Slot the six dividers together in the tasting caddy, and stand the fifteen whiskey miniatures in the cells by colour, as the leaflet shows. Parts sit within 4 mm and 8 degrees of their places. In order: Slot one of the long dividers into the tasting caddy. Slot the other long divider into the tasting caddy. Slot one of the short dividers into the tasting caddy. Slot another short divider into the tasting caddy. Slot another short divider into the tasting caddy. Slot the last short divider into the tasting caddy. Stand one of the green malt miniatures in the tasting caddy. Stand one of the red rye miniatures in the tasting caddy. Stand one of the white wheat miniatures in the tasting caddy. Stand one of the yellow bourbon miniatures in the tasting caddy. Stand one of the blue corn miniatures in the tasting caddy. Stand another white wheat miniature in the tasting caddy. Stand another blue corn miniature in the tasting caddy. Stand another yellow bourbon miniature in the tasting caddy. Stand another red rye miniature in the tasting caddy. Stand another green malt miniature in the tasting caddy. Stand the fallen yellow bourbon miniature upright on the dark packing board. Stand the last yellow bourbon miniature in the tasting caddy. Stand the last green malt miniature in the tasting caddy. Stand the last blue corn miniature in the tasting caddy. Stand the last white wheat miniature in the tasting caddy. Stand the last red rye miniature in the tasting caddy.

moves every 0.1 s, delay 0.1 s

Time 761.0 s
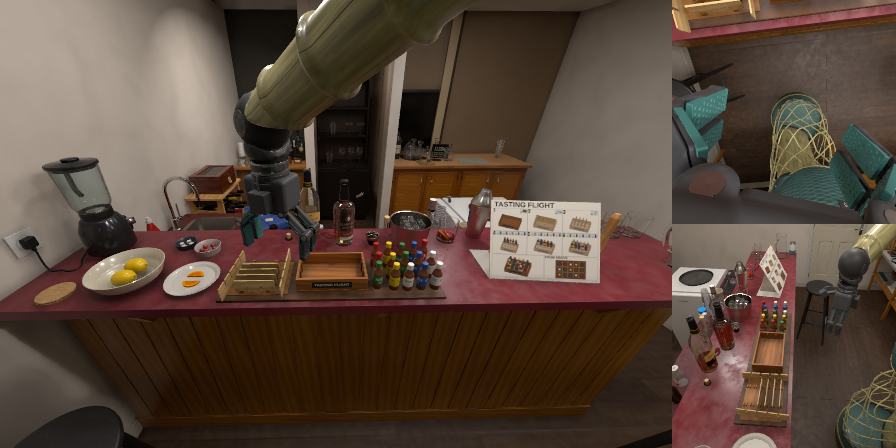C529 R474571352499600501593501462112e550469270

hold
B501500504
B503500515
B507500531
R498501501 B510500545
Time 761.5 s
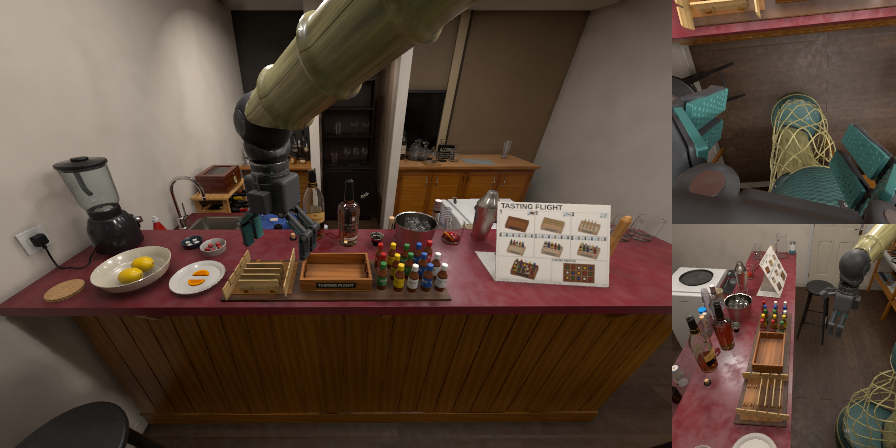C529 R474571352499600501593501462112e550469270

B512501556
R498500501 B514501564
B515501568
B516501569
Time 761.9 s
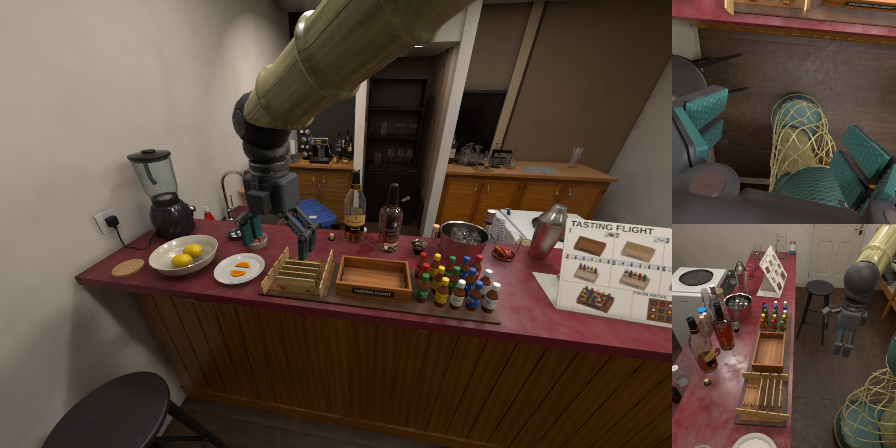C529 R473571352499600501593501462112e550469270

B516501569
B514501563
B512501553
B509501541
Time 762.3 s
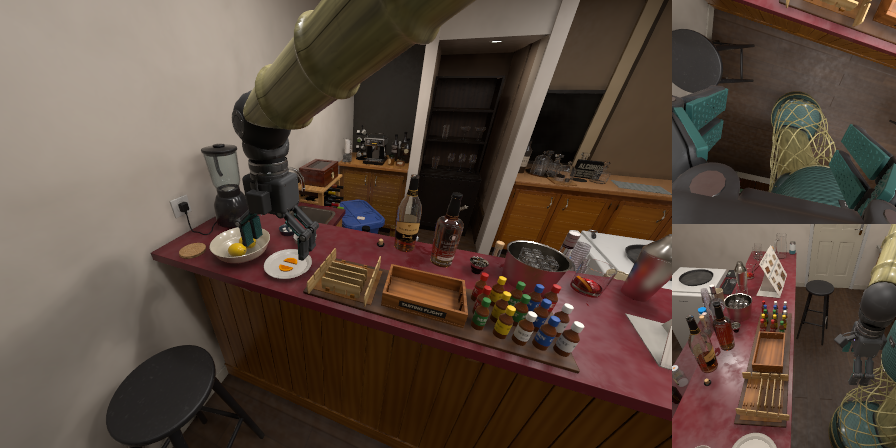C529 R473571352500600500593501462112e550469269

B506500528
B503500513
R502500499
R502500499
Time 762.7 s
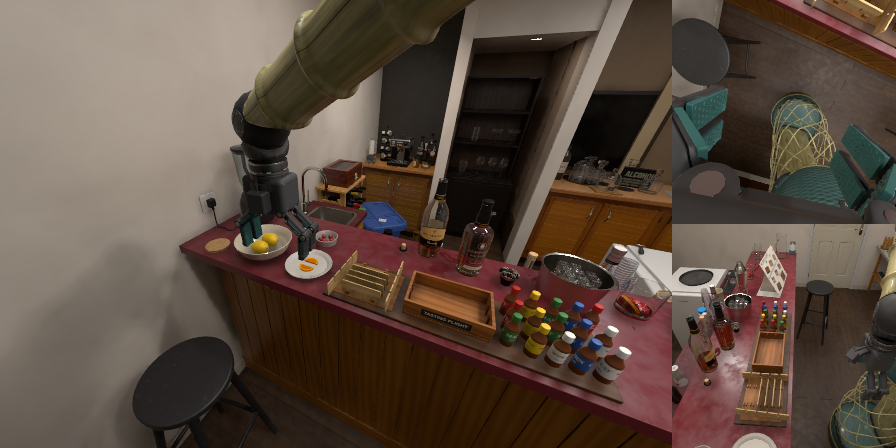C529 R474571352500600501593501462112e550469269

hold
hold
hold
R505504503500500500460
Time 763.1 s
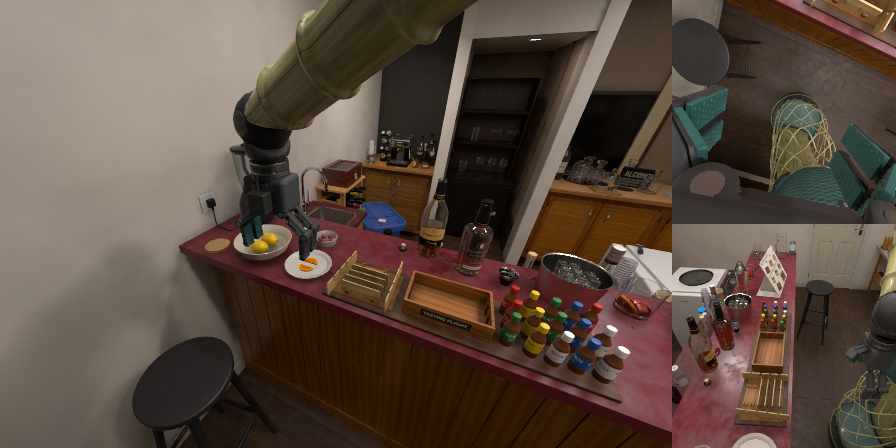C529 R474571352499600501593501462112e550469269

R513508507500500500460
R524515514500501500460
R533521520500502500460
R538525523500501500460
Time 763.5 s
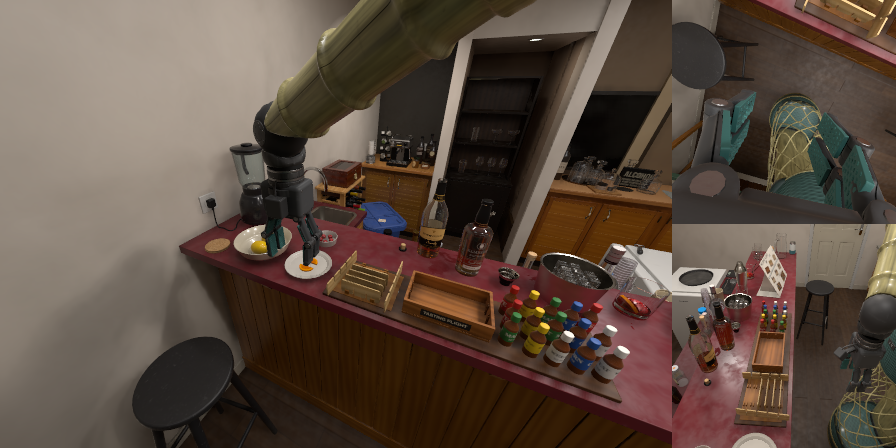C529 R484577358499600500592501461057e554471273

R539526524500501500460e521511518
R540526524e521512519
R541526524500501499500e519513517
R540526524500502499500e518513517
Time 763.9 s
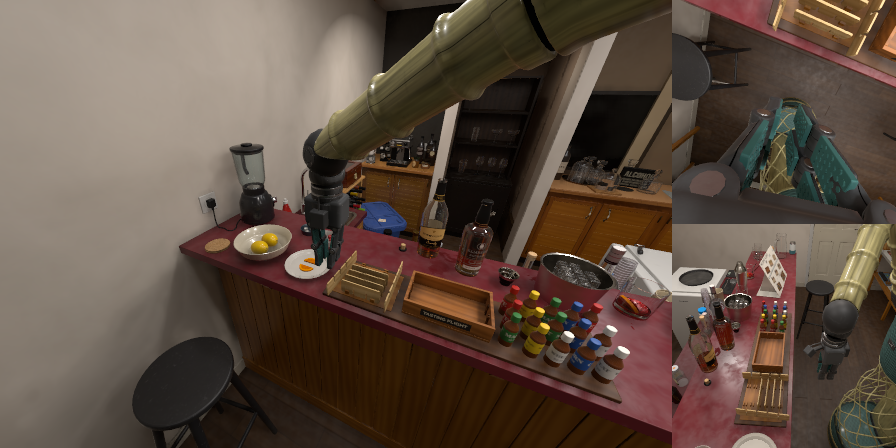C529 R501589368499600500592501460017e564477281

R539526524e518514517
R540526524501501500500e518515516
R540526524501502500500e518516516
R540525524500502499500e517517517
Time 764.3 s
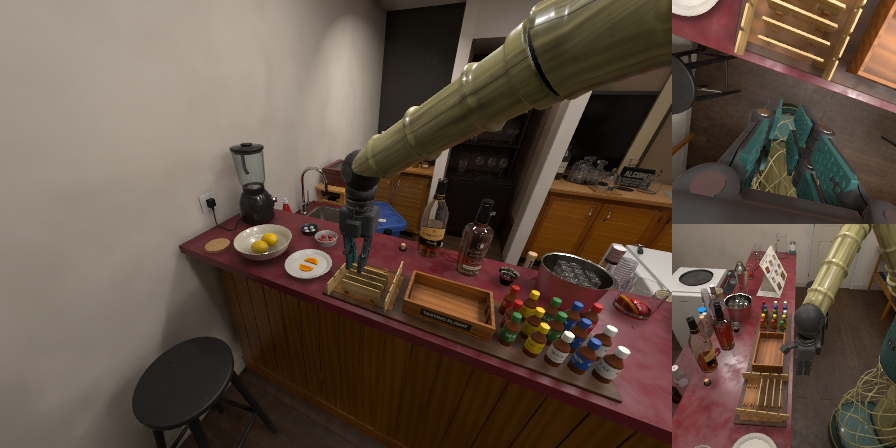C529 R520600379499600500590501457017e573483289

R540526524e517518518
R539528524500501499500e517519518
R537529524e516520517
R534531521501501500500e514521517
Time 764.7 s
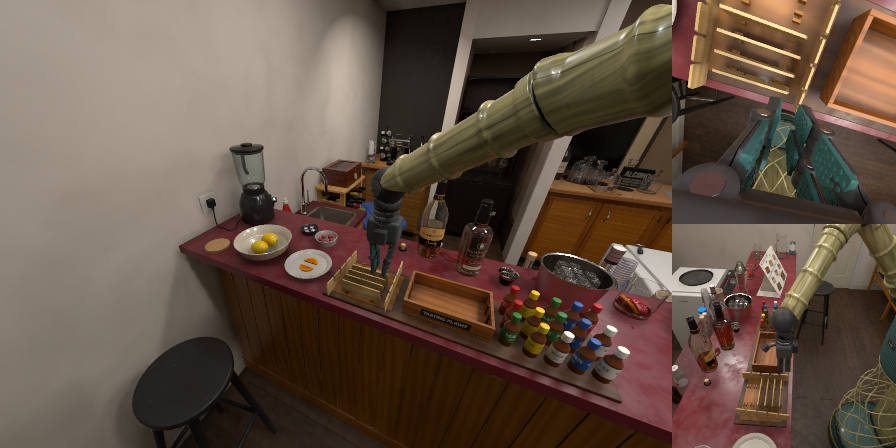C529 R537613389500600499590500456017e581493297

R529531517501502500500e512520516
R517526510e507516513
R507518505
R501508501
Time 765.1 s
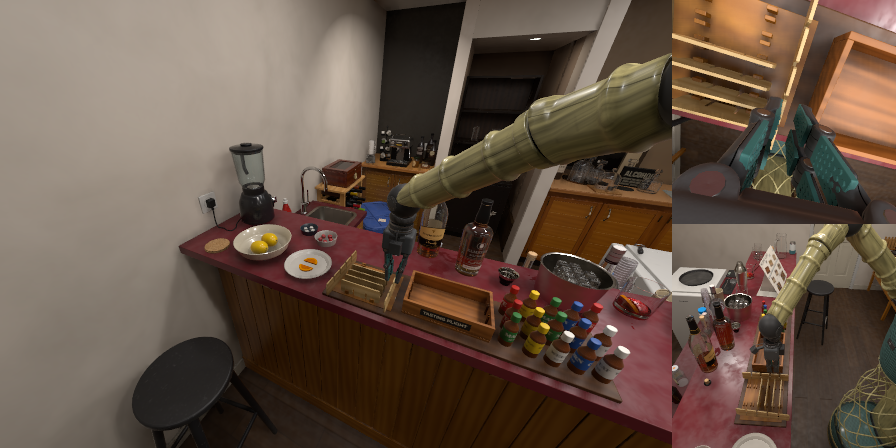C529 R546625394499600499589500454017e585500303

hold
R499500499
hold
R500501500
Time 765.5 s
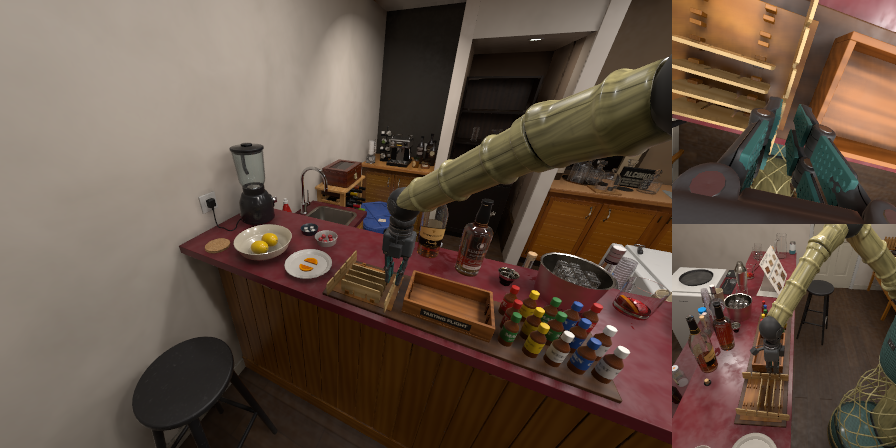C529 R546625394500600500589500454017e584500303

R498505499
R497511498
R497519497500499499500
R497524497
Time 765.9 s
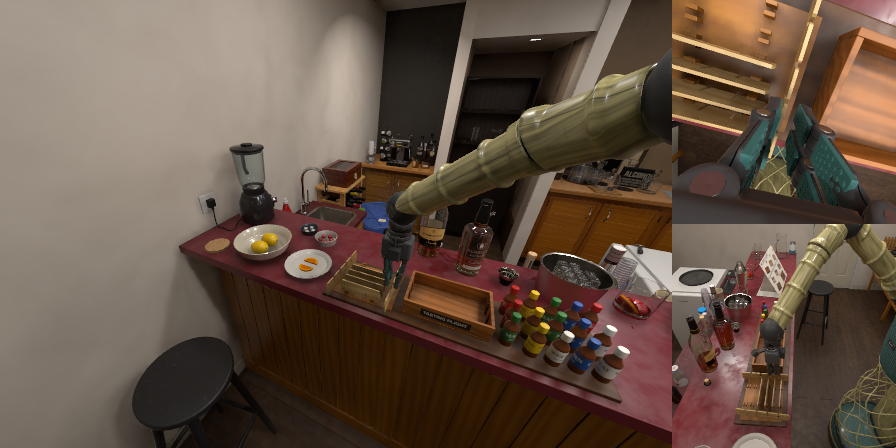C529 R545630394500600500589500455017e583502305

R497521498
R499515499
R500508499
R500504500
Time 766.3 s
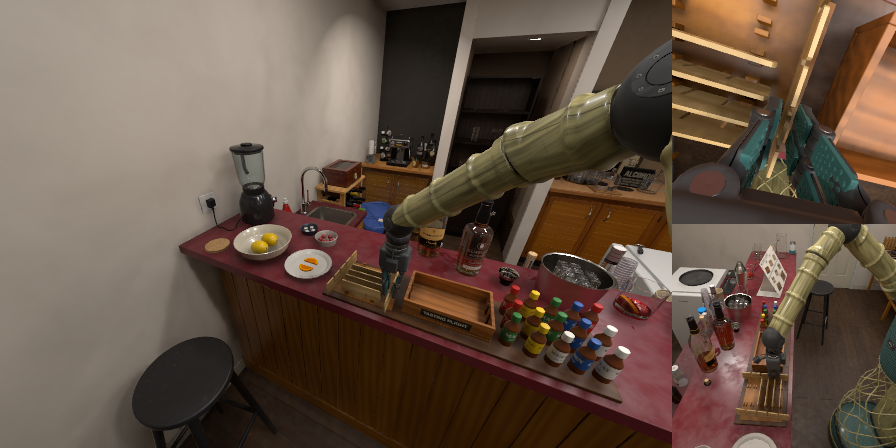C529 R545637393501600500589499455017e581504308

R500501500
hold
R500499500500500500483
hold
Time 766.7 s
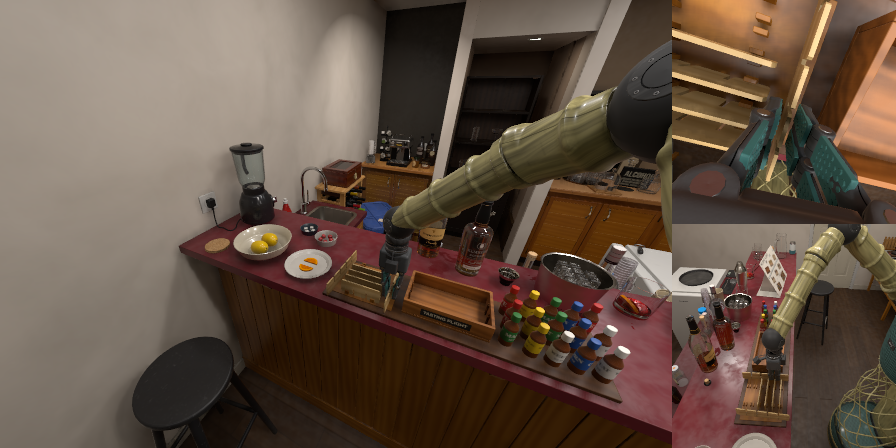C529 R545638393501600500589499455016e581505308

hold
hold
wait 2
R500493500e505499498
R500485500
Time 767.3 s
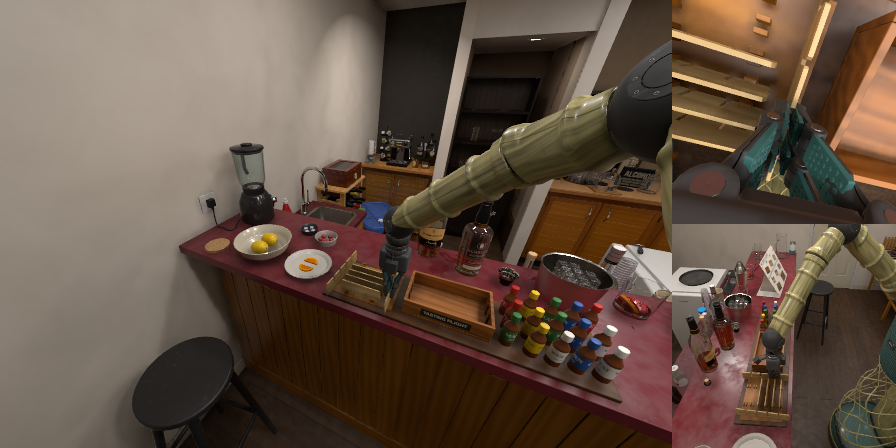C529 R545637393501600500589499455004e582504307

R503475499500497500500
R507469497499493499500
R517470495499485497500
R526478494498477495500
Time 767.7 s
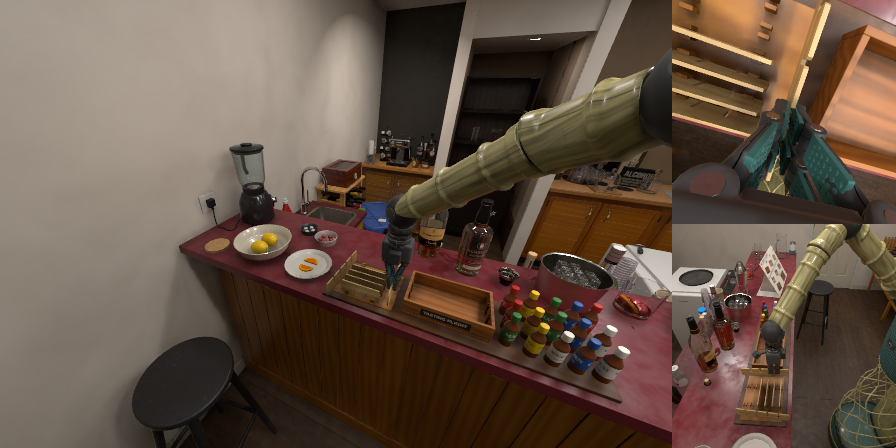C529 R547626392502600500593498462004e586499302

R531487493498473494500e522497489
R532493493499472494500e523498489
R532497493500472494500e521498488
R531498492501472493500e520497487
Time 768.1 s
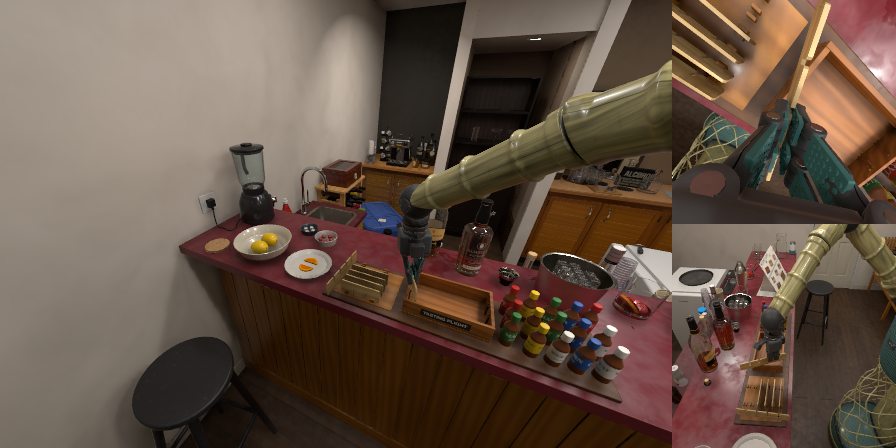C529 R561621389511599500599489503004e596498296

R531499492502472493500
R532500492502472494500
R532501492502472494500
R532500493503472495500e528499480
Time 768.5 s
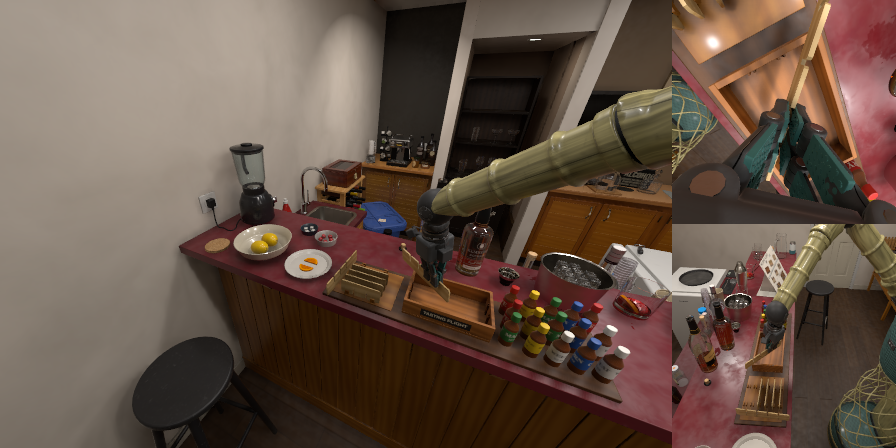C529 R575621385518598510587479544004e606496289

R531500493504472495500e533501478
R531501493504472496500
R528503493504475497500
R523504494504478497500
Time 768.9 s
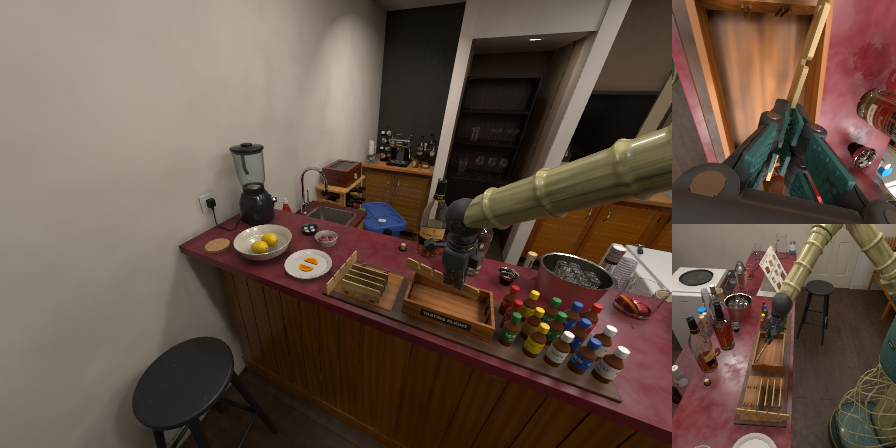C529 R589621382518596523560470574004e620497279

R516505496503485498500
R509505498502492499500
R503503499501496499500
hold
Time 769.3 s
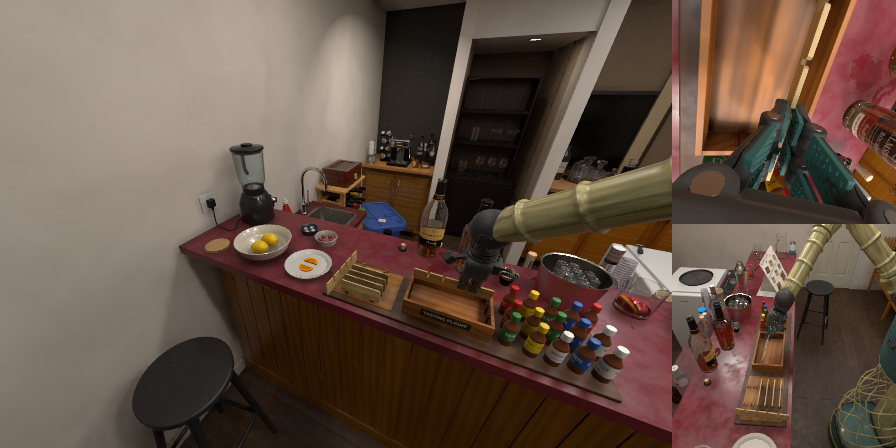C529 R595624381515594531543466583004e626499275

hold
hold
R500500500
R500502500
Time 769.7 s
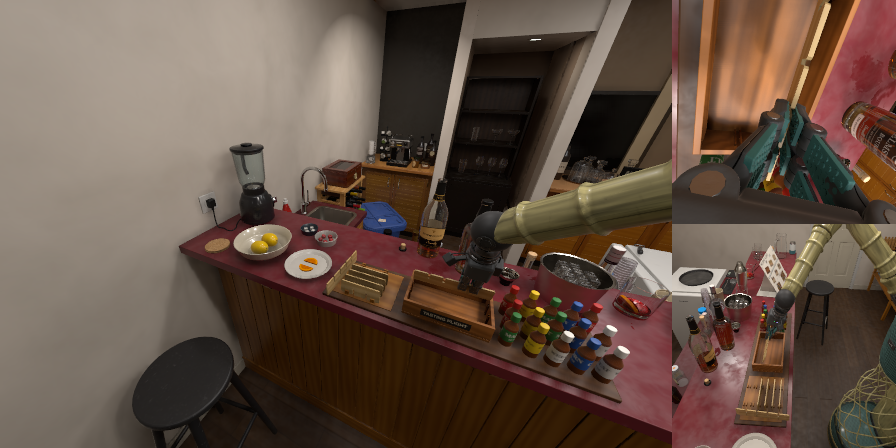C529 R595624380516594531542465584004e625498275

R501506501e501504504
R501508500499501499500e500505506
R500509500
R499508500
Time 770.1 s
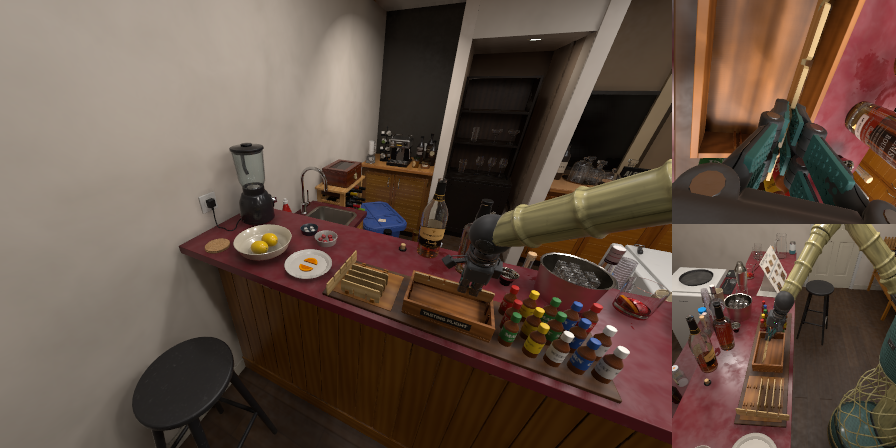C529 R596627381517594530543466584004e625500277

R499505500
R499502498
R498502497
R499502498497500501500
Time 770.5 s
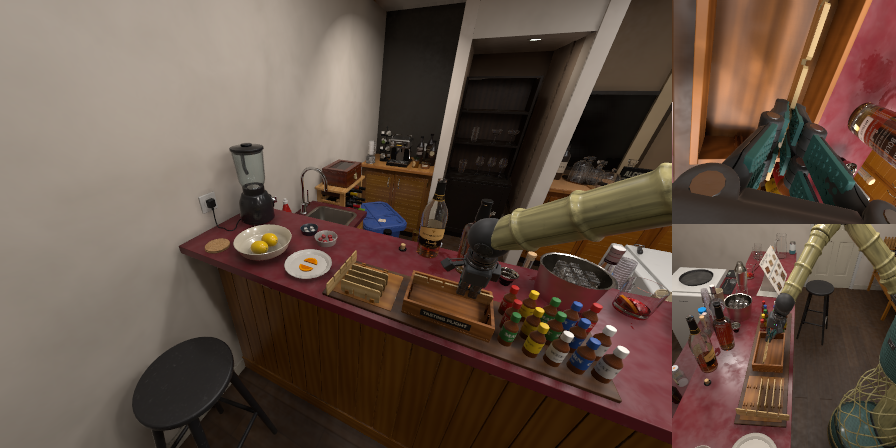C529 R595628380516594530543465583004e625500277

R500502501493500503500
R501502503489500505500
R502503505487500507500
R502504505486500507500
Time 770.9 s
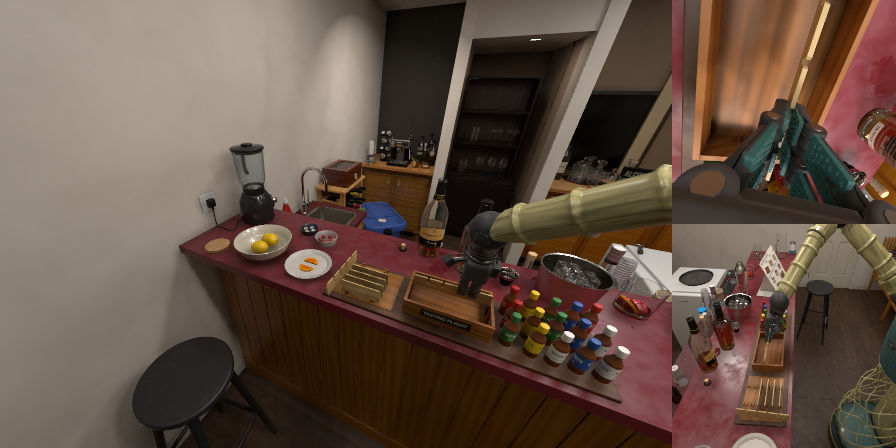C529 R596629381509598516545481587004e631507279

R502504506487500506500
R501503505490500505500
hold
hold
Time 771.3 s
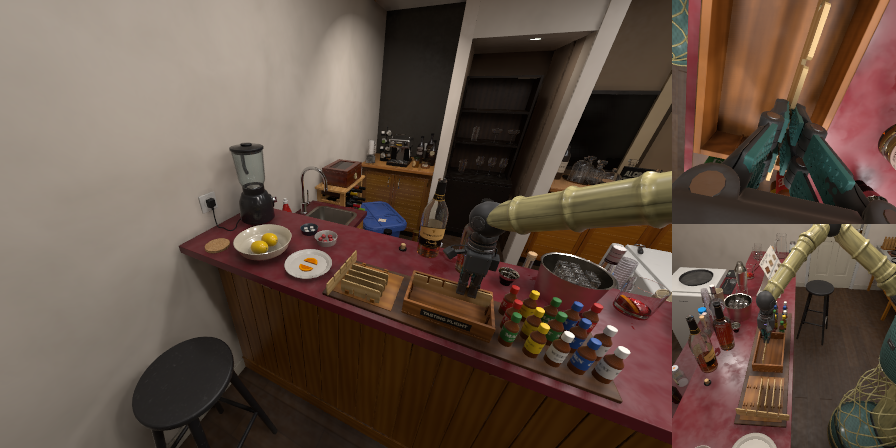C529 R597630383502600502546498589004e633515284

hold
R499500500500500500500
R500501500
R500506500499500500500e503507503
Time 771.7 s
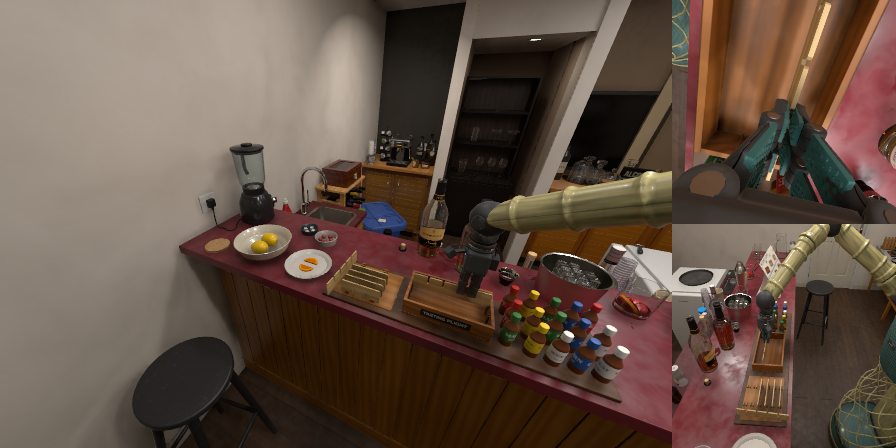C529 R597630383502600502546497589004e633515284

R500511500499500501500e503510505
R500514501498500501500e501509507
R500513501e501508507
R499509501e501505504
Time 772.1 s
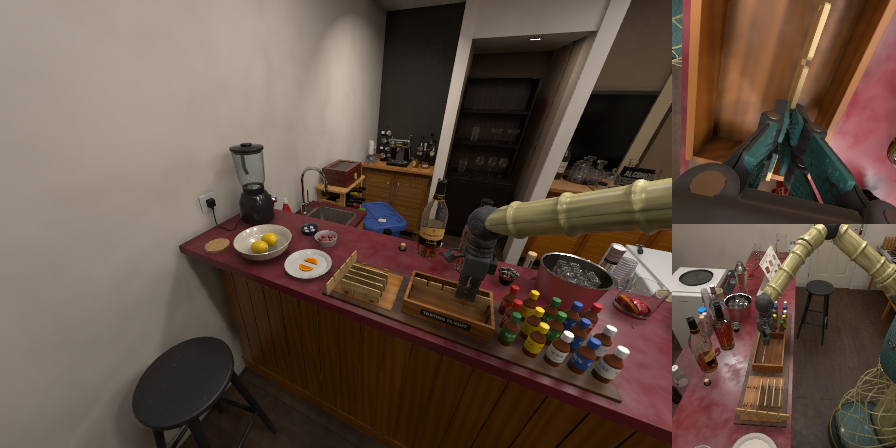C529 R597636383501600500546500589004e634519286

R500504500500500500510e500502501
hold
R500500500
hold
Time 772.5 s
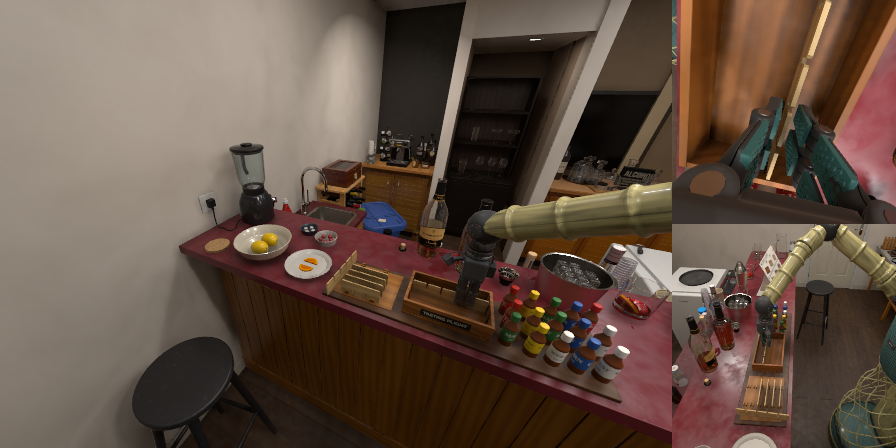C529 R597637383501600500546500589016e634519287

hold
hold
hold
R500492500
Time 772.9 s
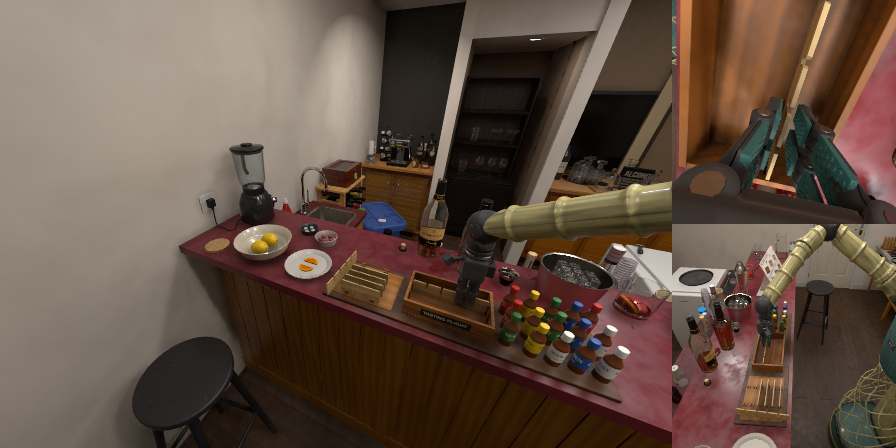C529 R597637384501600500546500589016e634519287

R498485500
R492480502500503500500
R484481504500508500500
R470487509500515500500
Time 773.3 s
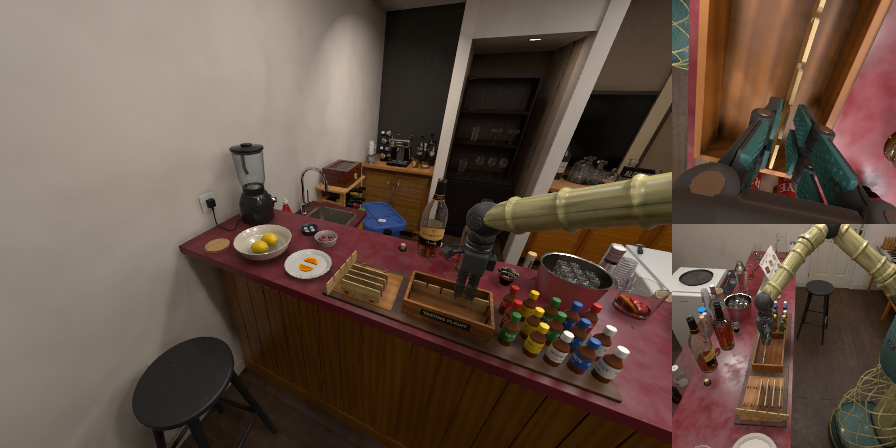C529 R594629385501600500551500586016e631515286

R457494512500521500500e469490519
R450499514500524500500e463491523
R448500515500525500500e458490524
R448499515500525500500e455491523
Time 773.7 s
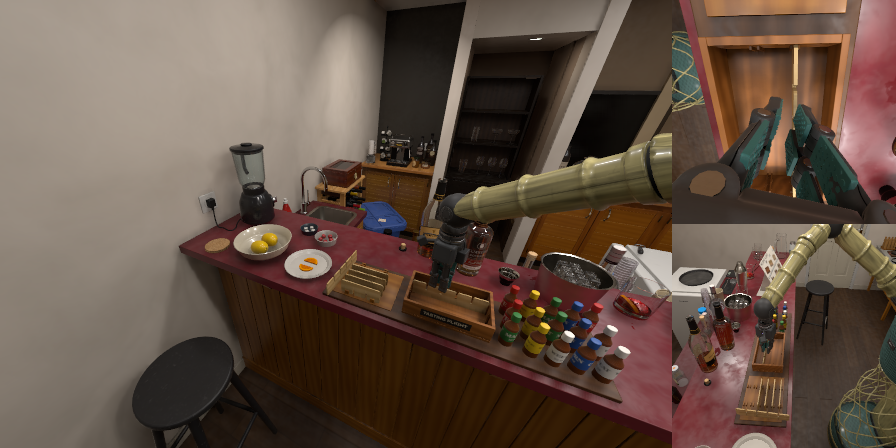C529 R574628391501600499577500564016e615510296

R448500514501526500500e454492522
R448500514501526500500e453493520
R448499515501526500500e451495519
R448500514500526500500e451498517
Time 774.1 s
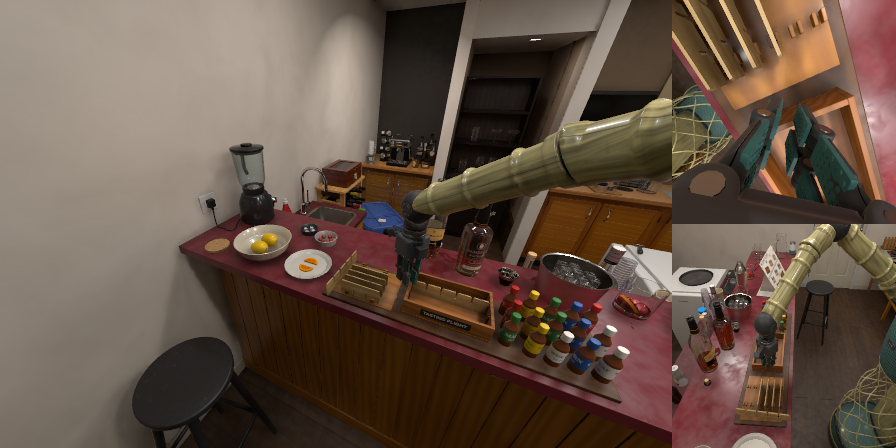C529 R550628398500600500596500528016e594507306

R448500514500526500500e451499516
R448500515501526500500e450501515
R448501515501525500500e450502513
R448501514501525500500e449505512
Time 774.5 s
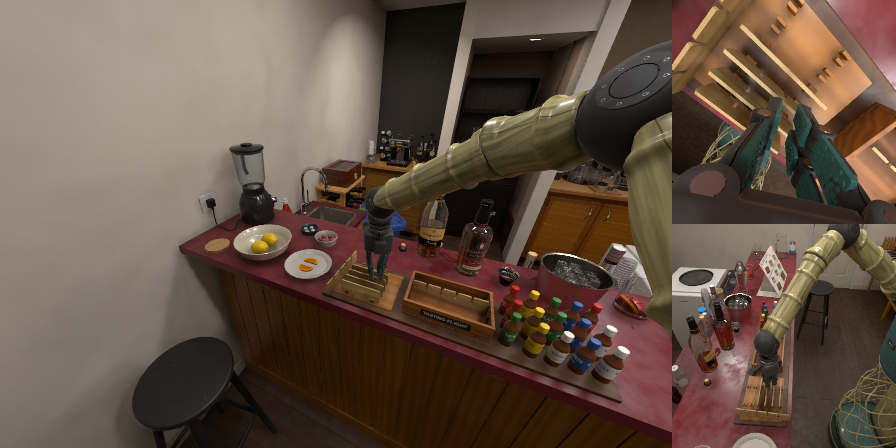C529 R528628404500600499599499489016e572508313

R449501514501525500500e450507510
R453502512501523500500e455509508
R460502511501520500500e469511508
R473502508500514500500e485511508
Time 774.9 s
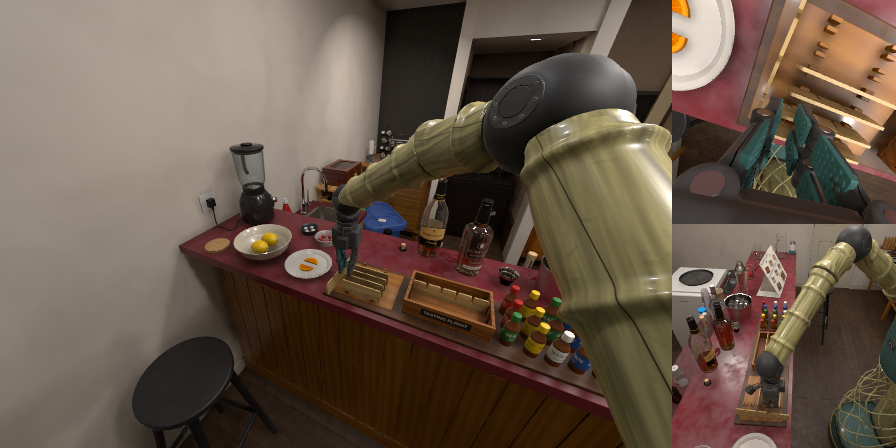C529 R507628410501600500590499456016e553512317

R485502504500508501500e495508506
R494502501e500504502
Re501501500
R500499500
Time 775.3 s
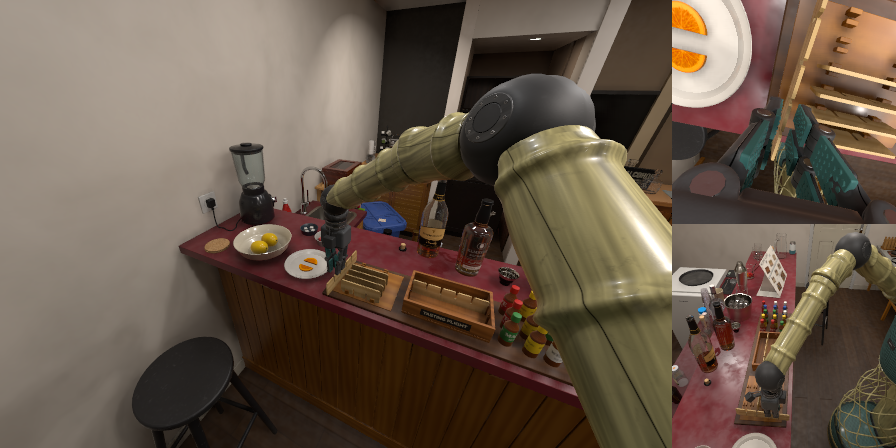C529 R503629411500600500586500449016e551514318

hold
R501501500
R502508499e508506504
R502514499e514512508
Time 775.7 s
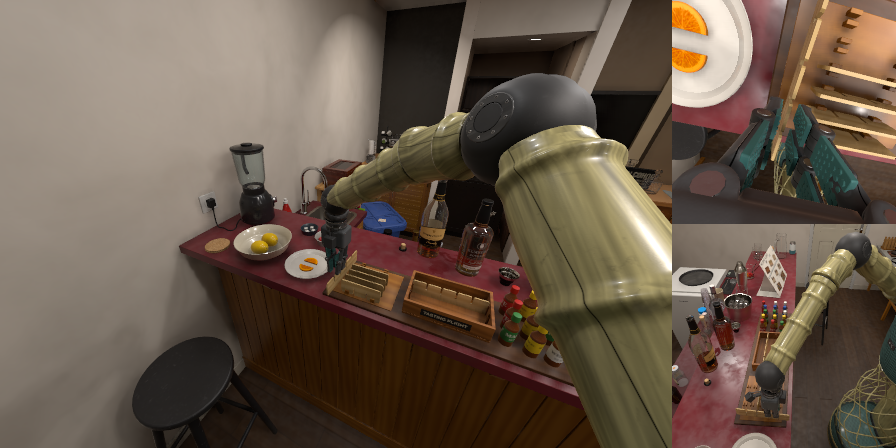C529 R503631412500600500586500449016e553515319

R501518500e510513508
R500517500e502509505
R500511499e499505503
R499504499e500502501
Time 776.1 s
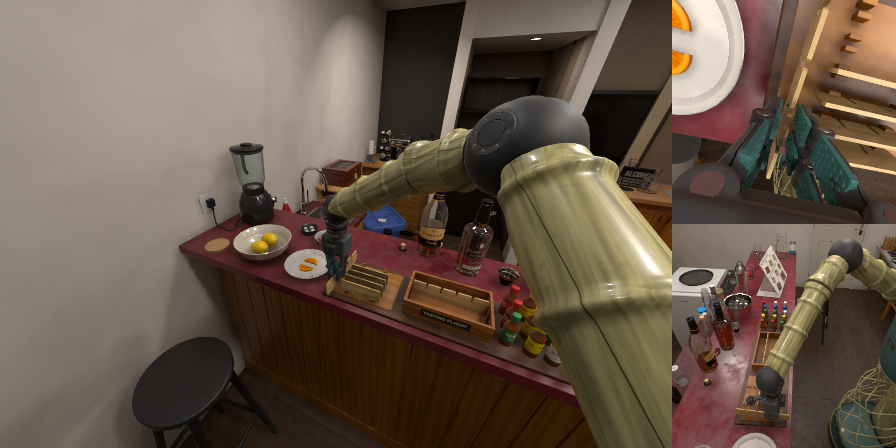C529 R504637411500600500586500449016e555519321

hold
hold
R500500500500500500484
hold
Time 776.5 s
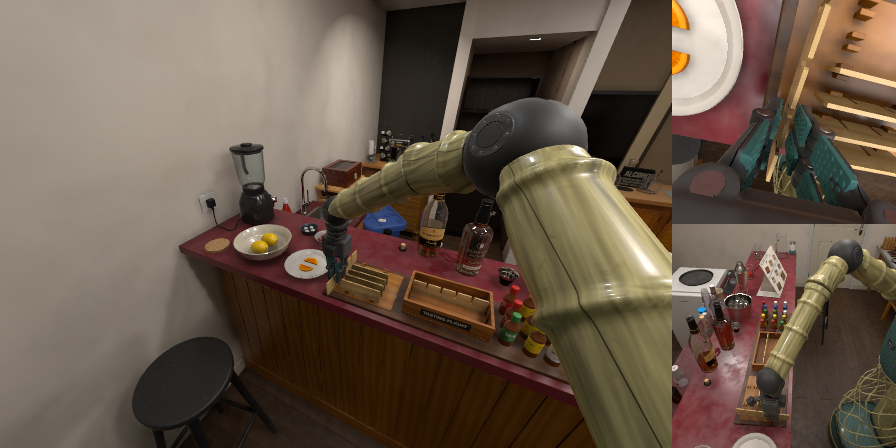C529 R503638411500600500586500449010e555519322

hold
hold
hold
hold
R500493500
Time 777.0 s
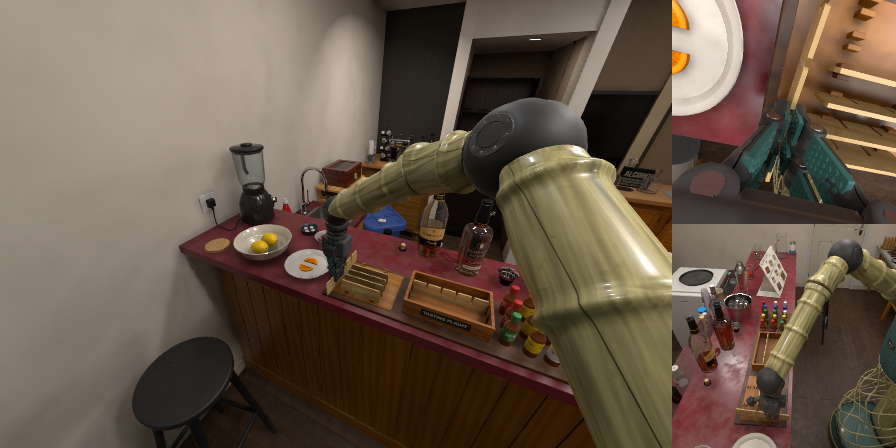C529 R503638411500600500586500449004e555520322

R500485500
R500475500
R501469499500501500500
R505472497501504500500e507484490
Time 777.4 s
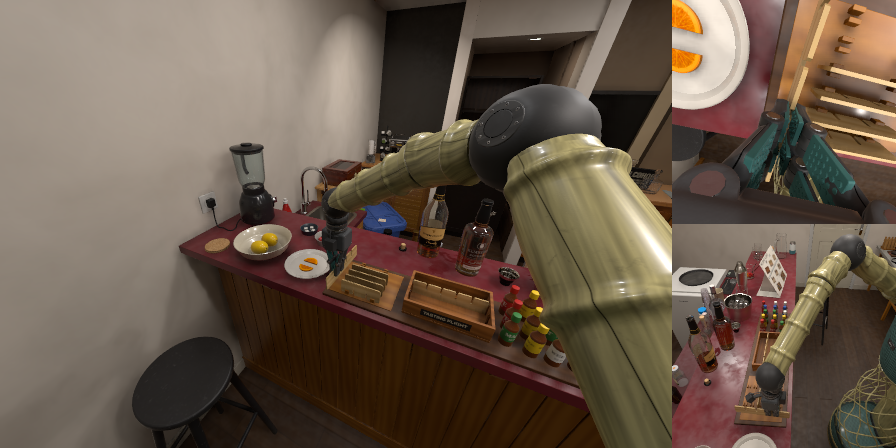C529 R504628411500600500586500449004e555514319

R511481495501507501500
R522490490501514503500
R533495487503520504500
R540498483504524504500
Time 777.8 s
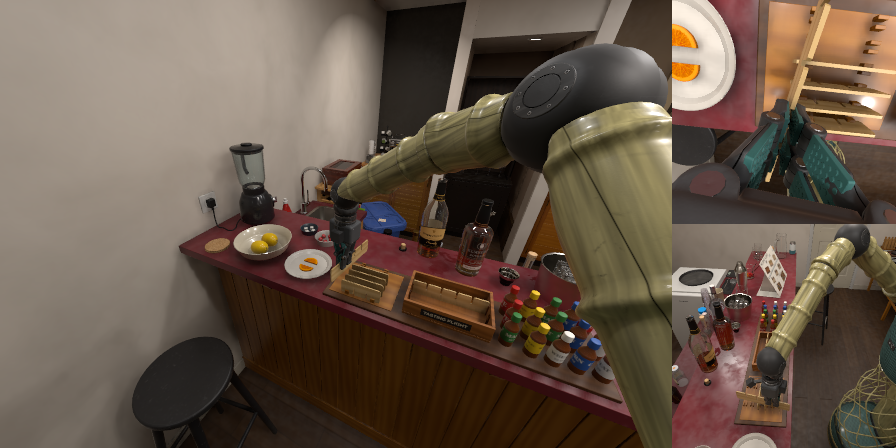C529 R513623407497600503574505433004e562506312

R543498480505527504500
R544499480505528503500e515472474
R545499481505528503500
R545499481505528502500
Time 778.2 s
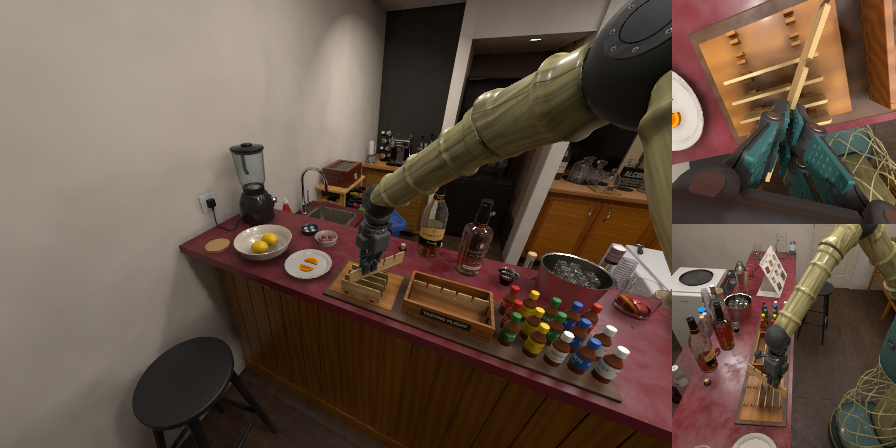C529 R532622399494599514539515409004e569494301

R545499480506528501500
R544499480506528500500
R544499480506528500500e482480479
R545500481506528499500e477483481
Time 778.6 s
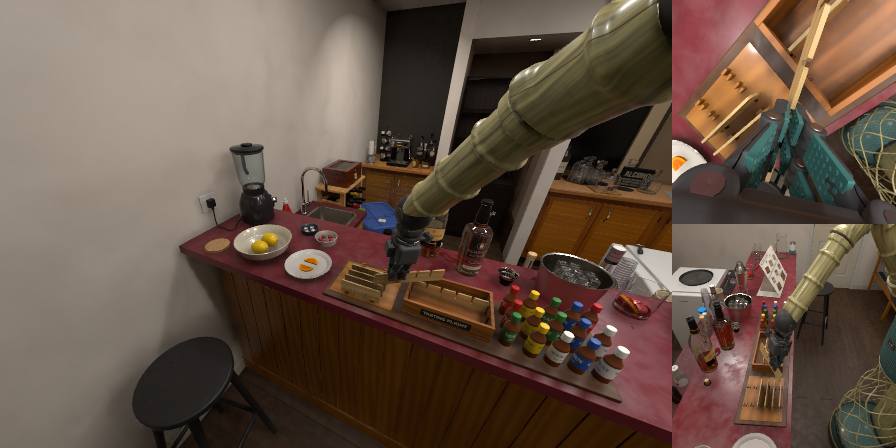C529 R552622390500597524497524403004e564483290

R543501482506527498500e471487485
R538501484505524498500e470491490
R531501486504520497500e472495494
R521502491503514498500e478499498
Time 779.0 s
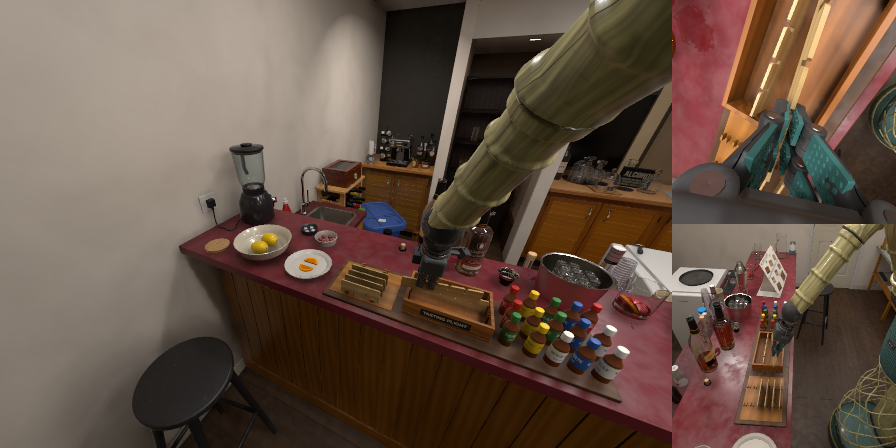C529 R569623382512595530463532413004e553479285

R512503495502508499500e485501500
Re491501501
hold
R499500500500500499500
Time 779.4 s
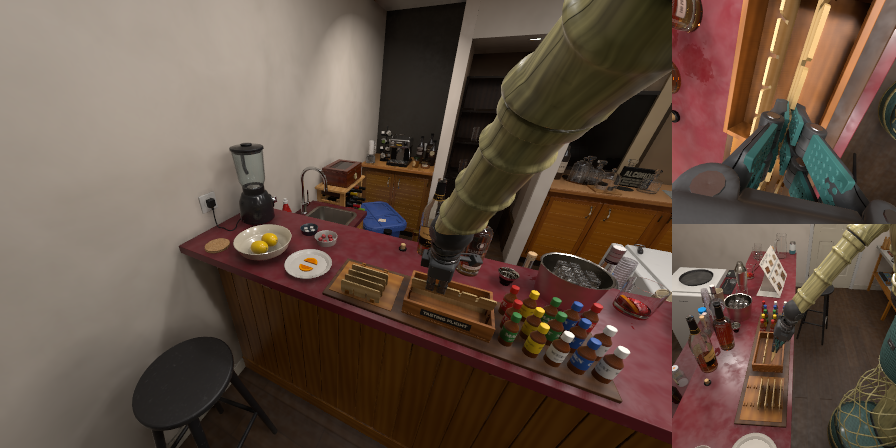C529 R572624381515594530457534416004e549479285

hold
hold
R500504499500499501500
R499508499500499502500
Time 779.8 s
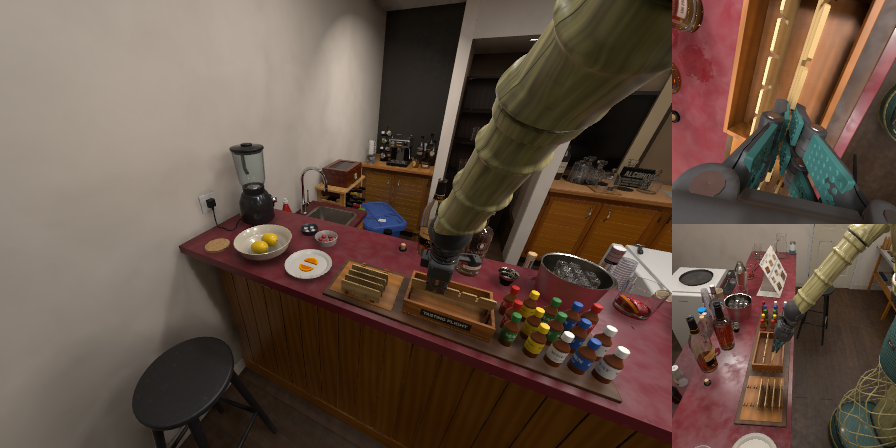C529 R572624380515594531458534416004e549479286

R499510500
R500509500
R499506500
R499503499
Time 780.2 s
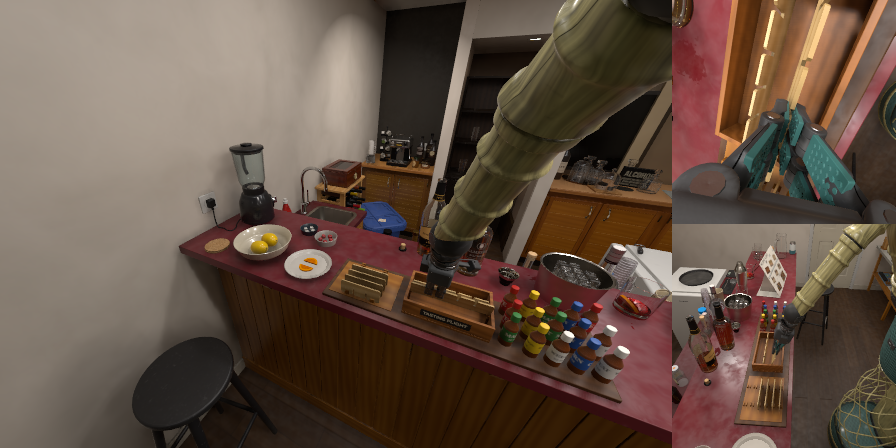C529 R572628380514594531457533416004e550481288

R499502498
R499501497
R500501499496500502500
R500501501491500505500e533504505
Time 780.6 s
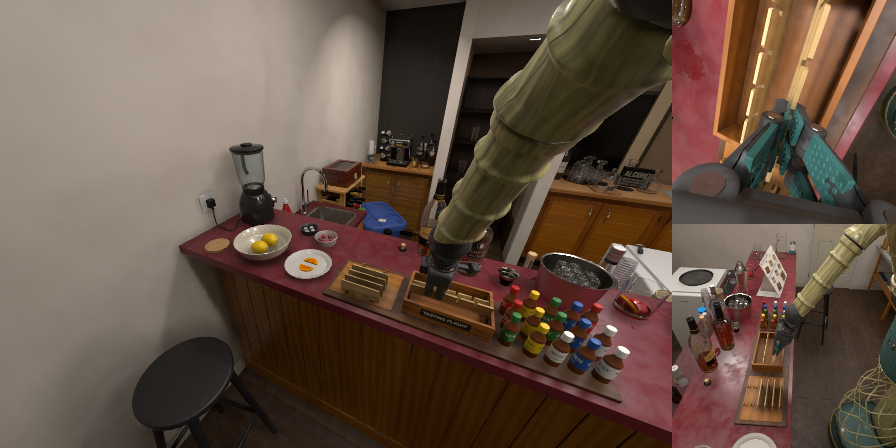C529 R572629380513595530457532416004e552481288

R501502503487500507500
R502504504486500507500
R502504505486500507500
R501503504488500507500
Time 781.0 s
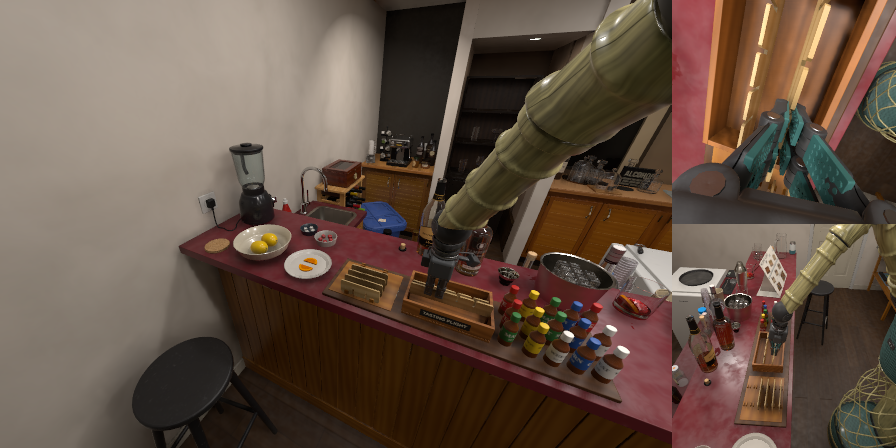C529 R573629382503600509455510411004e567486293

R501502502493500504500
hold
hold
hold
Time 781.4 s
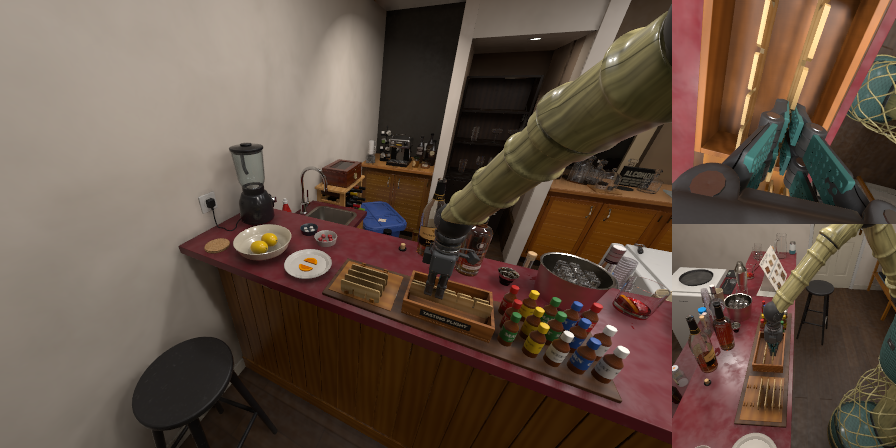C529 R573630383499600504455503411004e571489295

hold
hold
R500506500499500501500
R500512501498500501500
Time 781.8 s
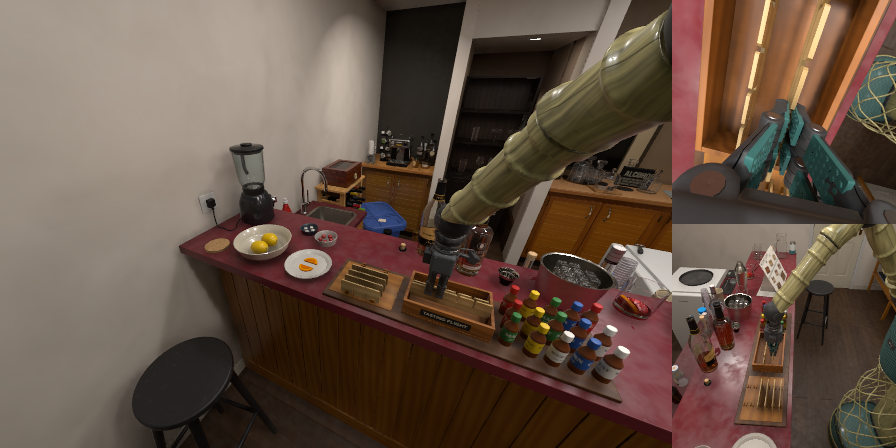C529 R573631383499600503455502411004e572489296

R500515501
R500514501498500500500
R500508500
R500504500500500500510
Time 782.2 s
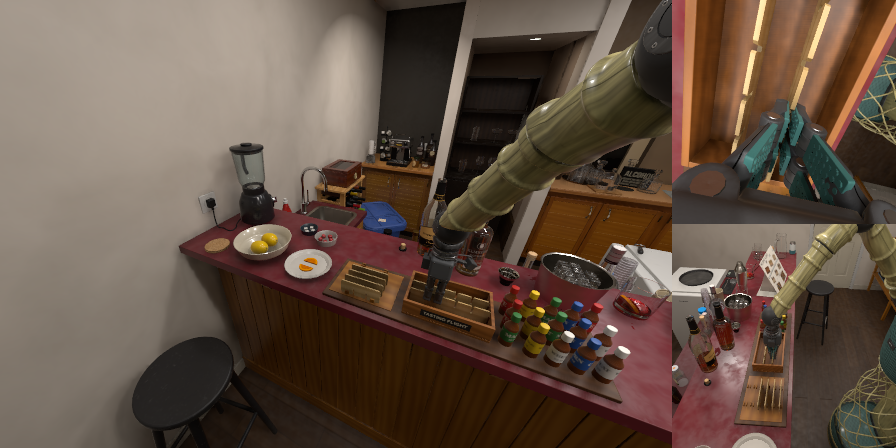C529 R573636383499600500455500411004e572493299

hold
hold
hold
hold
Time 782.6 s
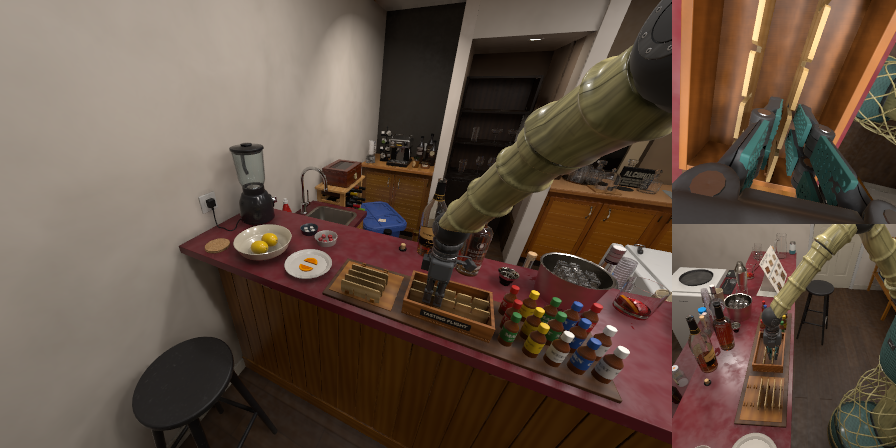C529 R573637383498600501455500411016e572493300

hold
R499492499e505496495
R497485501e503493492
R489479506e493493494
R477478512
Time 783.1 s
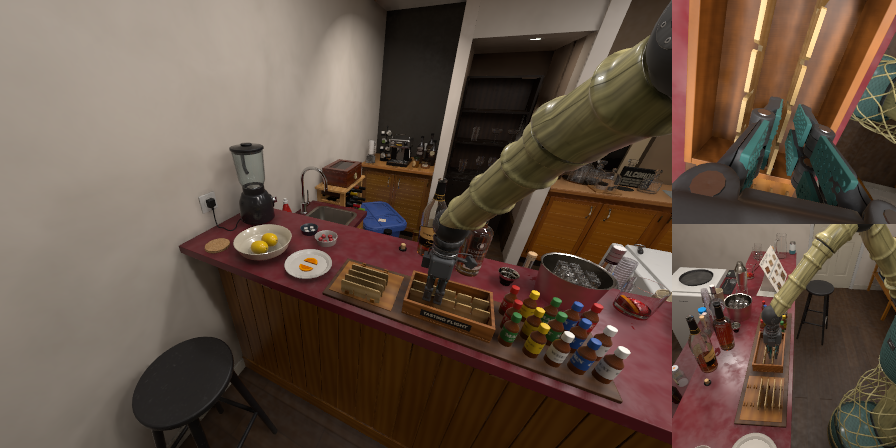C529 R572633384498600501455500411016e572491298

R463486520
R455496525
R452501527499500499500
R452500526e471515516
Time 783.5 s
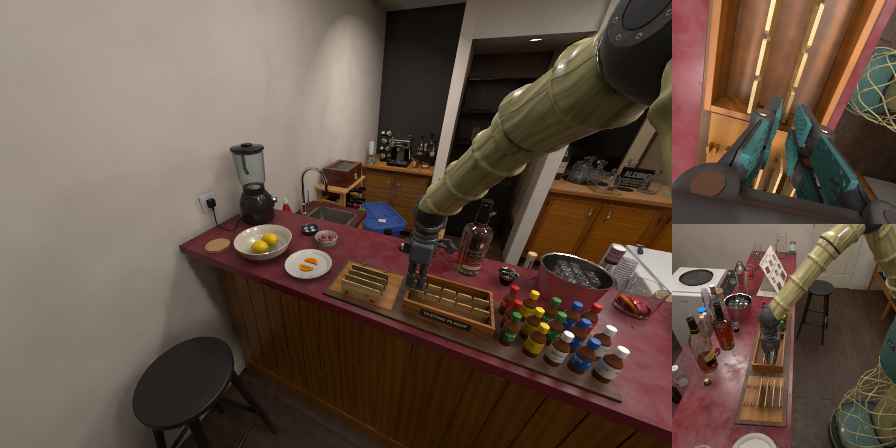C529 R556628393499600500455500411016e559494302

R452500525e485516516
R453501525501501500500e494519517
R456502525e501522518
R459503523500500500500e500523518
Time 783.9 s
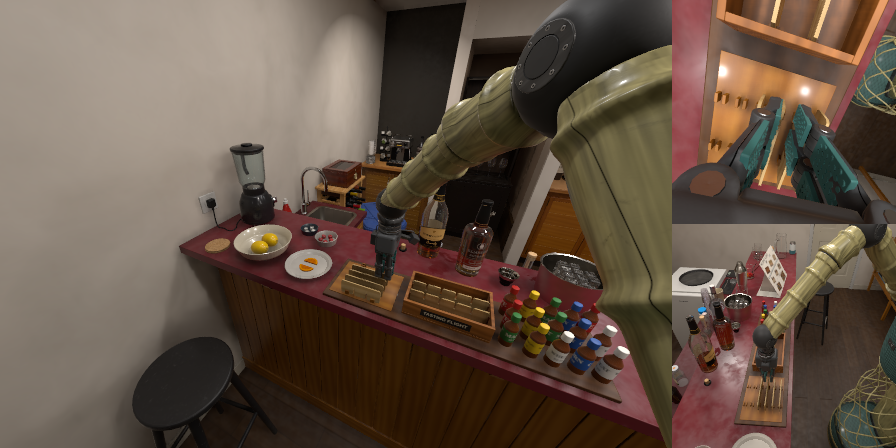C529 R535628405500600500454500411016e554502310

R470503517500500500500e496517514
R481503509e498512509
R491501503e502506504
Re503502501
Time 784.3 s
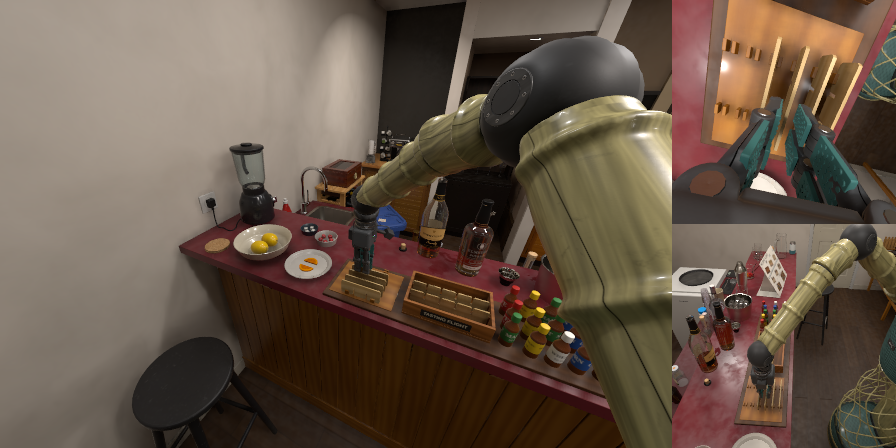C529 R524629411500600499454499411016e554508314

hold
hold
R499508500
R499516499501500500500
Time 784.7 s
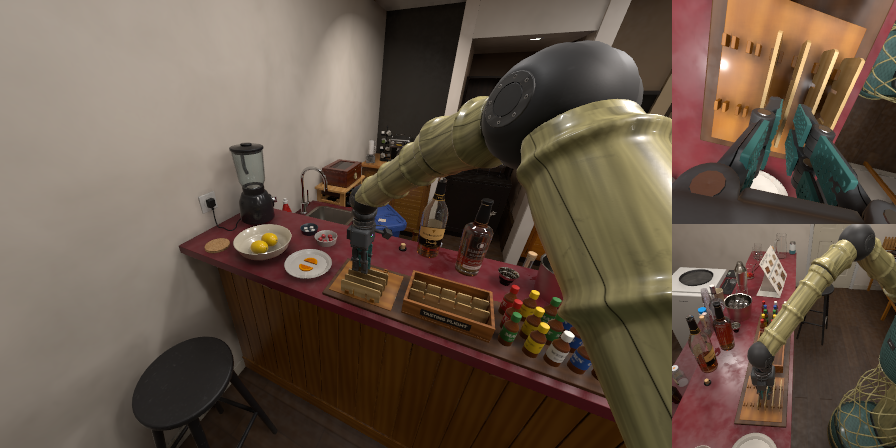C529 R523629411500600500454500411016e554509315

R500519499
R500516500
R499511500
R499505499
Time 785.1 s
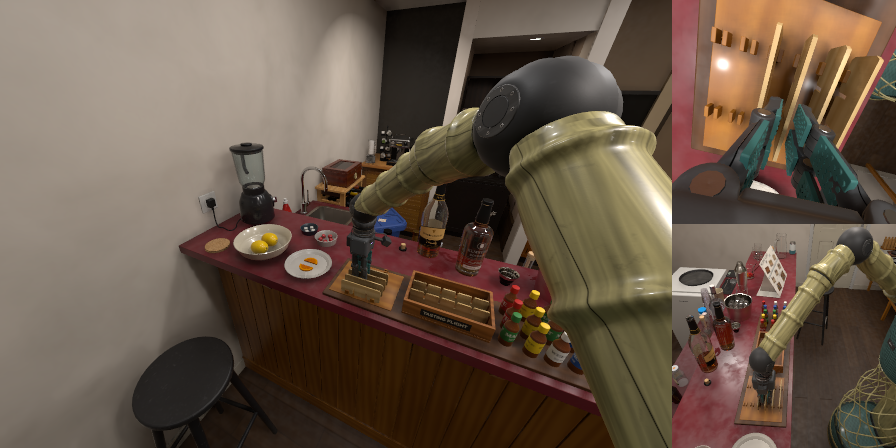C529 R523637411500600500454500411016e553512317

R500501499
hold
R500500500500500500484
hold
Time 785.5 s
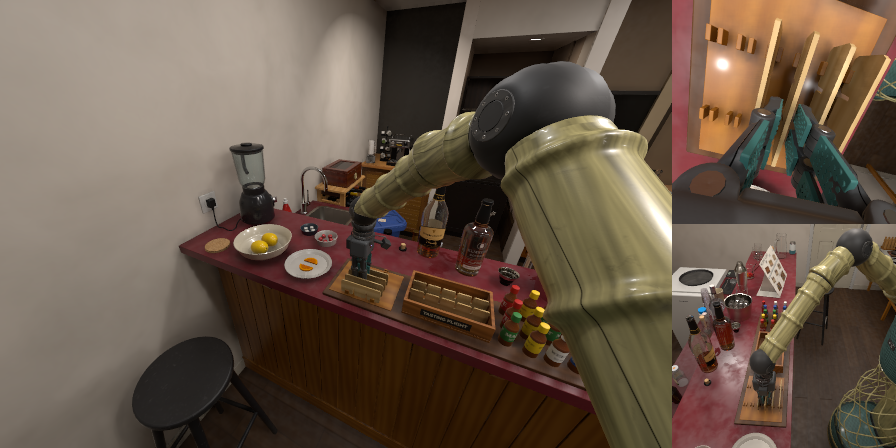C529 R523638411500600500454500411016e553512317

hold
hold
hold
hold
R500493500
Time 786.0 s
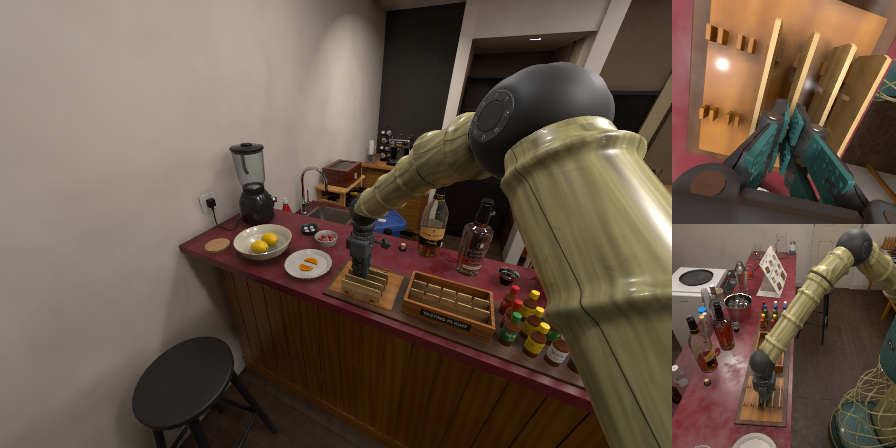C529 R523638411500600500454500411003e553512317

R500485500e504493496
R500475499e505488493
R503469498500499500500e505485489
R511472495500493500500e513485488
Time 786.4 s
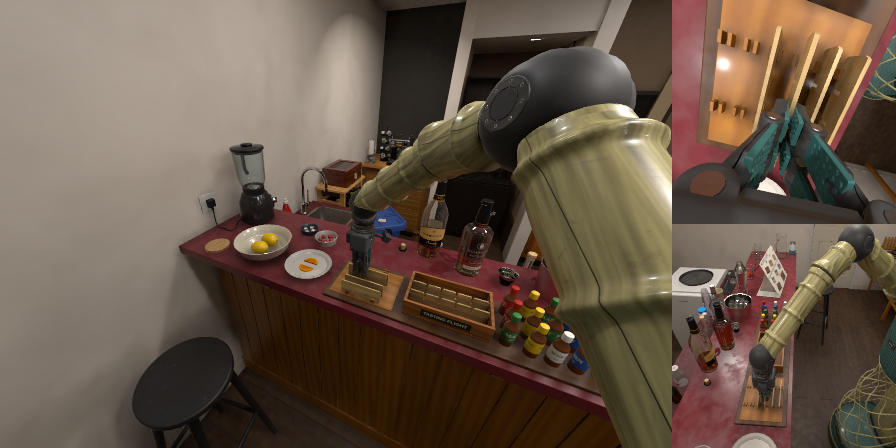C529 R524628411500600501455501411003e554507314

R521482489499487500500e524486489
R532491484499481500500e535487488
R541497479500476500500e543489486
R545499477500474500500e548491485
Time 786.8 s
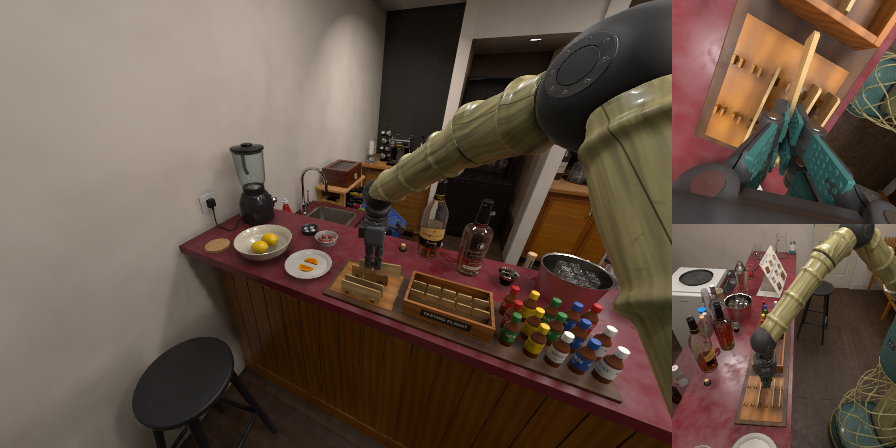C529 R537623404500600501481501402003e568501307

R545499476499473500500
R545499476499472500500
R545500476499472500500e550498481
R545499476499473500500e551500480
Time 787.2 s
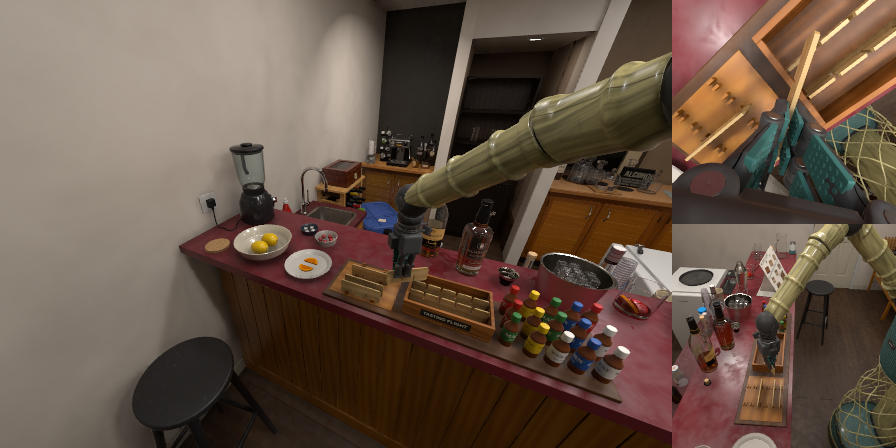C529 R557623393500600501523501403003e591498299

R546500476499473500500e549502478
R545500477500472500500e548503476
R545500477500472500500e547505475
R544499476499473500500e546506473
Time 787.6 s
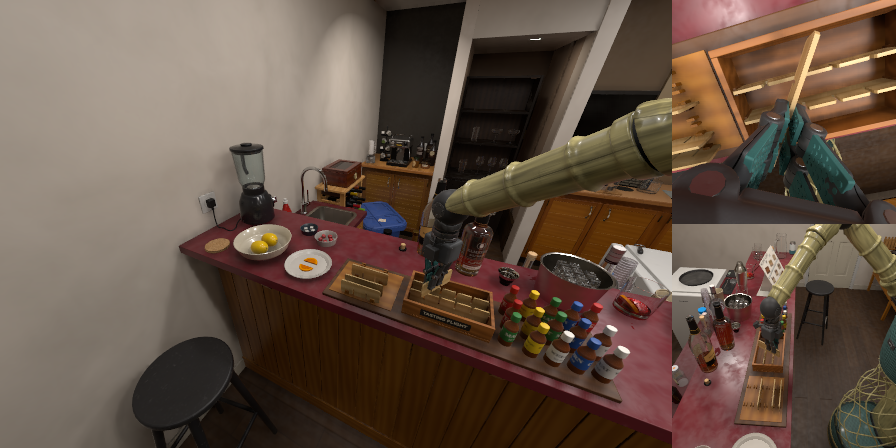C529 R577623383500600501562501421003e612500288

R543499477499474499500e544509473
R538499480500477499500
R531500484500480500500
R521500489499486500500
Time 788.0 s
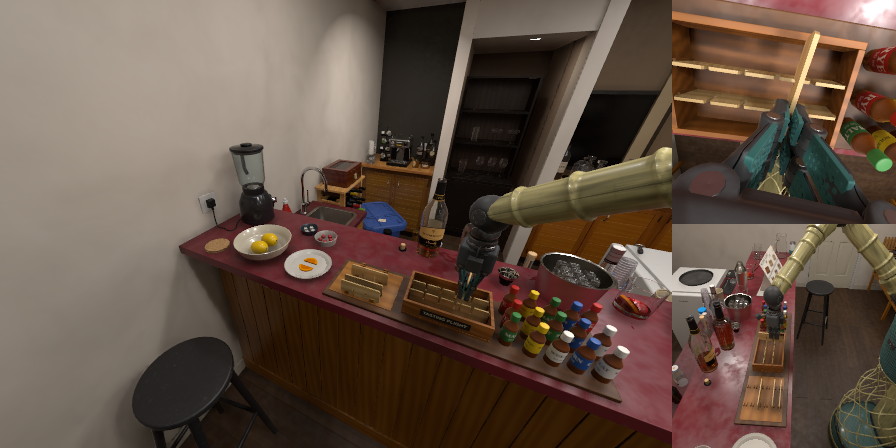C529 R594623373500600501585501448003e629503277

R512500493499492499500
hold
hold
R499500500500500500500
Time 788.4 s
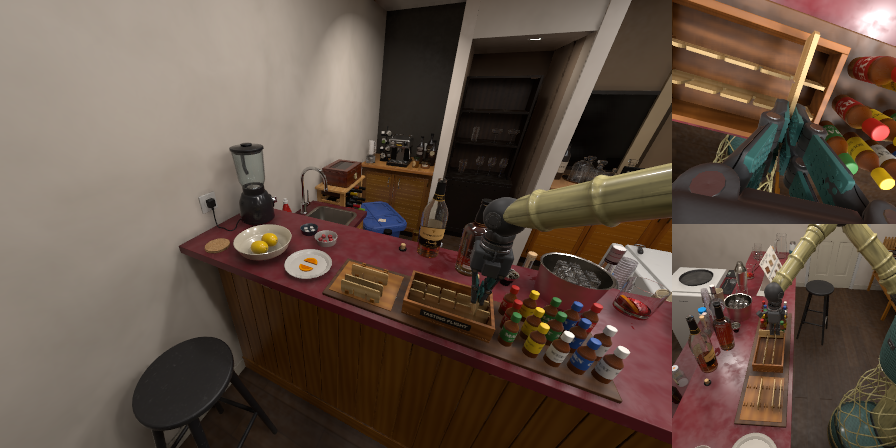C529 R597623371501600500589500454003e631504274

R500500500
R500501500
R500507500
R499514499501500501500e505508503
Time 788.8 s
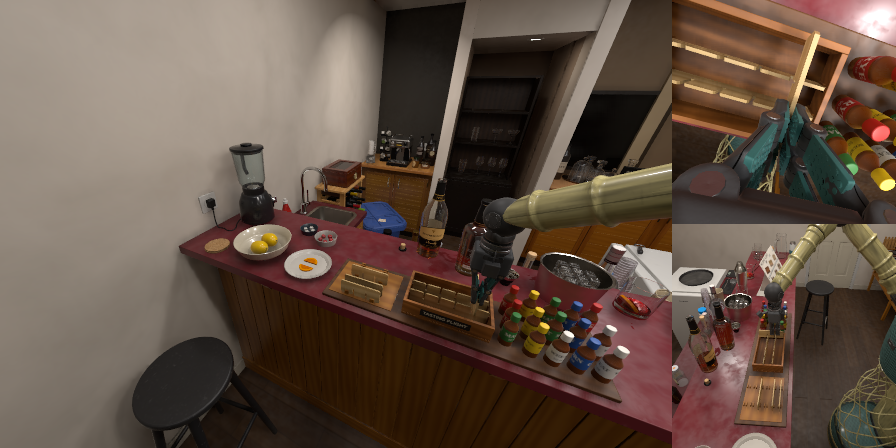C529 R597624371500600500589500454003e631504275

R499520499e505510506
R500523499e502509509
R500522500e500509510
R499518500e500508508
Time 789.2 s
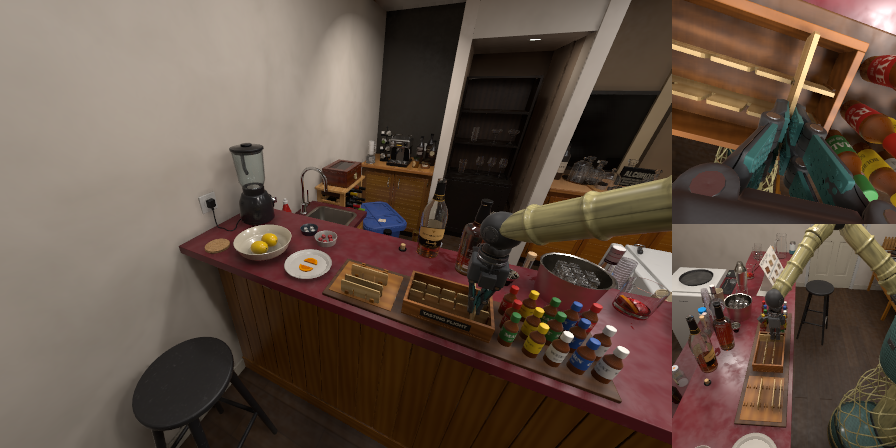C529 R597634371499600501589501454003e633509278

R500511500
R500504499500500500510
R499501499
hold
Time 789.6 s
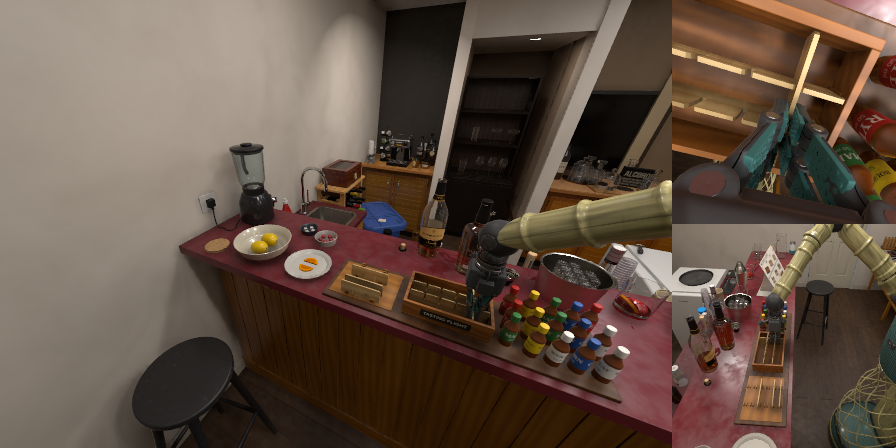C529 R597637371499600501589501454016e633510280

hold
hold
hold
hold
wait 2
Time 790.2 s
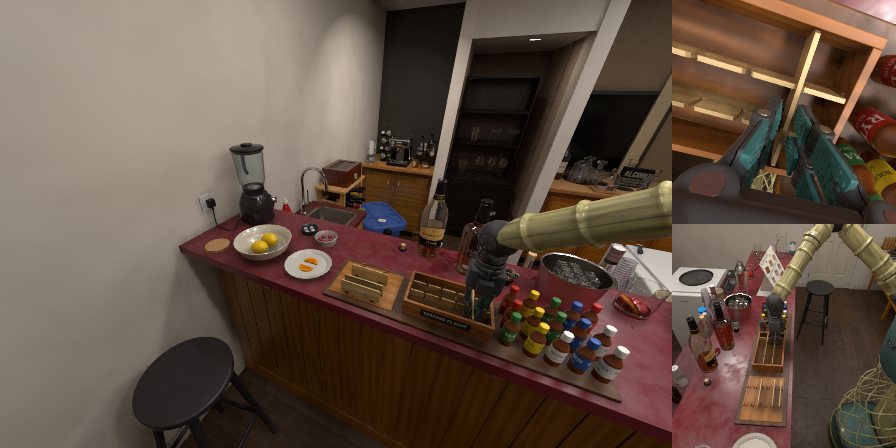C529 R597637371499600501589501454016e633510280

R499499500
hold
hold
hold
R500492500
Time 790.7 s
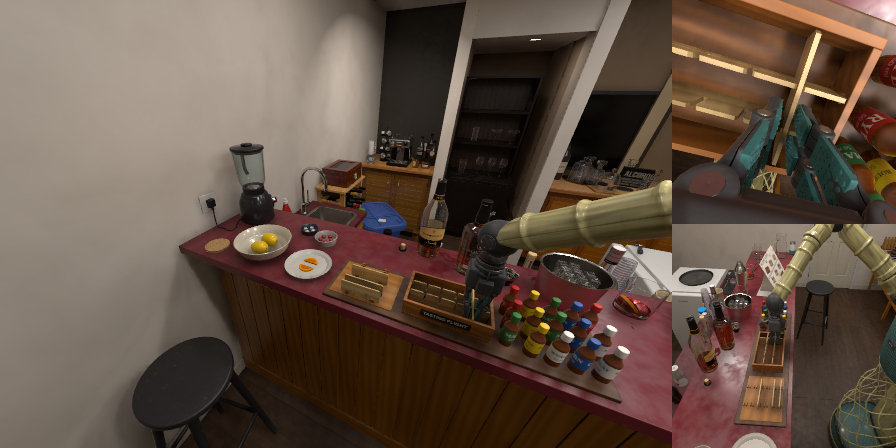C529 R597637371499600501589501454016e633510280

R500484500
R498479500500499500500
R496478501500497500500
R488484506500492500500e498498500
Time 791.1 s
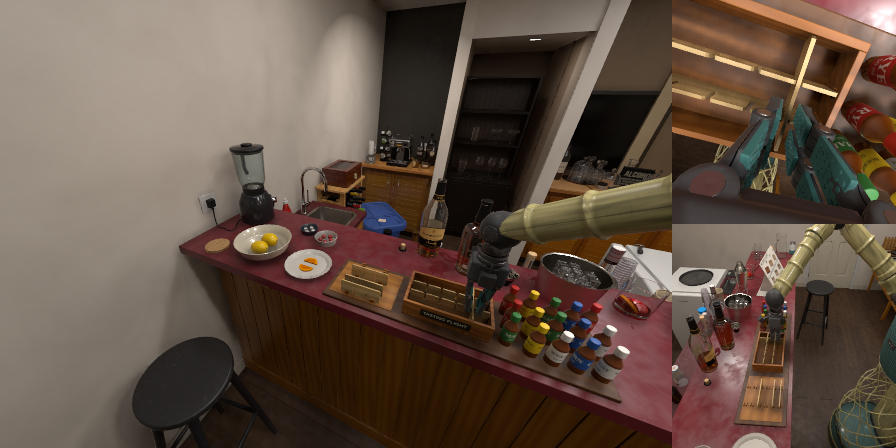C529 R596628371499600501590501456016e632506277

R477492510500485500500e495504509
R465497514500478500500e491508518
R457499517500473500500e487511525
R453500519500470500500e485512527
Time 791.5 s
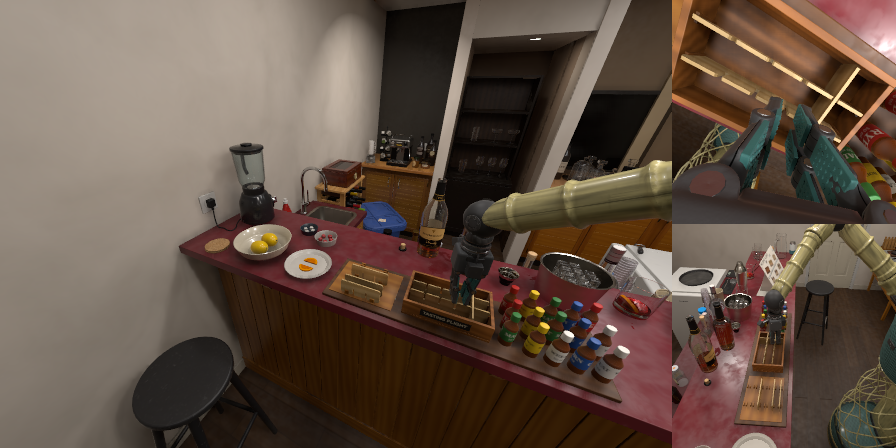C529 R582626377499600501599501486016e628509283

R452500519500468500500e483514529
R452500519500469500500e482515528
R452500519500469500500e480516528
R452500519500469500500e479516528
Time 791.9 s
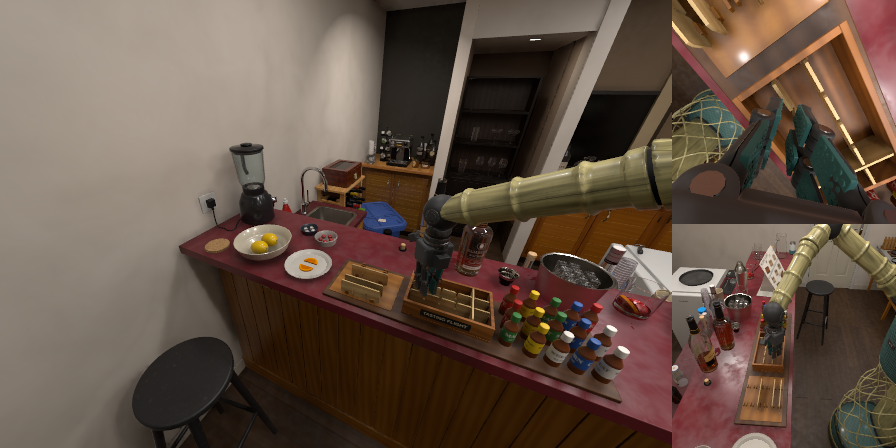C529 R561626386500600500594500534016e620515296

R452501519500469500500e478516527
R452502518500469501500e477517527
R453502518501469501500e476517525
R459503517501472500500e477517523
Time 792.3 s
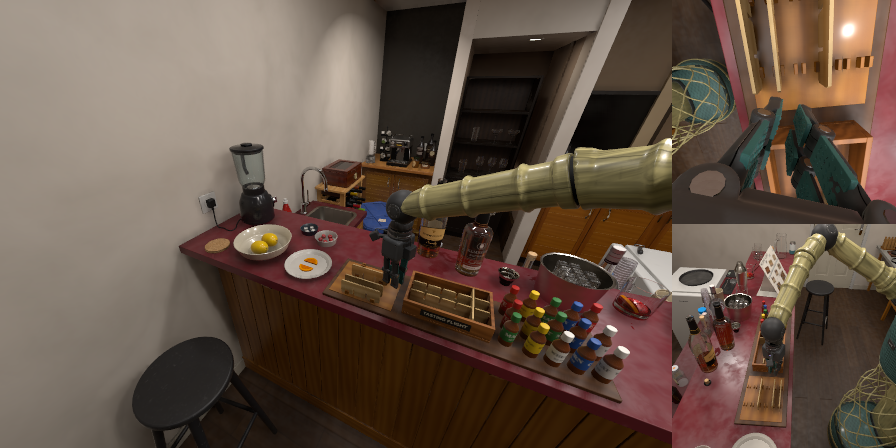C529 R540627395500600500568500574016e610523308

R465505514500477500500e480516519
R475505509500484500500e486512513
R486505505501491501500
R495503502501496501500
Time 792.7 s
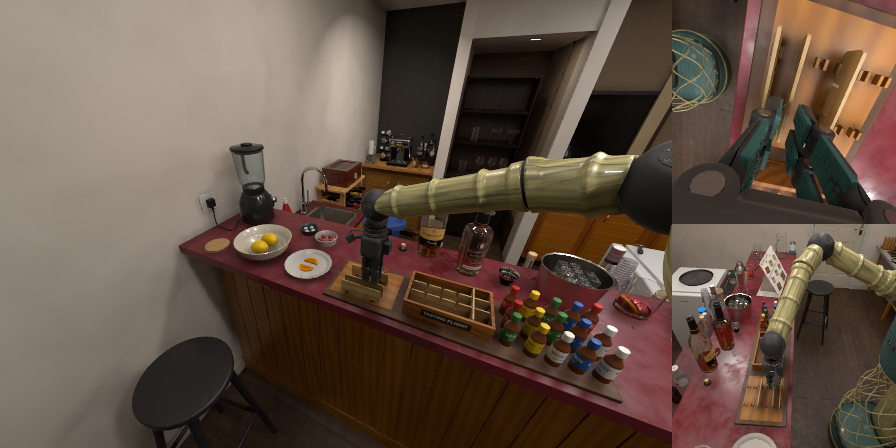C529 R529629399500600500546500589016e603528315

R499501500
hold
hold
R501508500
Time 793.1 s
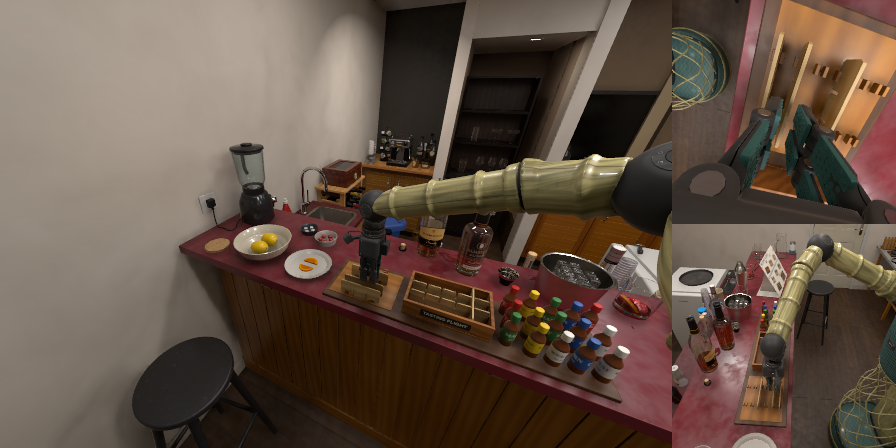C529 R529629400500600500545500589016e603529315

R503515501
R502518501
R500517500
R499511500
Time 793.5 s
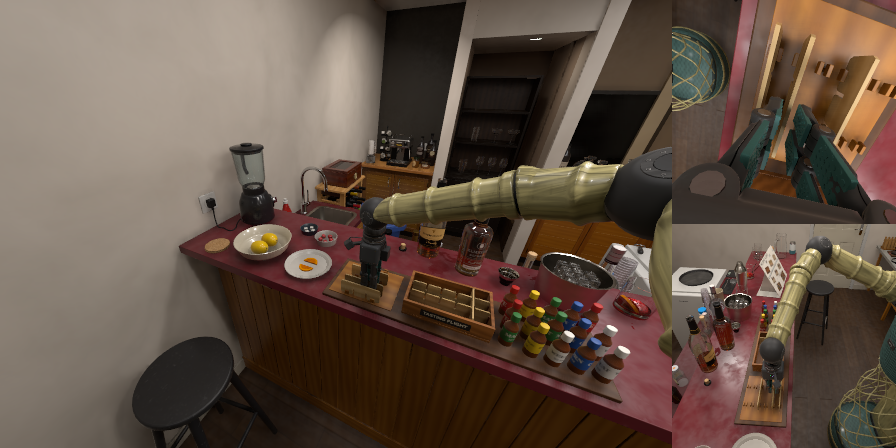C529 R529636400500600500546500589016e602532317

R499504500
R500501499
R500501499500501500484
R500500500
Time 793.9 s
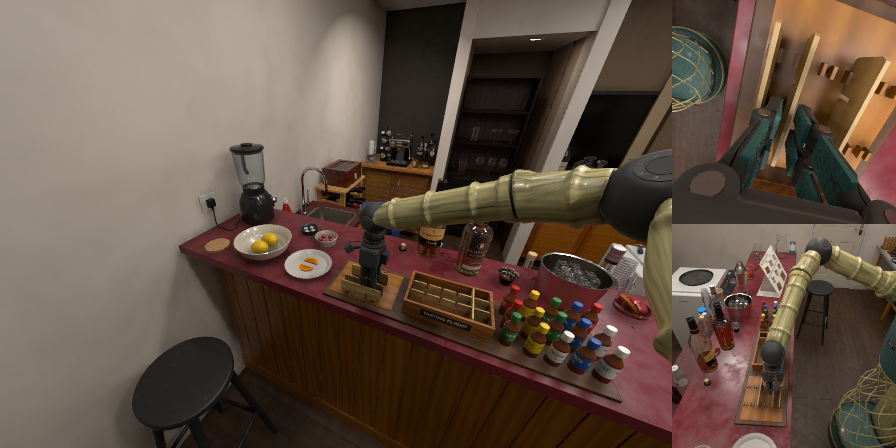C529 R529638400500600500546500589014e602532317

hold
hold
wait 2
R500493500
R500484500e503495496
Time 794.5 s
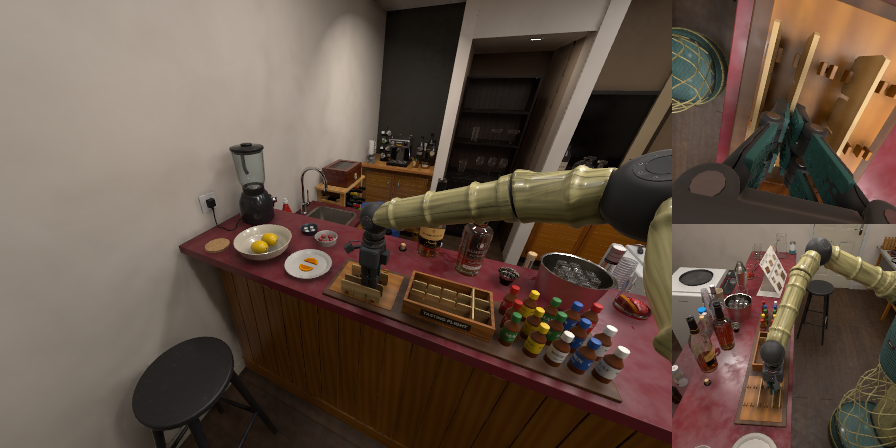C529 R529637400500600500546500589003e602532317

R502474499500501500500e504490493
R505470498500504500500e505485490
R515473494500512500500e510482486
R526481490500519500500e515481482
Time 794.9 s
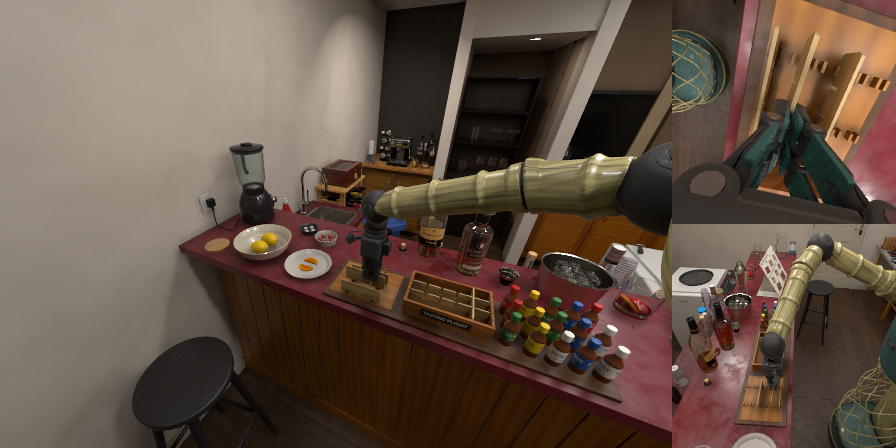C529 R531626399500600500551500586003e605525313

R533490487500525500500e519482480
R537496485499528500500e519484479
R538499485499529500500e519485479
R538499485500530500500e518485479
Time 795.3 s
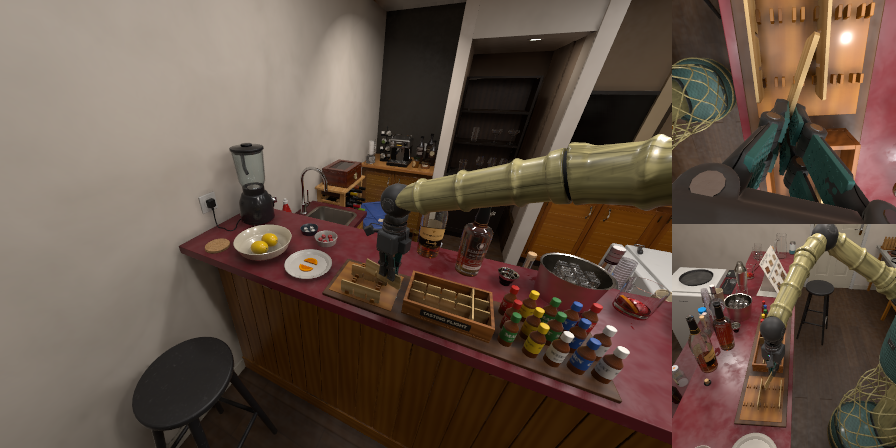C529 R546622393499600500580500560003e613518303

R538499485500530499500e516485478
R538500485500529499500
R538500485499529500500
R538499485500529500500e514486478
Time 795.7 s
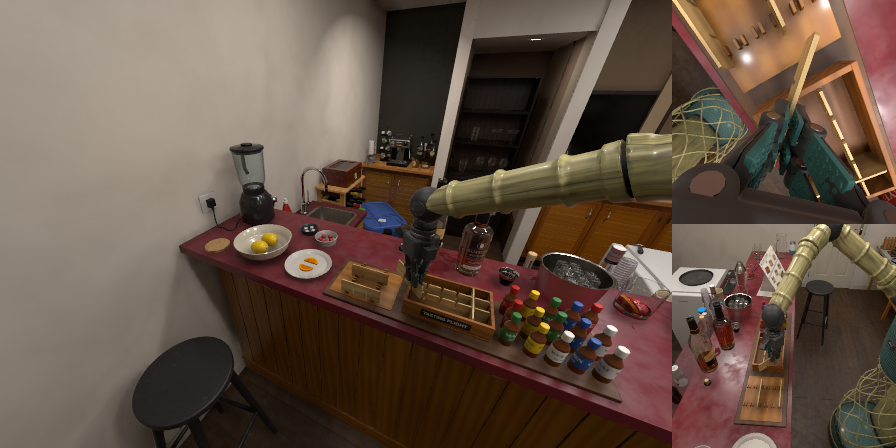C529 R563622386500600501598500519003e620511293

R537499485500529500500e513487478
R537499485500529500500e511487479
R533499487500526499500e508489482
R528499489500522499500
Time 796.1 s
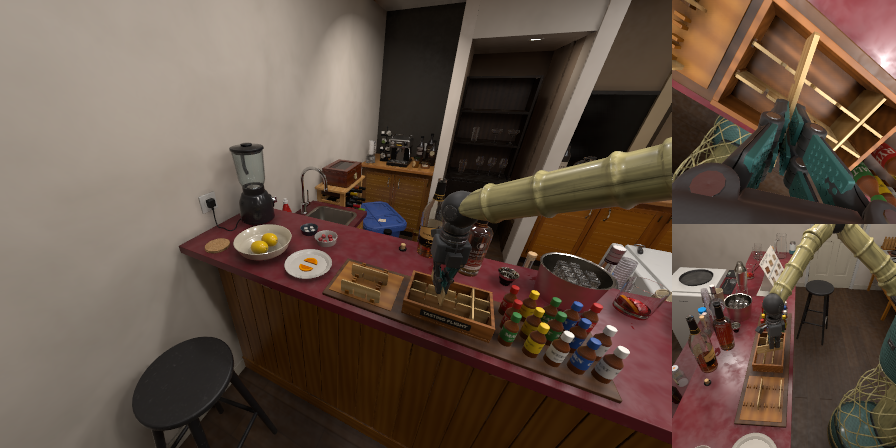C529 R580623379499600501597501474003e626506283

R519500492499516500500
R512499496500510500500
R506500498
hold
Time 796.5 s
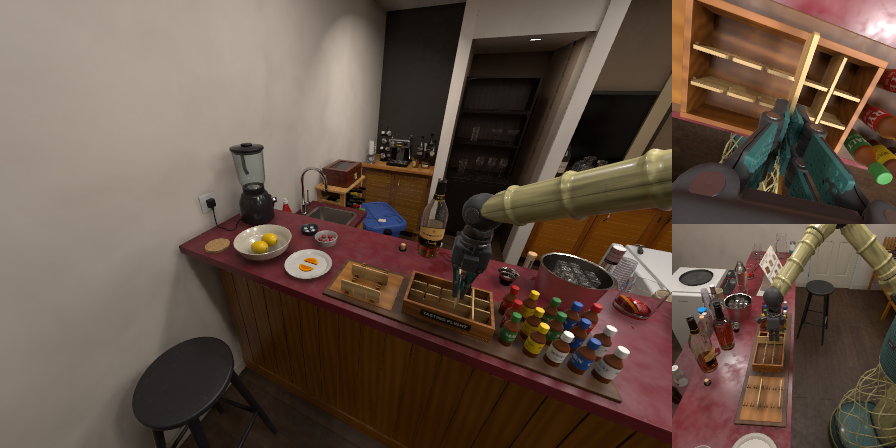C529 R587623376499600501589501455003e627504280

R499499500
hold
R499500500
R499505500499500500500
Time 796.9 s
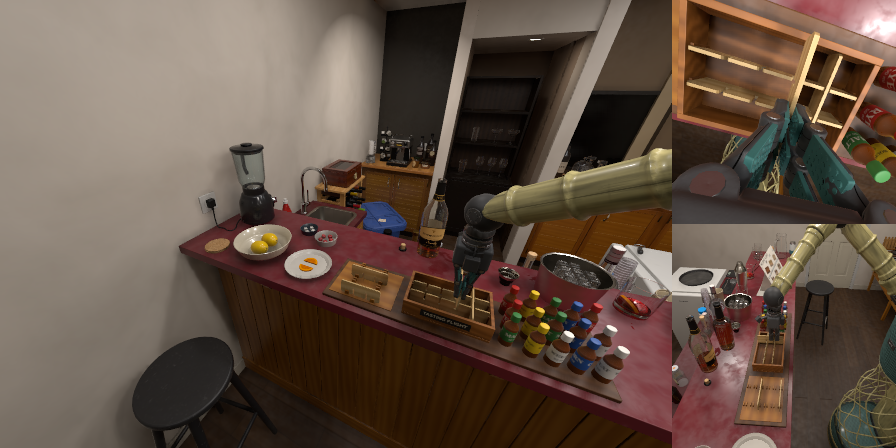C529 R587622376500600501589501455003e627504280

R499510500
R499515501
R500518500e501508507
R500519499e501509508
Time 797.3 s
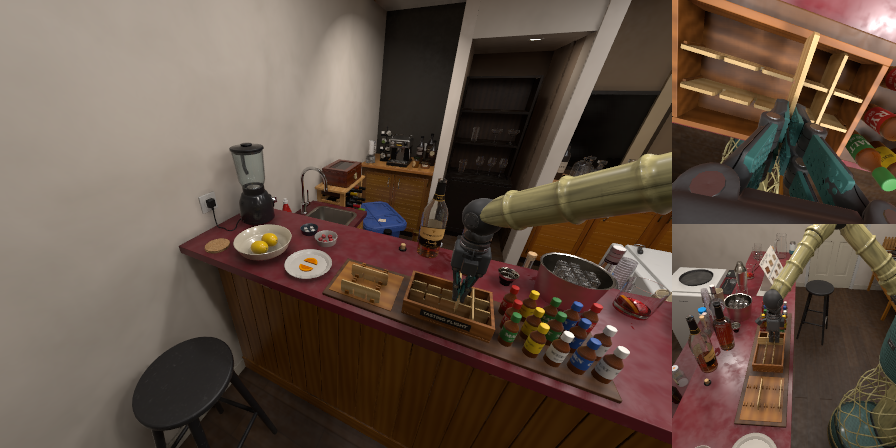C529 R587628376500600500589500455003e626506283

R500518500e500507507
R499515500e500506507
R499512500e500505505
R500507500e499503503
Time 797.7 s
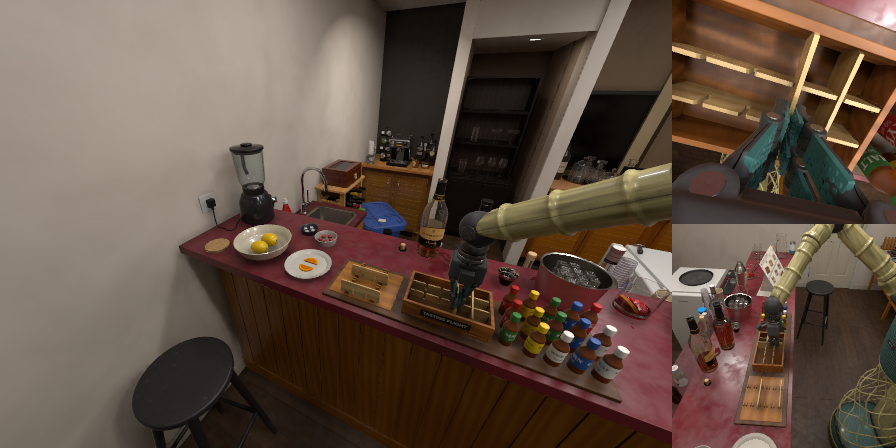C529 R587635376500600500589500455003e626509286

R500504499500500500510e500502501
Re500500501
hold
hold
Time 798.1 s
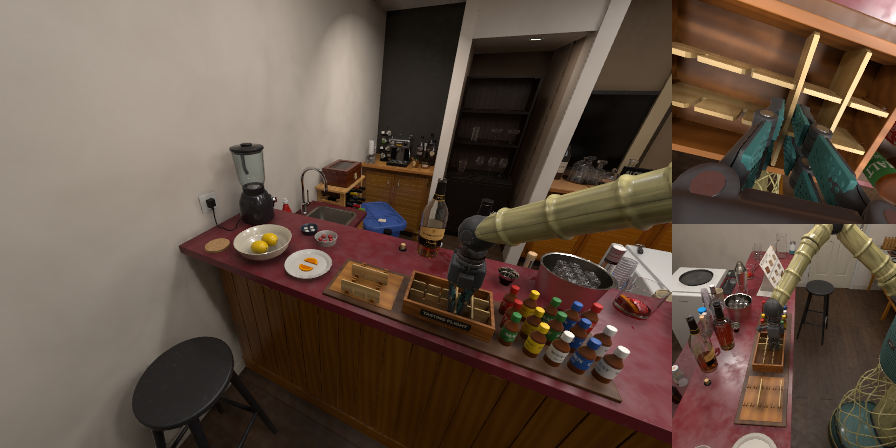C529 R587637376500600500589501455016e626510286

hold
hold
R500492500
R499484500
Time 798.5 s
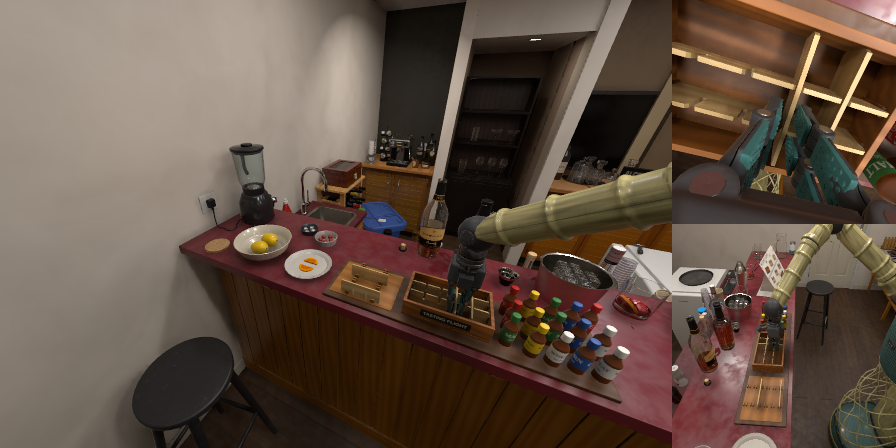C529 R587636376500600500589500455016e626509286

R498479501e501493491
R497478502500498499500e501494492
R491484506500492500500
R483491512500485500500
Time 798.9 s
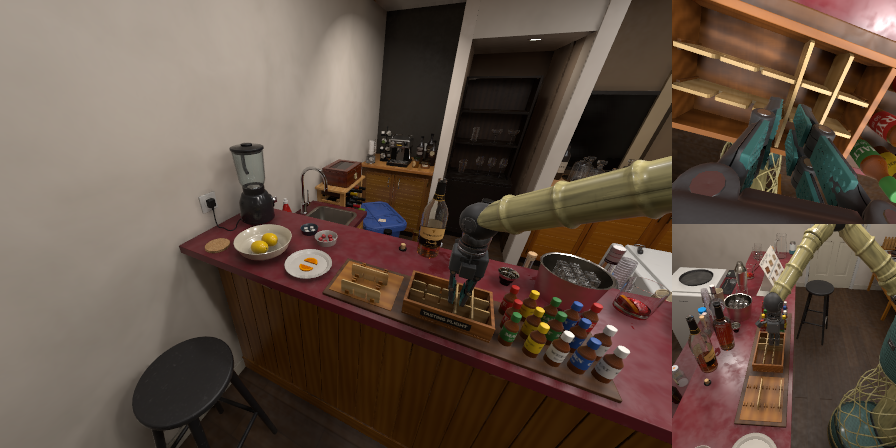C529 R585627378500600501592500460016e626507284

R474497519500478500500
R466499523500472500500
R464500524500470500500e489519526
R464501524500469500500e489521526
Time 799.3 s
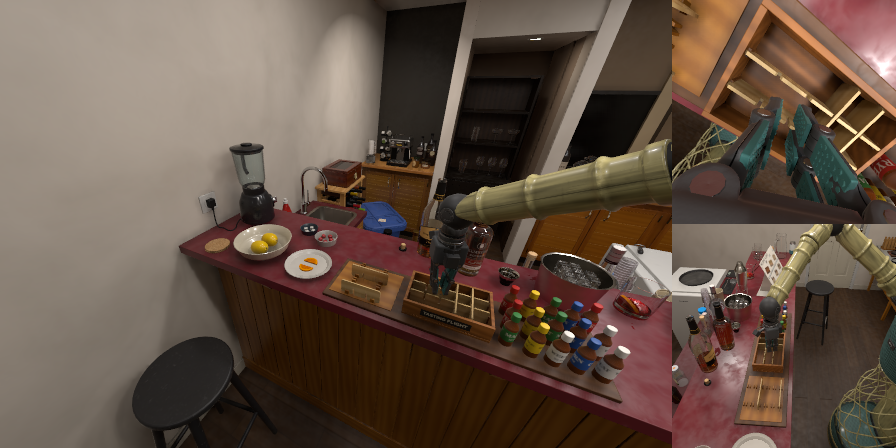C529 R572626387500600500600500498016e622512293

R465501524500469500500e487520526
R465500525500470500500e484519525
R464500525500470501500e483519525
R463501524500469501500e482520524
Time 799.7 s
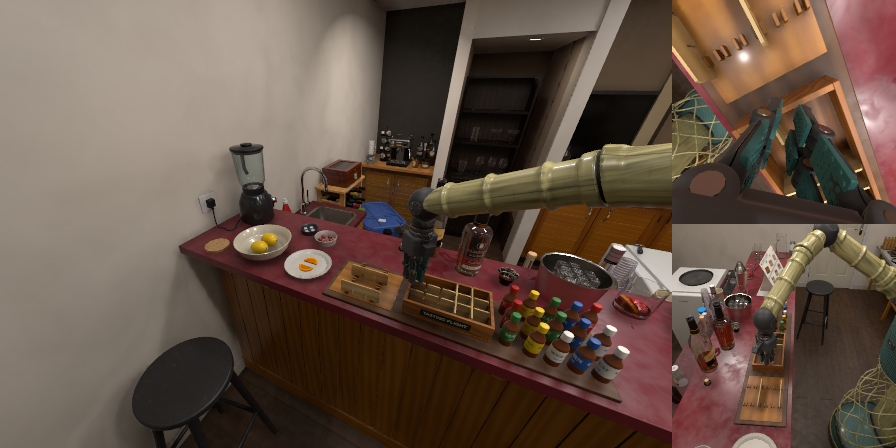C529 R557626398500600499590500544016e615521305

R464501524501469500500e480520524
R465502524501470500500e479521523
R467503522501472501500
R472505519500476501500
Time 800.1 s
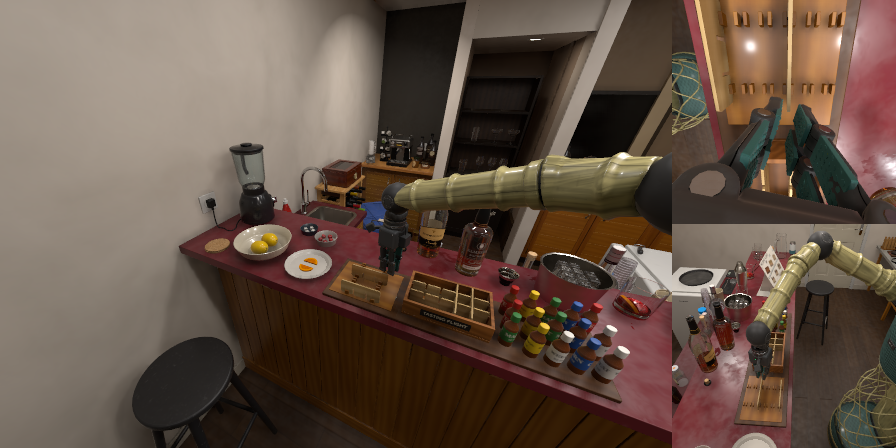C529 R542627409500600500561500579016e606530315

R481506513500484500500
R489505507501491500500
R495503502501495500500
hold
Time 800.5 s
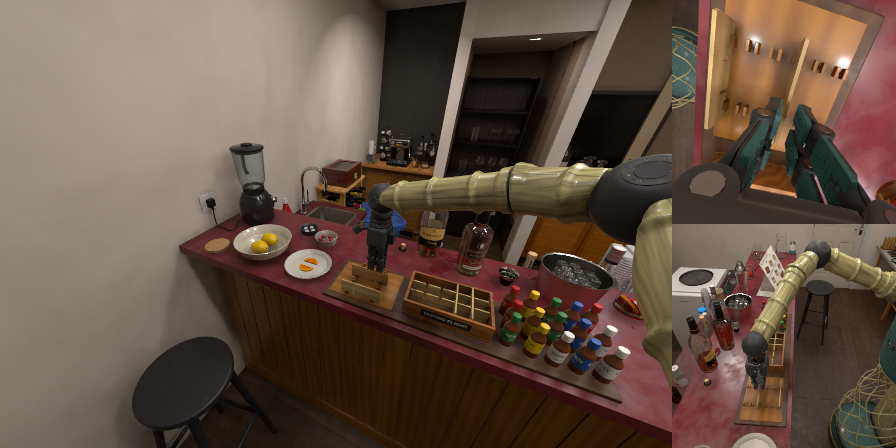C529 R536629413500600500546500589016e601534319

hold
hold
R500508500
R500515500500500501500
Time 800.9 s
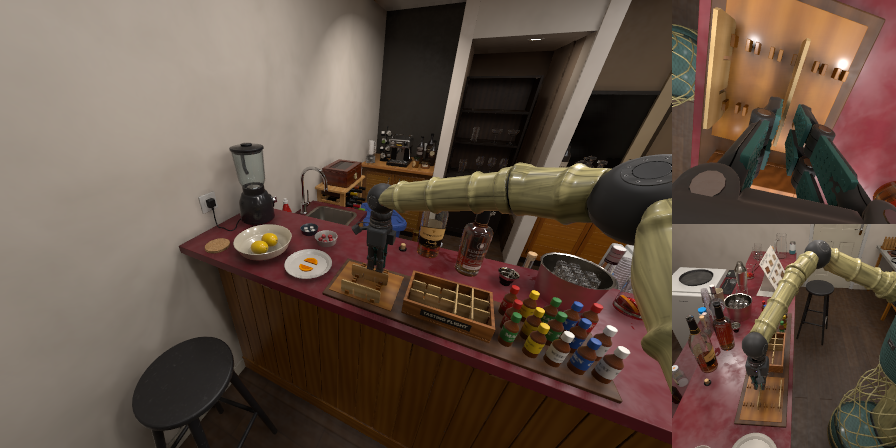C529 R536630413500600500546500589016e601535319

R500518500e504512503
R500517500e503511503
R500512499
R500504499
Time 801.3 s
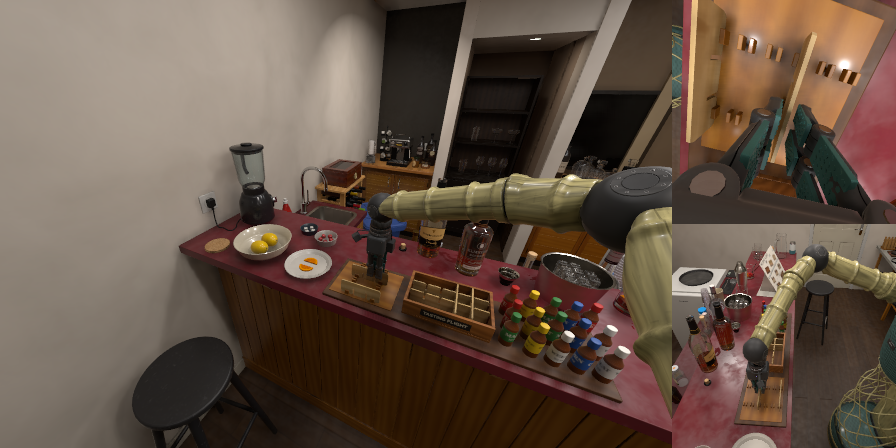C529 R536637413499600500546500589016e601539321

hold
R500500500500500500484
hold
hold
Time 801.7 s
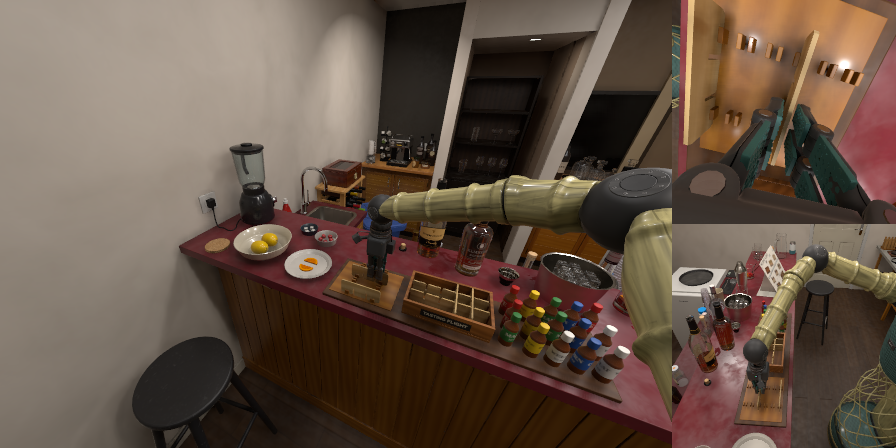C529 R536638413499600500546500589004e602539321

R499500500
hold
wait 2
R500493500
R500485499
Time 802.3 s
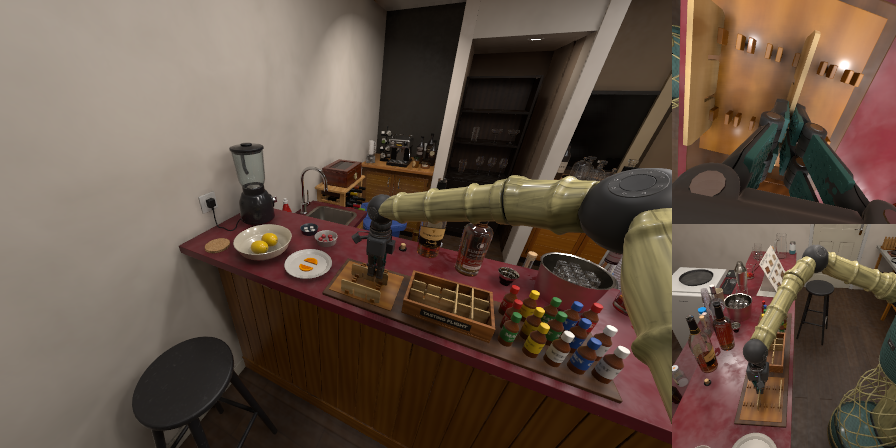C529 R536637413499600500546500589003e601538321

R501475499500502500500
R503470497500505500500e504485492
R511473492500512500500e510483488
R519481486500519500500e513479484
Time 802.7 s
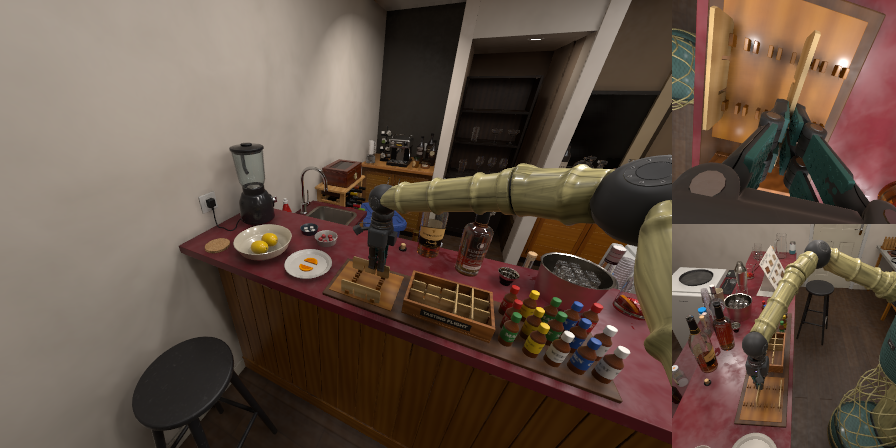C529 R538626412499600500551500586003e604532317

R524490482500525500500e515479482
R526495480500528499500e516481481
R527498479499529499500
R527499480499529500500
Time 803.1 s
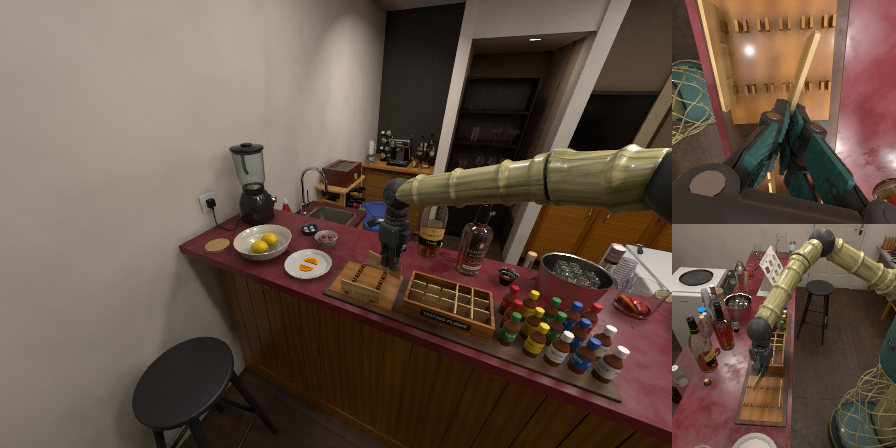C529 R548622404500600501580499560003e610522308

R527499480500529500500
R527499479500529500500e513483480
R528499479500529500500e513484480
R527500480499529500500e511484481
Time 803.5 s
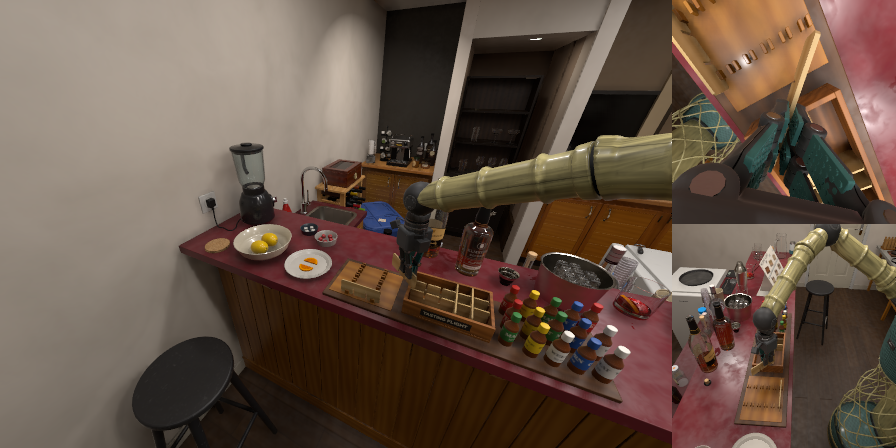C529 R560622395500600501598500519003e616514299

R527499480499530499500e508483481
R526499480499529499500
R524499482500526500500
R521499485500523500500
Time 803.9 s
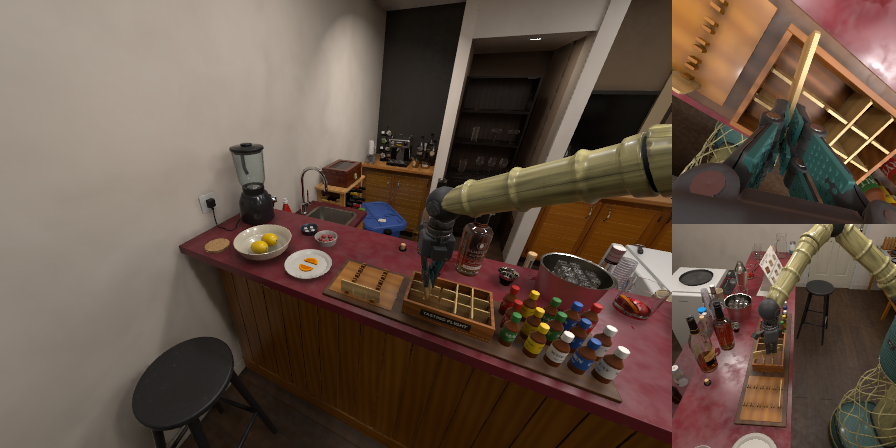C529 R572622385500600501597500475003e619507290

R515500489500516499500
R508499493499510499500e503496493
R503499497e503500497
R501500500500501500500e501500499
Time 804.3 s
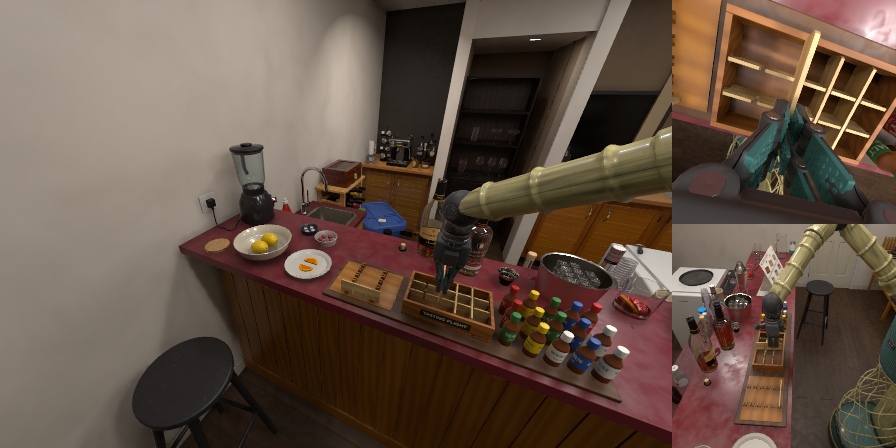C529 R578622381500600500589500454003e620504287

Re500499500
hold
hold
R500505499
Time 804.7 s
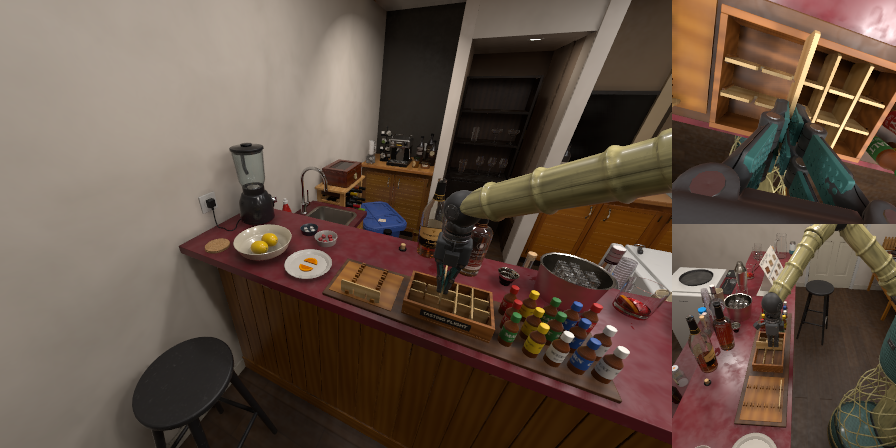C529 R578622381500600500589500454003e620504287

R500510498501499500500
R500515499
R500517500
R499519500
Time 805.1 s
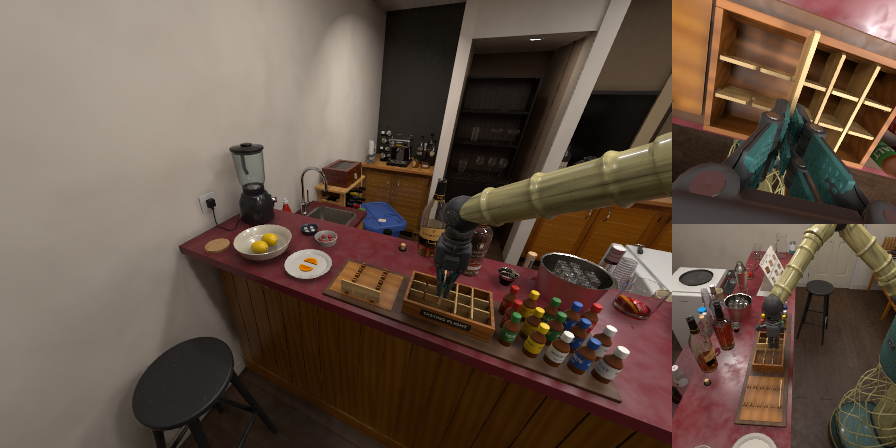C529 R578627381500600501589500455003e620506289

R499519500e502510507
R500516499e503509506
R500512499e501506505
R500507499e500503503
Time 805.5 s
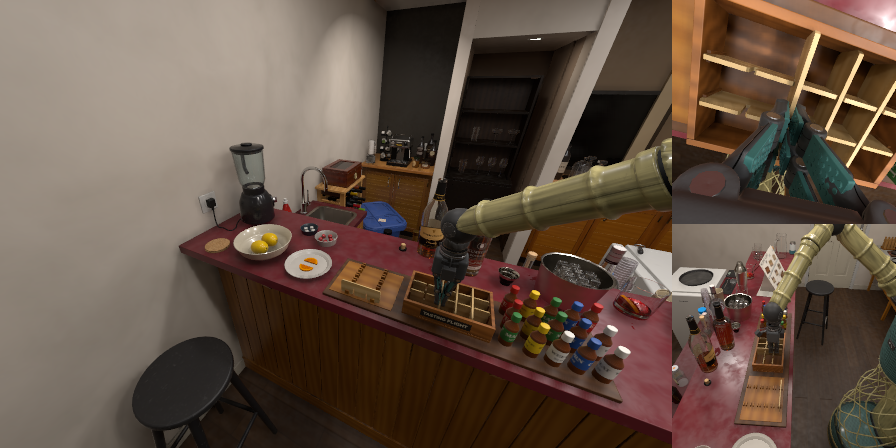C529 R578635381500600501589500455003e620510291

R499504500500500500510e499502502
Re499500501
hold
hold
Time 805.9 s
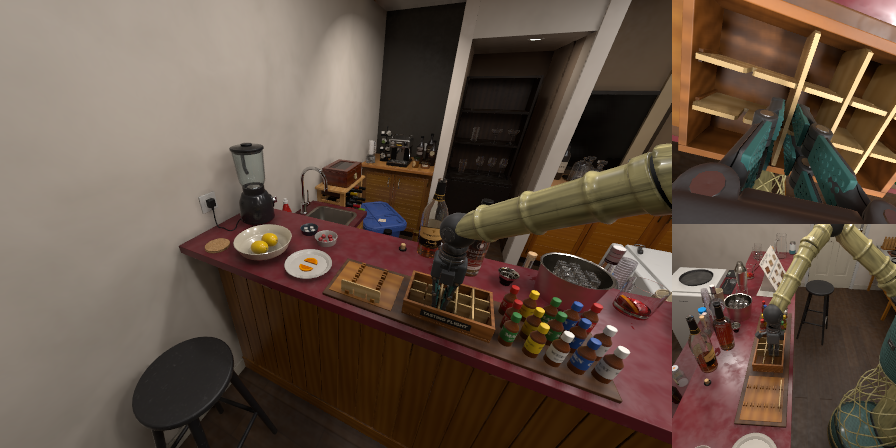C529 R578637381500600501589500455016e620510292

hold
hold
R500492500
R500484500
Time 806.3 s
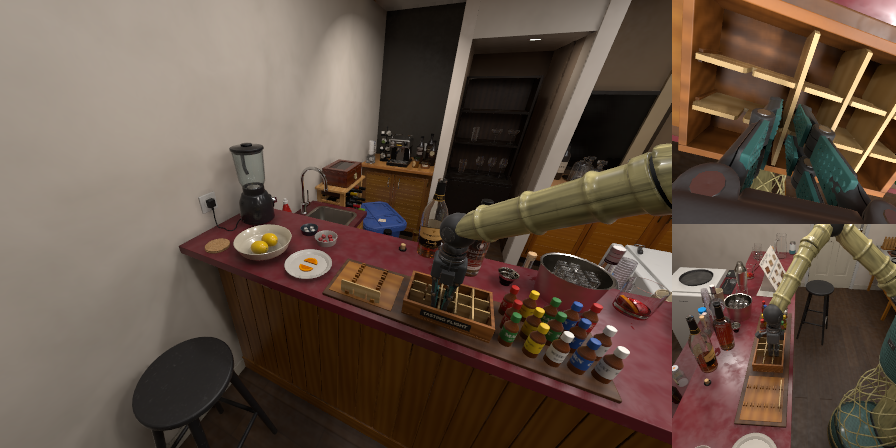C529 R578636381500600501589500455016e620509291

R499479500
R497479500500498500500
R490484502500492500500
R482491504499485500500e500505504
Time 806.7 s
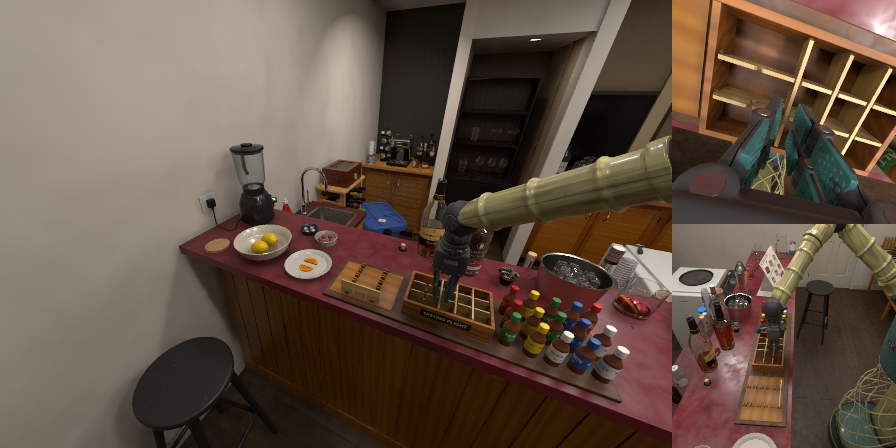C529 R576627381500600501592500460016e620506289

R473496507499478500500e499511510
R468499508500473500500
R465500508500470500500
R464500508500469500500
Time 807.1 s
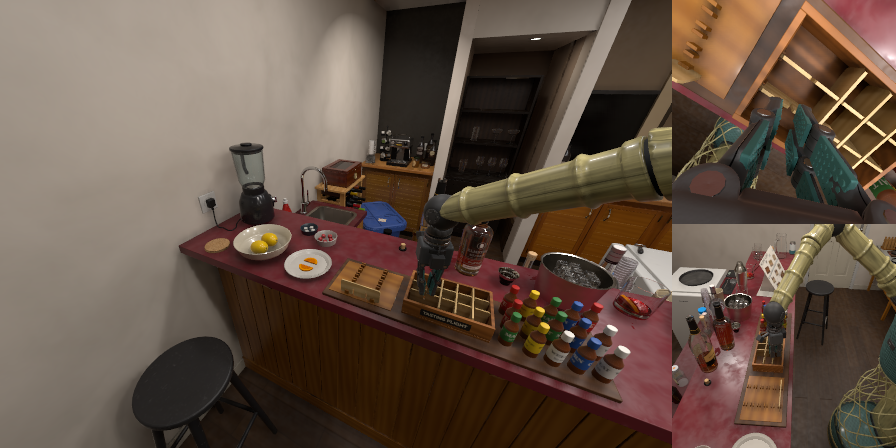C529 R563626384500600501600500498016e617510294

R464500508500469501500e493515518
R465501508499470501500e493516518
R465500509500470500500e490515518
R464500508500469500500
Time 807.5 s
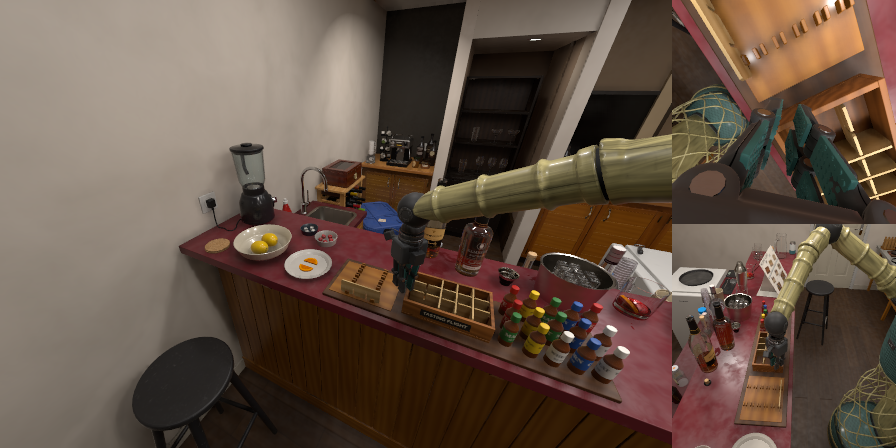C529 R547626388500600500590500544016e613517302

R464501508500469500500
R465502507500470500500e486515517
R467504507500472501500e488516516
R472505507500476501500e488514515
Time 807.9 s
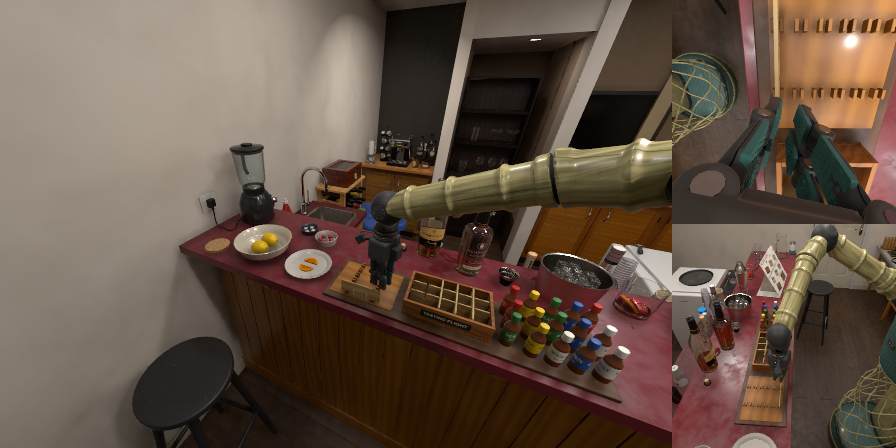C529 R532627392500600500561500579016e607523310

R480506504501483500500e491511511
R488505502501490500500e495507506
R495503500
hold
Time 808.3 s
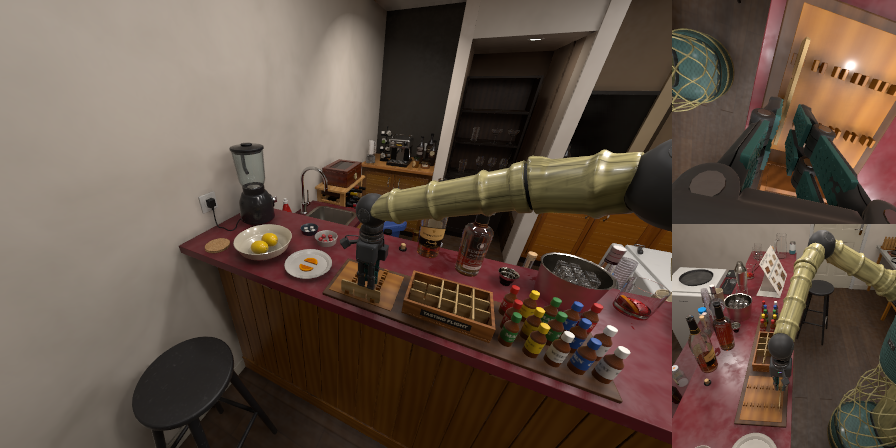C529 R526629393500600500546500589016e604526314

R500500500500500500500
hold
R500501500
R500508500500500501500
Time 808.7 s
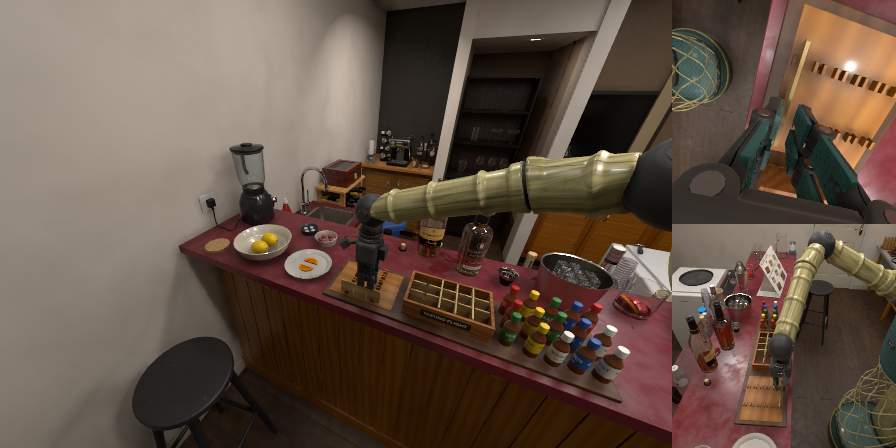C529 R526629393500600500546500589016e604527314

R500515499
R500518499
R500517500
R499511500
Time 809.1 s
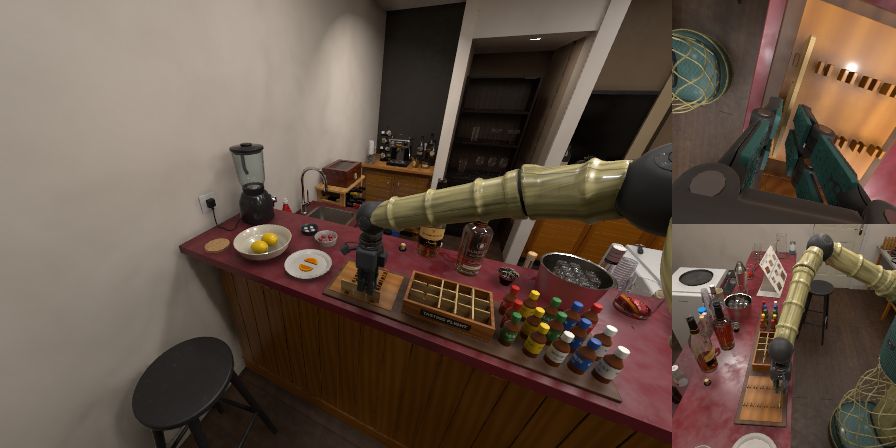C529 R526636393499600500546500589016e603530316

R499505500
hold
hold
R500499500500499500484
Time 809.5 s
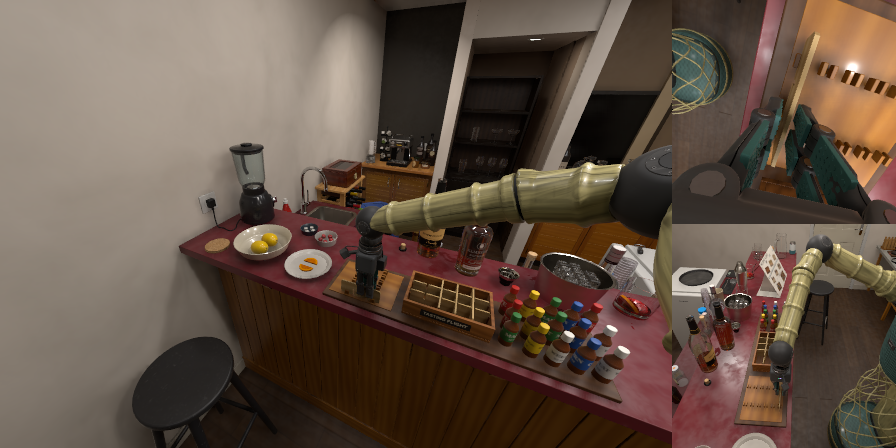C529 R526638393499600500546500589016e603530316

Re503503500
R500500500500500500500
hold
hold
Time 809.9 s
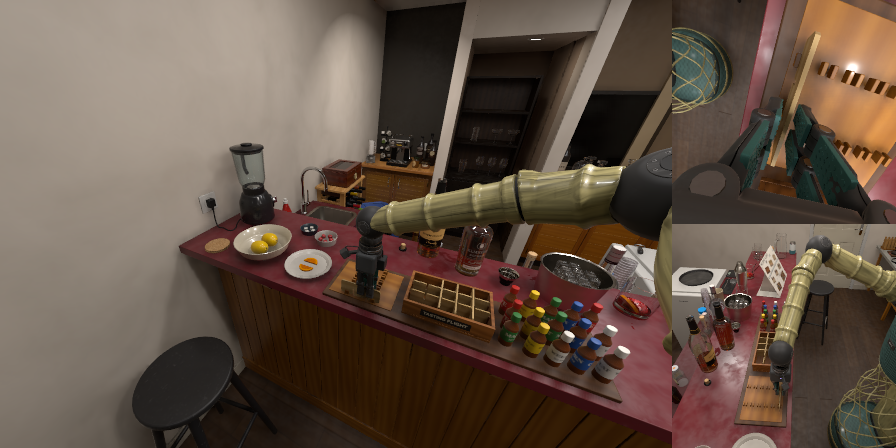C529 R526638393499600500545500589016e604531316

hold
hold
hold
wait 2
R500493499
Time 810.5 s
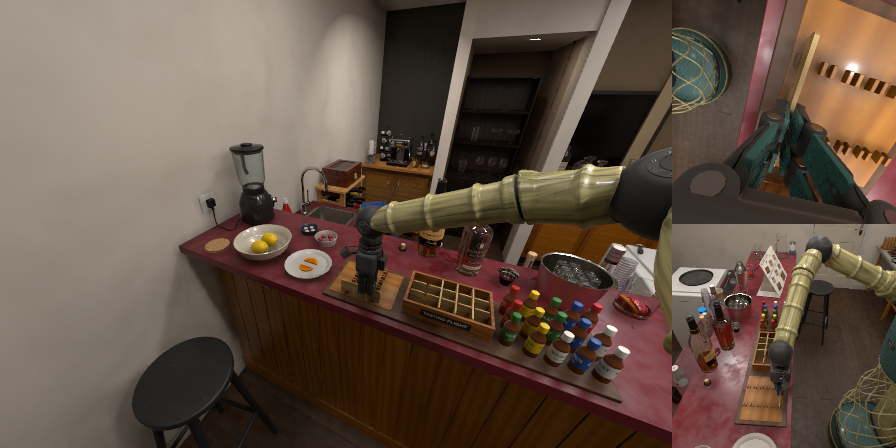C529 R526638393499600500545500589003e604531316

R500485500
R501476500500502500500
R504471499500504500500e504487491
R511474498500512500500e508485488
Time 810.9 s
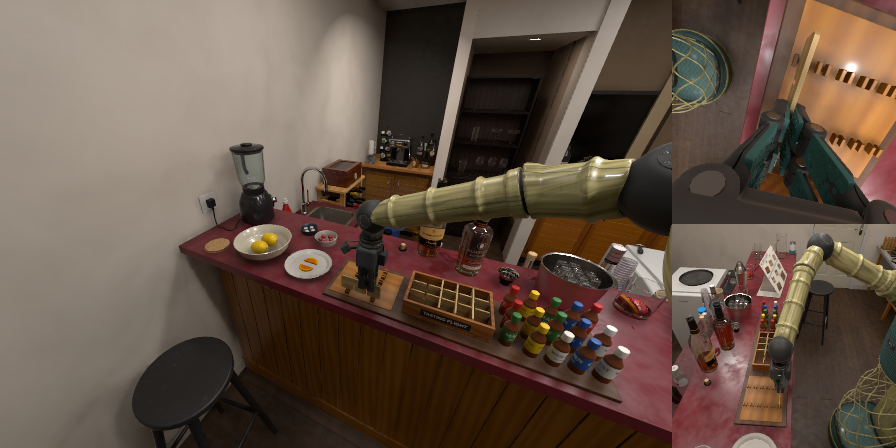C529 R527630393499600500547500588003e605526313

R519482497500520500500e509484487
R525490496499525500500e509485486
R527495496499528500500e509486486
R526498495500529499500e508487487
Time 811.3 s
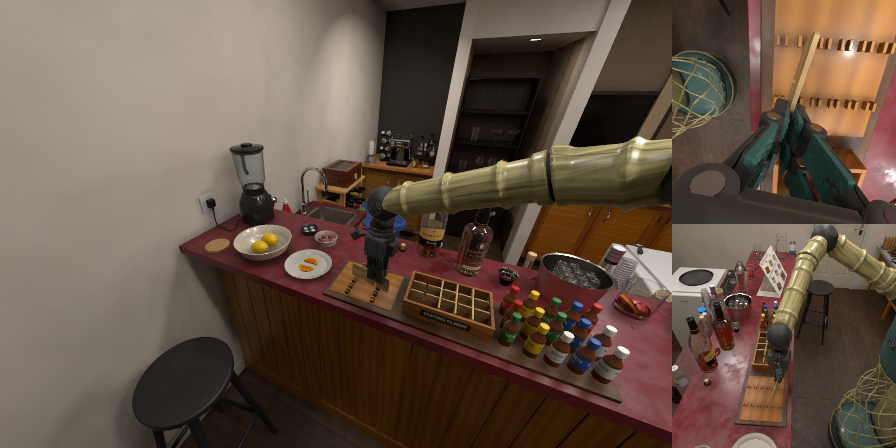C529 R535623392499600500572501569003e609519307

R526499495500529499500
R527500495500529500500
R528499496500529500500e507488487
R528499495500529500500e506488487
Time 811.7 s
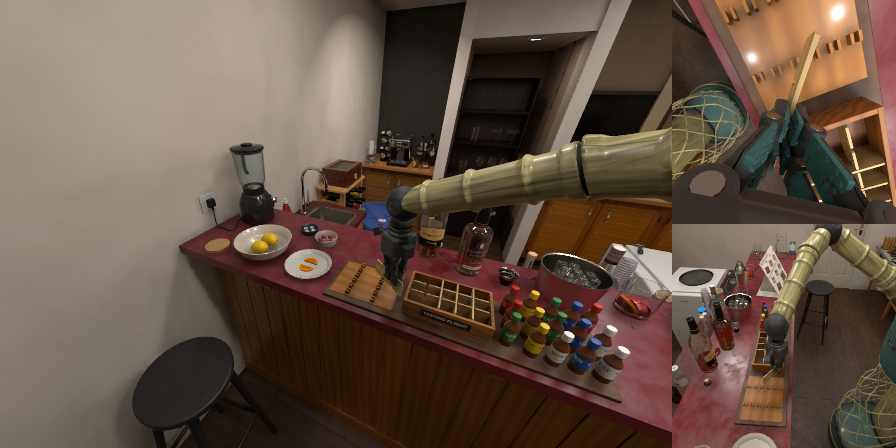C529 R547623390499600501595501531003e612514301

R527499495500529499500e505488487
R526499495500529499500
R526499496500528500500
R525500496500526500500
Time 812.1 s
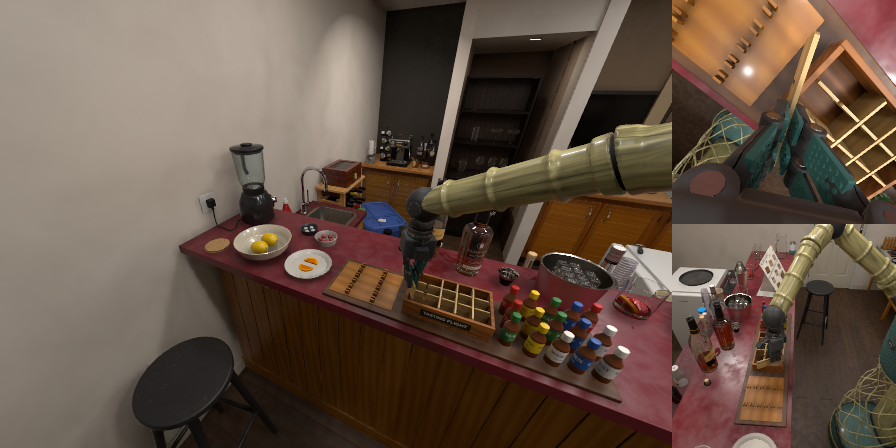C529 R559623387500600501599501486003e614508295

R522500496500523499500e502491491
R515500497500517500500
R509499499500510500500
R504499500500505499500
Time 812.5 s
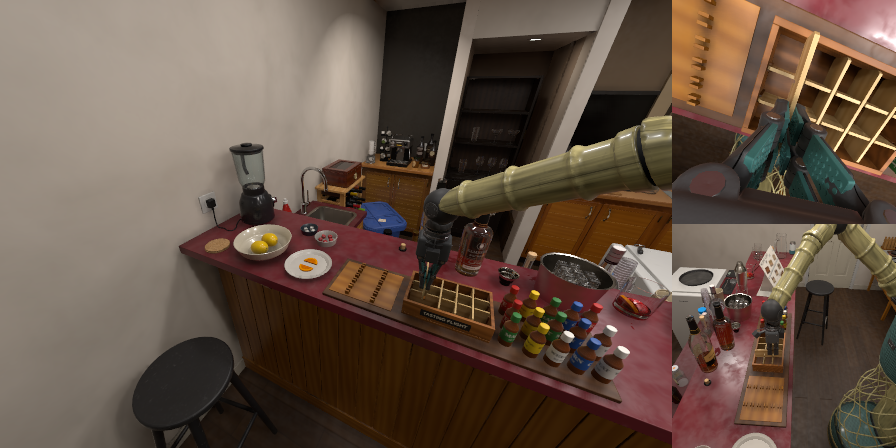C529 R568623386499600501590501457003e615505292

hold
hold
hold
R500505499499500501500
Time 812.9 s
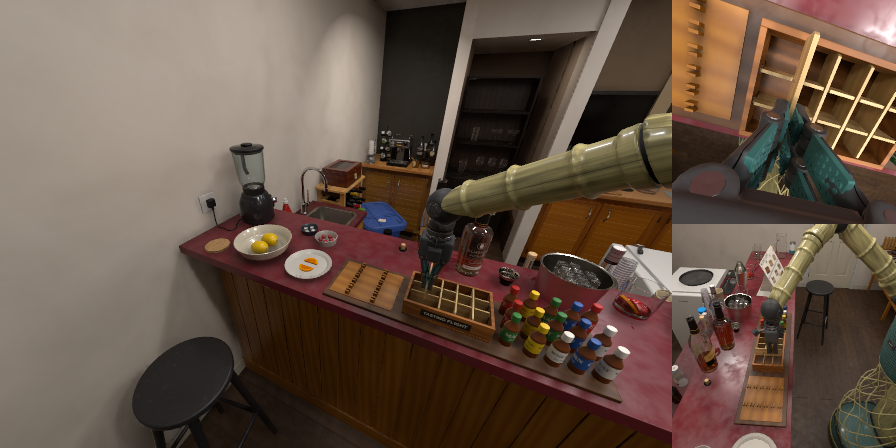C529 R568623386500600501589500455003e614505292

R500511499
R500515500
R500517500
R499518499
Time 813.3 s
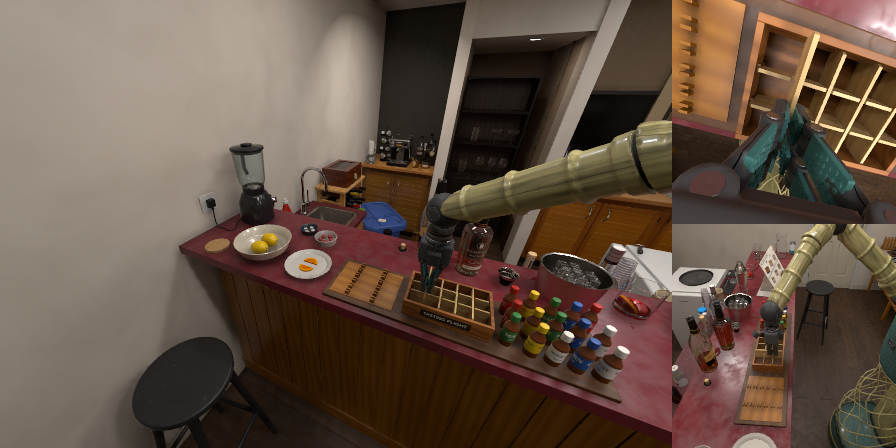C529 R569628386499600500589501455003e614508294

R500518499e502510507
R500516500
R500513500
R500508500
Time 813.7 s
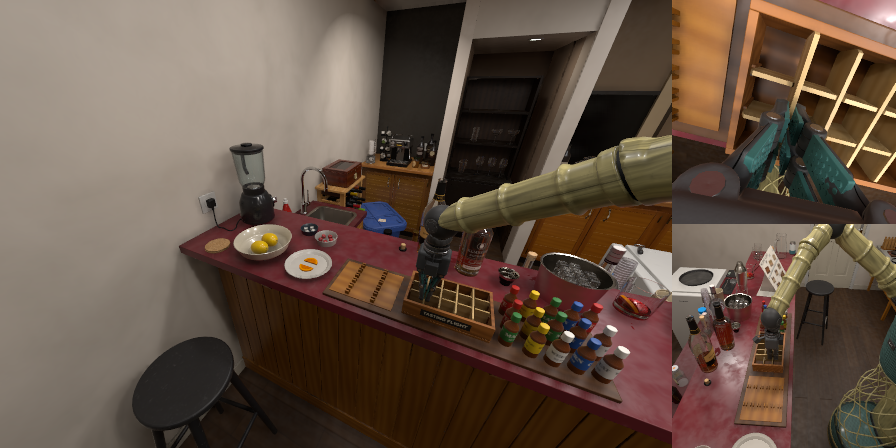C529 R569635386499600500589501455003e614511297

R499503499500500500510
hold
R500500500
hold
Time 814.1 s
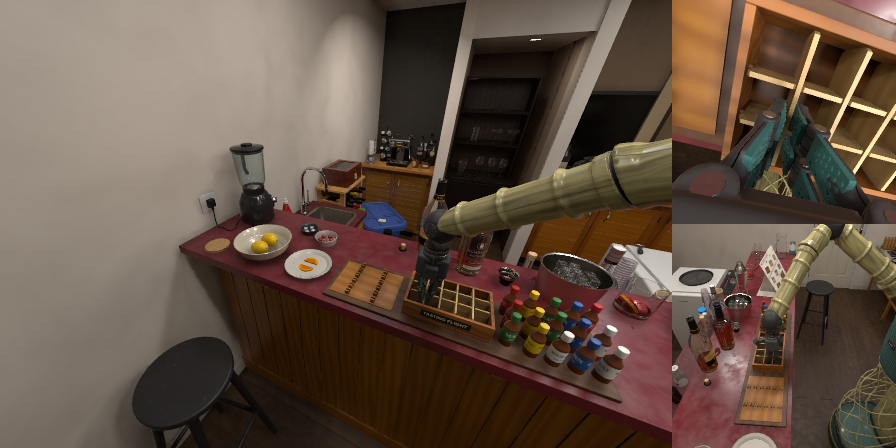C529 R569637385499600500589501455016e614511298

hold
R499500500
hold
hold
R500492500
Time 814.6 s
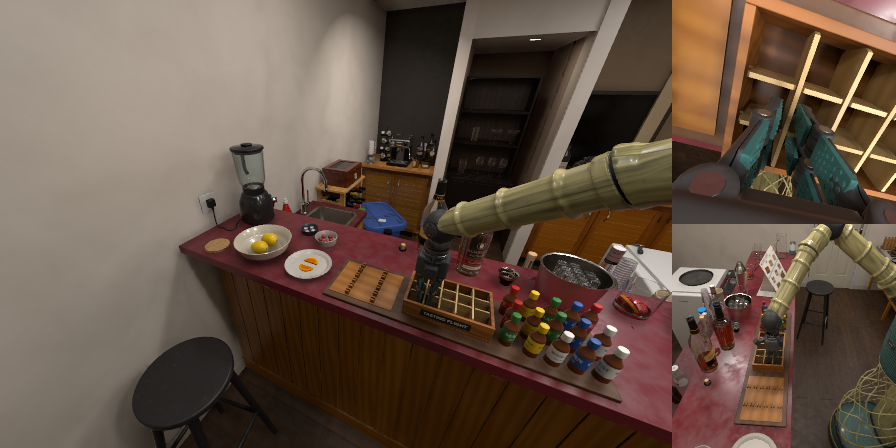C529 R569637386499600500589501455016e614511298

R501482499
R504468497
R510459492500500500510e511483476
R524462484e522484468
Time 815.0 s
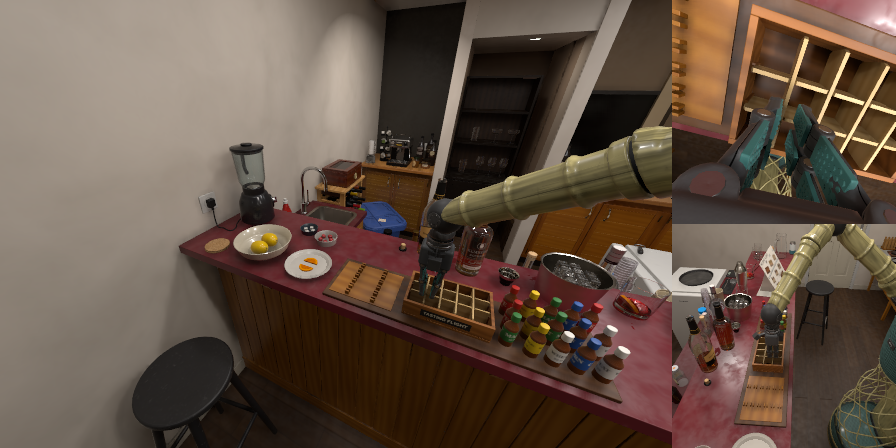C529 R571624384499600500589501455017e616505291

R537473476e527487464
R544485471e530491462
R546494469e531495462
R545498469e530498463
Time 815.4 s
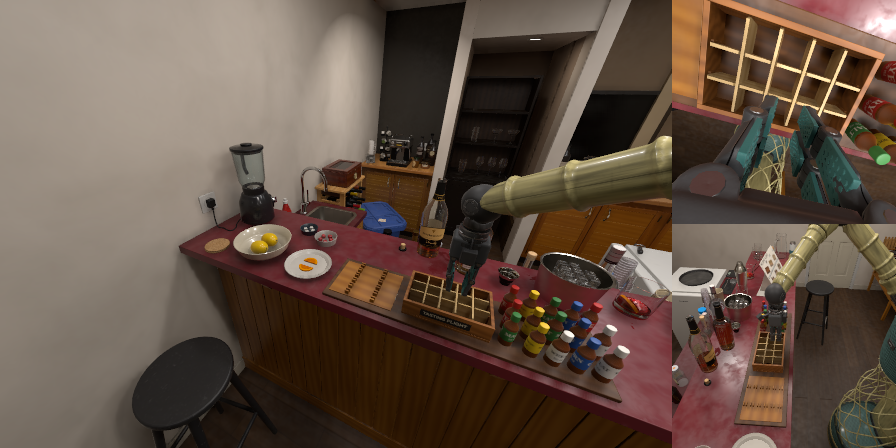C529 R589616372499600501589501455026e629501274

R545499469500500499500e529499463
R544500470e527501464
R541499473e524502466
R530500480e517503475
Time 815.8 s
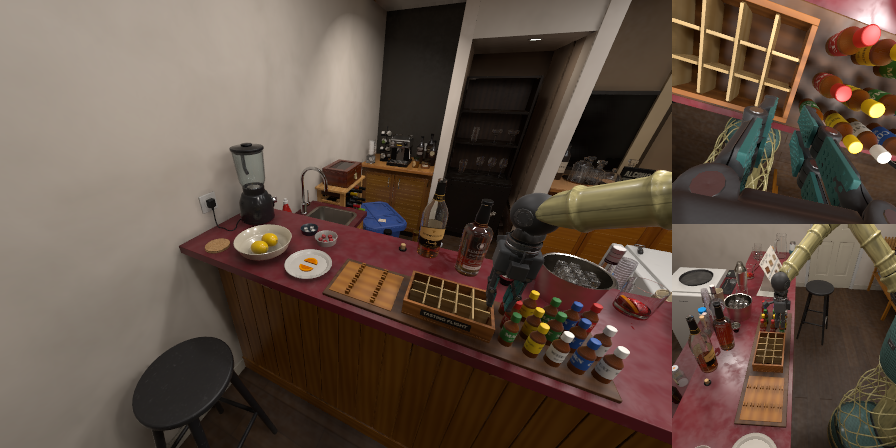C529 R608616358499600501589501455026e641502258

R518500487
R508500494
hold
hold
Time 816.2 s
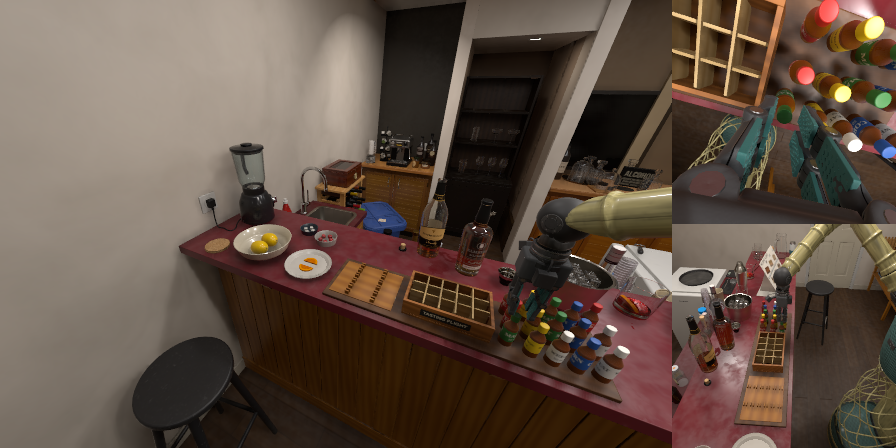C529 R613616355500600501589501455026e644502253

hold
R500507500
R500515500
R500518500
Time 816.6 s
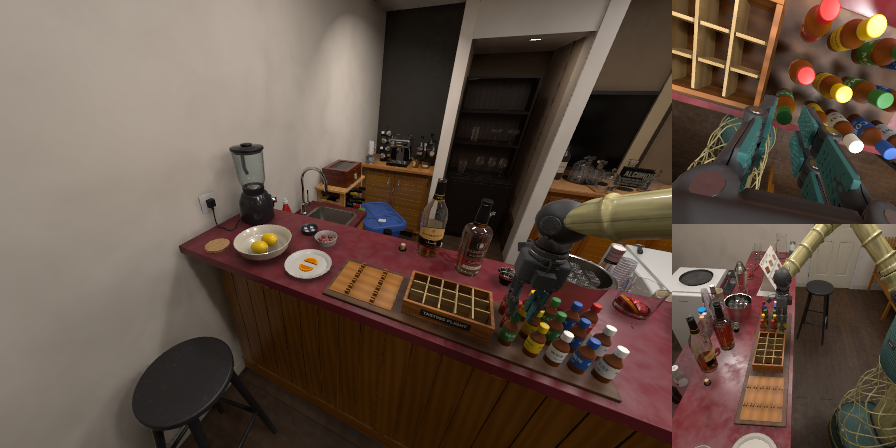C529 R613619355500600501589500455026e644503255

R500516500
R499510500e502505505
R499504500
hold
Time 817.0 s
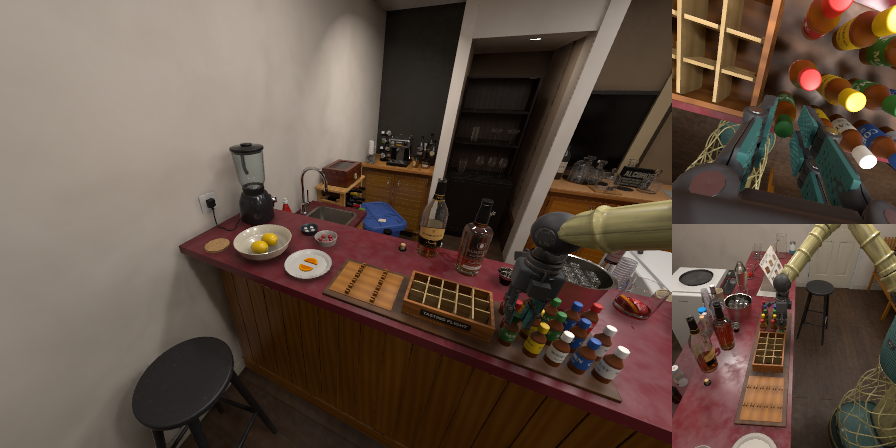C529 R613624355500600501589500455026e644505257

hold
R499500500500500500474
hold
hold
hold
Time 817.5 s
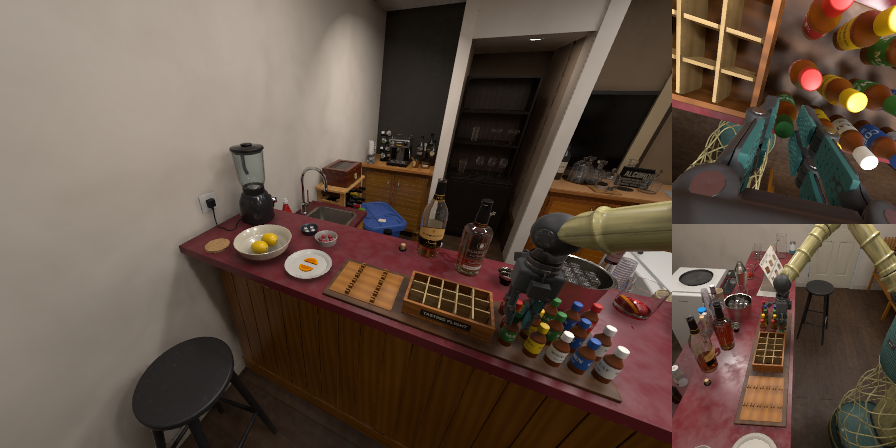C529 R613624355500600501589501455015e644505257

hold
hold
R500493500
R500484500
R499471500e498491489
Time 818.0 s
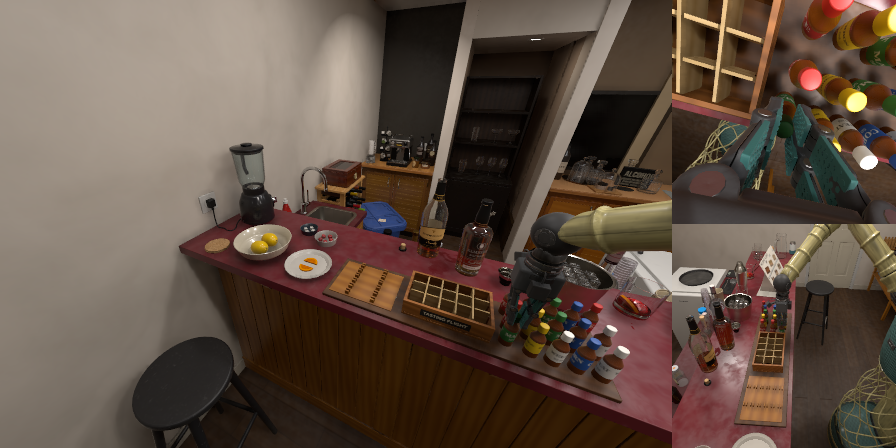C529 R613622355500600501589501455015e644503255

R498463500e497490487
R494467505e494491495
R488477513e490493506
R478488525e484496523
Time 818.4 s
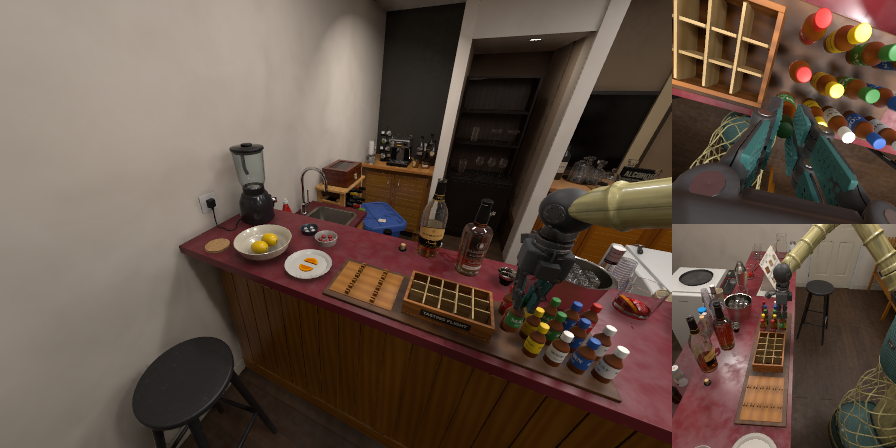C529 R612609357500600501589501455015e641499253

R469496535e478499535
R464499539e475501540
R463499538500500500500e474503540
R465499537e474504538
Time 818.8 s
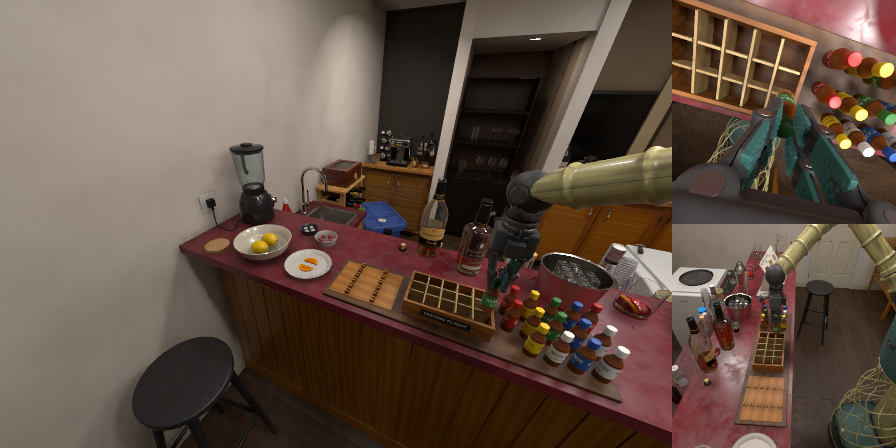C529 R599607371500600500589500455015e631500270

R465500538e474507537
R464501539e473509537
R465501539e472509535
R466501537e472510533
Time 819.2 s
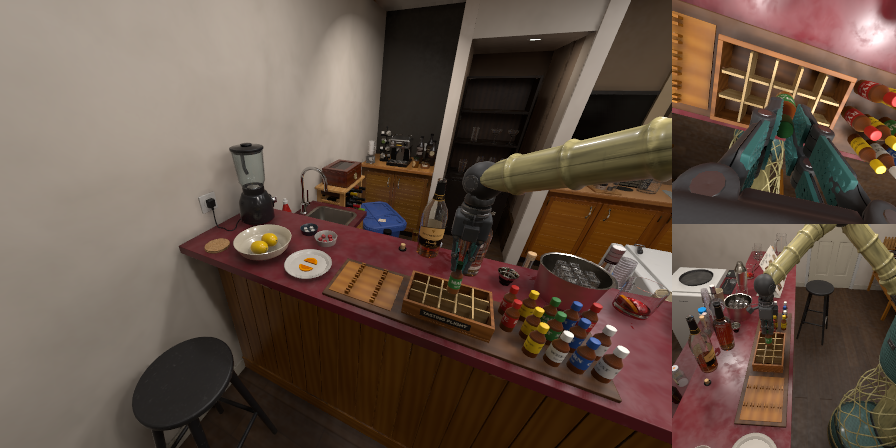C529 R583607388500600499589500455015e619503287

R469502533e475511530
R477502524501500501500e482509521
R487502514e489506512
R495501505
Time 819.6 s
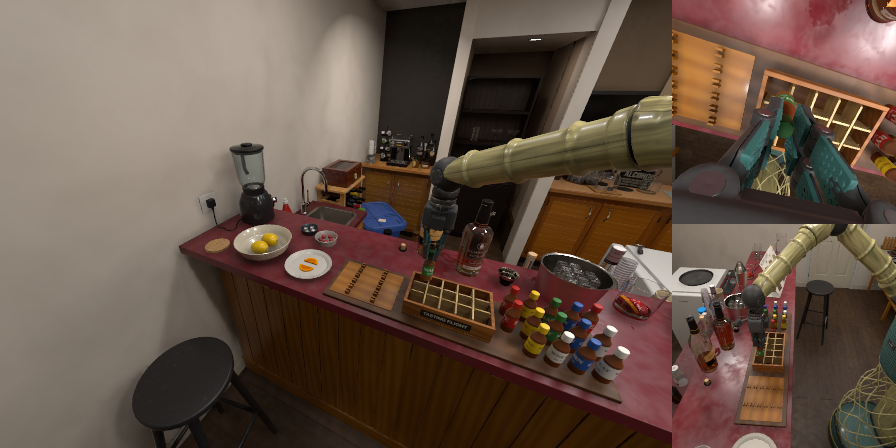C529 R572608401499600499589501455015e610507296

hold
hold
R500500500
hold
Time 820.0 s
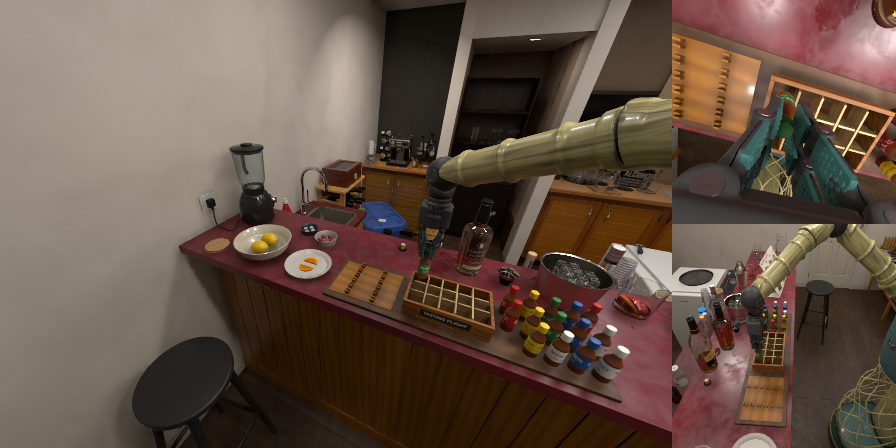C529 R571608402499600500589501455015e610507297

R500501501
hold
hold
hold
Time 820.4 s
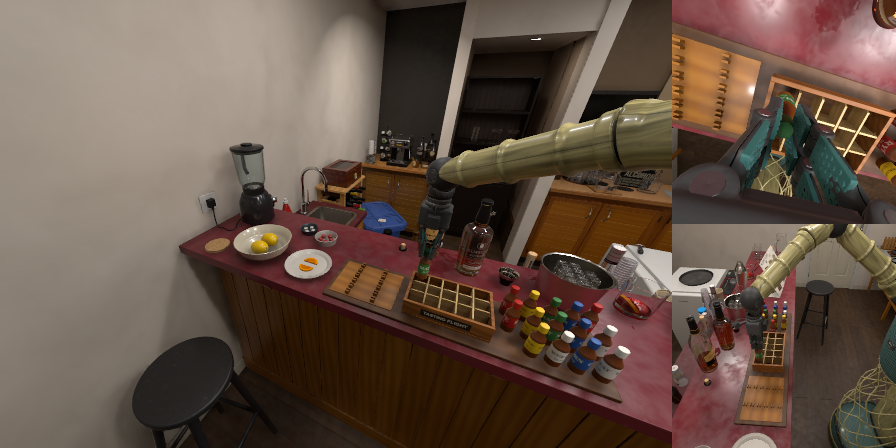C529 R571608402499600500589501455015e610508297

R500505499
R500512498501500499500
R500521499
R500526499
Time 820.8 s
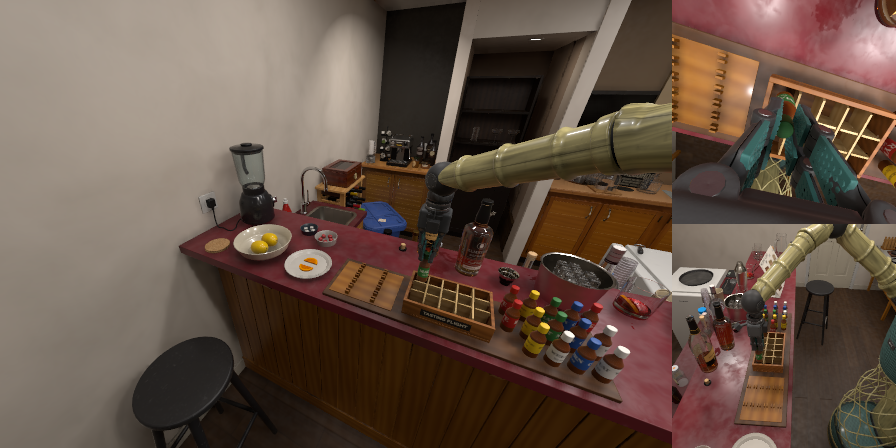C529 R571614402500600501589501455015e610509298

R499523500e502511508
R499516500
R500509499
R499503499500500500510
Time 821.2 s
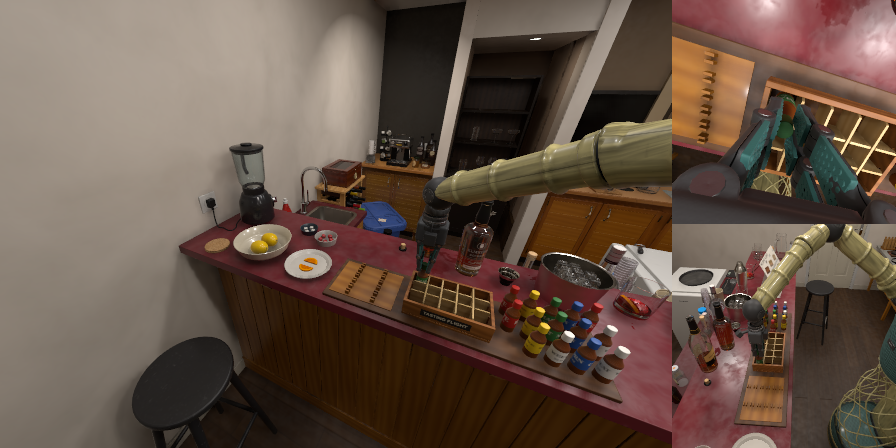C529 R571622402500600501589501455015e610512301

R499500500500500500509
R500500500
hold
hold
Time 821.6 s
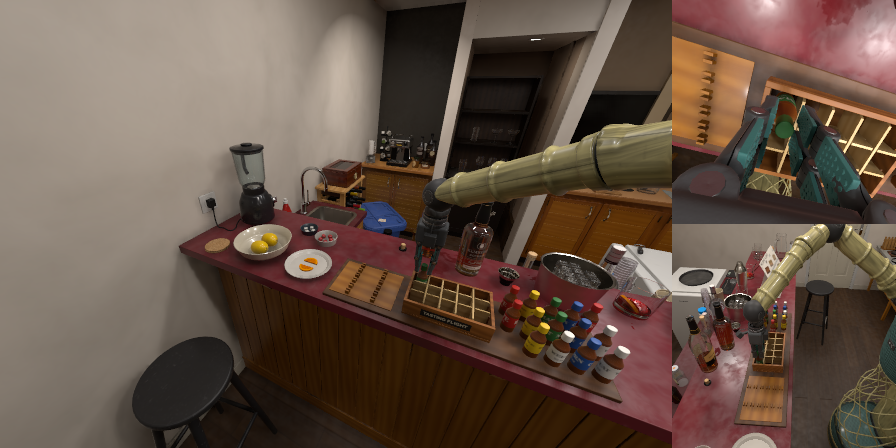C529 R571622402500600501589501455024e610512301

hold
hold
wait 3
R499499499
hold
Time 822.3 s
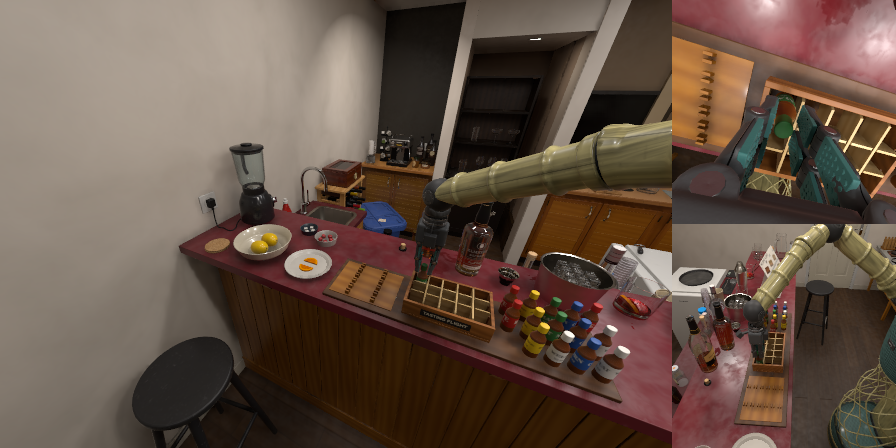C529 R571622402500600501589501455024e610512301

hold
hold
R500493500
R500485500
R499476500
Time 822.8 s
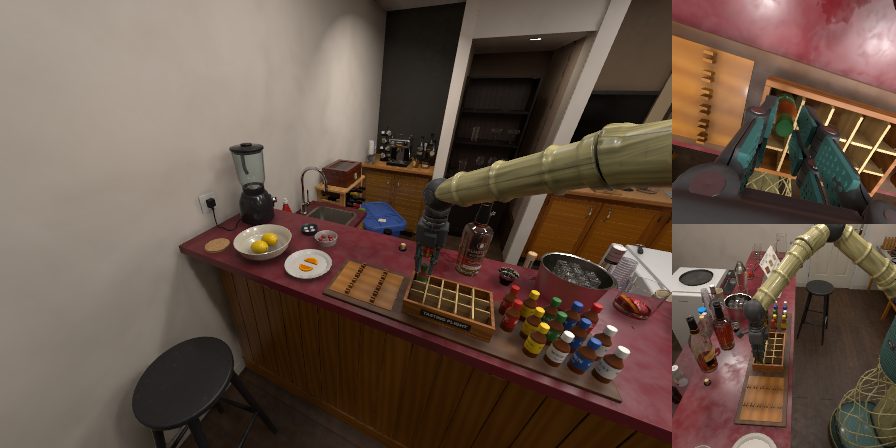C529 R571620402500600501589501455024e610510299

R501473499e502491492
R509477496e508493489
R521485493500500500503e513495487
R534493487499500500503e521497483
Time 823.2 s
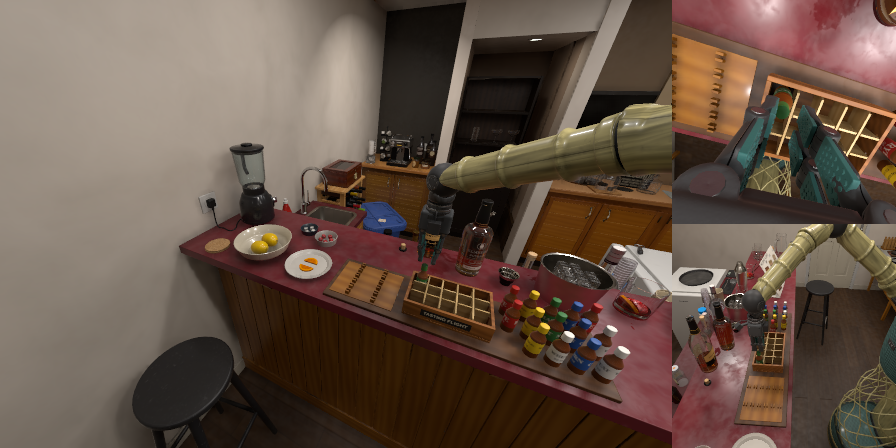C529 R574610401500600501589501455024e613507295

R543498483499500500503e527498479
R547500481e529499476
R548500481e528500475
R547501481e527501476
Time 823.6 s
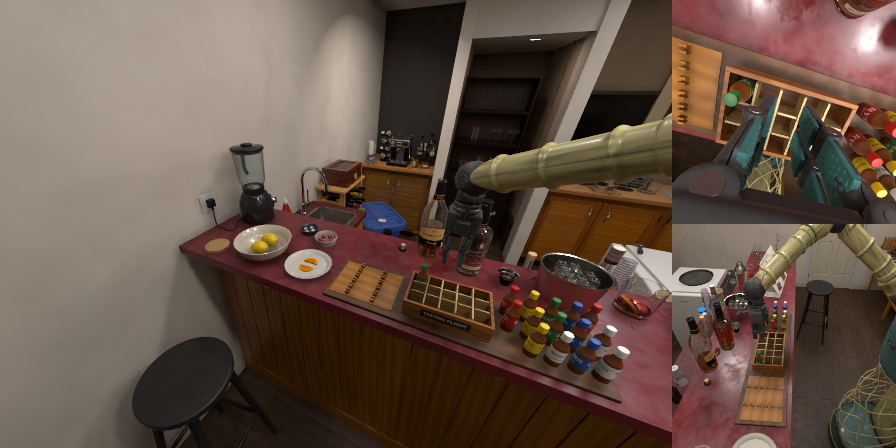C529 R593609393500600501589501455027e625507284

R547501482e527503476
R547503482e526504476
R546505481e524505477
R543509483e522507480
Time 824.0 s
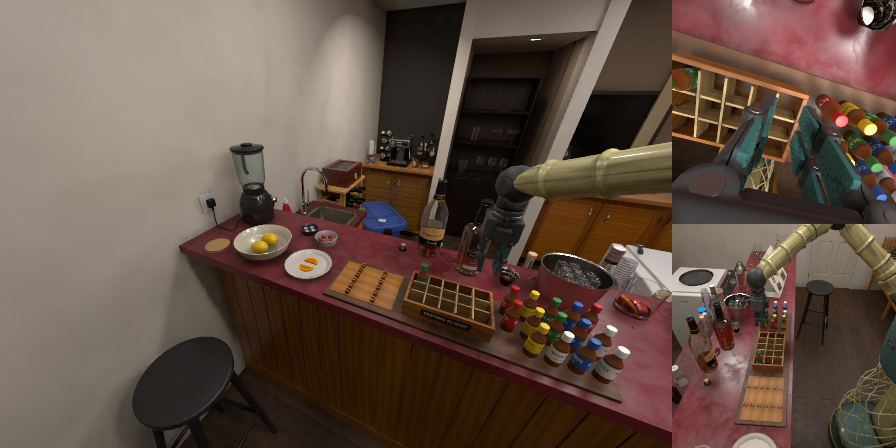C529 R614610384499600500589501455027e637508273

R536513485e519508485
R523515490e512507492
R511513496e505505498
R503507499e501503501
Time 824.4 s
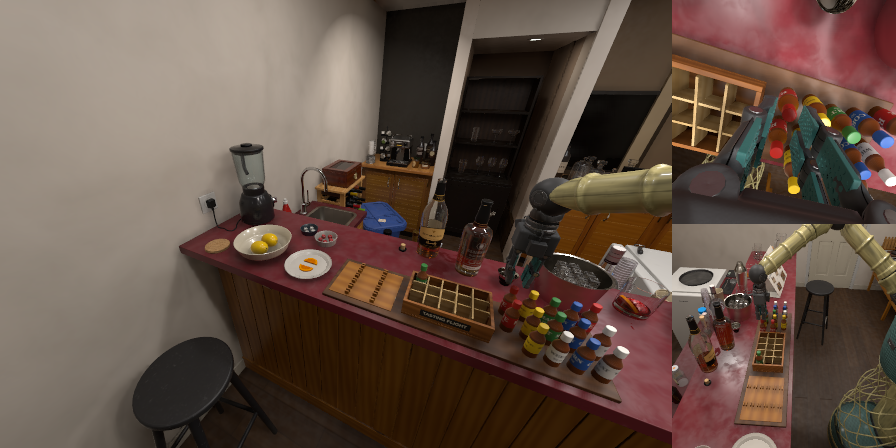C529 R627616379499600500589501455027e642512269

hold
hold
hold
R499506499
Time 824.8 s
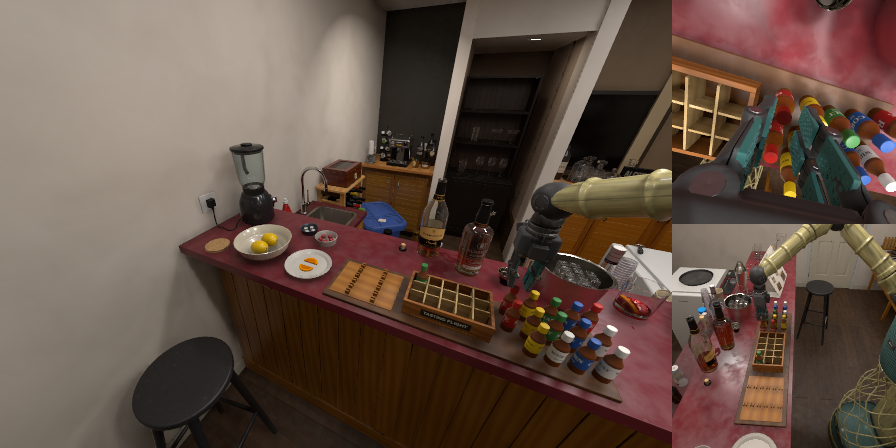C529 R628617379500600500589500455027e643512269

R499513499
R499515500
R499514500501501500500
R499509500
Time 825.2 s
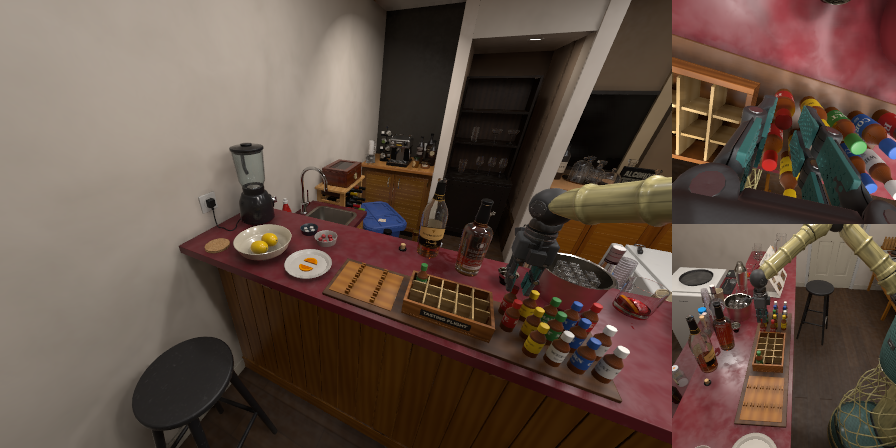C529 R628622378500600500589500455027e643513271

R499504500
hold
hold
R500499500500500500473
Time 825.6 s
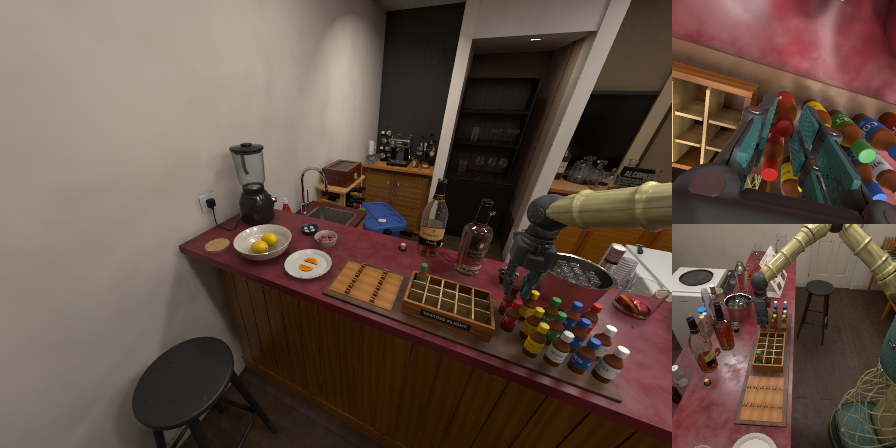C529 R628624378500600501589501454027e643514271

hold
hold
hold
R499500500
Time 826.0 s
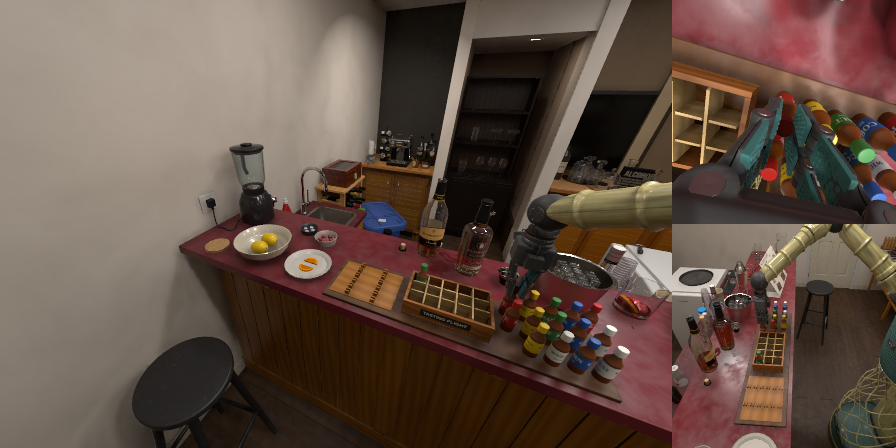C529 R628624378500600501589501454016e643514271

hold
hold
R500492500e502500497
R499483500e501496495
R495468502e496489493
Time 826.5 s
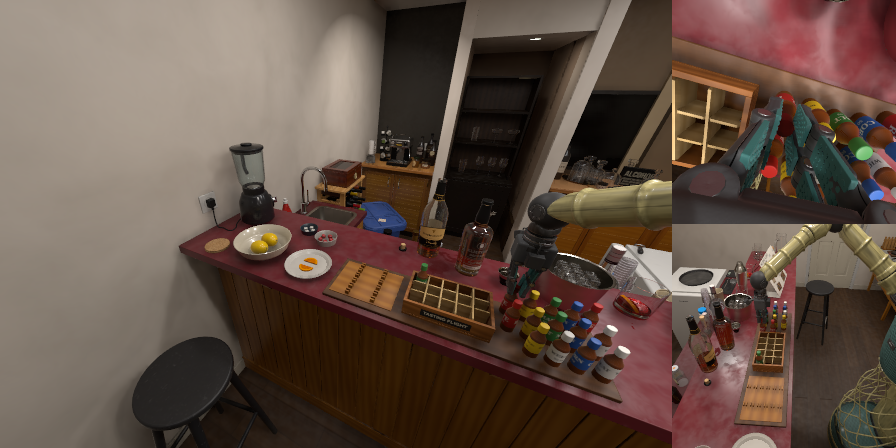C529 R628621378500600501589501454016e643513270

R488458504e491484495
R474460510e484484503
R460470515e478486513
R452482519e474490520
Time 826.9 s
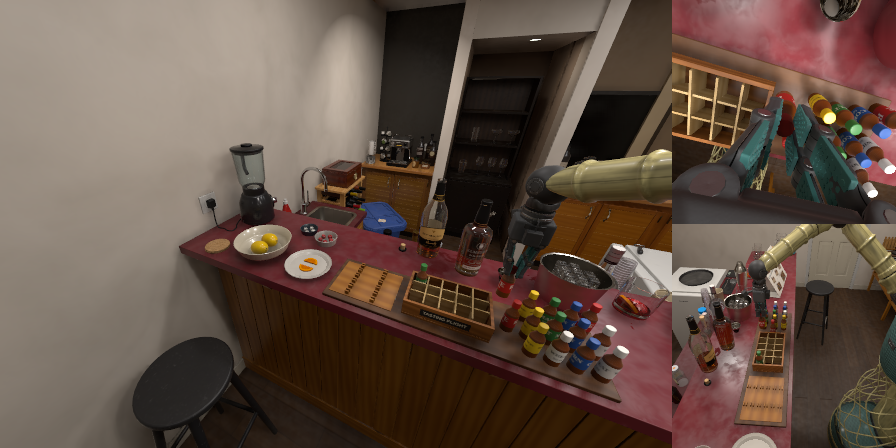C529 R617605383500600501589501454016e636506271

R449491520e473493524
R448498519500499500500e472496526
R449500519e472498527
R451504518e473501526
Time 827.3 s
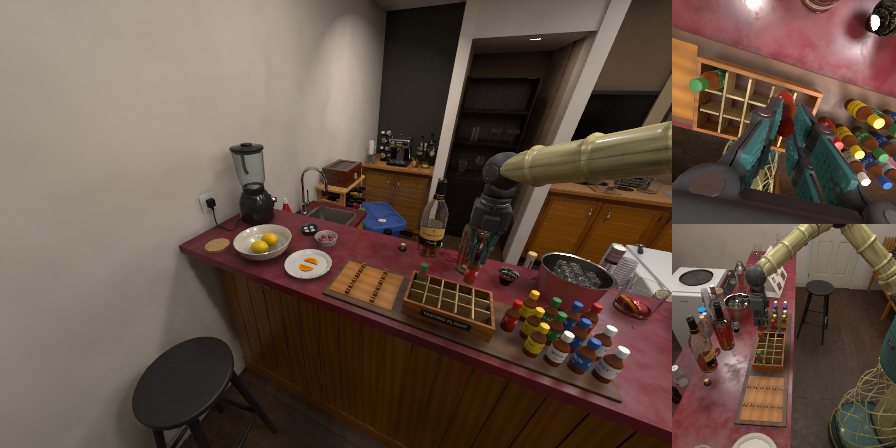C529 R595603391500600500589500455016e624504282

R455507517500500501500e475503524
R469510512e483504518
R484510506e492504511
R494506501
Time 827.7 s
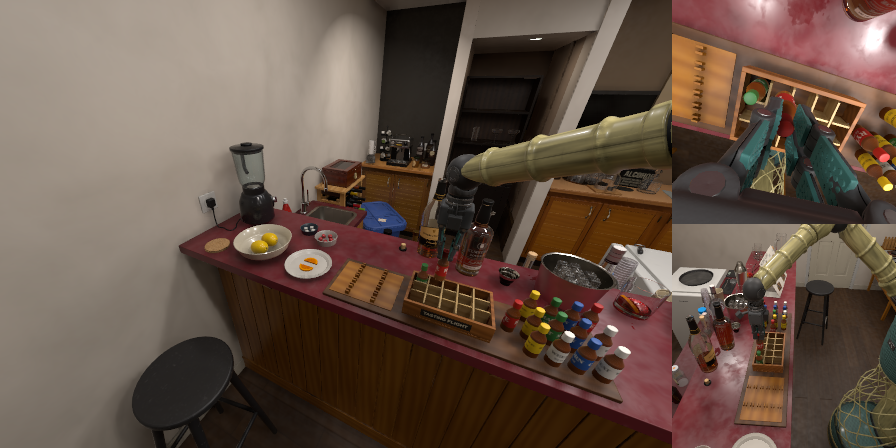C529 R581607397500600500589500455016e616505291

hold
hold
hold
R499507500
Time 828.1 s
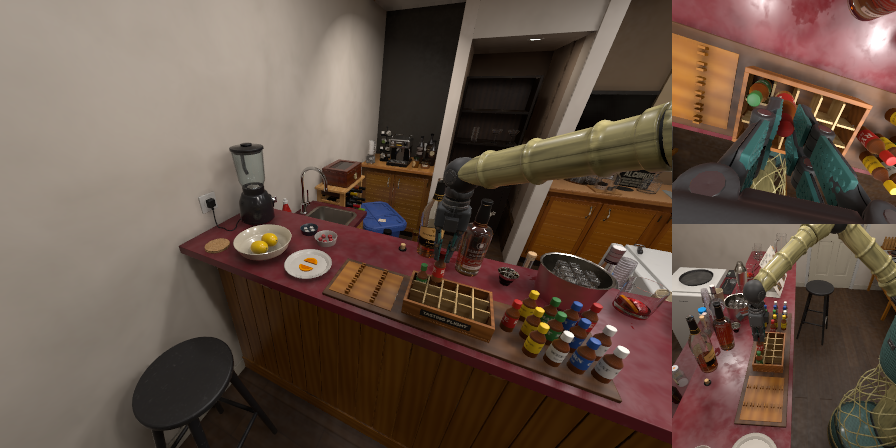C529 R581607397499600500589501455016e616506291

R500515501
R500524501
R500528500e502511508
R499525499e503511507
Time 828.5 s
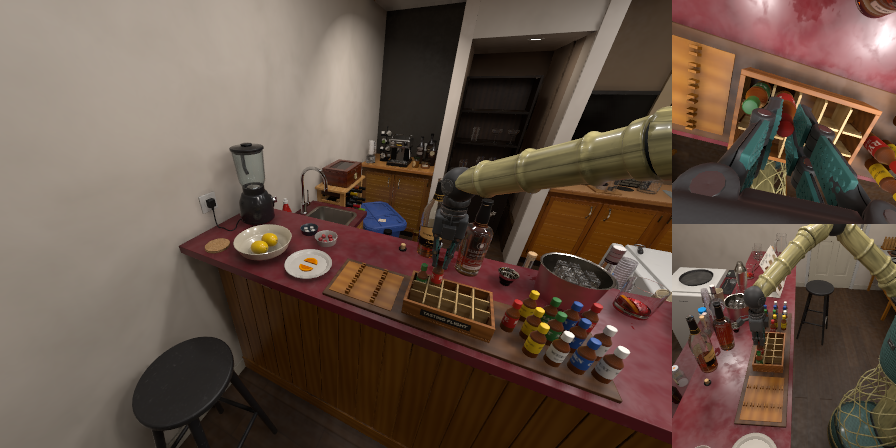C529 R581617397499600500589501455016e616509294

R500517499
R500509499
R499504499500500500510
R499501500500500500508
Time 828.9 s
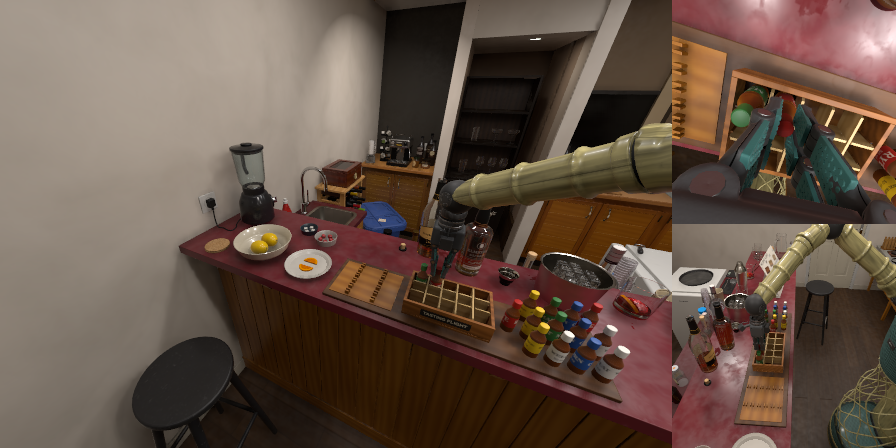C529 R580622397500600501589501455021e617511296

hold
R500500500
hold
hold
hold
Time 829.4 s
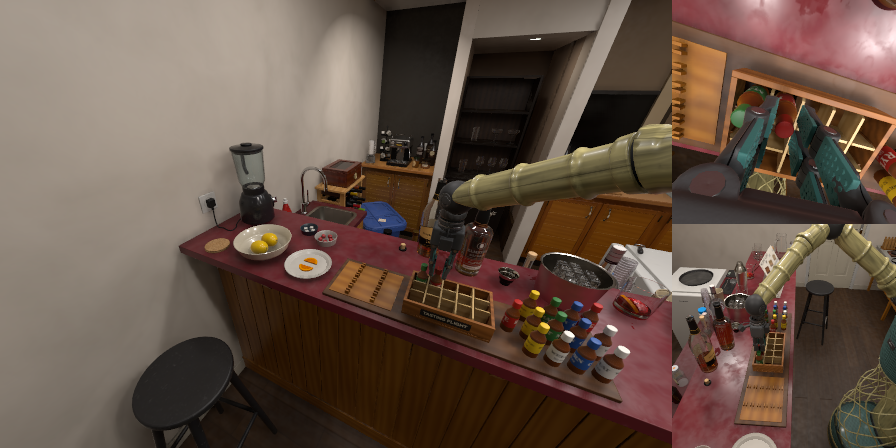C529 R580622397499600500589501455024e617511296

hold
R500493500
R500485500
R500479499
R501477497500500500503
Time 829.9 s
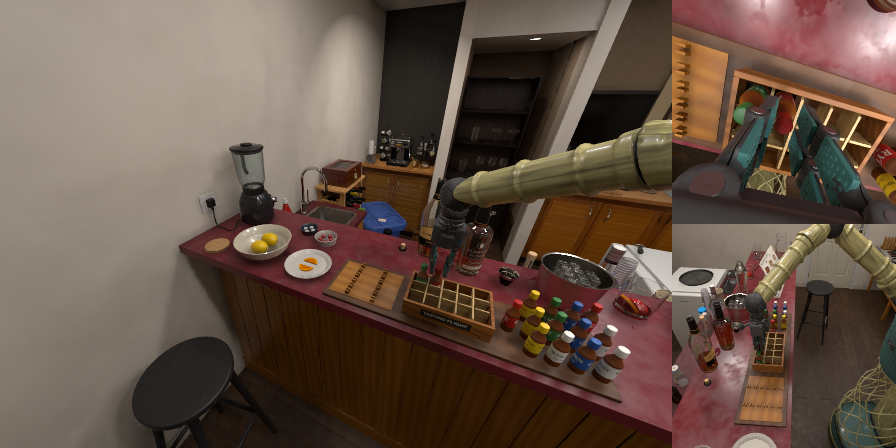C529 R581618397499600500589501455024e616509294

R510482490e510491485
R520490480e519492479
R530496470e524492471
R534498464e527492466
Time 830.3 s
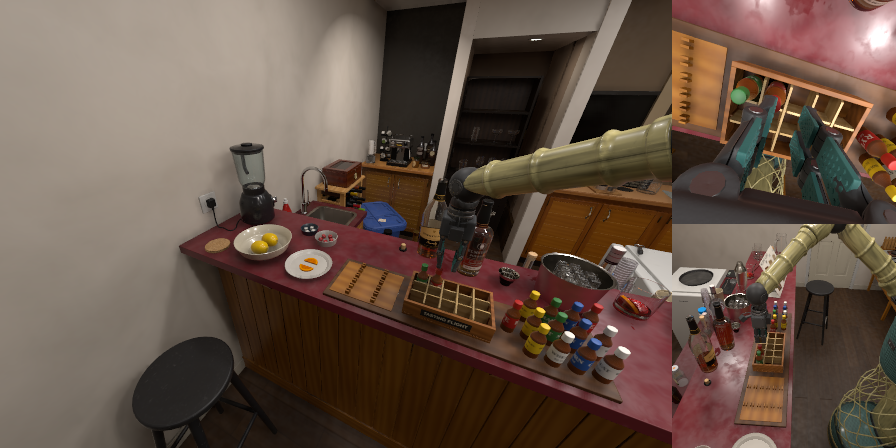C529 R587612391499600501589501455027e623505284

R535499462e528493465
R536499463e527494464
R536500463e526496463
R536500463e525498462
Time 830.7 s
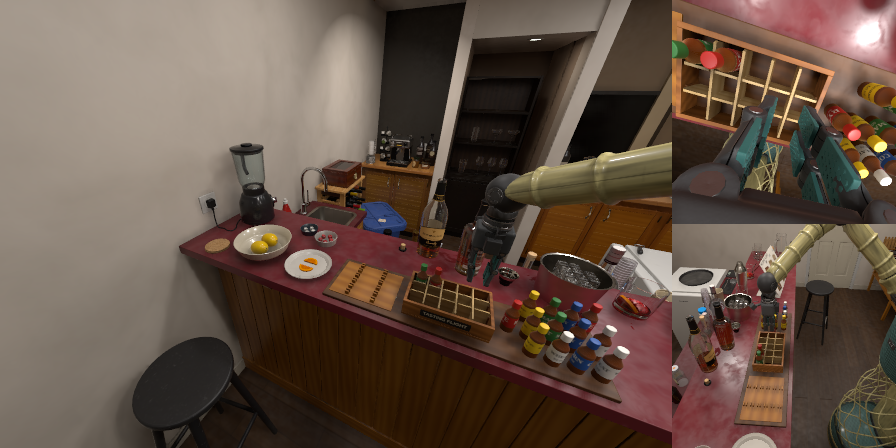C529 R602612374499600501589501455027e635502268

R536500463e524499462
R536500463e523501462
R535502463e522502461
R535503463499500499500e521504462
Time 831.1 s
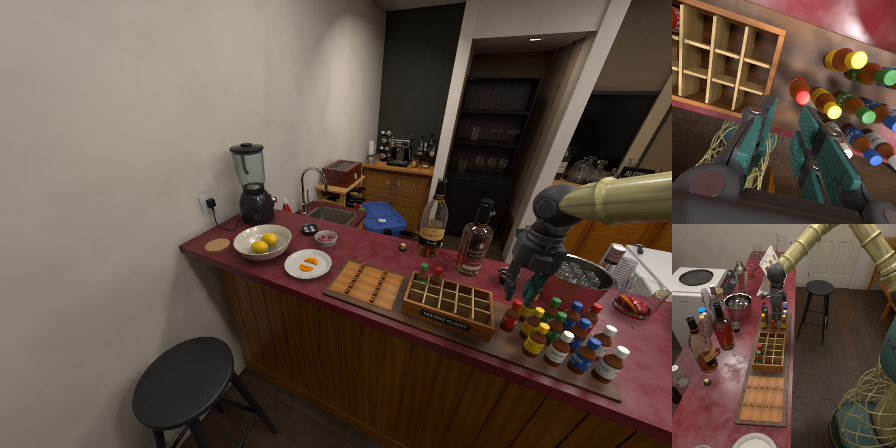C529 R618612357499600501589501455027e646503250

R533505465e520506464
R530507469e517507468
R521509479e511506479
R511508489e506504491
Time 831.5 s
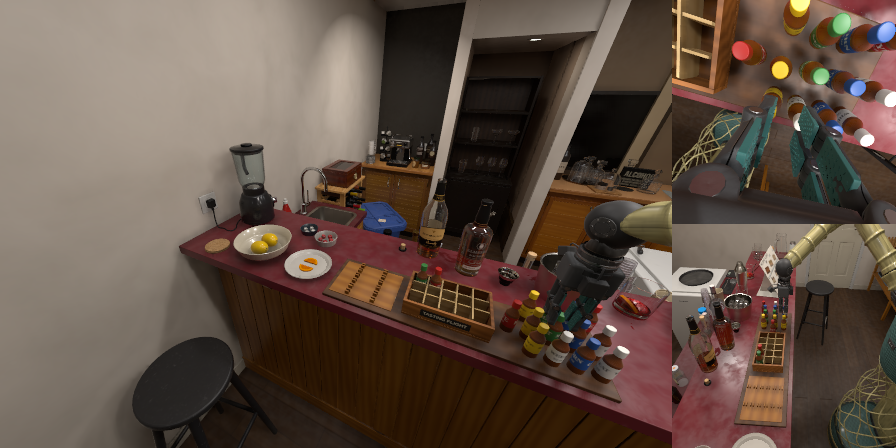C529 R632615343500600501589501455027e653506236

R503505497e502502498
hold
R499500500
hold
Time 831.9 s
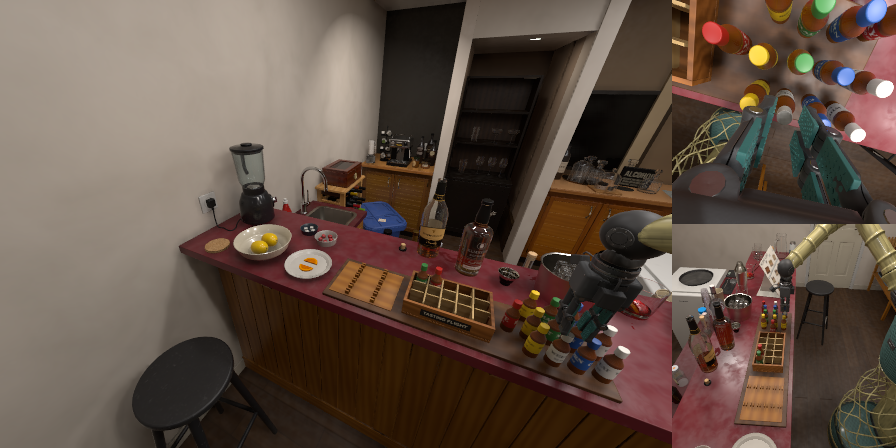C529 R634617341500600500589500455027e654506235

R500501500
R500506500500501500500
R500512499
R499515499
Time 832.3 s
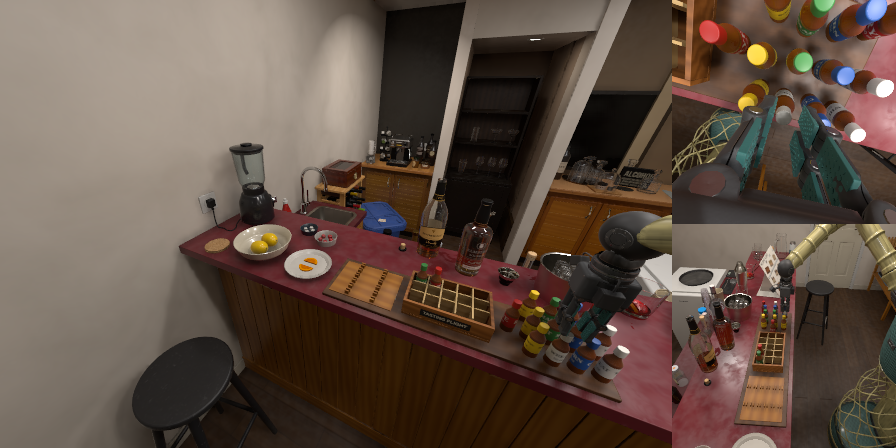C529 R634619341500600500589500454027e654507236

R499514499
R499509500
R499504500
hold
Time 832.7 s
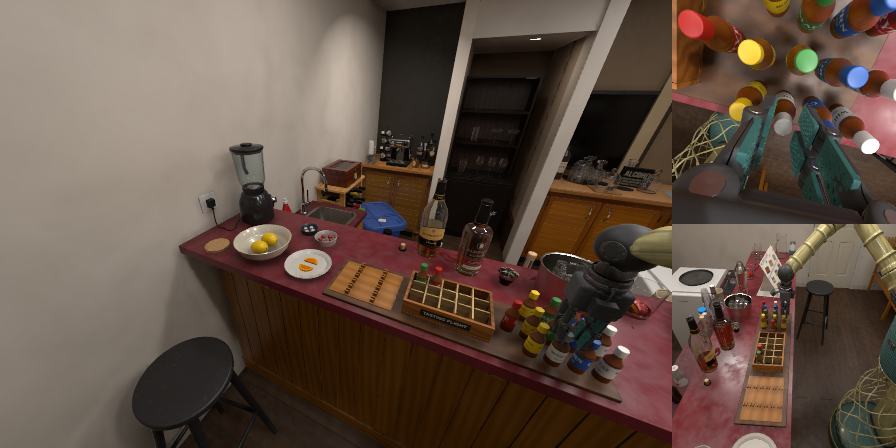C529 R634624341500600500589500454027e654508238

R499500500500500499473
hold
hold
hold
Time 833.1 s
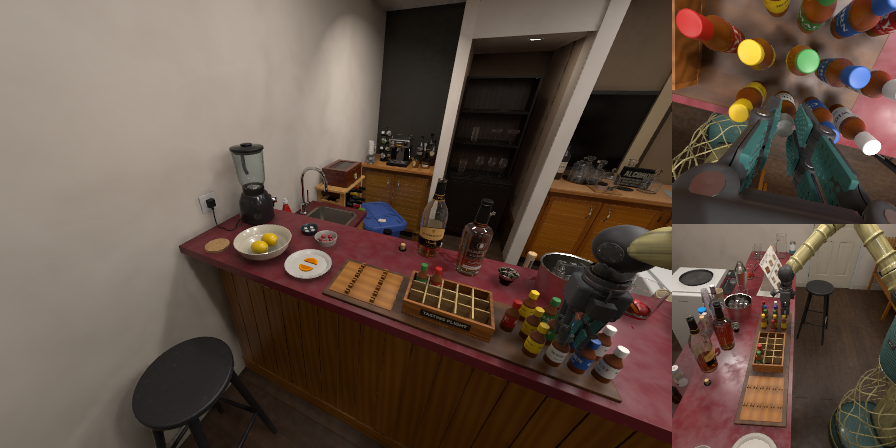C529 R634624341501600500589499454015e654507238

hold
hold
R500493500e503501495
R500483500
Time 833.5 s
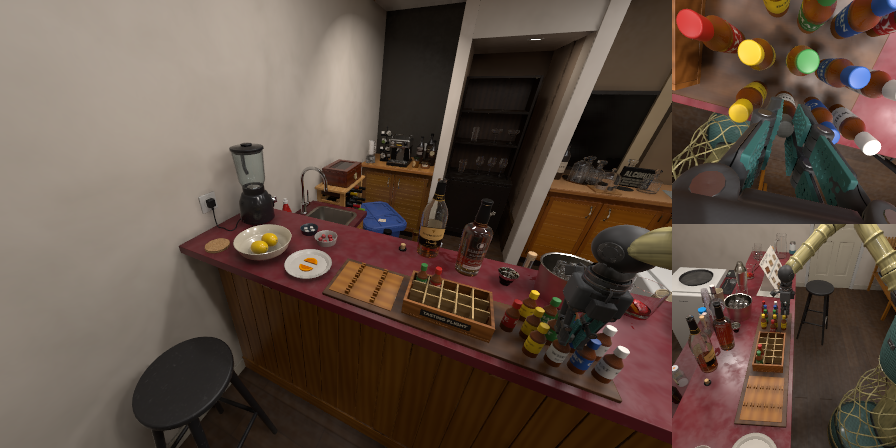C529 R634623341501600500589500454015e654508237

R499469500
R498457500e495489484
R498450500500500500500e495488482
R499449501e493487485
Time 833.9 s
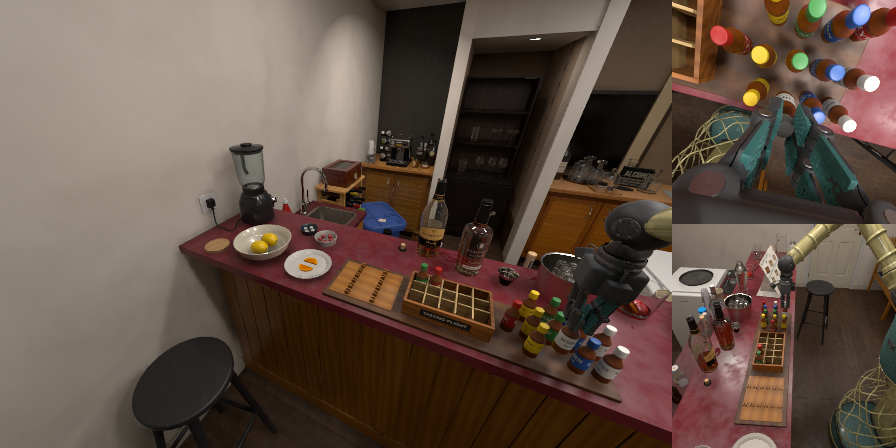C529 R634606340501600501589500454015e652503231

R494456507e490487495
R487466515
R477480527
R468491537e481491537
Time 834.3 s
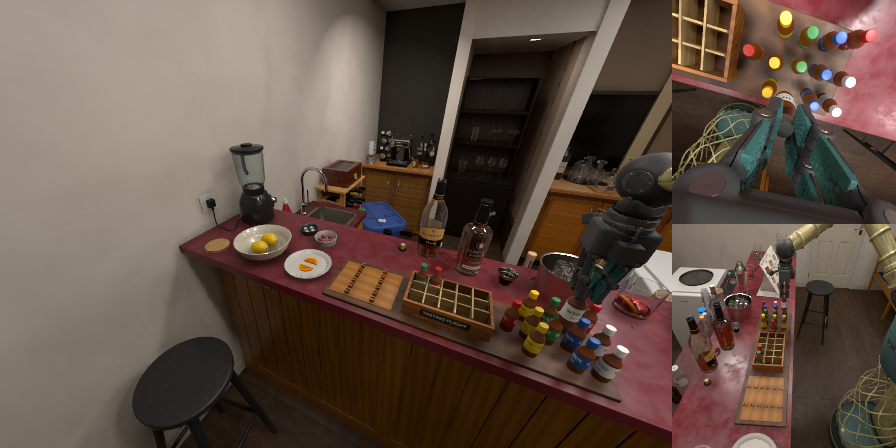C529 R628591347500600501589500454015e646497234

R465497540e480495542
R465499540e479496542
R466500539501500501500
R465501539
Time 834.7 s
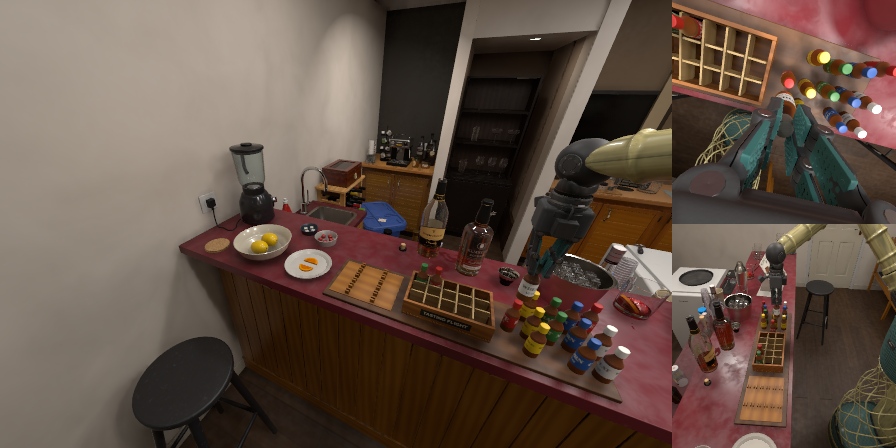C529 R613590365500600500589500454015e637495253

R465503540e477503541
R465506540e477506541
R467512539501499500500e477509541
R469518536e478511540
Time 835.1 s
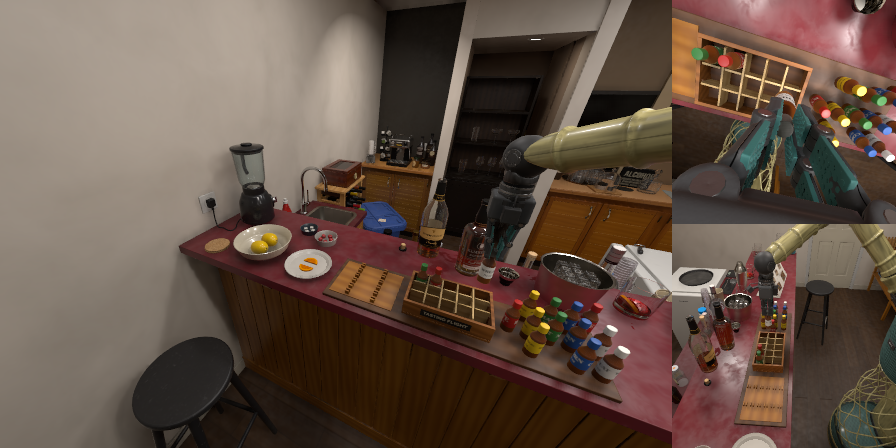C529 R599593382500600500589500455015e626497272

R474527529e483514535
R481532521
R490528512
R497519504
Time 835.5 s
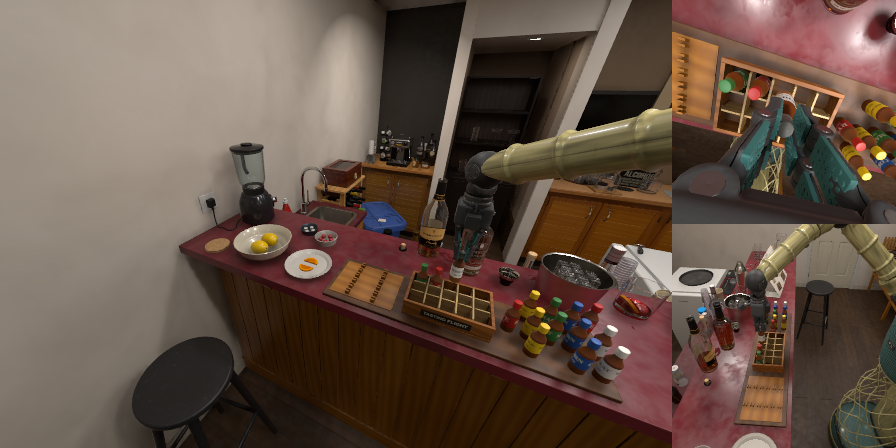C529 R590605392500600500589500455015e620503285

R500509499
hold
R500499500
hold
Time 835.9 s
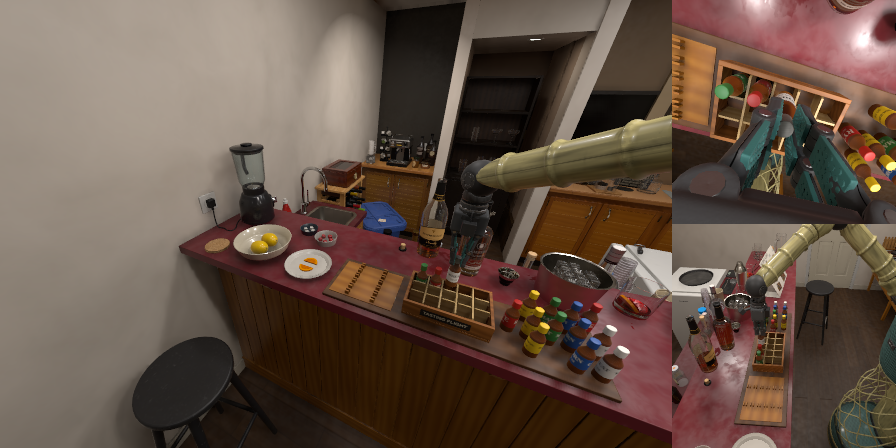C529 R590608393500600501589501455015e620504286

hold
hold
R500506499500500501500
R501513499
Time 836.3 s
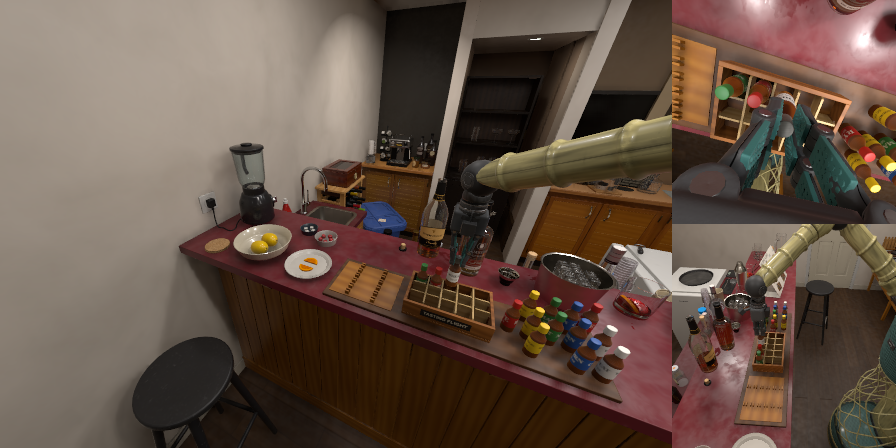C529 R590609393499600501589501455015e621504286

R501522499e505510506
R500527499
R499525499
R499517500
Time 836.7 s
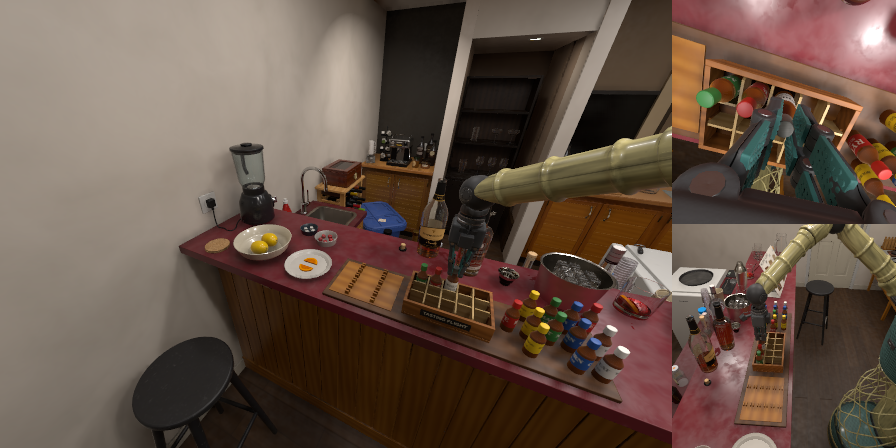C529 R590620392499600501589501455015e621508289

R500508500
R500504500500500500510
R500501499500500500509
hold
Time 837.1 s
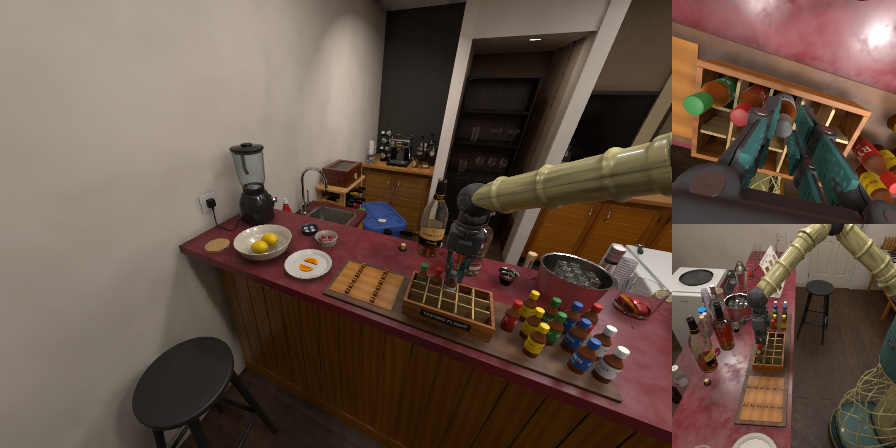C529 R590622392499600501589501455024e622509290

hold
hold
hold
R500494500
R500486500
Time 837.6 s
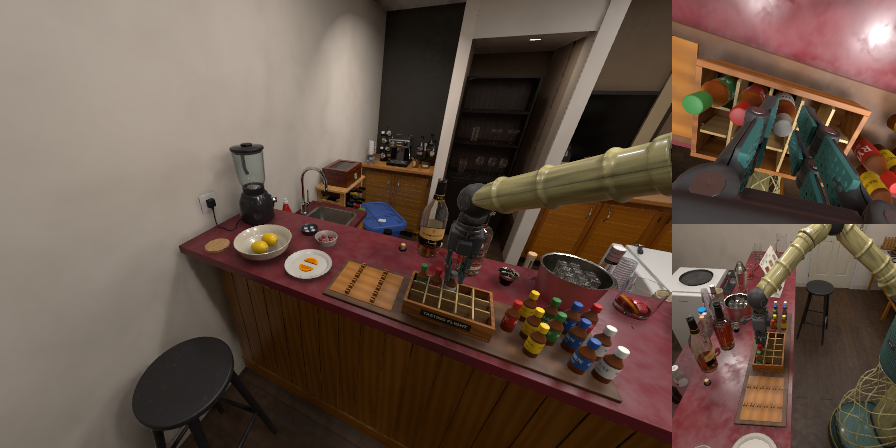C529 R590621392499600501589501455024e621509290

R499480500e502494493
R501477499500500500503
R512482496
R524490491
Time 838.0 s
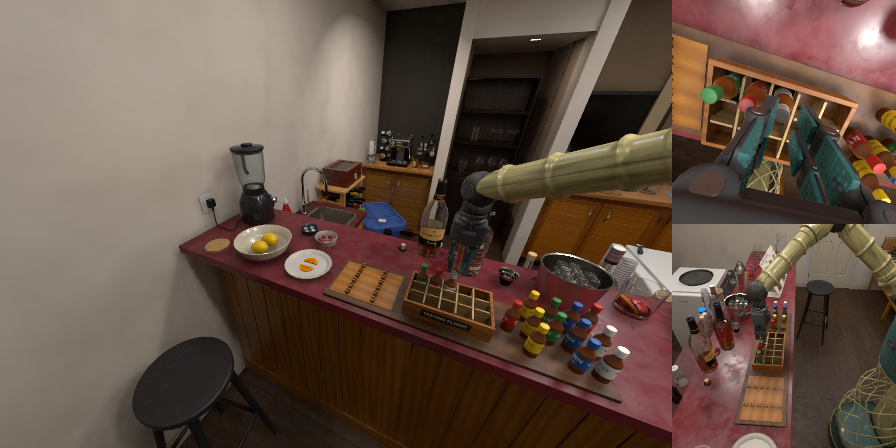C529 R593613391499600501589501455027e623506286

R536496486e521500480
R544498483e525502477
R546499482e525503476
R546500482500500499500e524504476
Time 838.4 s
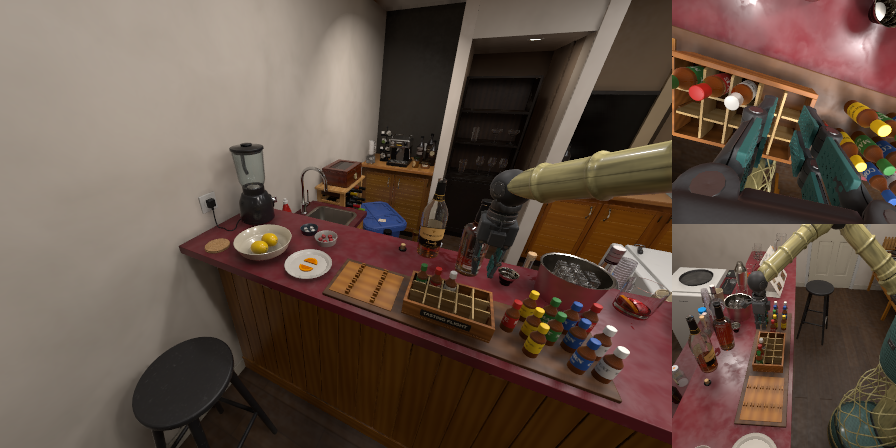C529 R610611384499600501589502455027e632506276

R546501482e523505477
R545502482e521505478
R543504483e519506480
R538507485500501499500e517507484
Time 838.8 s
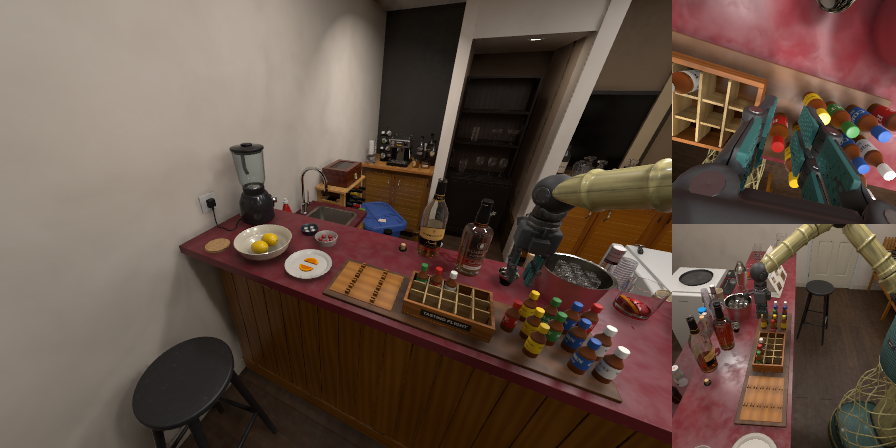C529 R630613376499600501589501455027e642509266

R525510490e511507491
R512510495
R503505499
hold
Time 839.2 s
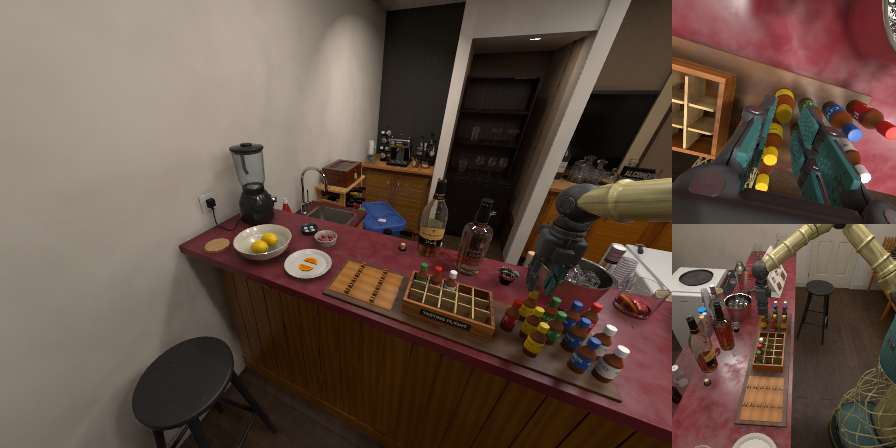C529 R638616373500600501589501454027e646511263

hold
R499500500
R499502500
R499507500500499500500
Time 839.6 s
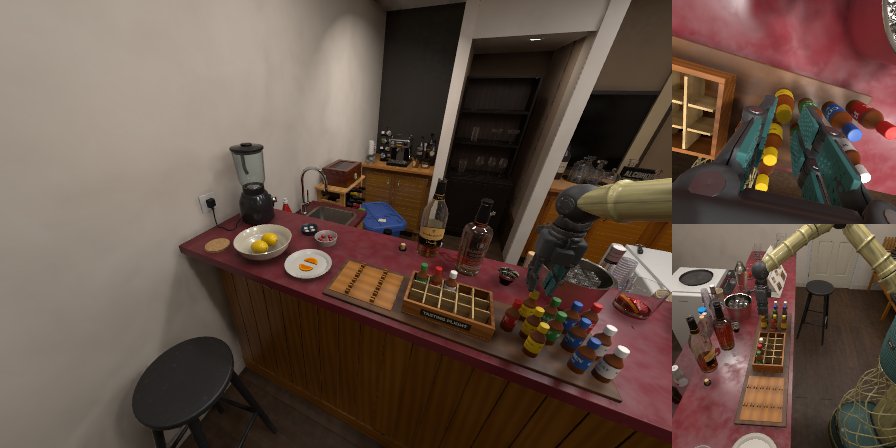C529 R638616373500600501589500454027e646511263

R500513500
R500516500
R500515500499500500500
R499510500
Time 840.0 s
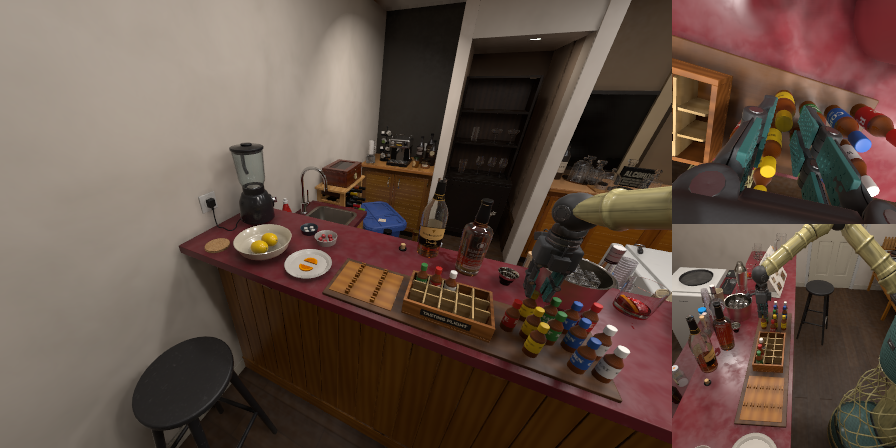C529 R638623373500600500589500455027e646513265

R499504500
hold
R499499499501500500473
hold
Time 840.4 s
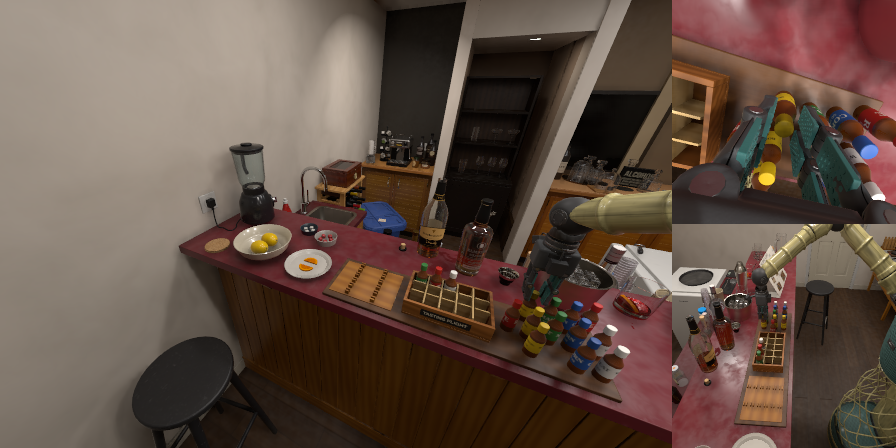C529 R638624373500600501589500455025e646513266

R500500500
hold
hold
hold
R499493501e501499499
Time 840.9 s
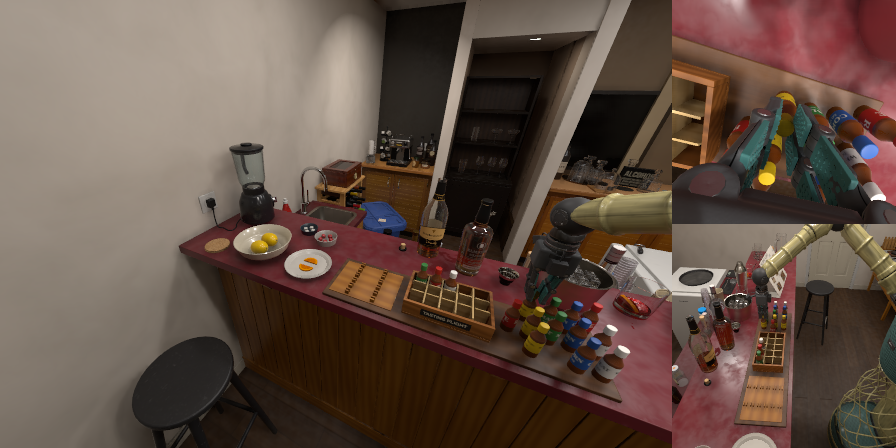C529 R638624373500600501589500455016e646513265

R497484501e499496497
R490472503e494489497
R480464506e489486500
R468467511e483485507
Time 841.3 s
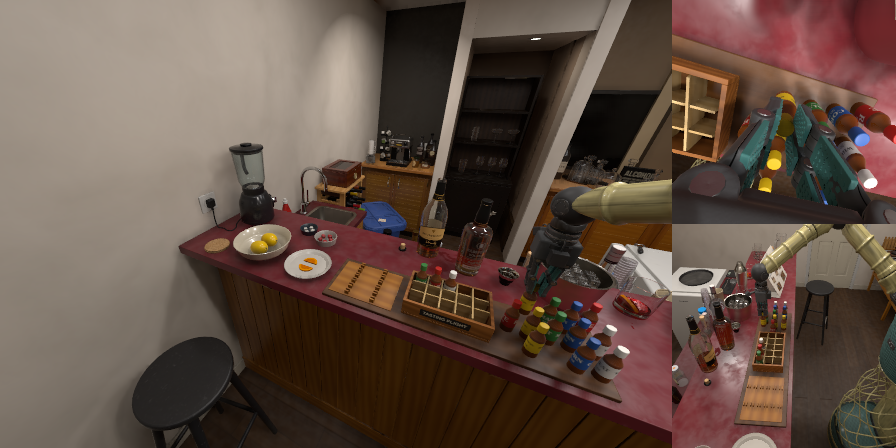C529 R633613375500600501589501455016e644509264

R458476515e479487514
R452487518e477490520
R451494518500500501500e477493523
R453500516e478496523
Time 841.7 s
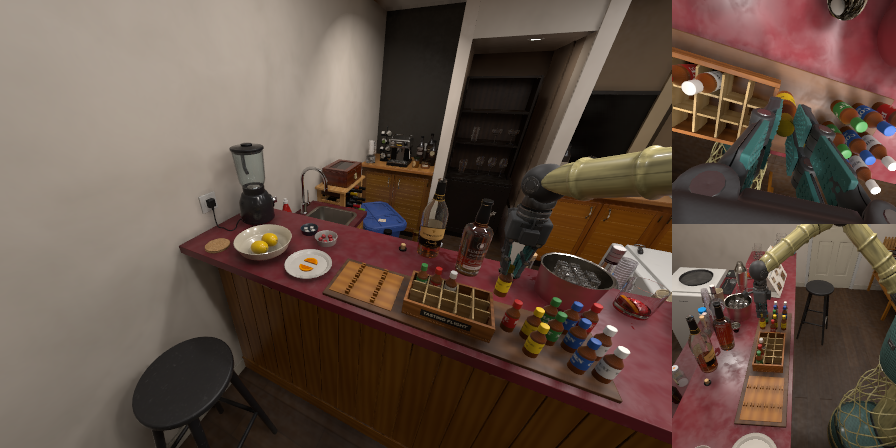C529 R614607382500600500589500455016e634505272

R457501515e479498521
R468503511500500501500
R481503507
R492502502
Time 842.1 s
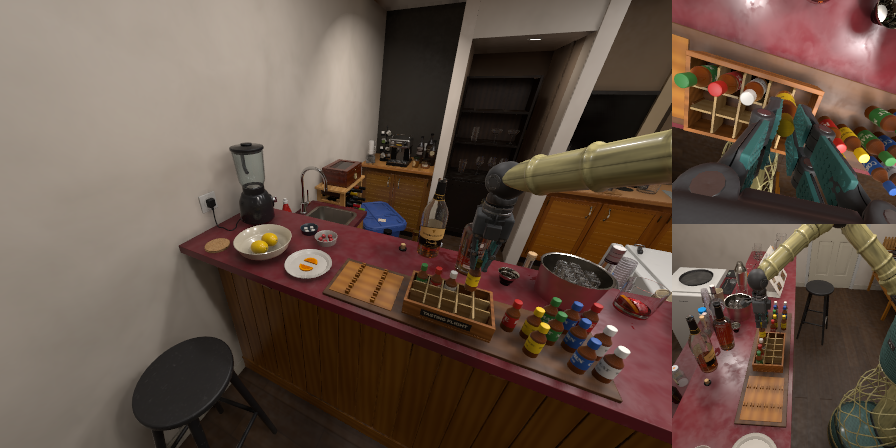C529 R600608387499600500589501455016e627504279

hold
hold
R500499500
R499500501
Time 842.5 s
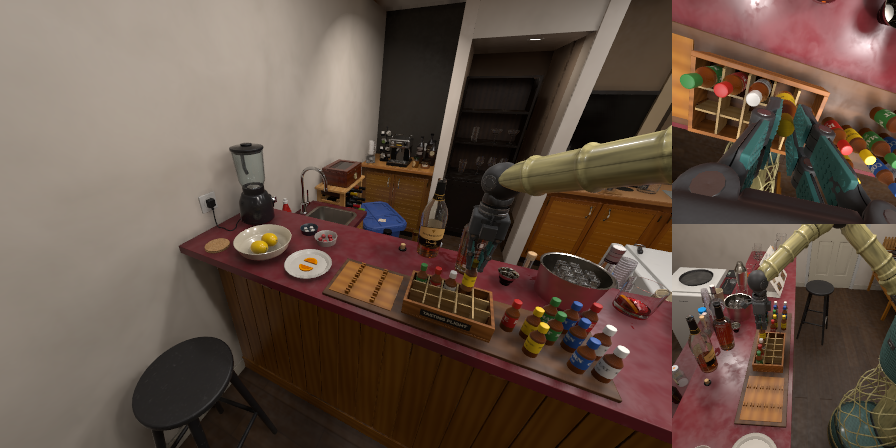C529 R600608387499600501589501455016e627504280

R500506501
R500514500
R500523500501500499500
R499527500e502509508
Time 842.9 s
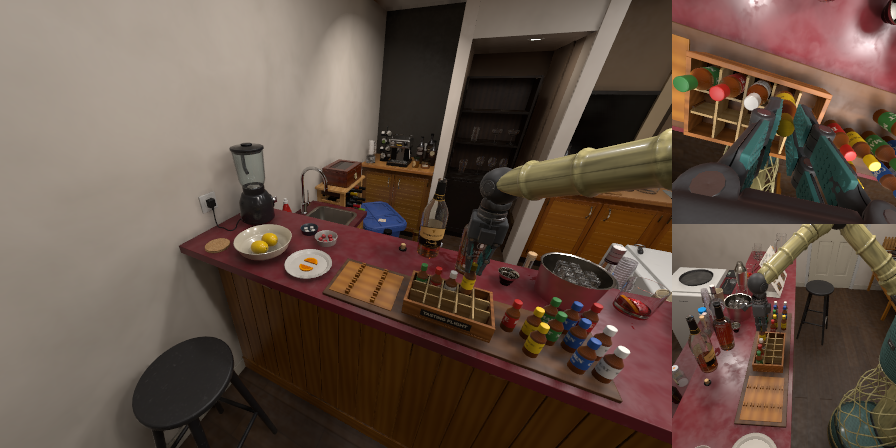C529 R600614388499600501589501455016e626506282

R499524499500500500500
R500517499
R500509500
R499504500500500500510
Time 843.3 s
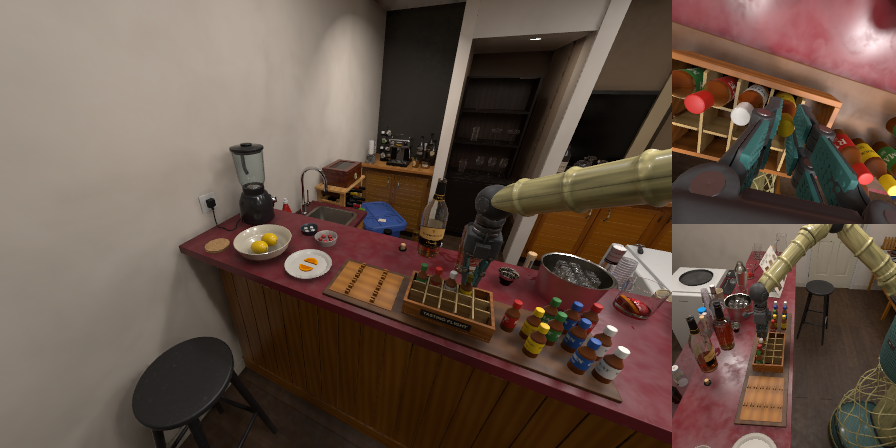C529 R599622388499600501589501455016e627509284

R499502500500500500508
hold
hold
hold
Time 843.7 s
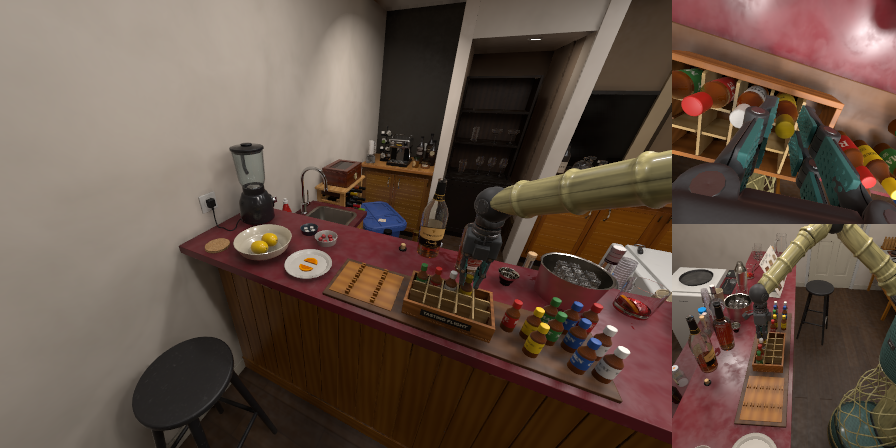C529 R599623388499600501589501455024e627509285

hold
hold
hold
hold
R500493499
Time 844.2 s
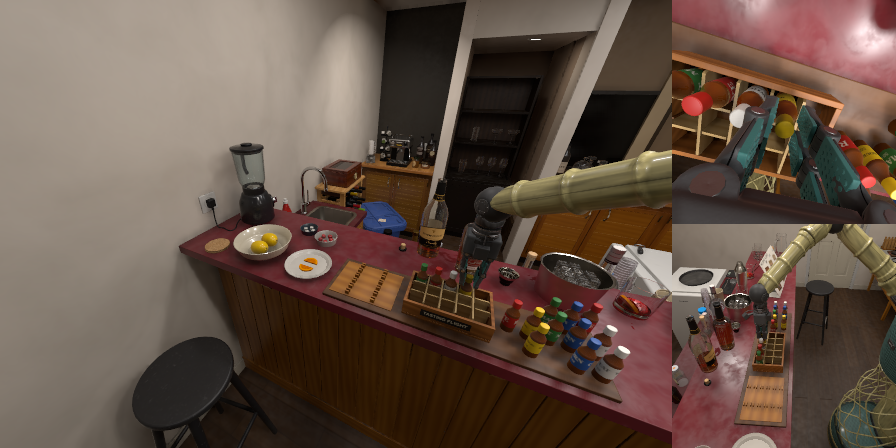C529 R599623388499600501589501455024e627509285

R499486500
R499479500
R502477499e502493491
R512482495e508496487
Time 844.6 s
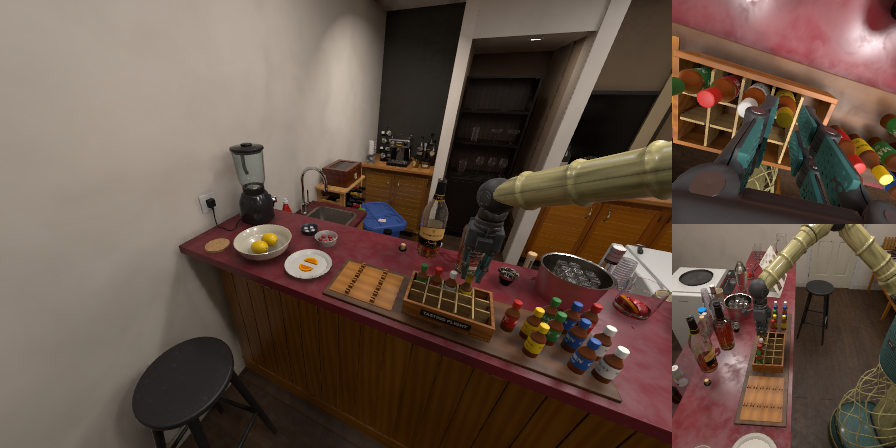C529 R600615387499600501589501455024e627506282

R525489490e514498483
R537495485e520501480
R544498482e523503477
R546500481e523504476
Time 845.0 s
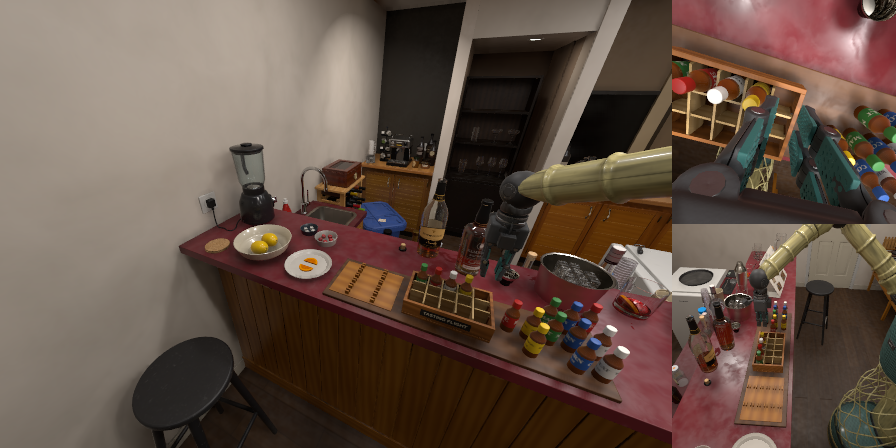C529 R615612381499600501589501455024e635506273

R546500481e523505475
R546500481e522506476
R546500481499500499500e520507476
R546501481e519507477
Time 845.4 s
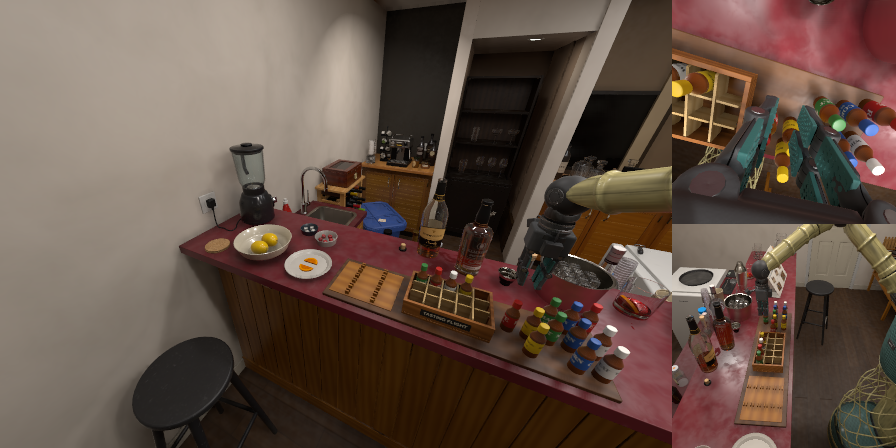C529 R635612373499600501589501455024e645509262

R546502481e519508477
R544505482500500499500e517509480
R538508484e515509483
R525509489e510507490
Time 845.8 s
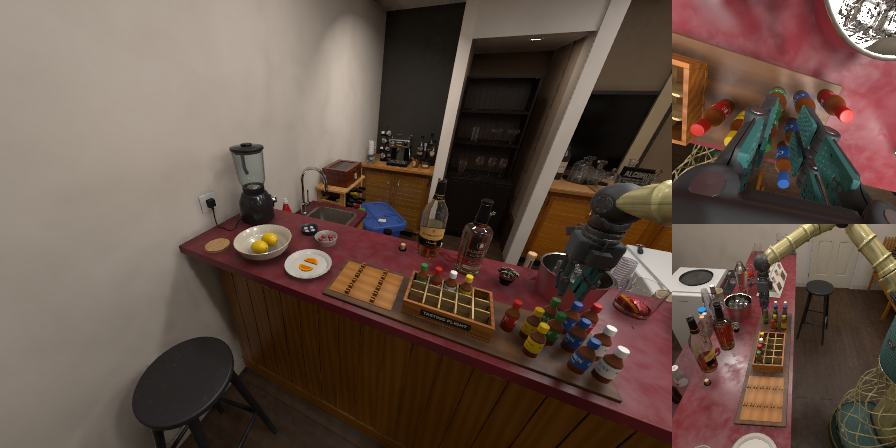C529 R654614364500600501589501455024e653513252

R513509494e505505496
R504505498e502503500
hold
hold
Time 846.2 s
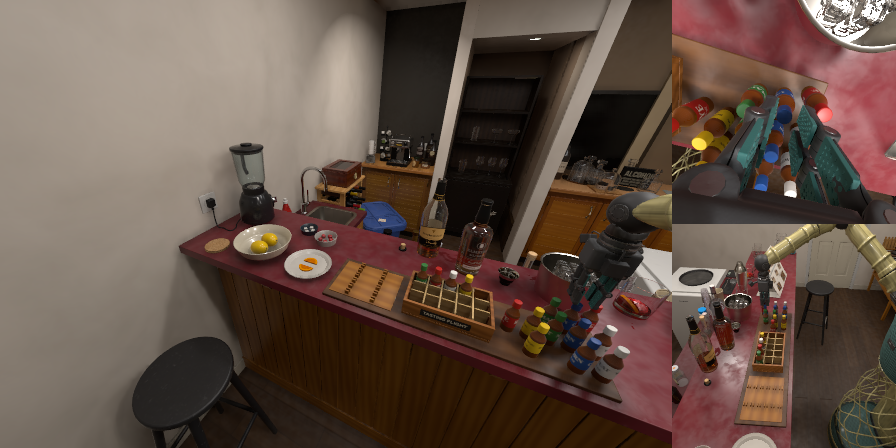C529 R658617363500600500589500455024e655515251

hold
R500507501
R500513501
R499516500500500500503
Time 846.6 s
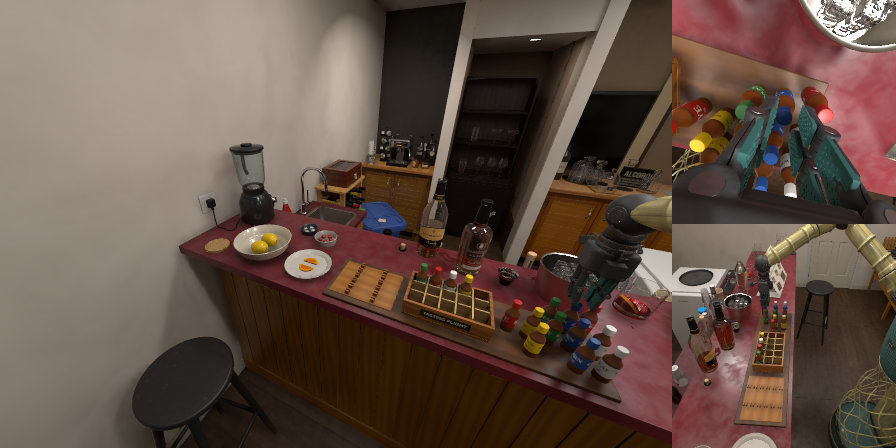C529 R658620363500600500589500455024e655516252

R499514500
R499510499
R499504500
hold
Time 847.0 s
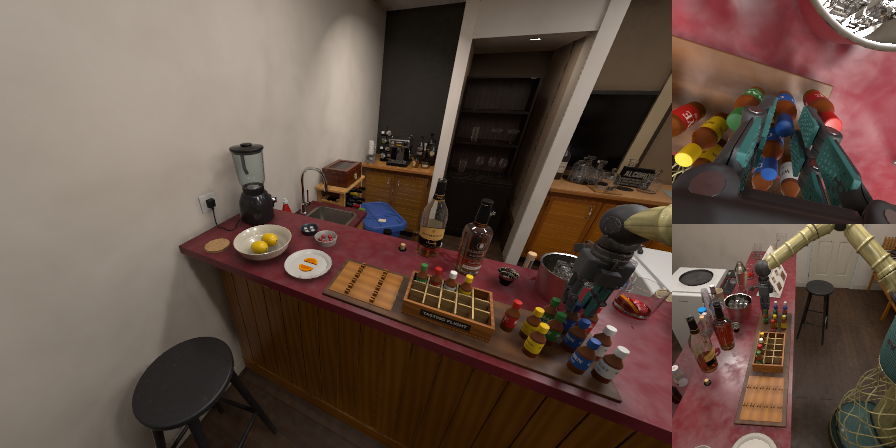C529 R658624363500600500589500455027e655517253

R499499500500500500473
hold
R500500500
hold
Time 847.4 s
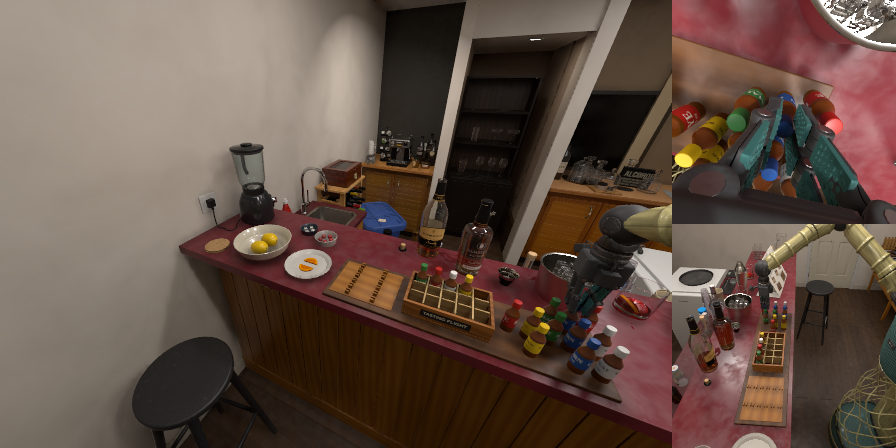C529 R658624363500600500589500455016e655517253

hold
hold
R499492500
R499482500e499495494
R499466500e498490490
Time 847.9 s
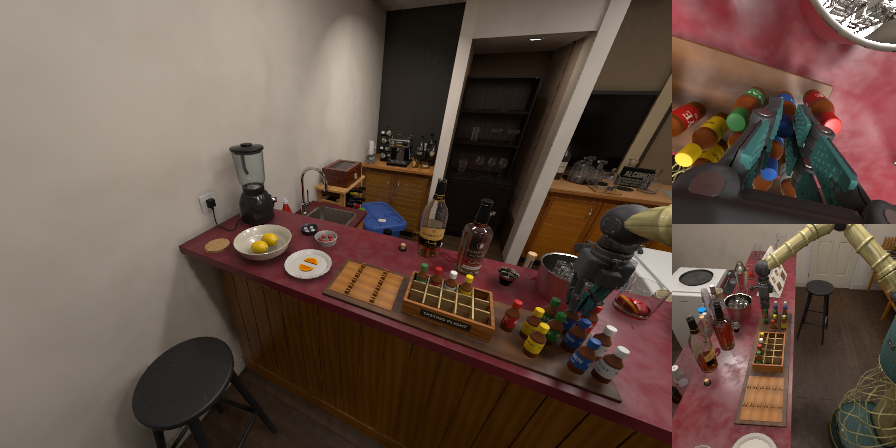C529 R658622363500600500589500455015e654516252

R499454500e495485488
R497446501e492482489
R492448503e490483493
R479458509e486483501
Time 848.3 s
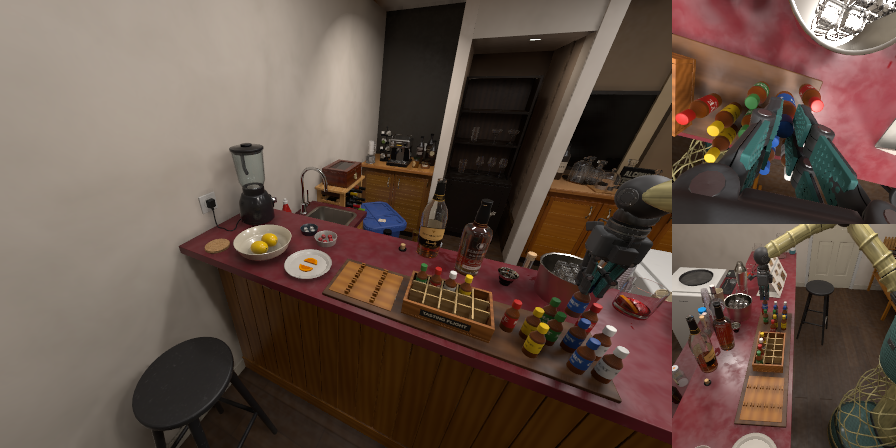C529 R658602363500600501589500455015e652509248

R464469514e482483510
R454483518e480486517
R449493520e479489522
R448499521e479491524
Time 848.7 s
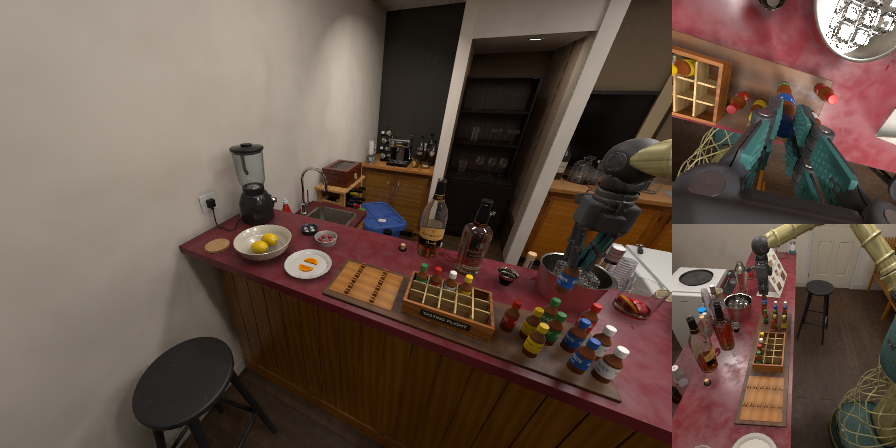C529 R642591369500600500589500455015e643502255

R449503520e479493524
R450510519501500501500e480496525
R452516518e481499526
R460526515e486504526
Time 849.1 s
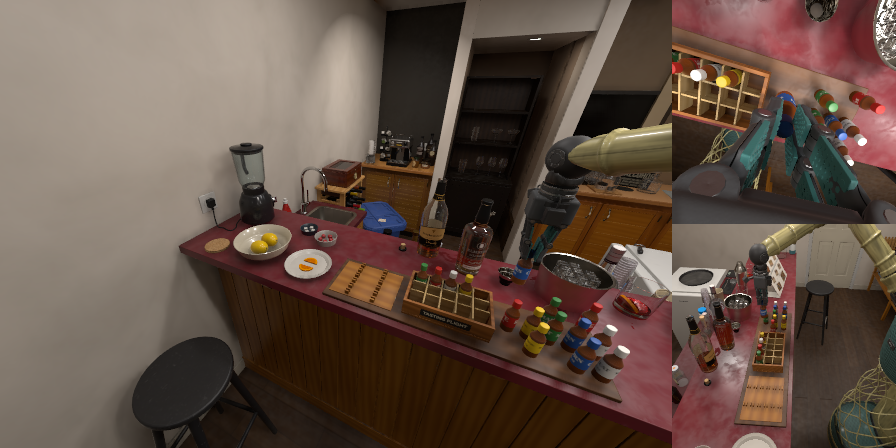C529 R620593379500600501589500455015e634500266

R471534511
R485531506
R495522501
R499509499
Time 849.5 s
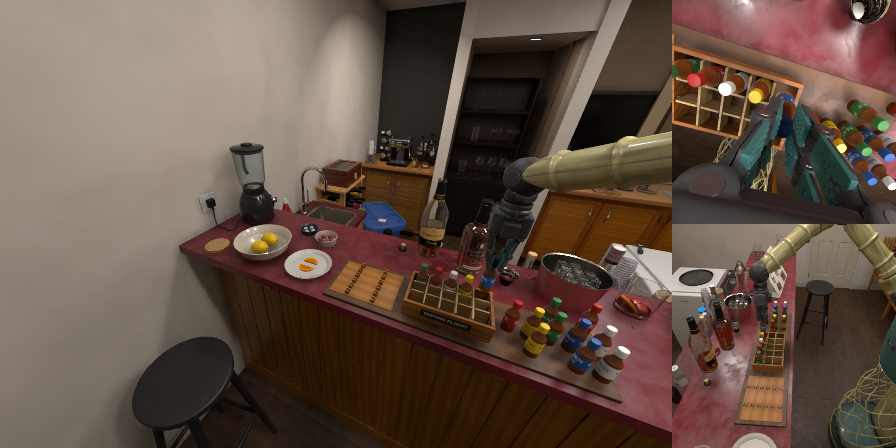C529 R609606383500600501589501455015e631503274

hold
R500499500
hold
R500500500
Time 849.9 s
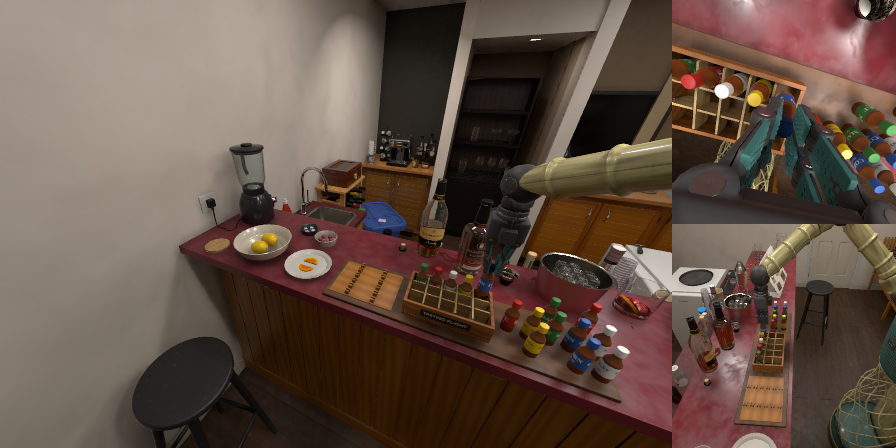C529 R609608383499600501589501455015e631503274

hold
R500503499
R500509499
R500518499e504509505
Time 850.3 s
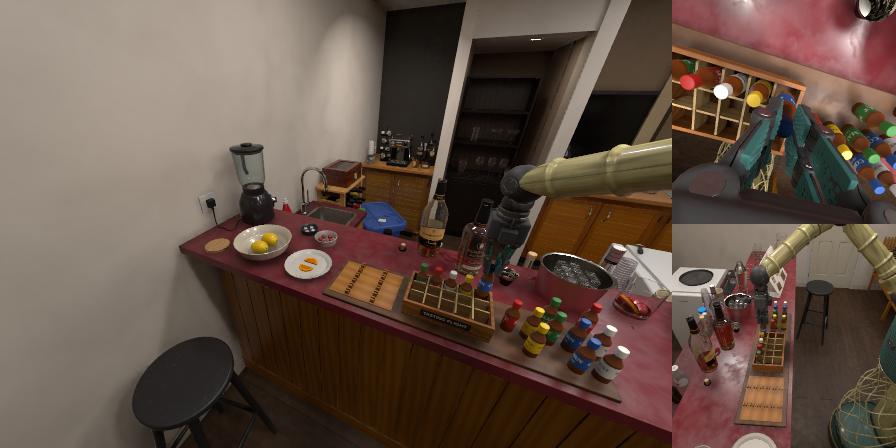C529 R609609383499600501589501455015e631504275

R500526499
R500527500
R499520500
R499513499
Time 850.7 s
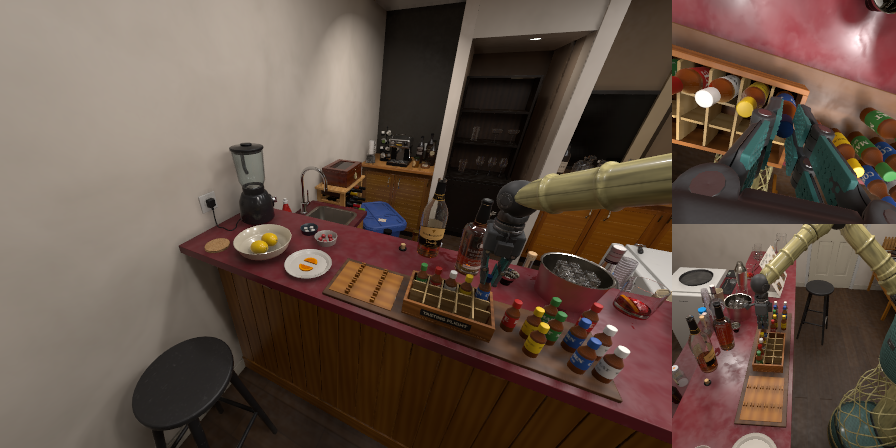C529 R609620383499600501589501455015e632508278

R499506499500500500500
R499502500500500500510
R499502500500500500509
hold
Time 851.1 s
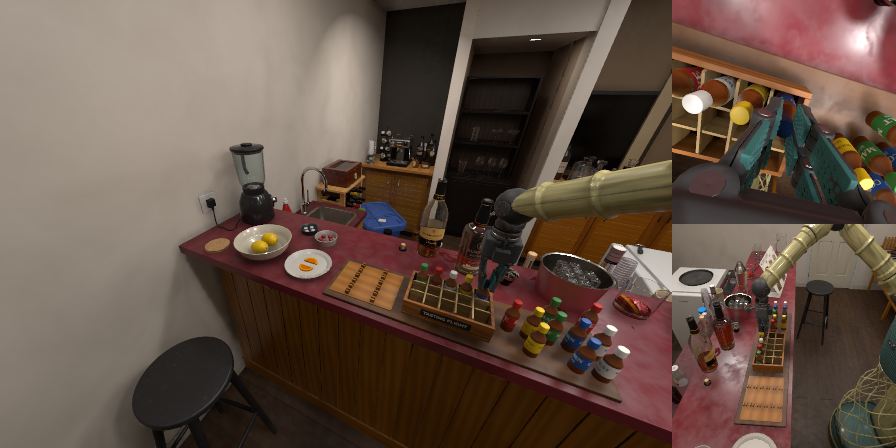C529 R609622383500600501589501455019e632508279

hold
hold
hold
R500499500
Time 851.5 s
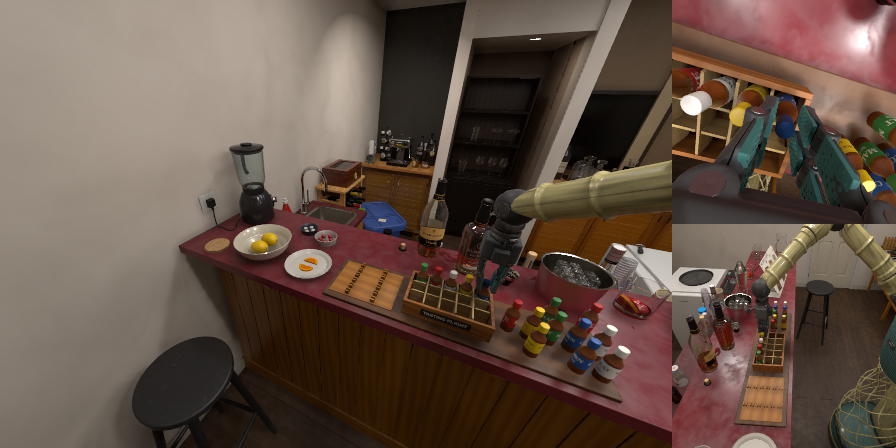C529 R609622383499600501589501455024e632508279

hold
hold
R499493500
R499485500
R500479499e502495493
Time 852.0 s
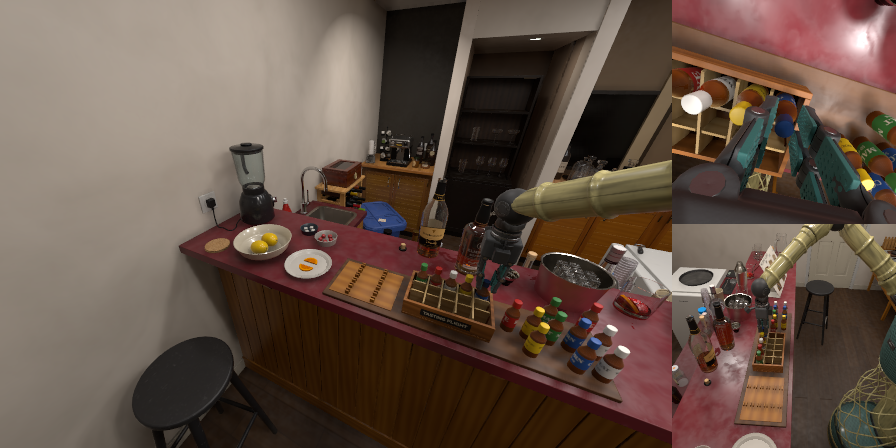C529 R609620383499600501589501455024e632507278

R502478497
R512483491
R523490484499500500503
R533495477499500500503e521500474
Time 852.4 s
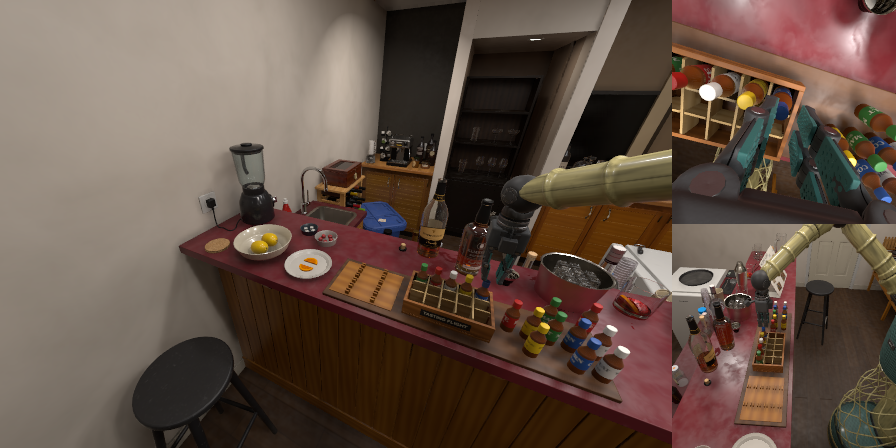C529 R613612380500600501589501455024e635504271

R539499472e525502468
R542500470500500500500e524502466
R542499470e522503466
R541499470e521504466
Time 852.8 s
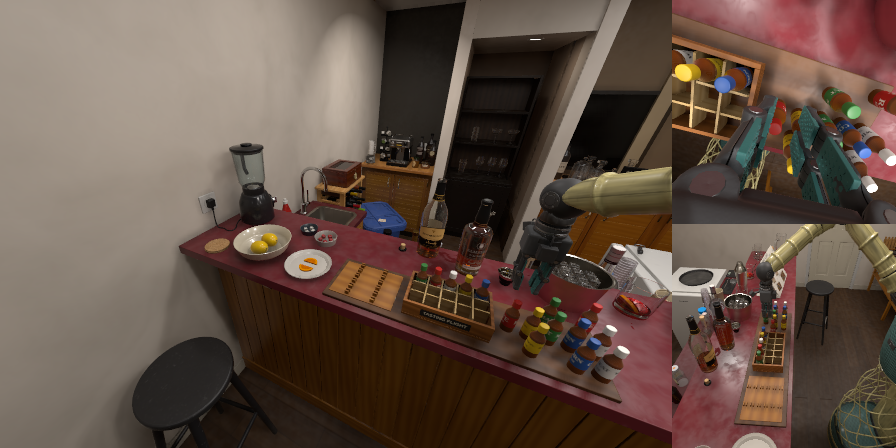C529 R630612368499600501589501455027e645506256

R541500470e520505467
R541501471e519506467
R541502471e518508468
R539505472e516509471
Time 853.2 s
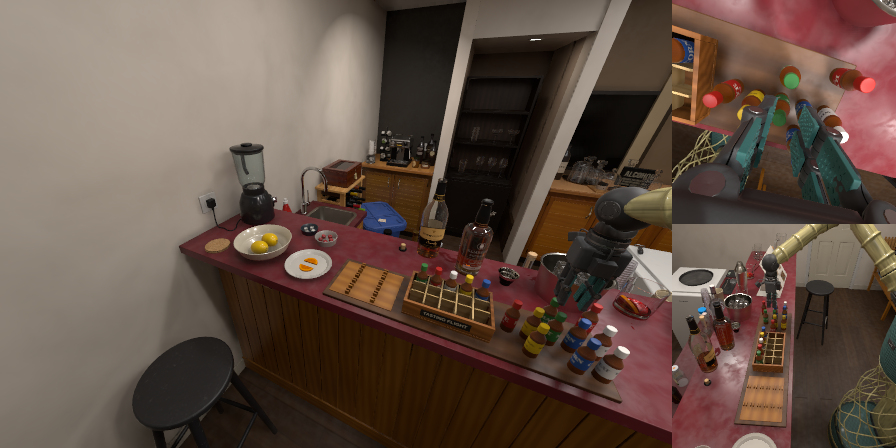C529 R648612354499600501589501455027e654509241

R534507475e514509475
R523508484e510508485
R512508492e505505494
R504506497e501502499
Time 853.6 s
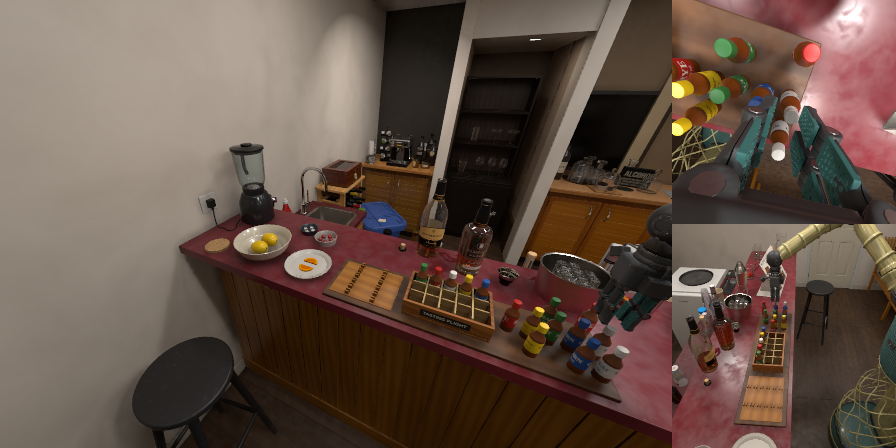C529 R661616345499600501589501455027e658513233

R499501500500500499500
R498499500
hold
R500501500
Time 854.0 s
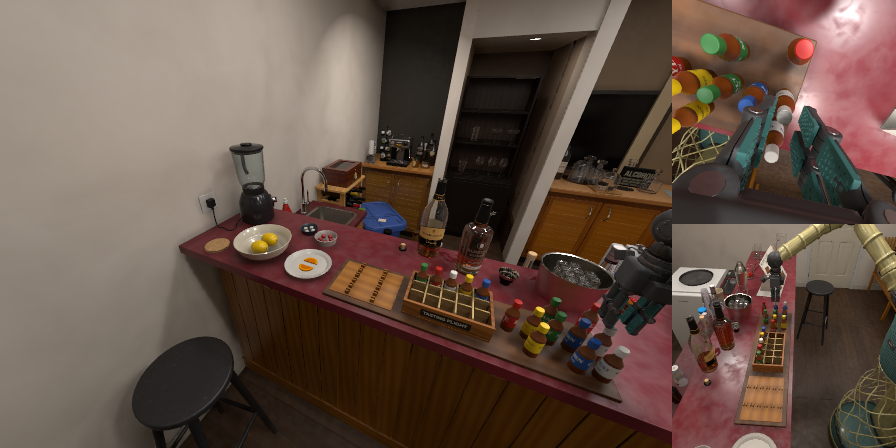C529 R662616344500600501589500455027e659512233

R500506500
R499513499
R499516499
R499514500e503506505
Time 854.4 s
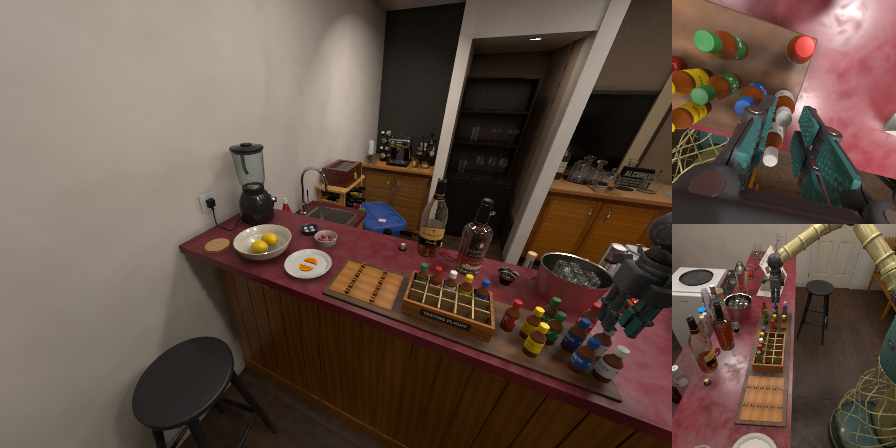C529 R662620344500600501589500455027e659513235

R499509500e503505503
R499504500e501502502
Re500501501
R499499500
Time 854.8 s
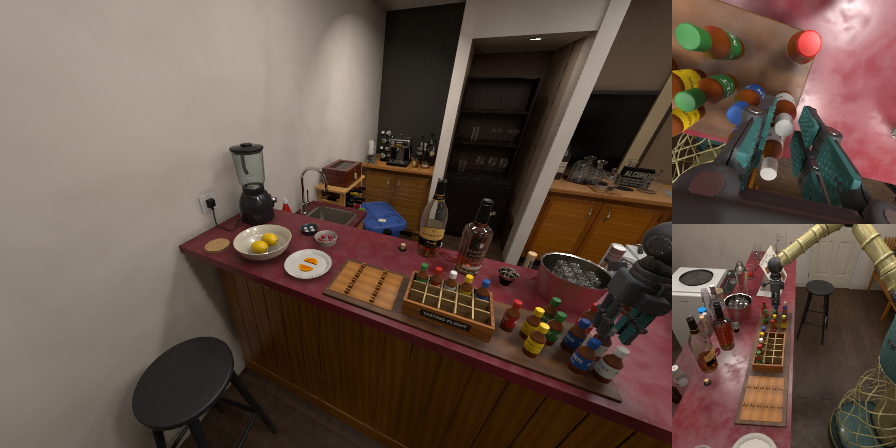C529 R662624344500600501589500455027e659515235

R499499500500500499473
hold
R499500500
hold
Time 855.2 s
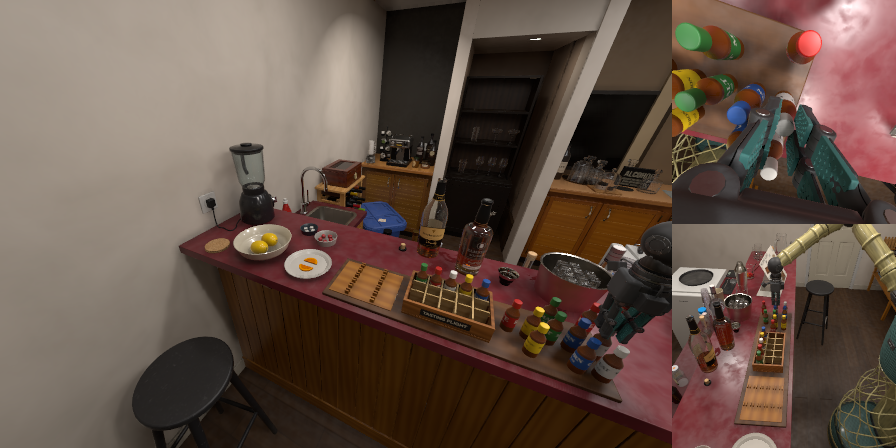C529 R662624344501600501589500455016e659514235

hold
hold
R500493500
R500483500
R499468500e497492491
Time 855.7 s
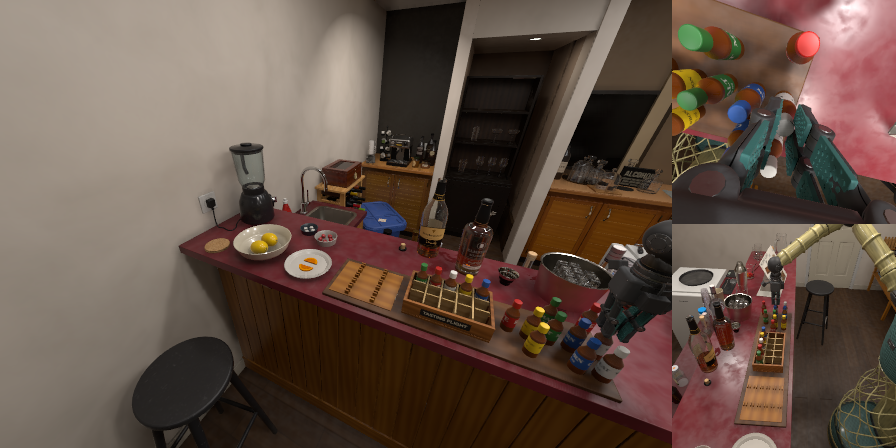C529 R662621344501600501589500455016e658513234

R498456500e496489488
R499449500e493486488
R497448501e491485491
R490456505
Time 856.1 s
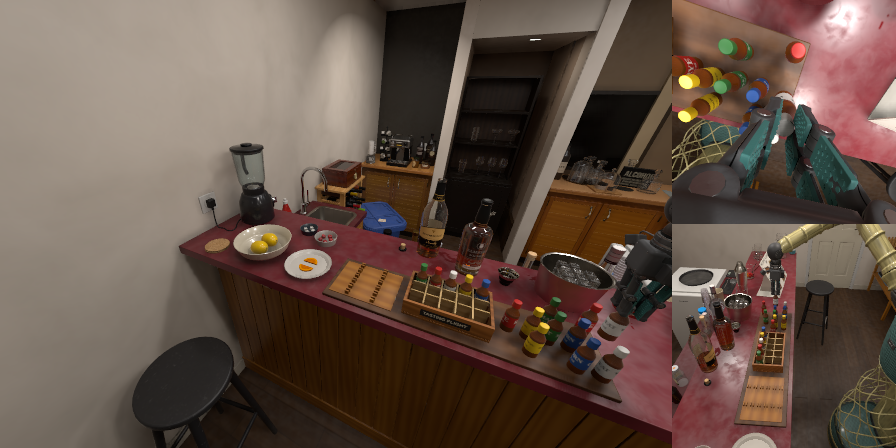C529 R661600344501600501589500455016e656507229

R481466510
R467480517499500500500
R455491522e484488524
R451498524e484490526
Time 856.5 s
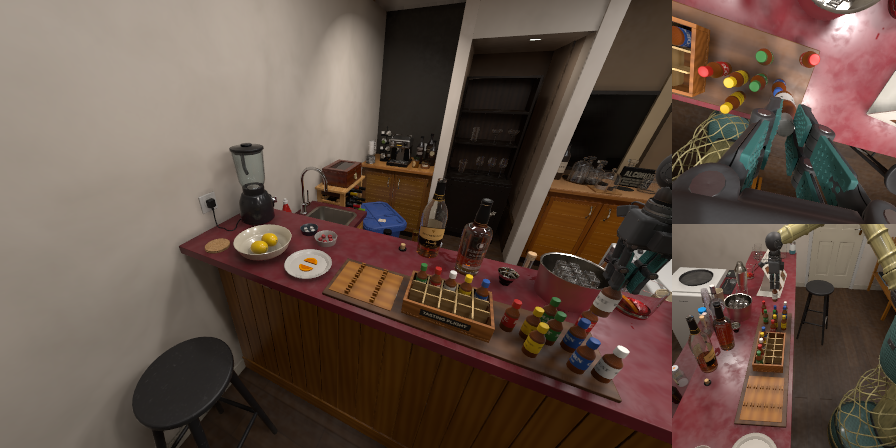C529 R648590351501600500589499455016e649501235

R451499524e482490527
R452499523e481490527
R452499523e479491527
R451499524e478492528
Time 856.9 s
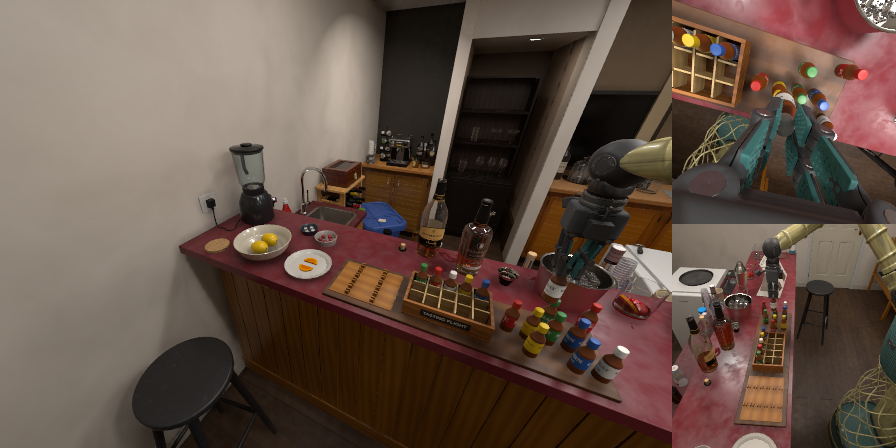C529 R627590362501600500589499455016e640496248

R451500523e478493529
R452499523
R452501523501500501500
R452502523e476497529
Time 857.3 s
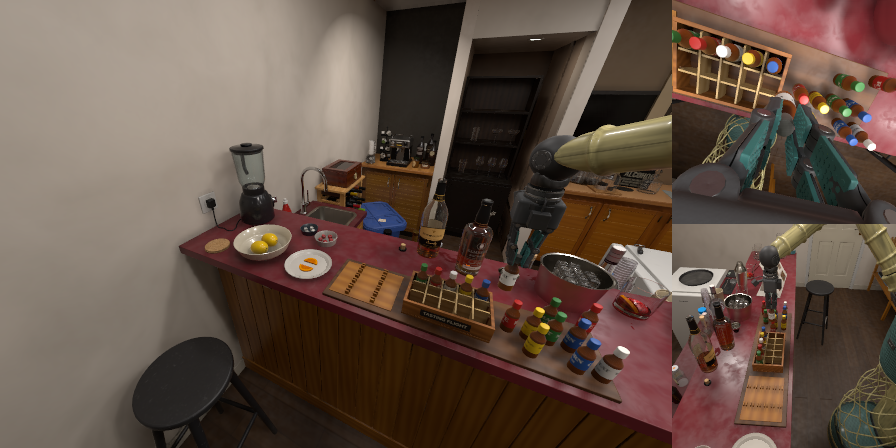C529 R606590372500600500589500455016e629493262

R452502523e476500529
R452505524e473501530
R452507523e472502531
R453511522e473503531
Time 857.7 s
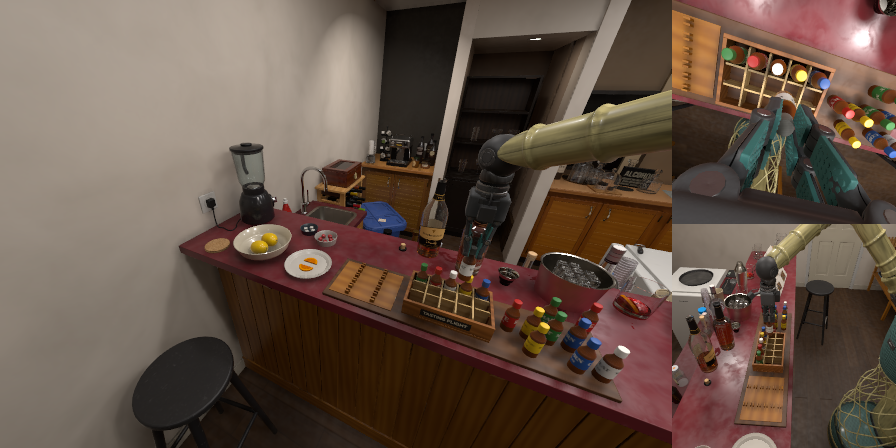C529 R585592383500600500589500455016e617493275

R455515522e473506531
R462524519
R470529515
R482525508
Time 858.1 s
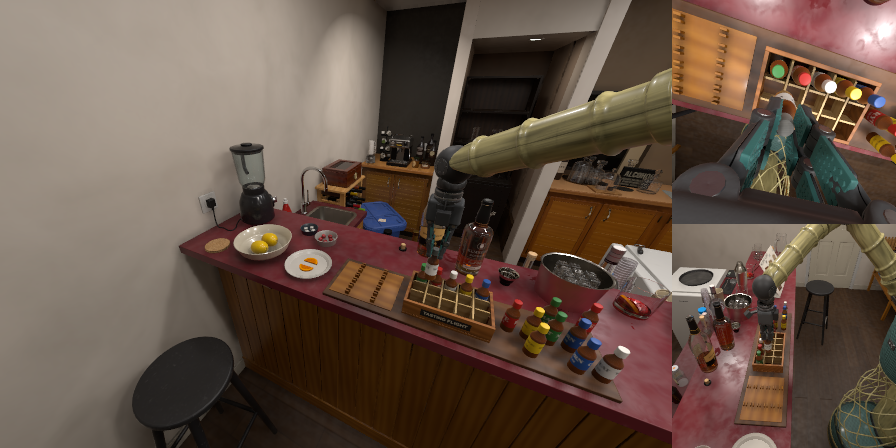C529 R568602392500600500589500455016e607497289

R493517502
R499508499
R501502499
hold
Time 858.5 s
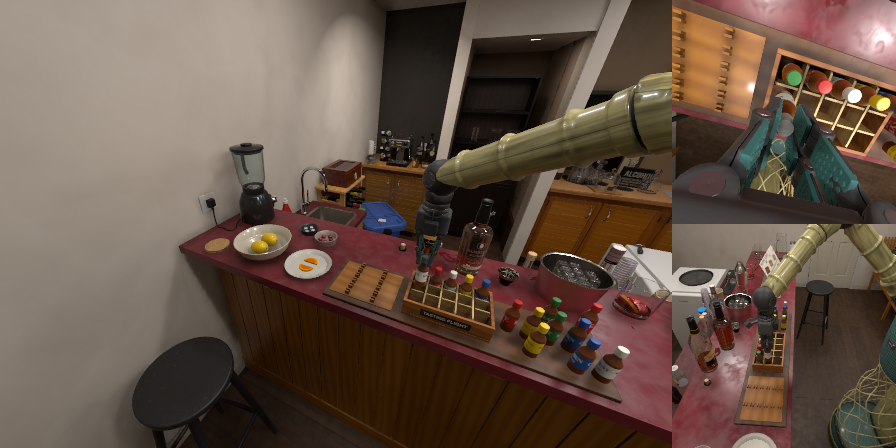C529 R566607393500600501589500455016e605498291

hold
R500507500
R500515500500500501500e505508506
R500523500e505511508
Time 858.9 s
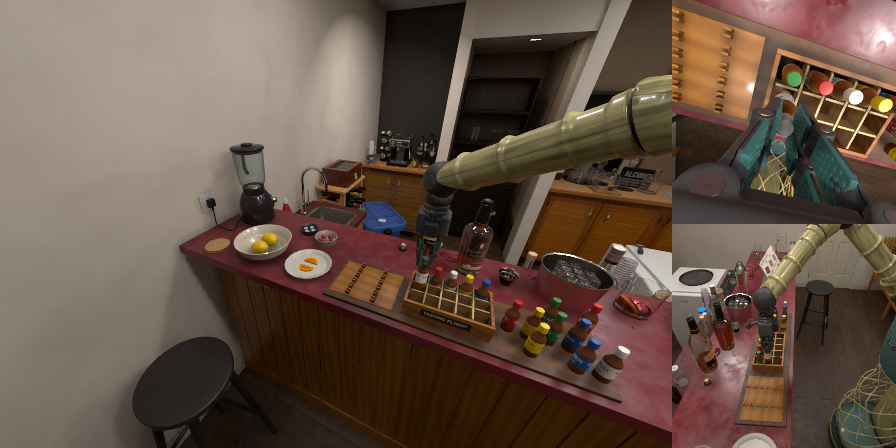C529 R566611393499600500589501455016e606500293

R500528500e502511509
R499525499e500510509
R499517500
R500509499
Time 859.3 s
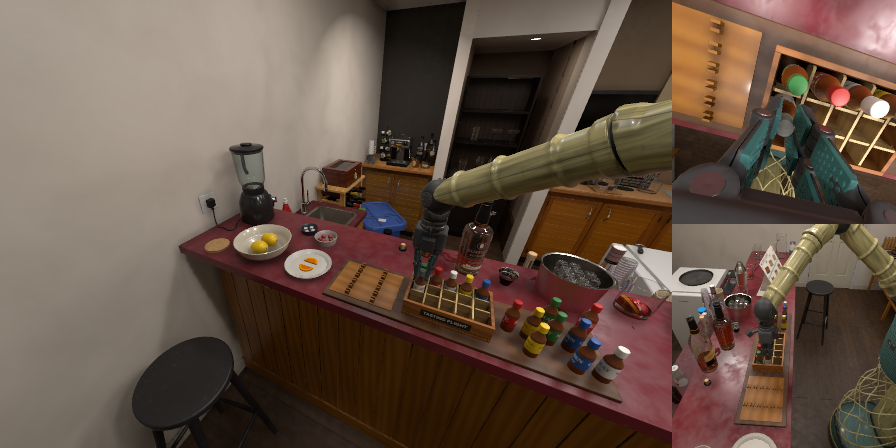C529 R566621393499600500589501455016e607504296

R500504499500500500510
R500502500500500500508
hold
hold
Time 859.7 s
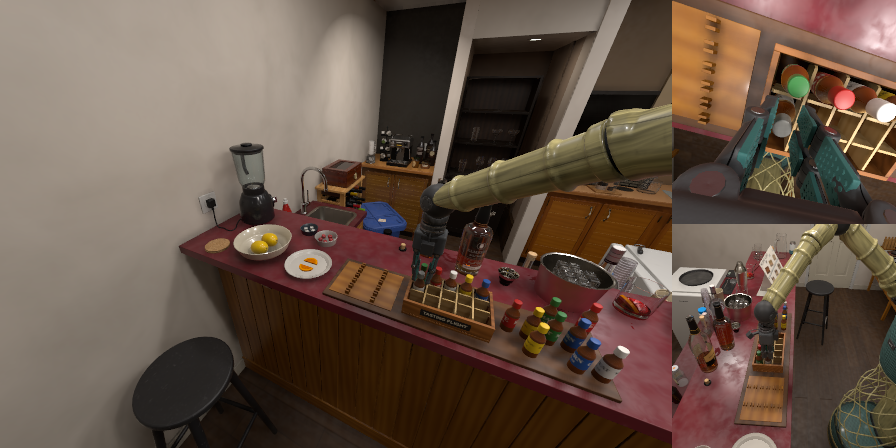C529 R566622393499600501589501455024e606504297

hold
hold
hold
hold
R500492500
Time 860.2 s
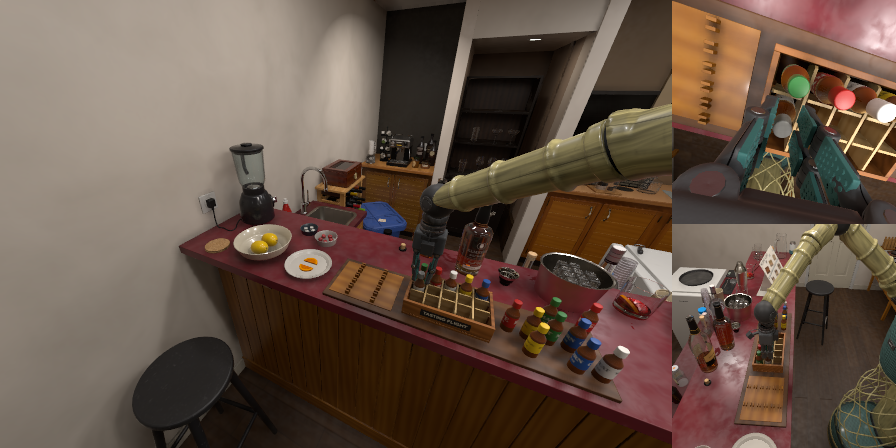C529 R566622393499600501589501455024e606504297

R500484500
R501478499
R504477497500500500503e505492490
R516483492e514493485
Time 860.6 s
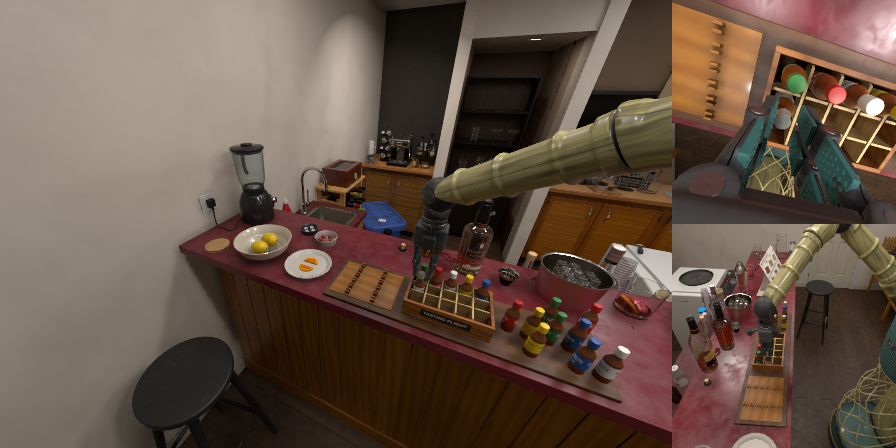C529 R567615392499600501589501455025e607501293

R531492485e521495480
R542497479e527496476
R547498477e530497473
R549499476e530498472
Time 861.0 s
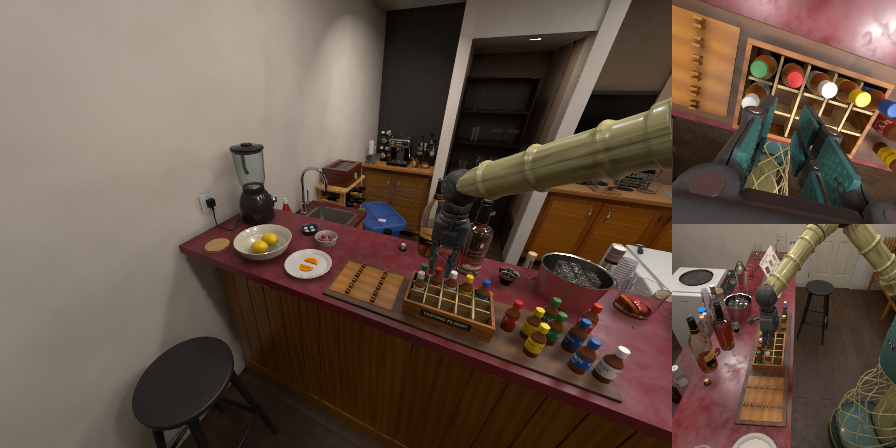C529 R581612385499600501589501455027e618499282

R548500476e529500471
R548500476499500499500e528501471
R549500476e528502471
R549499476e527502470
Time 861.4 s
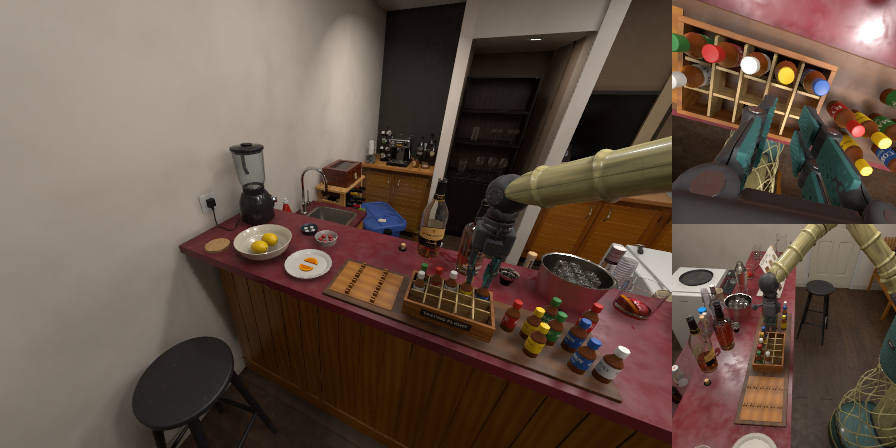C529 R603612374499600501589501455027e631499269

R548499476500500499500e526504469
R548501476e524505470
R548501476e523506470
R548501477e522507471
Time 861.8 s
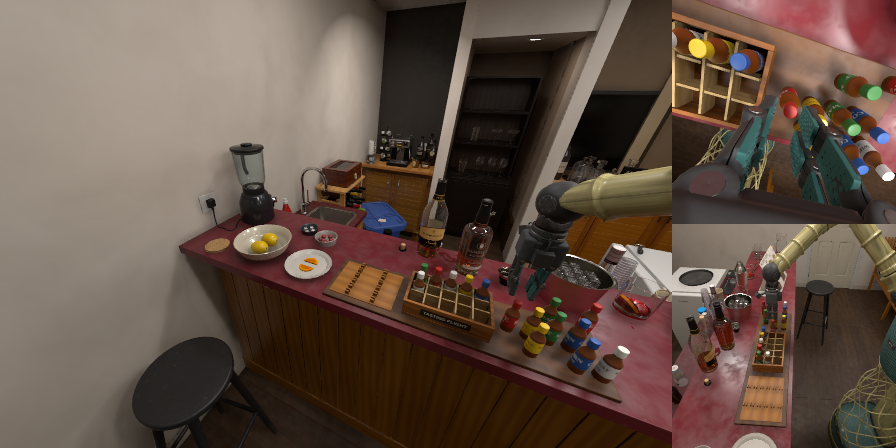C529 R624612363500600501589501455027e643502255

R548503477e521509471
R546505477e520510473
R541507479e517510477
R529508486e512508486
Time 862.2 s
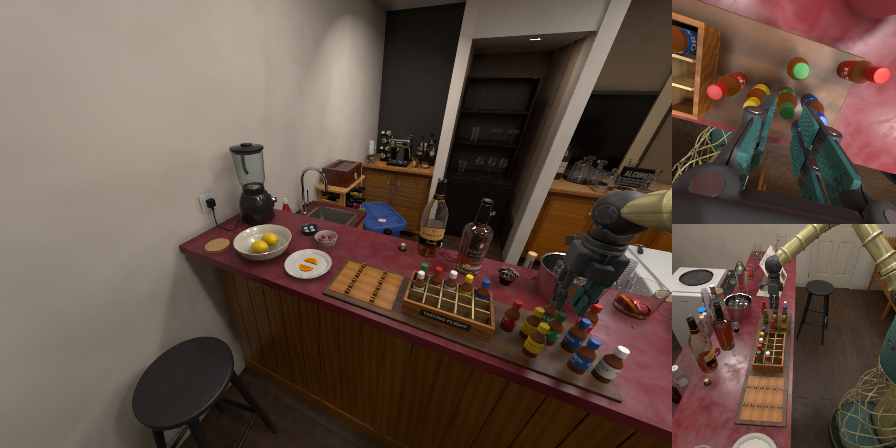C529 R645614352499600501589501455027e651506242

R516508492e507506494
R505505497
hold
hold
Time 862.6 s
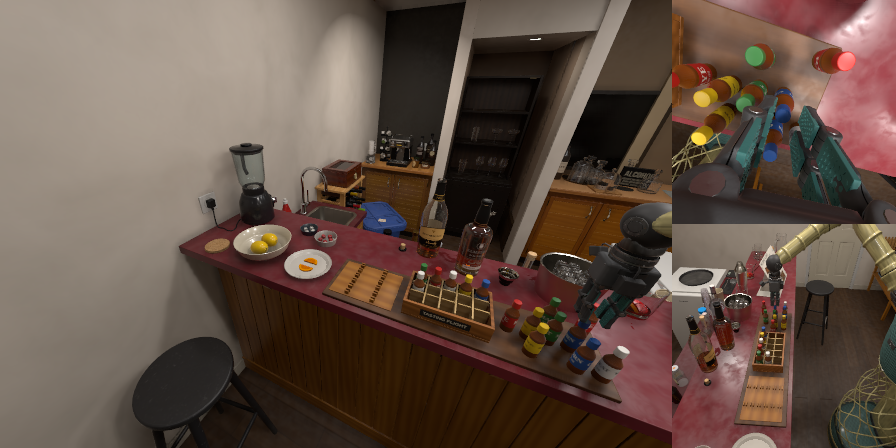C529 R652617349500600501589500455027e653508240

hold
R499506501
R499513502
R499516501
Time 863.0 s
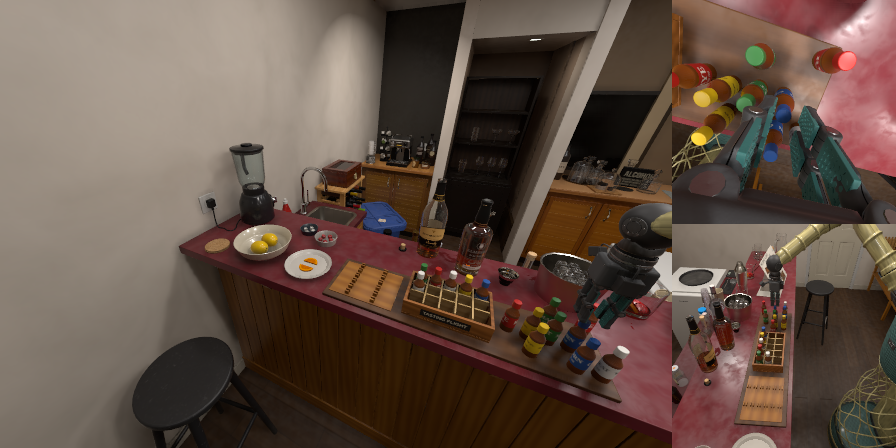C529 R652619349500600501589500455027e654509242

R499514500
R500509499
R500504500
hold
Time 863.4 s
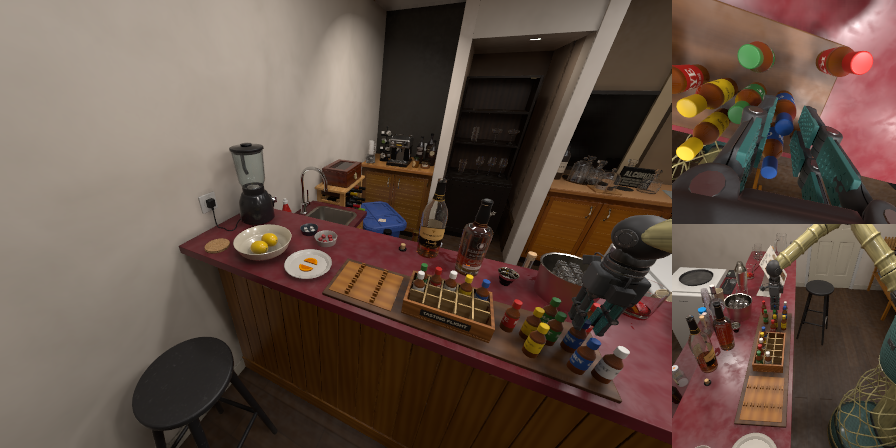C529 R652624349500600500589500455027e654510243

hold
R499499500500500500473
hold
hold
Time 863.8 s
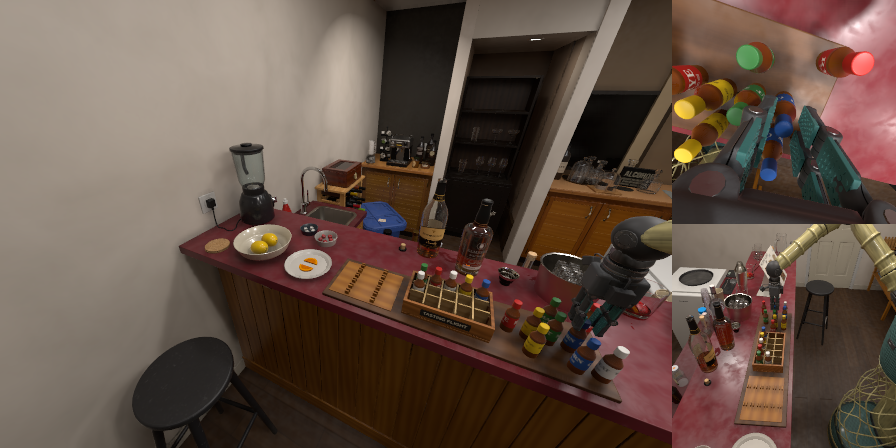C529 R652624349500600500589500455018e654510243

hold
hold
hold
R499492500e501499496
R499482500e499496493
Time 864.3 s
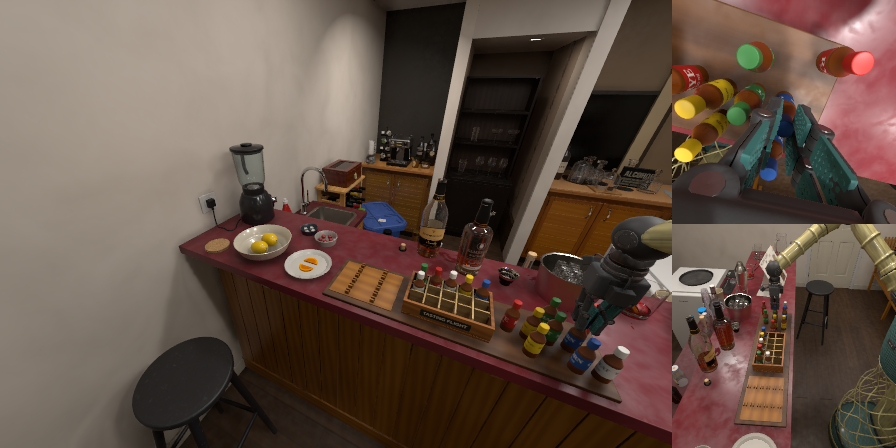C529 R652623349500600500589500455015e654510243

R499468500e496490489
R499455500e494487486
R499448500e493485486
R497448501e491485488
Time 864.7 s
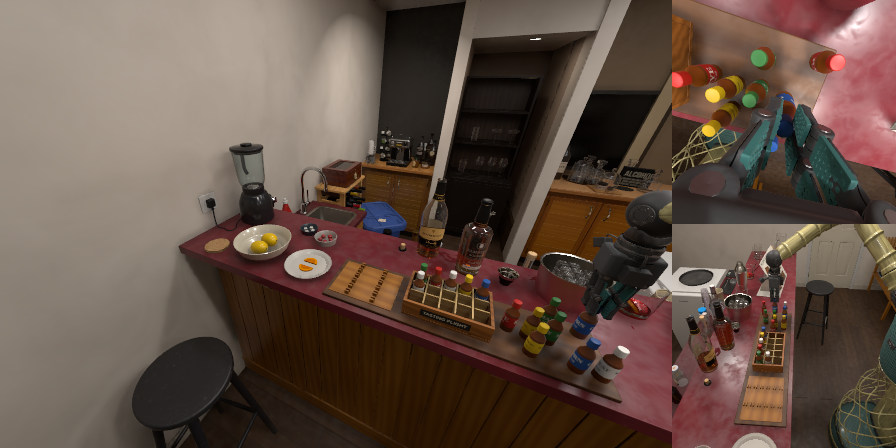C529 R652605349500600501589500455015e652504237

R489456506e488485496
R478468511e486486506
R465482518e483487517
R455493522e481488525
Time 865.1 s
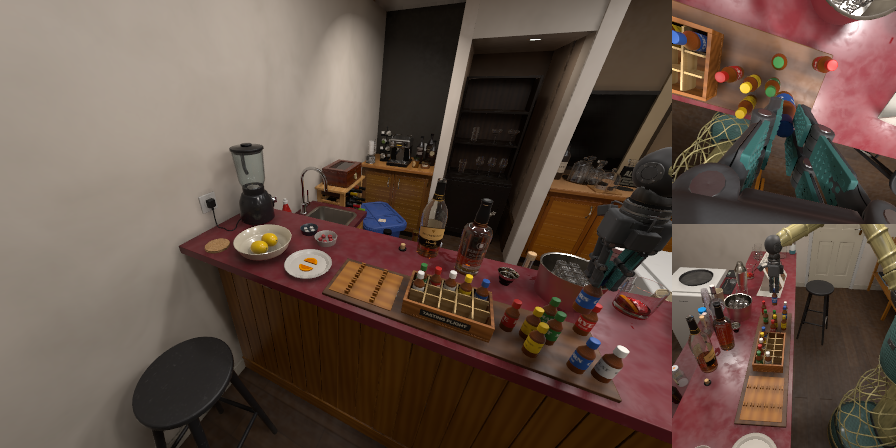C529 R643590354500600500589500455015e645498239

R450498524e479490528
R450499524e479491529
R451500524e478493529
R451500524e477494529
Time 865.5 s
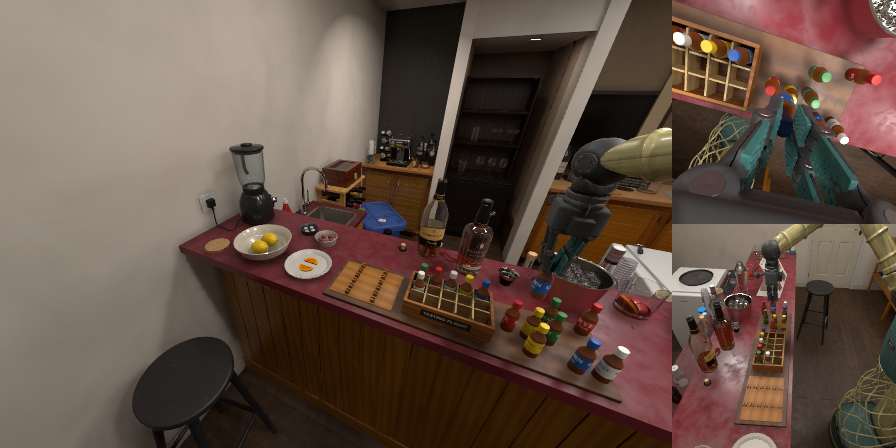C529 R621590365500600500589500455015e636494252

R451501524e476495529
R450501524e475495529
R450504523e475498530
R452506523
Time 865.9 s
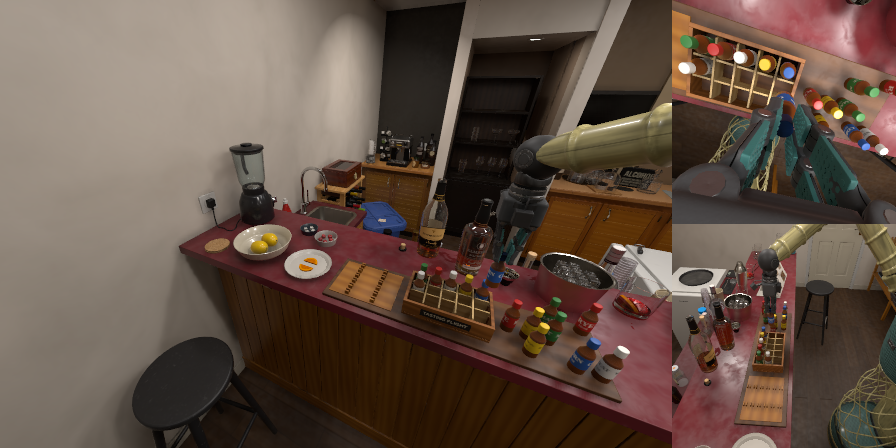C529 R600591376500600500589500455015e625492266

R453511523
R455517522e476505531
R461525519501500501500
R470530515
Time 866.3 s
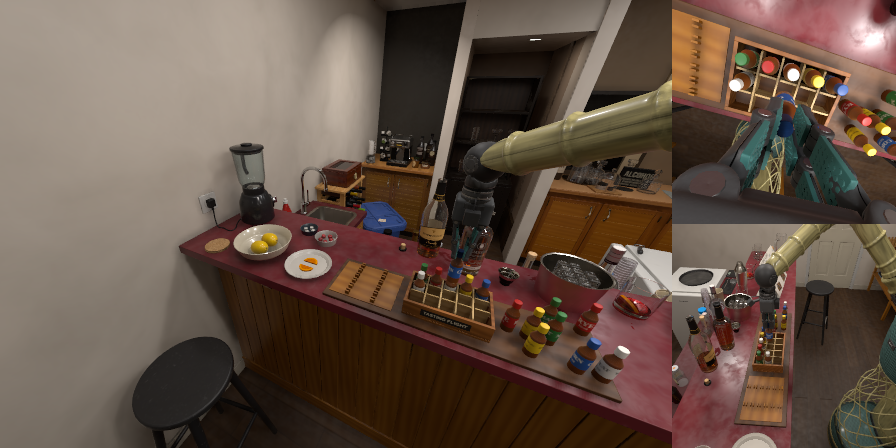C529 R580599385500600500589500455015e614494280

R483527508
R494519502
R500510499
hold
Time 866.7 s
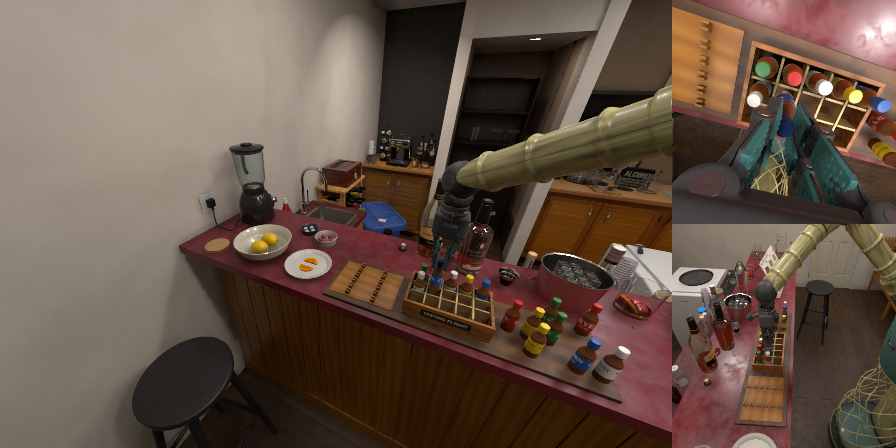C529 R576608388499600501589501455015e611497286

hold
hold
R499505500
R500513500
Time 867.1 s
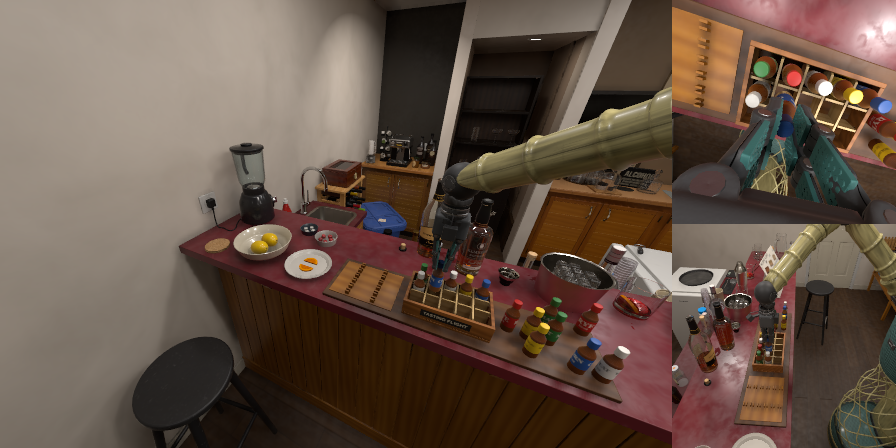C529 R576609388499600501589501455015e611497286

R500522500e503510508
R500527500
R500524499
R499516499
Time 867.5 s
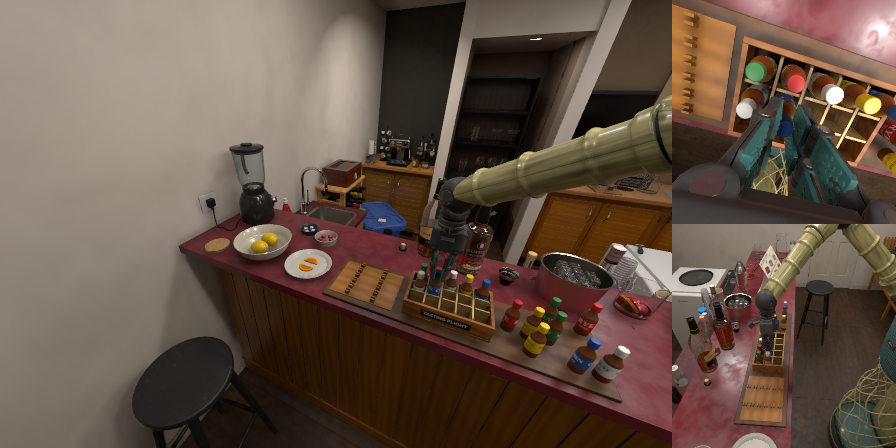C529 R576619388499600501589501455015e611501290

R499508499
R500504499500500500510
R500502500500500500509
hold
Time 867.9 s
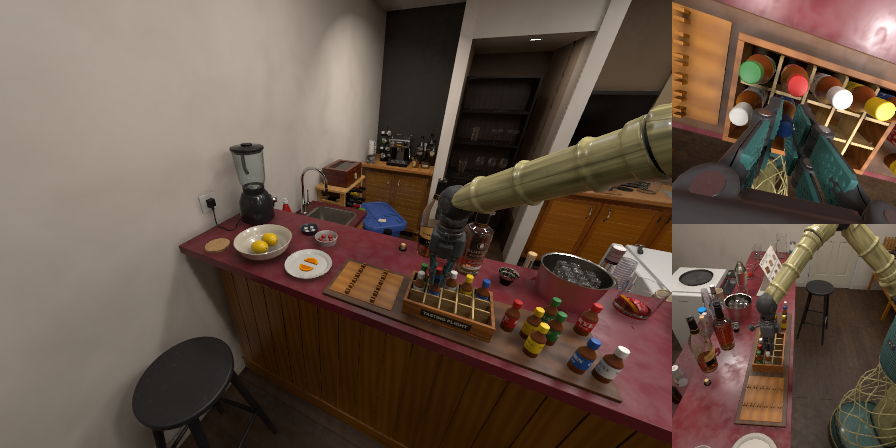C529 R576622388499600501589501455024e611502291

hold
hold
hold
R500493500
R500485500
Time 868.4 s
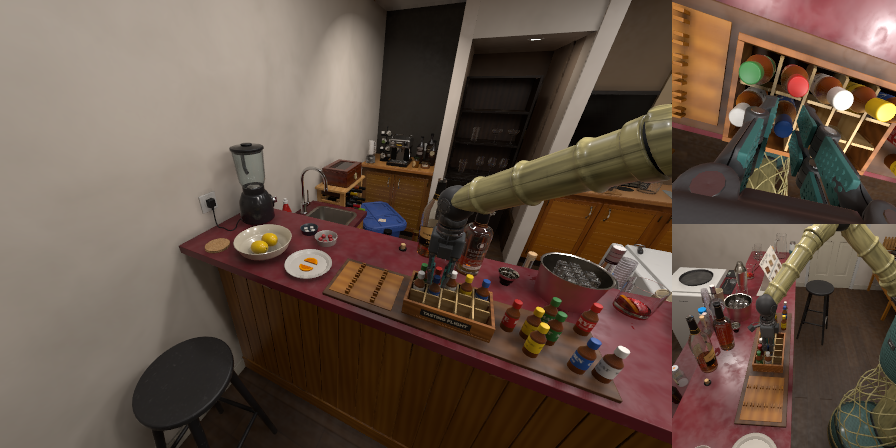C529 R576621388499600501589501455024e611501291

R499476499e502493492
R501472498
R510477495
R520486490500500500503
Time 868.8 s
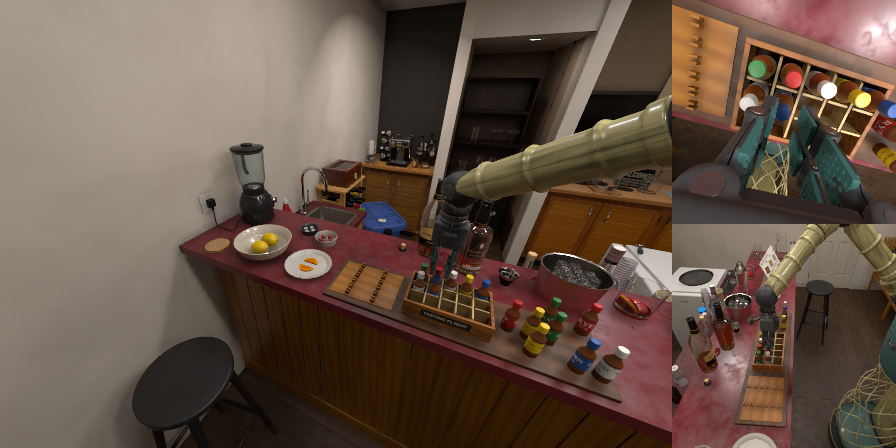C529 R578610387499600501589501455024e613498286

R533494483499500500503e522497479
R542498478e528499475
R546500476e529500472
R545500476e527500471
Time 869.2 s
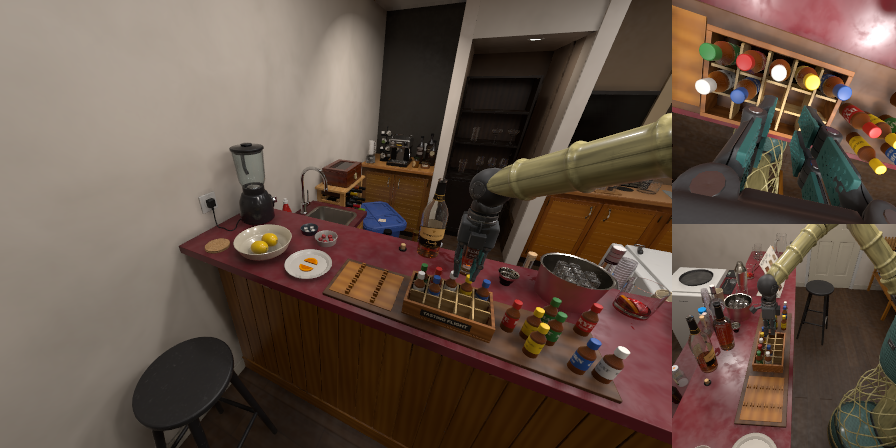C529 R594609378499600501589501455027e623497275

R544499477e525501472
R543500477500500499500e525502472
R544502477e524503472
R545505476e523505473
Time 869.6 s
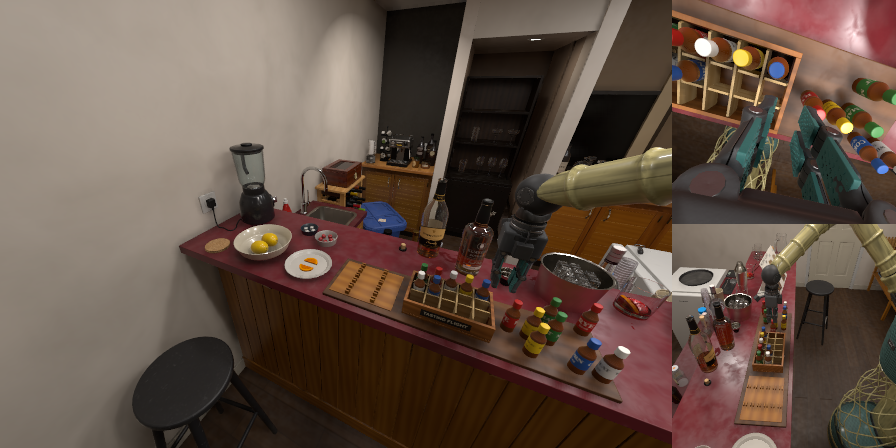C529 R614609367500600501589501455027e635498261

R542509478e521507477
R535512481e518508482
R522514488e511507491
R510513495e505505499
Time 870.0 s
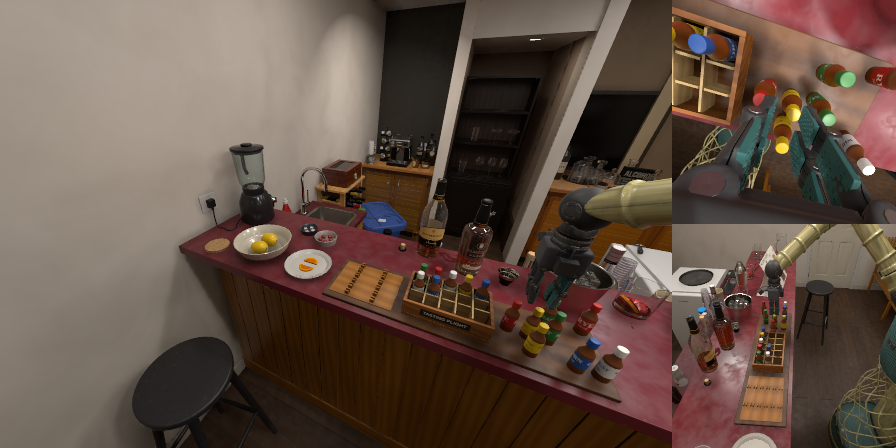C529 R629614359499600501589501455027e642501253

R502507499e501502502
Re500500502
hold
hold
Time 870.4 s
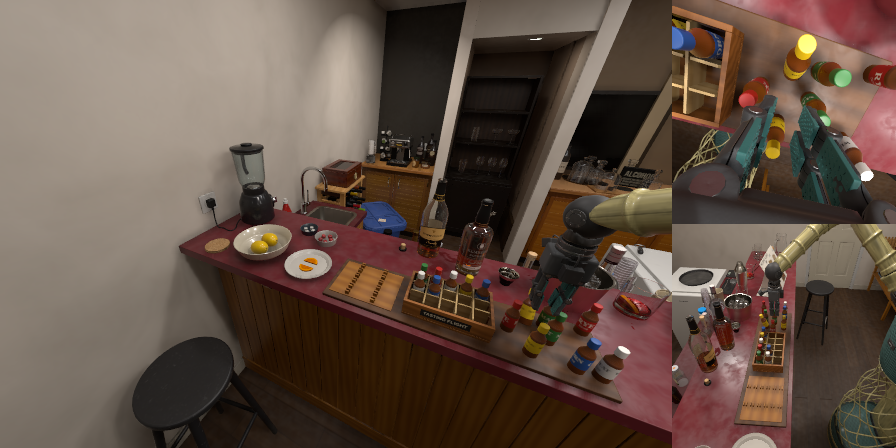C529 R630617358500600501589500455027e643502253

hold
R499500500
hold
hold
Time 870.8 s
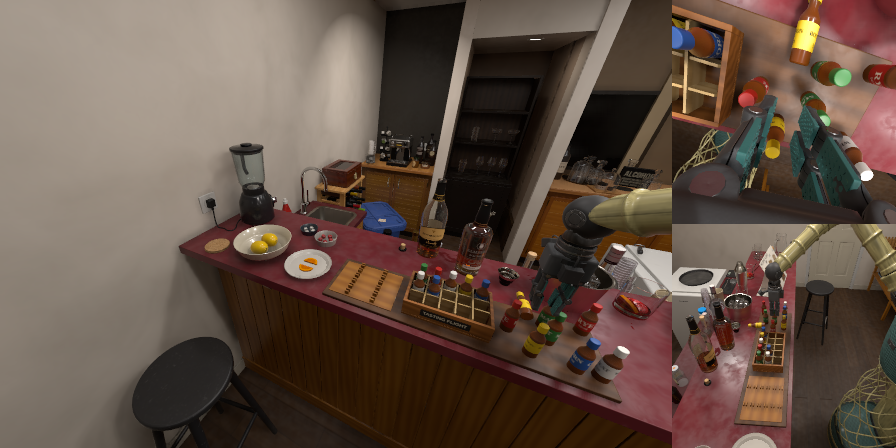C529 R630617358500600501589500455027e643502253

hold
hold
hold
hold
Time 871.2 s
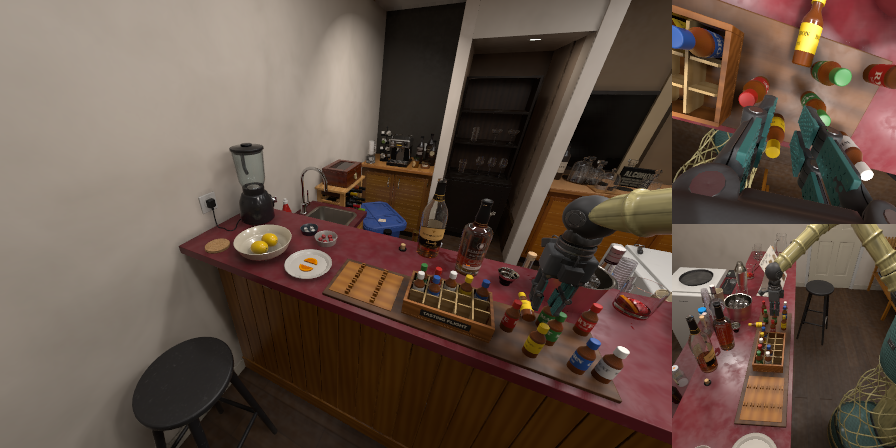C529 R630617358500600501589500455027e643502253

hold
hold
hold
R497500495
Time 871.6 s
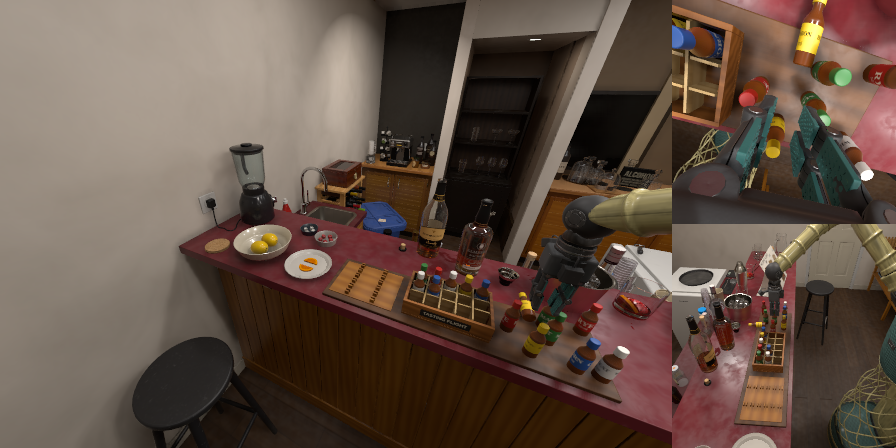C529 R630617358500600501589500455027e643502253

R494500489
R490499480
R487499474e501492482
R489499478e501494485
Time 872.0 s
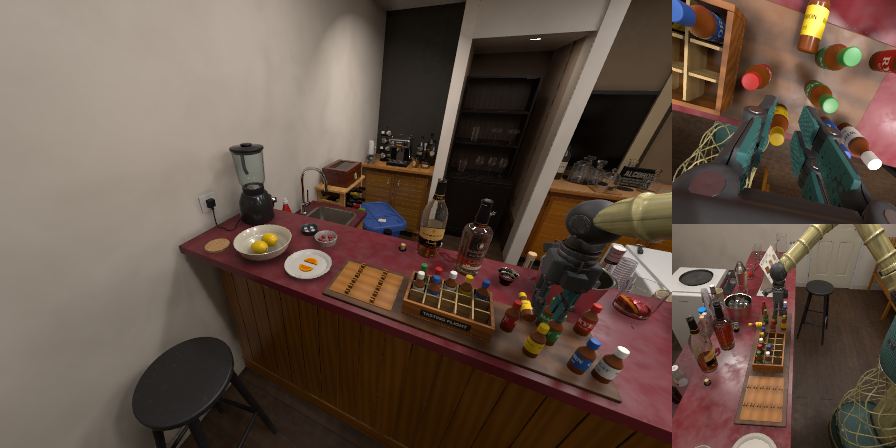C529 R626617351500600501589500455027e643499248

R493500485e500497491
R496500494499500500500e500499496
hold
R500500500
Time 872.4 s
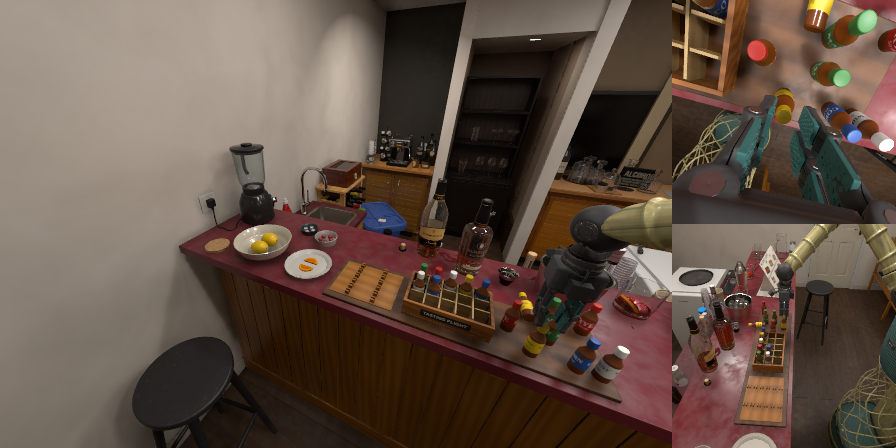C529 R624617347500600500589500455027e643498245

hold
hold
hold
R499507501
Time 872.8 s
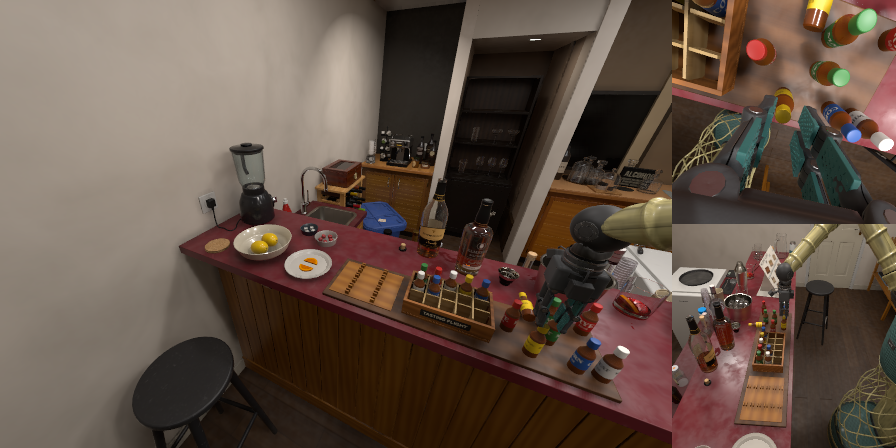C529 R624617347500600500589500455027e643498245

R498513501
R499516500
R499514500
R499509500
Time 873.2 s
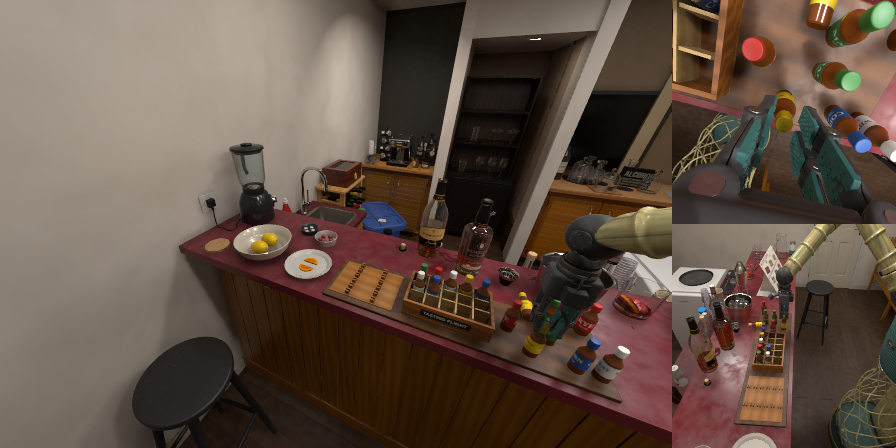C529 R624623347500600500589500455027e643499248

R499504500
hold
hold
R500500500500501500473
hold
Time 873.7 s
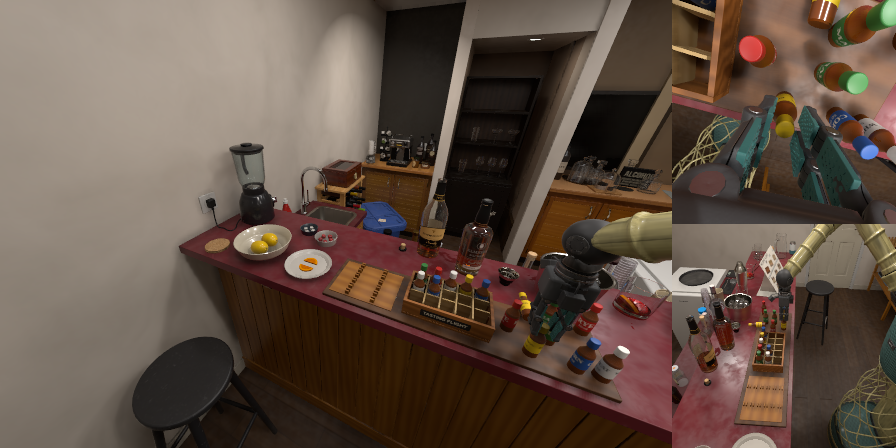C529 R624624347500600500589500455027e643499249

hold
hold
hold
hold
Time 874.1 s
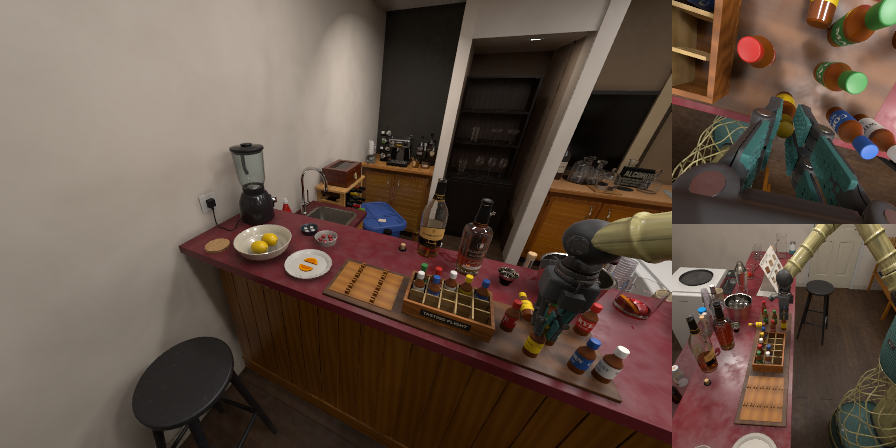C529 R624624347500600500589500454015e643499249

R499493500
R497484501e500497493
R491472507e496493494
R484465515e489489500
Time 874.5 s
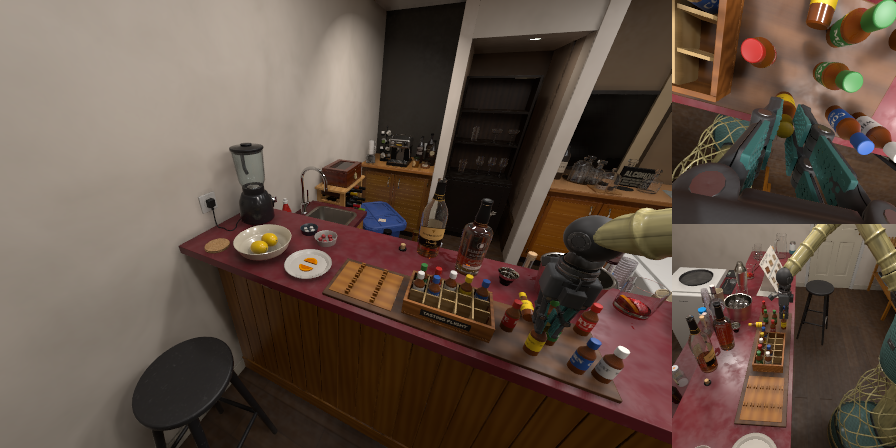C529 R623620347500600500589500454015e642498247

R474468524e483489513
R465477530500499500500e479491524
R462486534e477495531
R462493535e477499535
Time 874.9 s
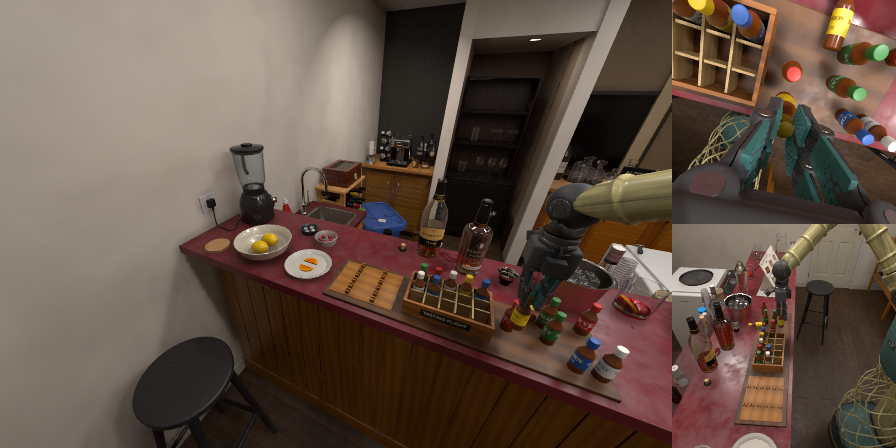C529 R612607358500600500589500455015e633494257

R461497535e476501537
R461499535e475503536
R462501534501500501500
R465502531
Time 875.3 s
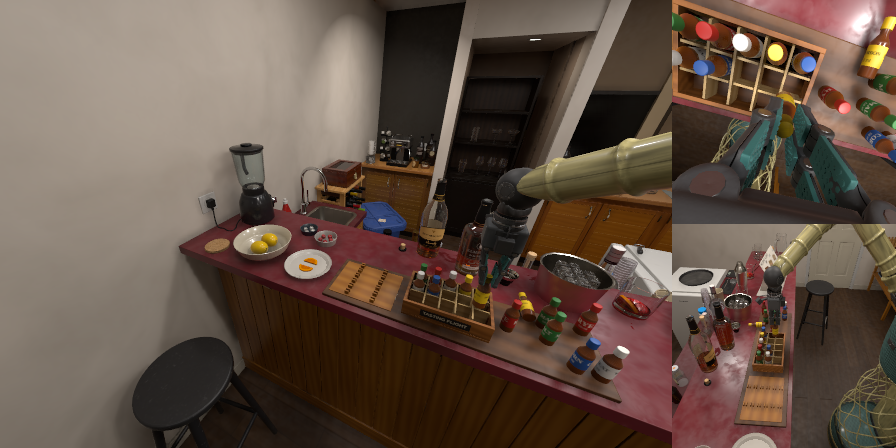C529 R595606374500600500589500455015e622495273

R475503522
R485503513
R494501505
hold
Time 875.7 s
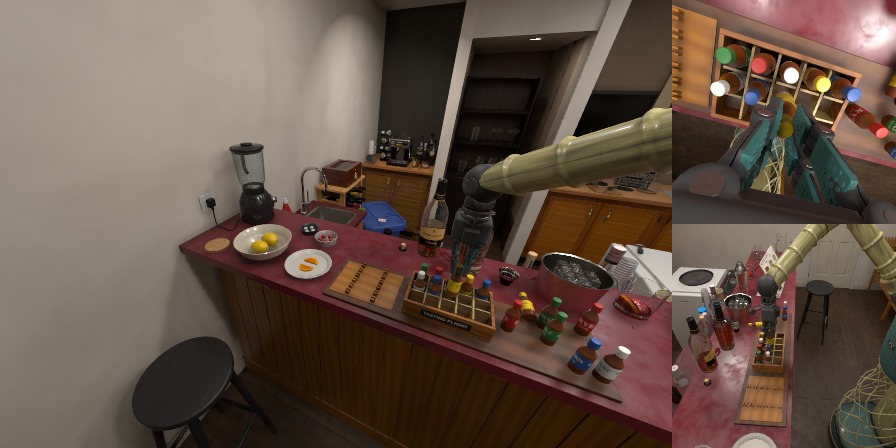C529 R585608383499600500589501455015e617496280

hold
hold
R500506501
R500514501e504507506
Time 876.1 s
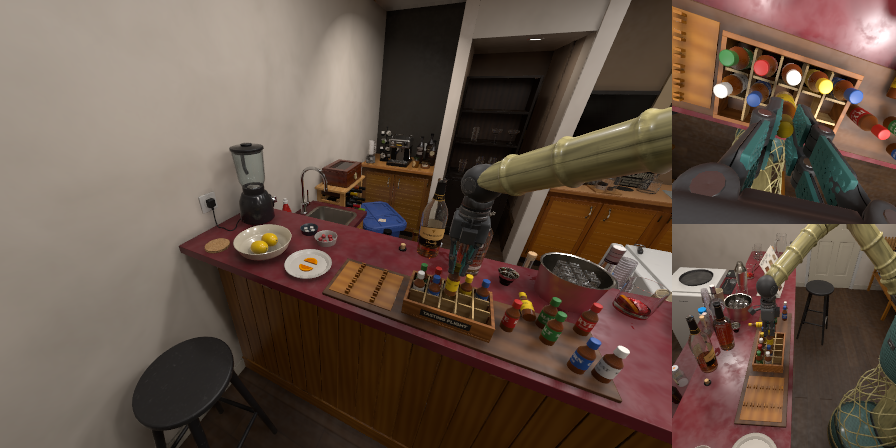C529 R585608383499600501589501455015e617496281

R500523500
R501528499
R500525499
R499517499
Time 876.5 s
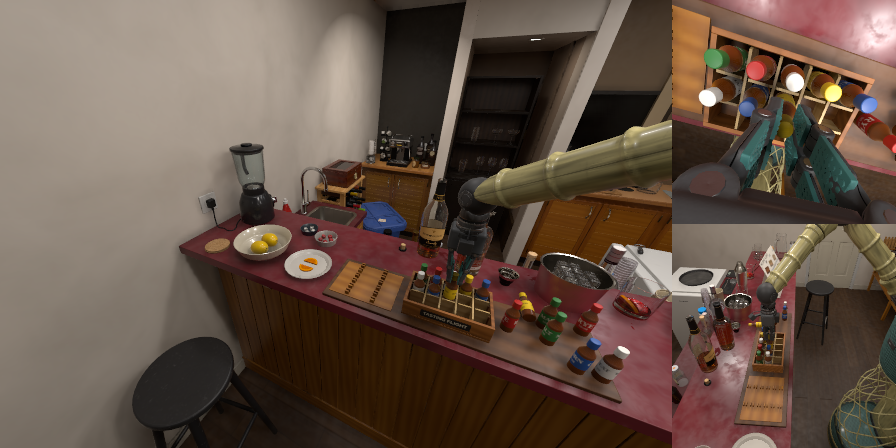C529 R585618383499600500589501455015e617501285

R499509500
R500504500500500500510
R500501500500500500509
hold
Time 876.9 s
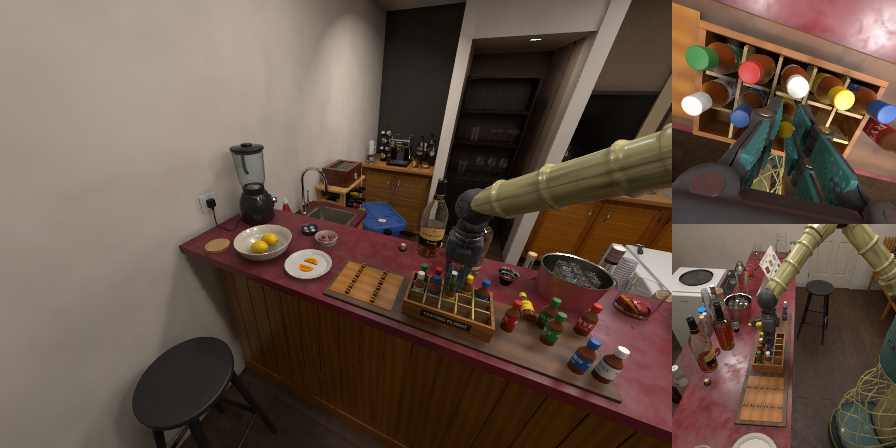C529 R585622383499600501589501455021e617502286

hold
hold
hold
hold
R500494500
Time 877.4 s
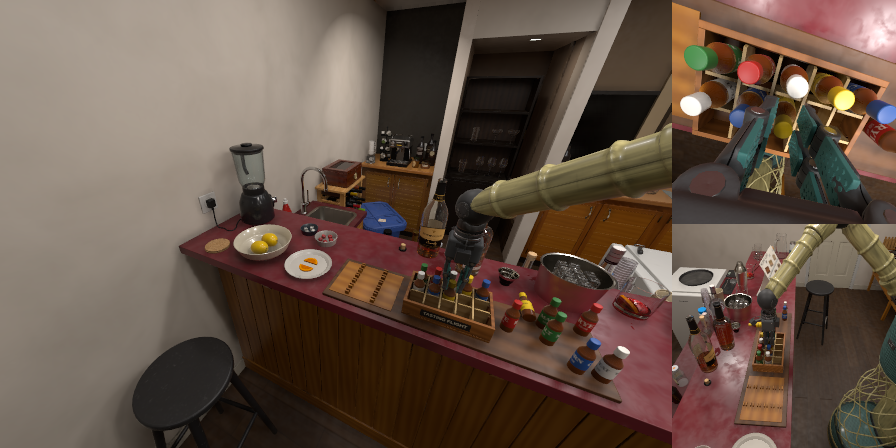C529 R585622383499600501589501455024e617501286

R500487500e503497494
R500482499
R503482498500500500503
R512487494
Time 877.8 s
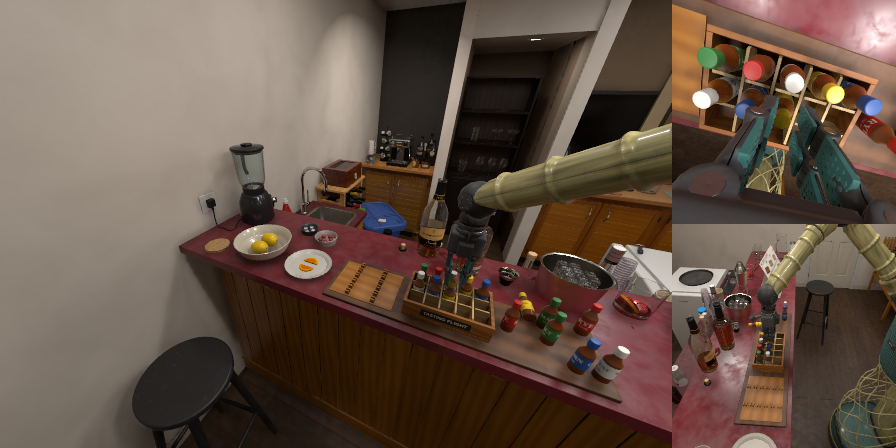C529 R586616383499600501589501455025e618499283

R522493489
R534497483e521500479
R541499480e525502476
R544500479500500499500e526502475
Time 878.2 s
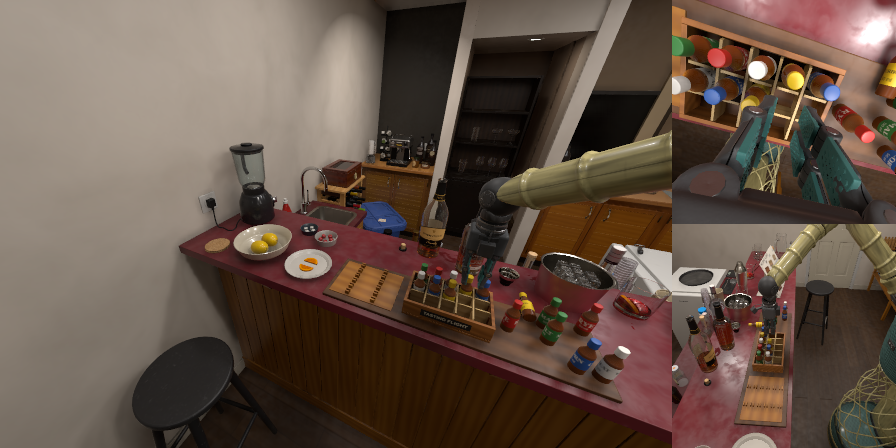C529 R600614376499600501589501455027e626498274

R543501479e524502475
R539502481e521503477
R534504483e518504481
R524506488e512504488
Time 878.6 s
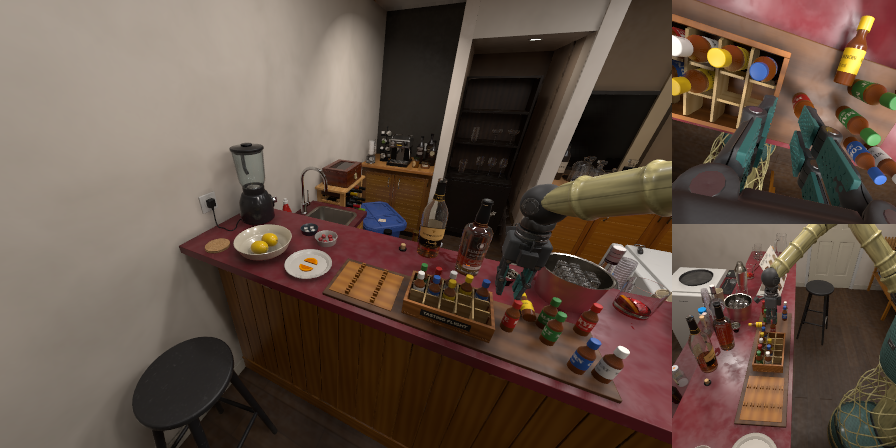C529 R617615367500600501589501455027e636500263

R513507493e506503495
R505504498499500499500e502502499
R500500500e499500501
hold
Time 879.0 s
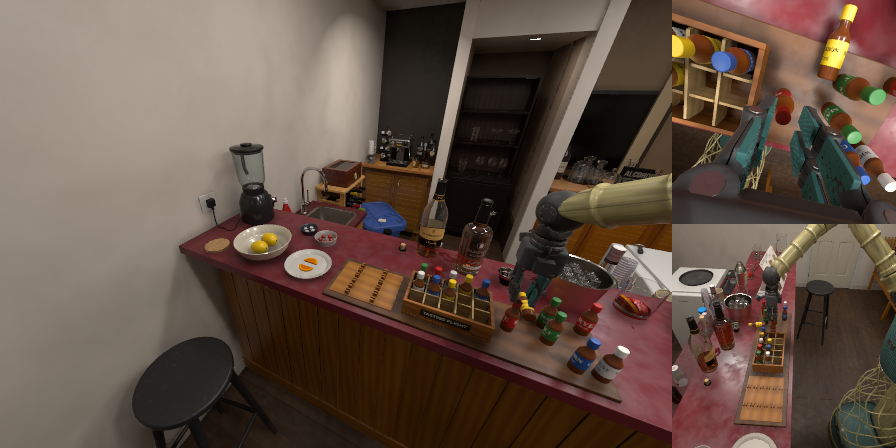C529 R621617365500600500589500455027e638501262

hold
R500506500
R500513500
R499516500501500501500
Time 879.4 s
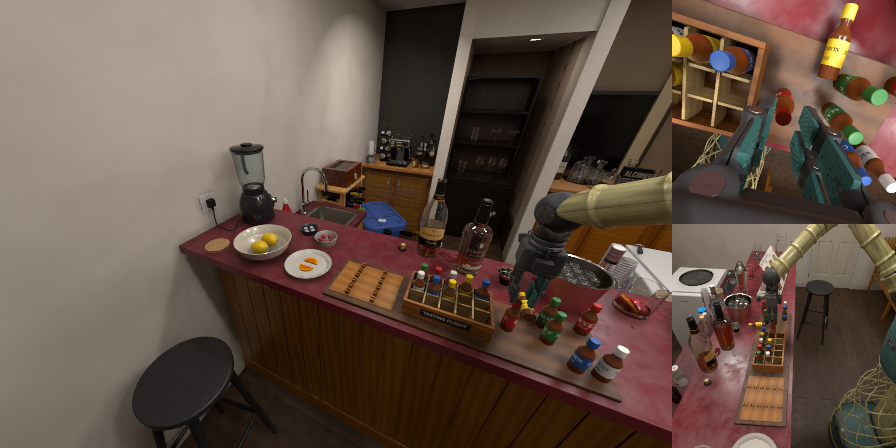C529 R621619365500600500589500455027e638502263

R499515499
R500510499
hold
R499500500
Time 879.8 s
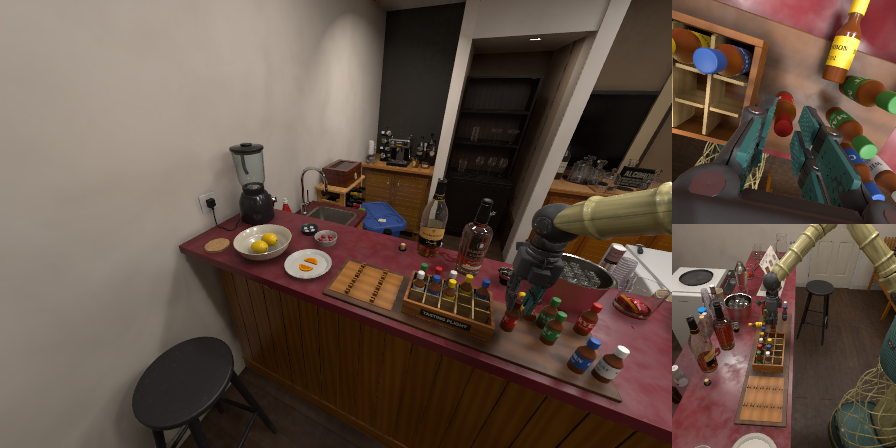C529 R621624365500600501589501455027e638503264

R499500500500500499473
hold
hold
hold
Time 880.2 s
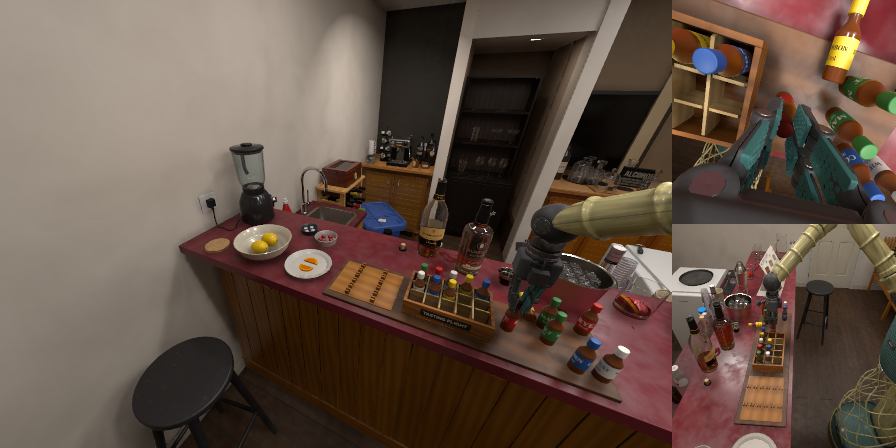C529 R621624365500600501589500455015e638503264

hold
hold
R499494500
R498486500
R495474502e499493492
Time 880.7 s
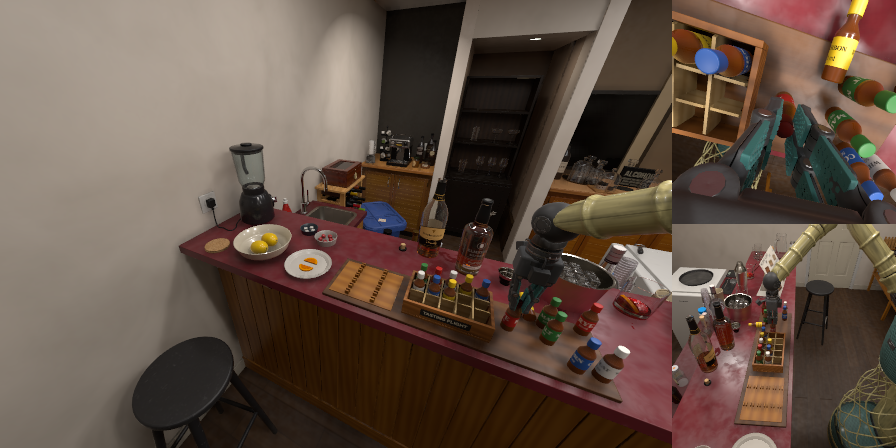C529 R621621365500600501589500455015e637501263

R491465504
R483462508
R473465514500500501500
R464477518e482492514
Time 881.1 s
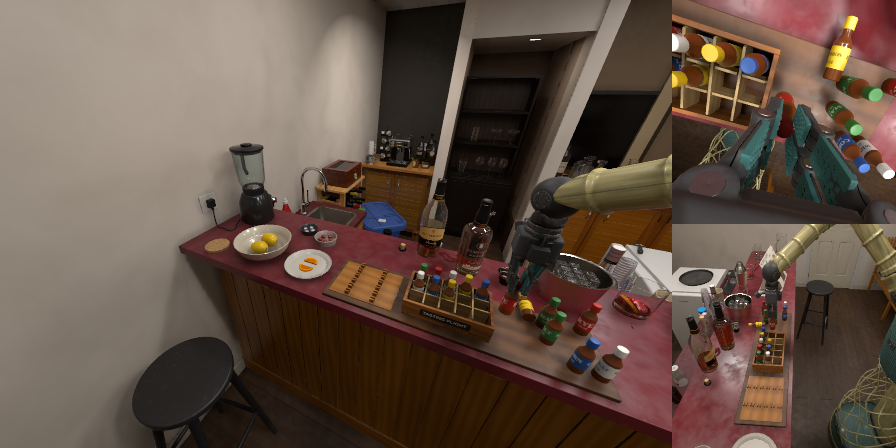C529 R613606369500600501589501455015e633496262

R459488520e480496521
R461500519e479499524
R466507516e482502523
R479511510
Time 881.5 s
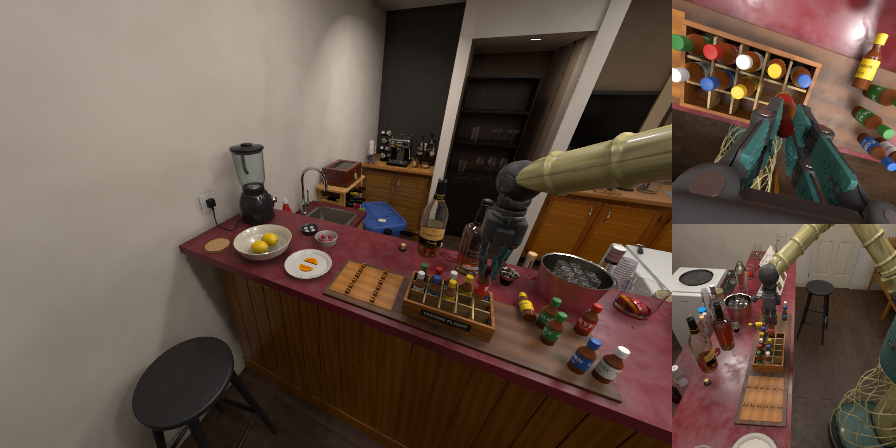C529 R597605377500600501589500455015e624495272

R491510504
R498507500500500501500
hold
hold
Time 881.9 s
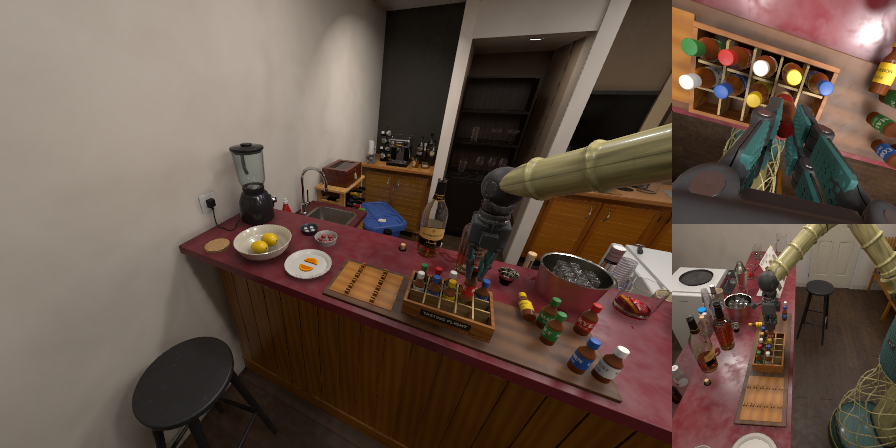C529 R595608378499600501589501455015e623496275

hold
hold
hold
R501506500
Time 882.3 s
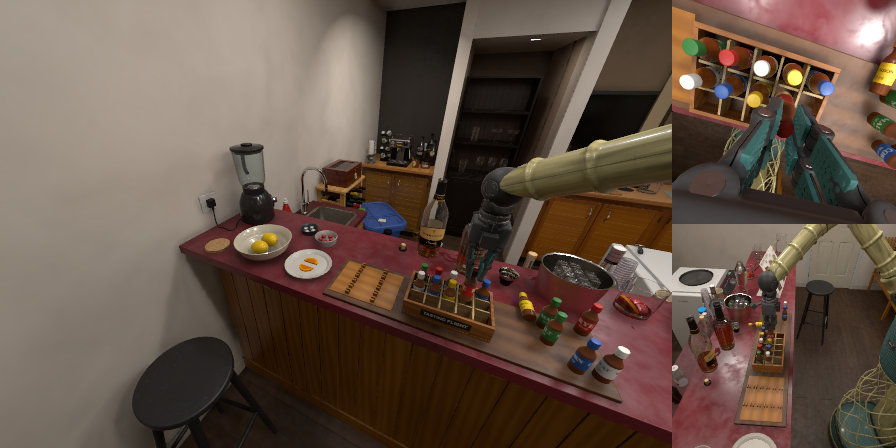C529 R595608378499600501589501455015e623496274

R501514500
R500522500
R499527500
R499524499e501508509
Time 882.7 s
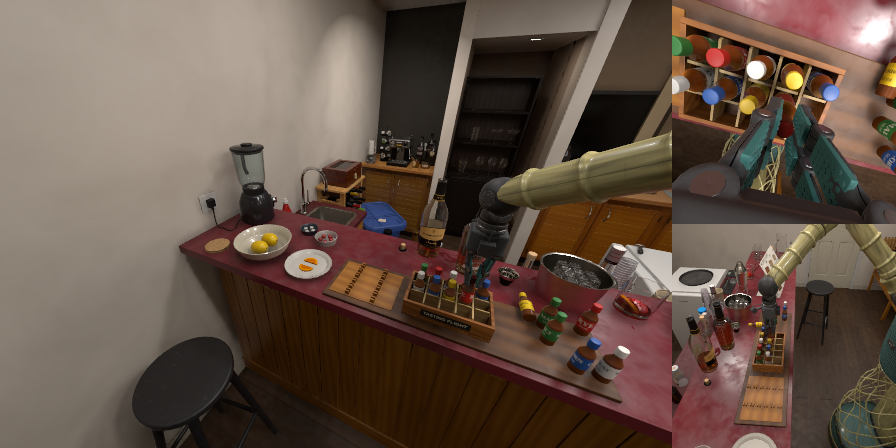C529 R595617378499600501589501455015e623499278

R499517499e502507506
R500508499e501504503
R500504499500500499510e500501501
R499501500500500499509
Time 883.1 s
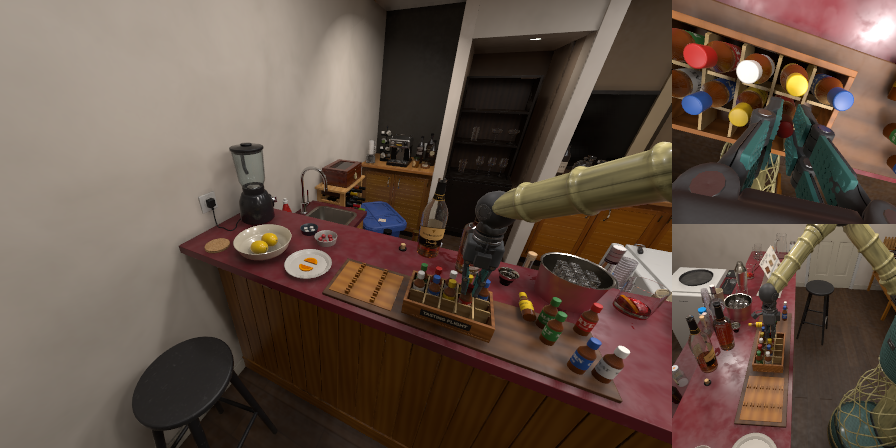C529 R595622378499600501589501455018e623501280

R499501500500500500500
R500500500
hold
hold
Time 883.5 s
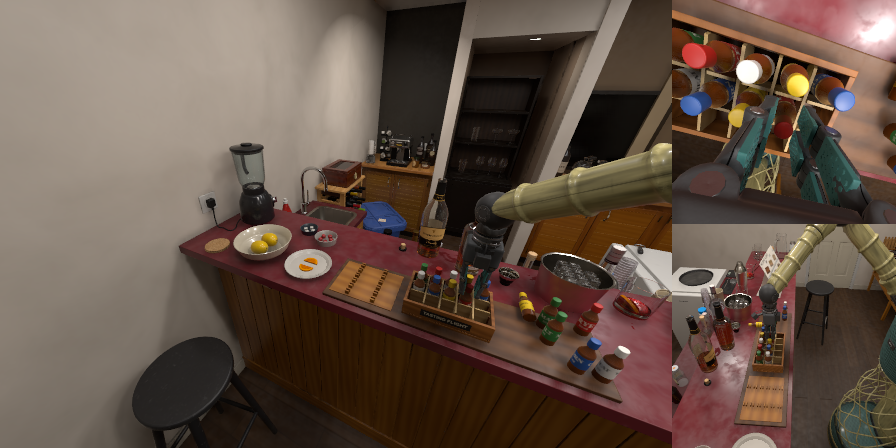C529 R595622378499600501589501455024e624501280

hold
hold
hold
hold
R500493500
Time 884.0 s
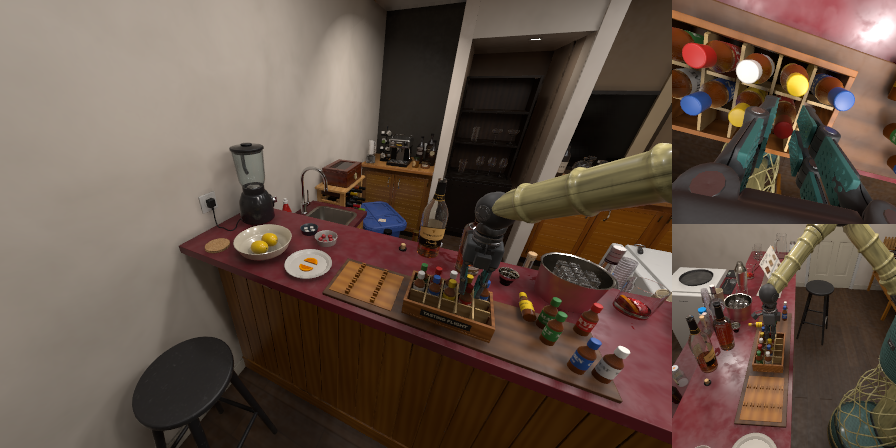C529 R595622378499600501589501455024e624501280

R499485500
R500479500
R503477499500500500503
R514483497
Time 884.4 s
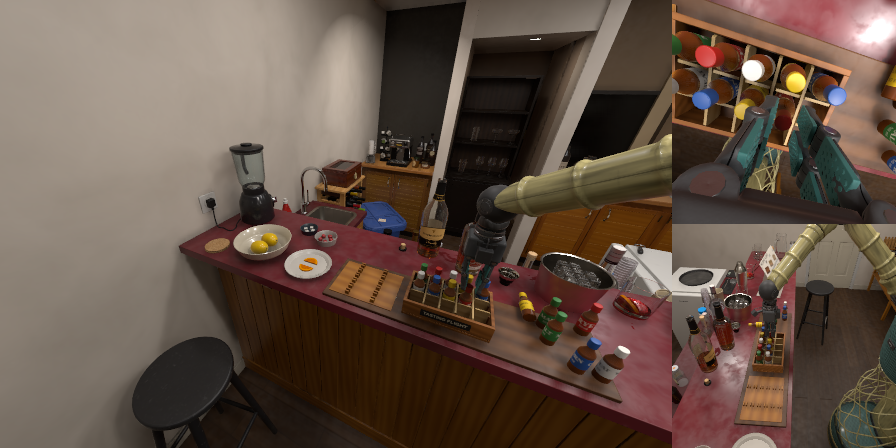C529 R595615378499600501589501455024e623498276

R527490494e516501485
R540496492e522506483
R548499490e524507481
R550499489e524508481
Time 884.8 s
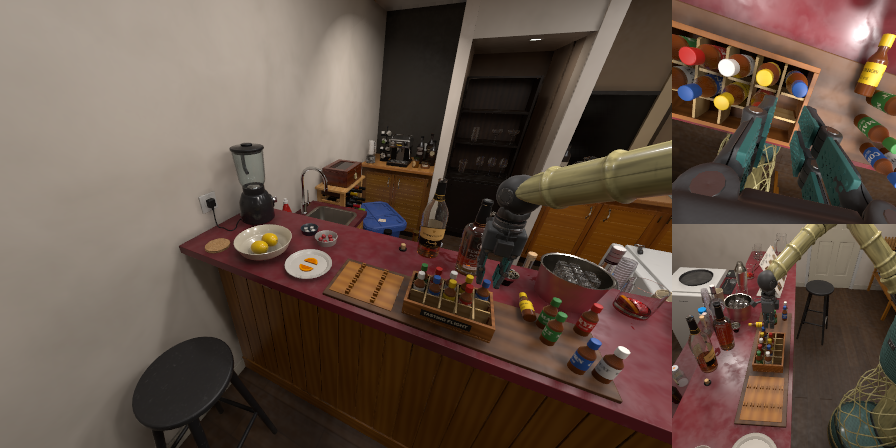C529 R609612375499600501589501455027e632500269

R550499490500500499500e523508481
R549501490e521510483
R549502490e520511484
R547505491e518511486
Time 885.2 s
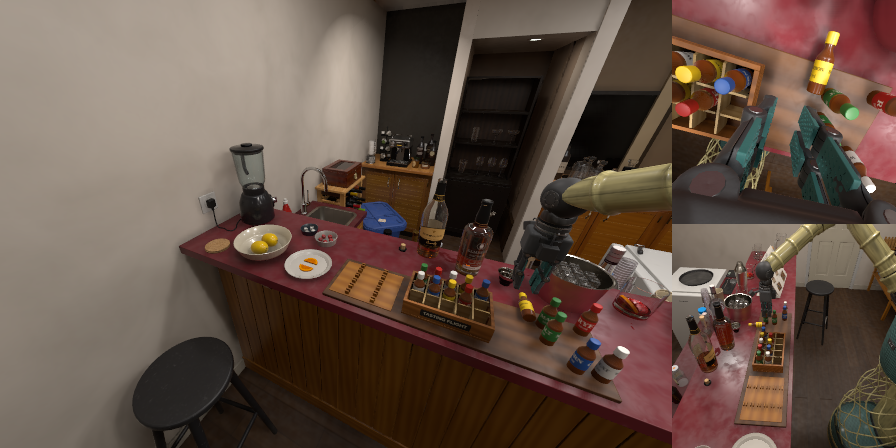C529 R631612370500600501589501455027e642504260

R541508491e516511489
R528510494e511509494
R514509497e505506499
R504505499e501502501
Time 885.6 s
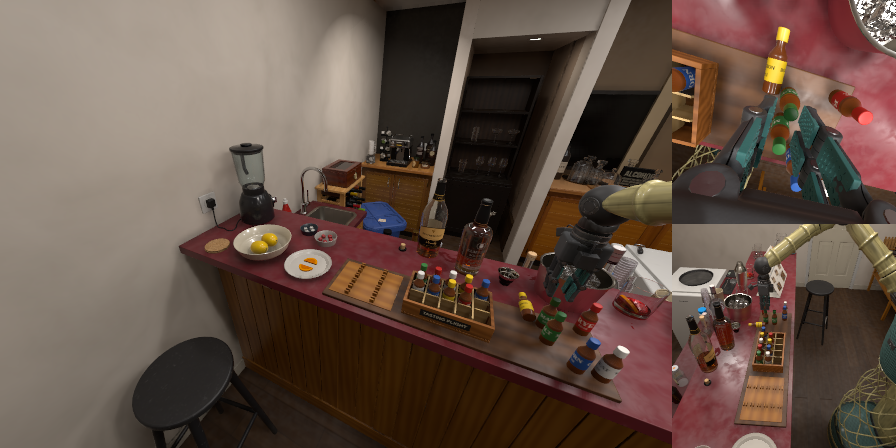C529 R647616367499600501589501455027e647509257

Re500500501
hold
hold
R499507500
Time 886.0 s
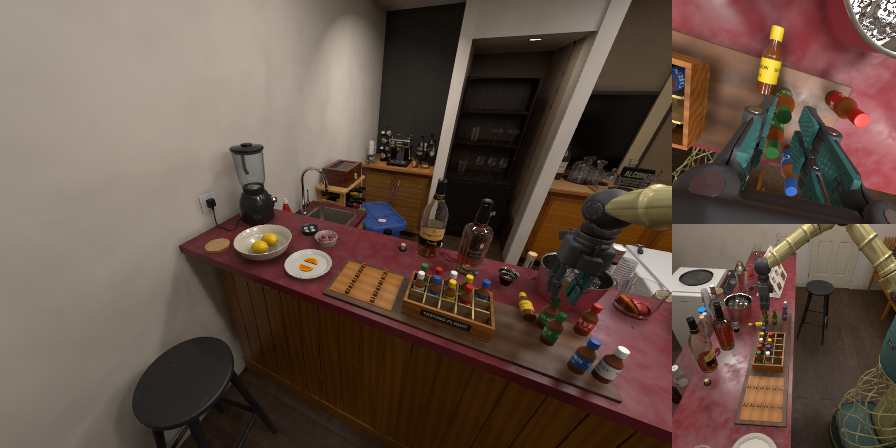C529 R648617367500600501589500455027e647509257

R499513500
R499516500
R499515500
R499509500
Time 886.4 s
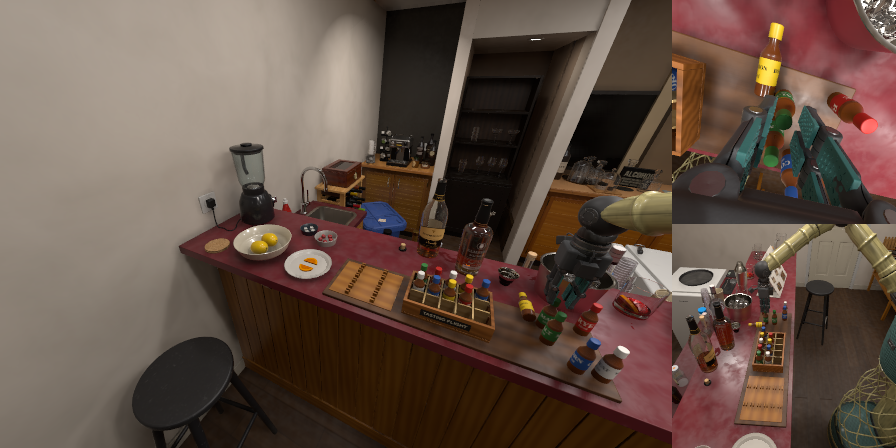C529 R647622366500600501589500455027e647510259

R499503500
hold
R499500500
R500500500500500500473
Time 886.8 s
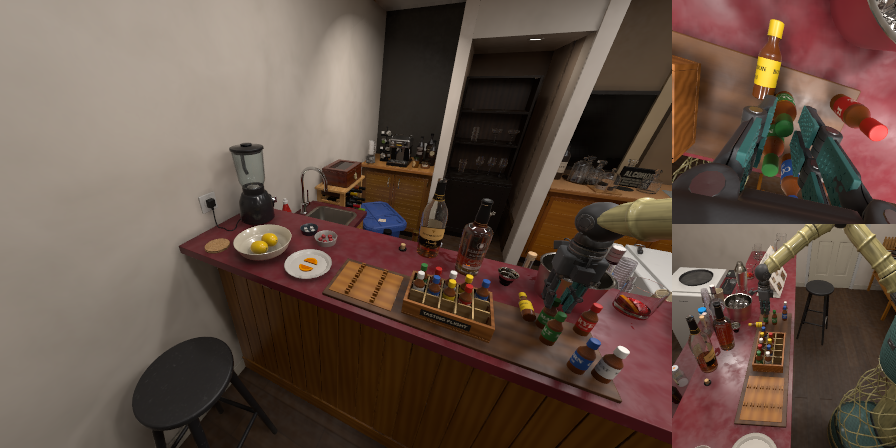C529 R647624367500600501589500455027e647511260

hold
hold
hold
hold
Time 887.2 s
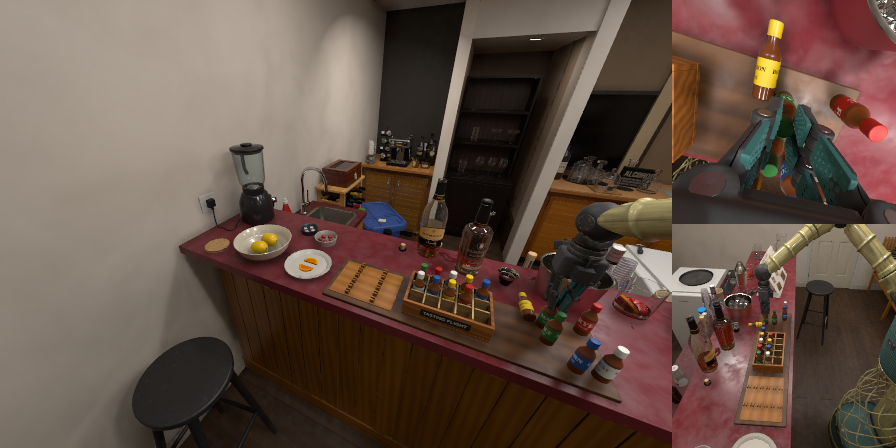C529 R648624367500600501589500455015e647511260

hold
R499493500e500499498
R499484500e500496495
R499472500e497491492
R496465500e495488491
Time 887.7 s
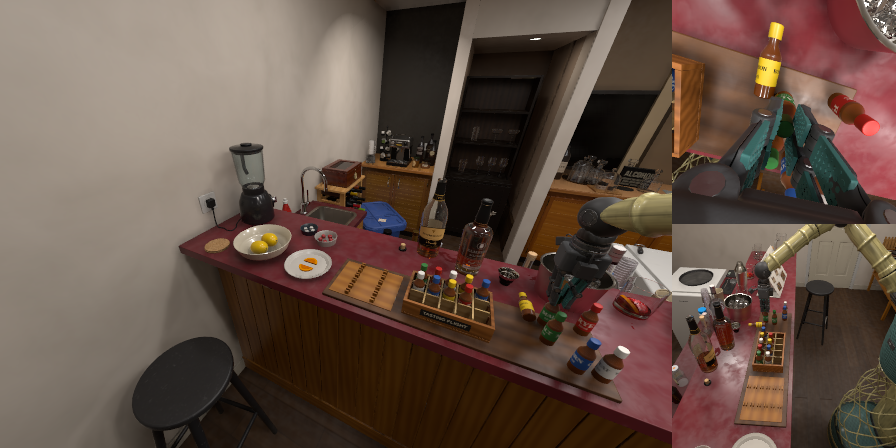C529 R647618366500600501589501455015e647509257

R484469502e491487496
R471478505e487486503
R459490507e484488509
R451497507e482489513
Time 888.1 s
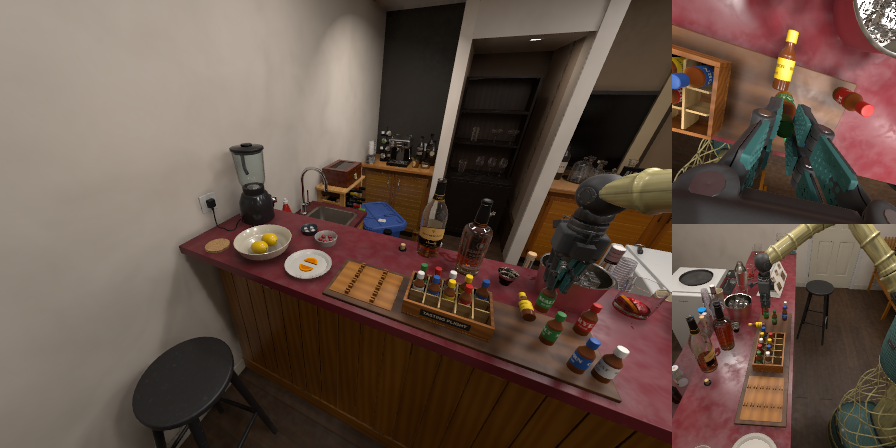C529 R636608368500600501589500455015e642503258

R448499507e481489515
R448499507e480490516
R452500506e480491515
R456500506500500501500e482493514
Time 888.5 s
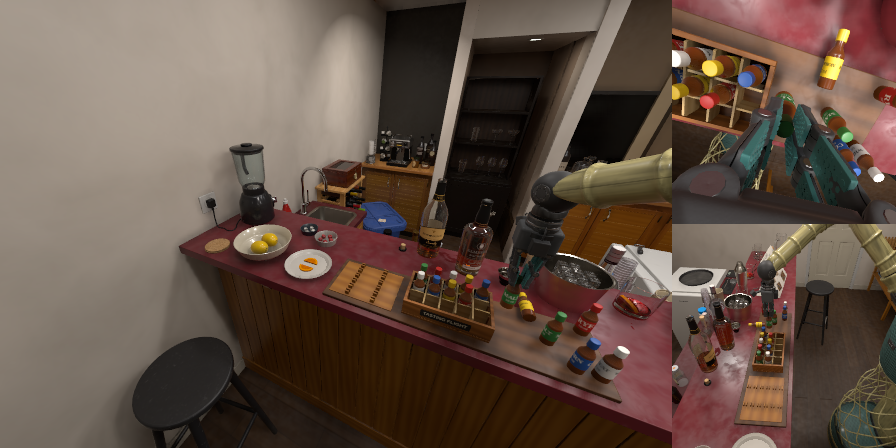C529 R614608372500600501589500455015e633498265

R468499505
R480500502
R491499501
hold
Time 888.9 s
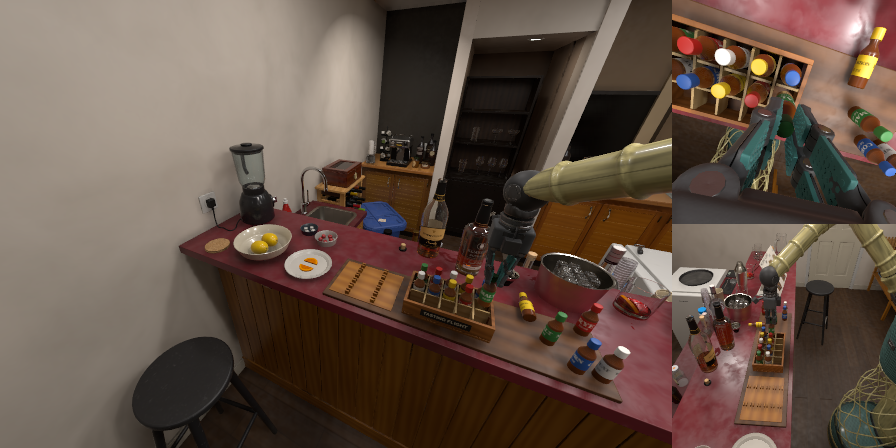C529 R604608373500600501589500455015e628496269

hold
hold
R500506500
R500514500
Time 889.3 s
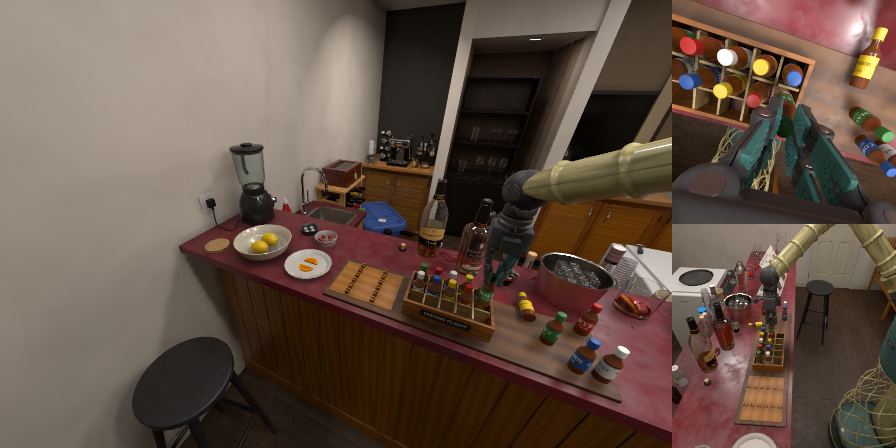C529 R604609373499600501589501455015e628497269

R500523500
R500527500e504511509
R500524500
R500517499
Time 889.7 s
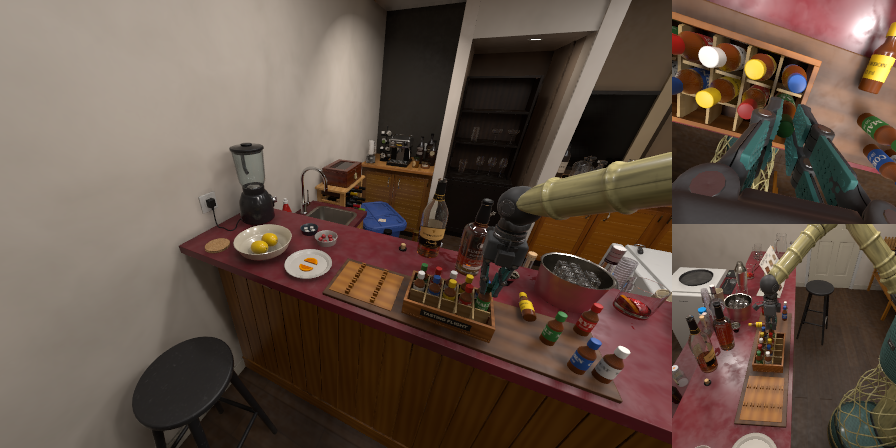C529 R604619373500600501589501455015e629501273

R499510499
R499504499501500500510
R499502500500500500509
R500501500500500501500
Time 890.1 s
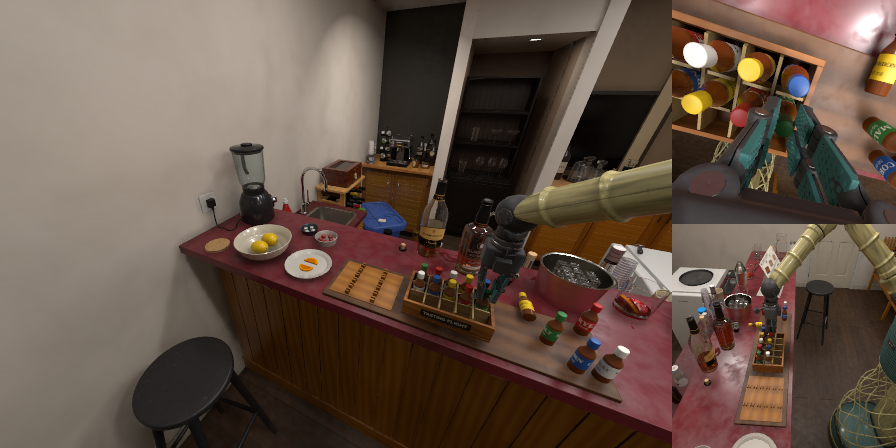C529 R604622373500600501589501455025e629501274

R500500500
hold
hold
hold
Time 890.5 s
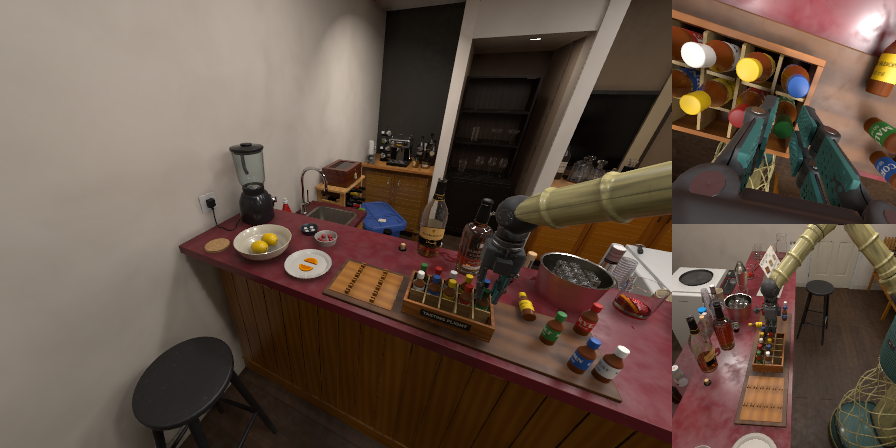C529 R604622373499600501589502455024e630502274

hold
hold
R500493500
R501486500
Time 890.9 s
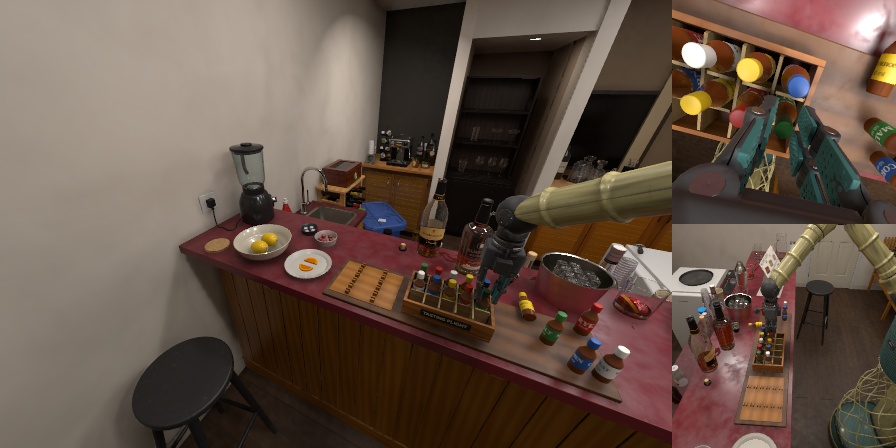C529 R604621373499600501589502455024e629501273

R507479502498500499500
R516476503495500499522
R531482506491500500500e507509504
R543492508489500500500e509518512
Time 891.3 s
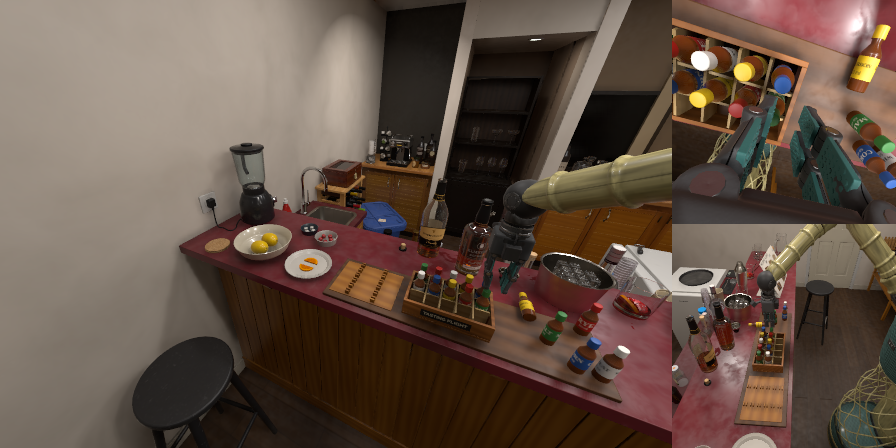C529 R612612375499600494589498455046e631501273

R549502510487500499500e506522520
R548507510487499498500e504525525
R545514509488499499500
R541522508489499499500
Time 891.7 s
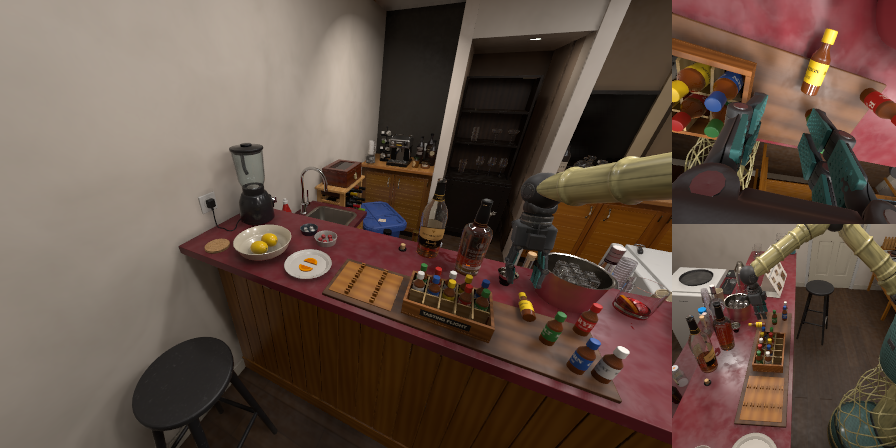C529 R633615378500597475590489457046e633512282

R532530506491499499500
R522535504494499499500
R511529501e502519512
R502518500e502511505
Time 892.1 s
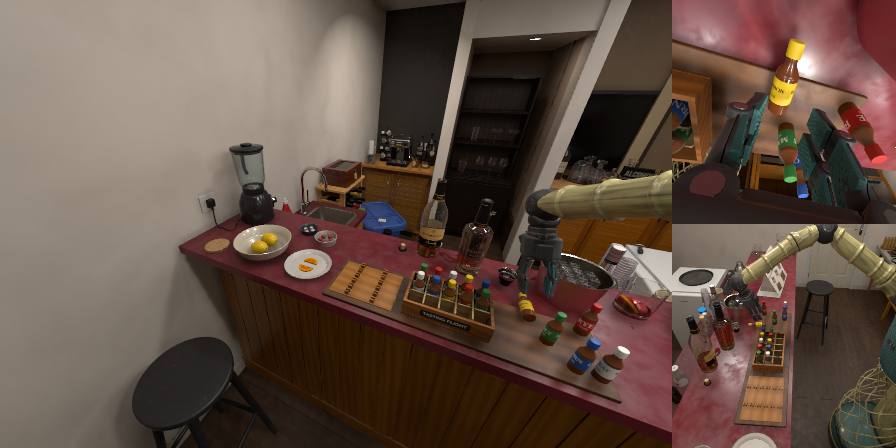C529 R644629380500594466590485459046e634524290

R499507499e501504502
R498502500500499499500e500501501
hold
hold
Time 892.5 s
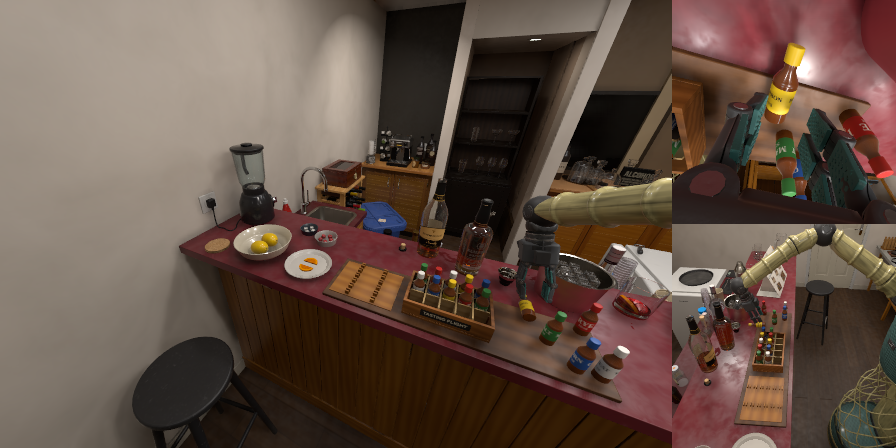C529 R644630380501594466590484460046e634525291

R499505500
R497510500
R497518500500501500500
R499522500
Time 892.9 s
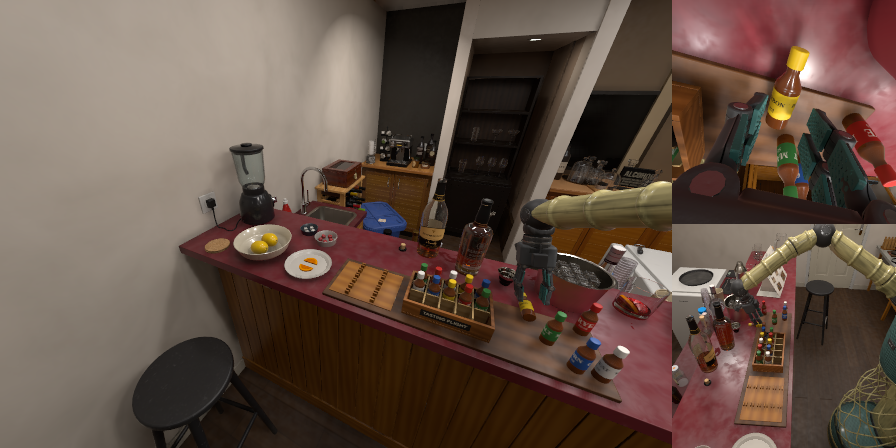C529 R643635380501594466590484459046e634527293

R501519500
R502514499
R501508498
R500503499
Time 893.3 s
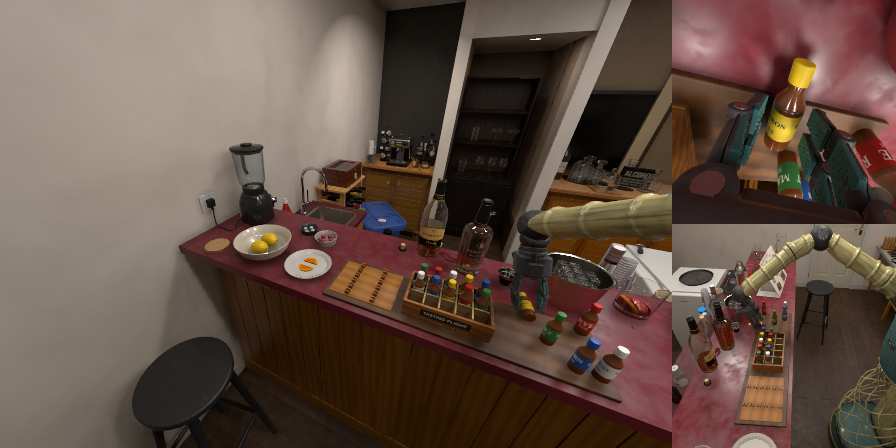C529 R643642380501594466590484459046e634530295

hold
R499500500501500500460
R499499500500500500460
R500499500500500500460
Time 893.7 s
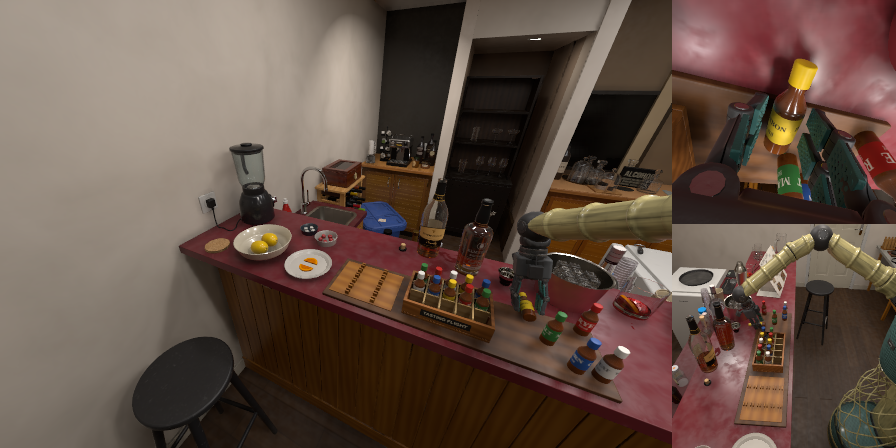C529 R643642380501594466590484459031e634530295

R500500500500500500469
hold
hold
R496493501
R493485503501500500500e499493497
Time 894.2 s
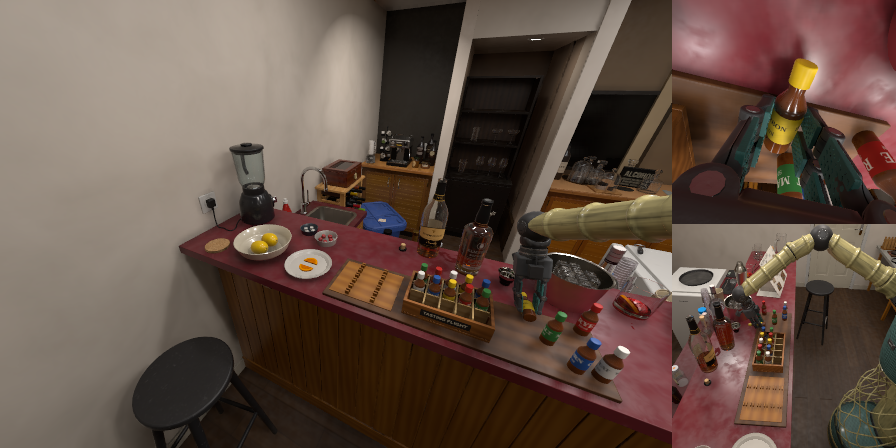C529 R643642380501594466590485459031e634529294

R487474502504501498500e498482490
R483468499507502497500
R482471493514503494500
R483482486520505492500
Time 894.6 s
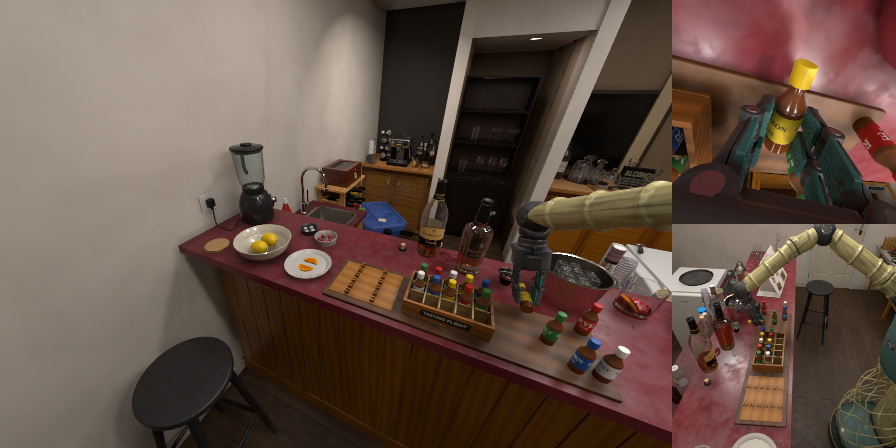C529 R638631380504597474588485456031e633517286

R485491481522506491500e497455460
R487497479522505490500e489458465
R489500480522505490500
R489501481521505490500
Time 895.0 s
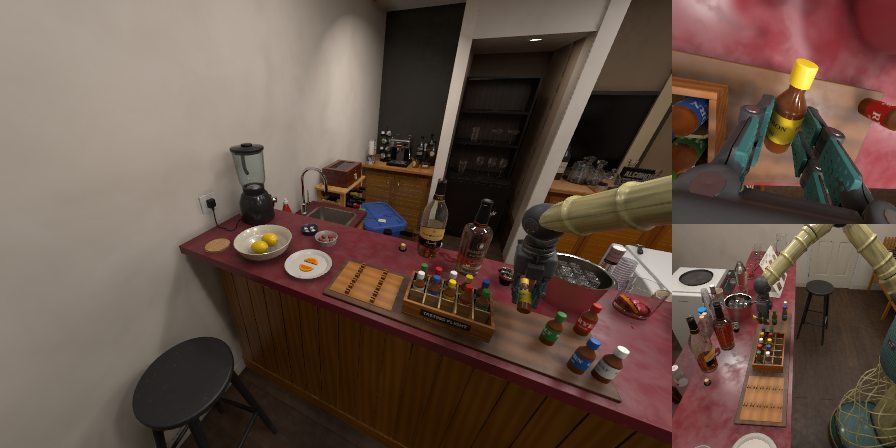C529 R631628372518598507582488444031e626497272

R490499483518504490500e455462495
R491499486514503491500e459472500
R494500488512503493500e458479505
R496501488511503493500e463484506
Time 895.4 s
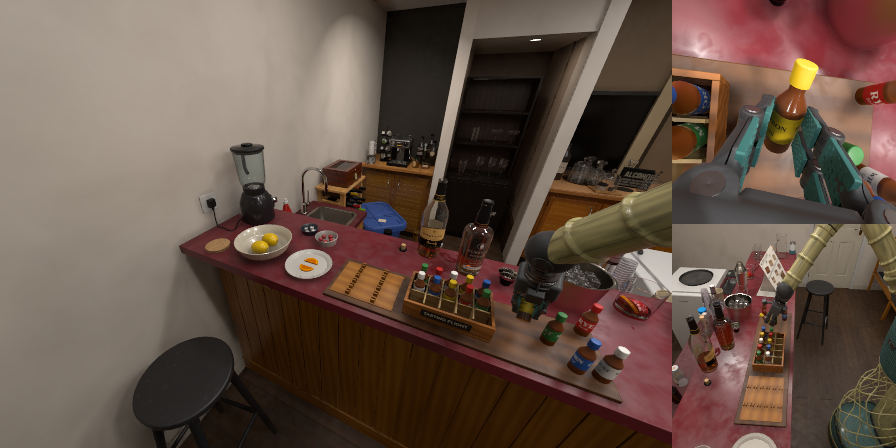C529 R628629365533590530578492437031e608484272

R494500488511502493500e480491502
R493500488510502493500e505500495
R495500489511502493500e528508490
R495501487514503491500e537515491
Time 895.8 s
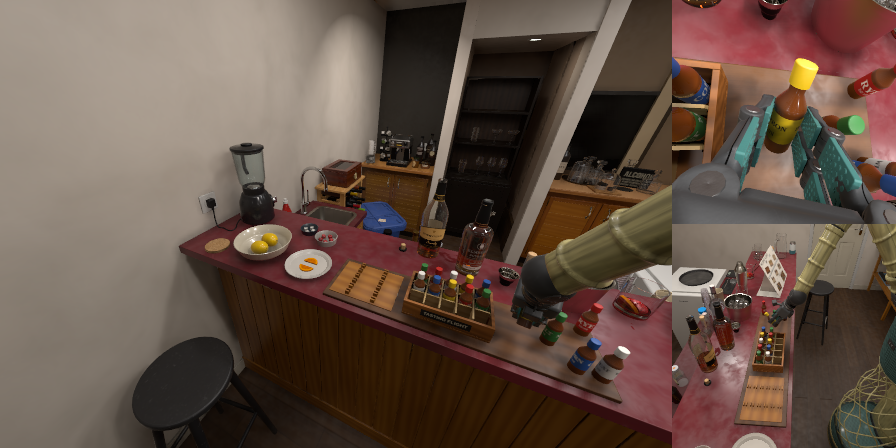C529 R625629360543580542575494434031e608483270

R492502483518503488500
R489502481519503485500
R487501481520503484500
R487506482519503484500e511535536
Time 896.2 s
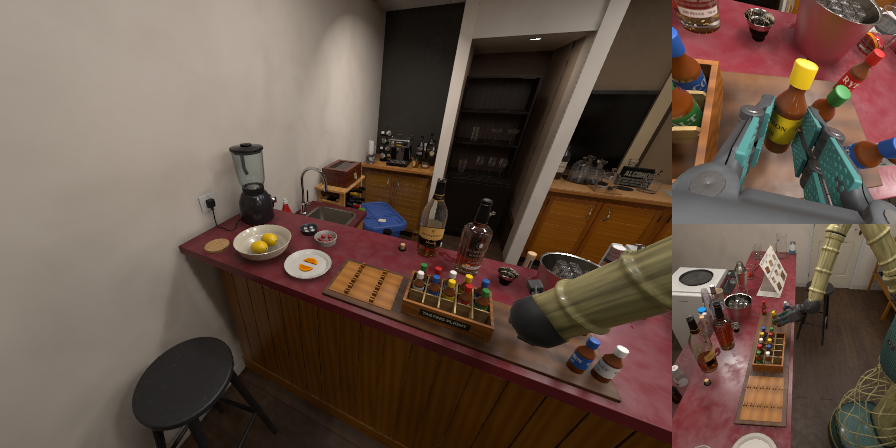C529 R621630352559557557571498429031e618492274

R490513482517503485500e513545543
R494516486512502488500e507541540
R497516492506501493500e500529530
R498511497
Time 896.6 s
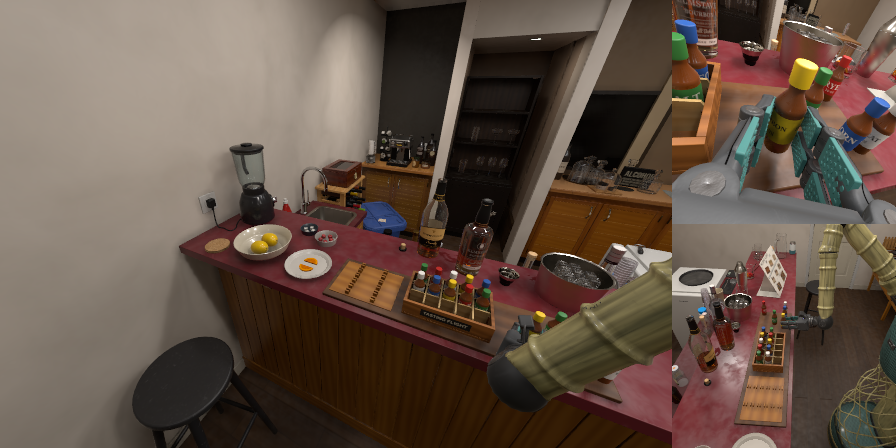C529 R617635345569532565568500427031e621508289

hold
hold
hold
hold
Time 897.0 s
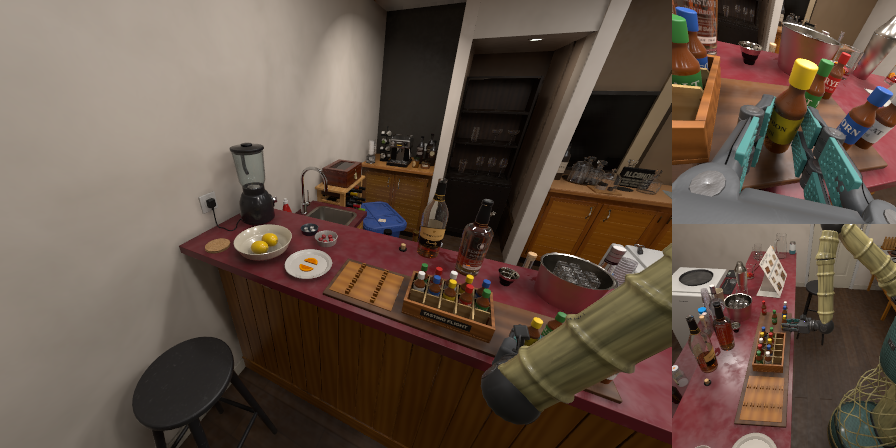C529 R617637345570531565568500427031e622509290

hold
R499505499501499499500
R499509499502499499500
R500509500
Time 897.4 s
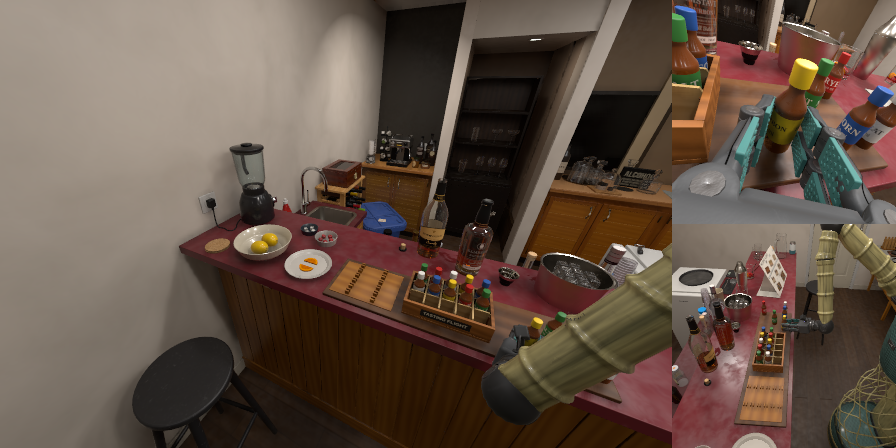C529 R617638345569530566569500427031e622512292

R500505500500500499515
R499501499
R499501499500500500500
hold
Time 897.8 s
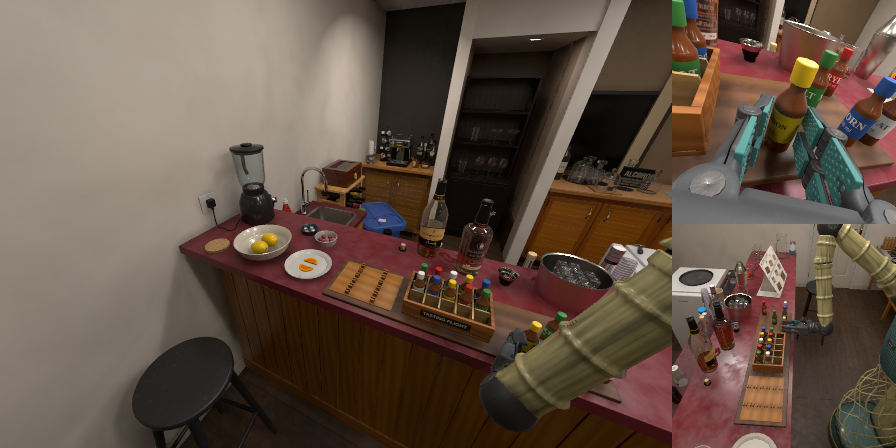C529 R617640345570528566569500427046e622513294

R500500500
hold
hold
hold
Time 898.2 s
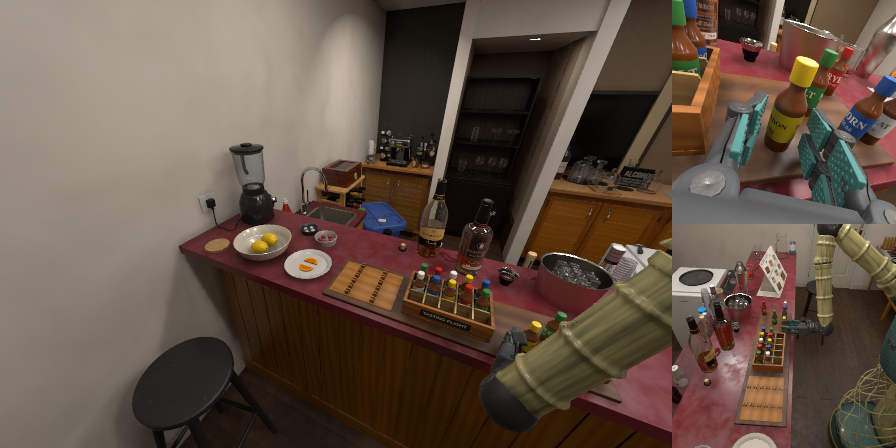C529 R617640345570529566569500427046e622513294

R500493500
R500487500499500501500
R501481501495498505500
R501478502490496510500
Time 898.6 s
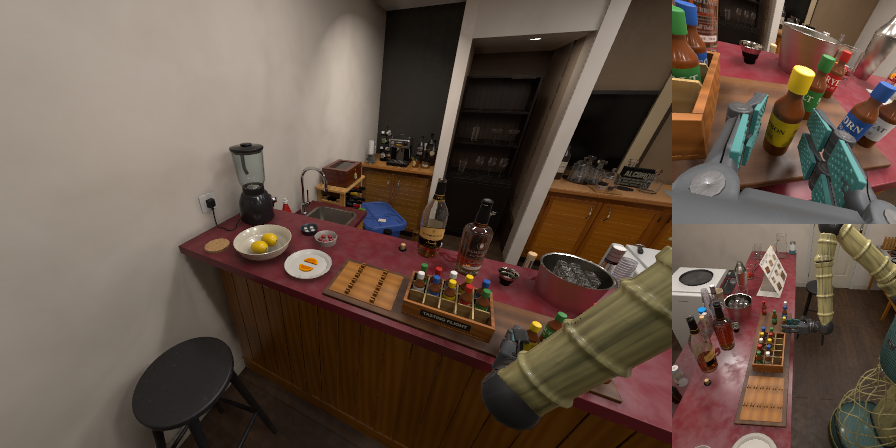C529 R617637345569531566569500428046e623507287

R502480501486495514500
R502484501483494516500e507460439
R501486502482494516500
R500488503481494515500
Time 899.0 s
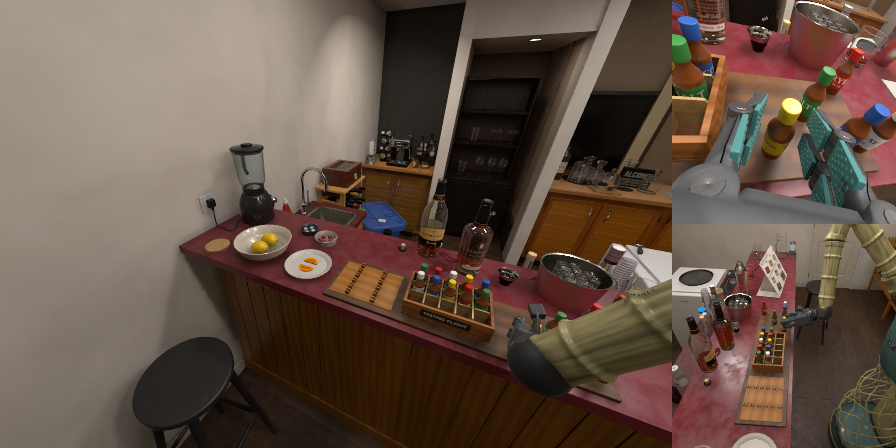C529 R618629346554558561575500433046e625490263

R500489502481494515500
R501490501482494514500e453464486
R501492501486495511500e448470499
R499493502490497508500e459481505
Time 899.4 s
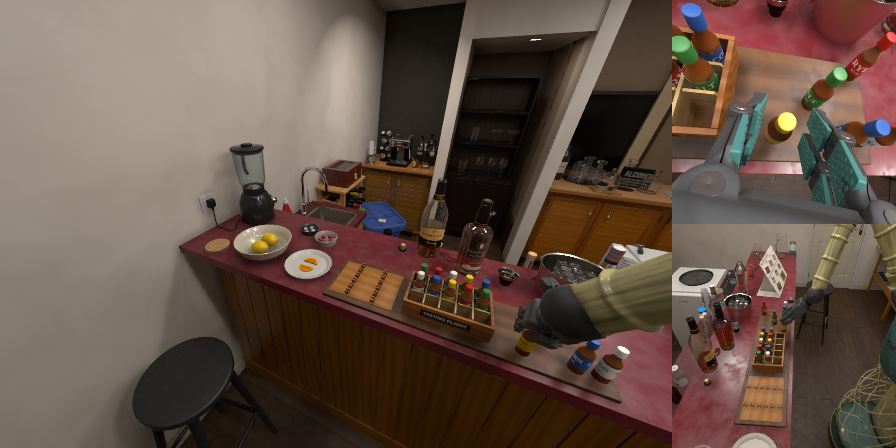C529 R619624347534582547580500441046e609476255

R500496502491498506500e467488507
R502496502492498505500e485495503
R501496501492498505500e513503493
R500496500491497506500e543513482
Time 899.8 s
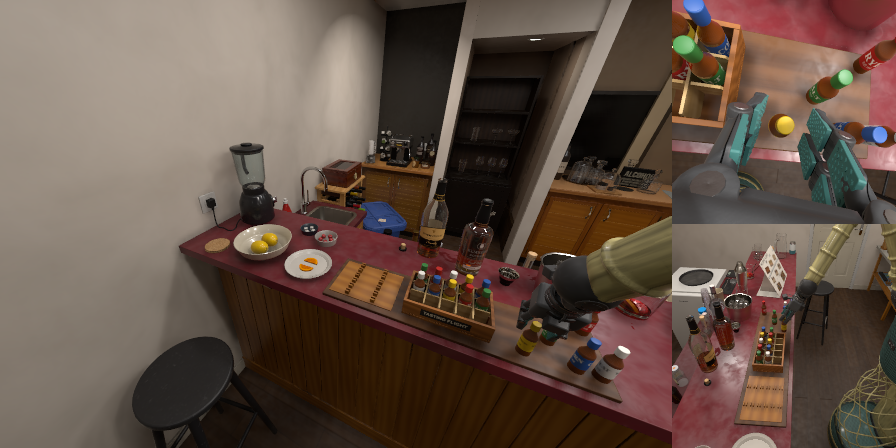C529 R619622347525589537583500444046e604473255

R500496500489496507500e556522480
R502496500488496508500e551523484
R501494501486496508500e546526490
R499492502482494509500e544531497
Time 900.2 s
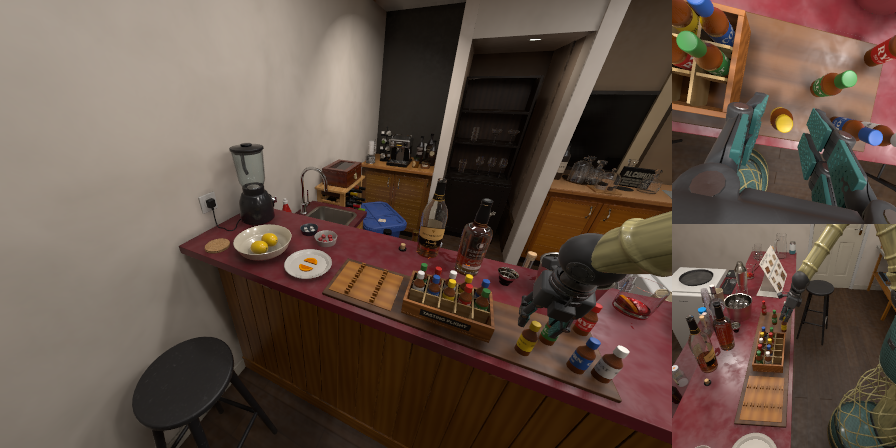C529 R619620348513597523585500448046e625483248

R499492502483494509480e535529502
R501495501488496507500
R501497500493498504500
hold
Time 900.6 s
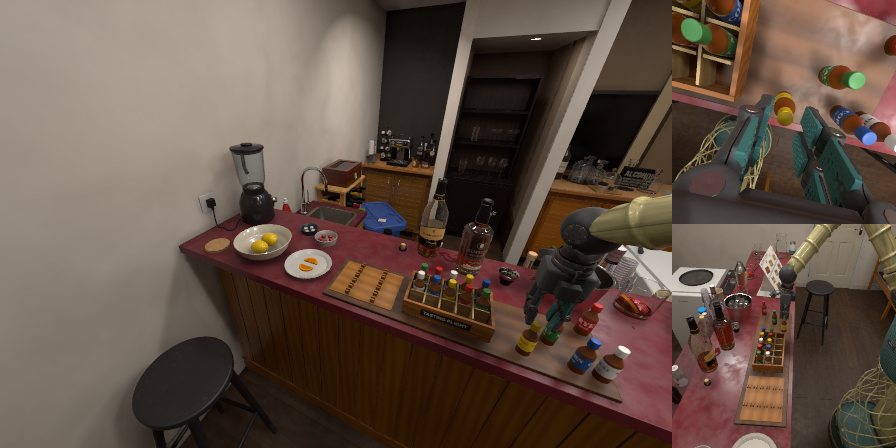C529 R620617348501600502589500454026e635492249

hold
hold
hold
hold
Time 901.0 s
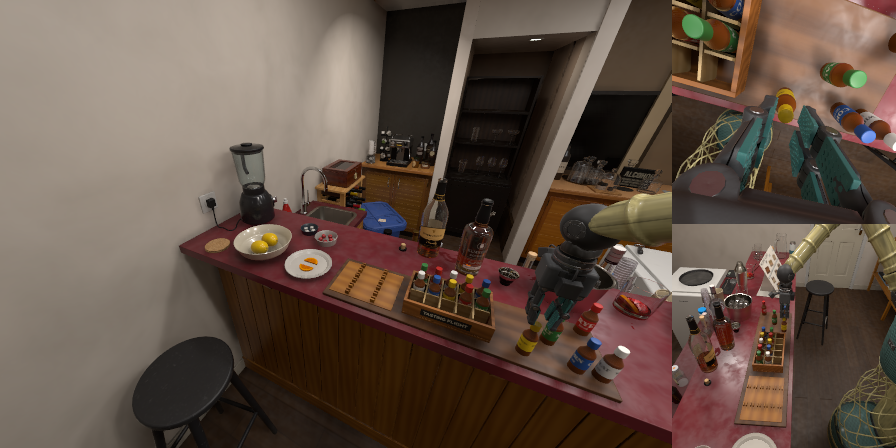C529 R620616348500600501589500454026e636492249

hold
hold
hold
hold
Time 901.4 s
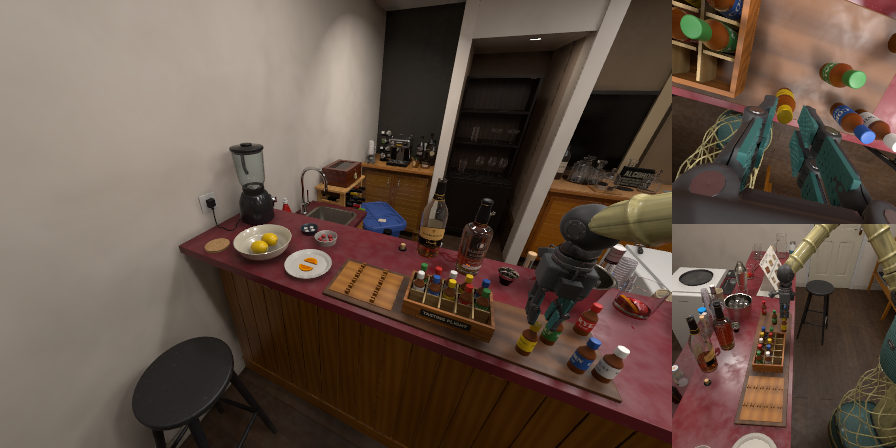C529 R620616348500600501589500454026e636492249

R501507500499500500500
R501513500
R500516501
R499515500
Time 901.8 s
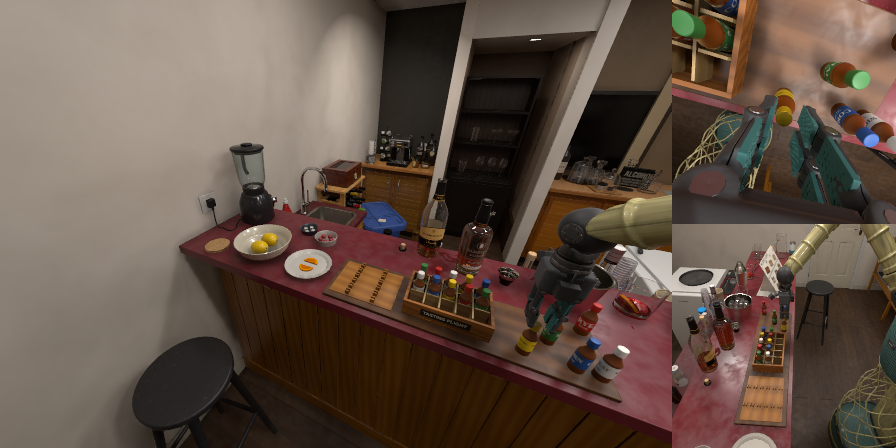C529 R620620348500600500589500454026e636494252

R499510499
R500504500
hold
hold
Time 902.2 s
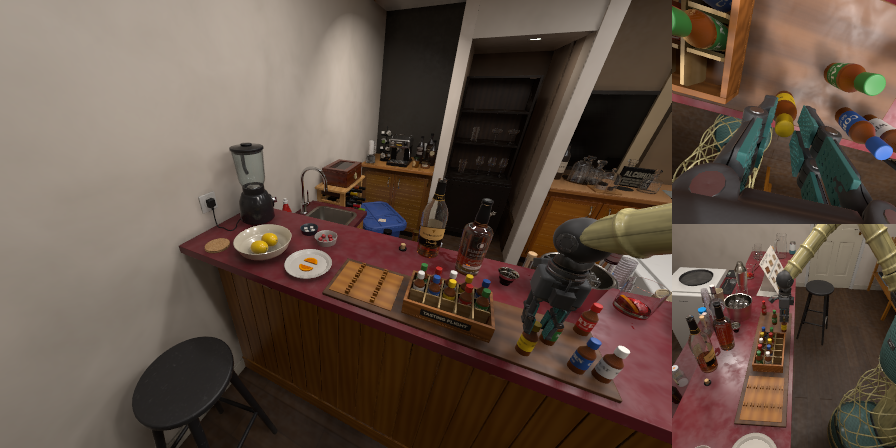C529 R620624348500600500589500454026e636494253

R499500500500500500474
hold
hold
hold
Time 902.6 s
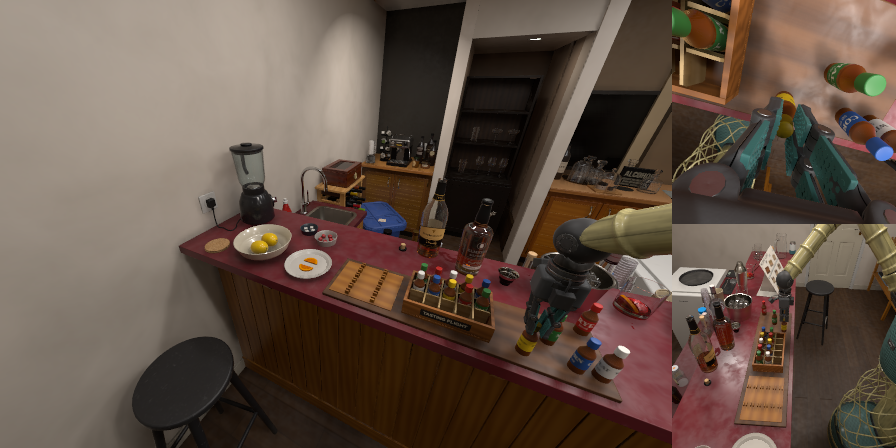C529 R620624348500600500589500454015e636494253

hold
hold
R499492500
R497482501e500496492
R488471506e496492493
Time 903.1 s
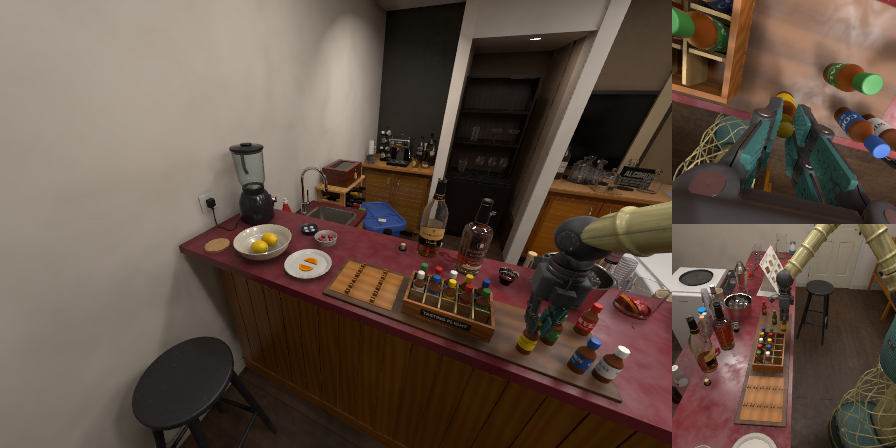C529 R620621348500600500589500454015e636493251

R478464512e488488499
R467467520e480487509
R458475525e476490518
R454485527e474493525
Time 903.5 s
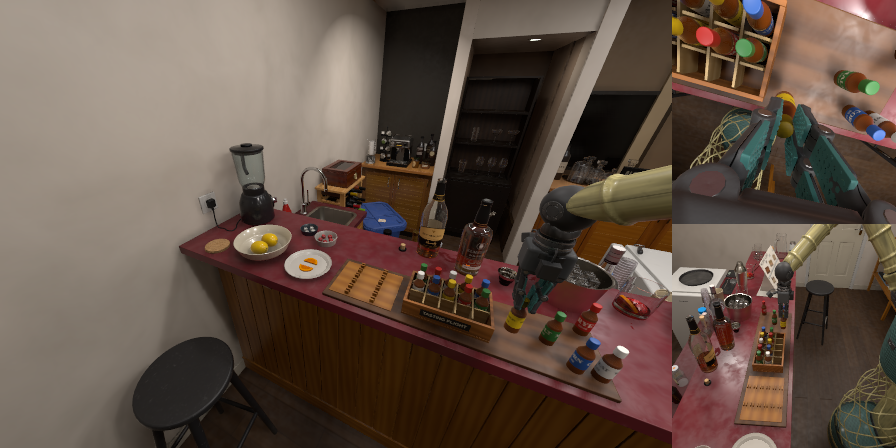C529 R607607356500600500589500454015e628488255

R453491528e473495529
R453496527e473498530
R453499528501500501500
R452500528
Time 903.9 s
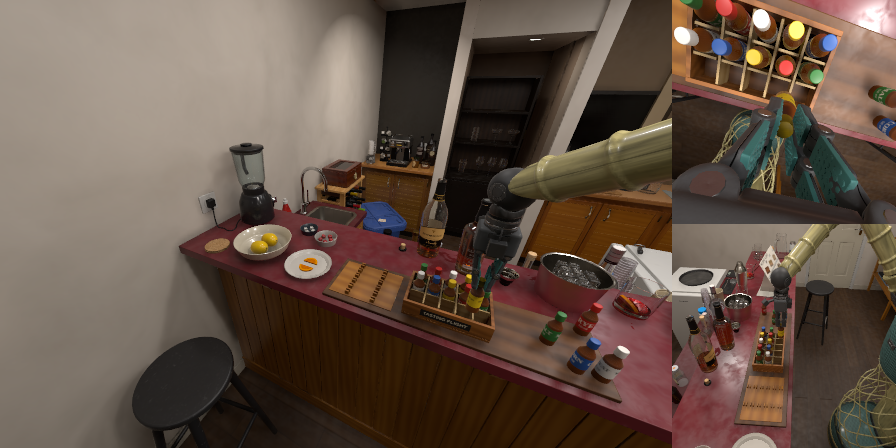C529 R586605369500600500589500454015e615487269

R452501528e471503531
R454503526e473506530
R458504524e474507527
R470505517e481506520
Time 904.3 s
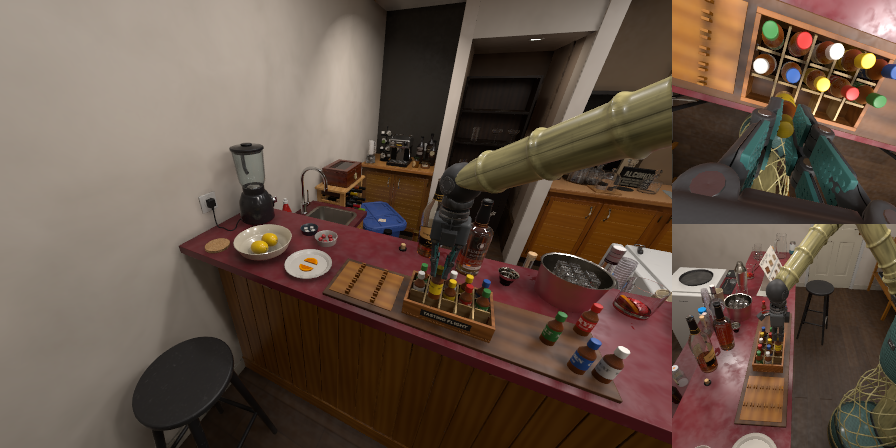C529 R566606380500600500589500454015e602489282

R482506510
R493504504
R499500501
hold
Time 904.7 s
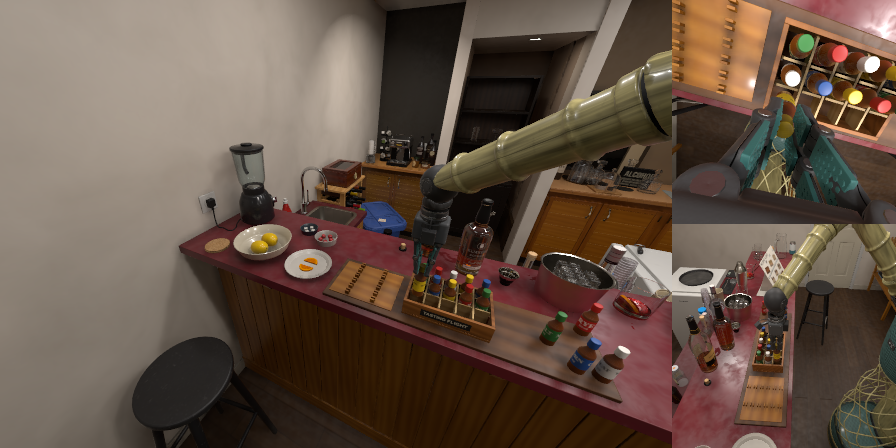C529 R561608383499600500589501454015e599490286

hold
R499506499500499500500
R500514499
R500523499
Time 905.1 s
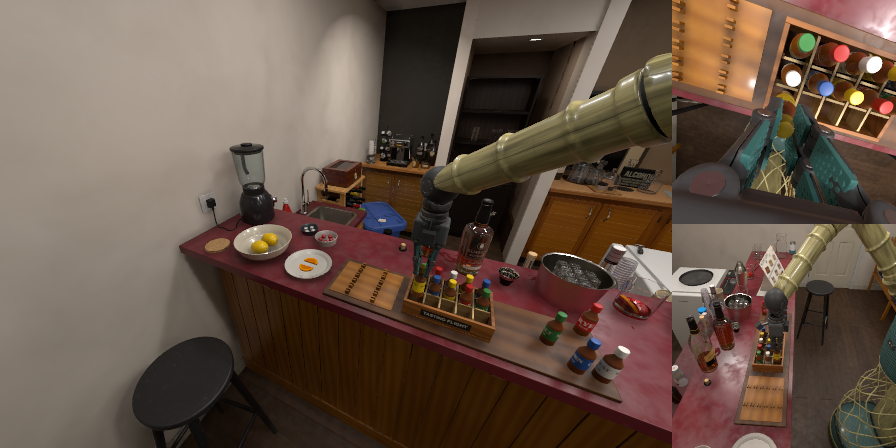C529 R561610383499600500589501455015e599491287

R500528499
R500525500501500500500
R500517500
R499509499e503505504
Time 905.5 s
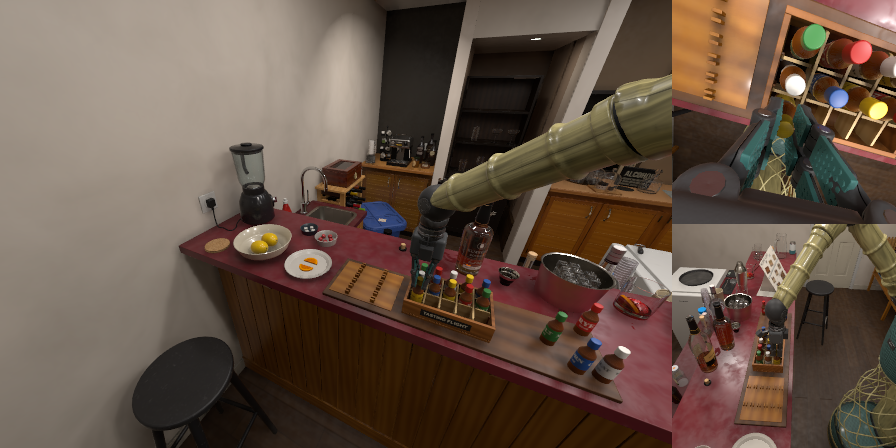C529 R561621383499600501589501455015e598494291

R499504499500500500510e504504502
R500501500500500500509e501501501
hold
hold
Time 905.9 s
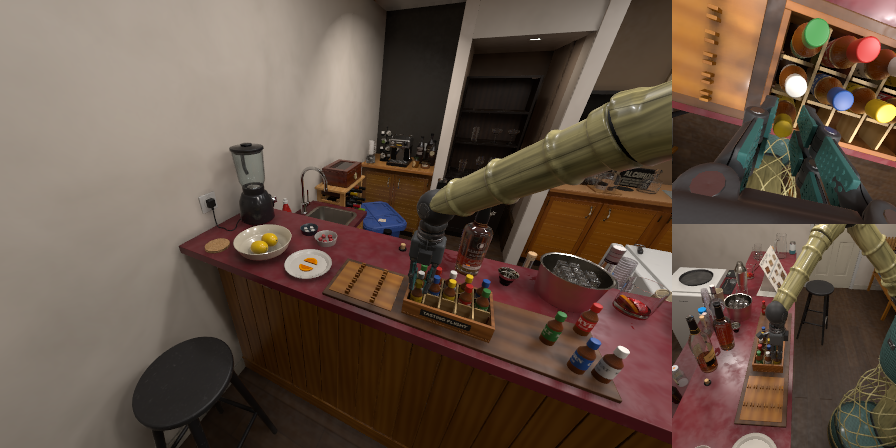C529 R561622383499600501589501455024e599496292

hold
hold
hold
R500492500
R500484500
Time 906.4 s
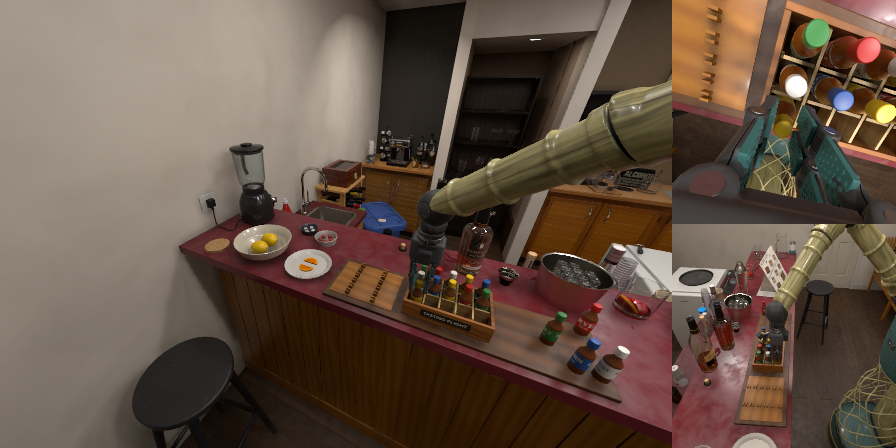C529 R561621383499600501589501455024e599495291

R501478499
R504477497500500500503
R518483494
R534492489e524498482
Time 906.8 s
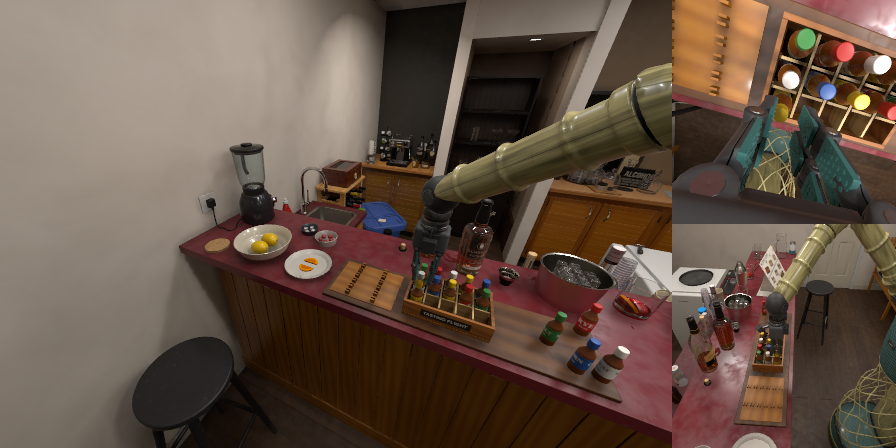C529 R565612382499600502589501455027e602491286

R545497485499500500500e531501479
R551499483e532500477
R552500482e531500476
R551499482e530502475
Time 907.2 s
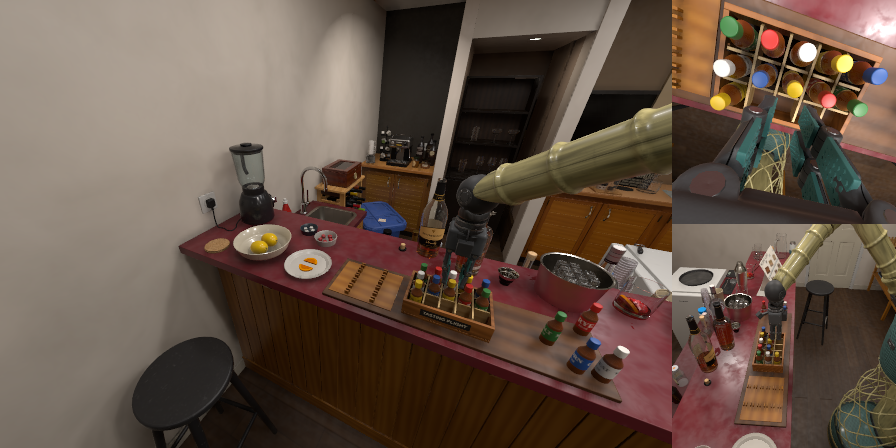C529 R586612374499600501589501455027e615491276

R551499482e528503475
R552500482e527504475
R552500483e526505476
R552501483e526506476
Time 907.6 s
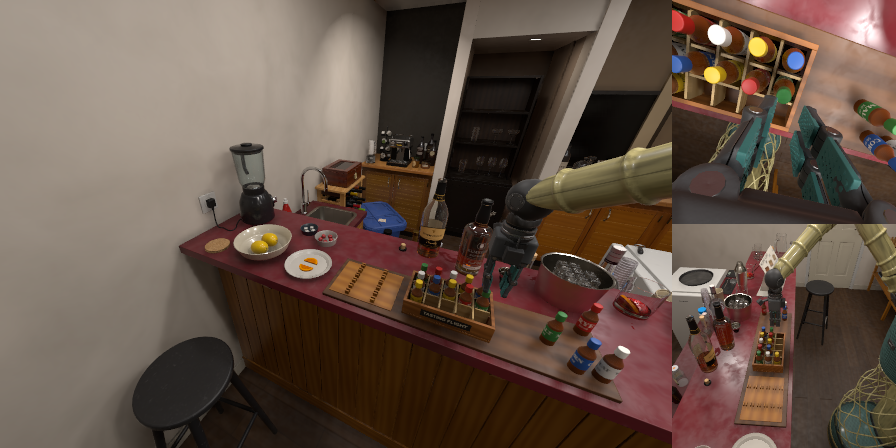C529 R609611366499600501589501455027e628493264

R551501483500501499500e525507476
R550502483e523508477
R549505483499500499500e522509479
R545507484e519510483
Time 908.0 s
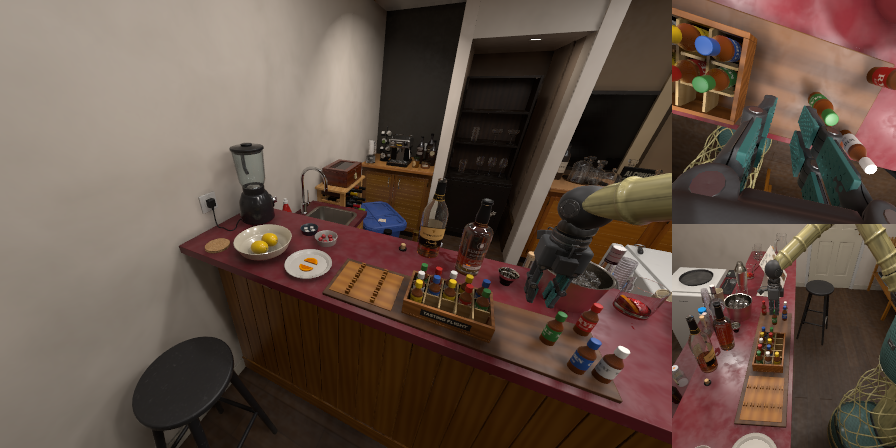C529 R632613358499600501589501455027e639497253

R531509489e513508489
R517509495e507506496
R506505499e502502500
Re500500501
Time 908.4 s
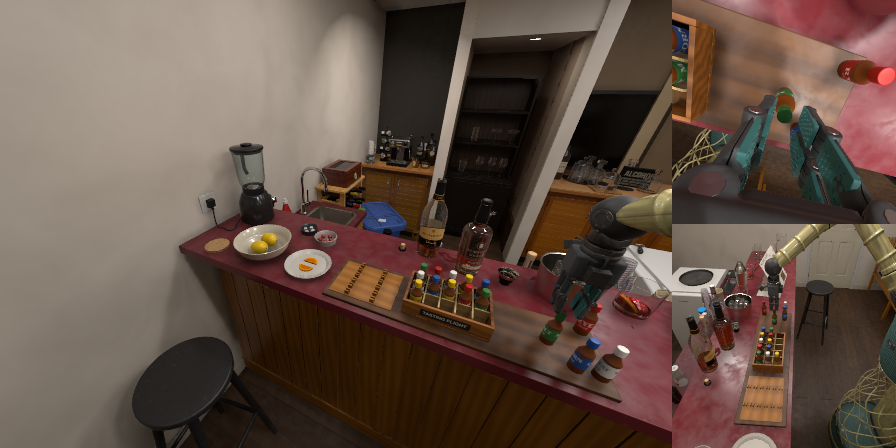C529 R641616355500600500589500455027e643500250

hold
hold
R499507499
R499514499501500499500
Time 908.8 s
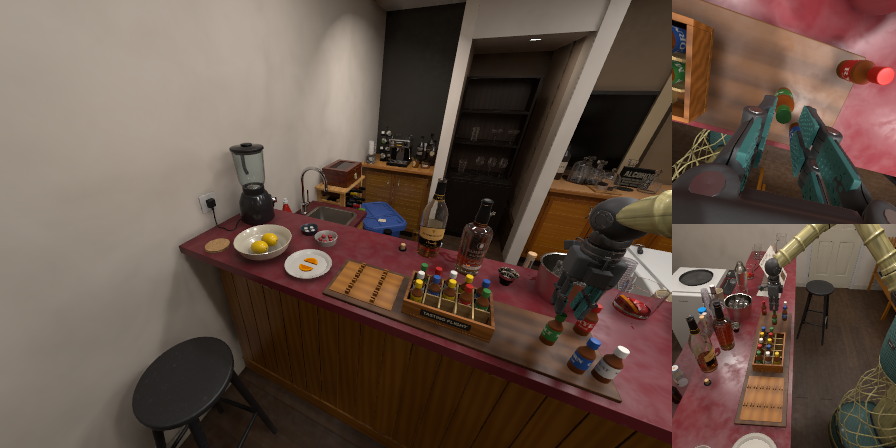C529 R641617355500600500589500455027e643500251

R499517499
R499515500
R499510500
R499505500
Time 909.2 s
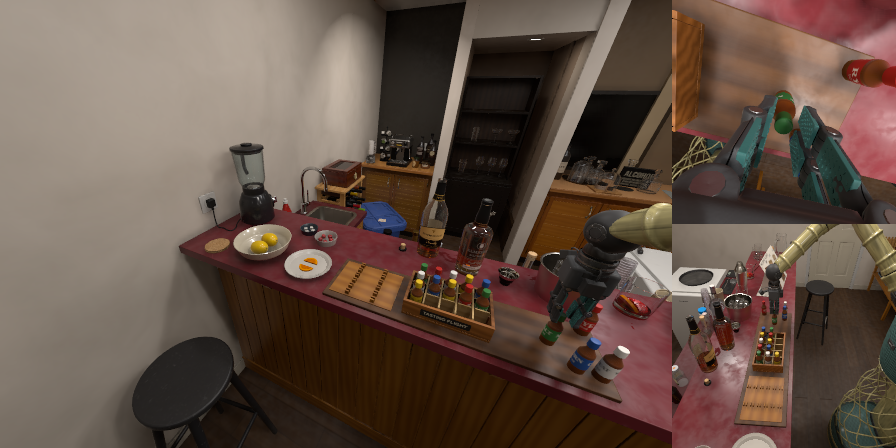C529 R641624355501600501589500455027e643502253

hold
hold
R499499500500500500473
hold
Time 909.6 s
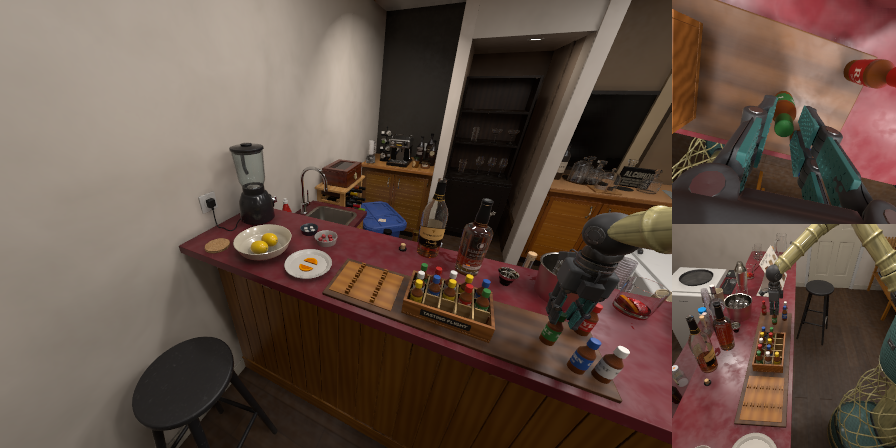C529 R641624355501600501589500455027e643502253

hold
hold
hold
hold
R499493500e502500496
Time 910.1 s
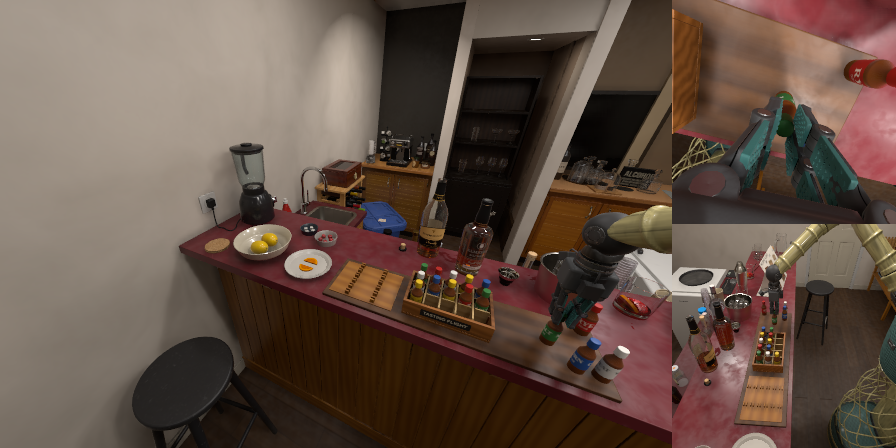C529 R641624355501600501589500455016e643502253

R498484501
R494470502
R488459503
R479456507e488484493
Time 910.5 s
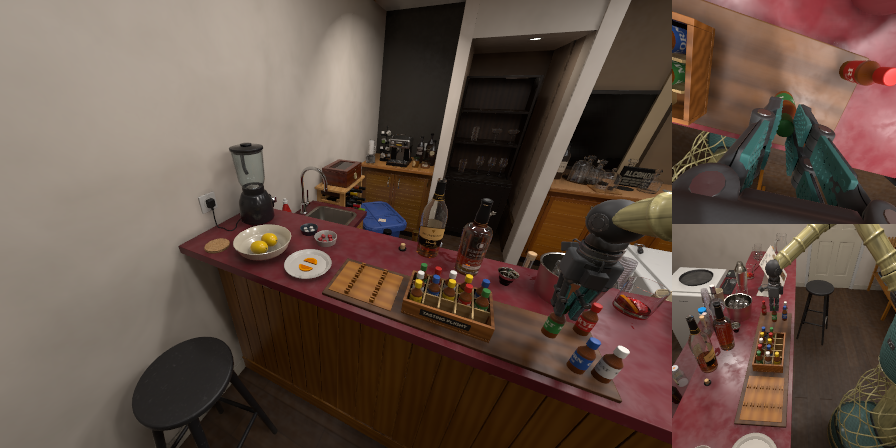C529 R638612355501600501589500455016e640497249

R470460510
R463468512
R457475514500500501500
R453482516e479490515
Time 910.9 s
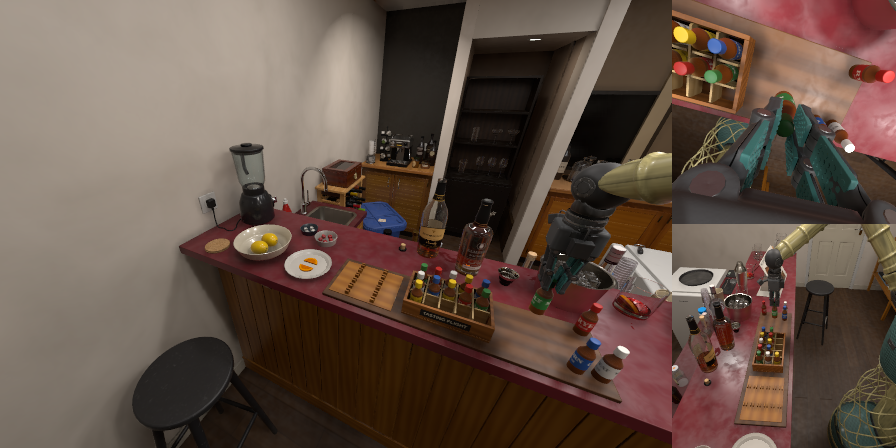C529 R623598361501600501589500455016e632490251

R451487516e479492518
R451493516e477493520
R451497516500500501500e476494522
R450500516e476495523
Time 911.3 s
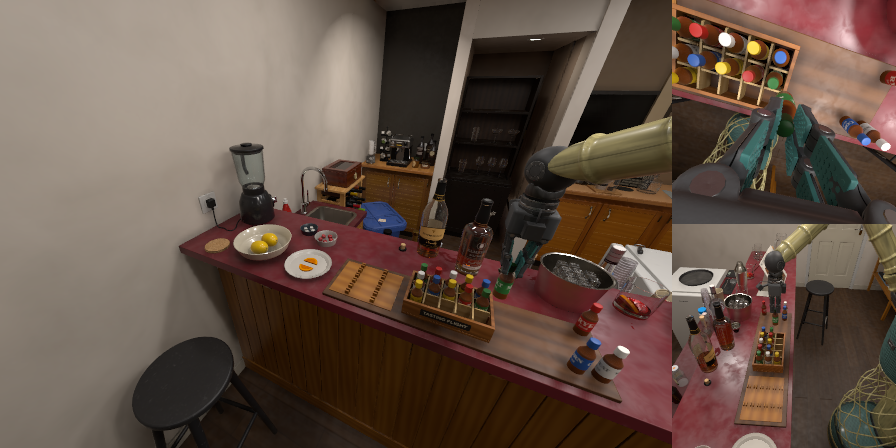C529 R602594368500600501589500455016e622487260

R450502516e475496524
R450507515e475499525
R452512514
R459519513
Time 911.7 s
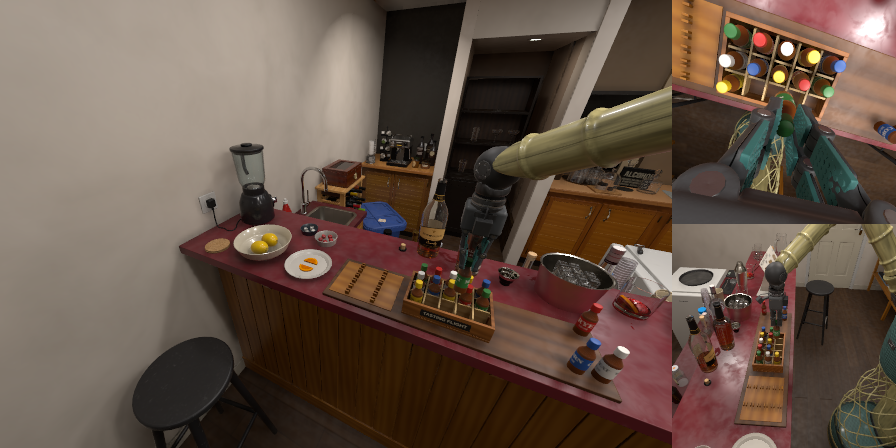C529 R580597375500600501589500455016e610486272

R468525510
R482524506
R493517502
R499508499
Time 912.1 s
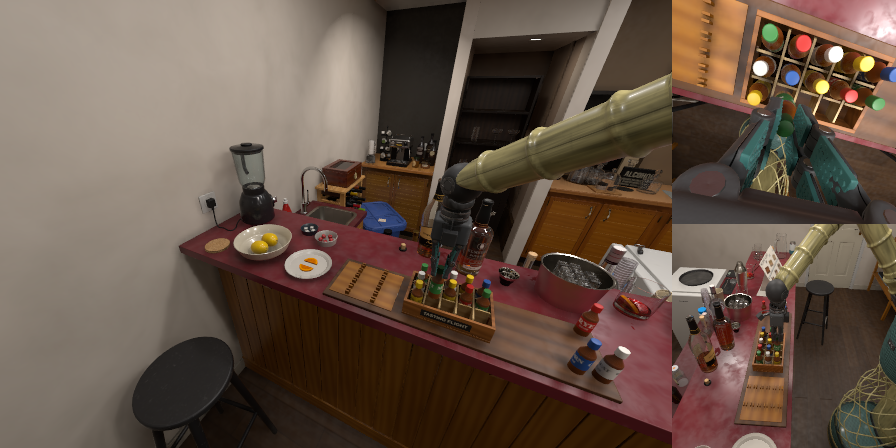C529 R571607378500600501589501455016e604488280

R501502499
hold
hold
R499506500e505505502
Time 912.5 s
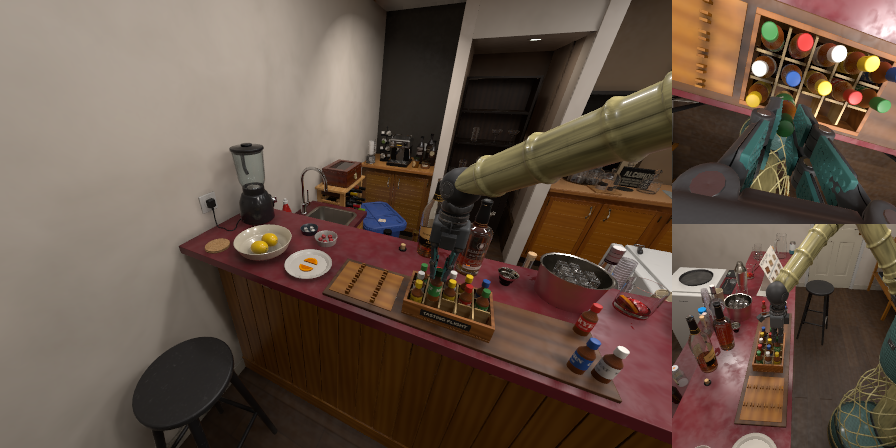C529 R571608378499600501589501455016e604488281

R500514499500500501500e505508506
R501523499e502508510
R500528499e500510513
R499524500e499509511
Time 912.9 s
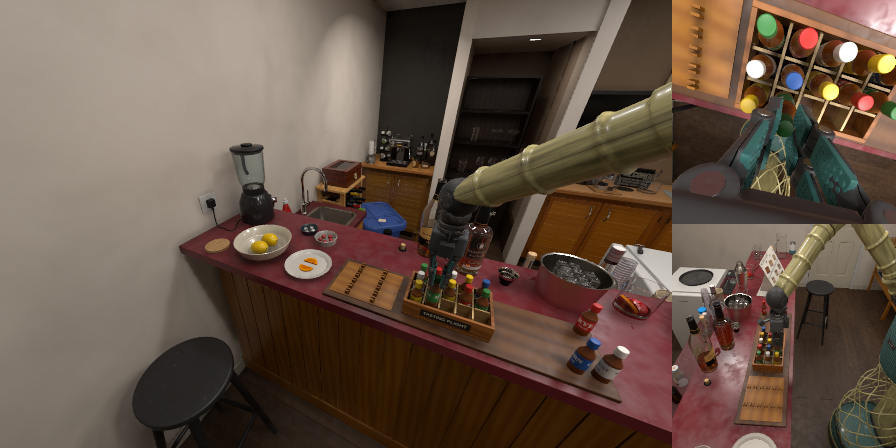C529 R571617378498600501589502455016e605492285

R499517500e498507508
R499509499e499504505
R500504499500500500510
R500501500500499500508
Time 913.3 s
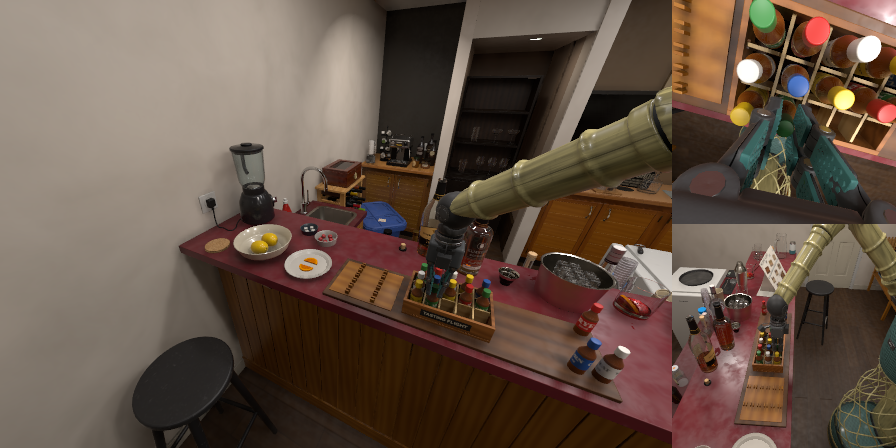C529 R571622378499600501589502455018e605494287

hold
hold
hold
hold
hold
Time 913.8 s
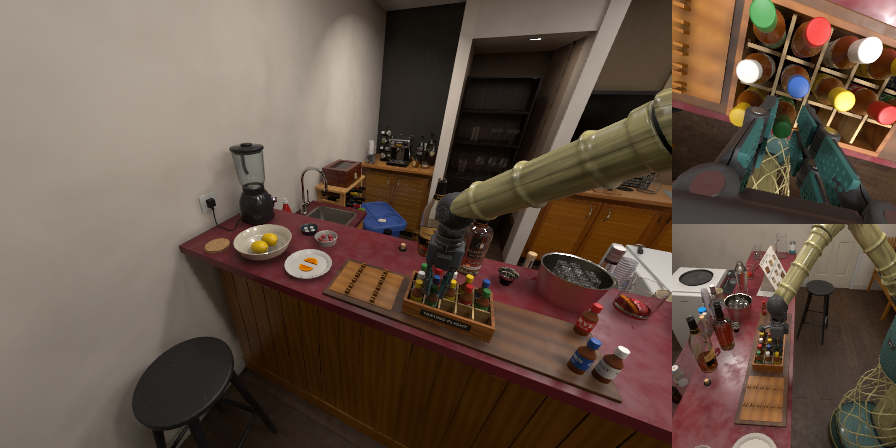C529 R571622378499600501590502456024e605494287

R500492500
R500484500
R500478499
R503477497500500500503
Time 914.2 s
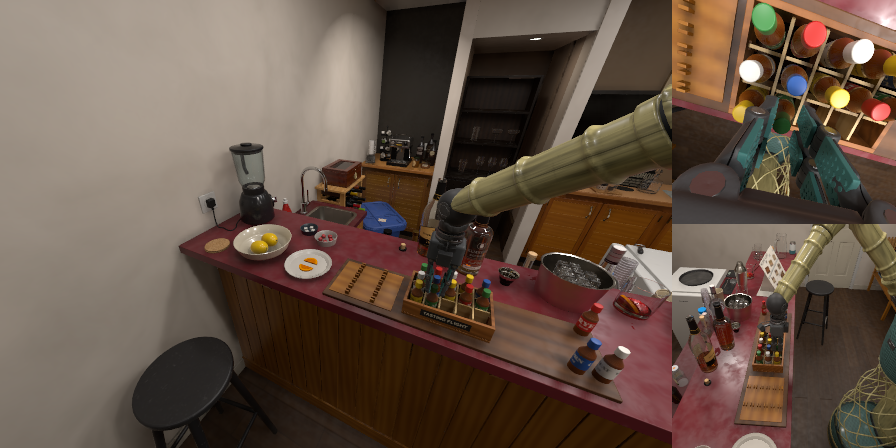C529 R571618378499600501590502456024e605492284

R516483491e512493483
R531491483e521495478
R542497477500501500500e527497473
R548499474e529498470
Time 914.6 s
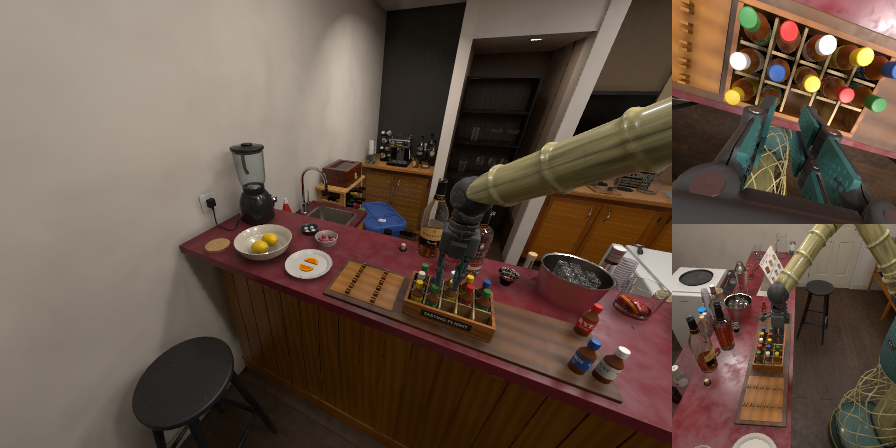C529 R580612373499600501589502455027e613489274

R548499473e529499469
R547499473499500499500e528500469
R548500473e527501469
R548500473e526502468
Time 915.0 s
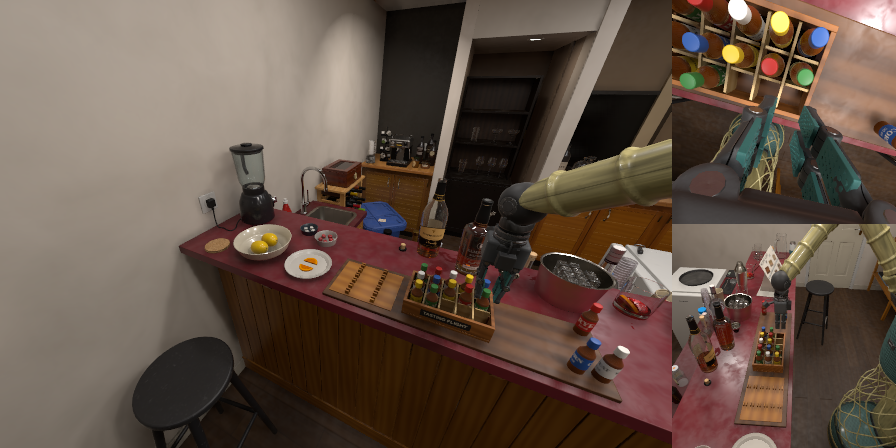C529 R601611361499600501589501455027e626489260

R548500473500500499500e525503467
R548501473e523504468
R547501474e522506468
R547503474e522508469
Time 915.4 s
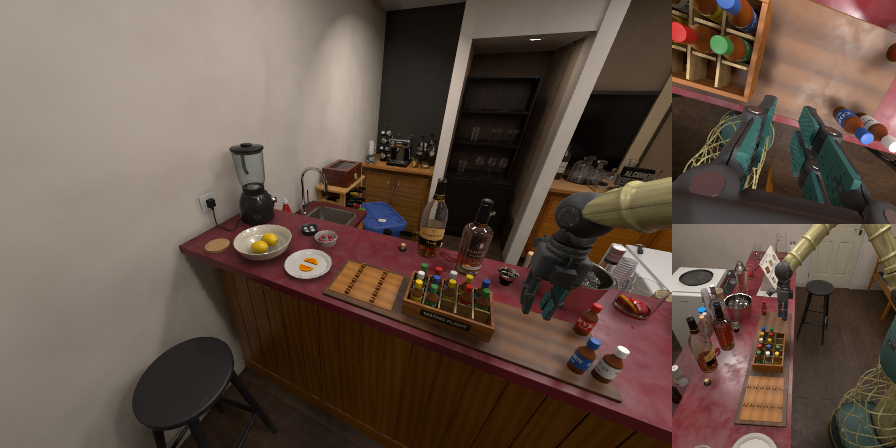C529 R623612348499600501589501455027e637492245

R546505475e520508471
R541507477e517508476
R529508483e512507484
R516509491e507505494
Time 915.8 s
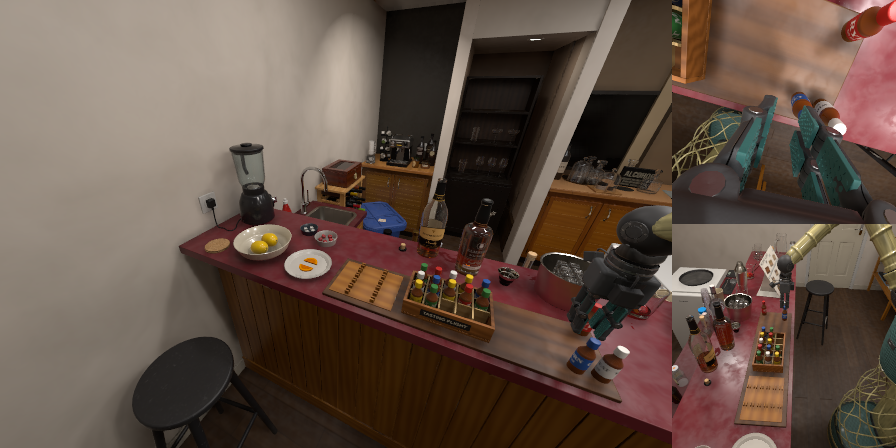C529 R642615338499600502589501455027e645496233

R505505497e502502500
R500501500e499500501
R499500500500501499500e499500501
hold
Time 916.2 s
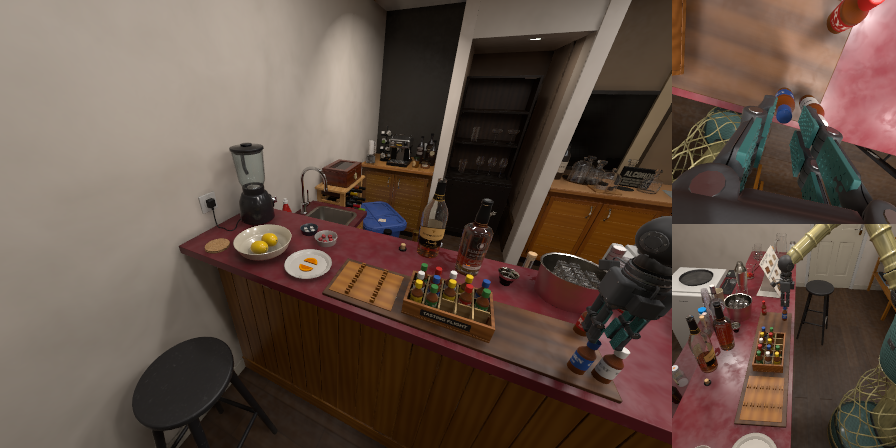C529 R645617336500600501589501455027e646496233

hold
R499506501499499500500
R499513501
R500516501
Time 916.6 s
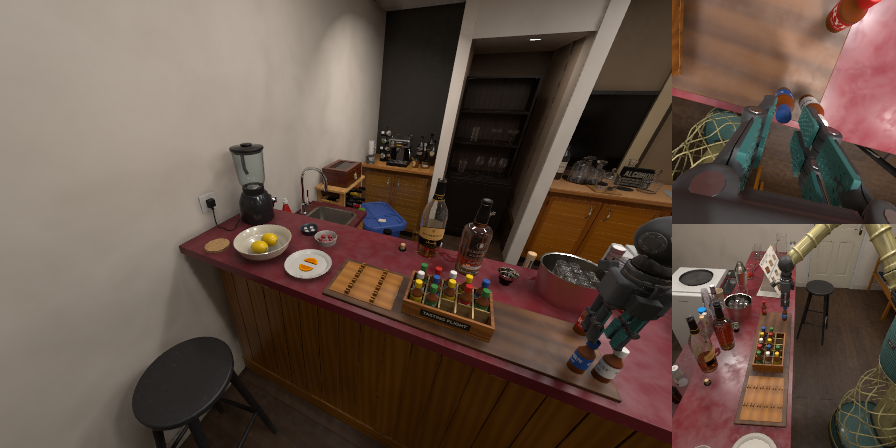C529 R645619336500600500589500455027e646497235

R500514501
R499509500
R499504499
hold
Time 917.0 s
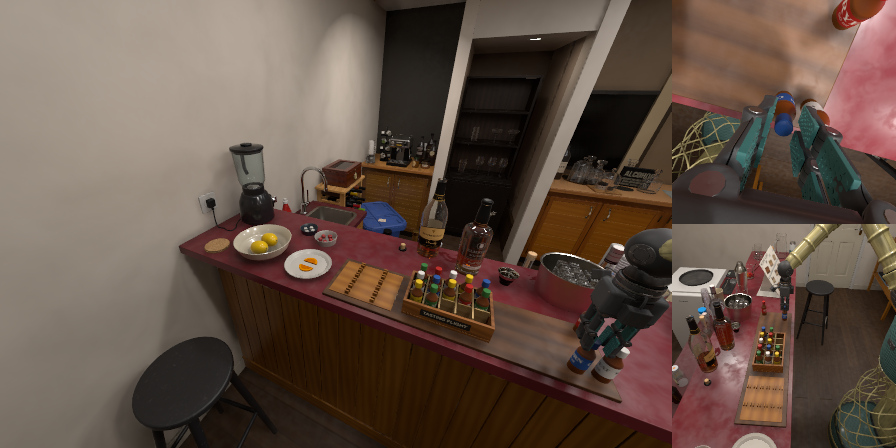C529 R645624336500600500589500455027e646498237

hold
R499500500500500500473
hold
hold
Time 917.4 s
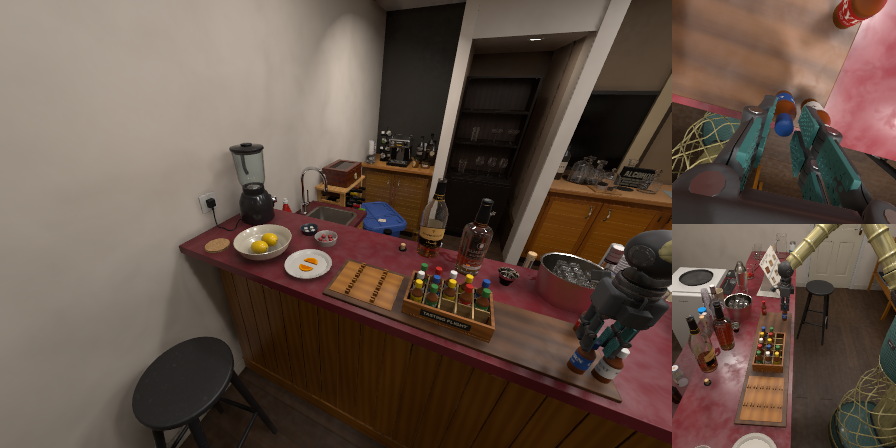C529 R645624336500600500589500455019e646498237

hold
hold
hold
R499493501e501499496
R497485502e499497494
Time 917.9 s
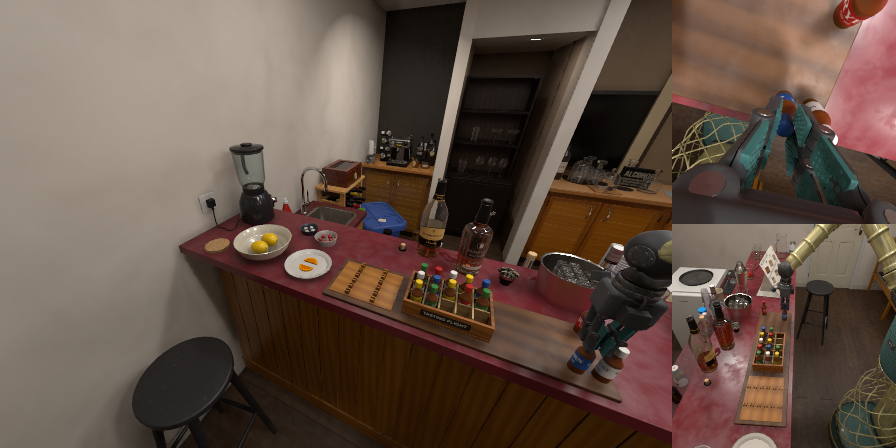C529 R644623336500600500589500455016e646498237

R488476506e493491497
R478470511e487487502
R468472518e483486511
R460480522e481488519
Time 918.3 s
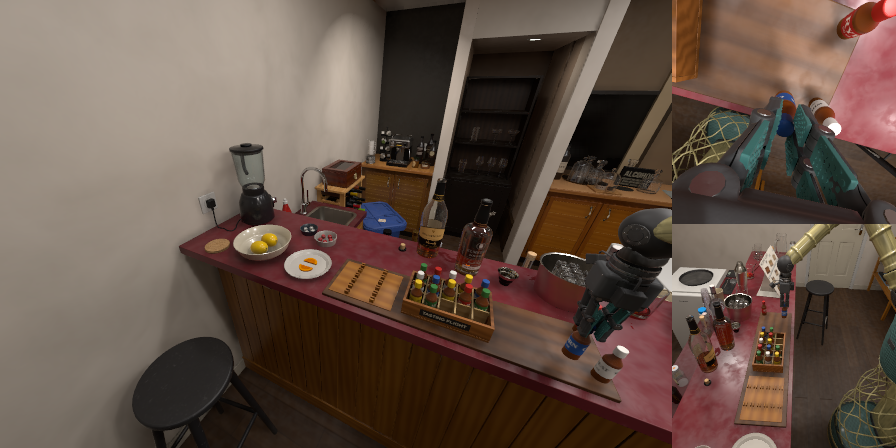C529 R636612341500600500589500455016e641493238

R457488525e479490524
R457492525e479492526
R456495524e479494527
R456497524501500501500e479495528
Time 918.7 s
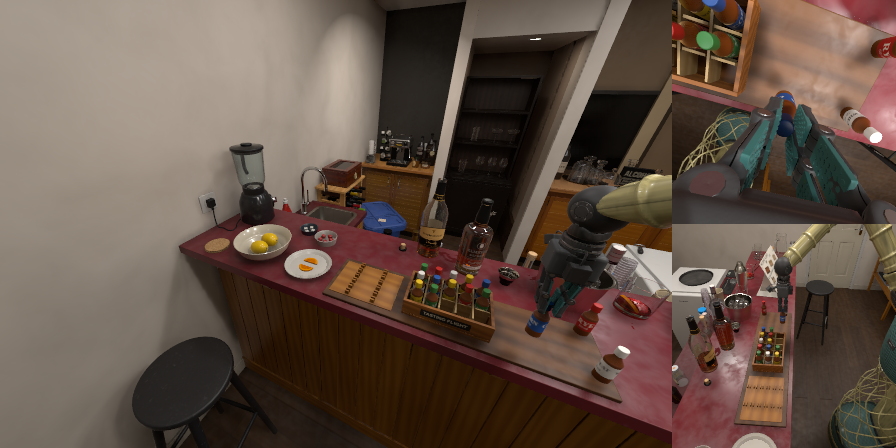C529 R617608352500600500589500455016e631489250

R455499525e478496529
R455500525e477498530
R455500525e476499529
R457499524e476500528
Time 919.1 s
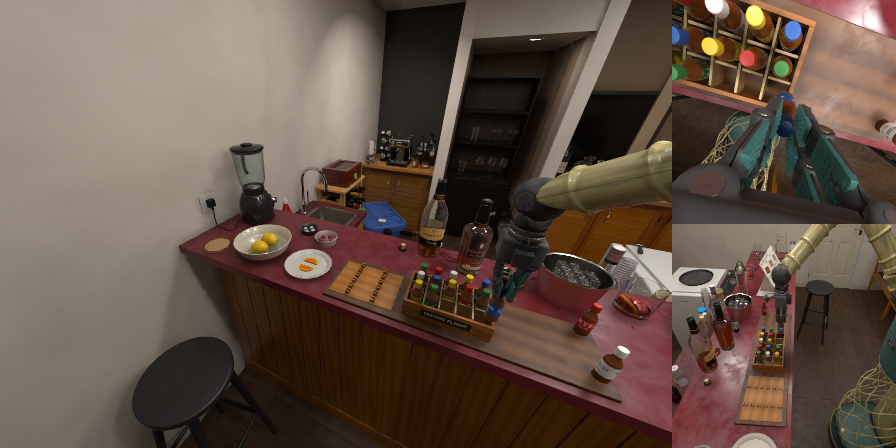C529 R598608363500600500589500455016e621488263

R459499523
R463500521
R472500515
R483499509
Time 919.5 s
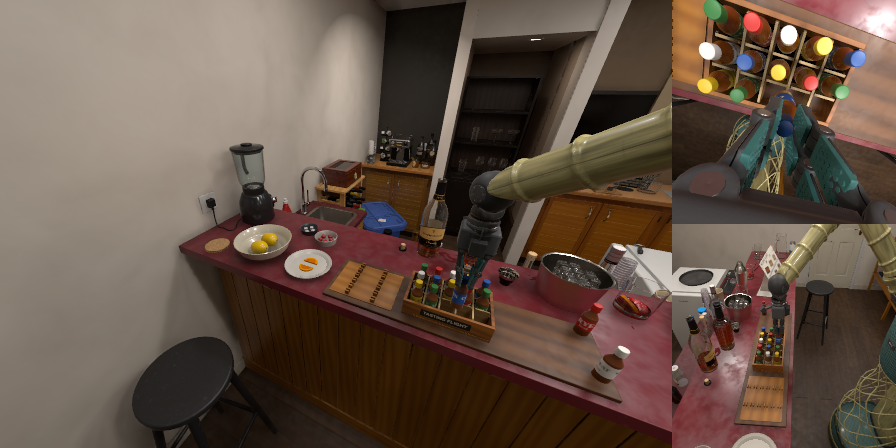C529 R582608372500600500589500455016e611488274

R493498504501500501500
hold
R500500499
hold
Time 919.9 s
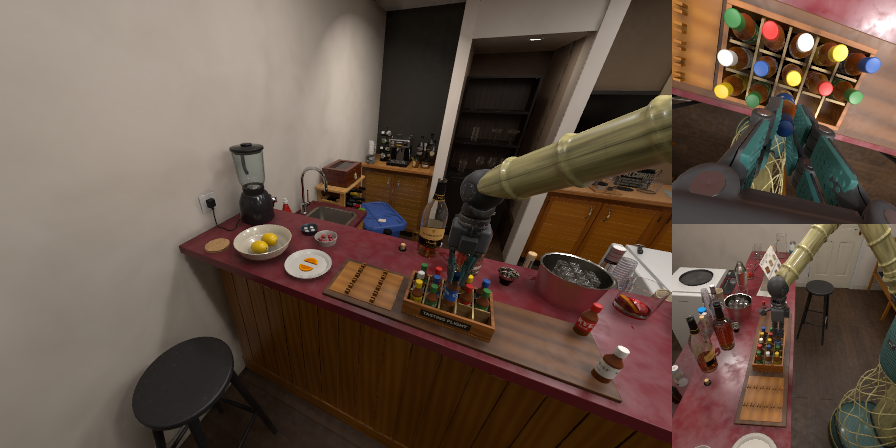C529 R580608374499600501589501455016e610488275

R499501500
R500506499
R500514498e503506506
R500523499e503509511
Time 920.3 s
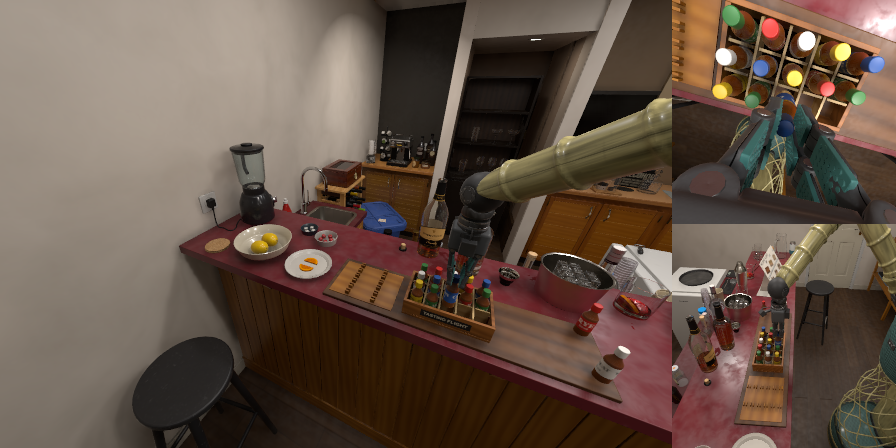C529 R580611373499600501589501455016e611489276

R500528500e501510514
R500524500
R500517499
R500509499500500500500
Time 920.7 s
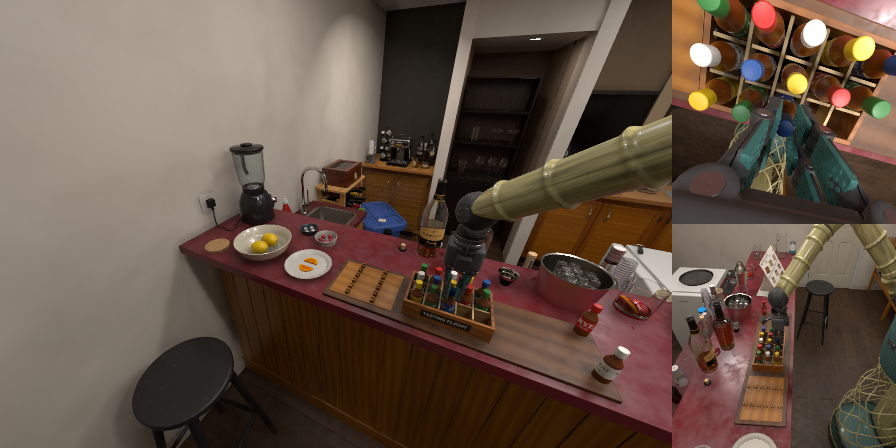C529 R580622373499600501589501455016e611493281

R500504499500500500510
R500502500500500500508
hold
hold
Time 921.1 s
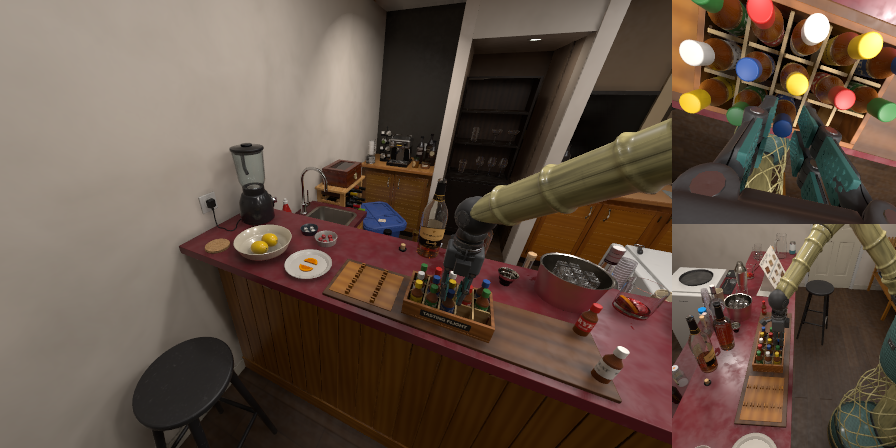C529 R580623373499600501589501455024e611493282

R499500500
hold
hold
R500493500
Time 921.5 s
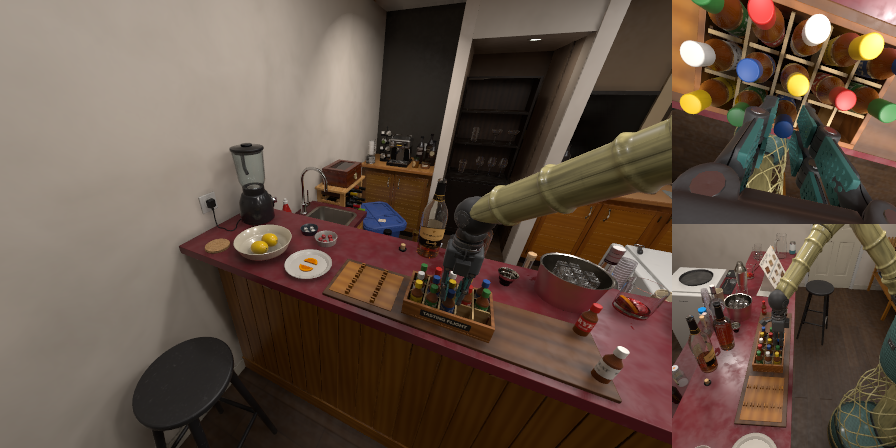C529 R580623373499600501589501455024e611493282

R500485500
R499476499
R501471498e503492486
R510476495
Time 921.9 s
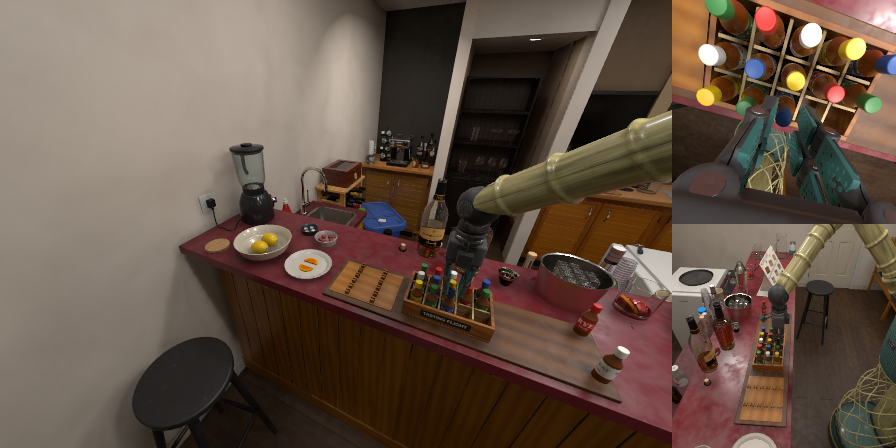C529 R581614373499600501589501455024e611490277

R521485489499500500503
R532493482499500500503
R541498477e525499473
R544499476e528501470
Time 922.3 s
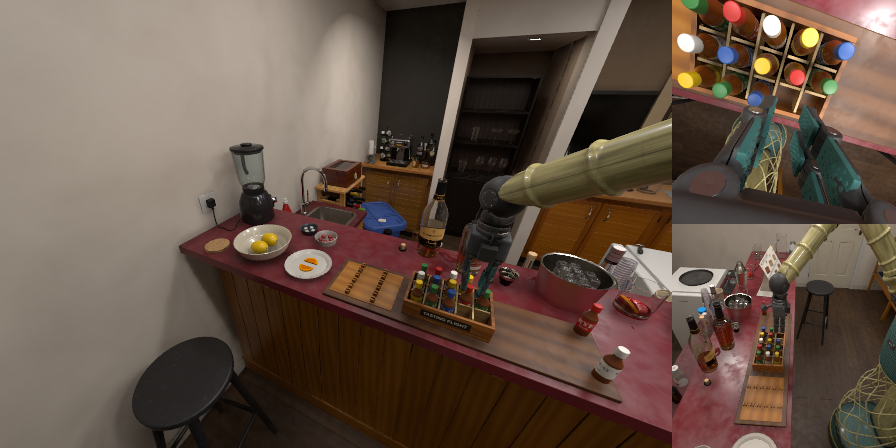C529 R594609366499600501589501455027e619488267

R546499475e527502470
R545499475e525502469
R544499476500500499500e524503470
R544500475e523505470
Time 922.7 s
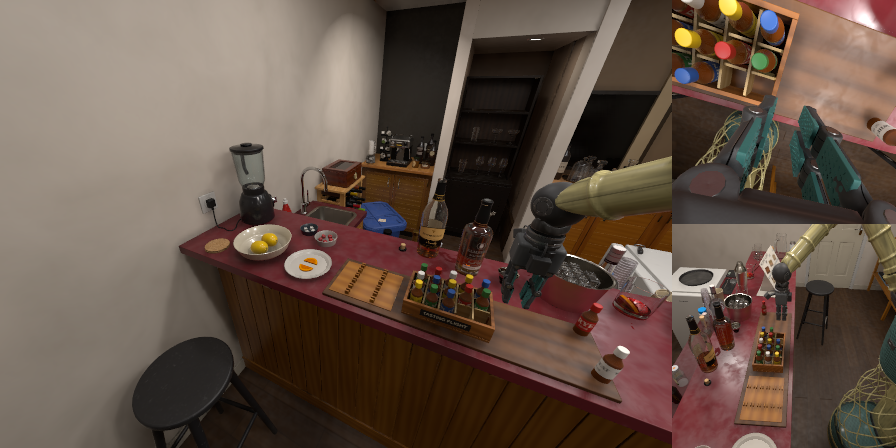C529 R613609354499600501589501455027e631489253

R545500475e522505470
R545501475e521506470
R545501476e519507471
R544503476e519509472
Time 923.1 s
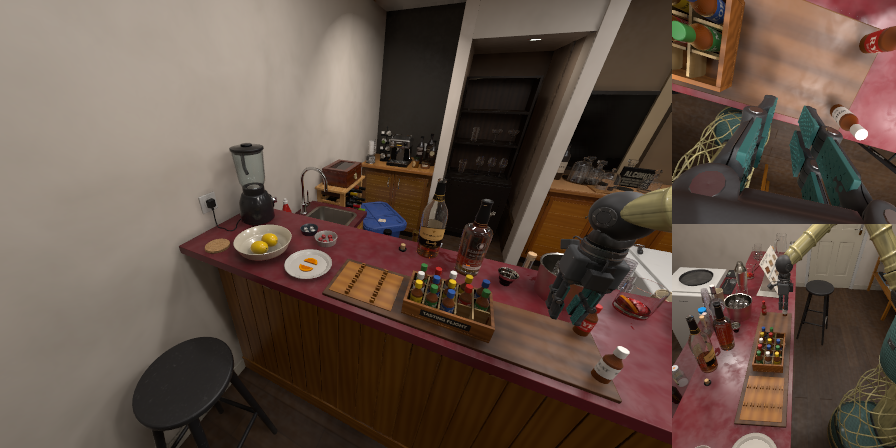C529 R633610343499600501589501455027e640493239

R544504476e518510473
R541508477e517511477
R536511480e515511481
R524512487e510509490
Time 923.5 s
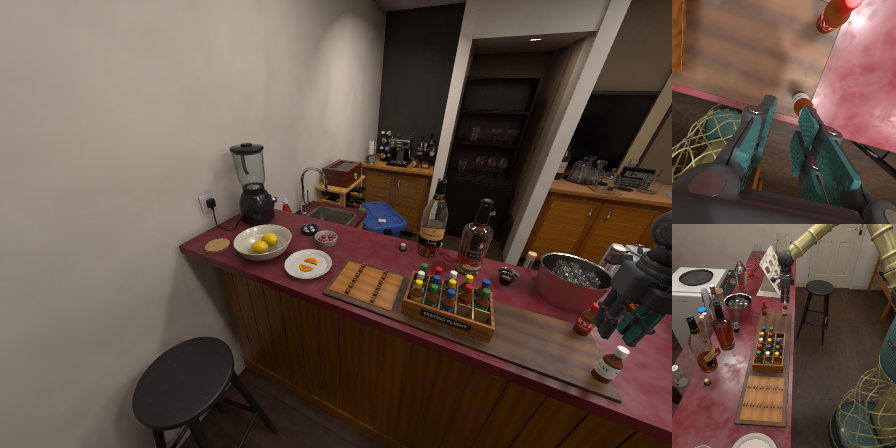C529 R652613333499600501589501455027e648498227

R511512494e504505499
R503507499e501502502
Re500500502
R499499500500500499500
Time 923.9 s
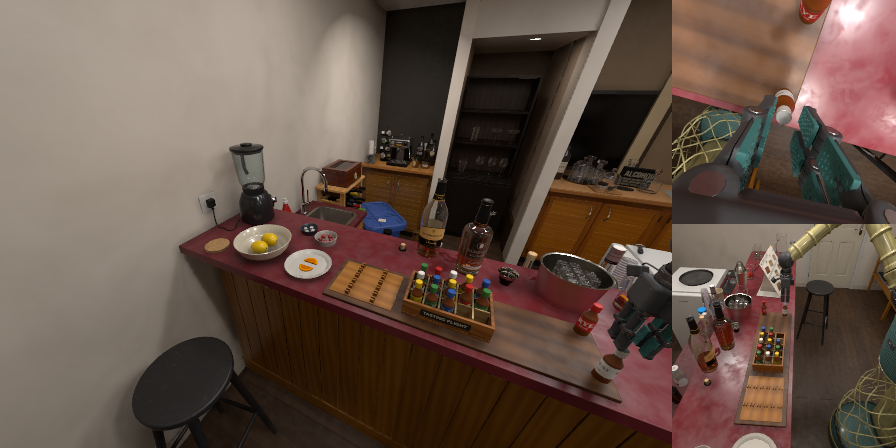C529 R655617331500600501589501455027e650499226

hold
R499501500
R499506500
R499512499
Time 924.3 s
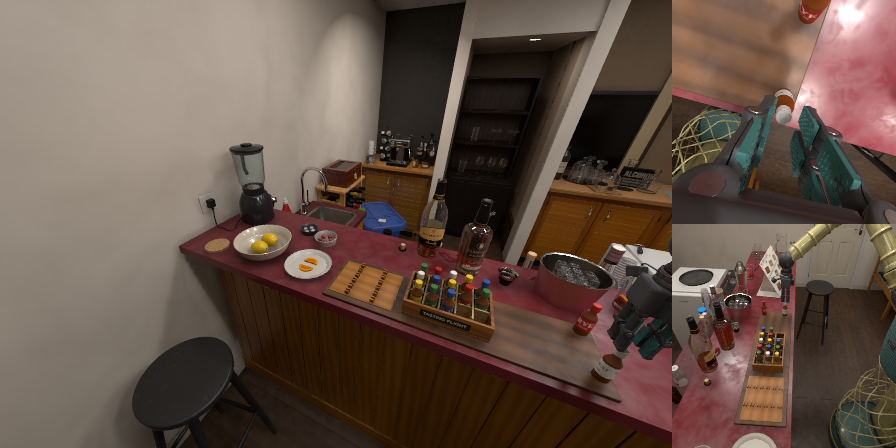C529 R655618331500600501589500455027e650499227

R499515499e503505506
R500514500500501499500e503506506
R500510500e502504504
R499504500500500500500e501502502
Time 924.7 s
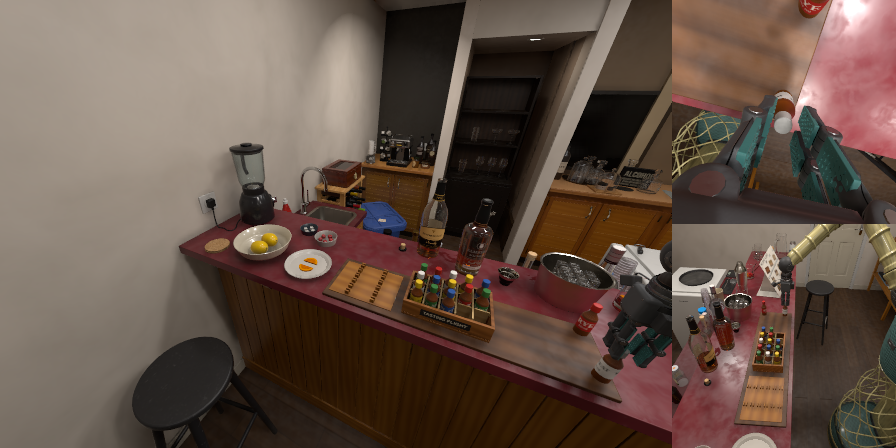C529 R655624331501600500589499454027e651501230

hold
hold
R499500500500500500473
hold
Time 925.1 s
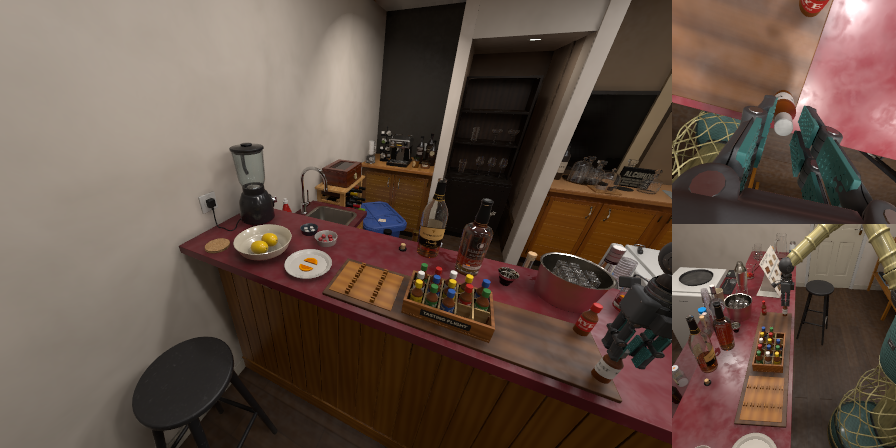C529 R655624331501600500589500454023e651501230

hold
hold
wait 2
R499493501
R496485502
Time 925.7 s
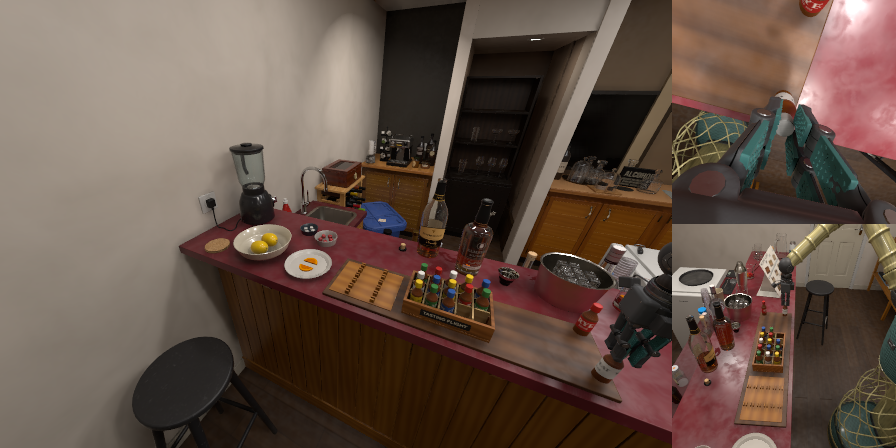C529 R655624331501600500589500454016e650501230

R487476506
R477470512
R467472518e485486510
R460480522e485489517
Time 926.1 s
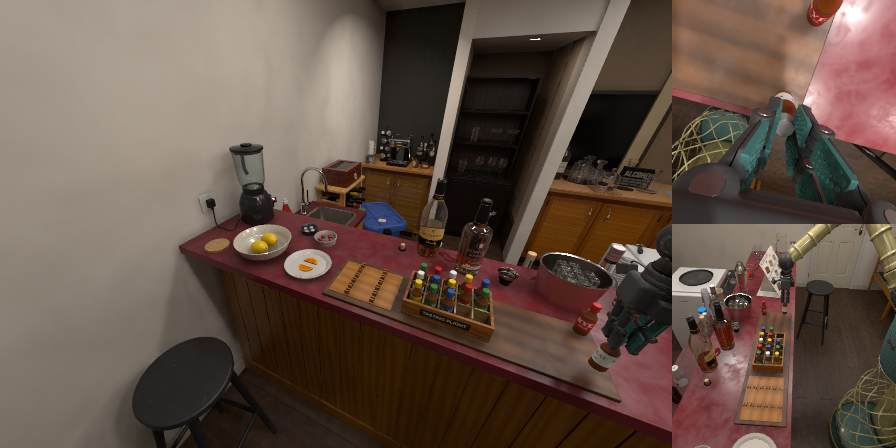C529 R648613335501600501589500454016e645495231

R458488524
R457492525
R455495525500500501500e482493528
R454498525
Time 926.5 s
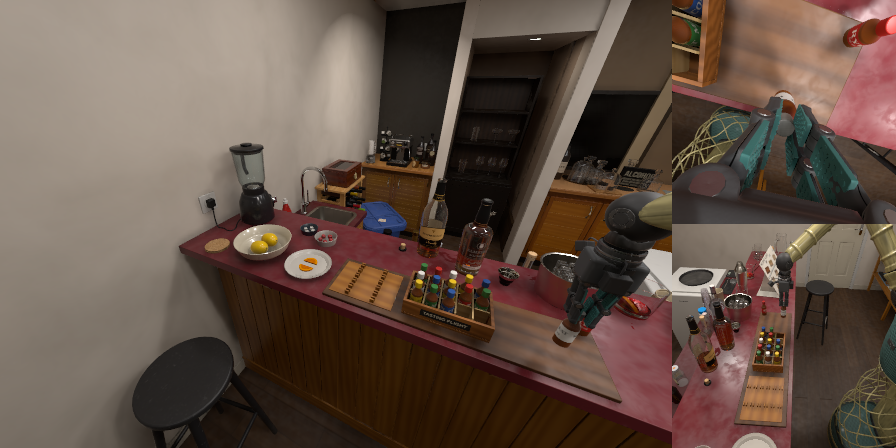C529 R629608345501600500589499455016e636490243

R455499525501499501500
R456500525e480497529
R456500525e480498529
R456500525500500501500e478499529
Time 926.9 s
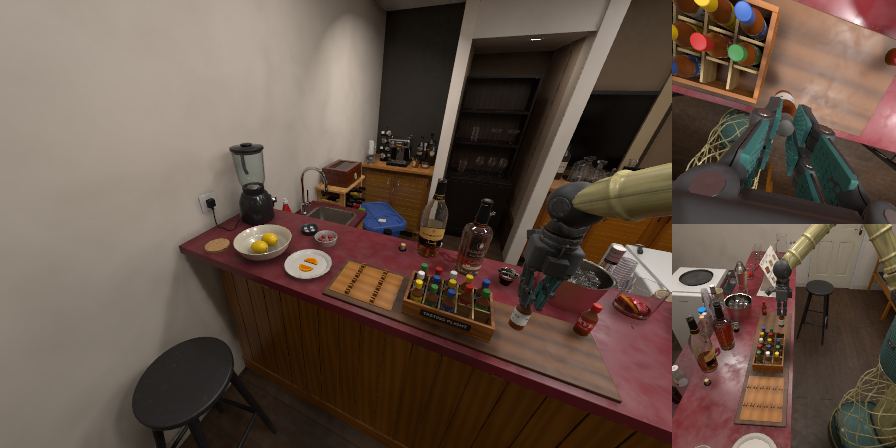C529 R610608357500600500589500455016e627488257

R457499524e478499527
R462500521
R472500515
R483500509501500501500
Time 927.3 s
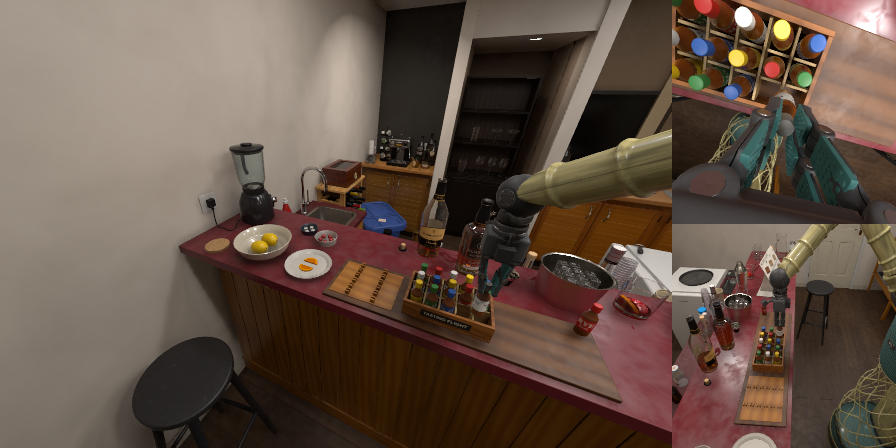C529 R593608367500600500589500455016e617488268

R493499503
R499499500
hold
hold
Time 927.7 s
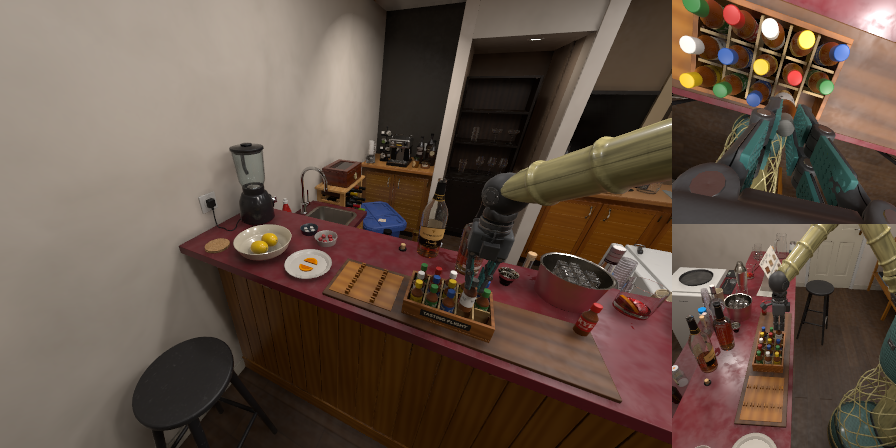C529 R590608369499600501589502455016e616488269

R499506500
R499514500500500499500
R500523500
R500527500e502510513
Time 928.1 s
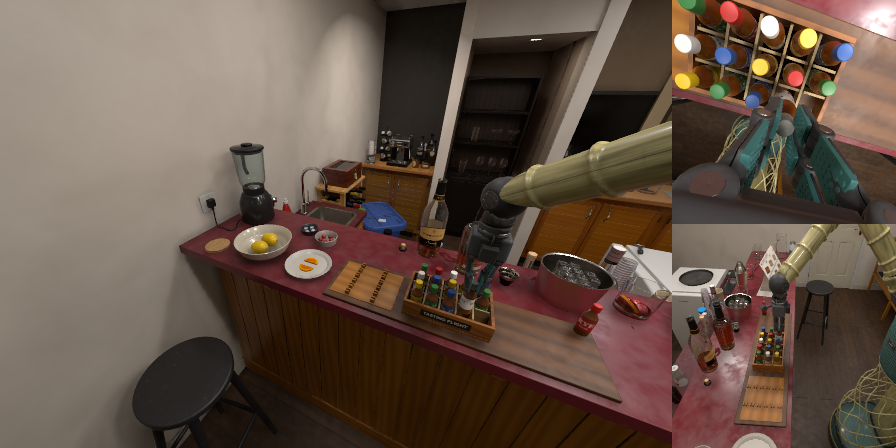C529 R589612369499600501589501455016e615489272

R500524500
R500517500
R500509499
R499504499500500500510
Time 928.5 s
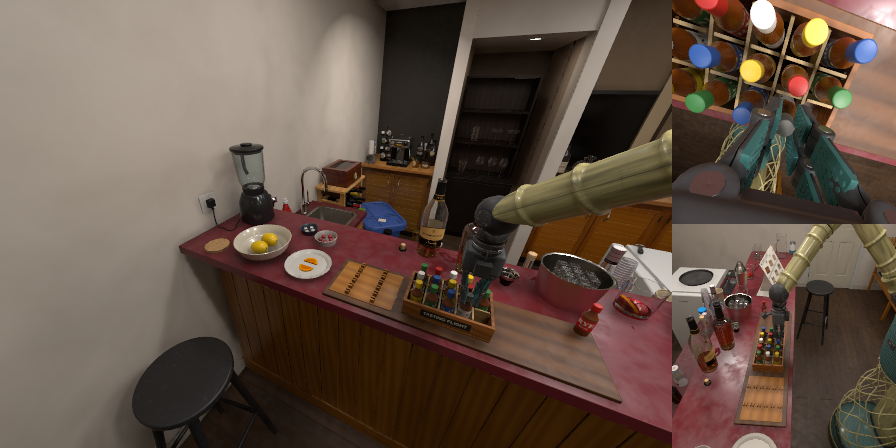C529 R590622369499600501589501455016e616492276

R499502499500500500508
hold
hold
hold
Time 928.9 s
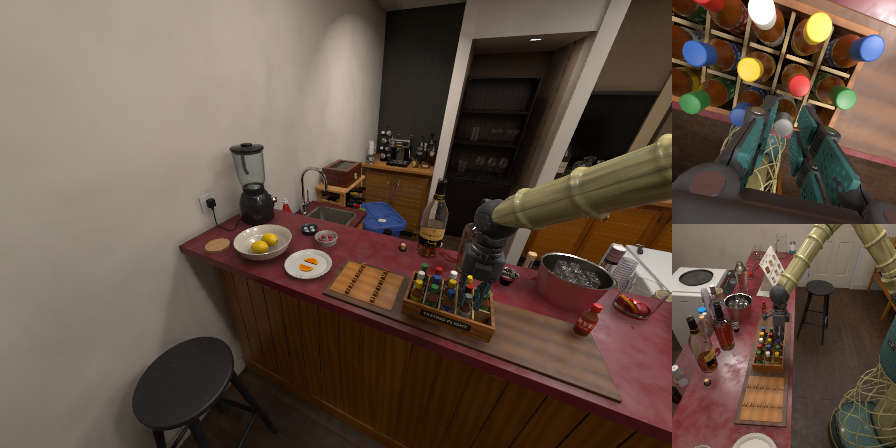C529 R590623368499600501589501455025e616493276

hold
hold
hold
R500493500
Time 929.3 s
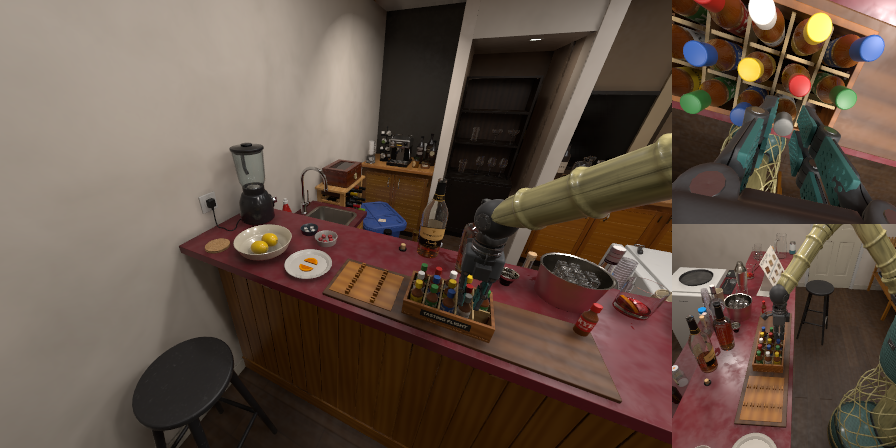C529 R590623369499600501589501455025e616493276

R500485500
R500478500
R503477499
R516483499e511498486
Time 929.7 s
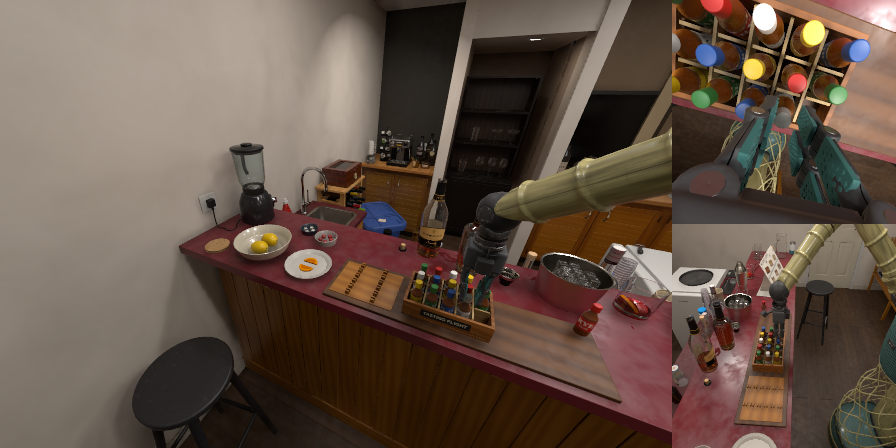C529 R590616369499600501589501455024e616490272

R532490498e519504486
R545496497e523507485
R551499496e525509485
R552500496e526511485
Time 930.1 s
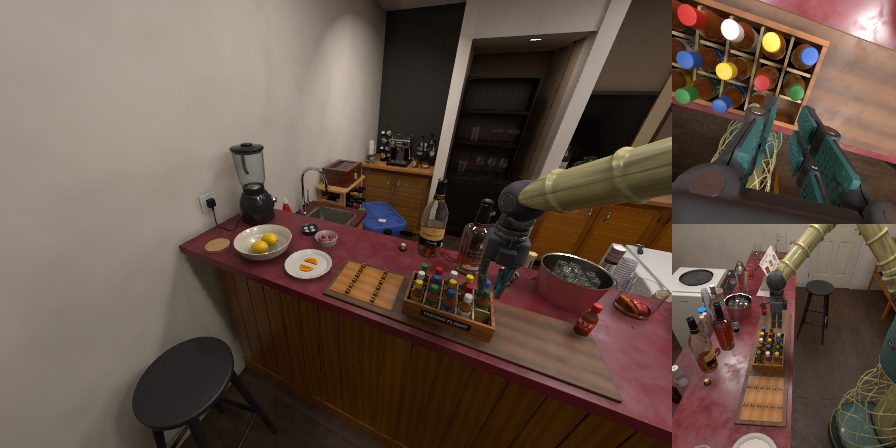C529 R605612367499600501589501455024e626492265

R552499496500501499500e524511485
R552500496e522511486
R552500496500500499500e521512487
R552501496e520512488
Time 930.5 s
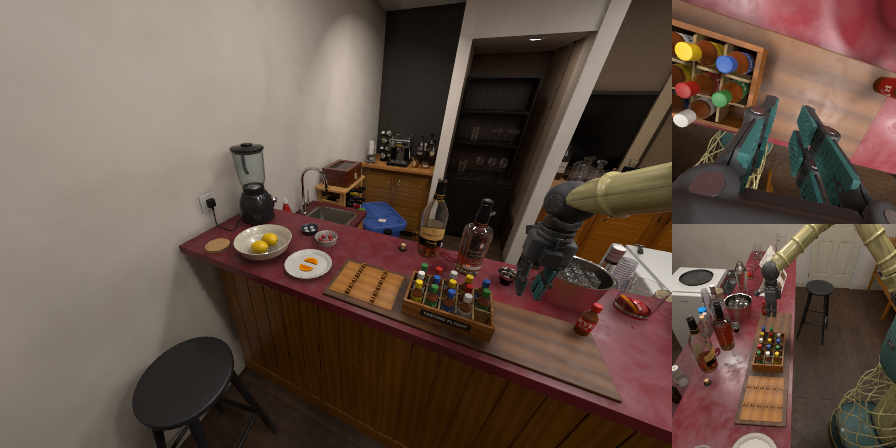C529 R629612365499600501589501454024e637498258

R552501496e519513489
R552501496e518513490
R551502496e518514491
R549505496e517515493
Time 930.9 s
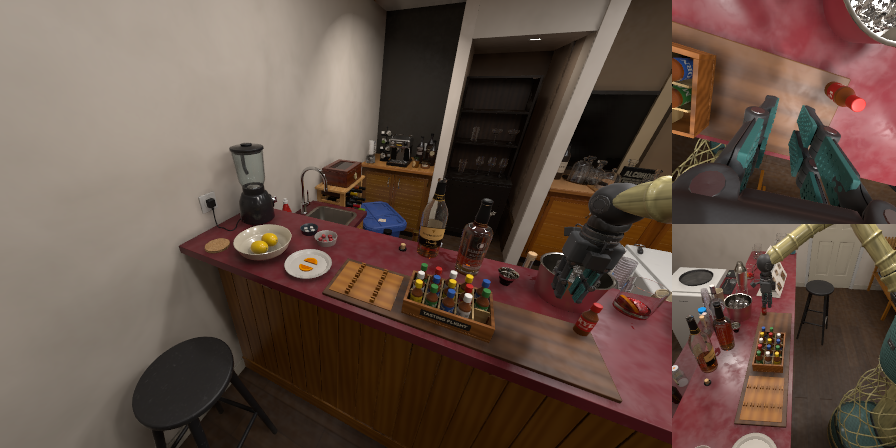C529 R652612363500600501589501455024e645504254

R544507497e514515496
R531509498e510512499
R517508499e505507501
R505505499e502503501
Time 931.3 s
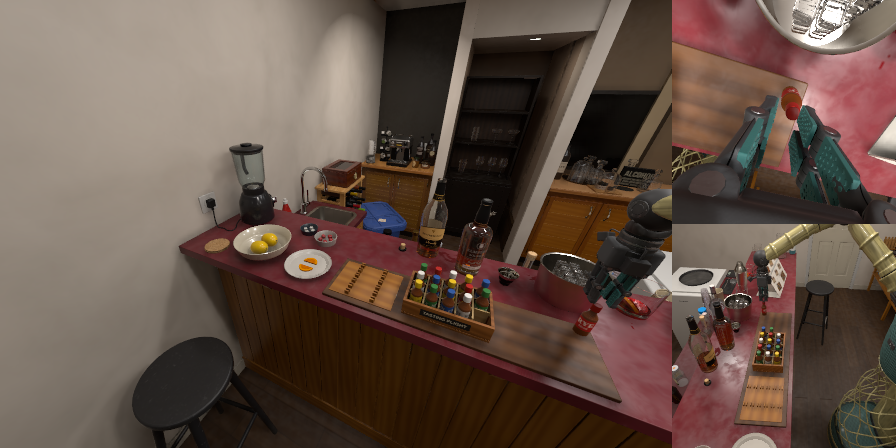C529 R669616361499600501589501455024e650510253

hold
hold
hold
R500506501
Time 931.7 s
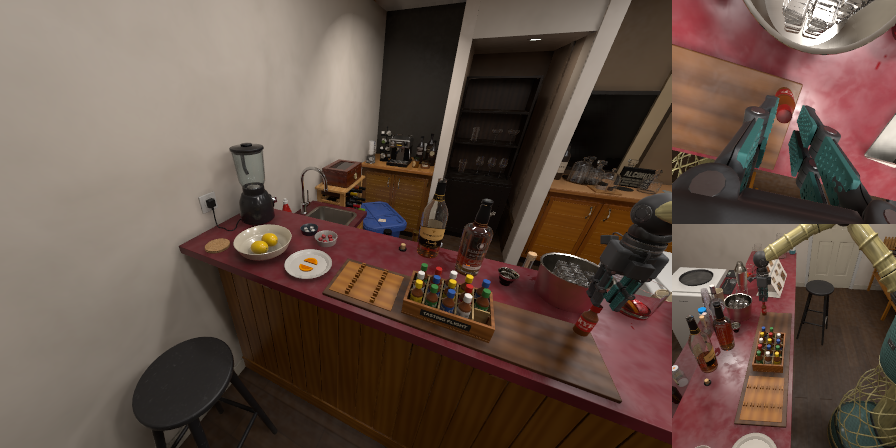C529 R670617361500600501589500455024e650510253

R500513501
R499516501
R499514501
R499509500
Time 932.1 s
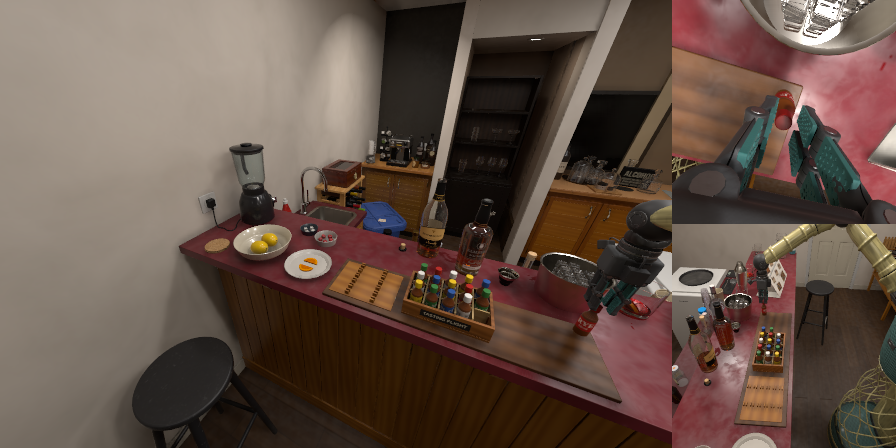C529 R670622361500600501589500455024e651512255

R499504499
hold
hold
R499499500500500500476
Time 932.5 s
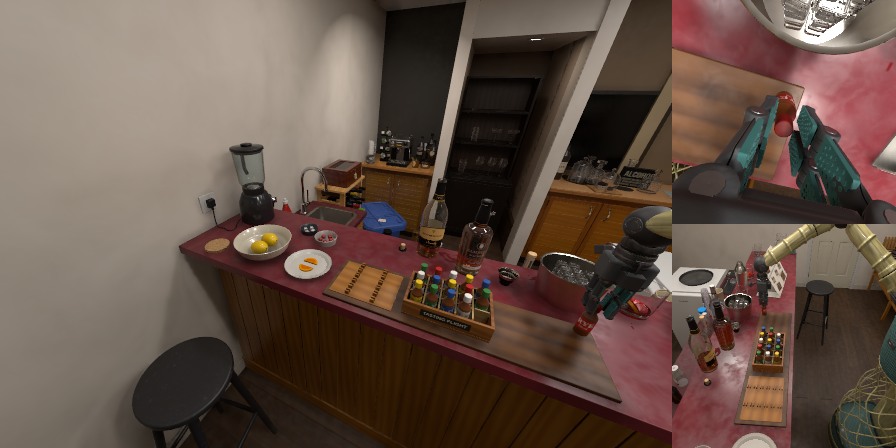C529 R670624361500600501589500454024e651512255

hold
hold
hold
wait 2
R499492500
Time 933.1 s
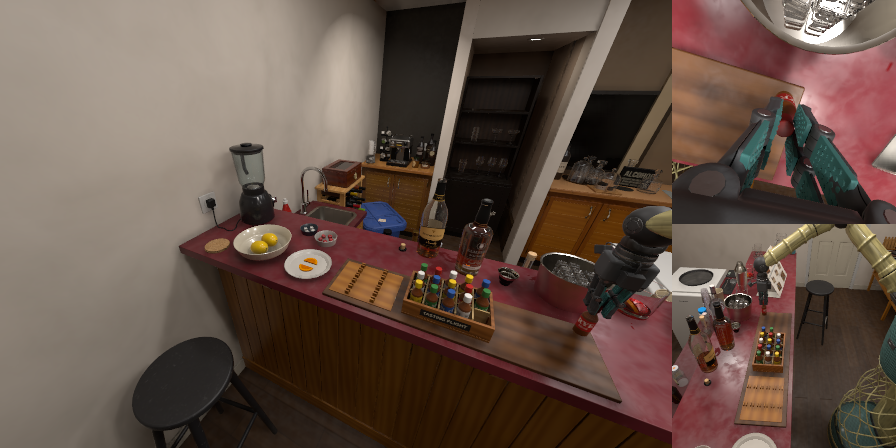C529 R670624361500600501589500454016e651512255

R497482500e498494495
R489468501e494487492
R479459500e489481491
R466460501e485477493
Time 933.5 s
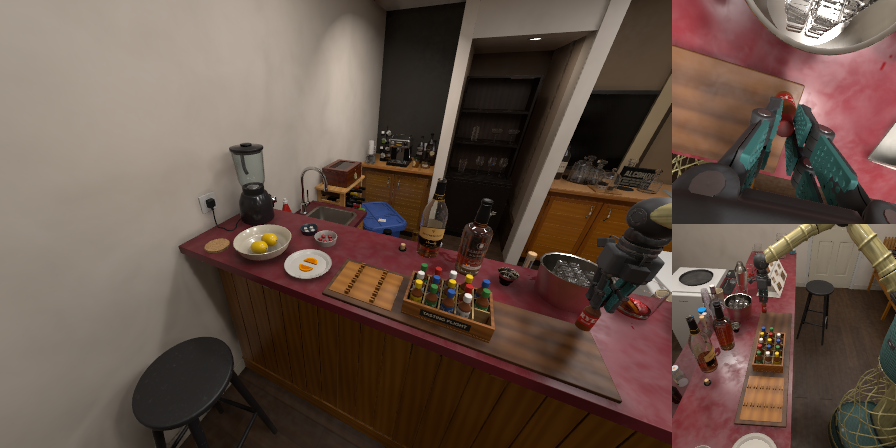C529 R667614362500600501589501454016e648507252

R456468501e483478496
R450478502e481479500
R448486501e481482503
R446492501e480483505
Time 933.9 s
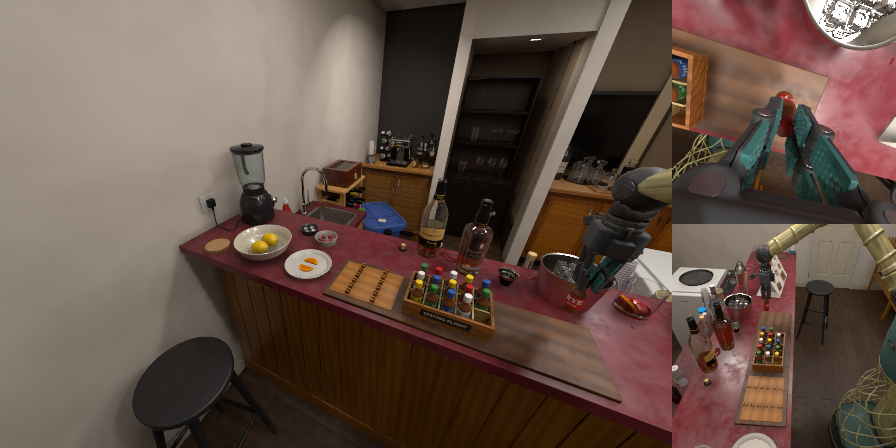C529 R648602362501600501589500455016e640497251

R445496501e480485507
R444498501e480486509
R444499502e479487510
R444500501e478488512
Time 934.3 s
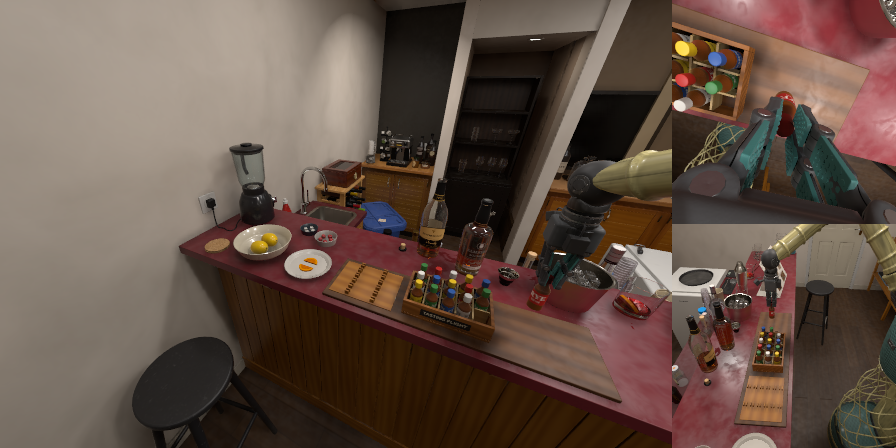C529 R623601363501600501589500455016e630490255

R446501501
R455506501500500501500
R466513501
R482517501
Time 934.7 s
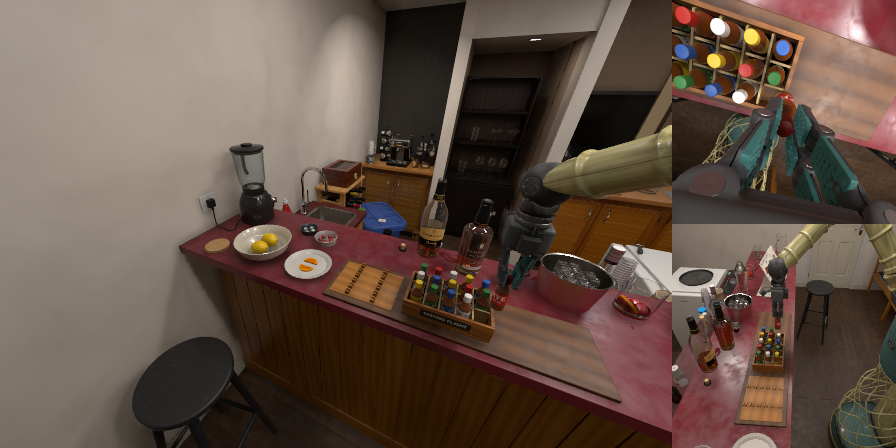C529 R602603364500600501589500455016e621487262

R495516500
R501509499
R501503499e505504500
Re504503499
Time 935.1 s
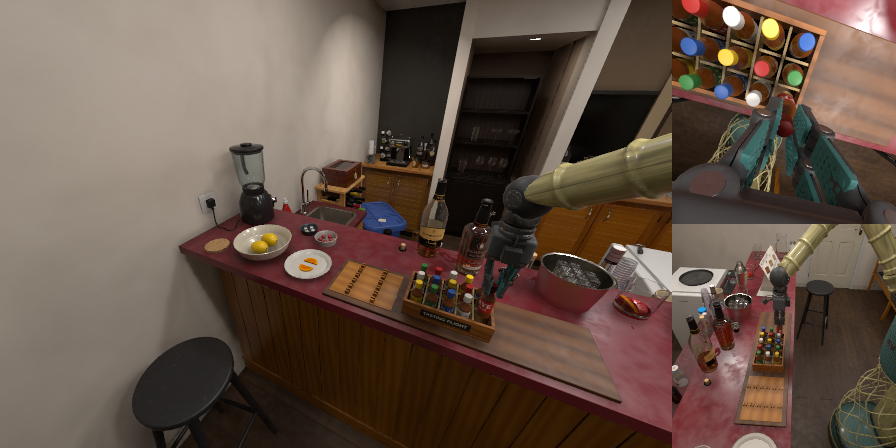C529 R599608364500600501589501455016e621488264

hold
R499500500
R500506500
R500513500500499501500
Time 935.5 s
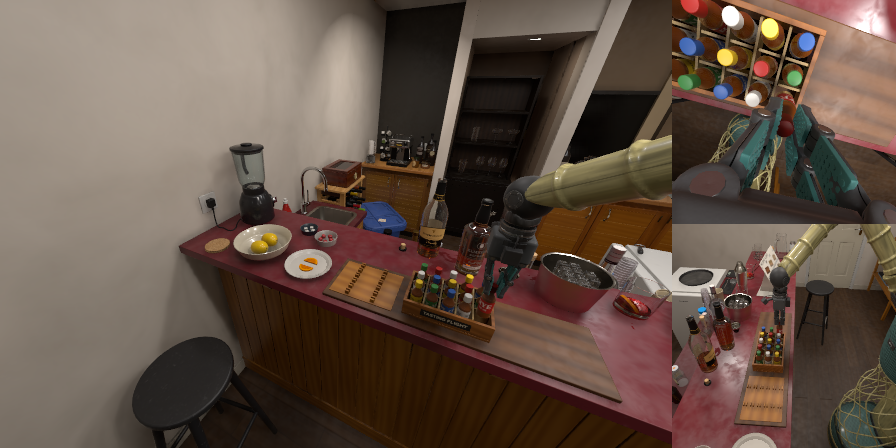C529 R599609364500600501589501455016e622488264

R500521500
R500527500
R500524500
R499516500
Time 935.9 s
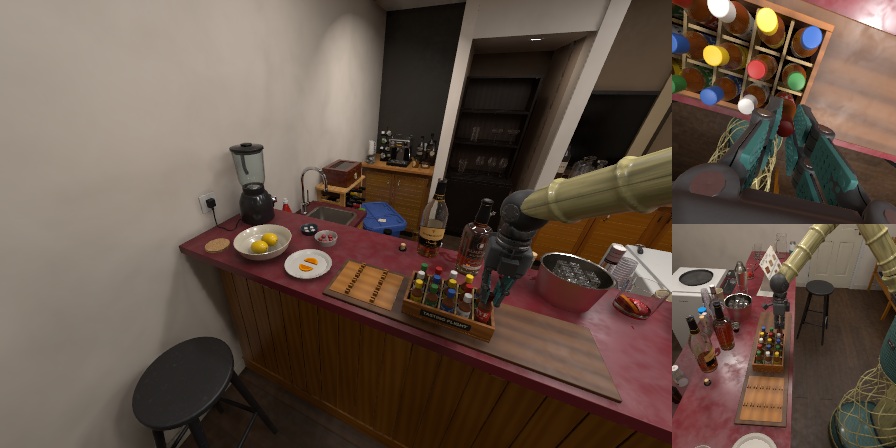C529 R599619364499600501589502455016e622492269

R499509499
R500504499501500499510
R500502500500500500508e502501500
Re503503501
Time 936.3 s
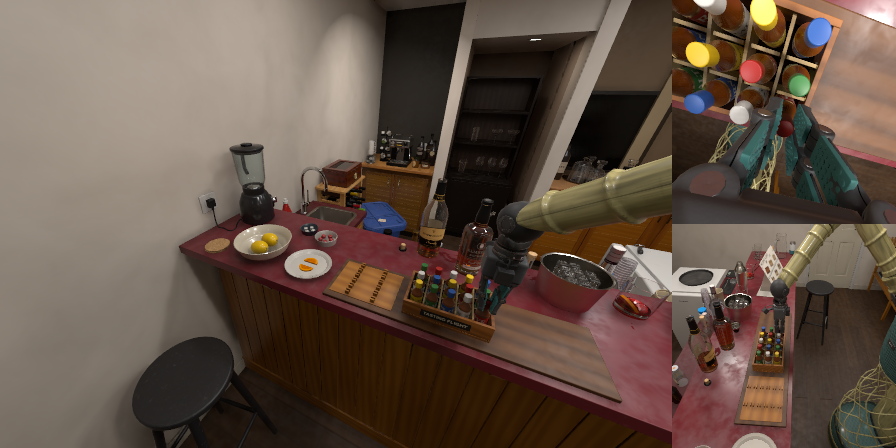C529 R599622364499600502589501455023e622493270

R500500501500500500500
hold
hold
hold
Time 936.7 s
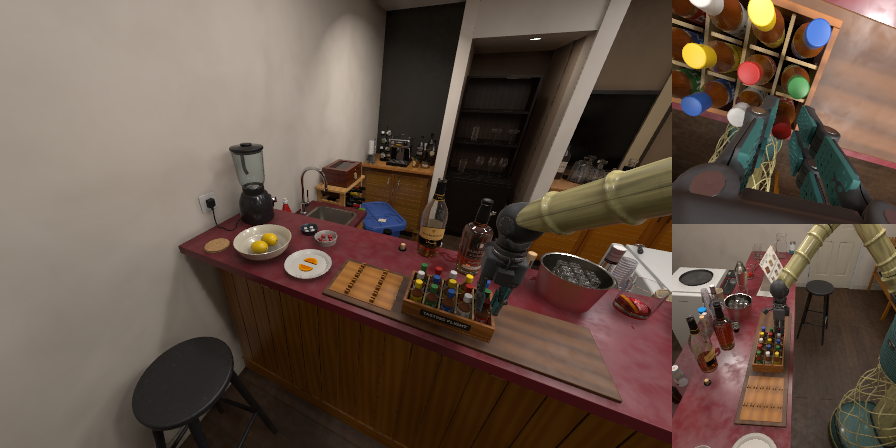C529 R599622364499600501589502455024e622493270

R500500500
hold
R500498500
R499494500
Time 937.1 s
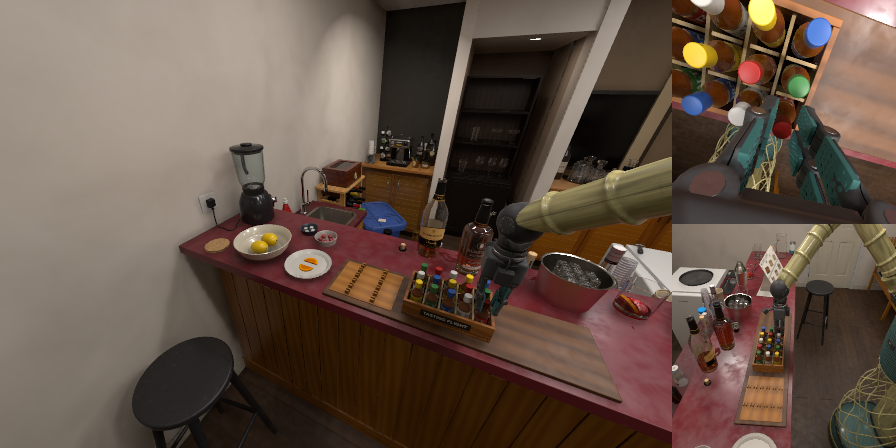C529 R599622364499600501589502455024e622493270

R499487500
R499476499e501492488
R499465498e501489482
R498458496e498486479
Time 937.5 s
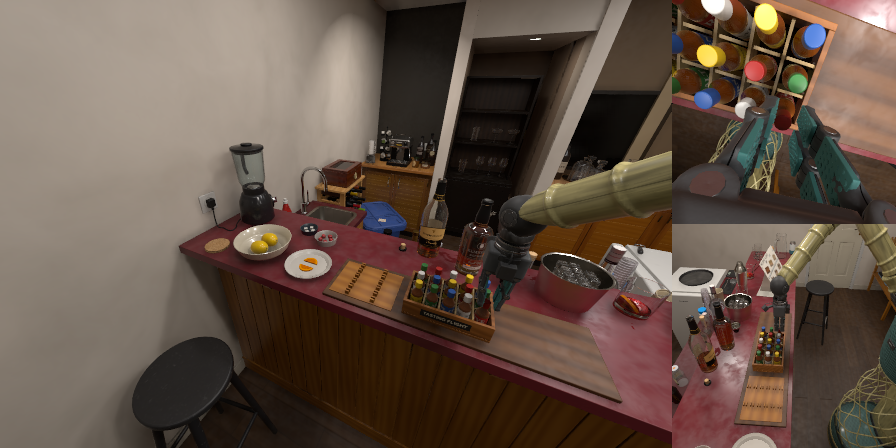C529 R599615364499600501589502455024e622489265

R496455494e497485476
R494455490e497485474
R492458485499500500516e496485473
R489466479e496485473
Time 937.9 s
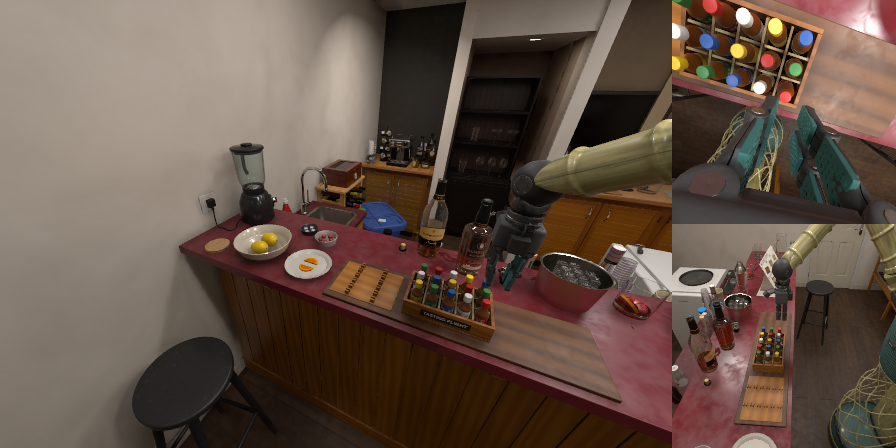C529 R597595360499600502589502455024e621482253

R488475476e496487474
R490487480e497491481
R493496487e499495489
R496500494500500500500e500498495
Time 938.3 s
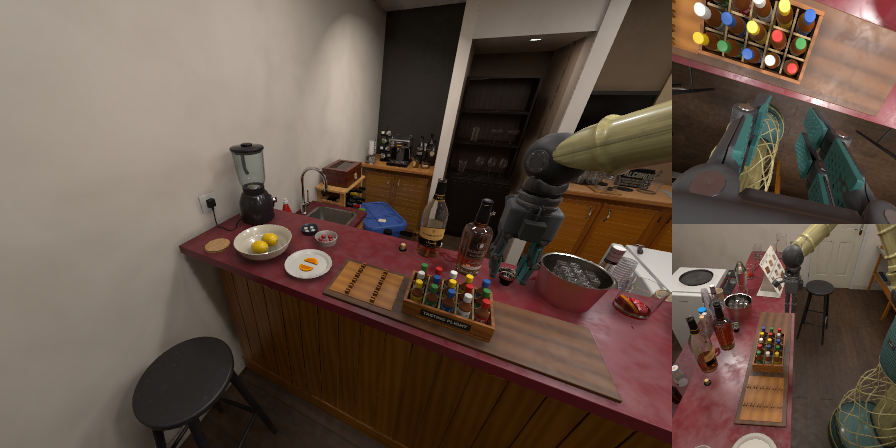C529 R593586351499600501589502455040e619478245

Re500500499
hold
hold
hold
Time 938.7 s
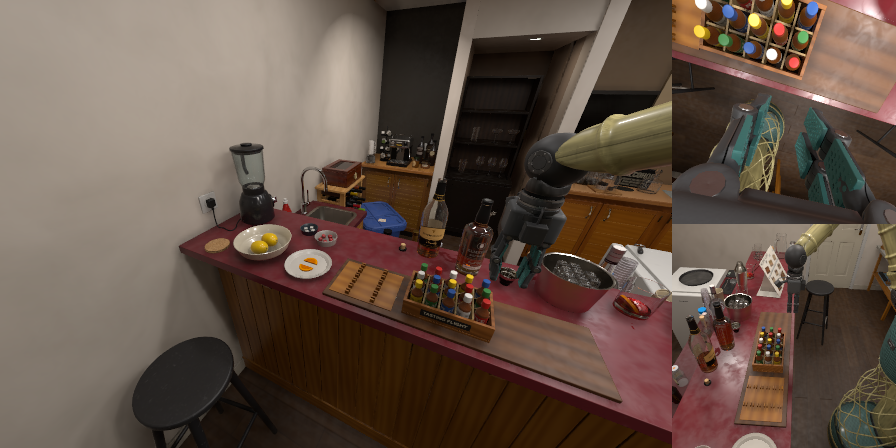C529 R592586350499600501589502455040e619478244

hold
hold
hold
hold
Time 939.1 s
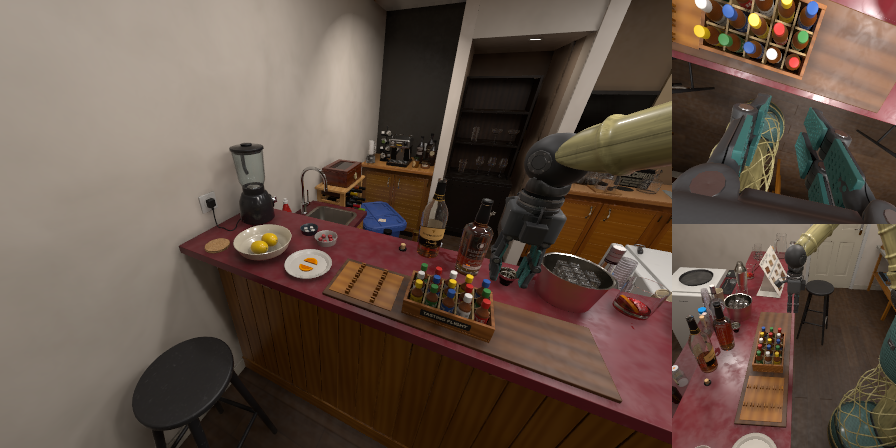C529 R592586350499600501589502455040e619478244

hold
hold
hold
hold
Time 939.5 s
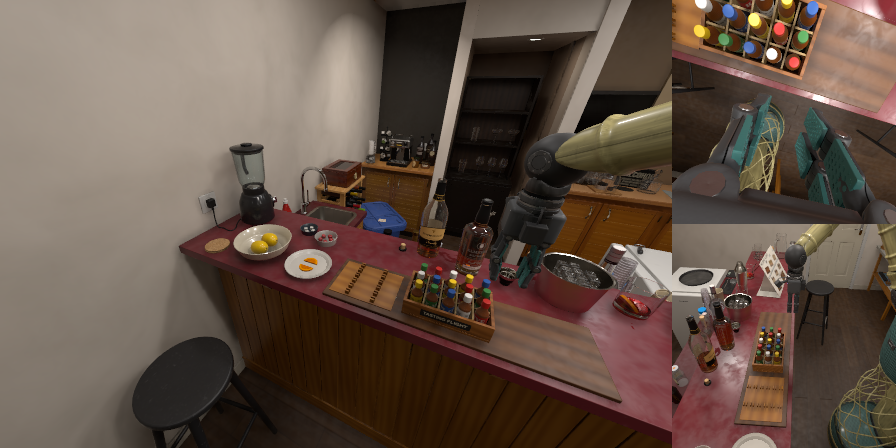C529 R592586350499600501589502455040e619478244

done
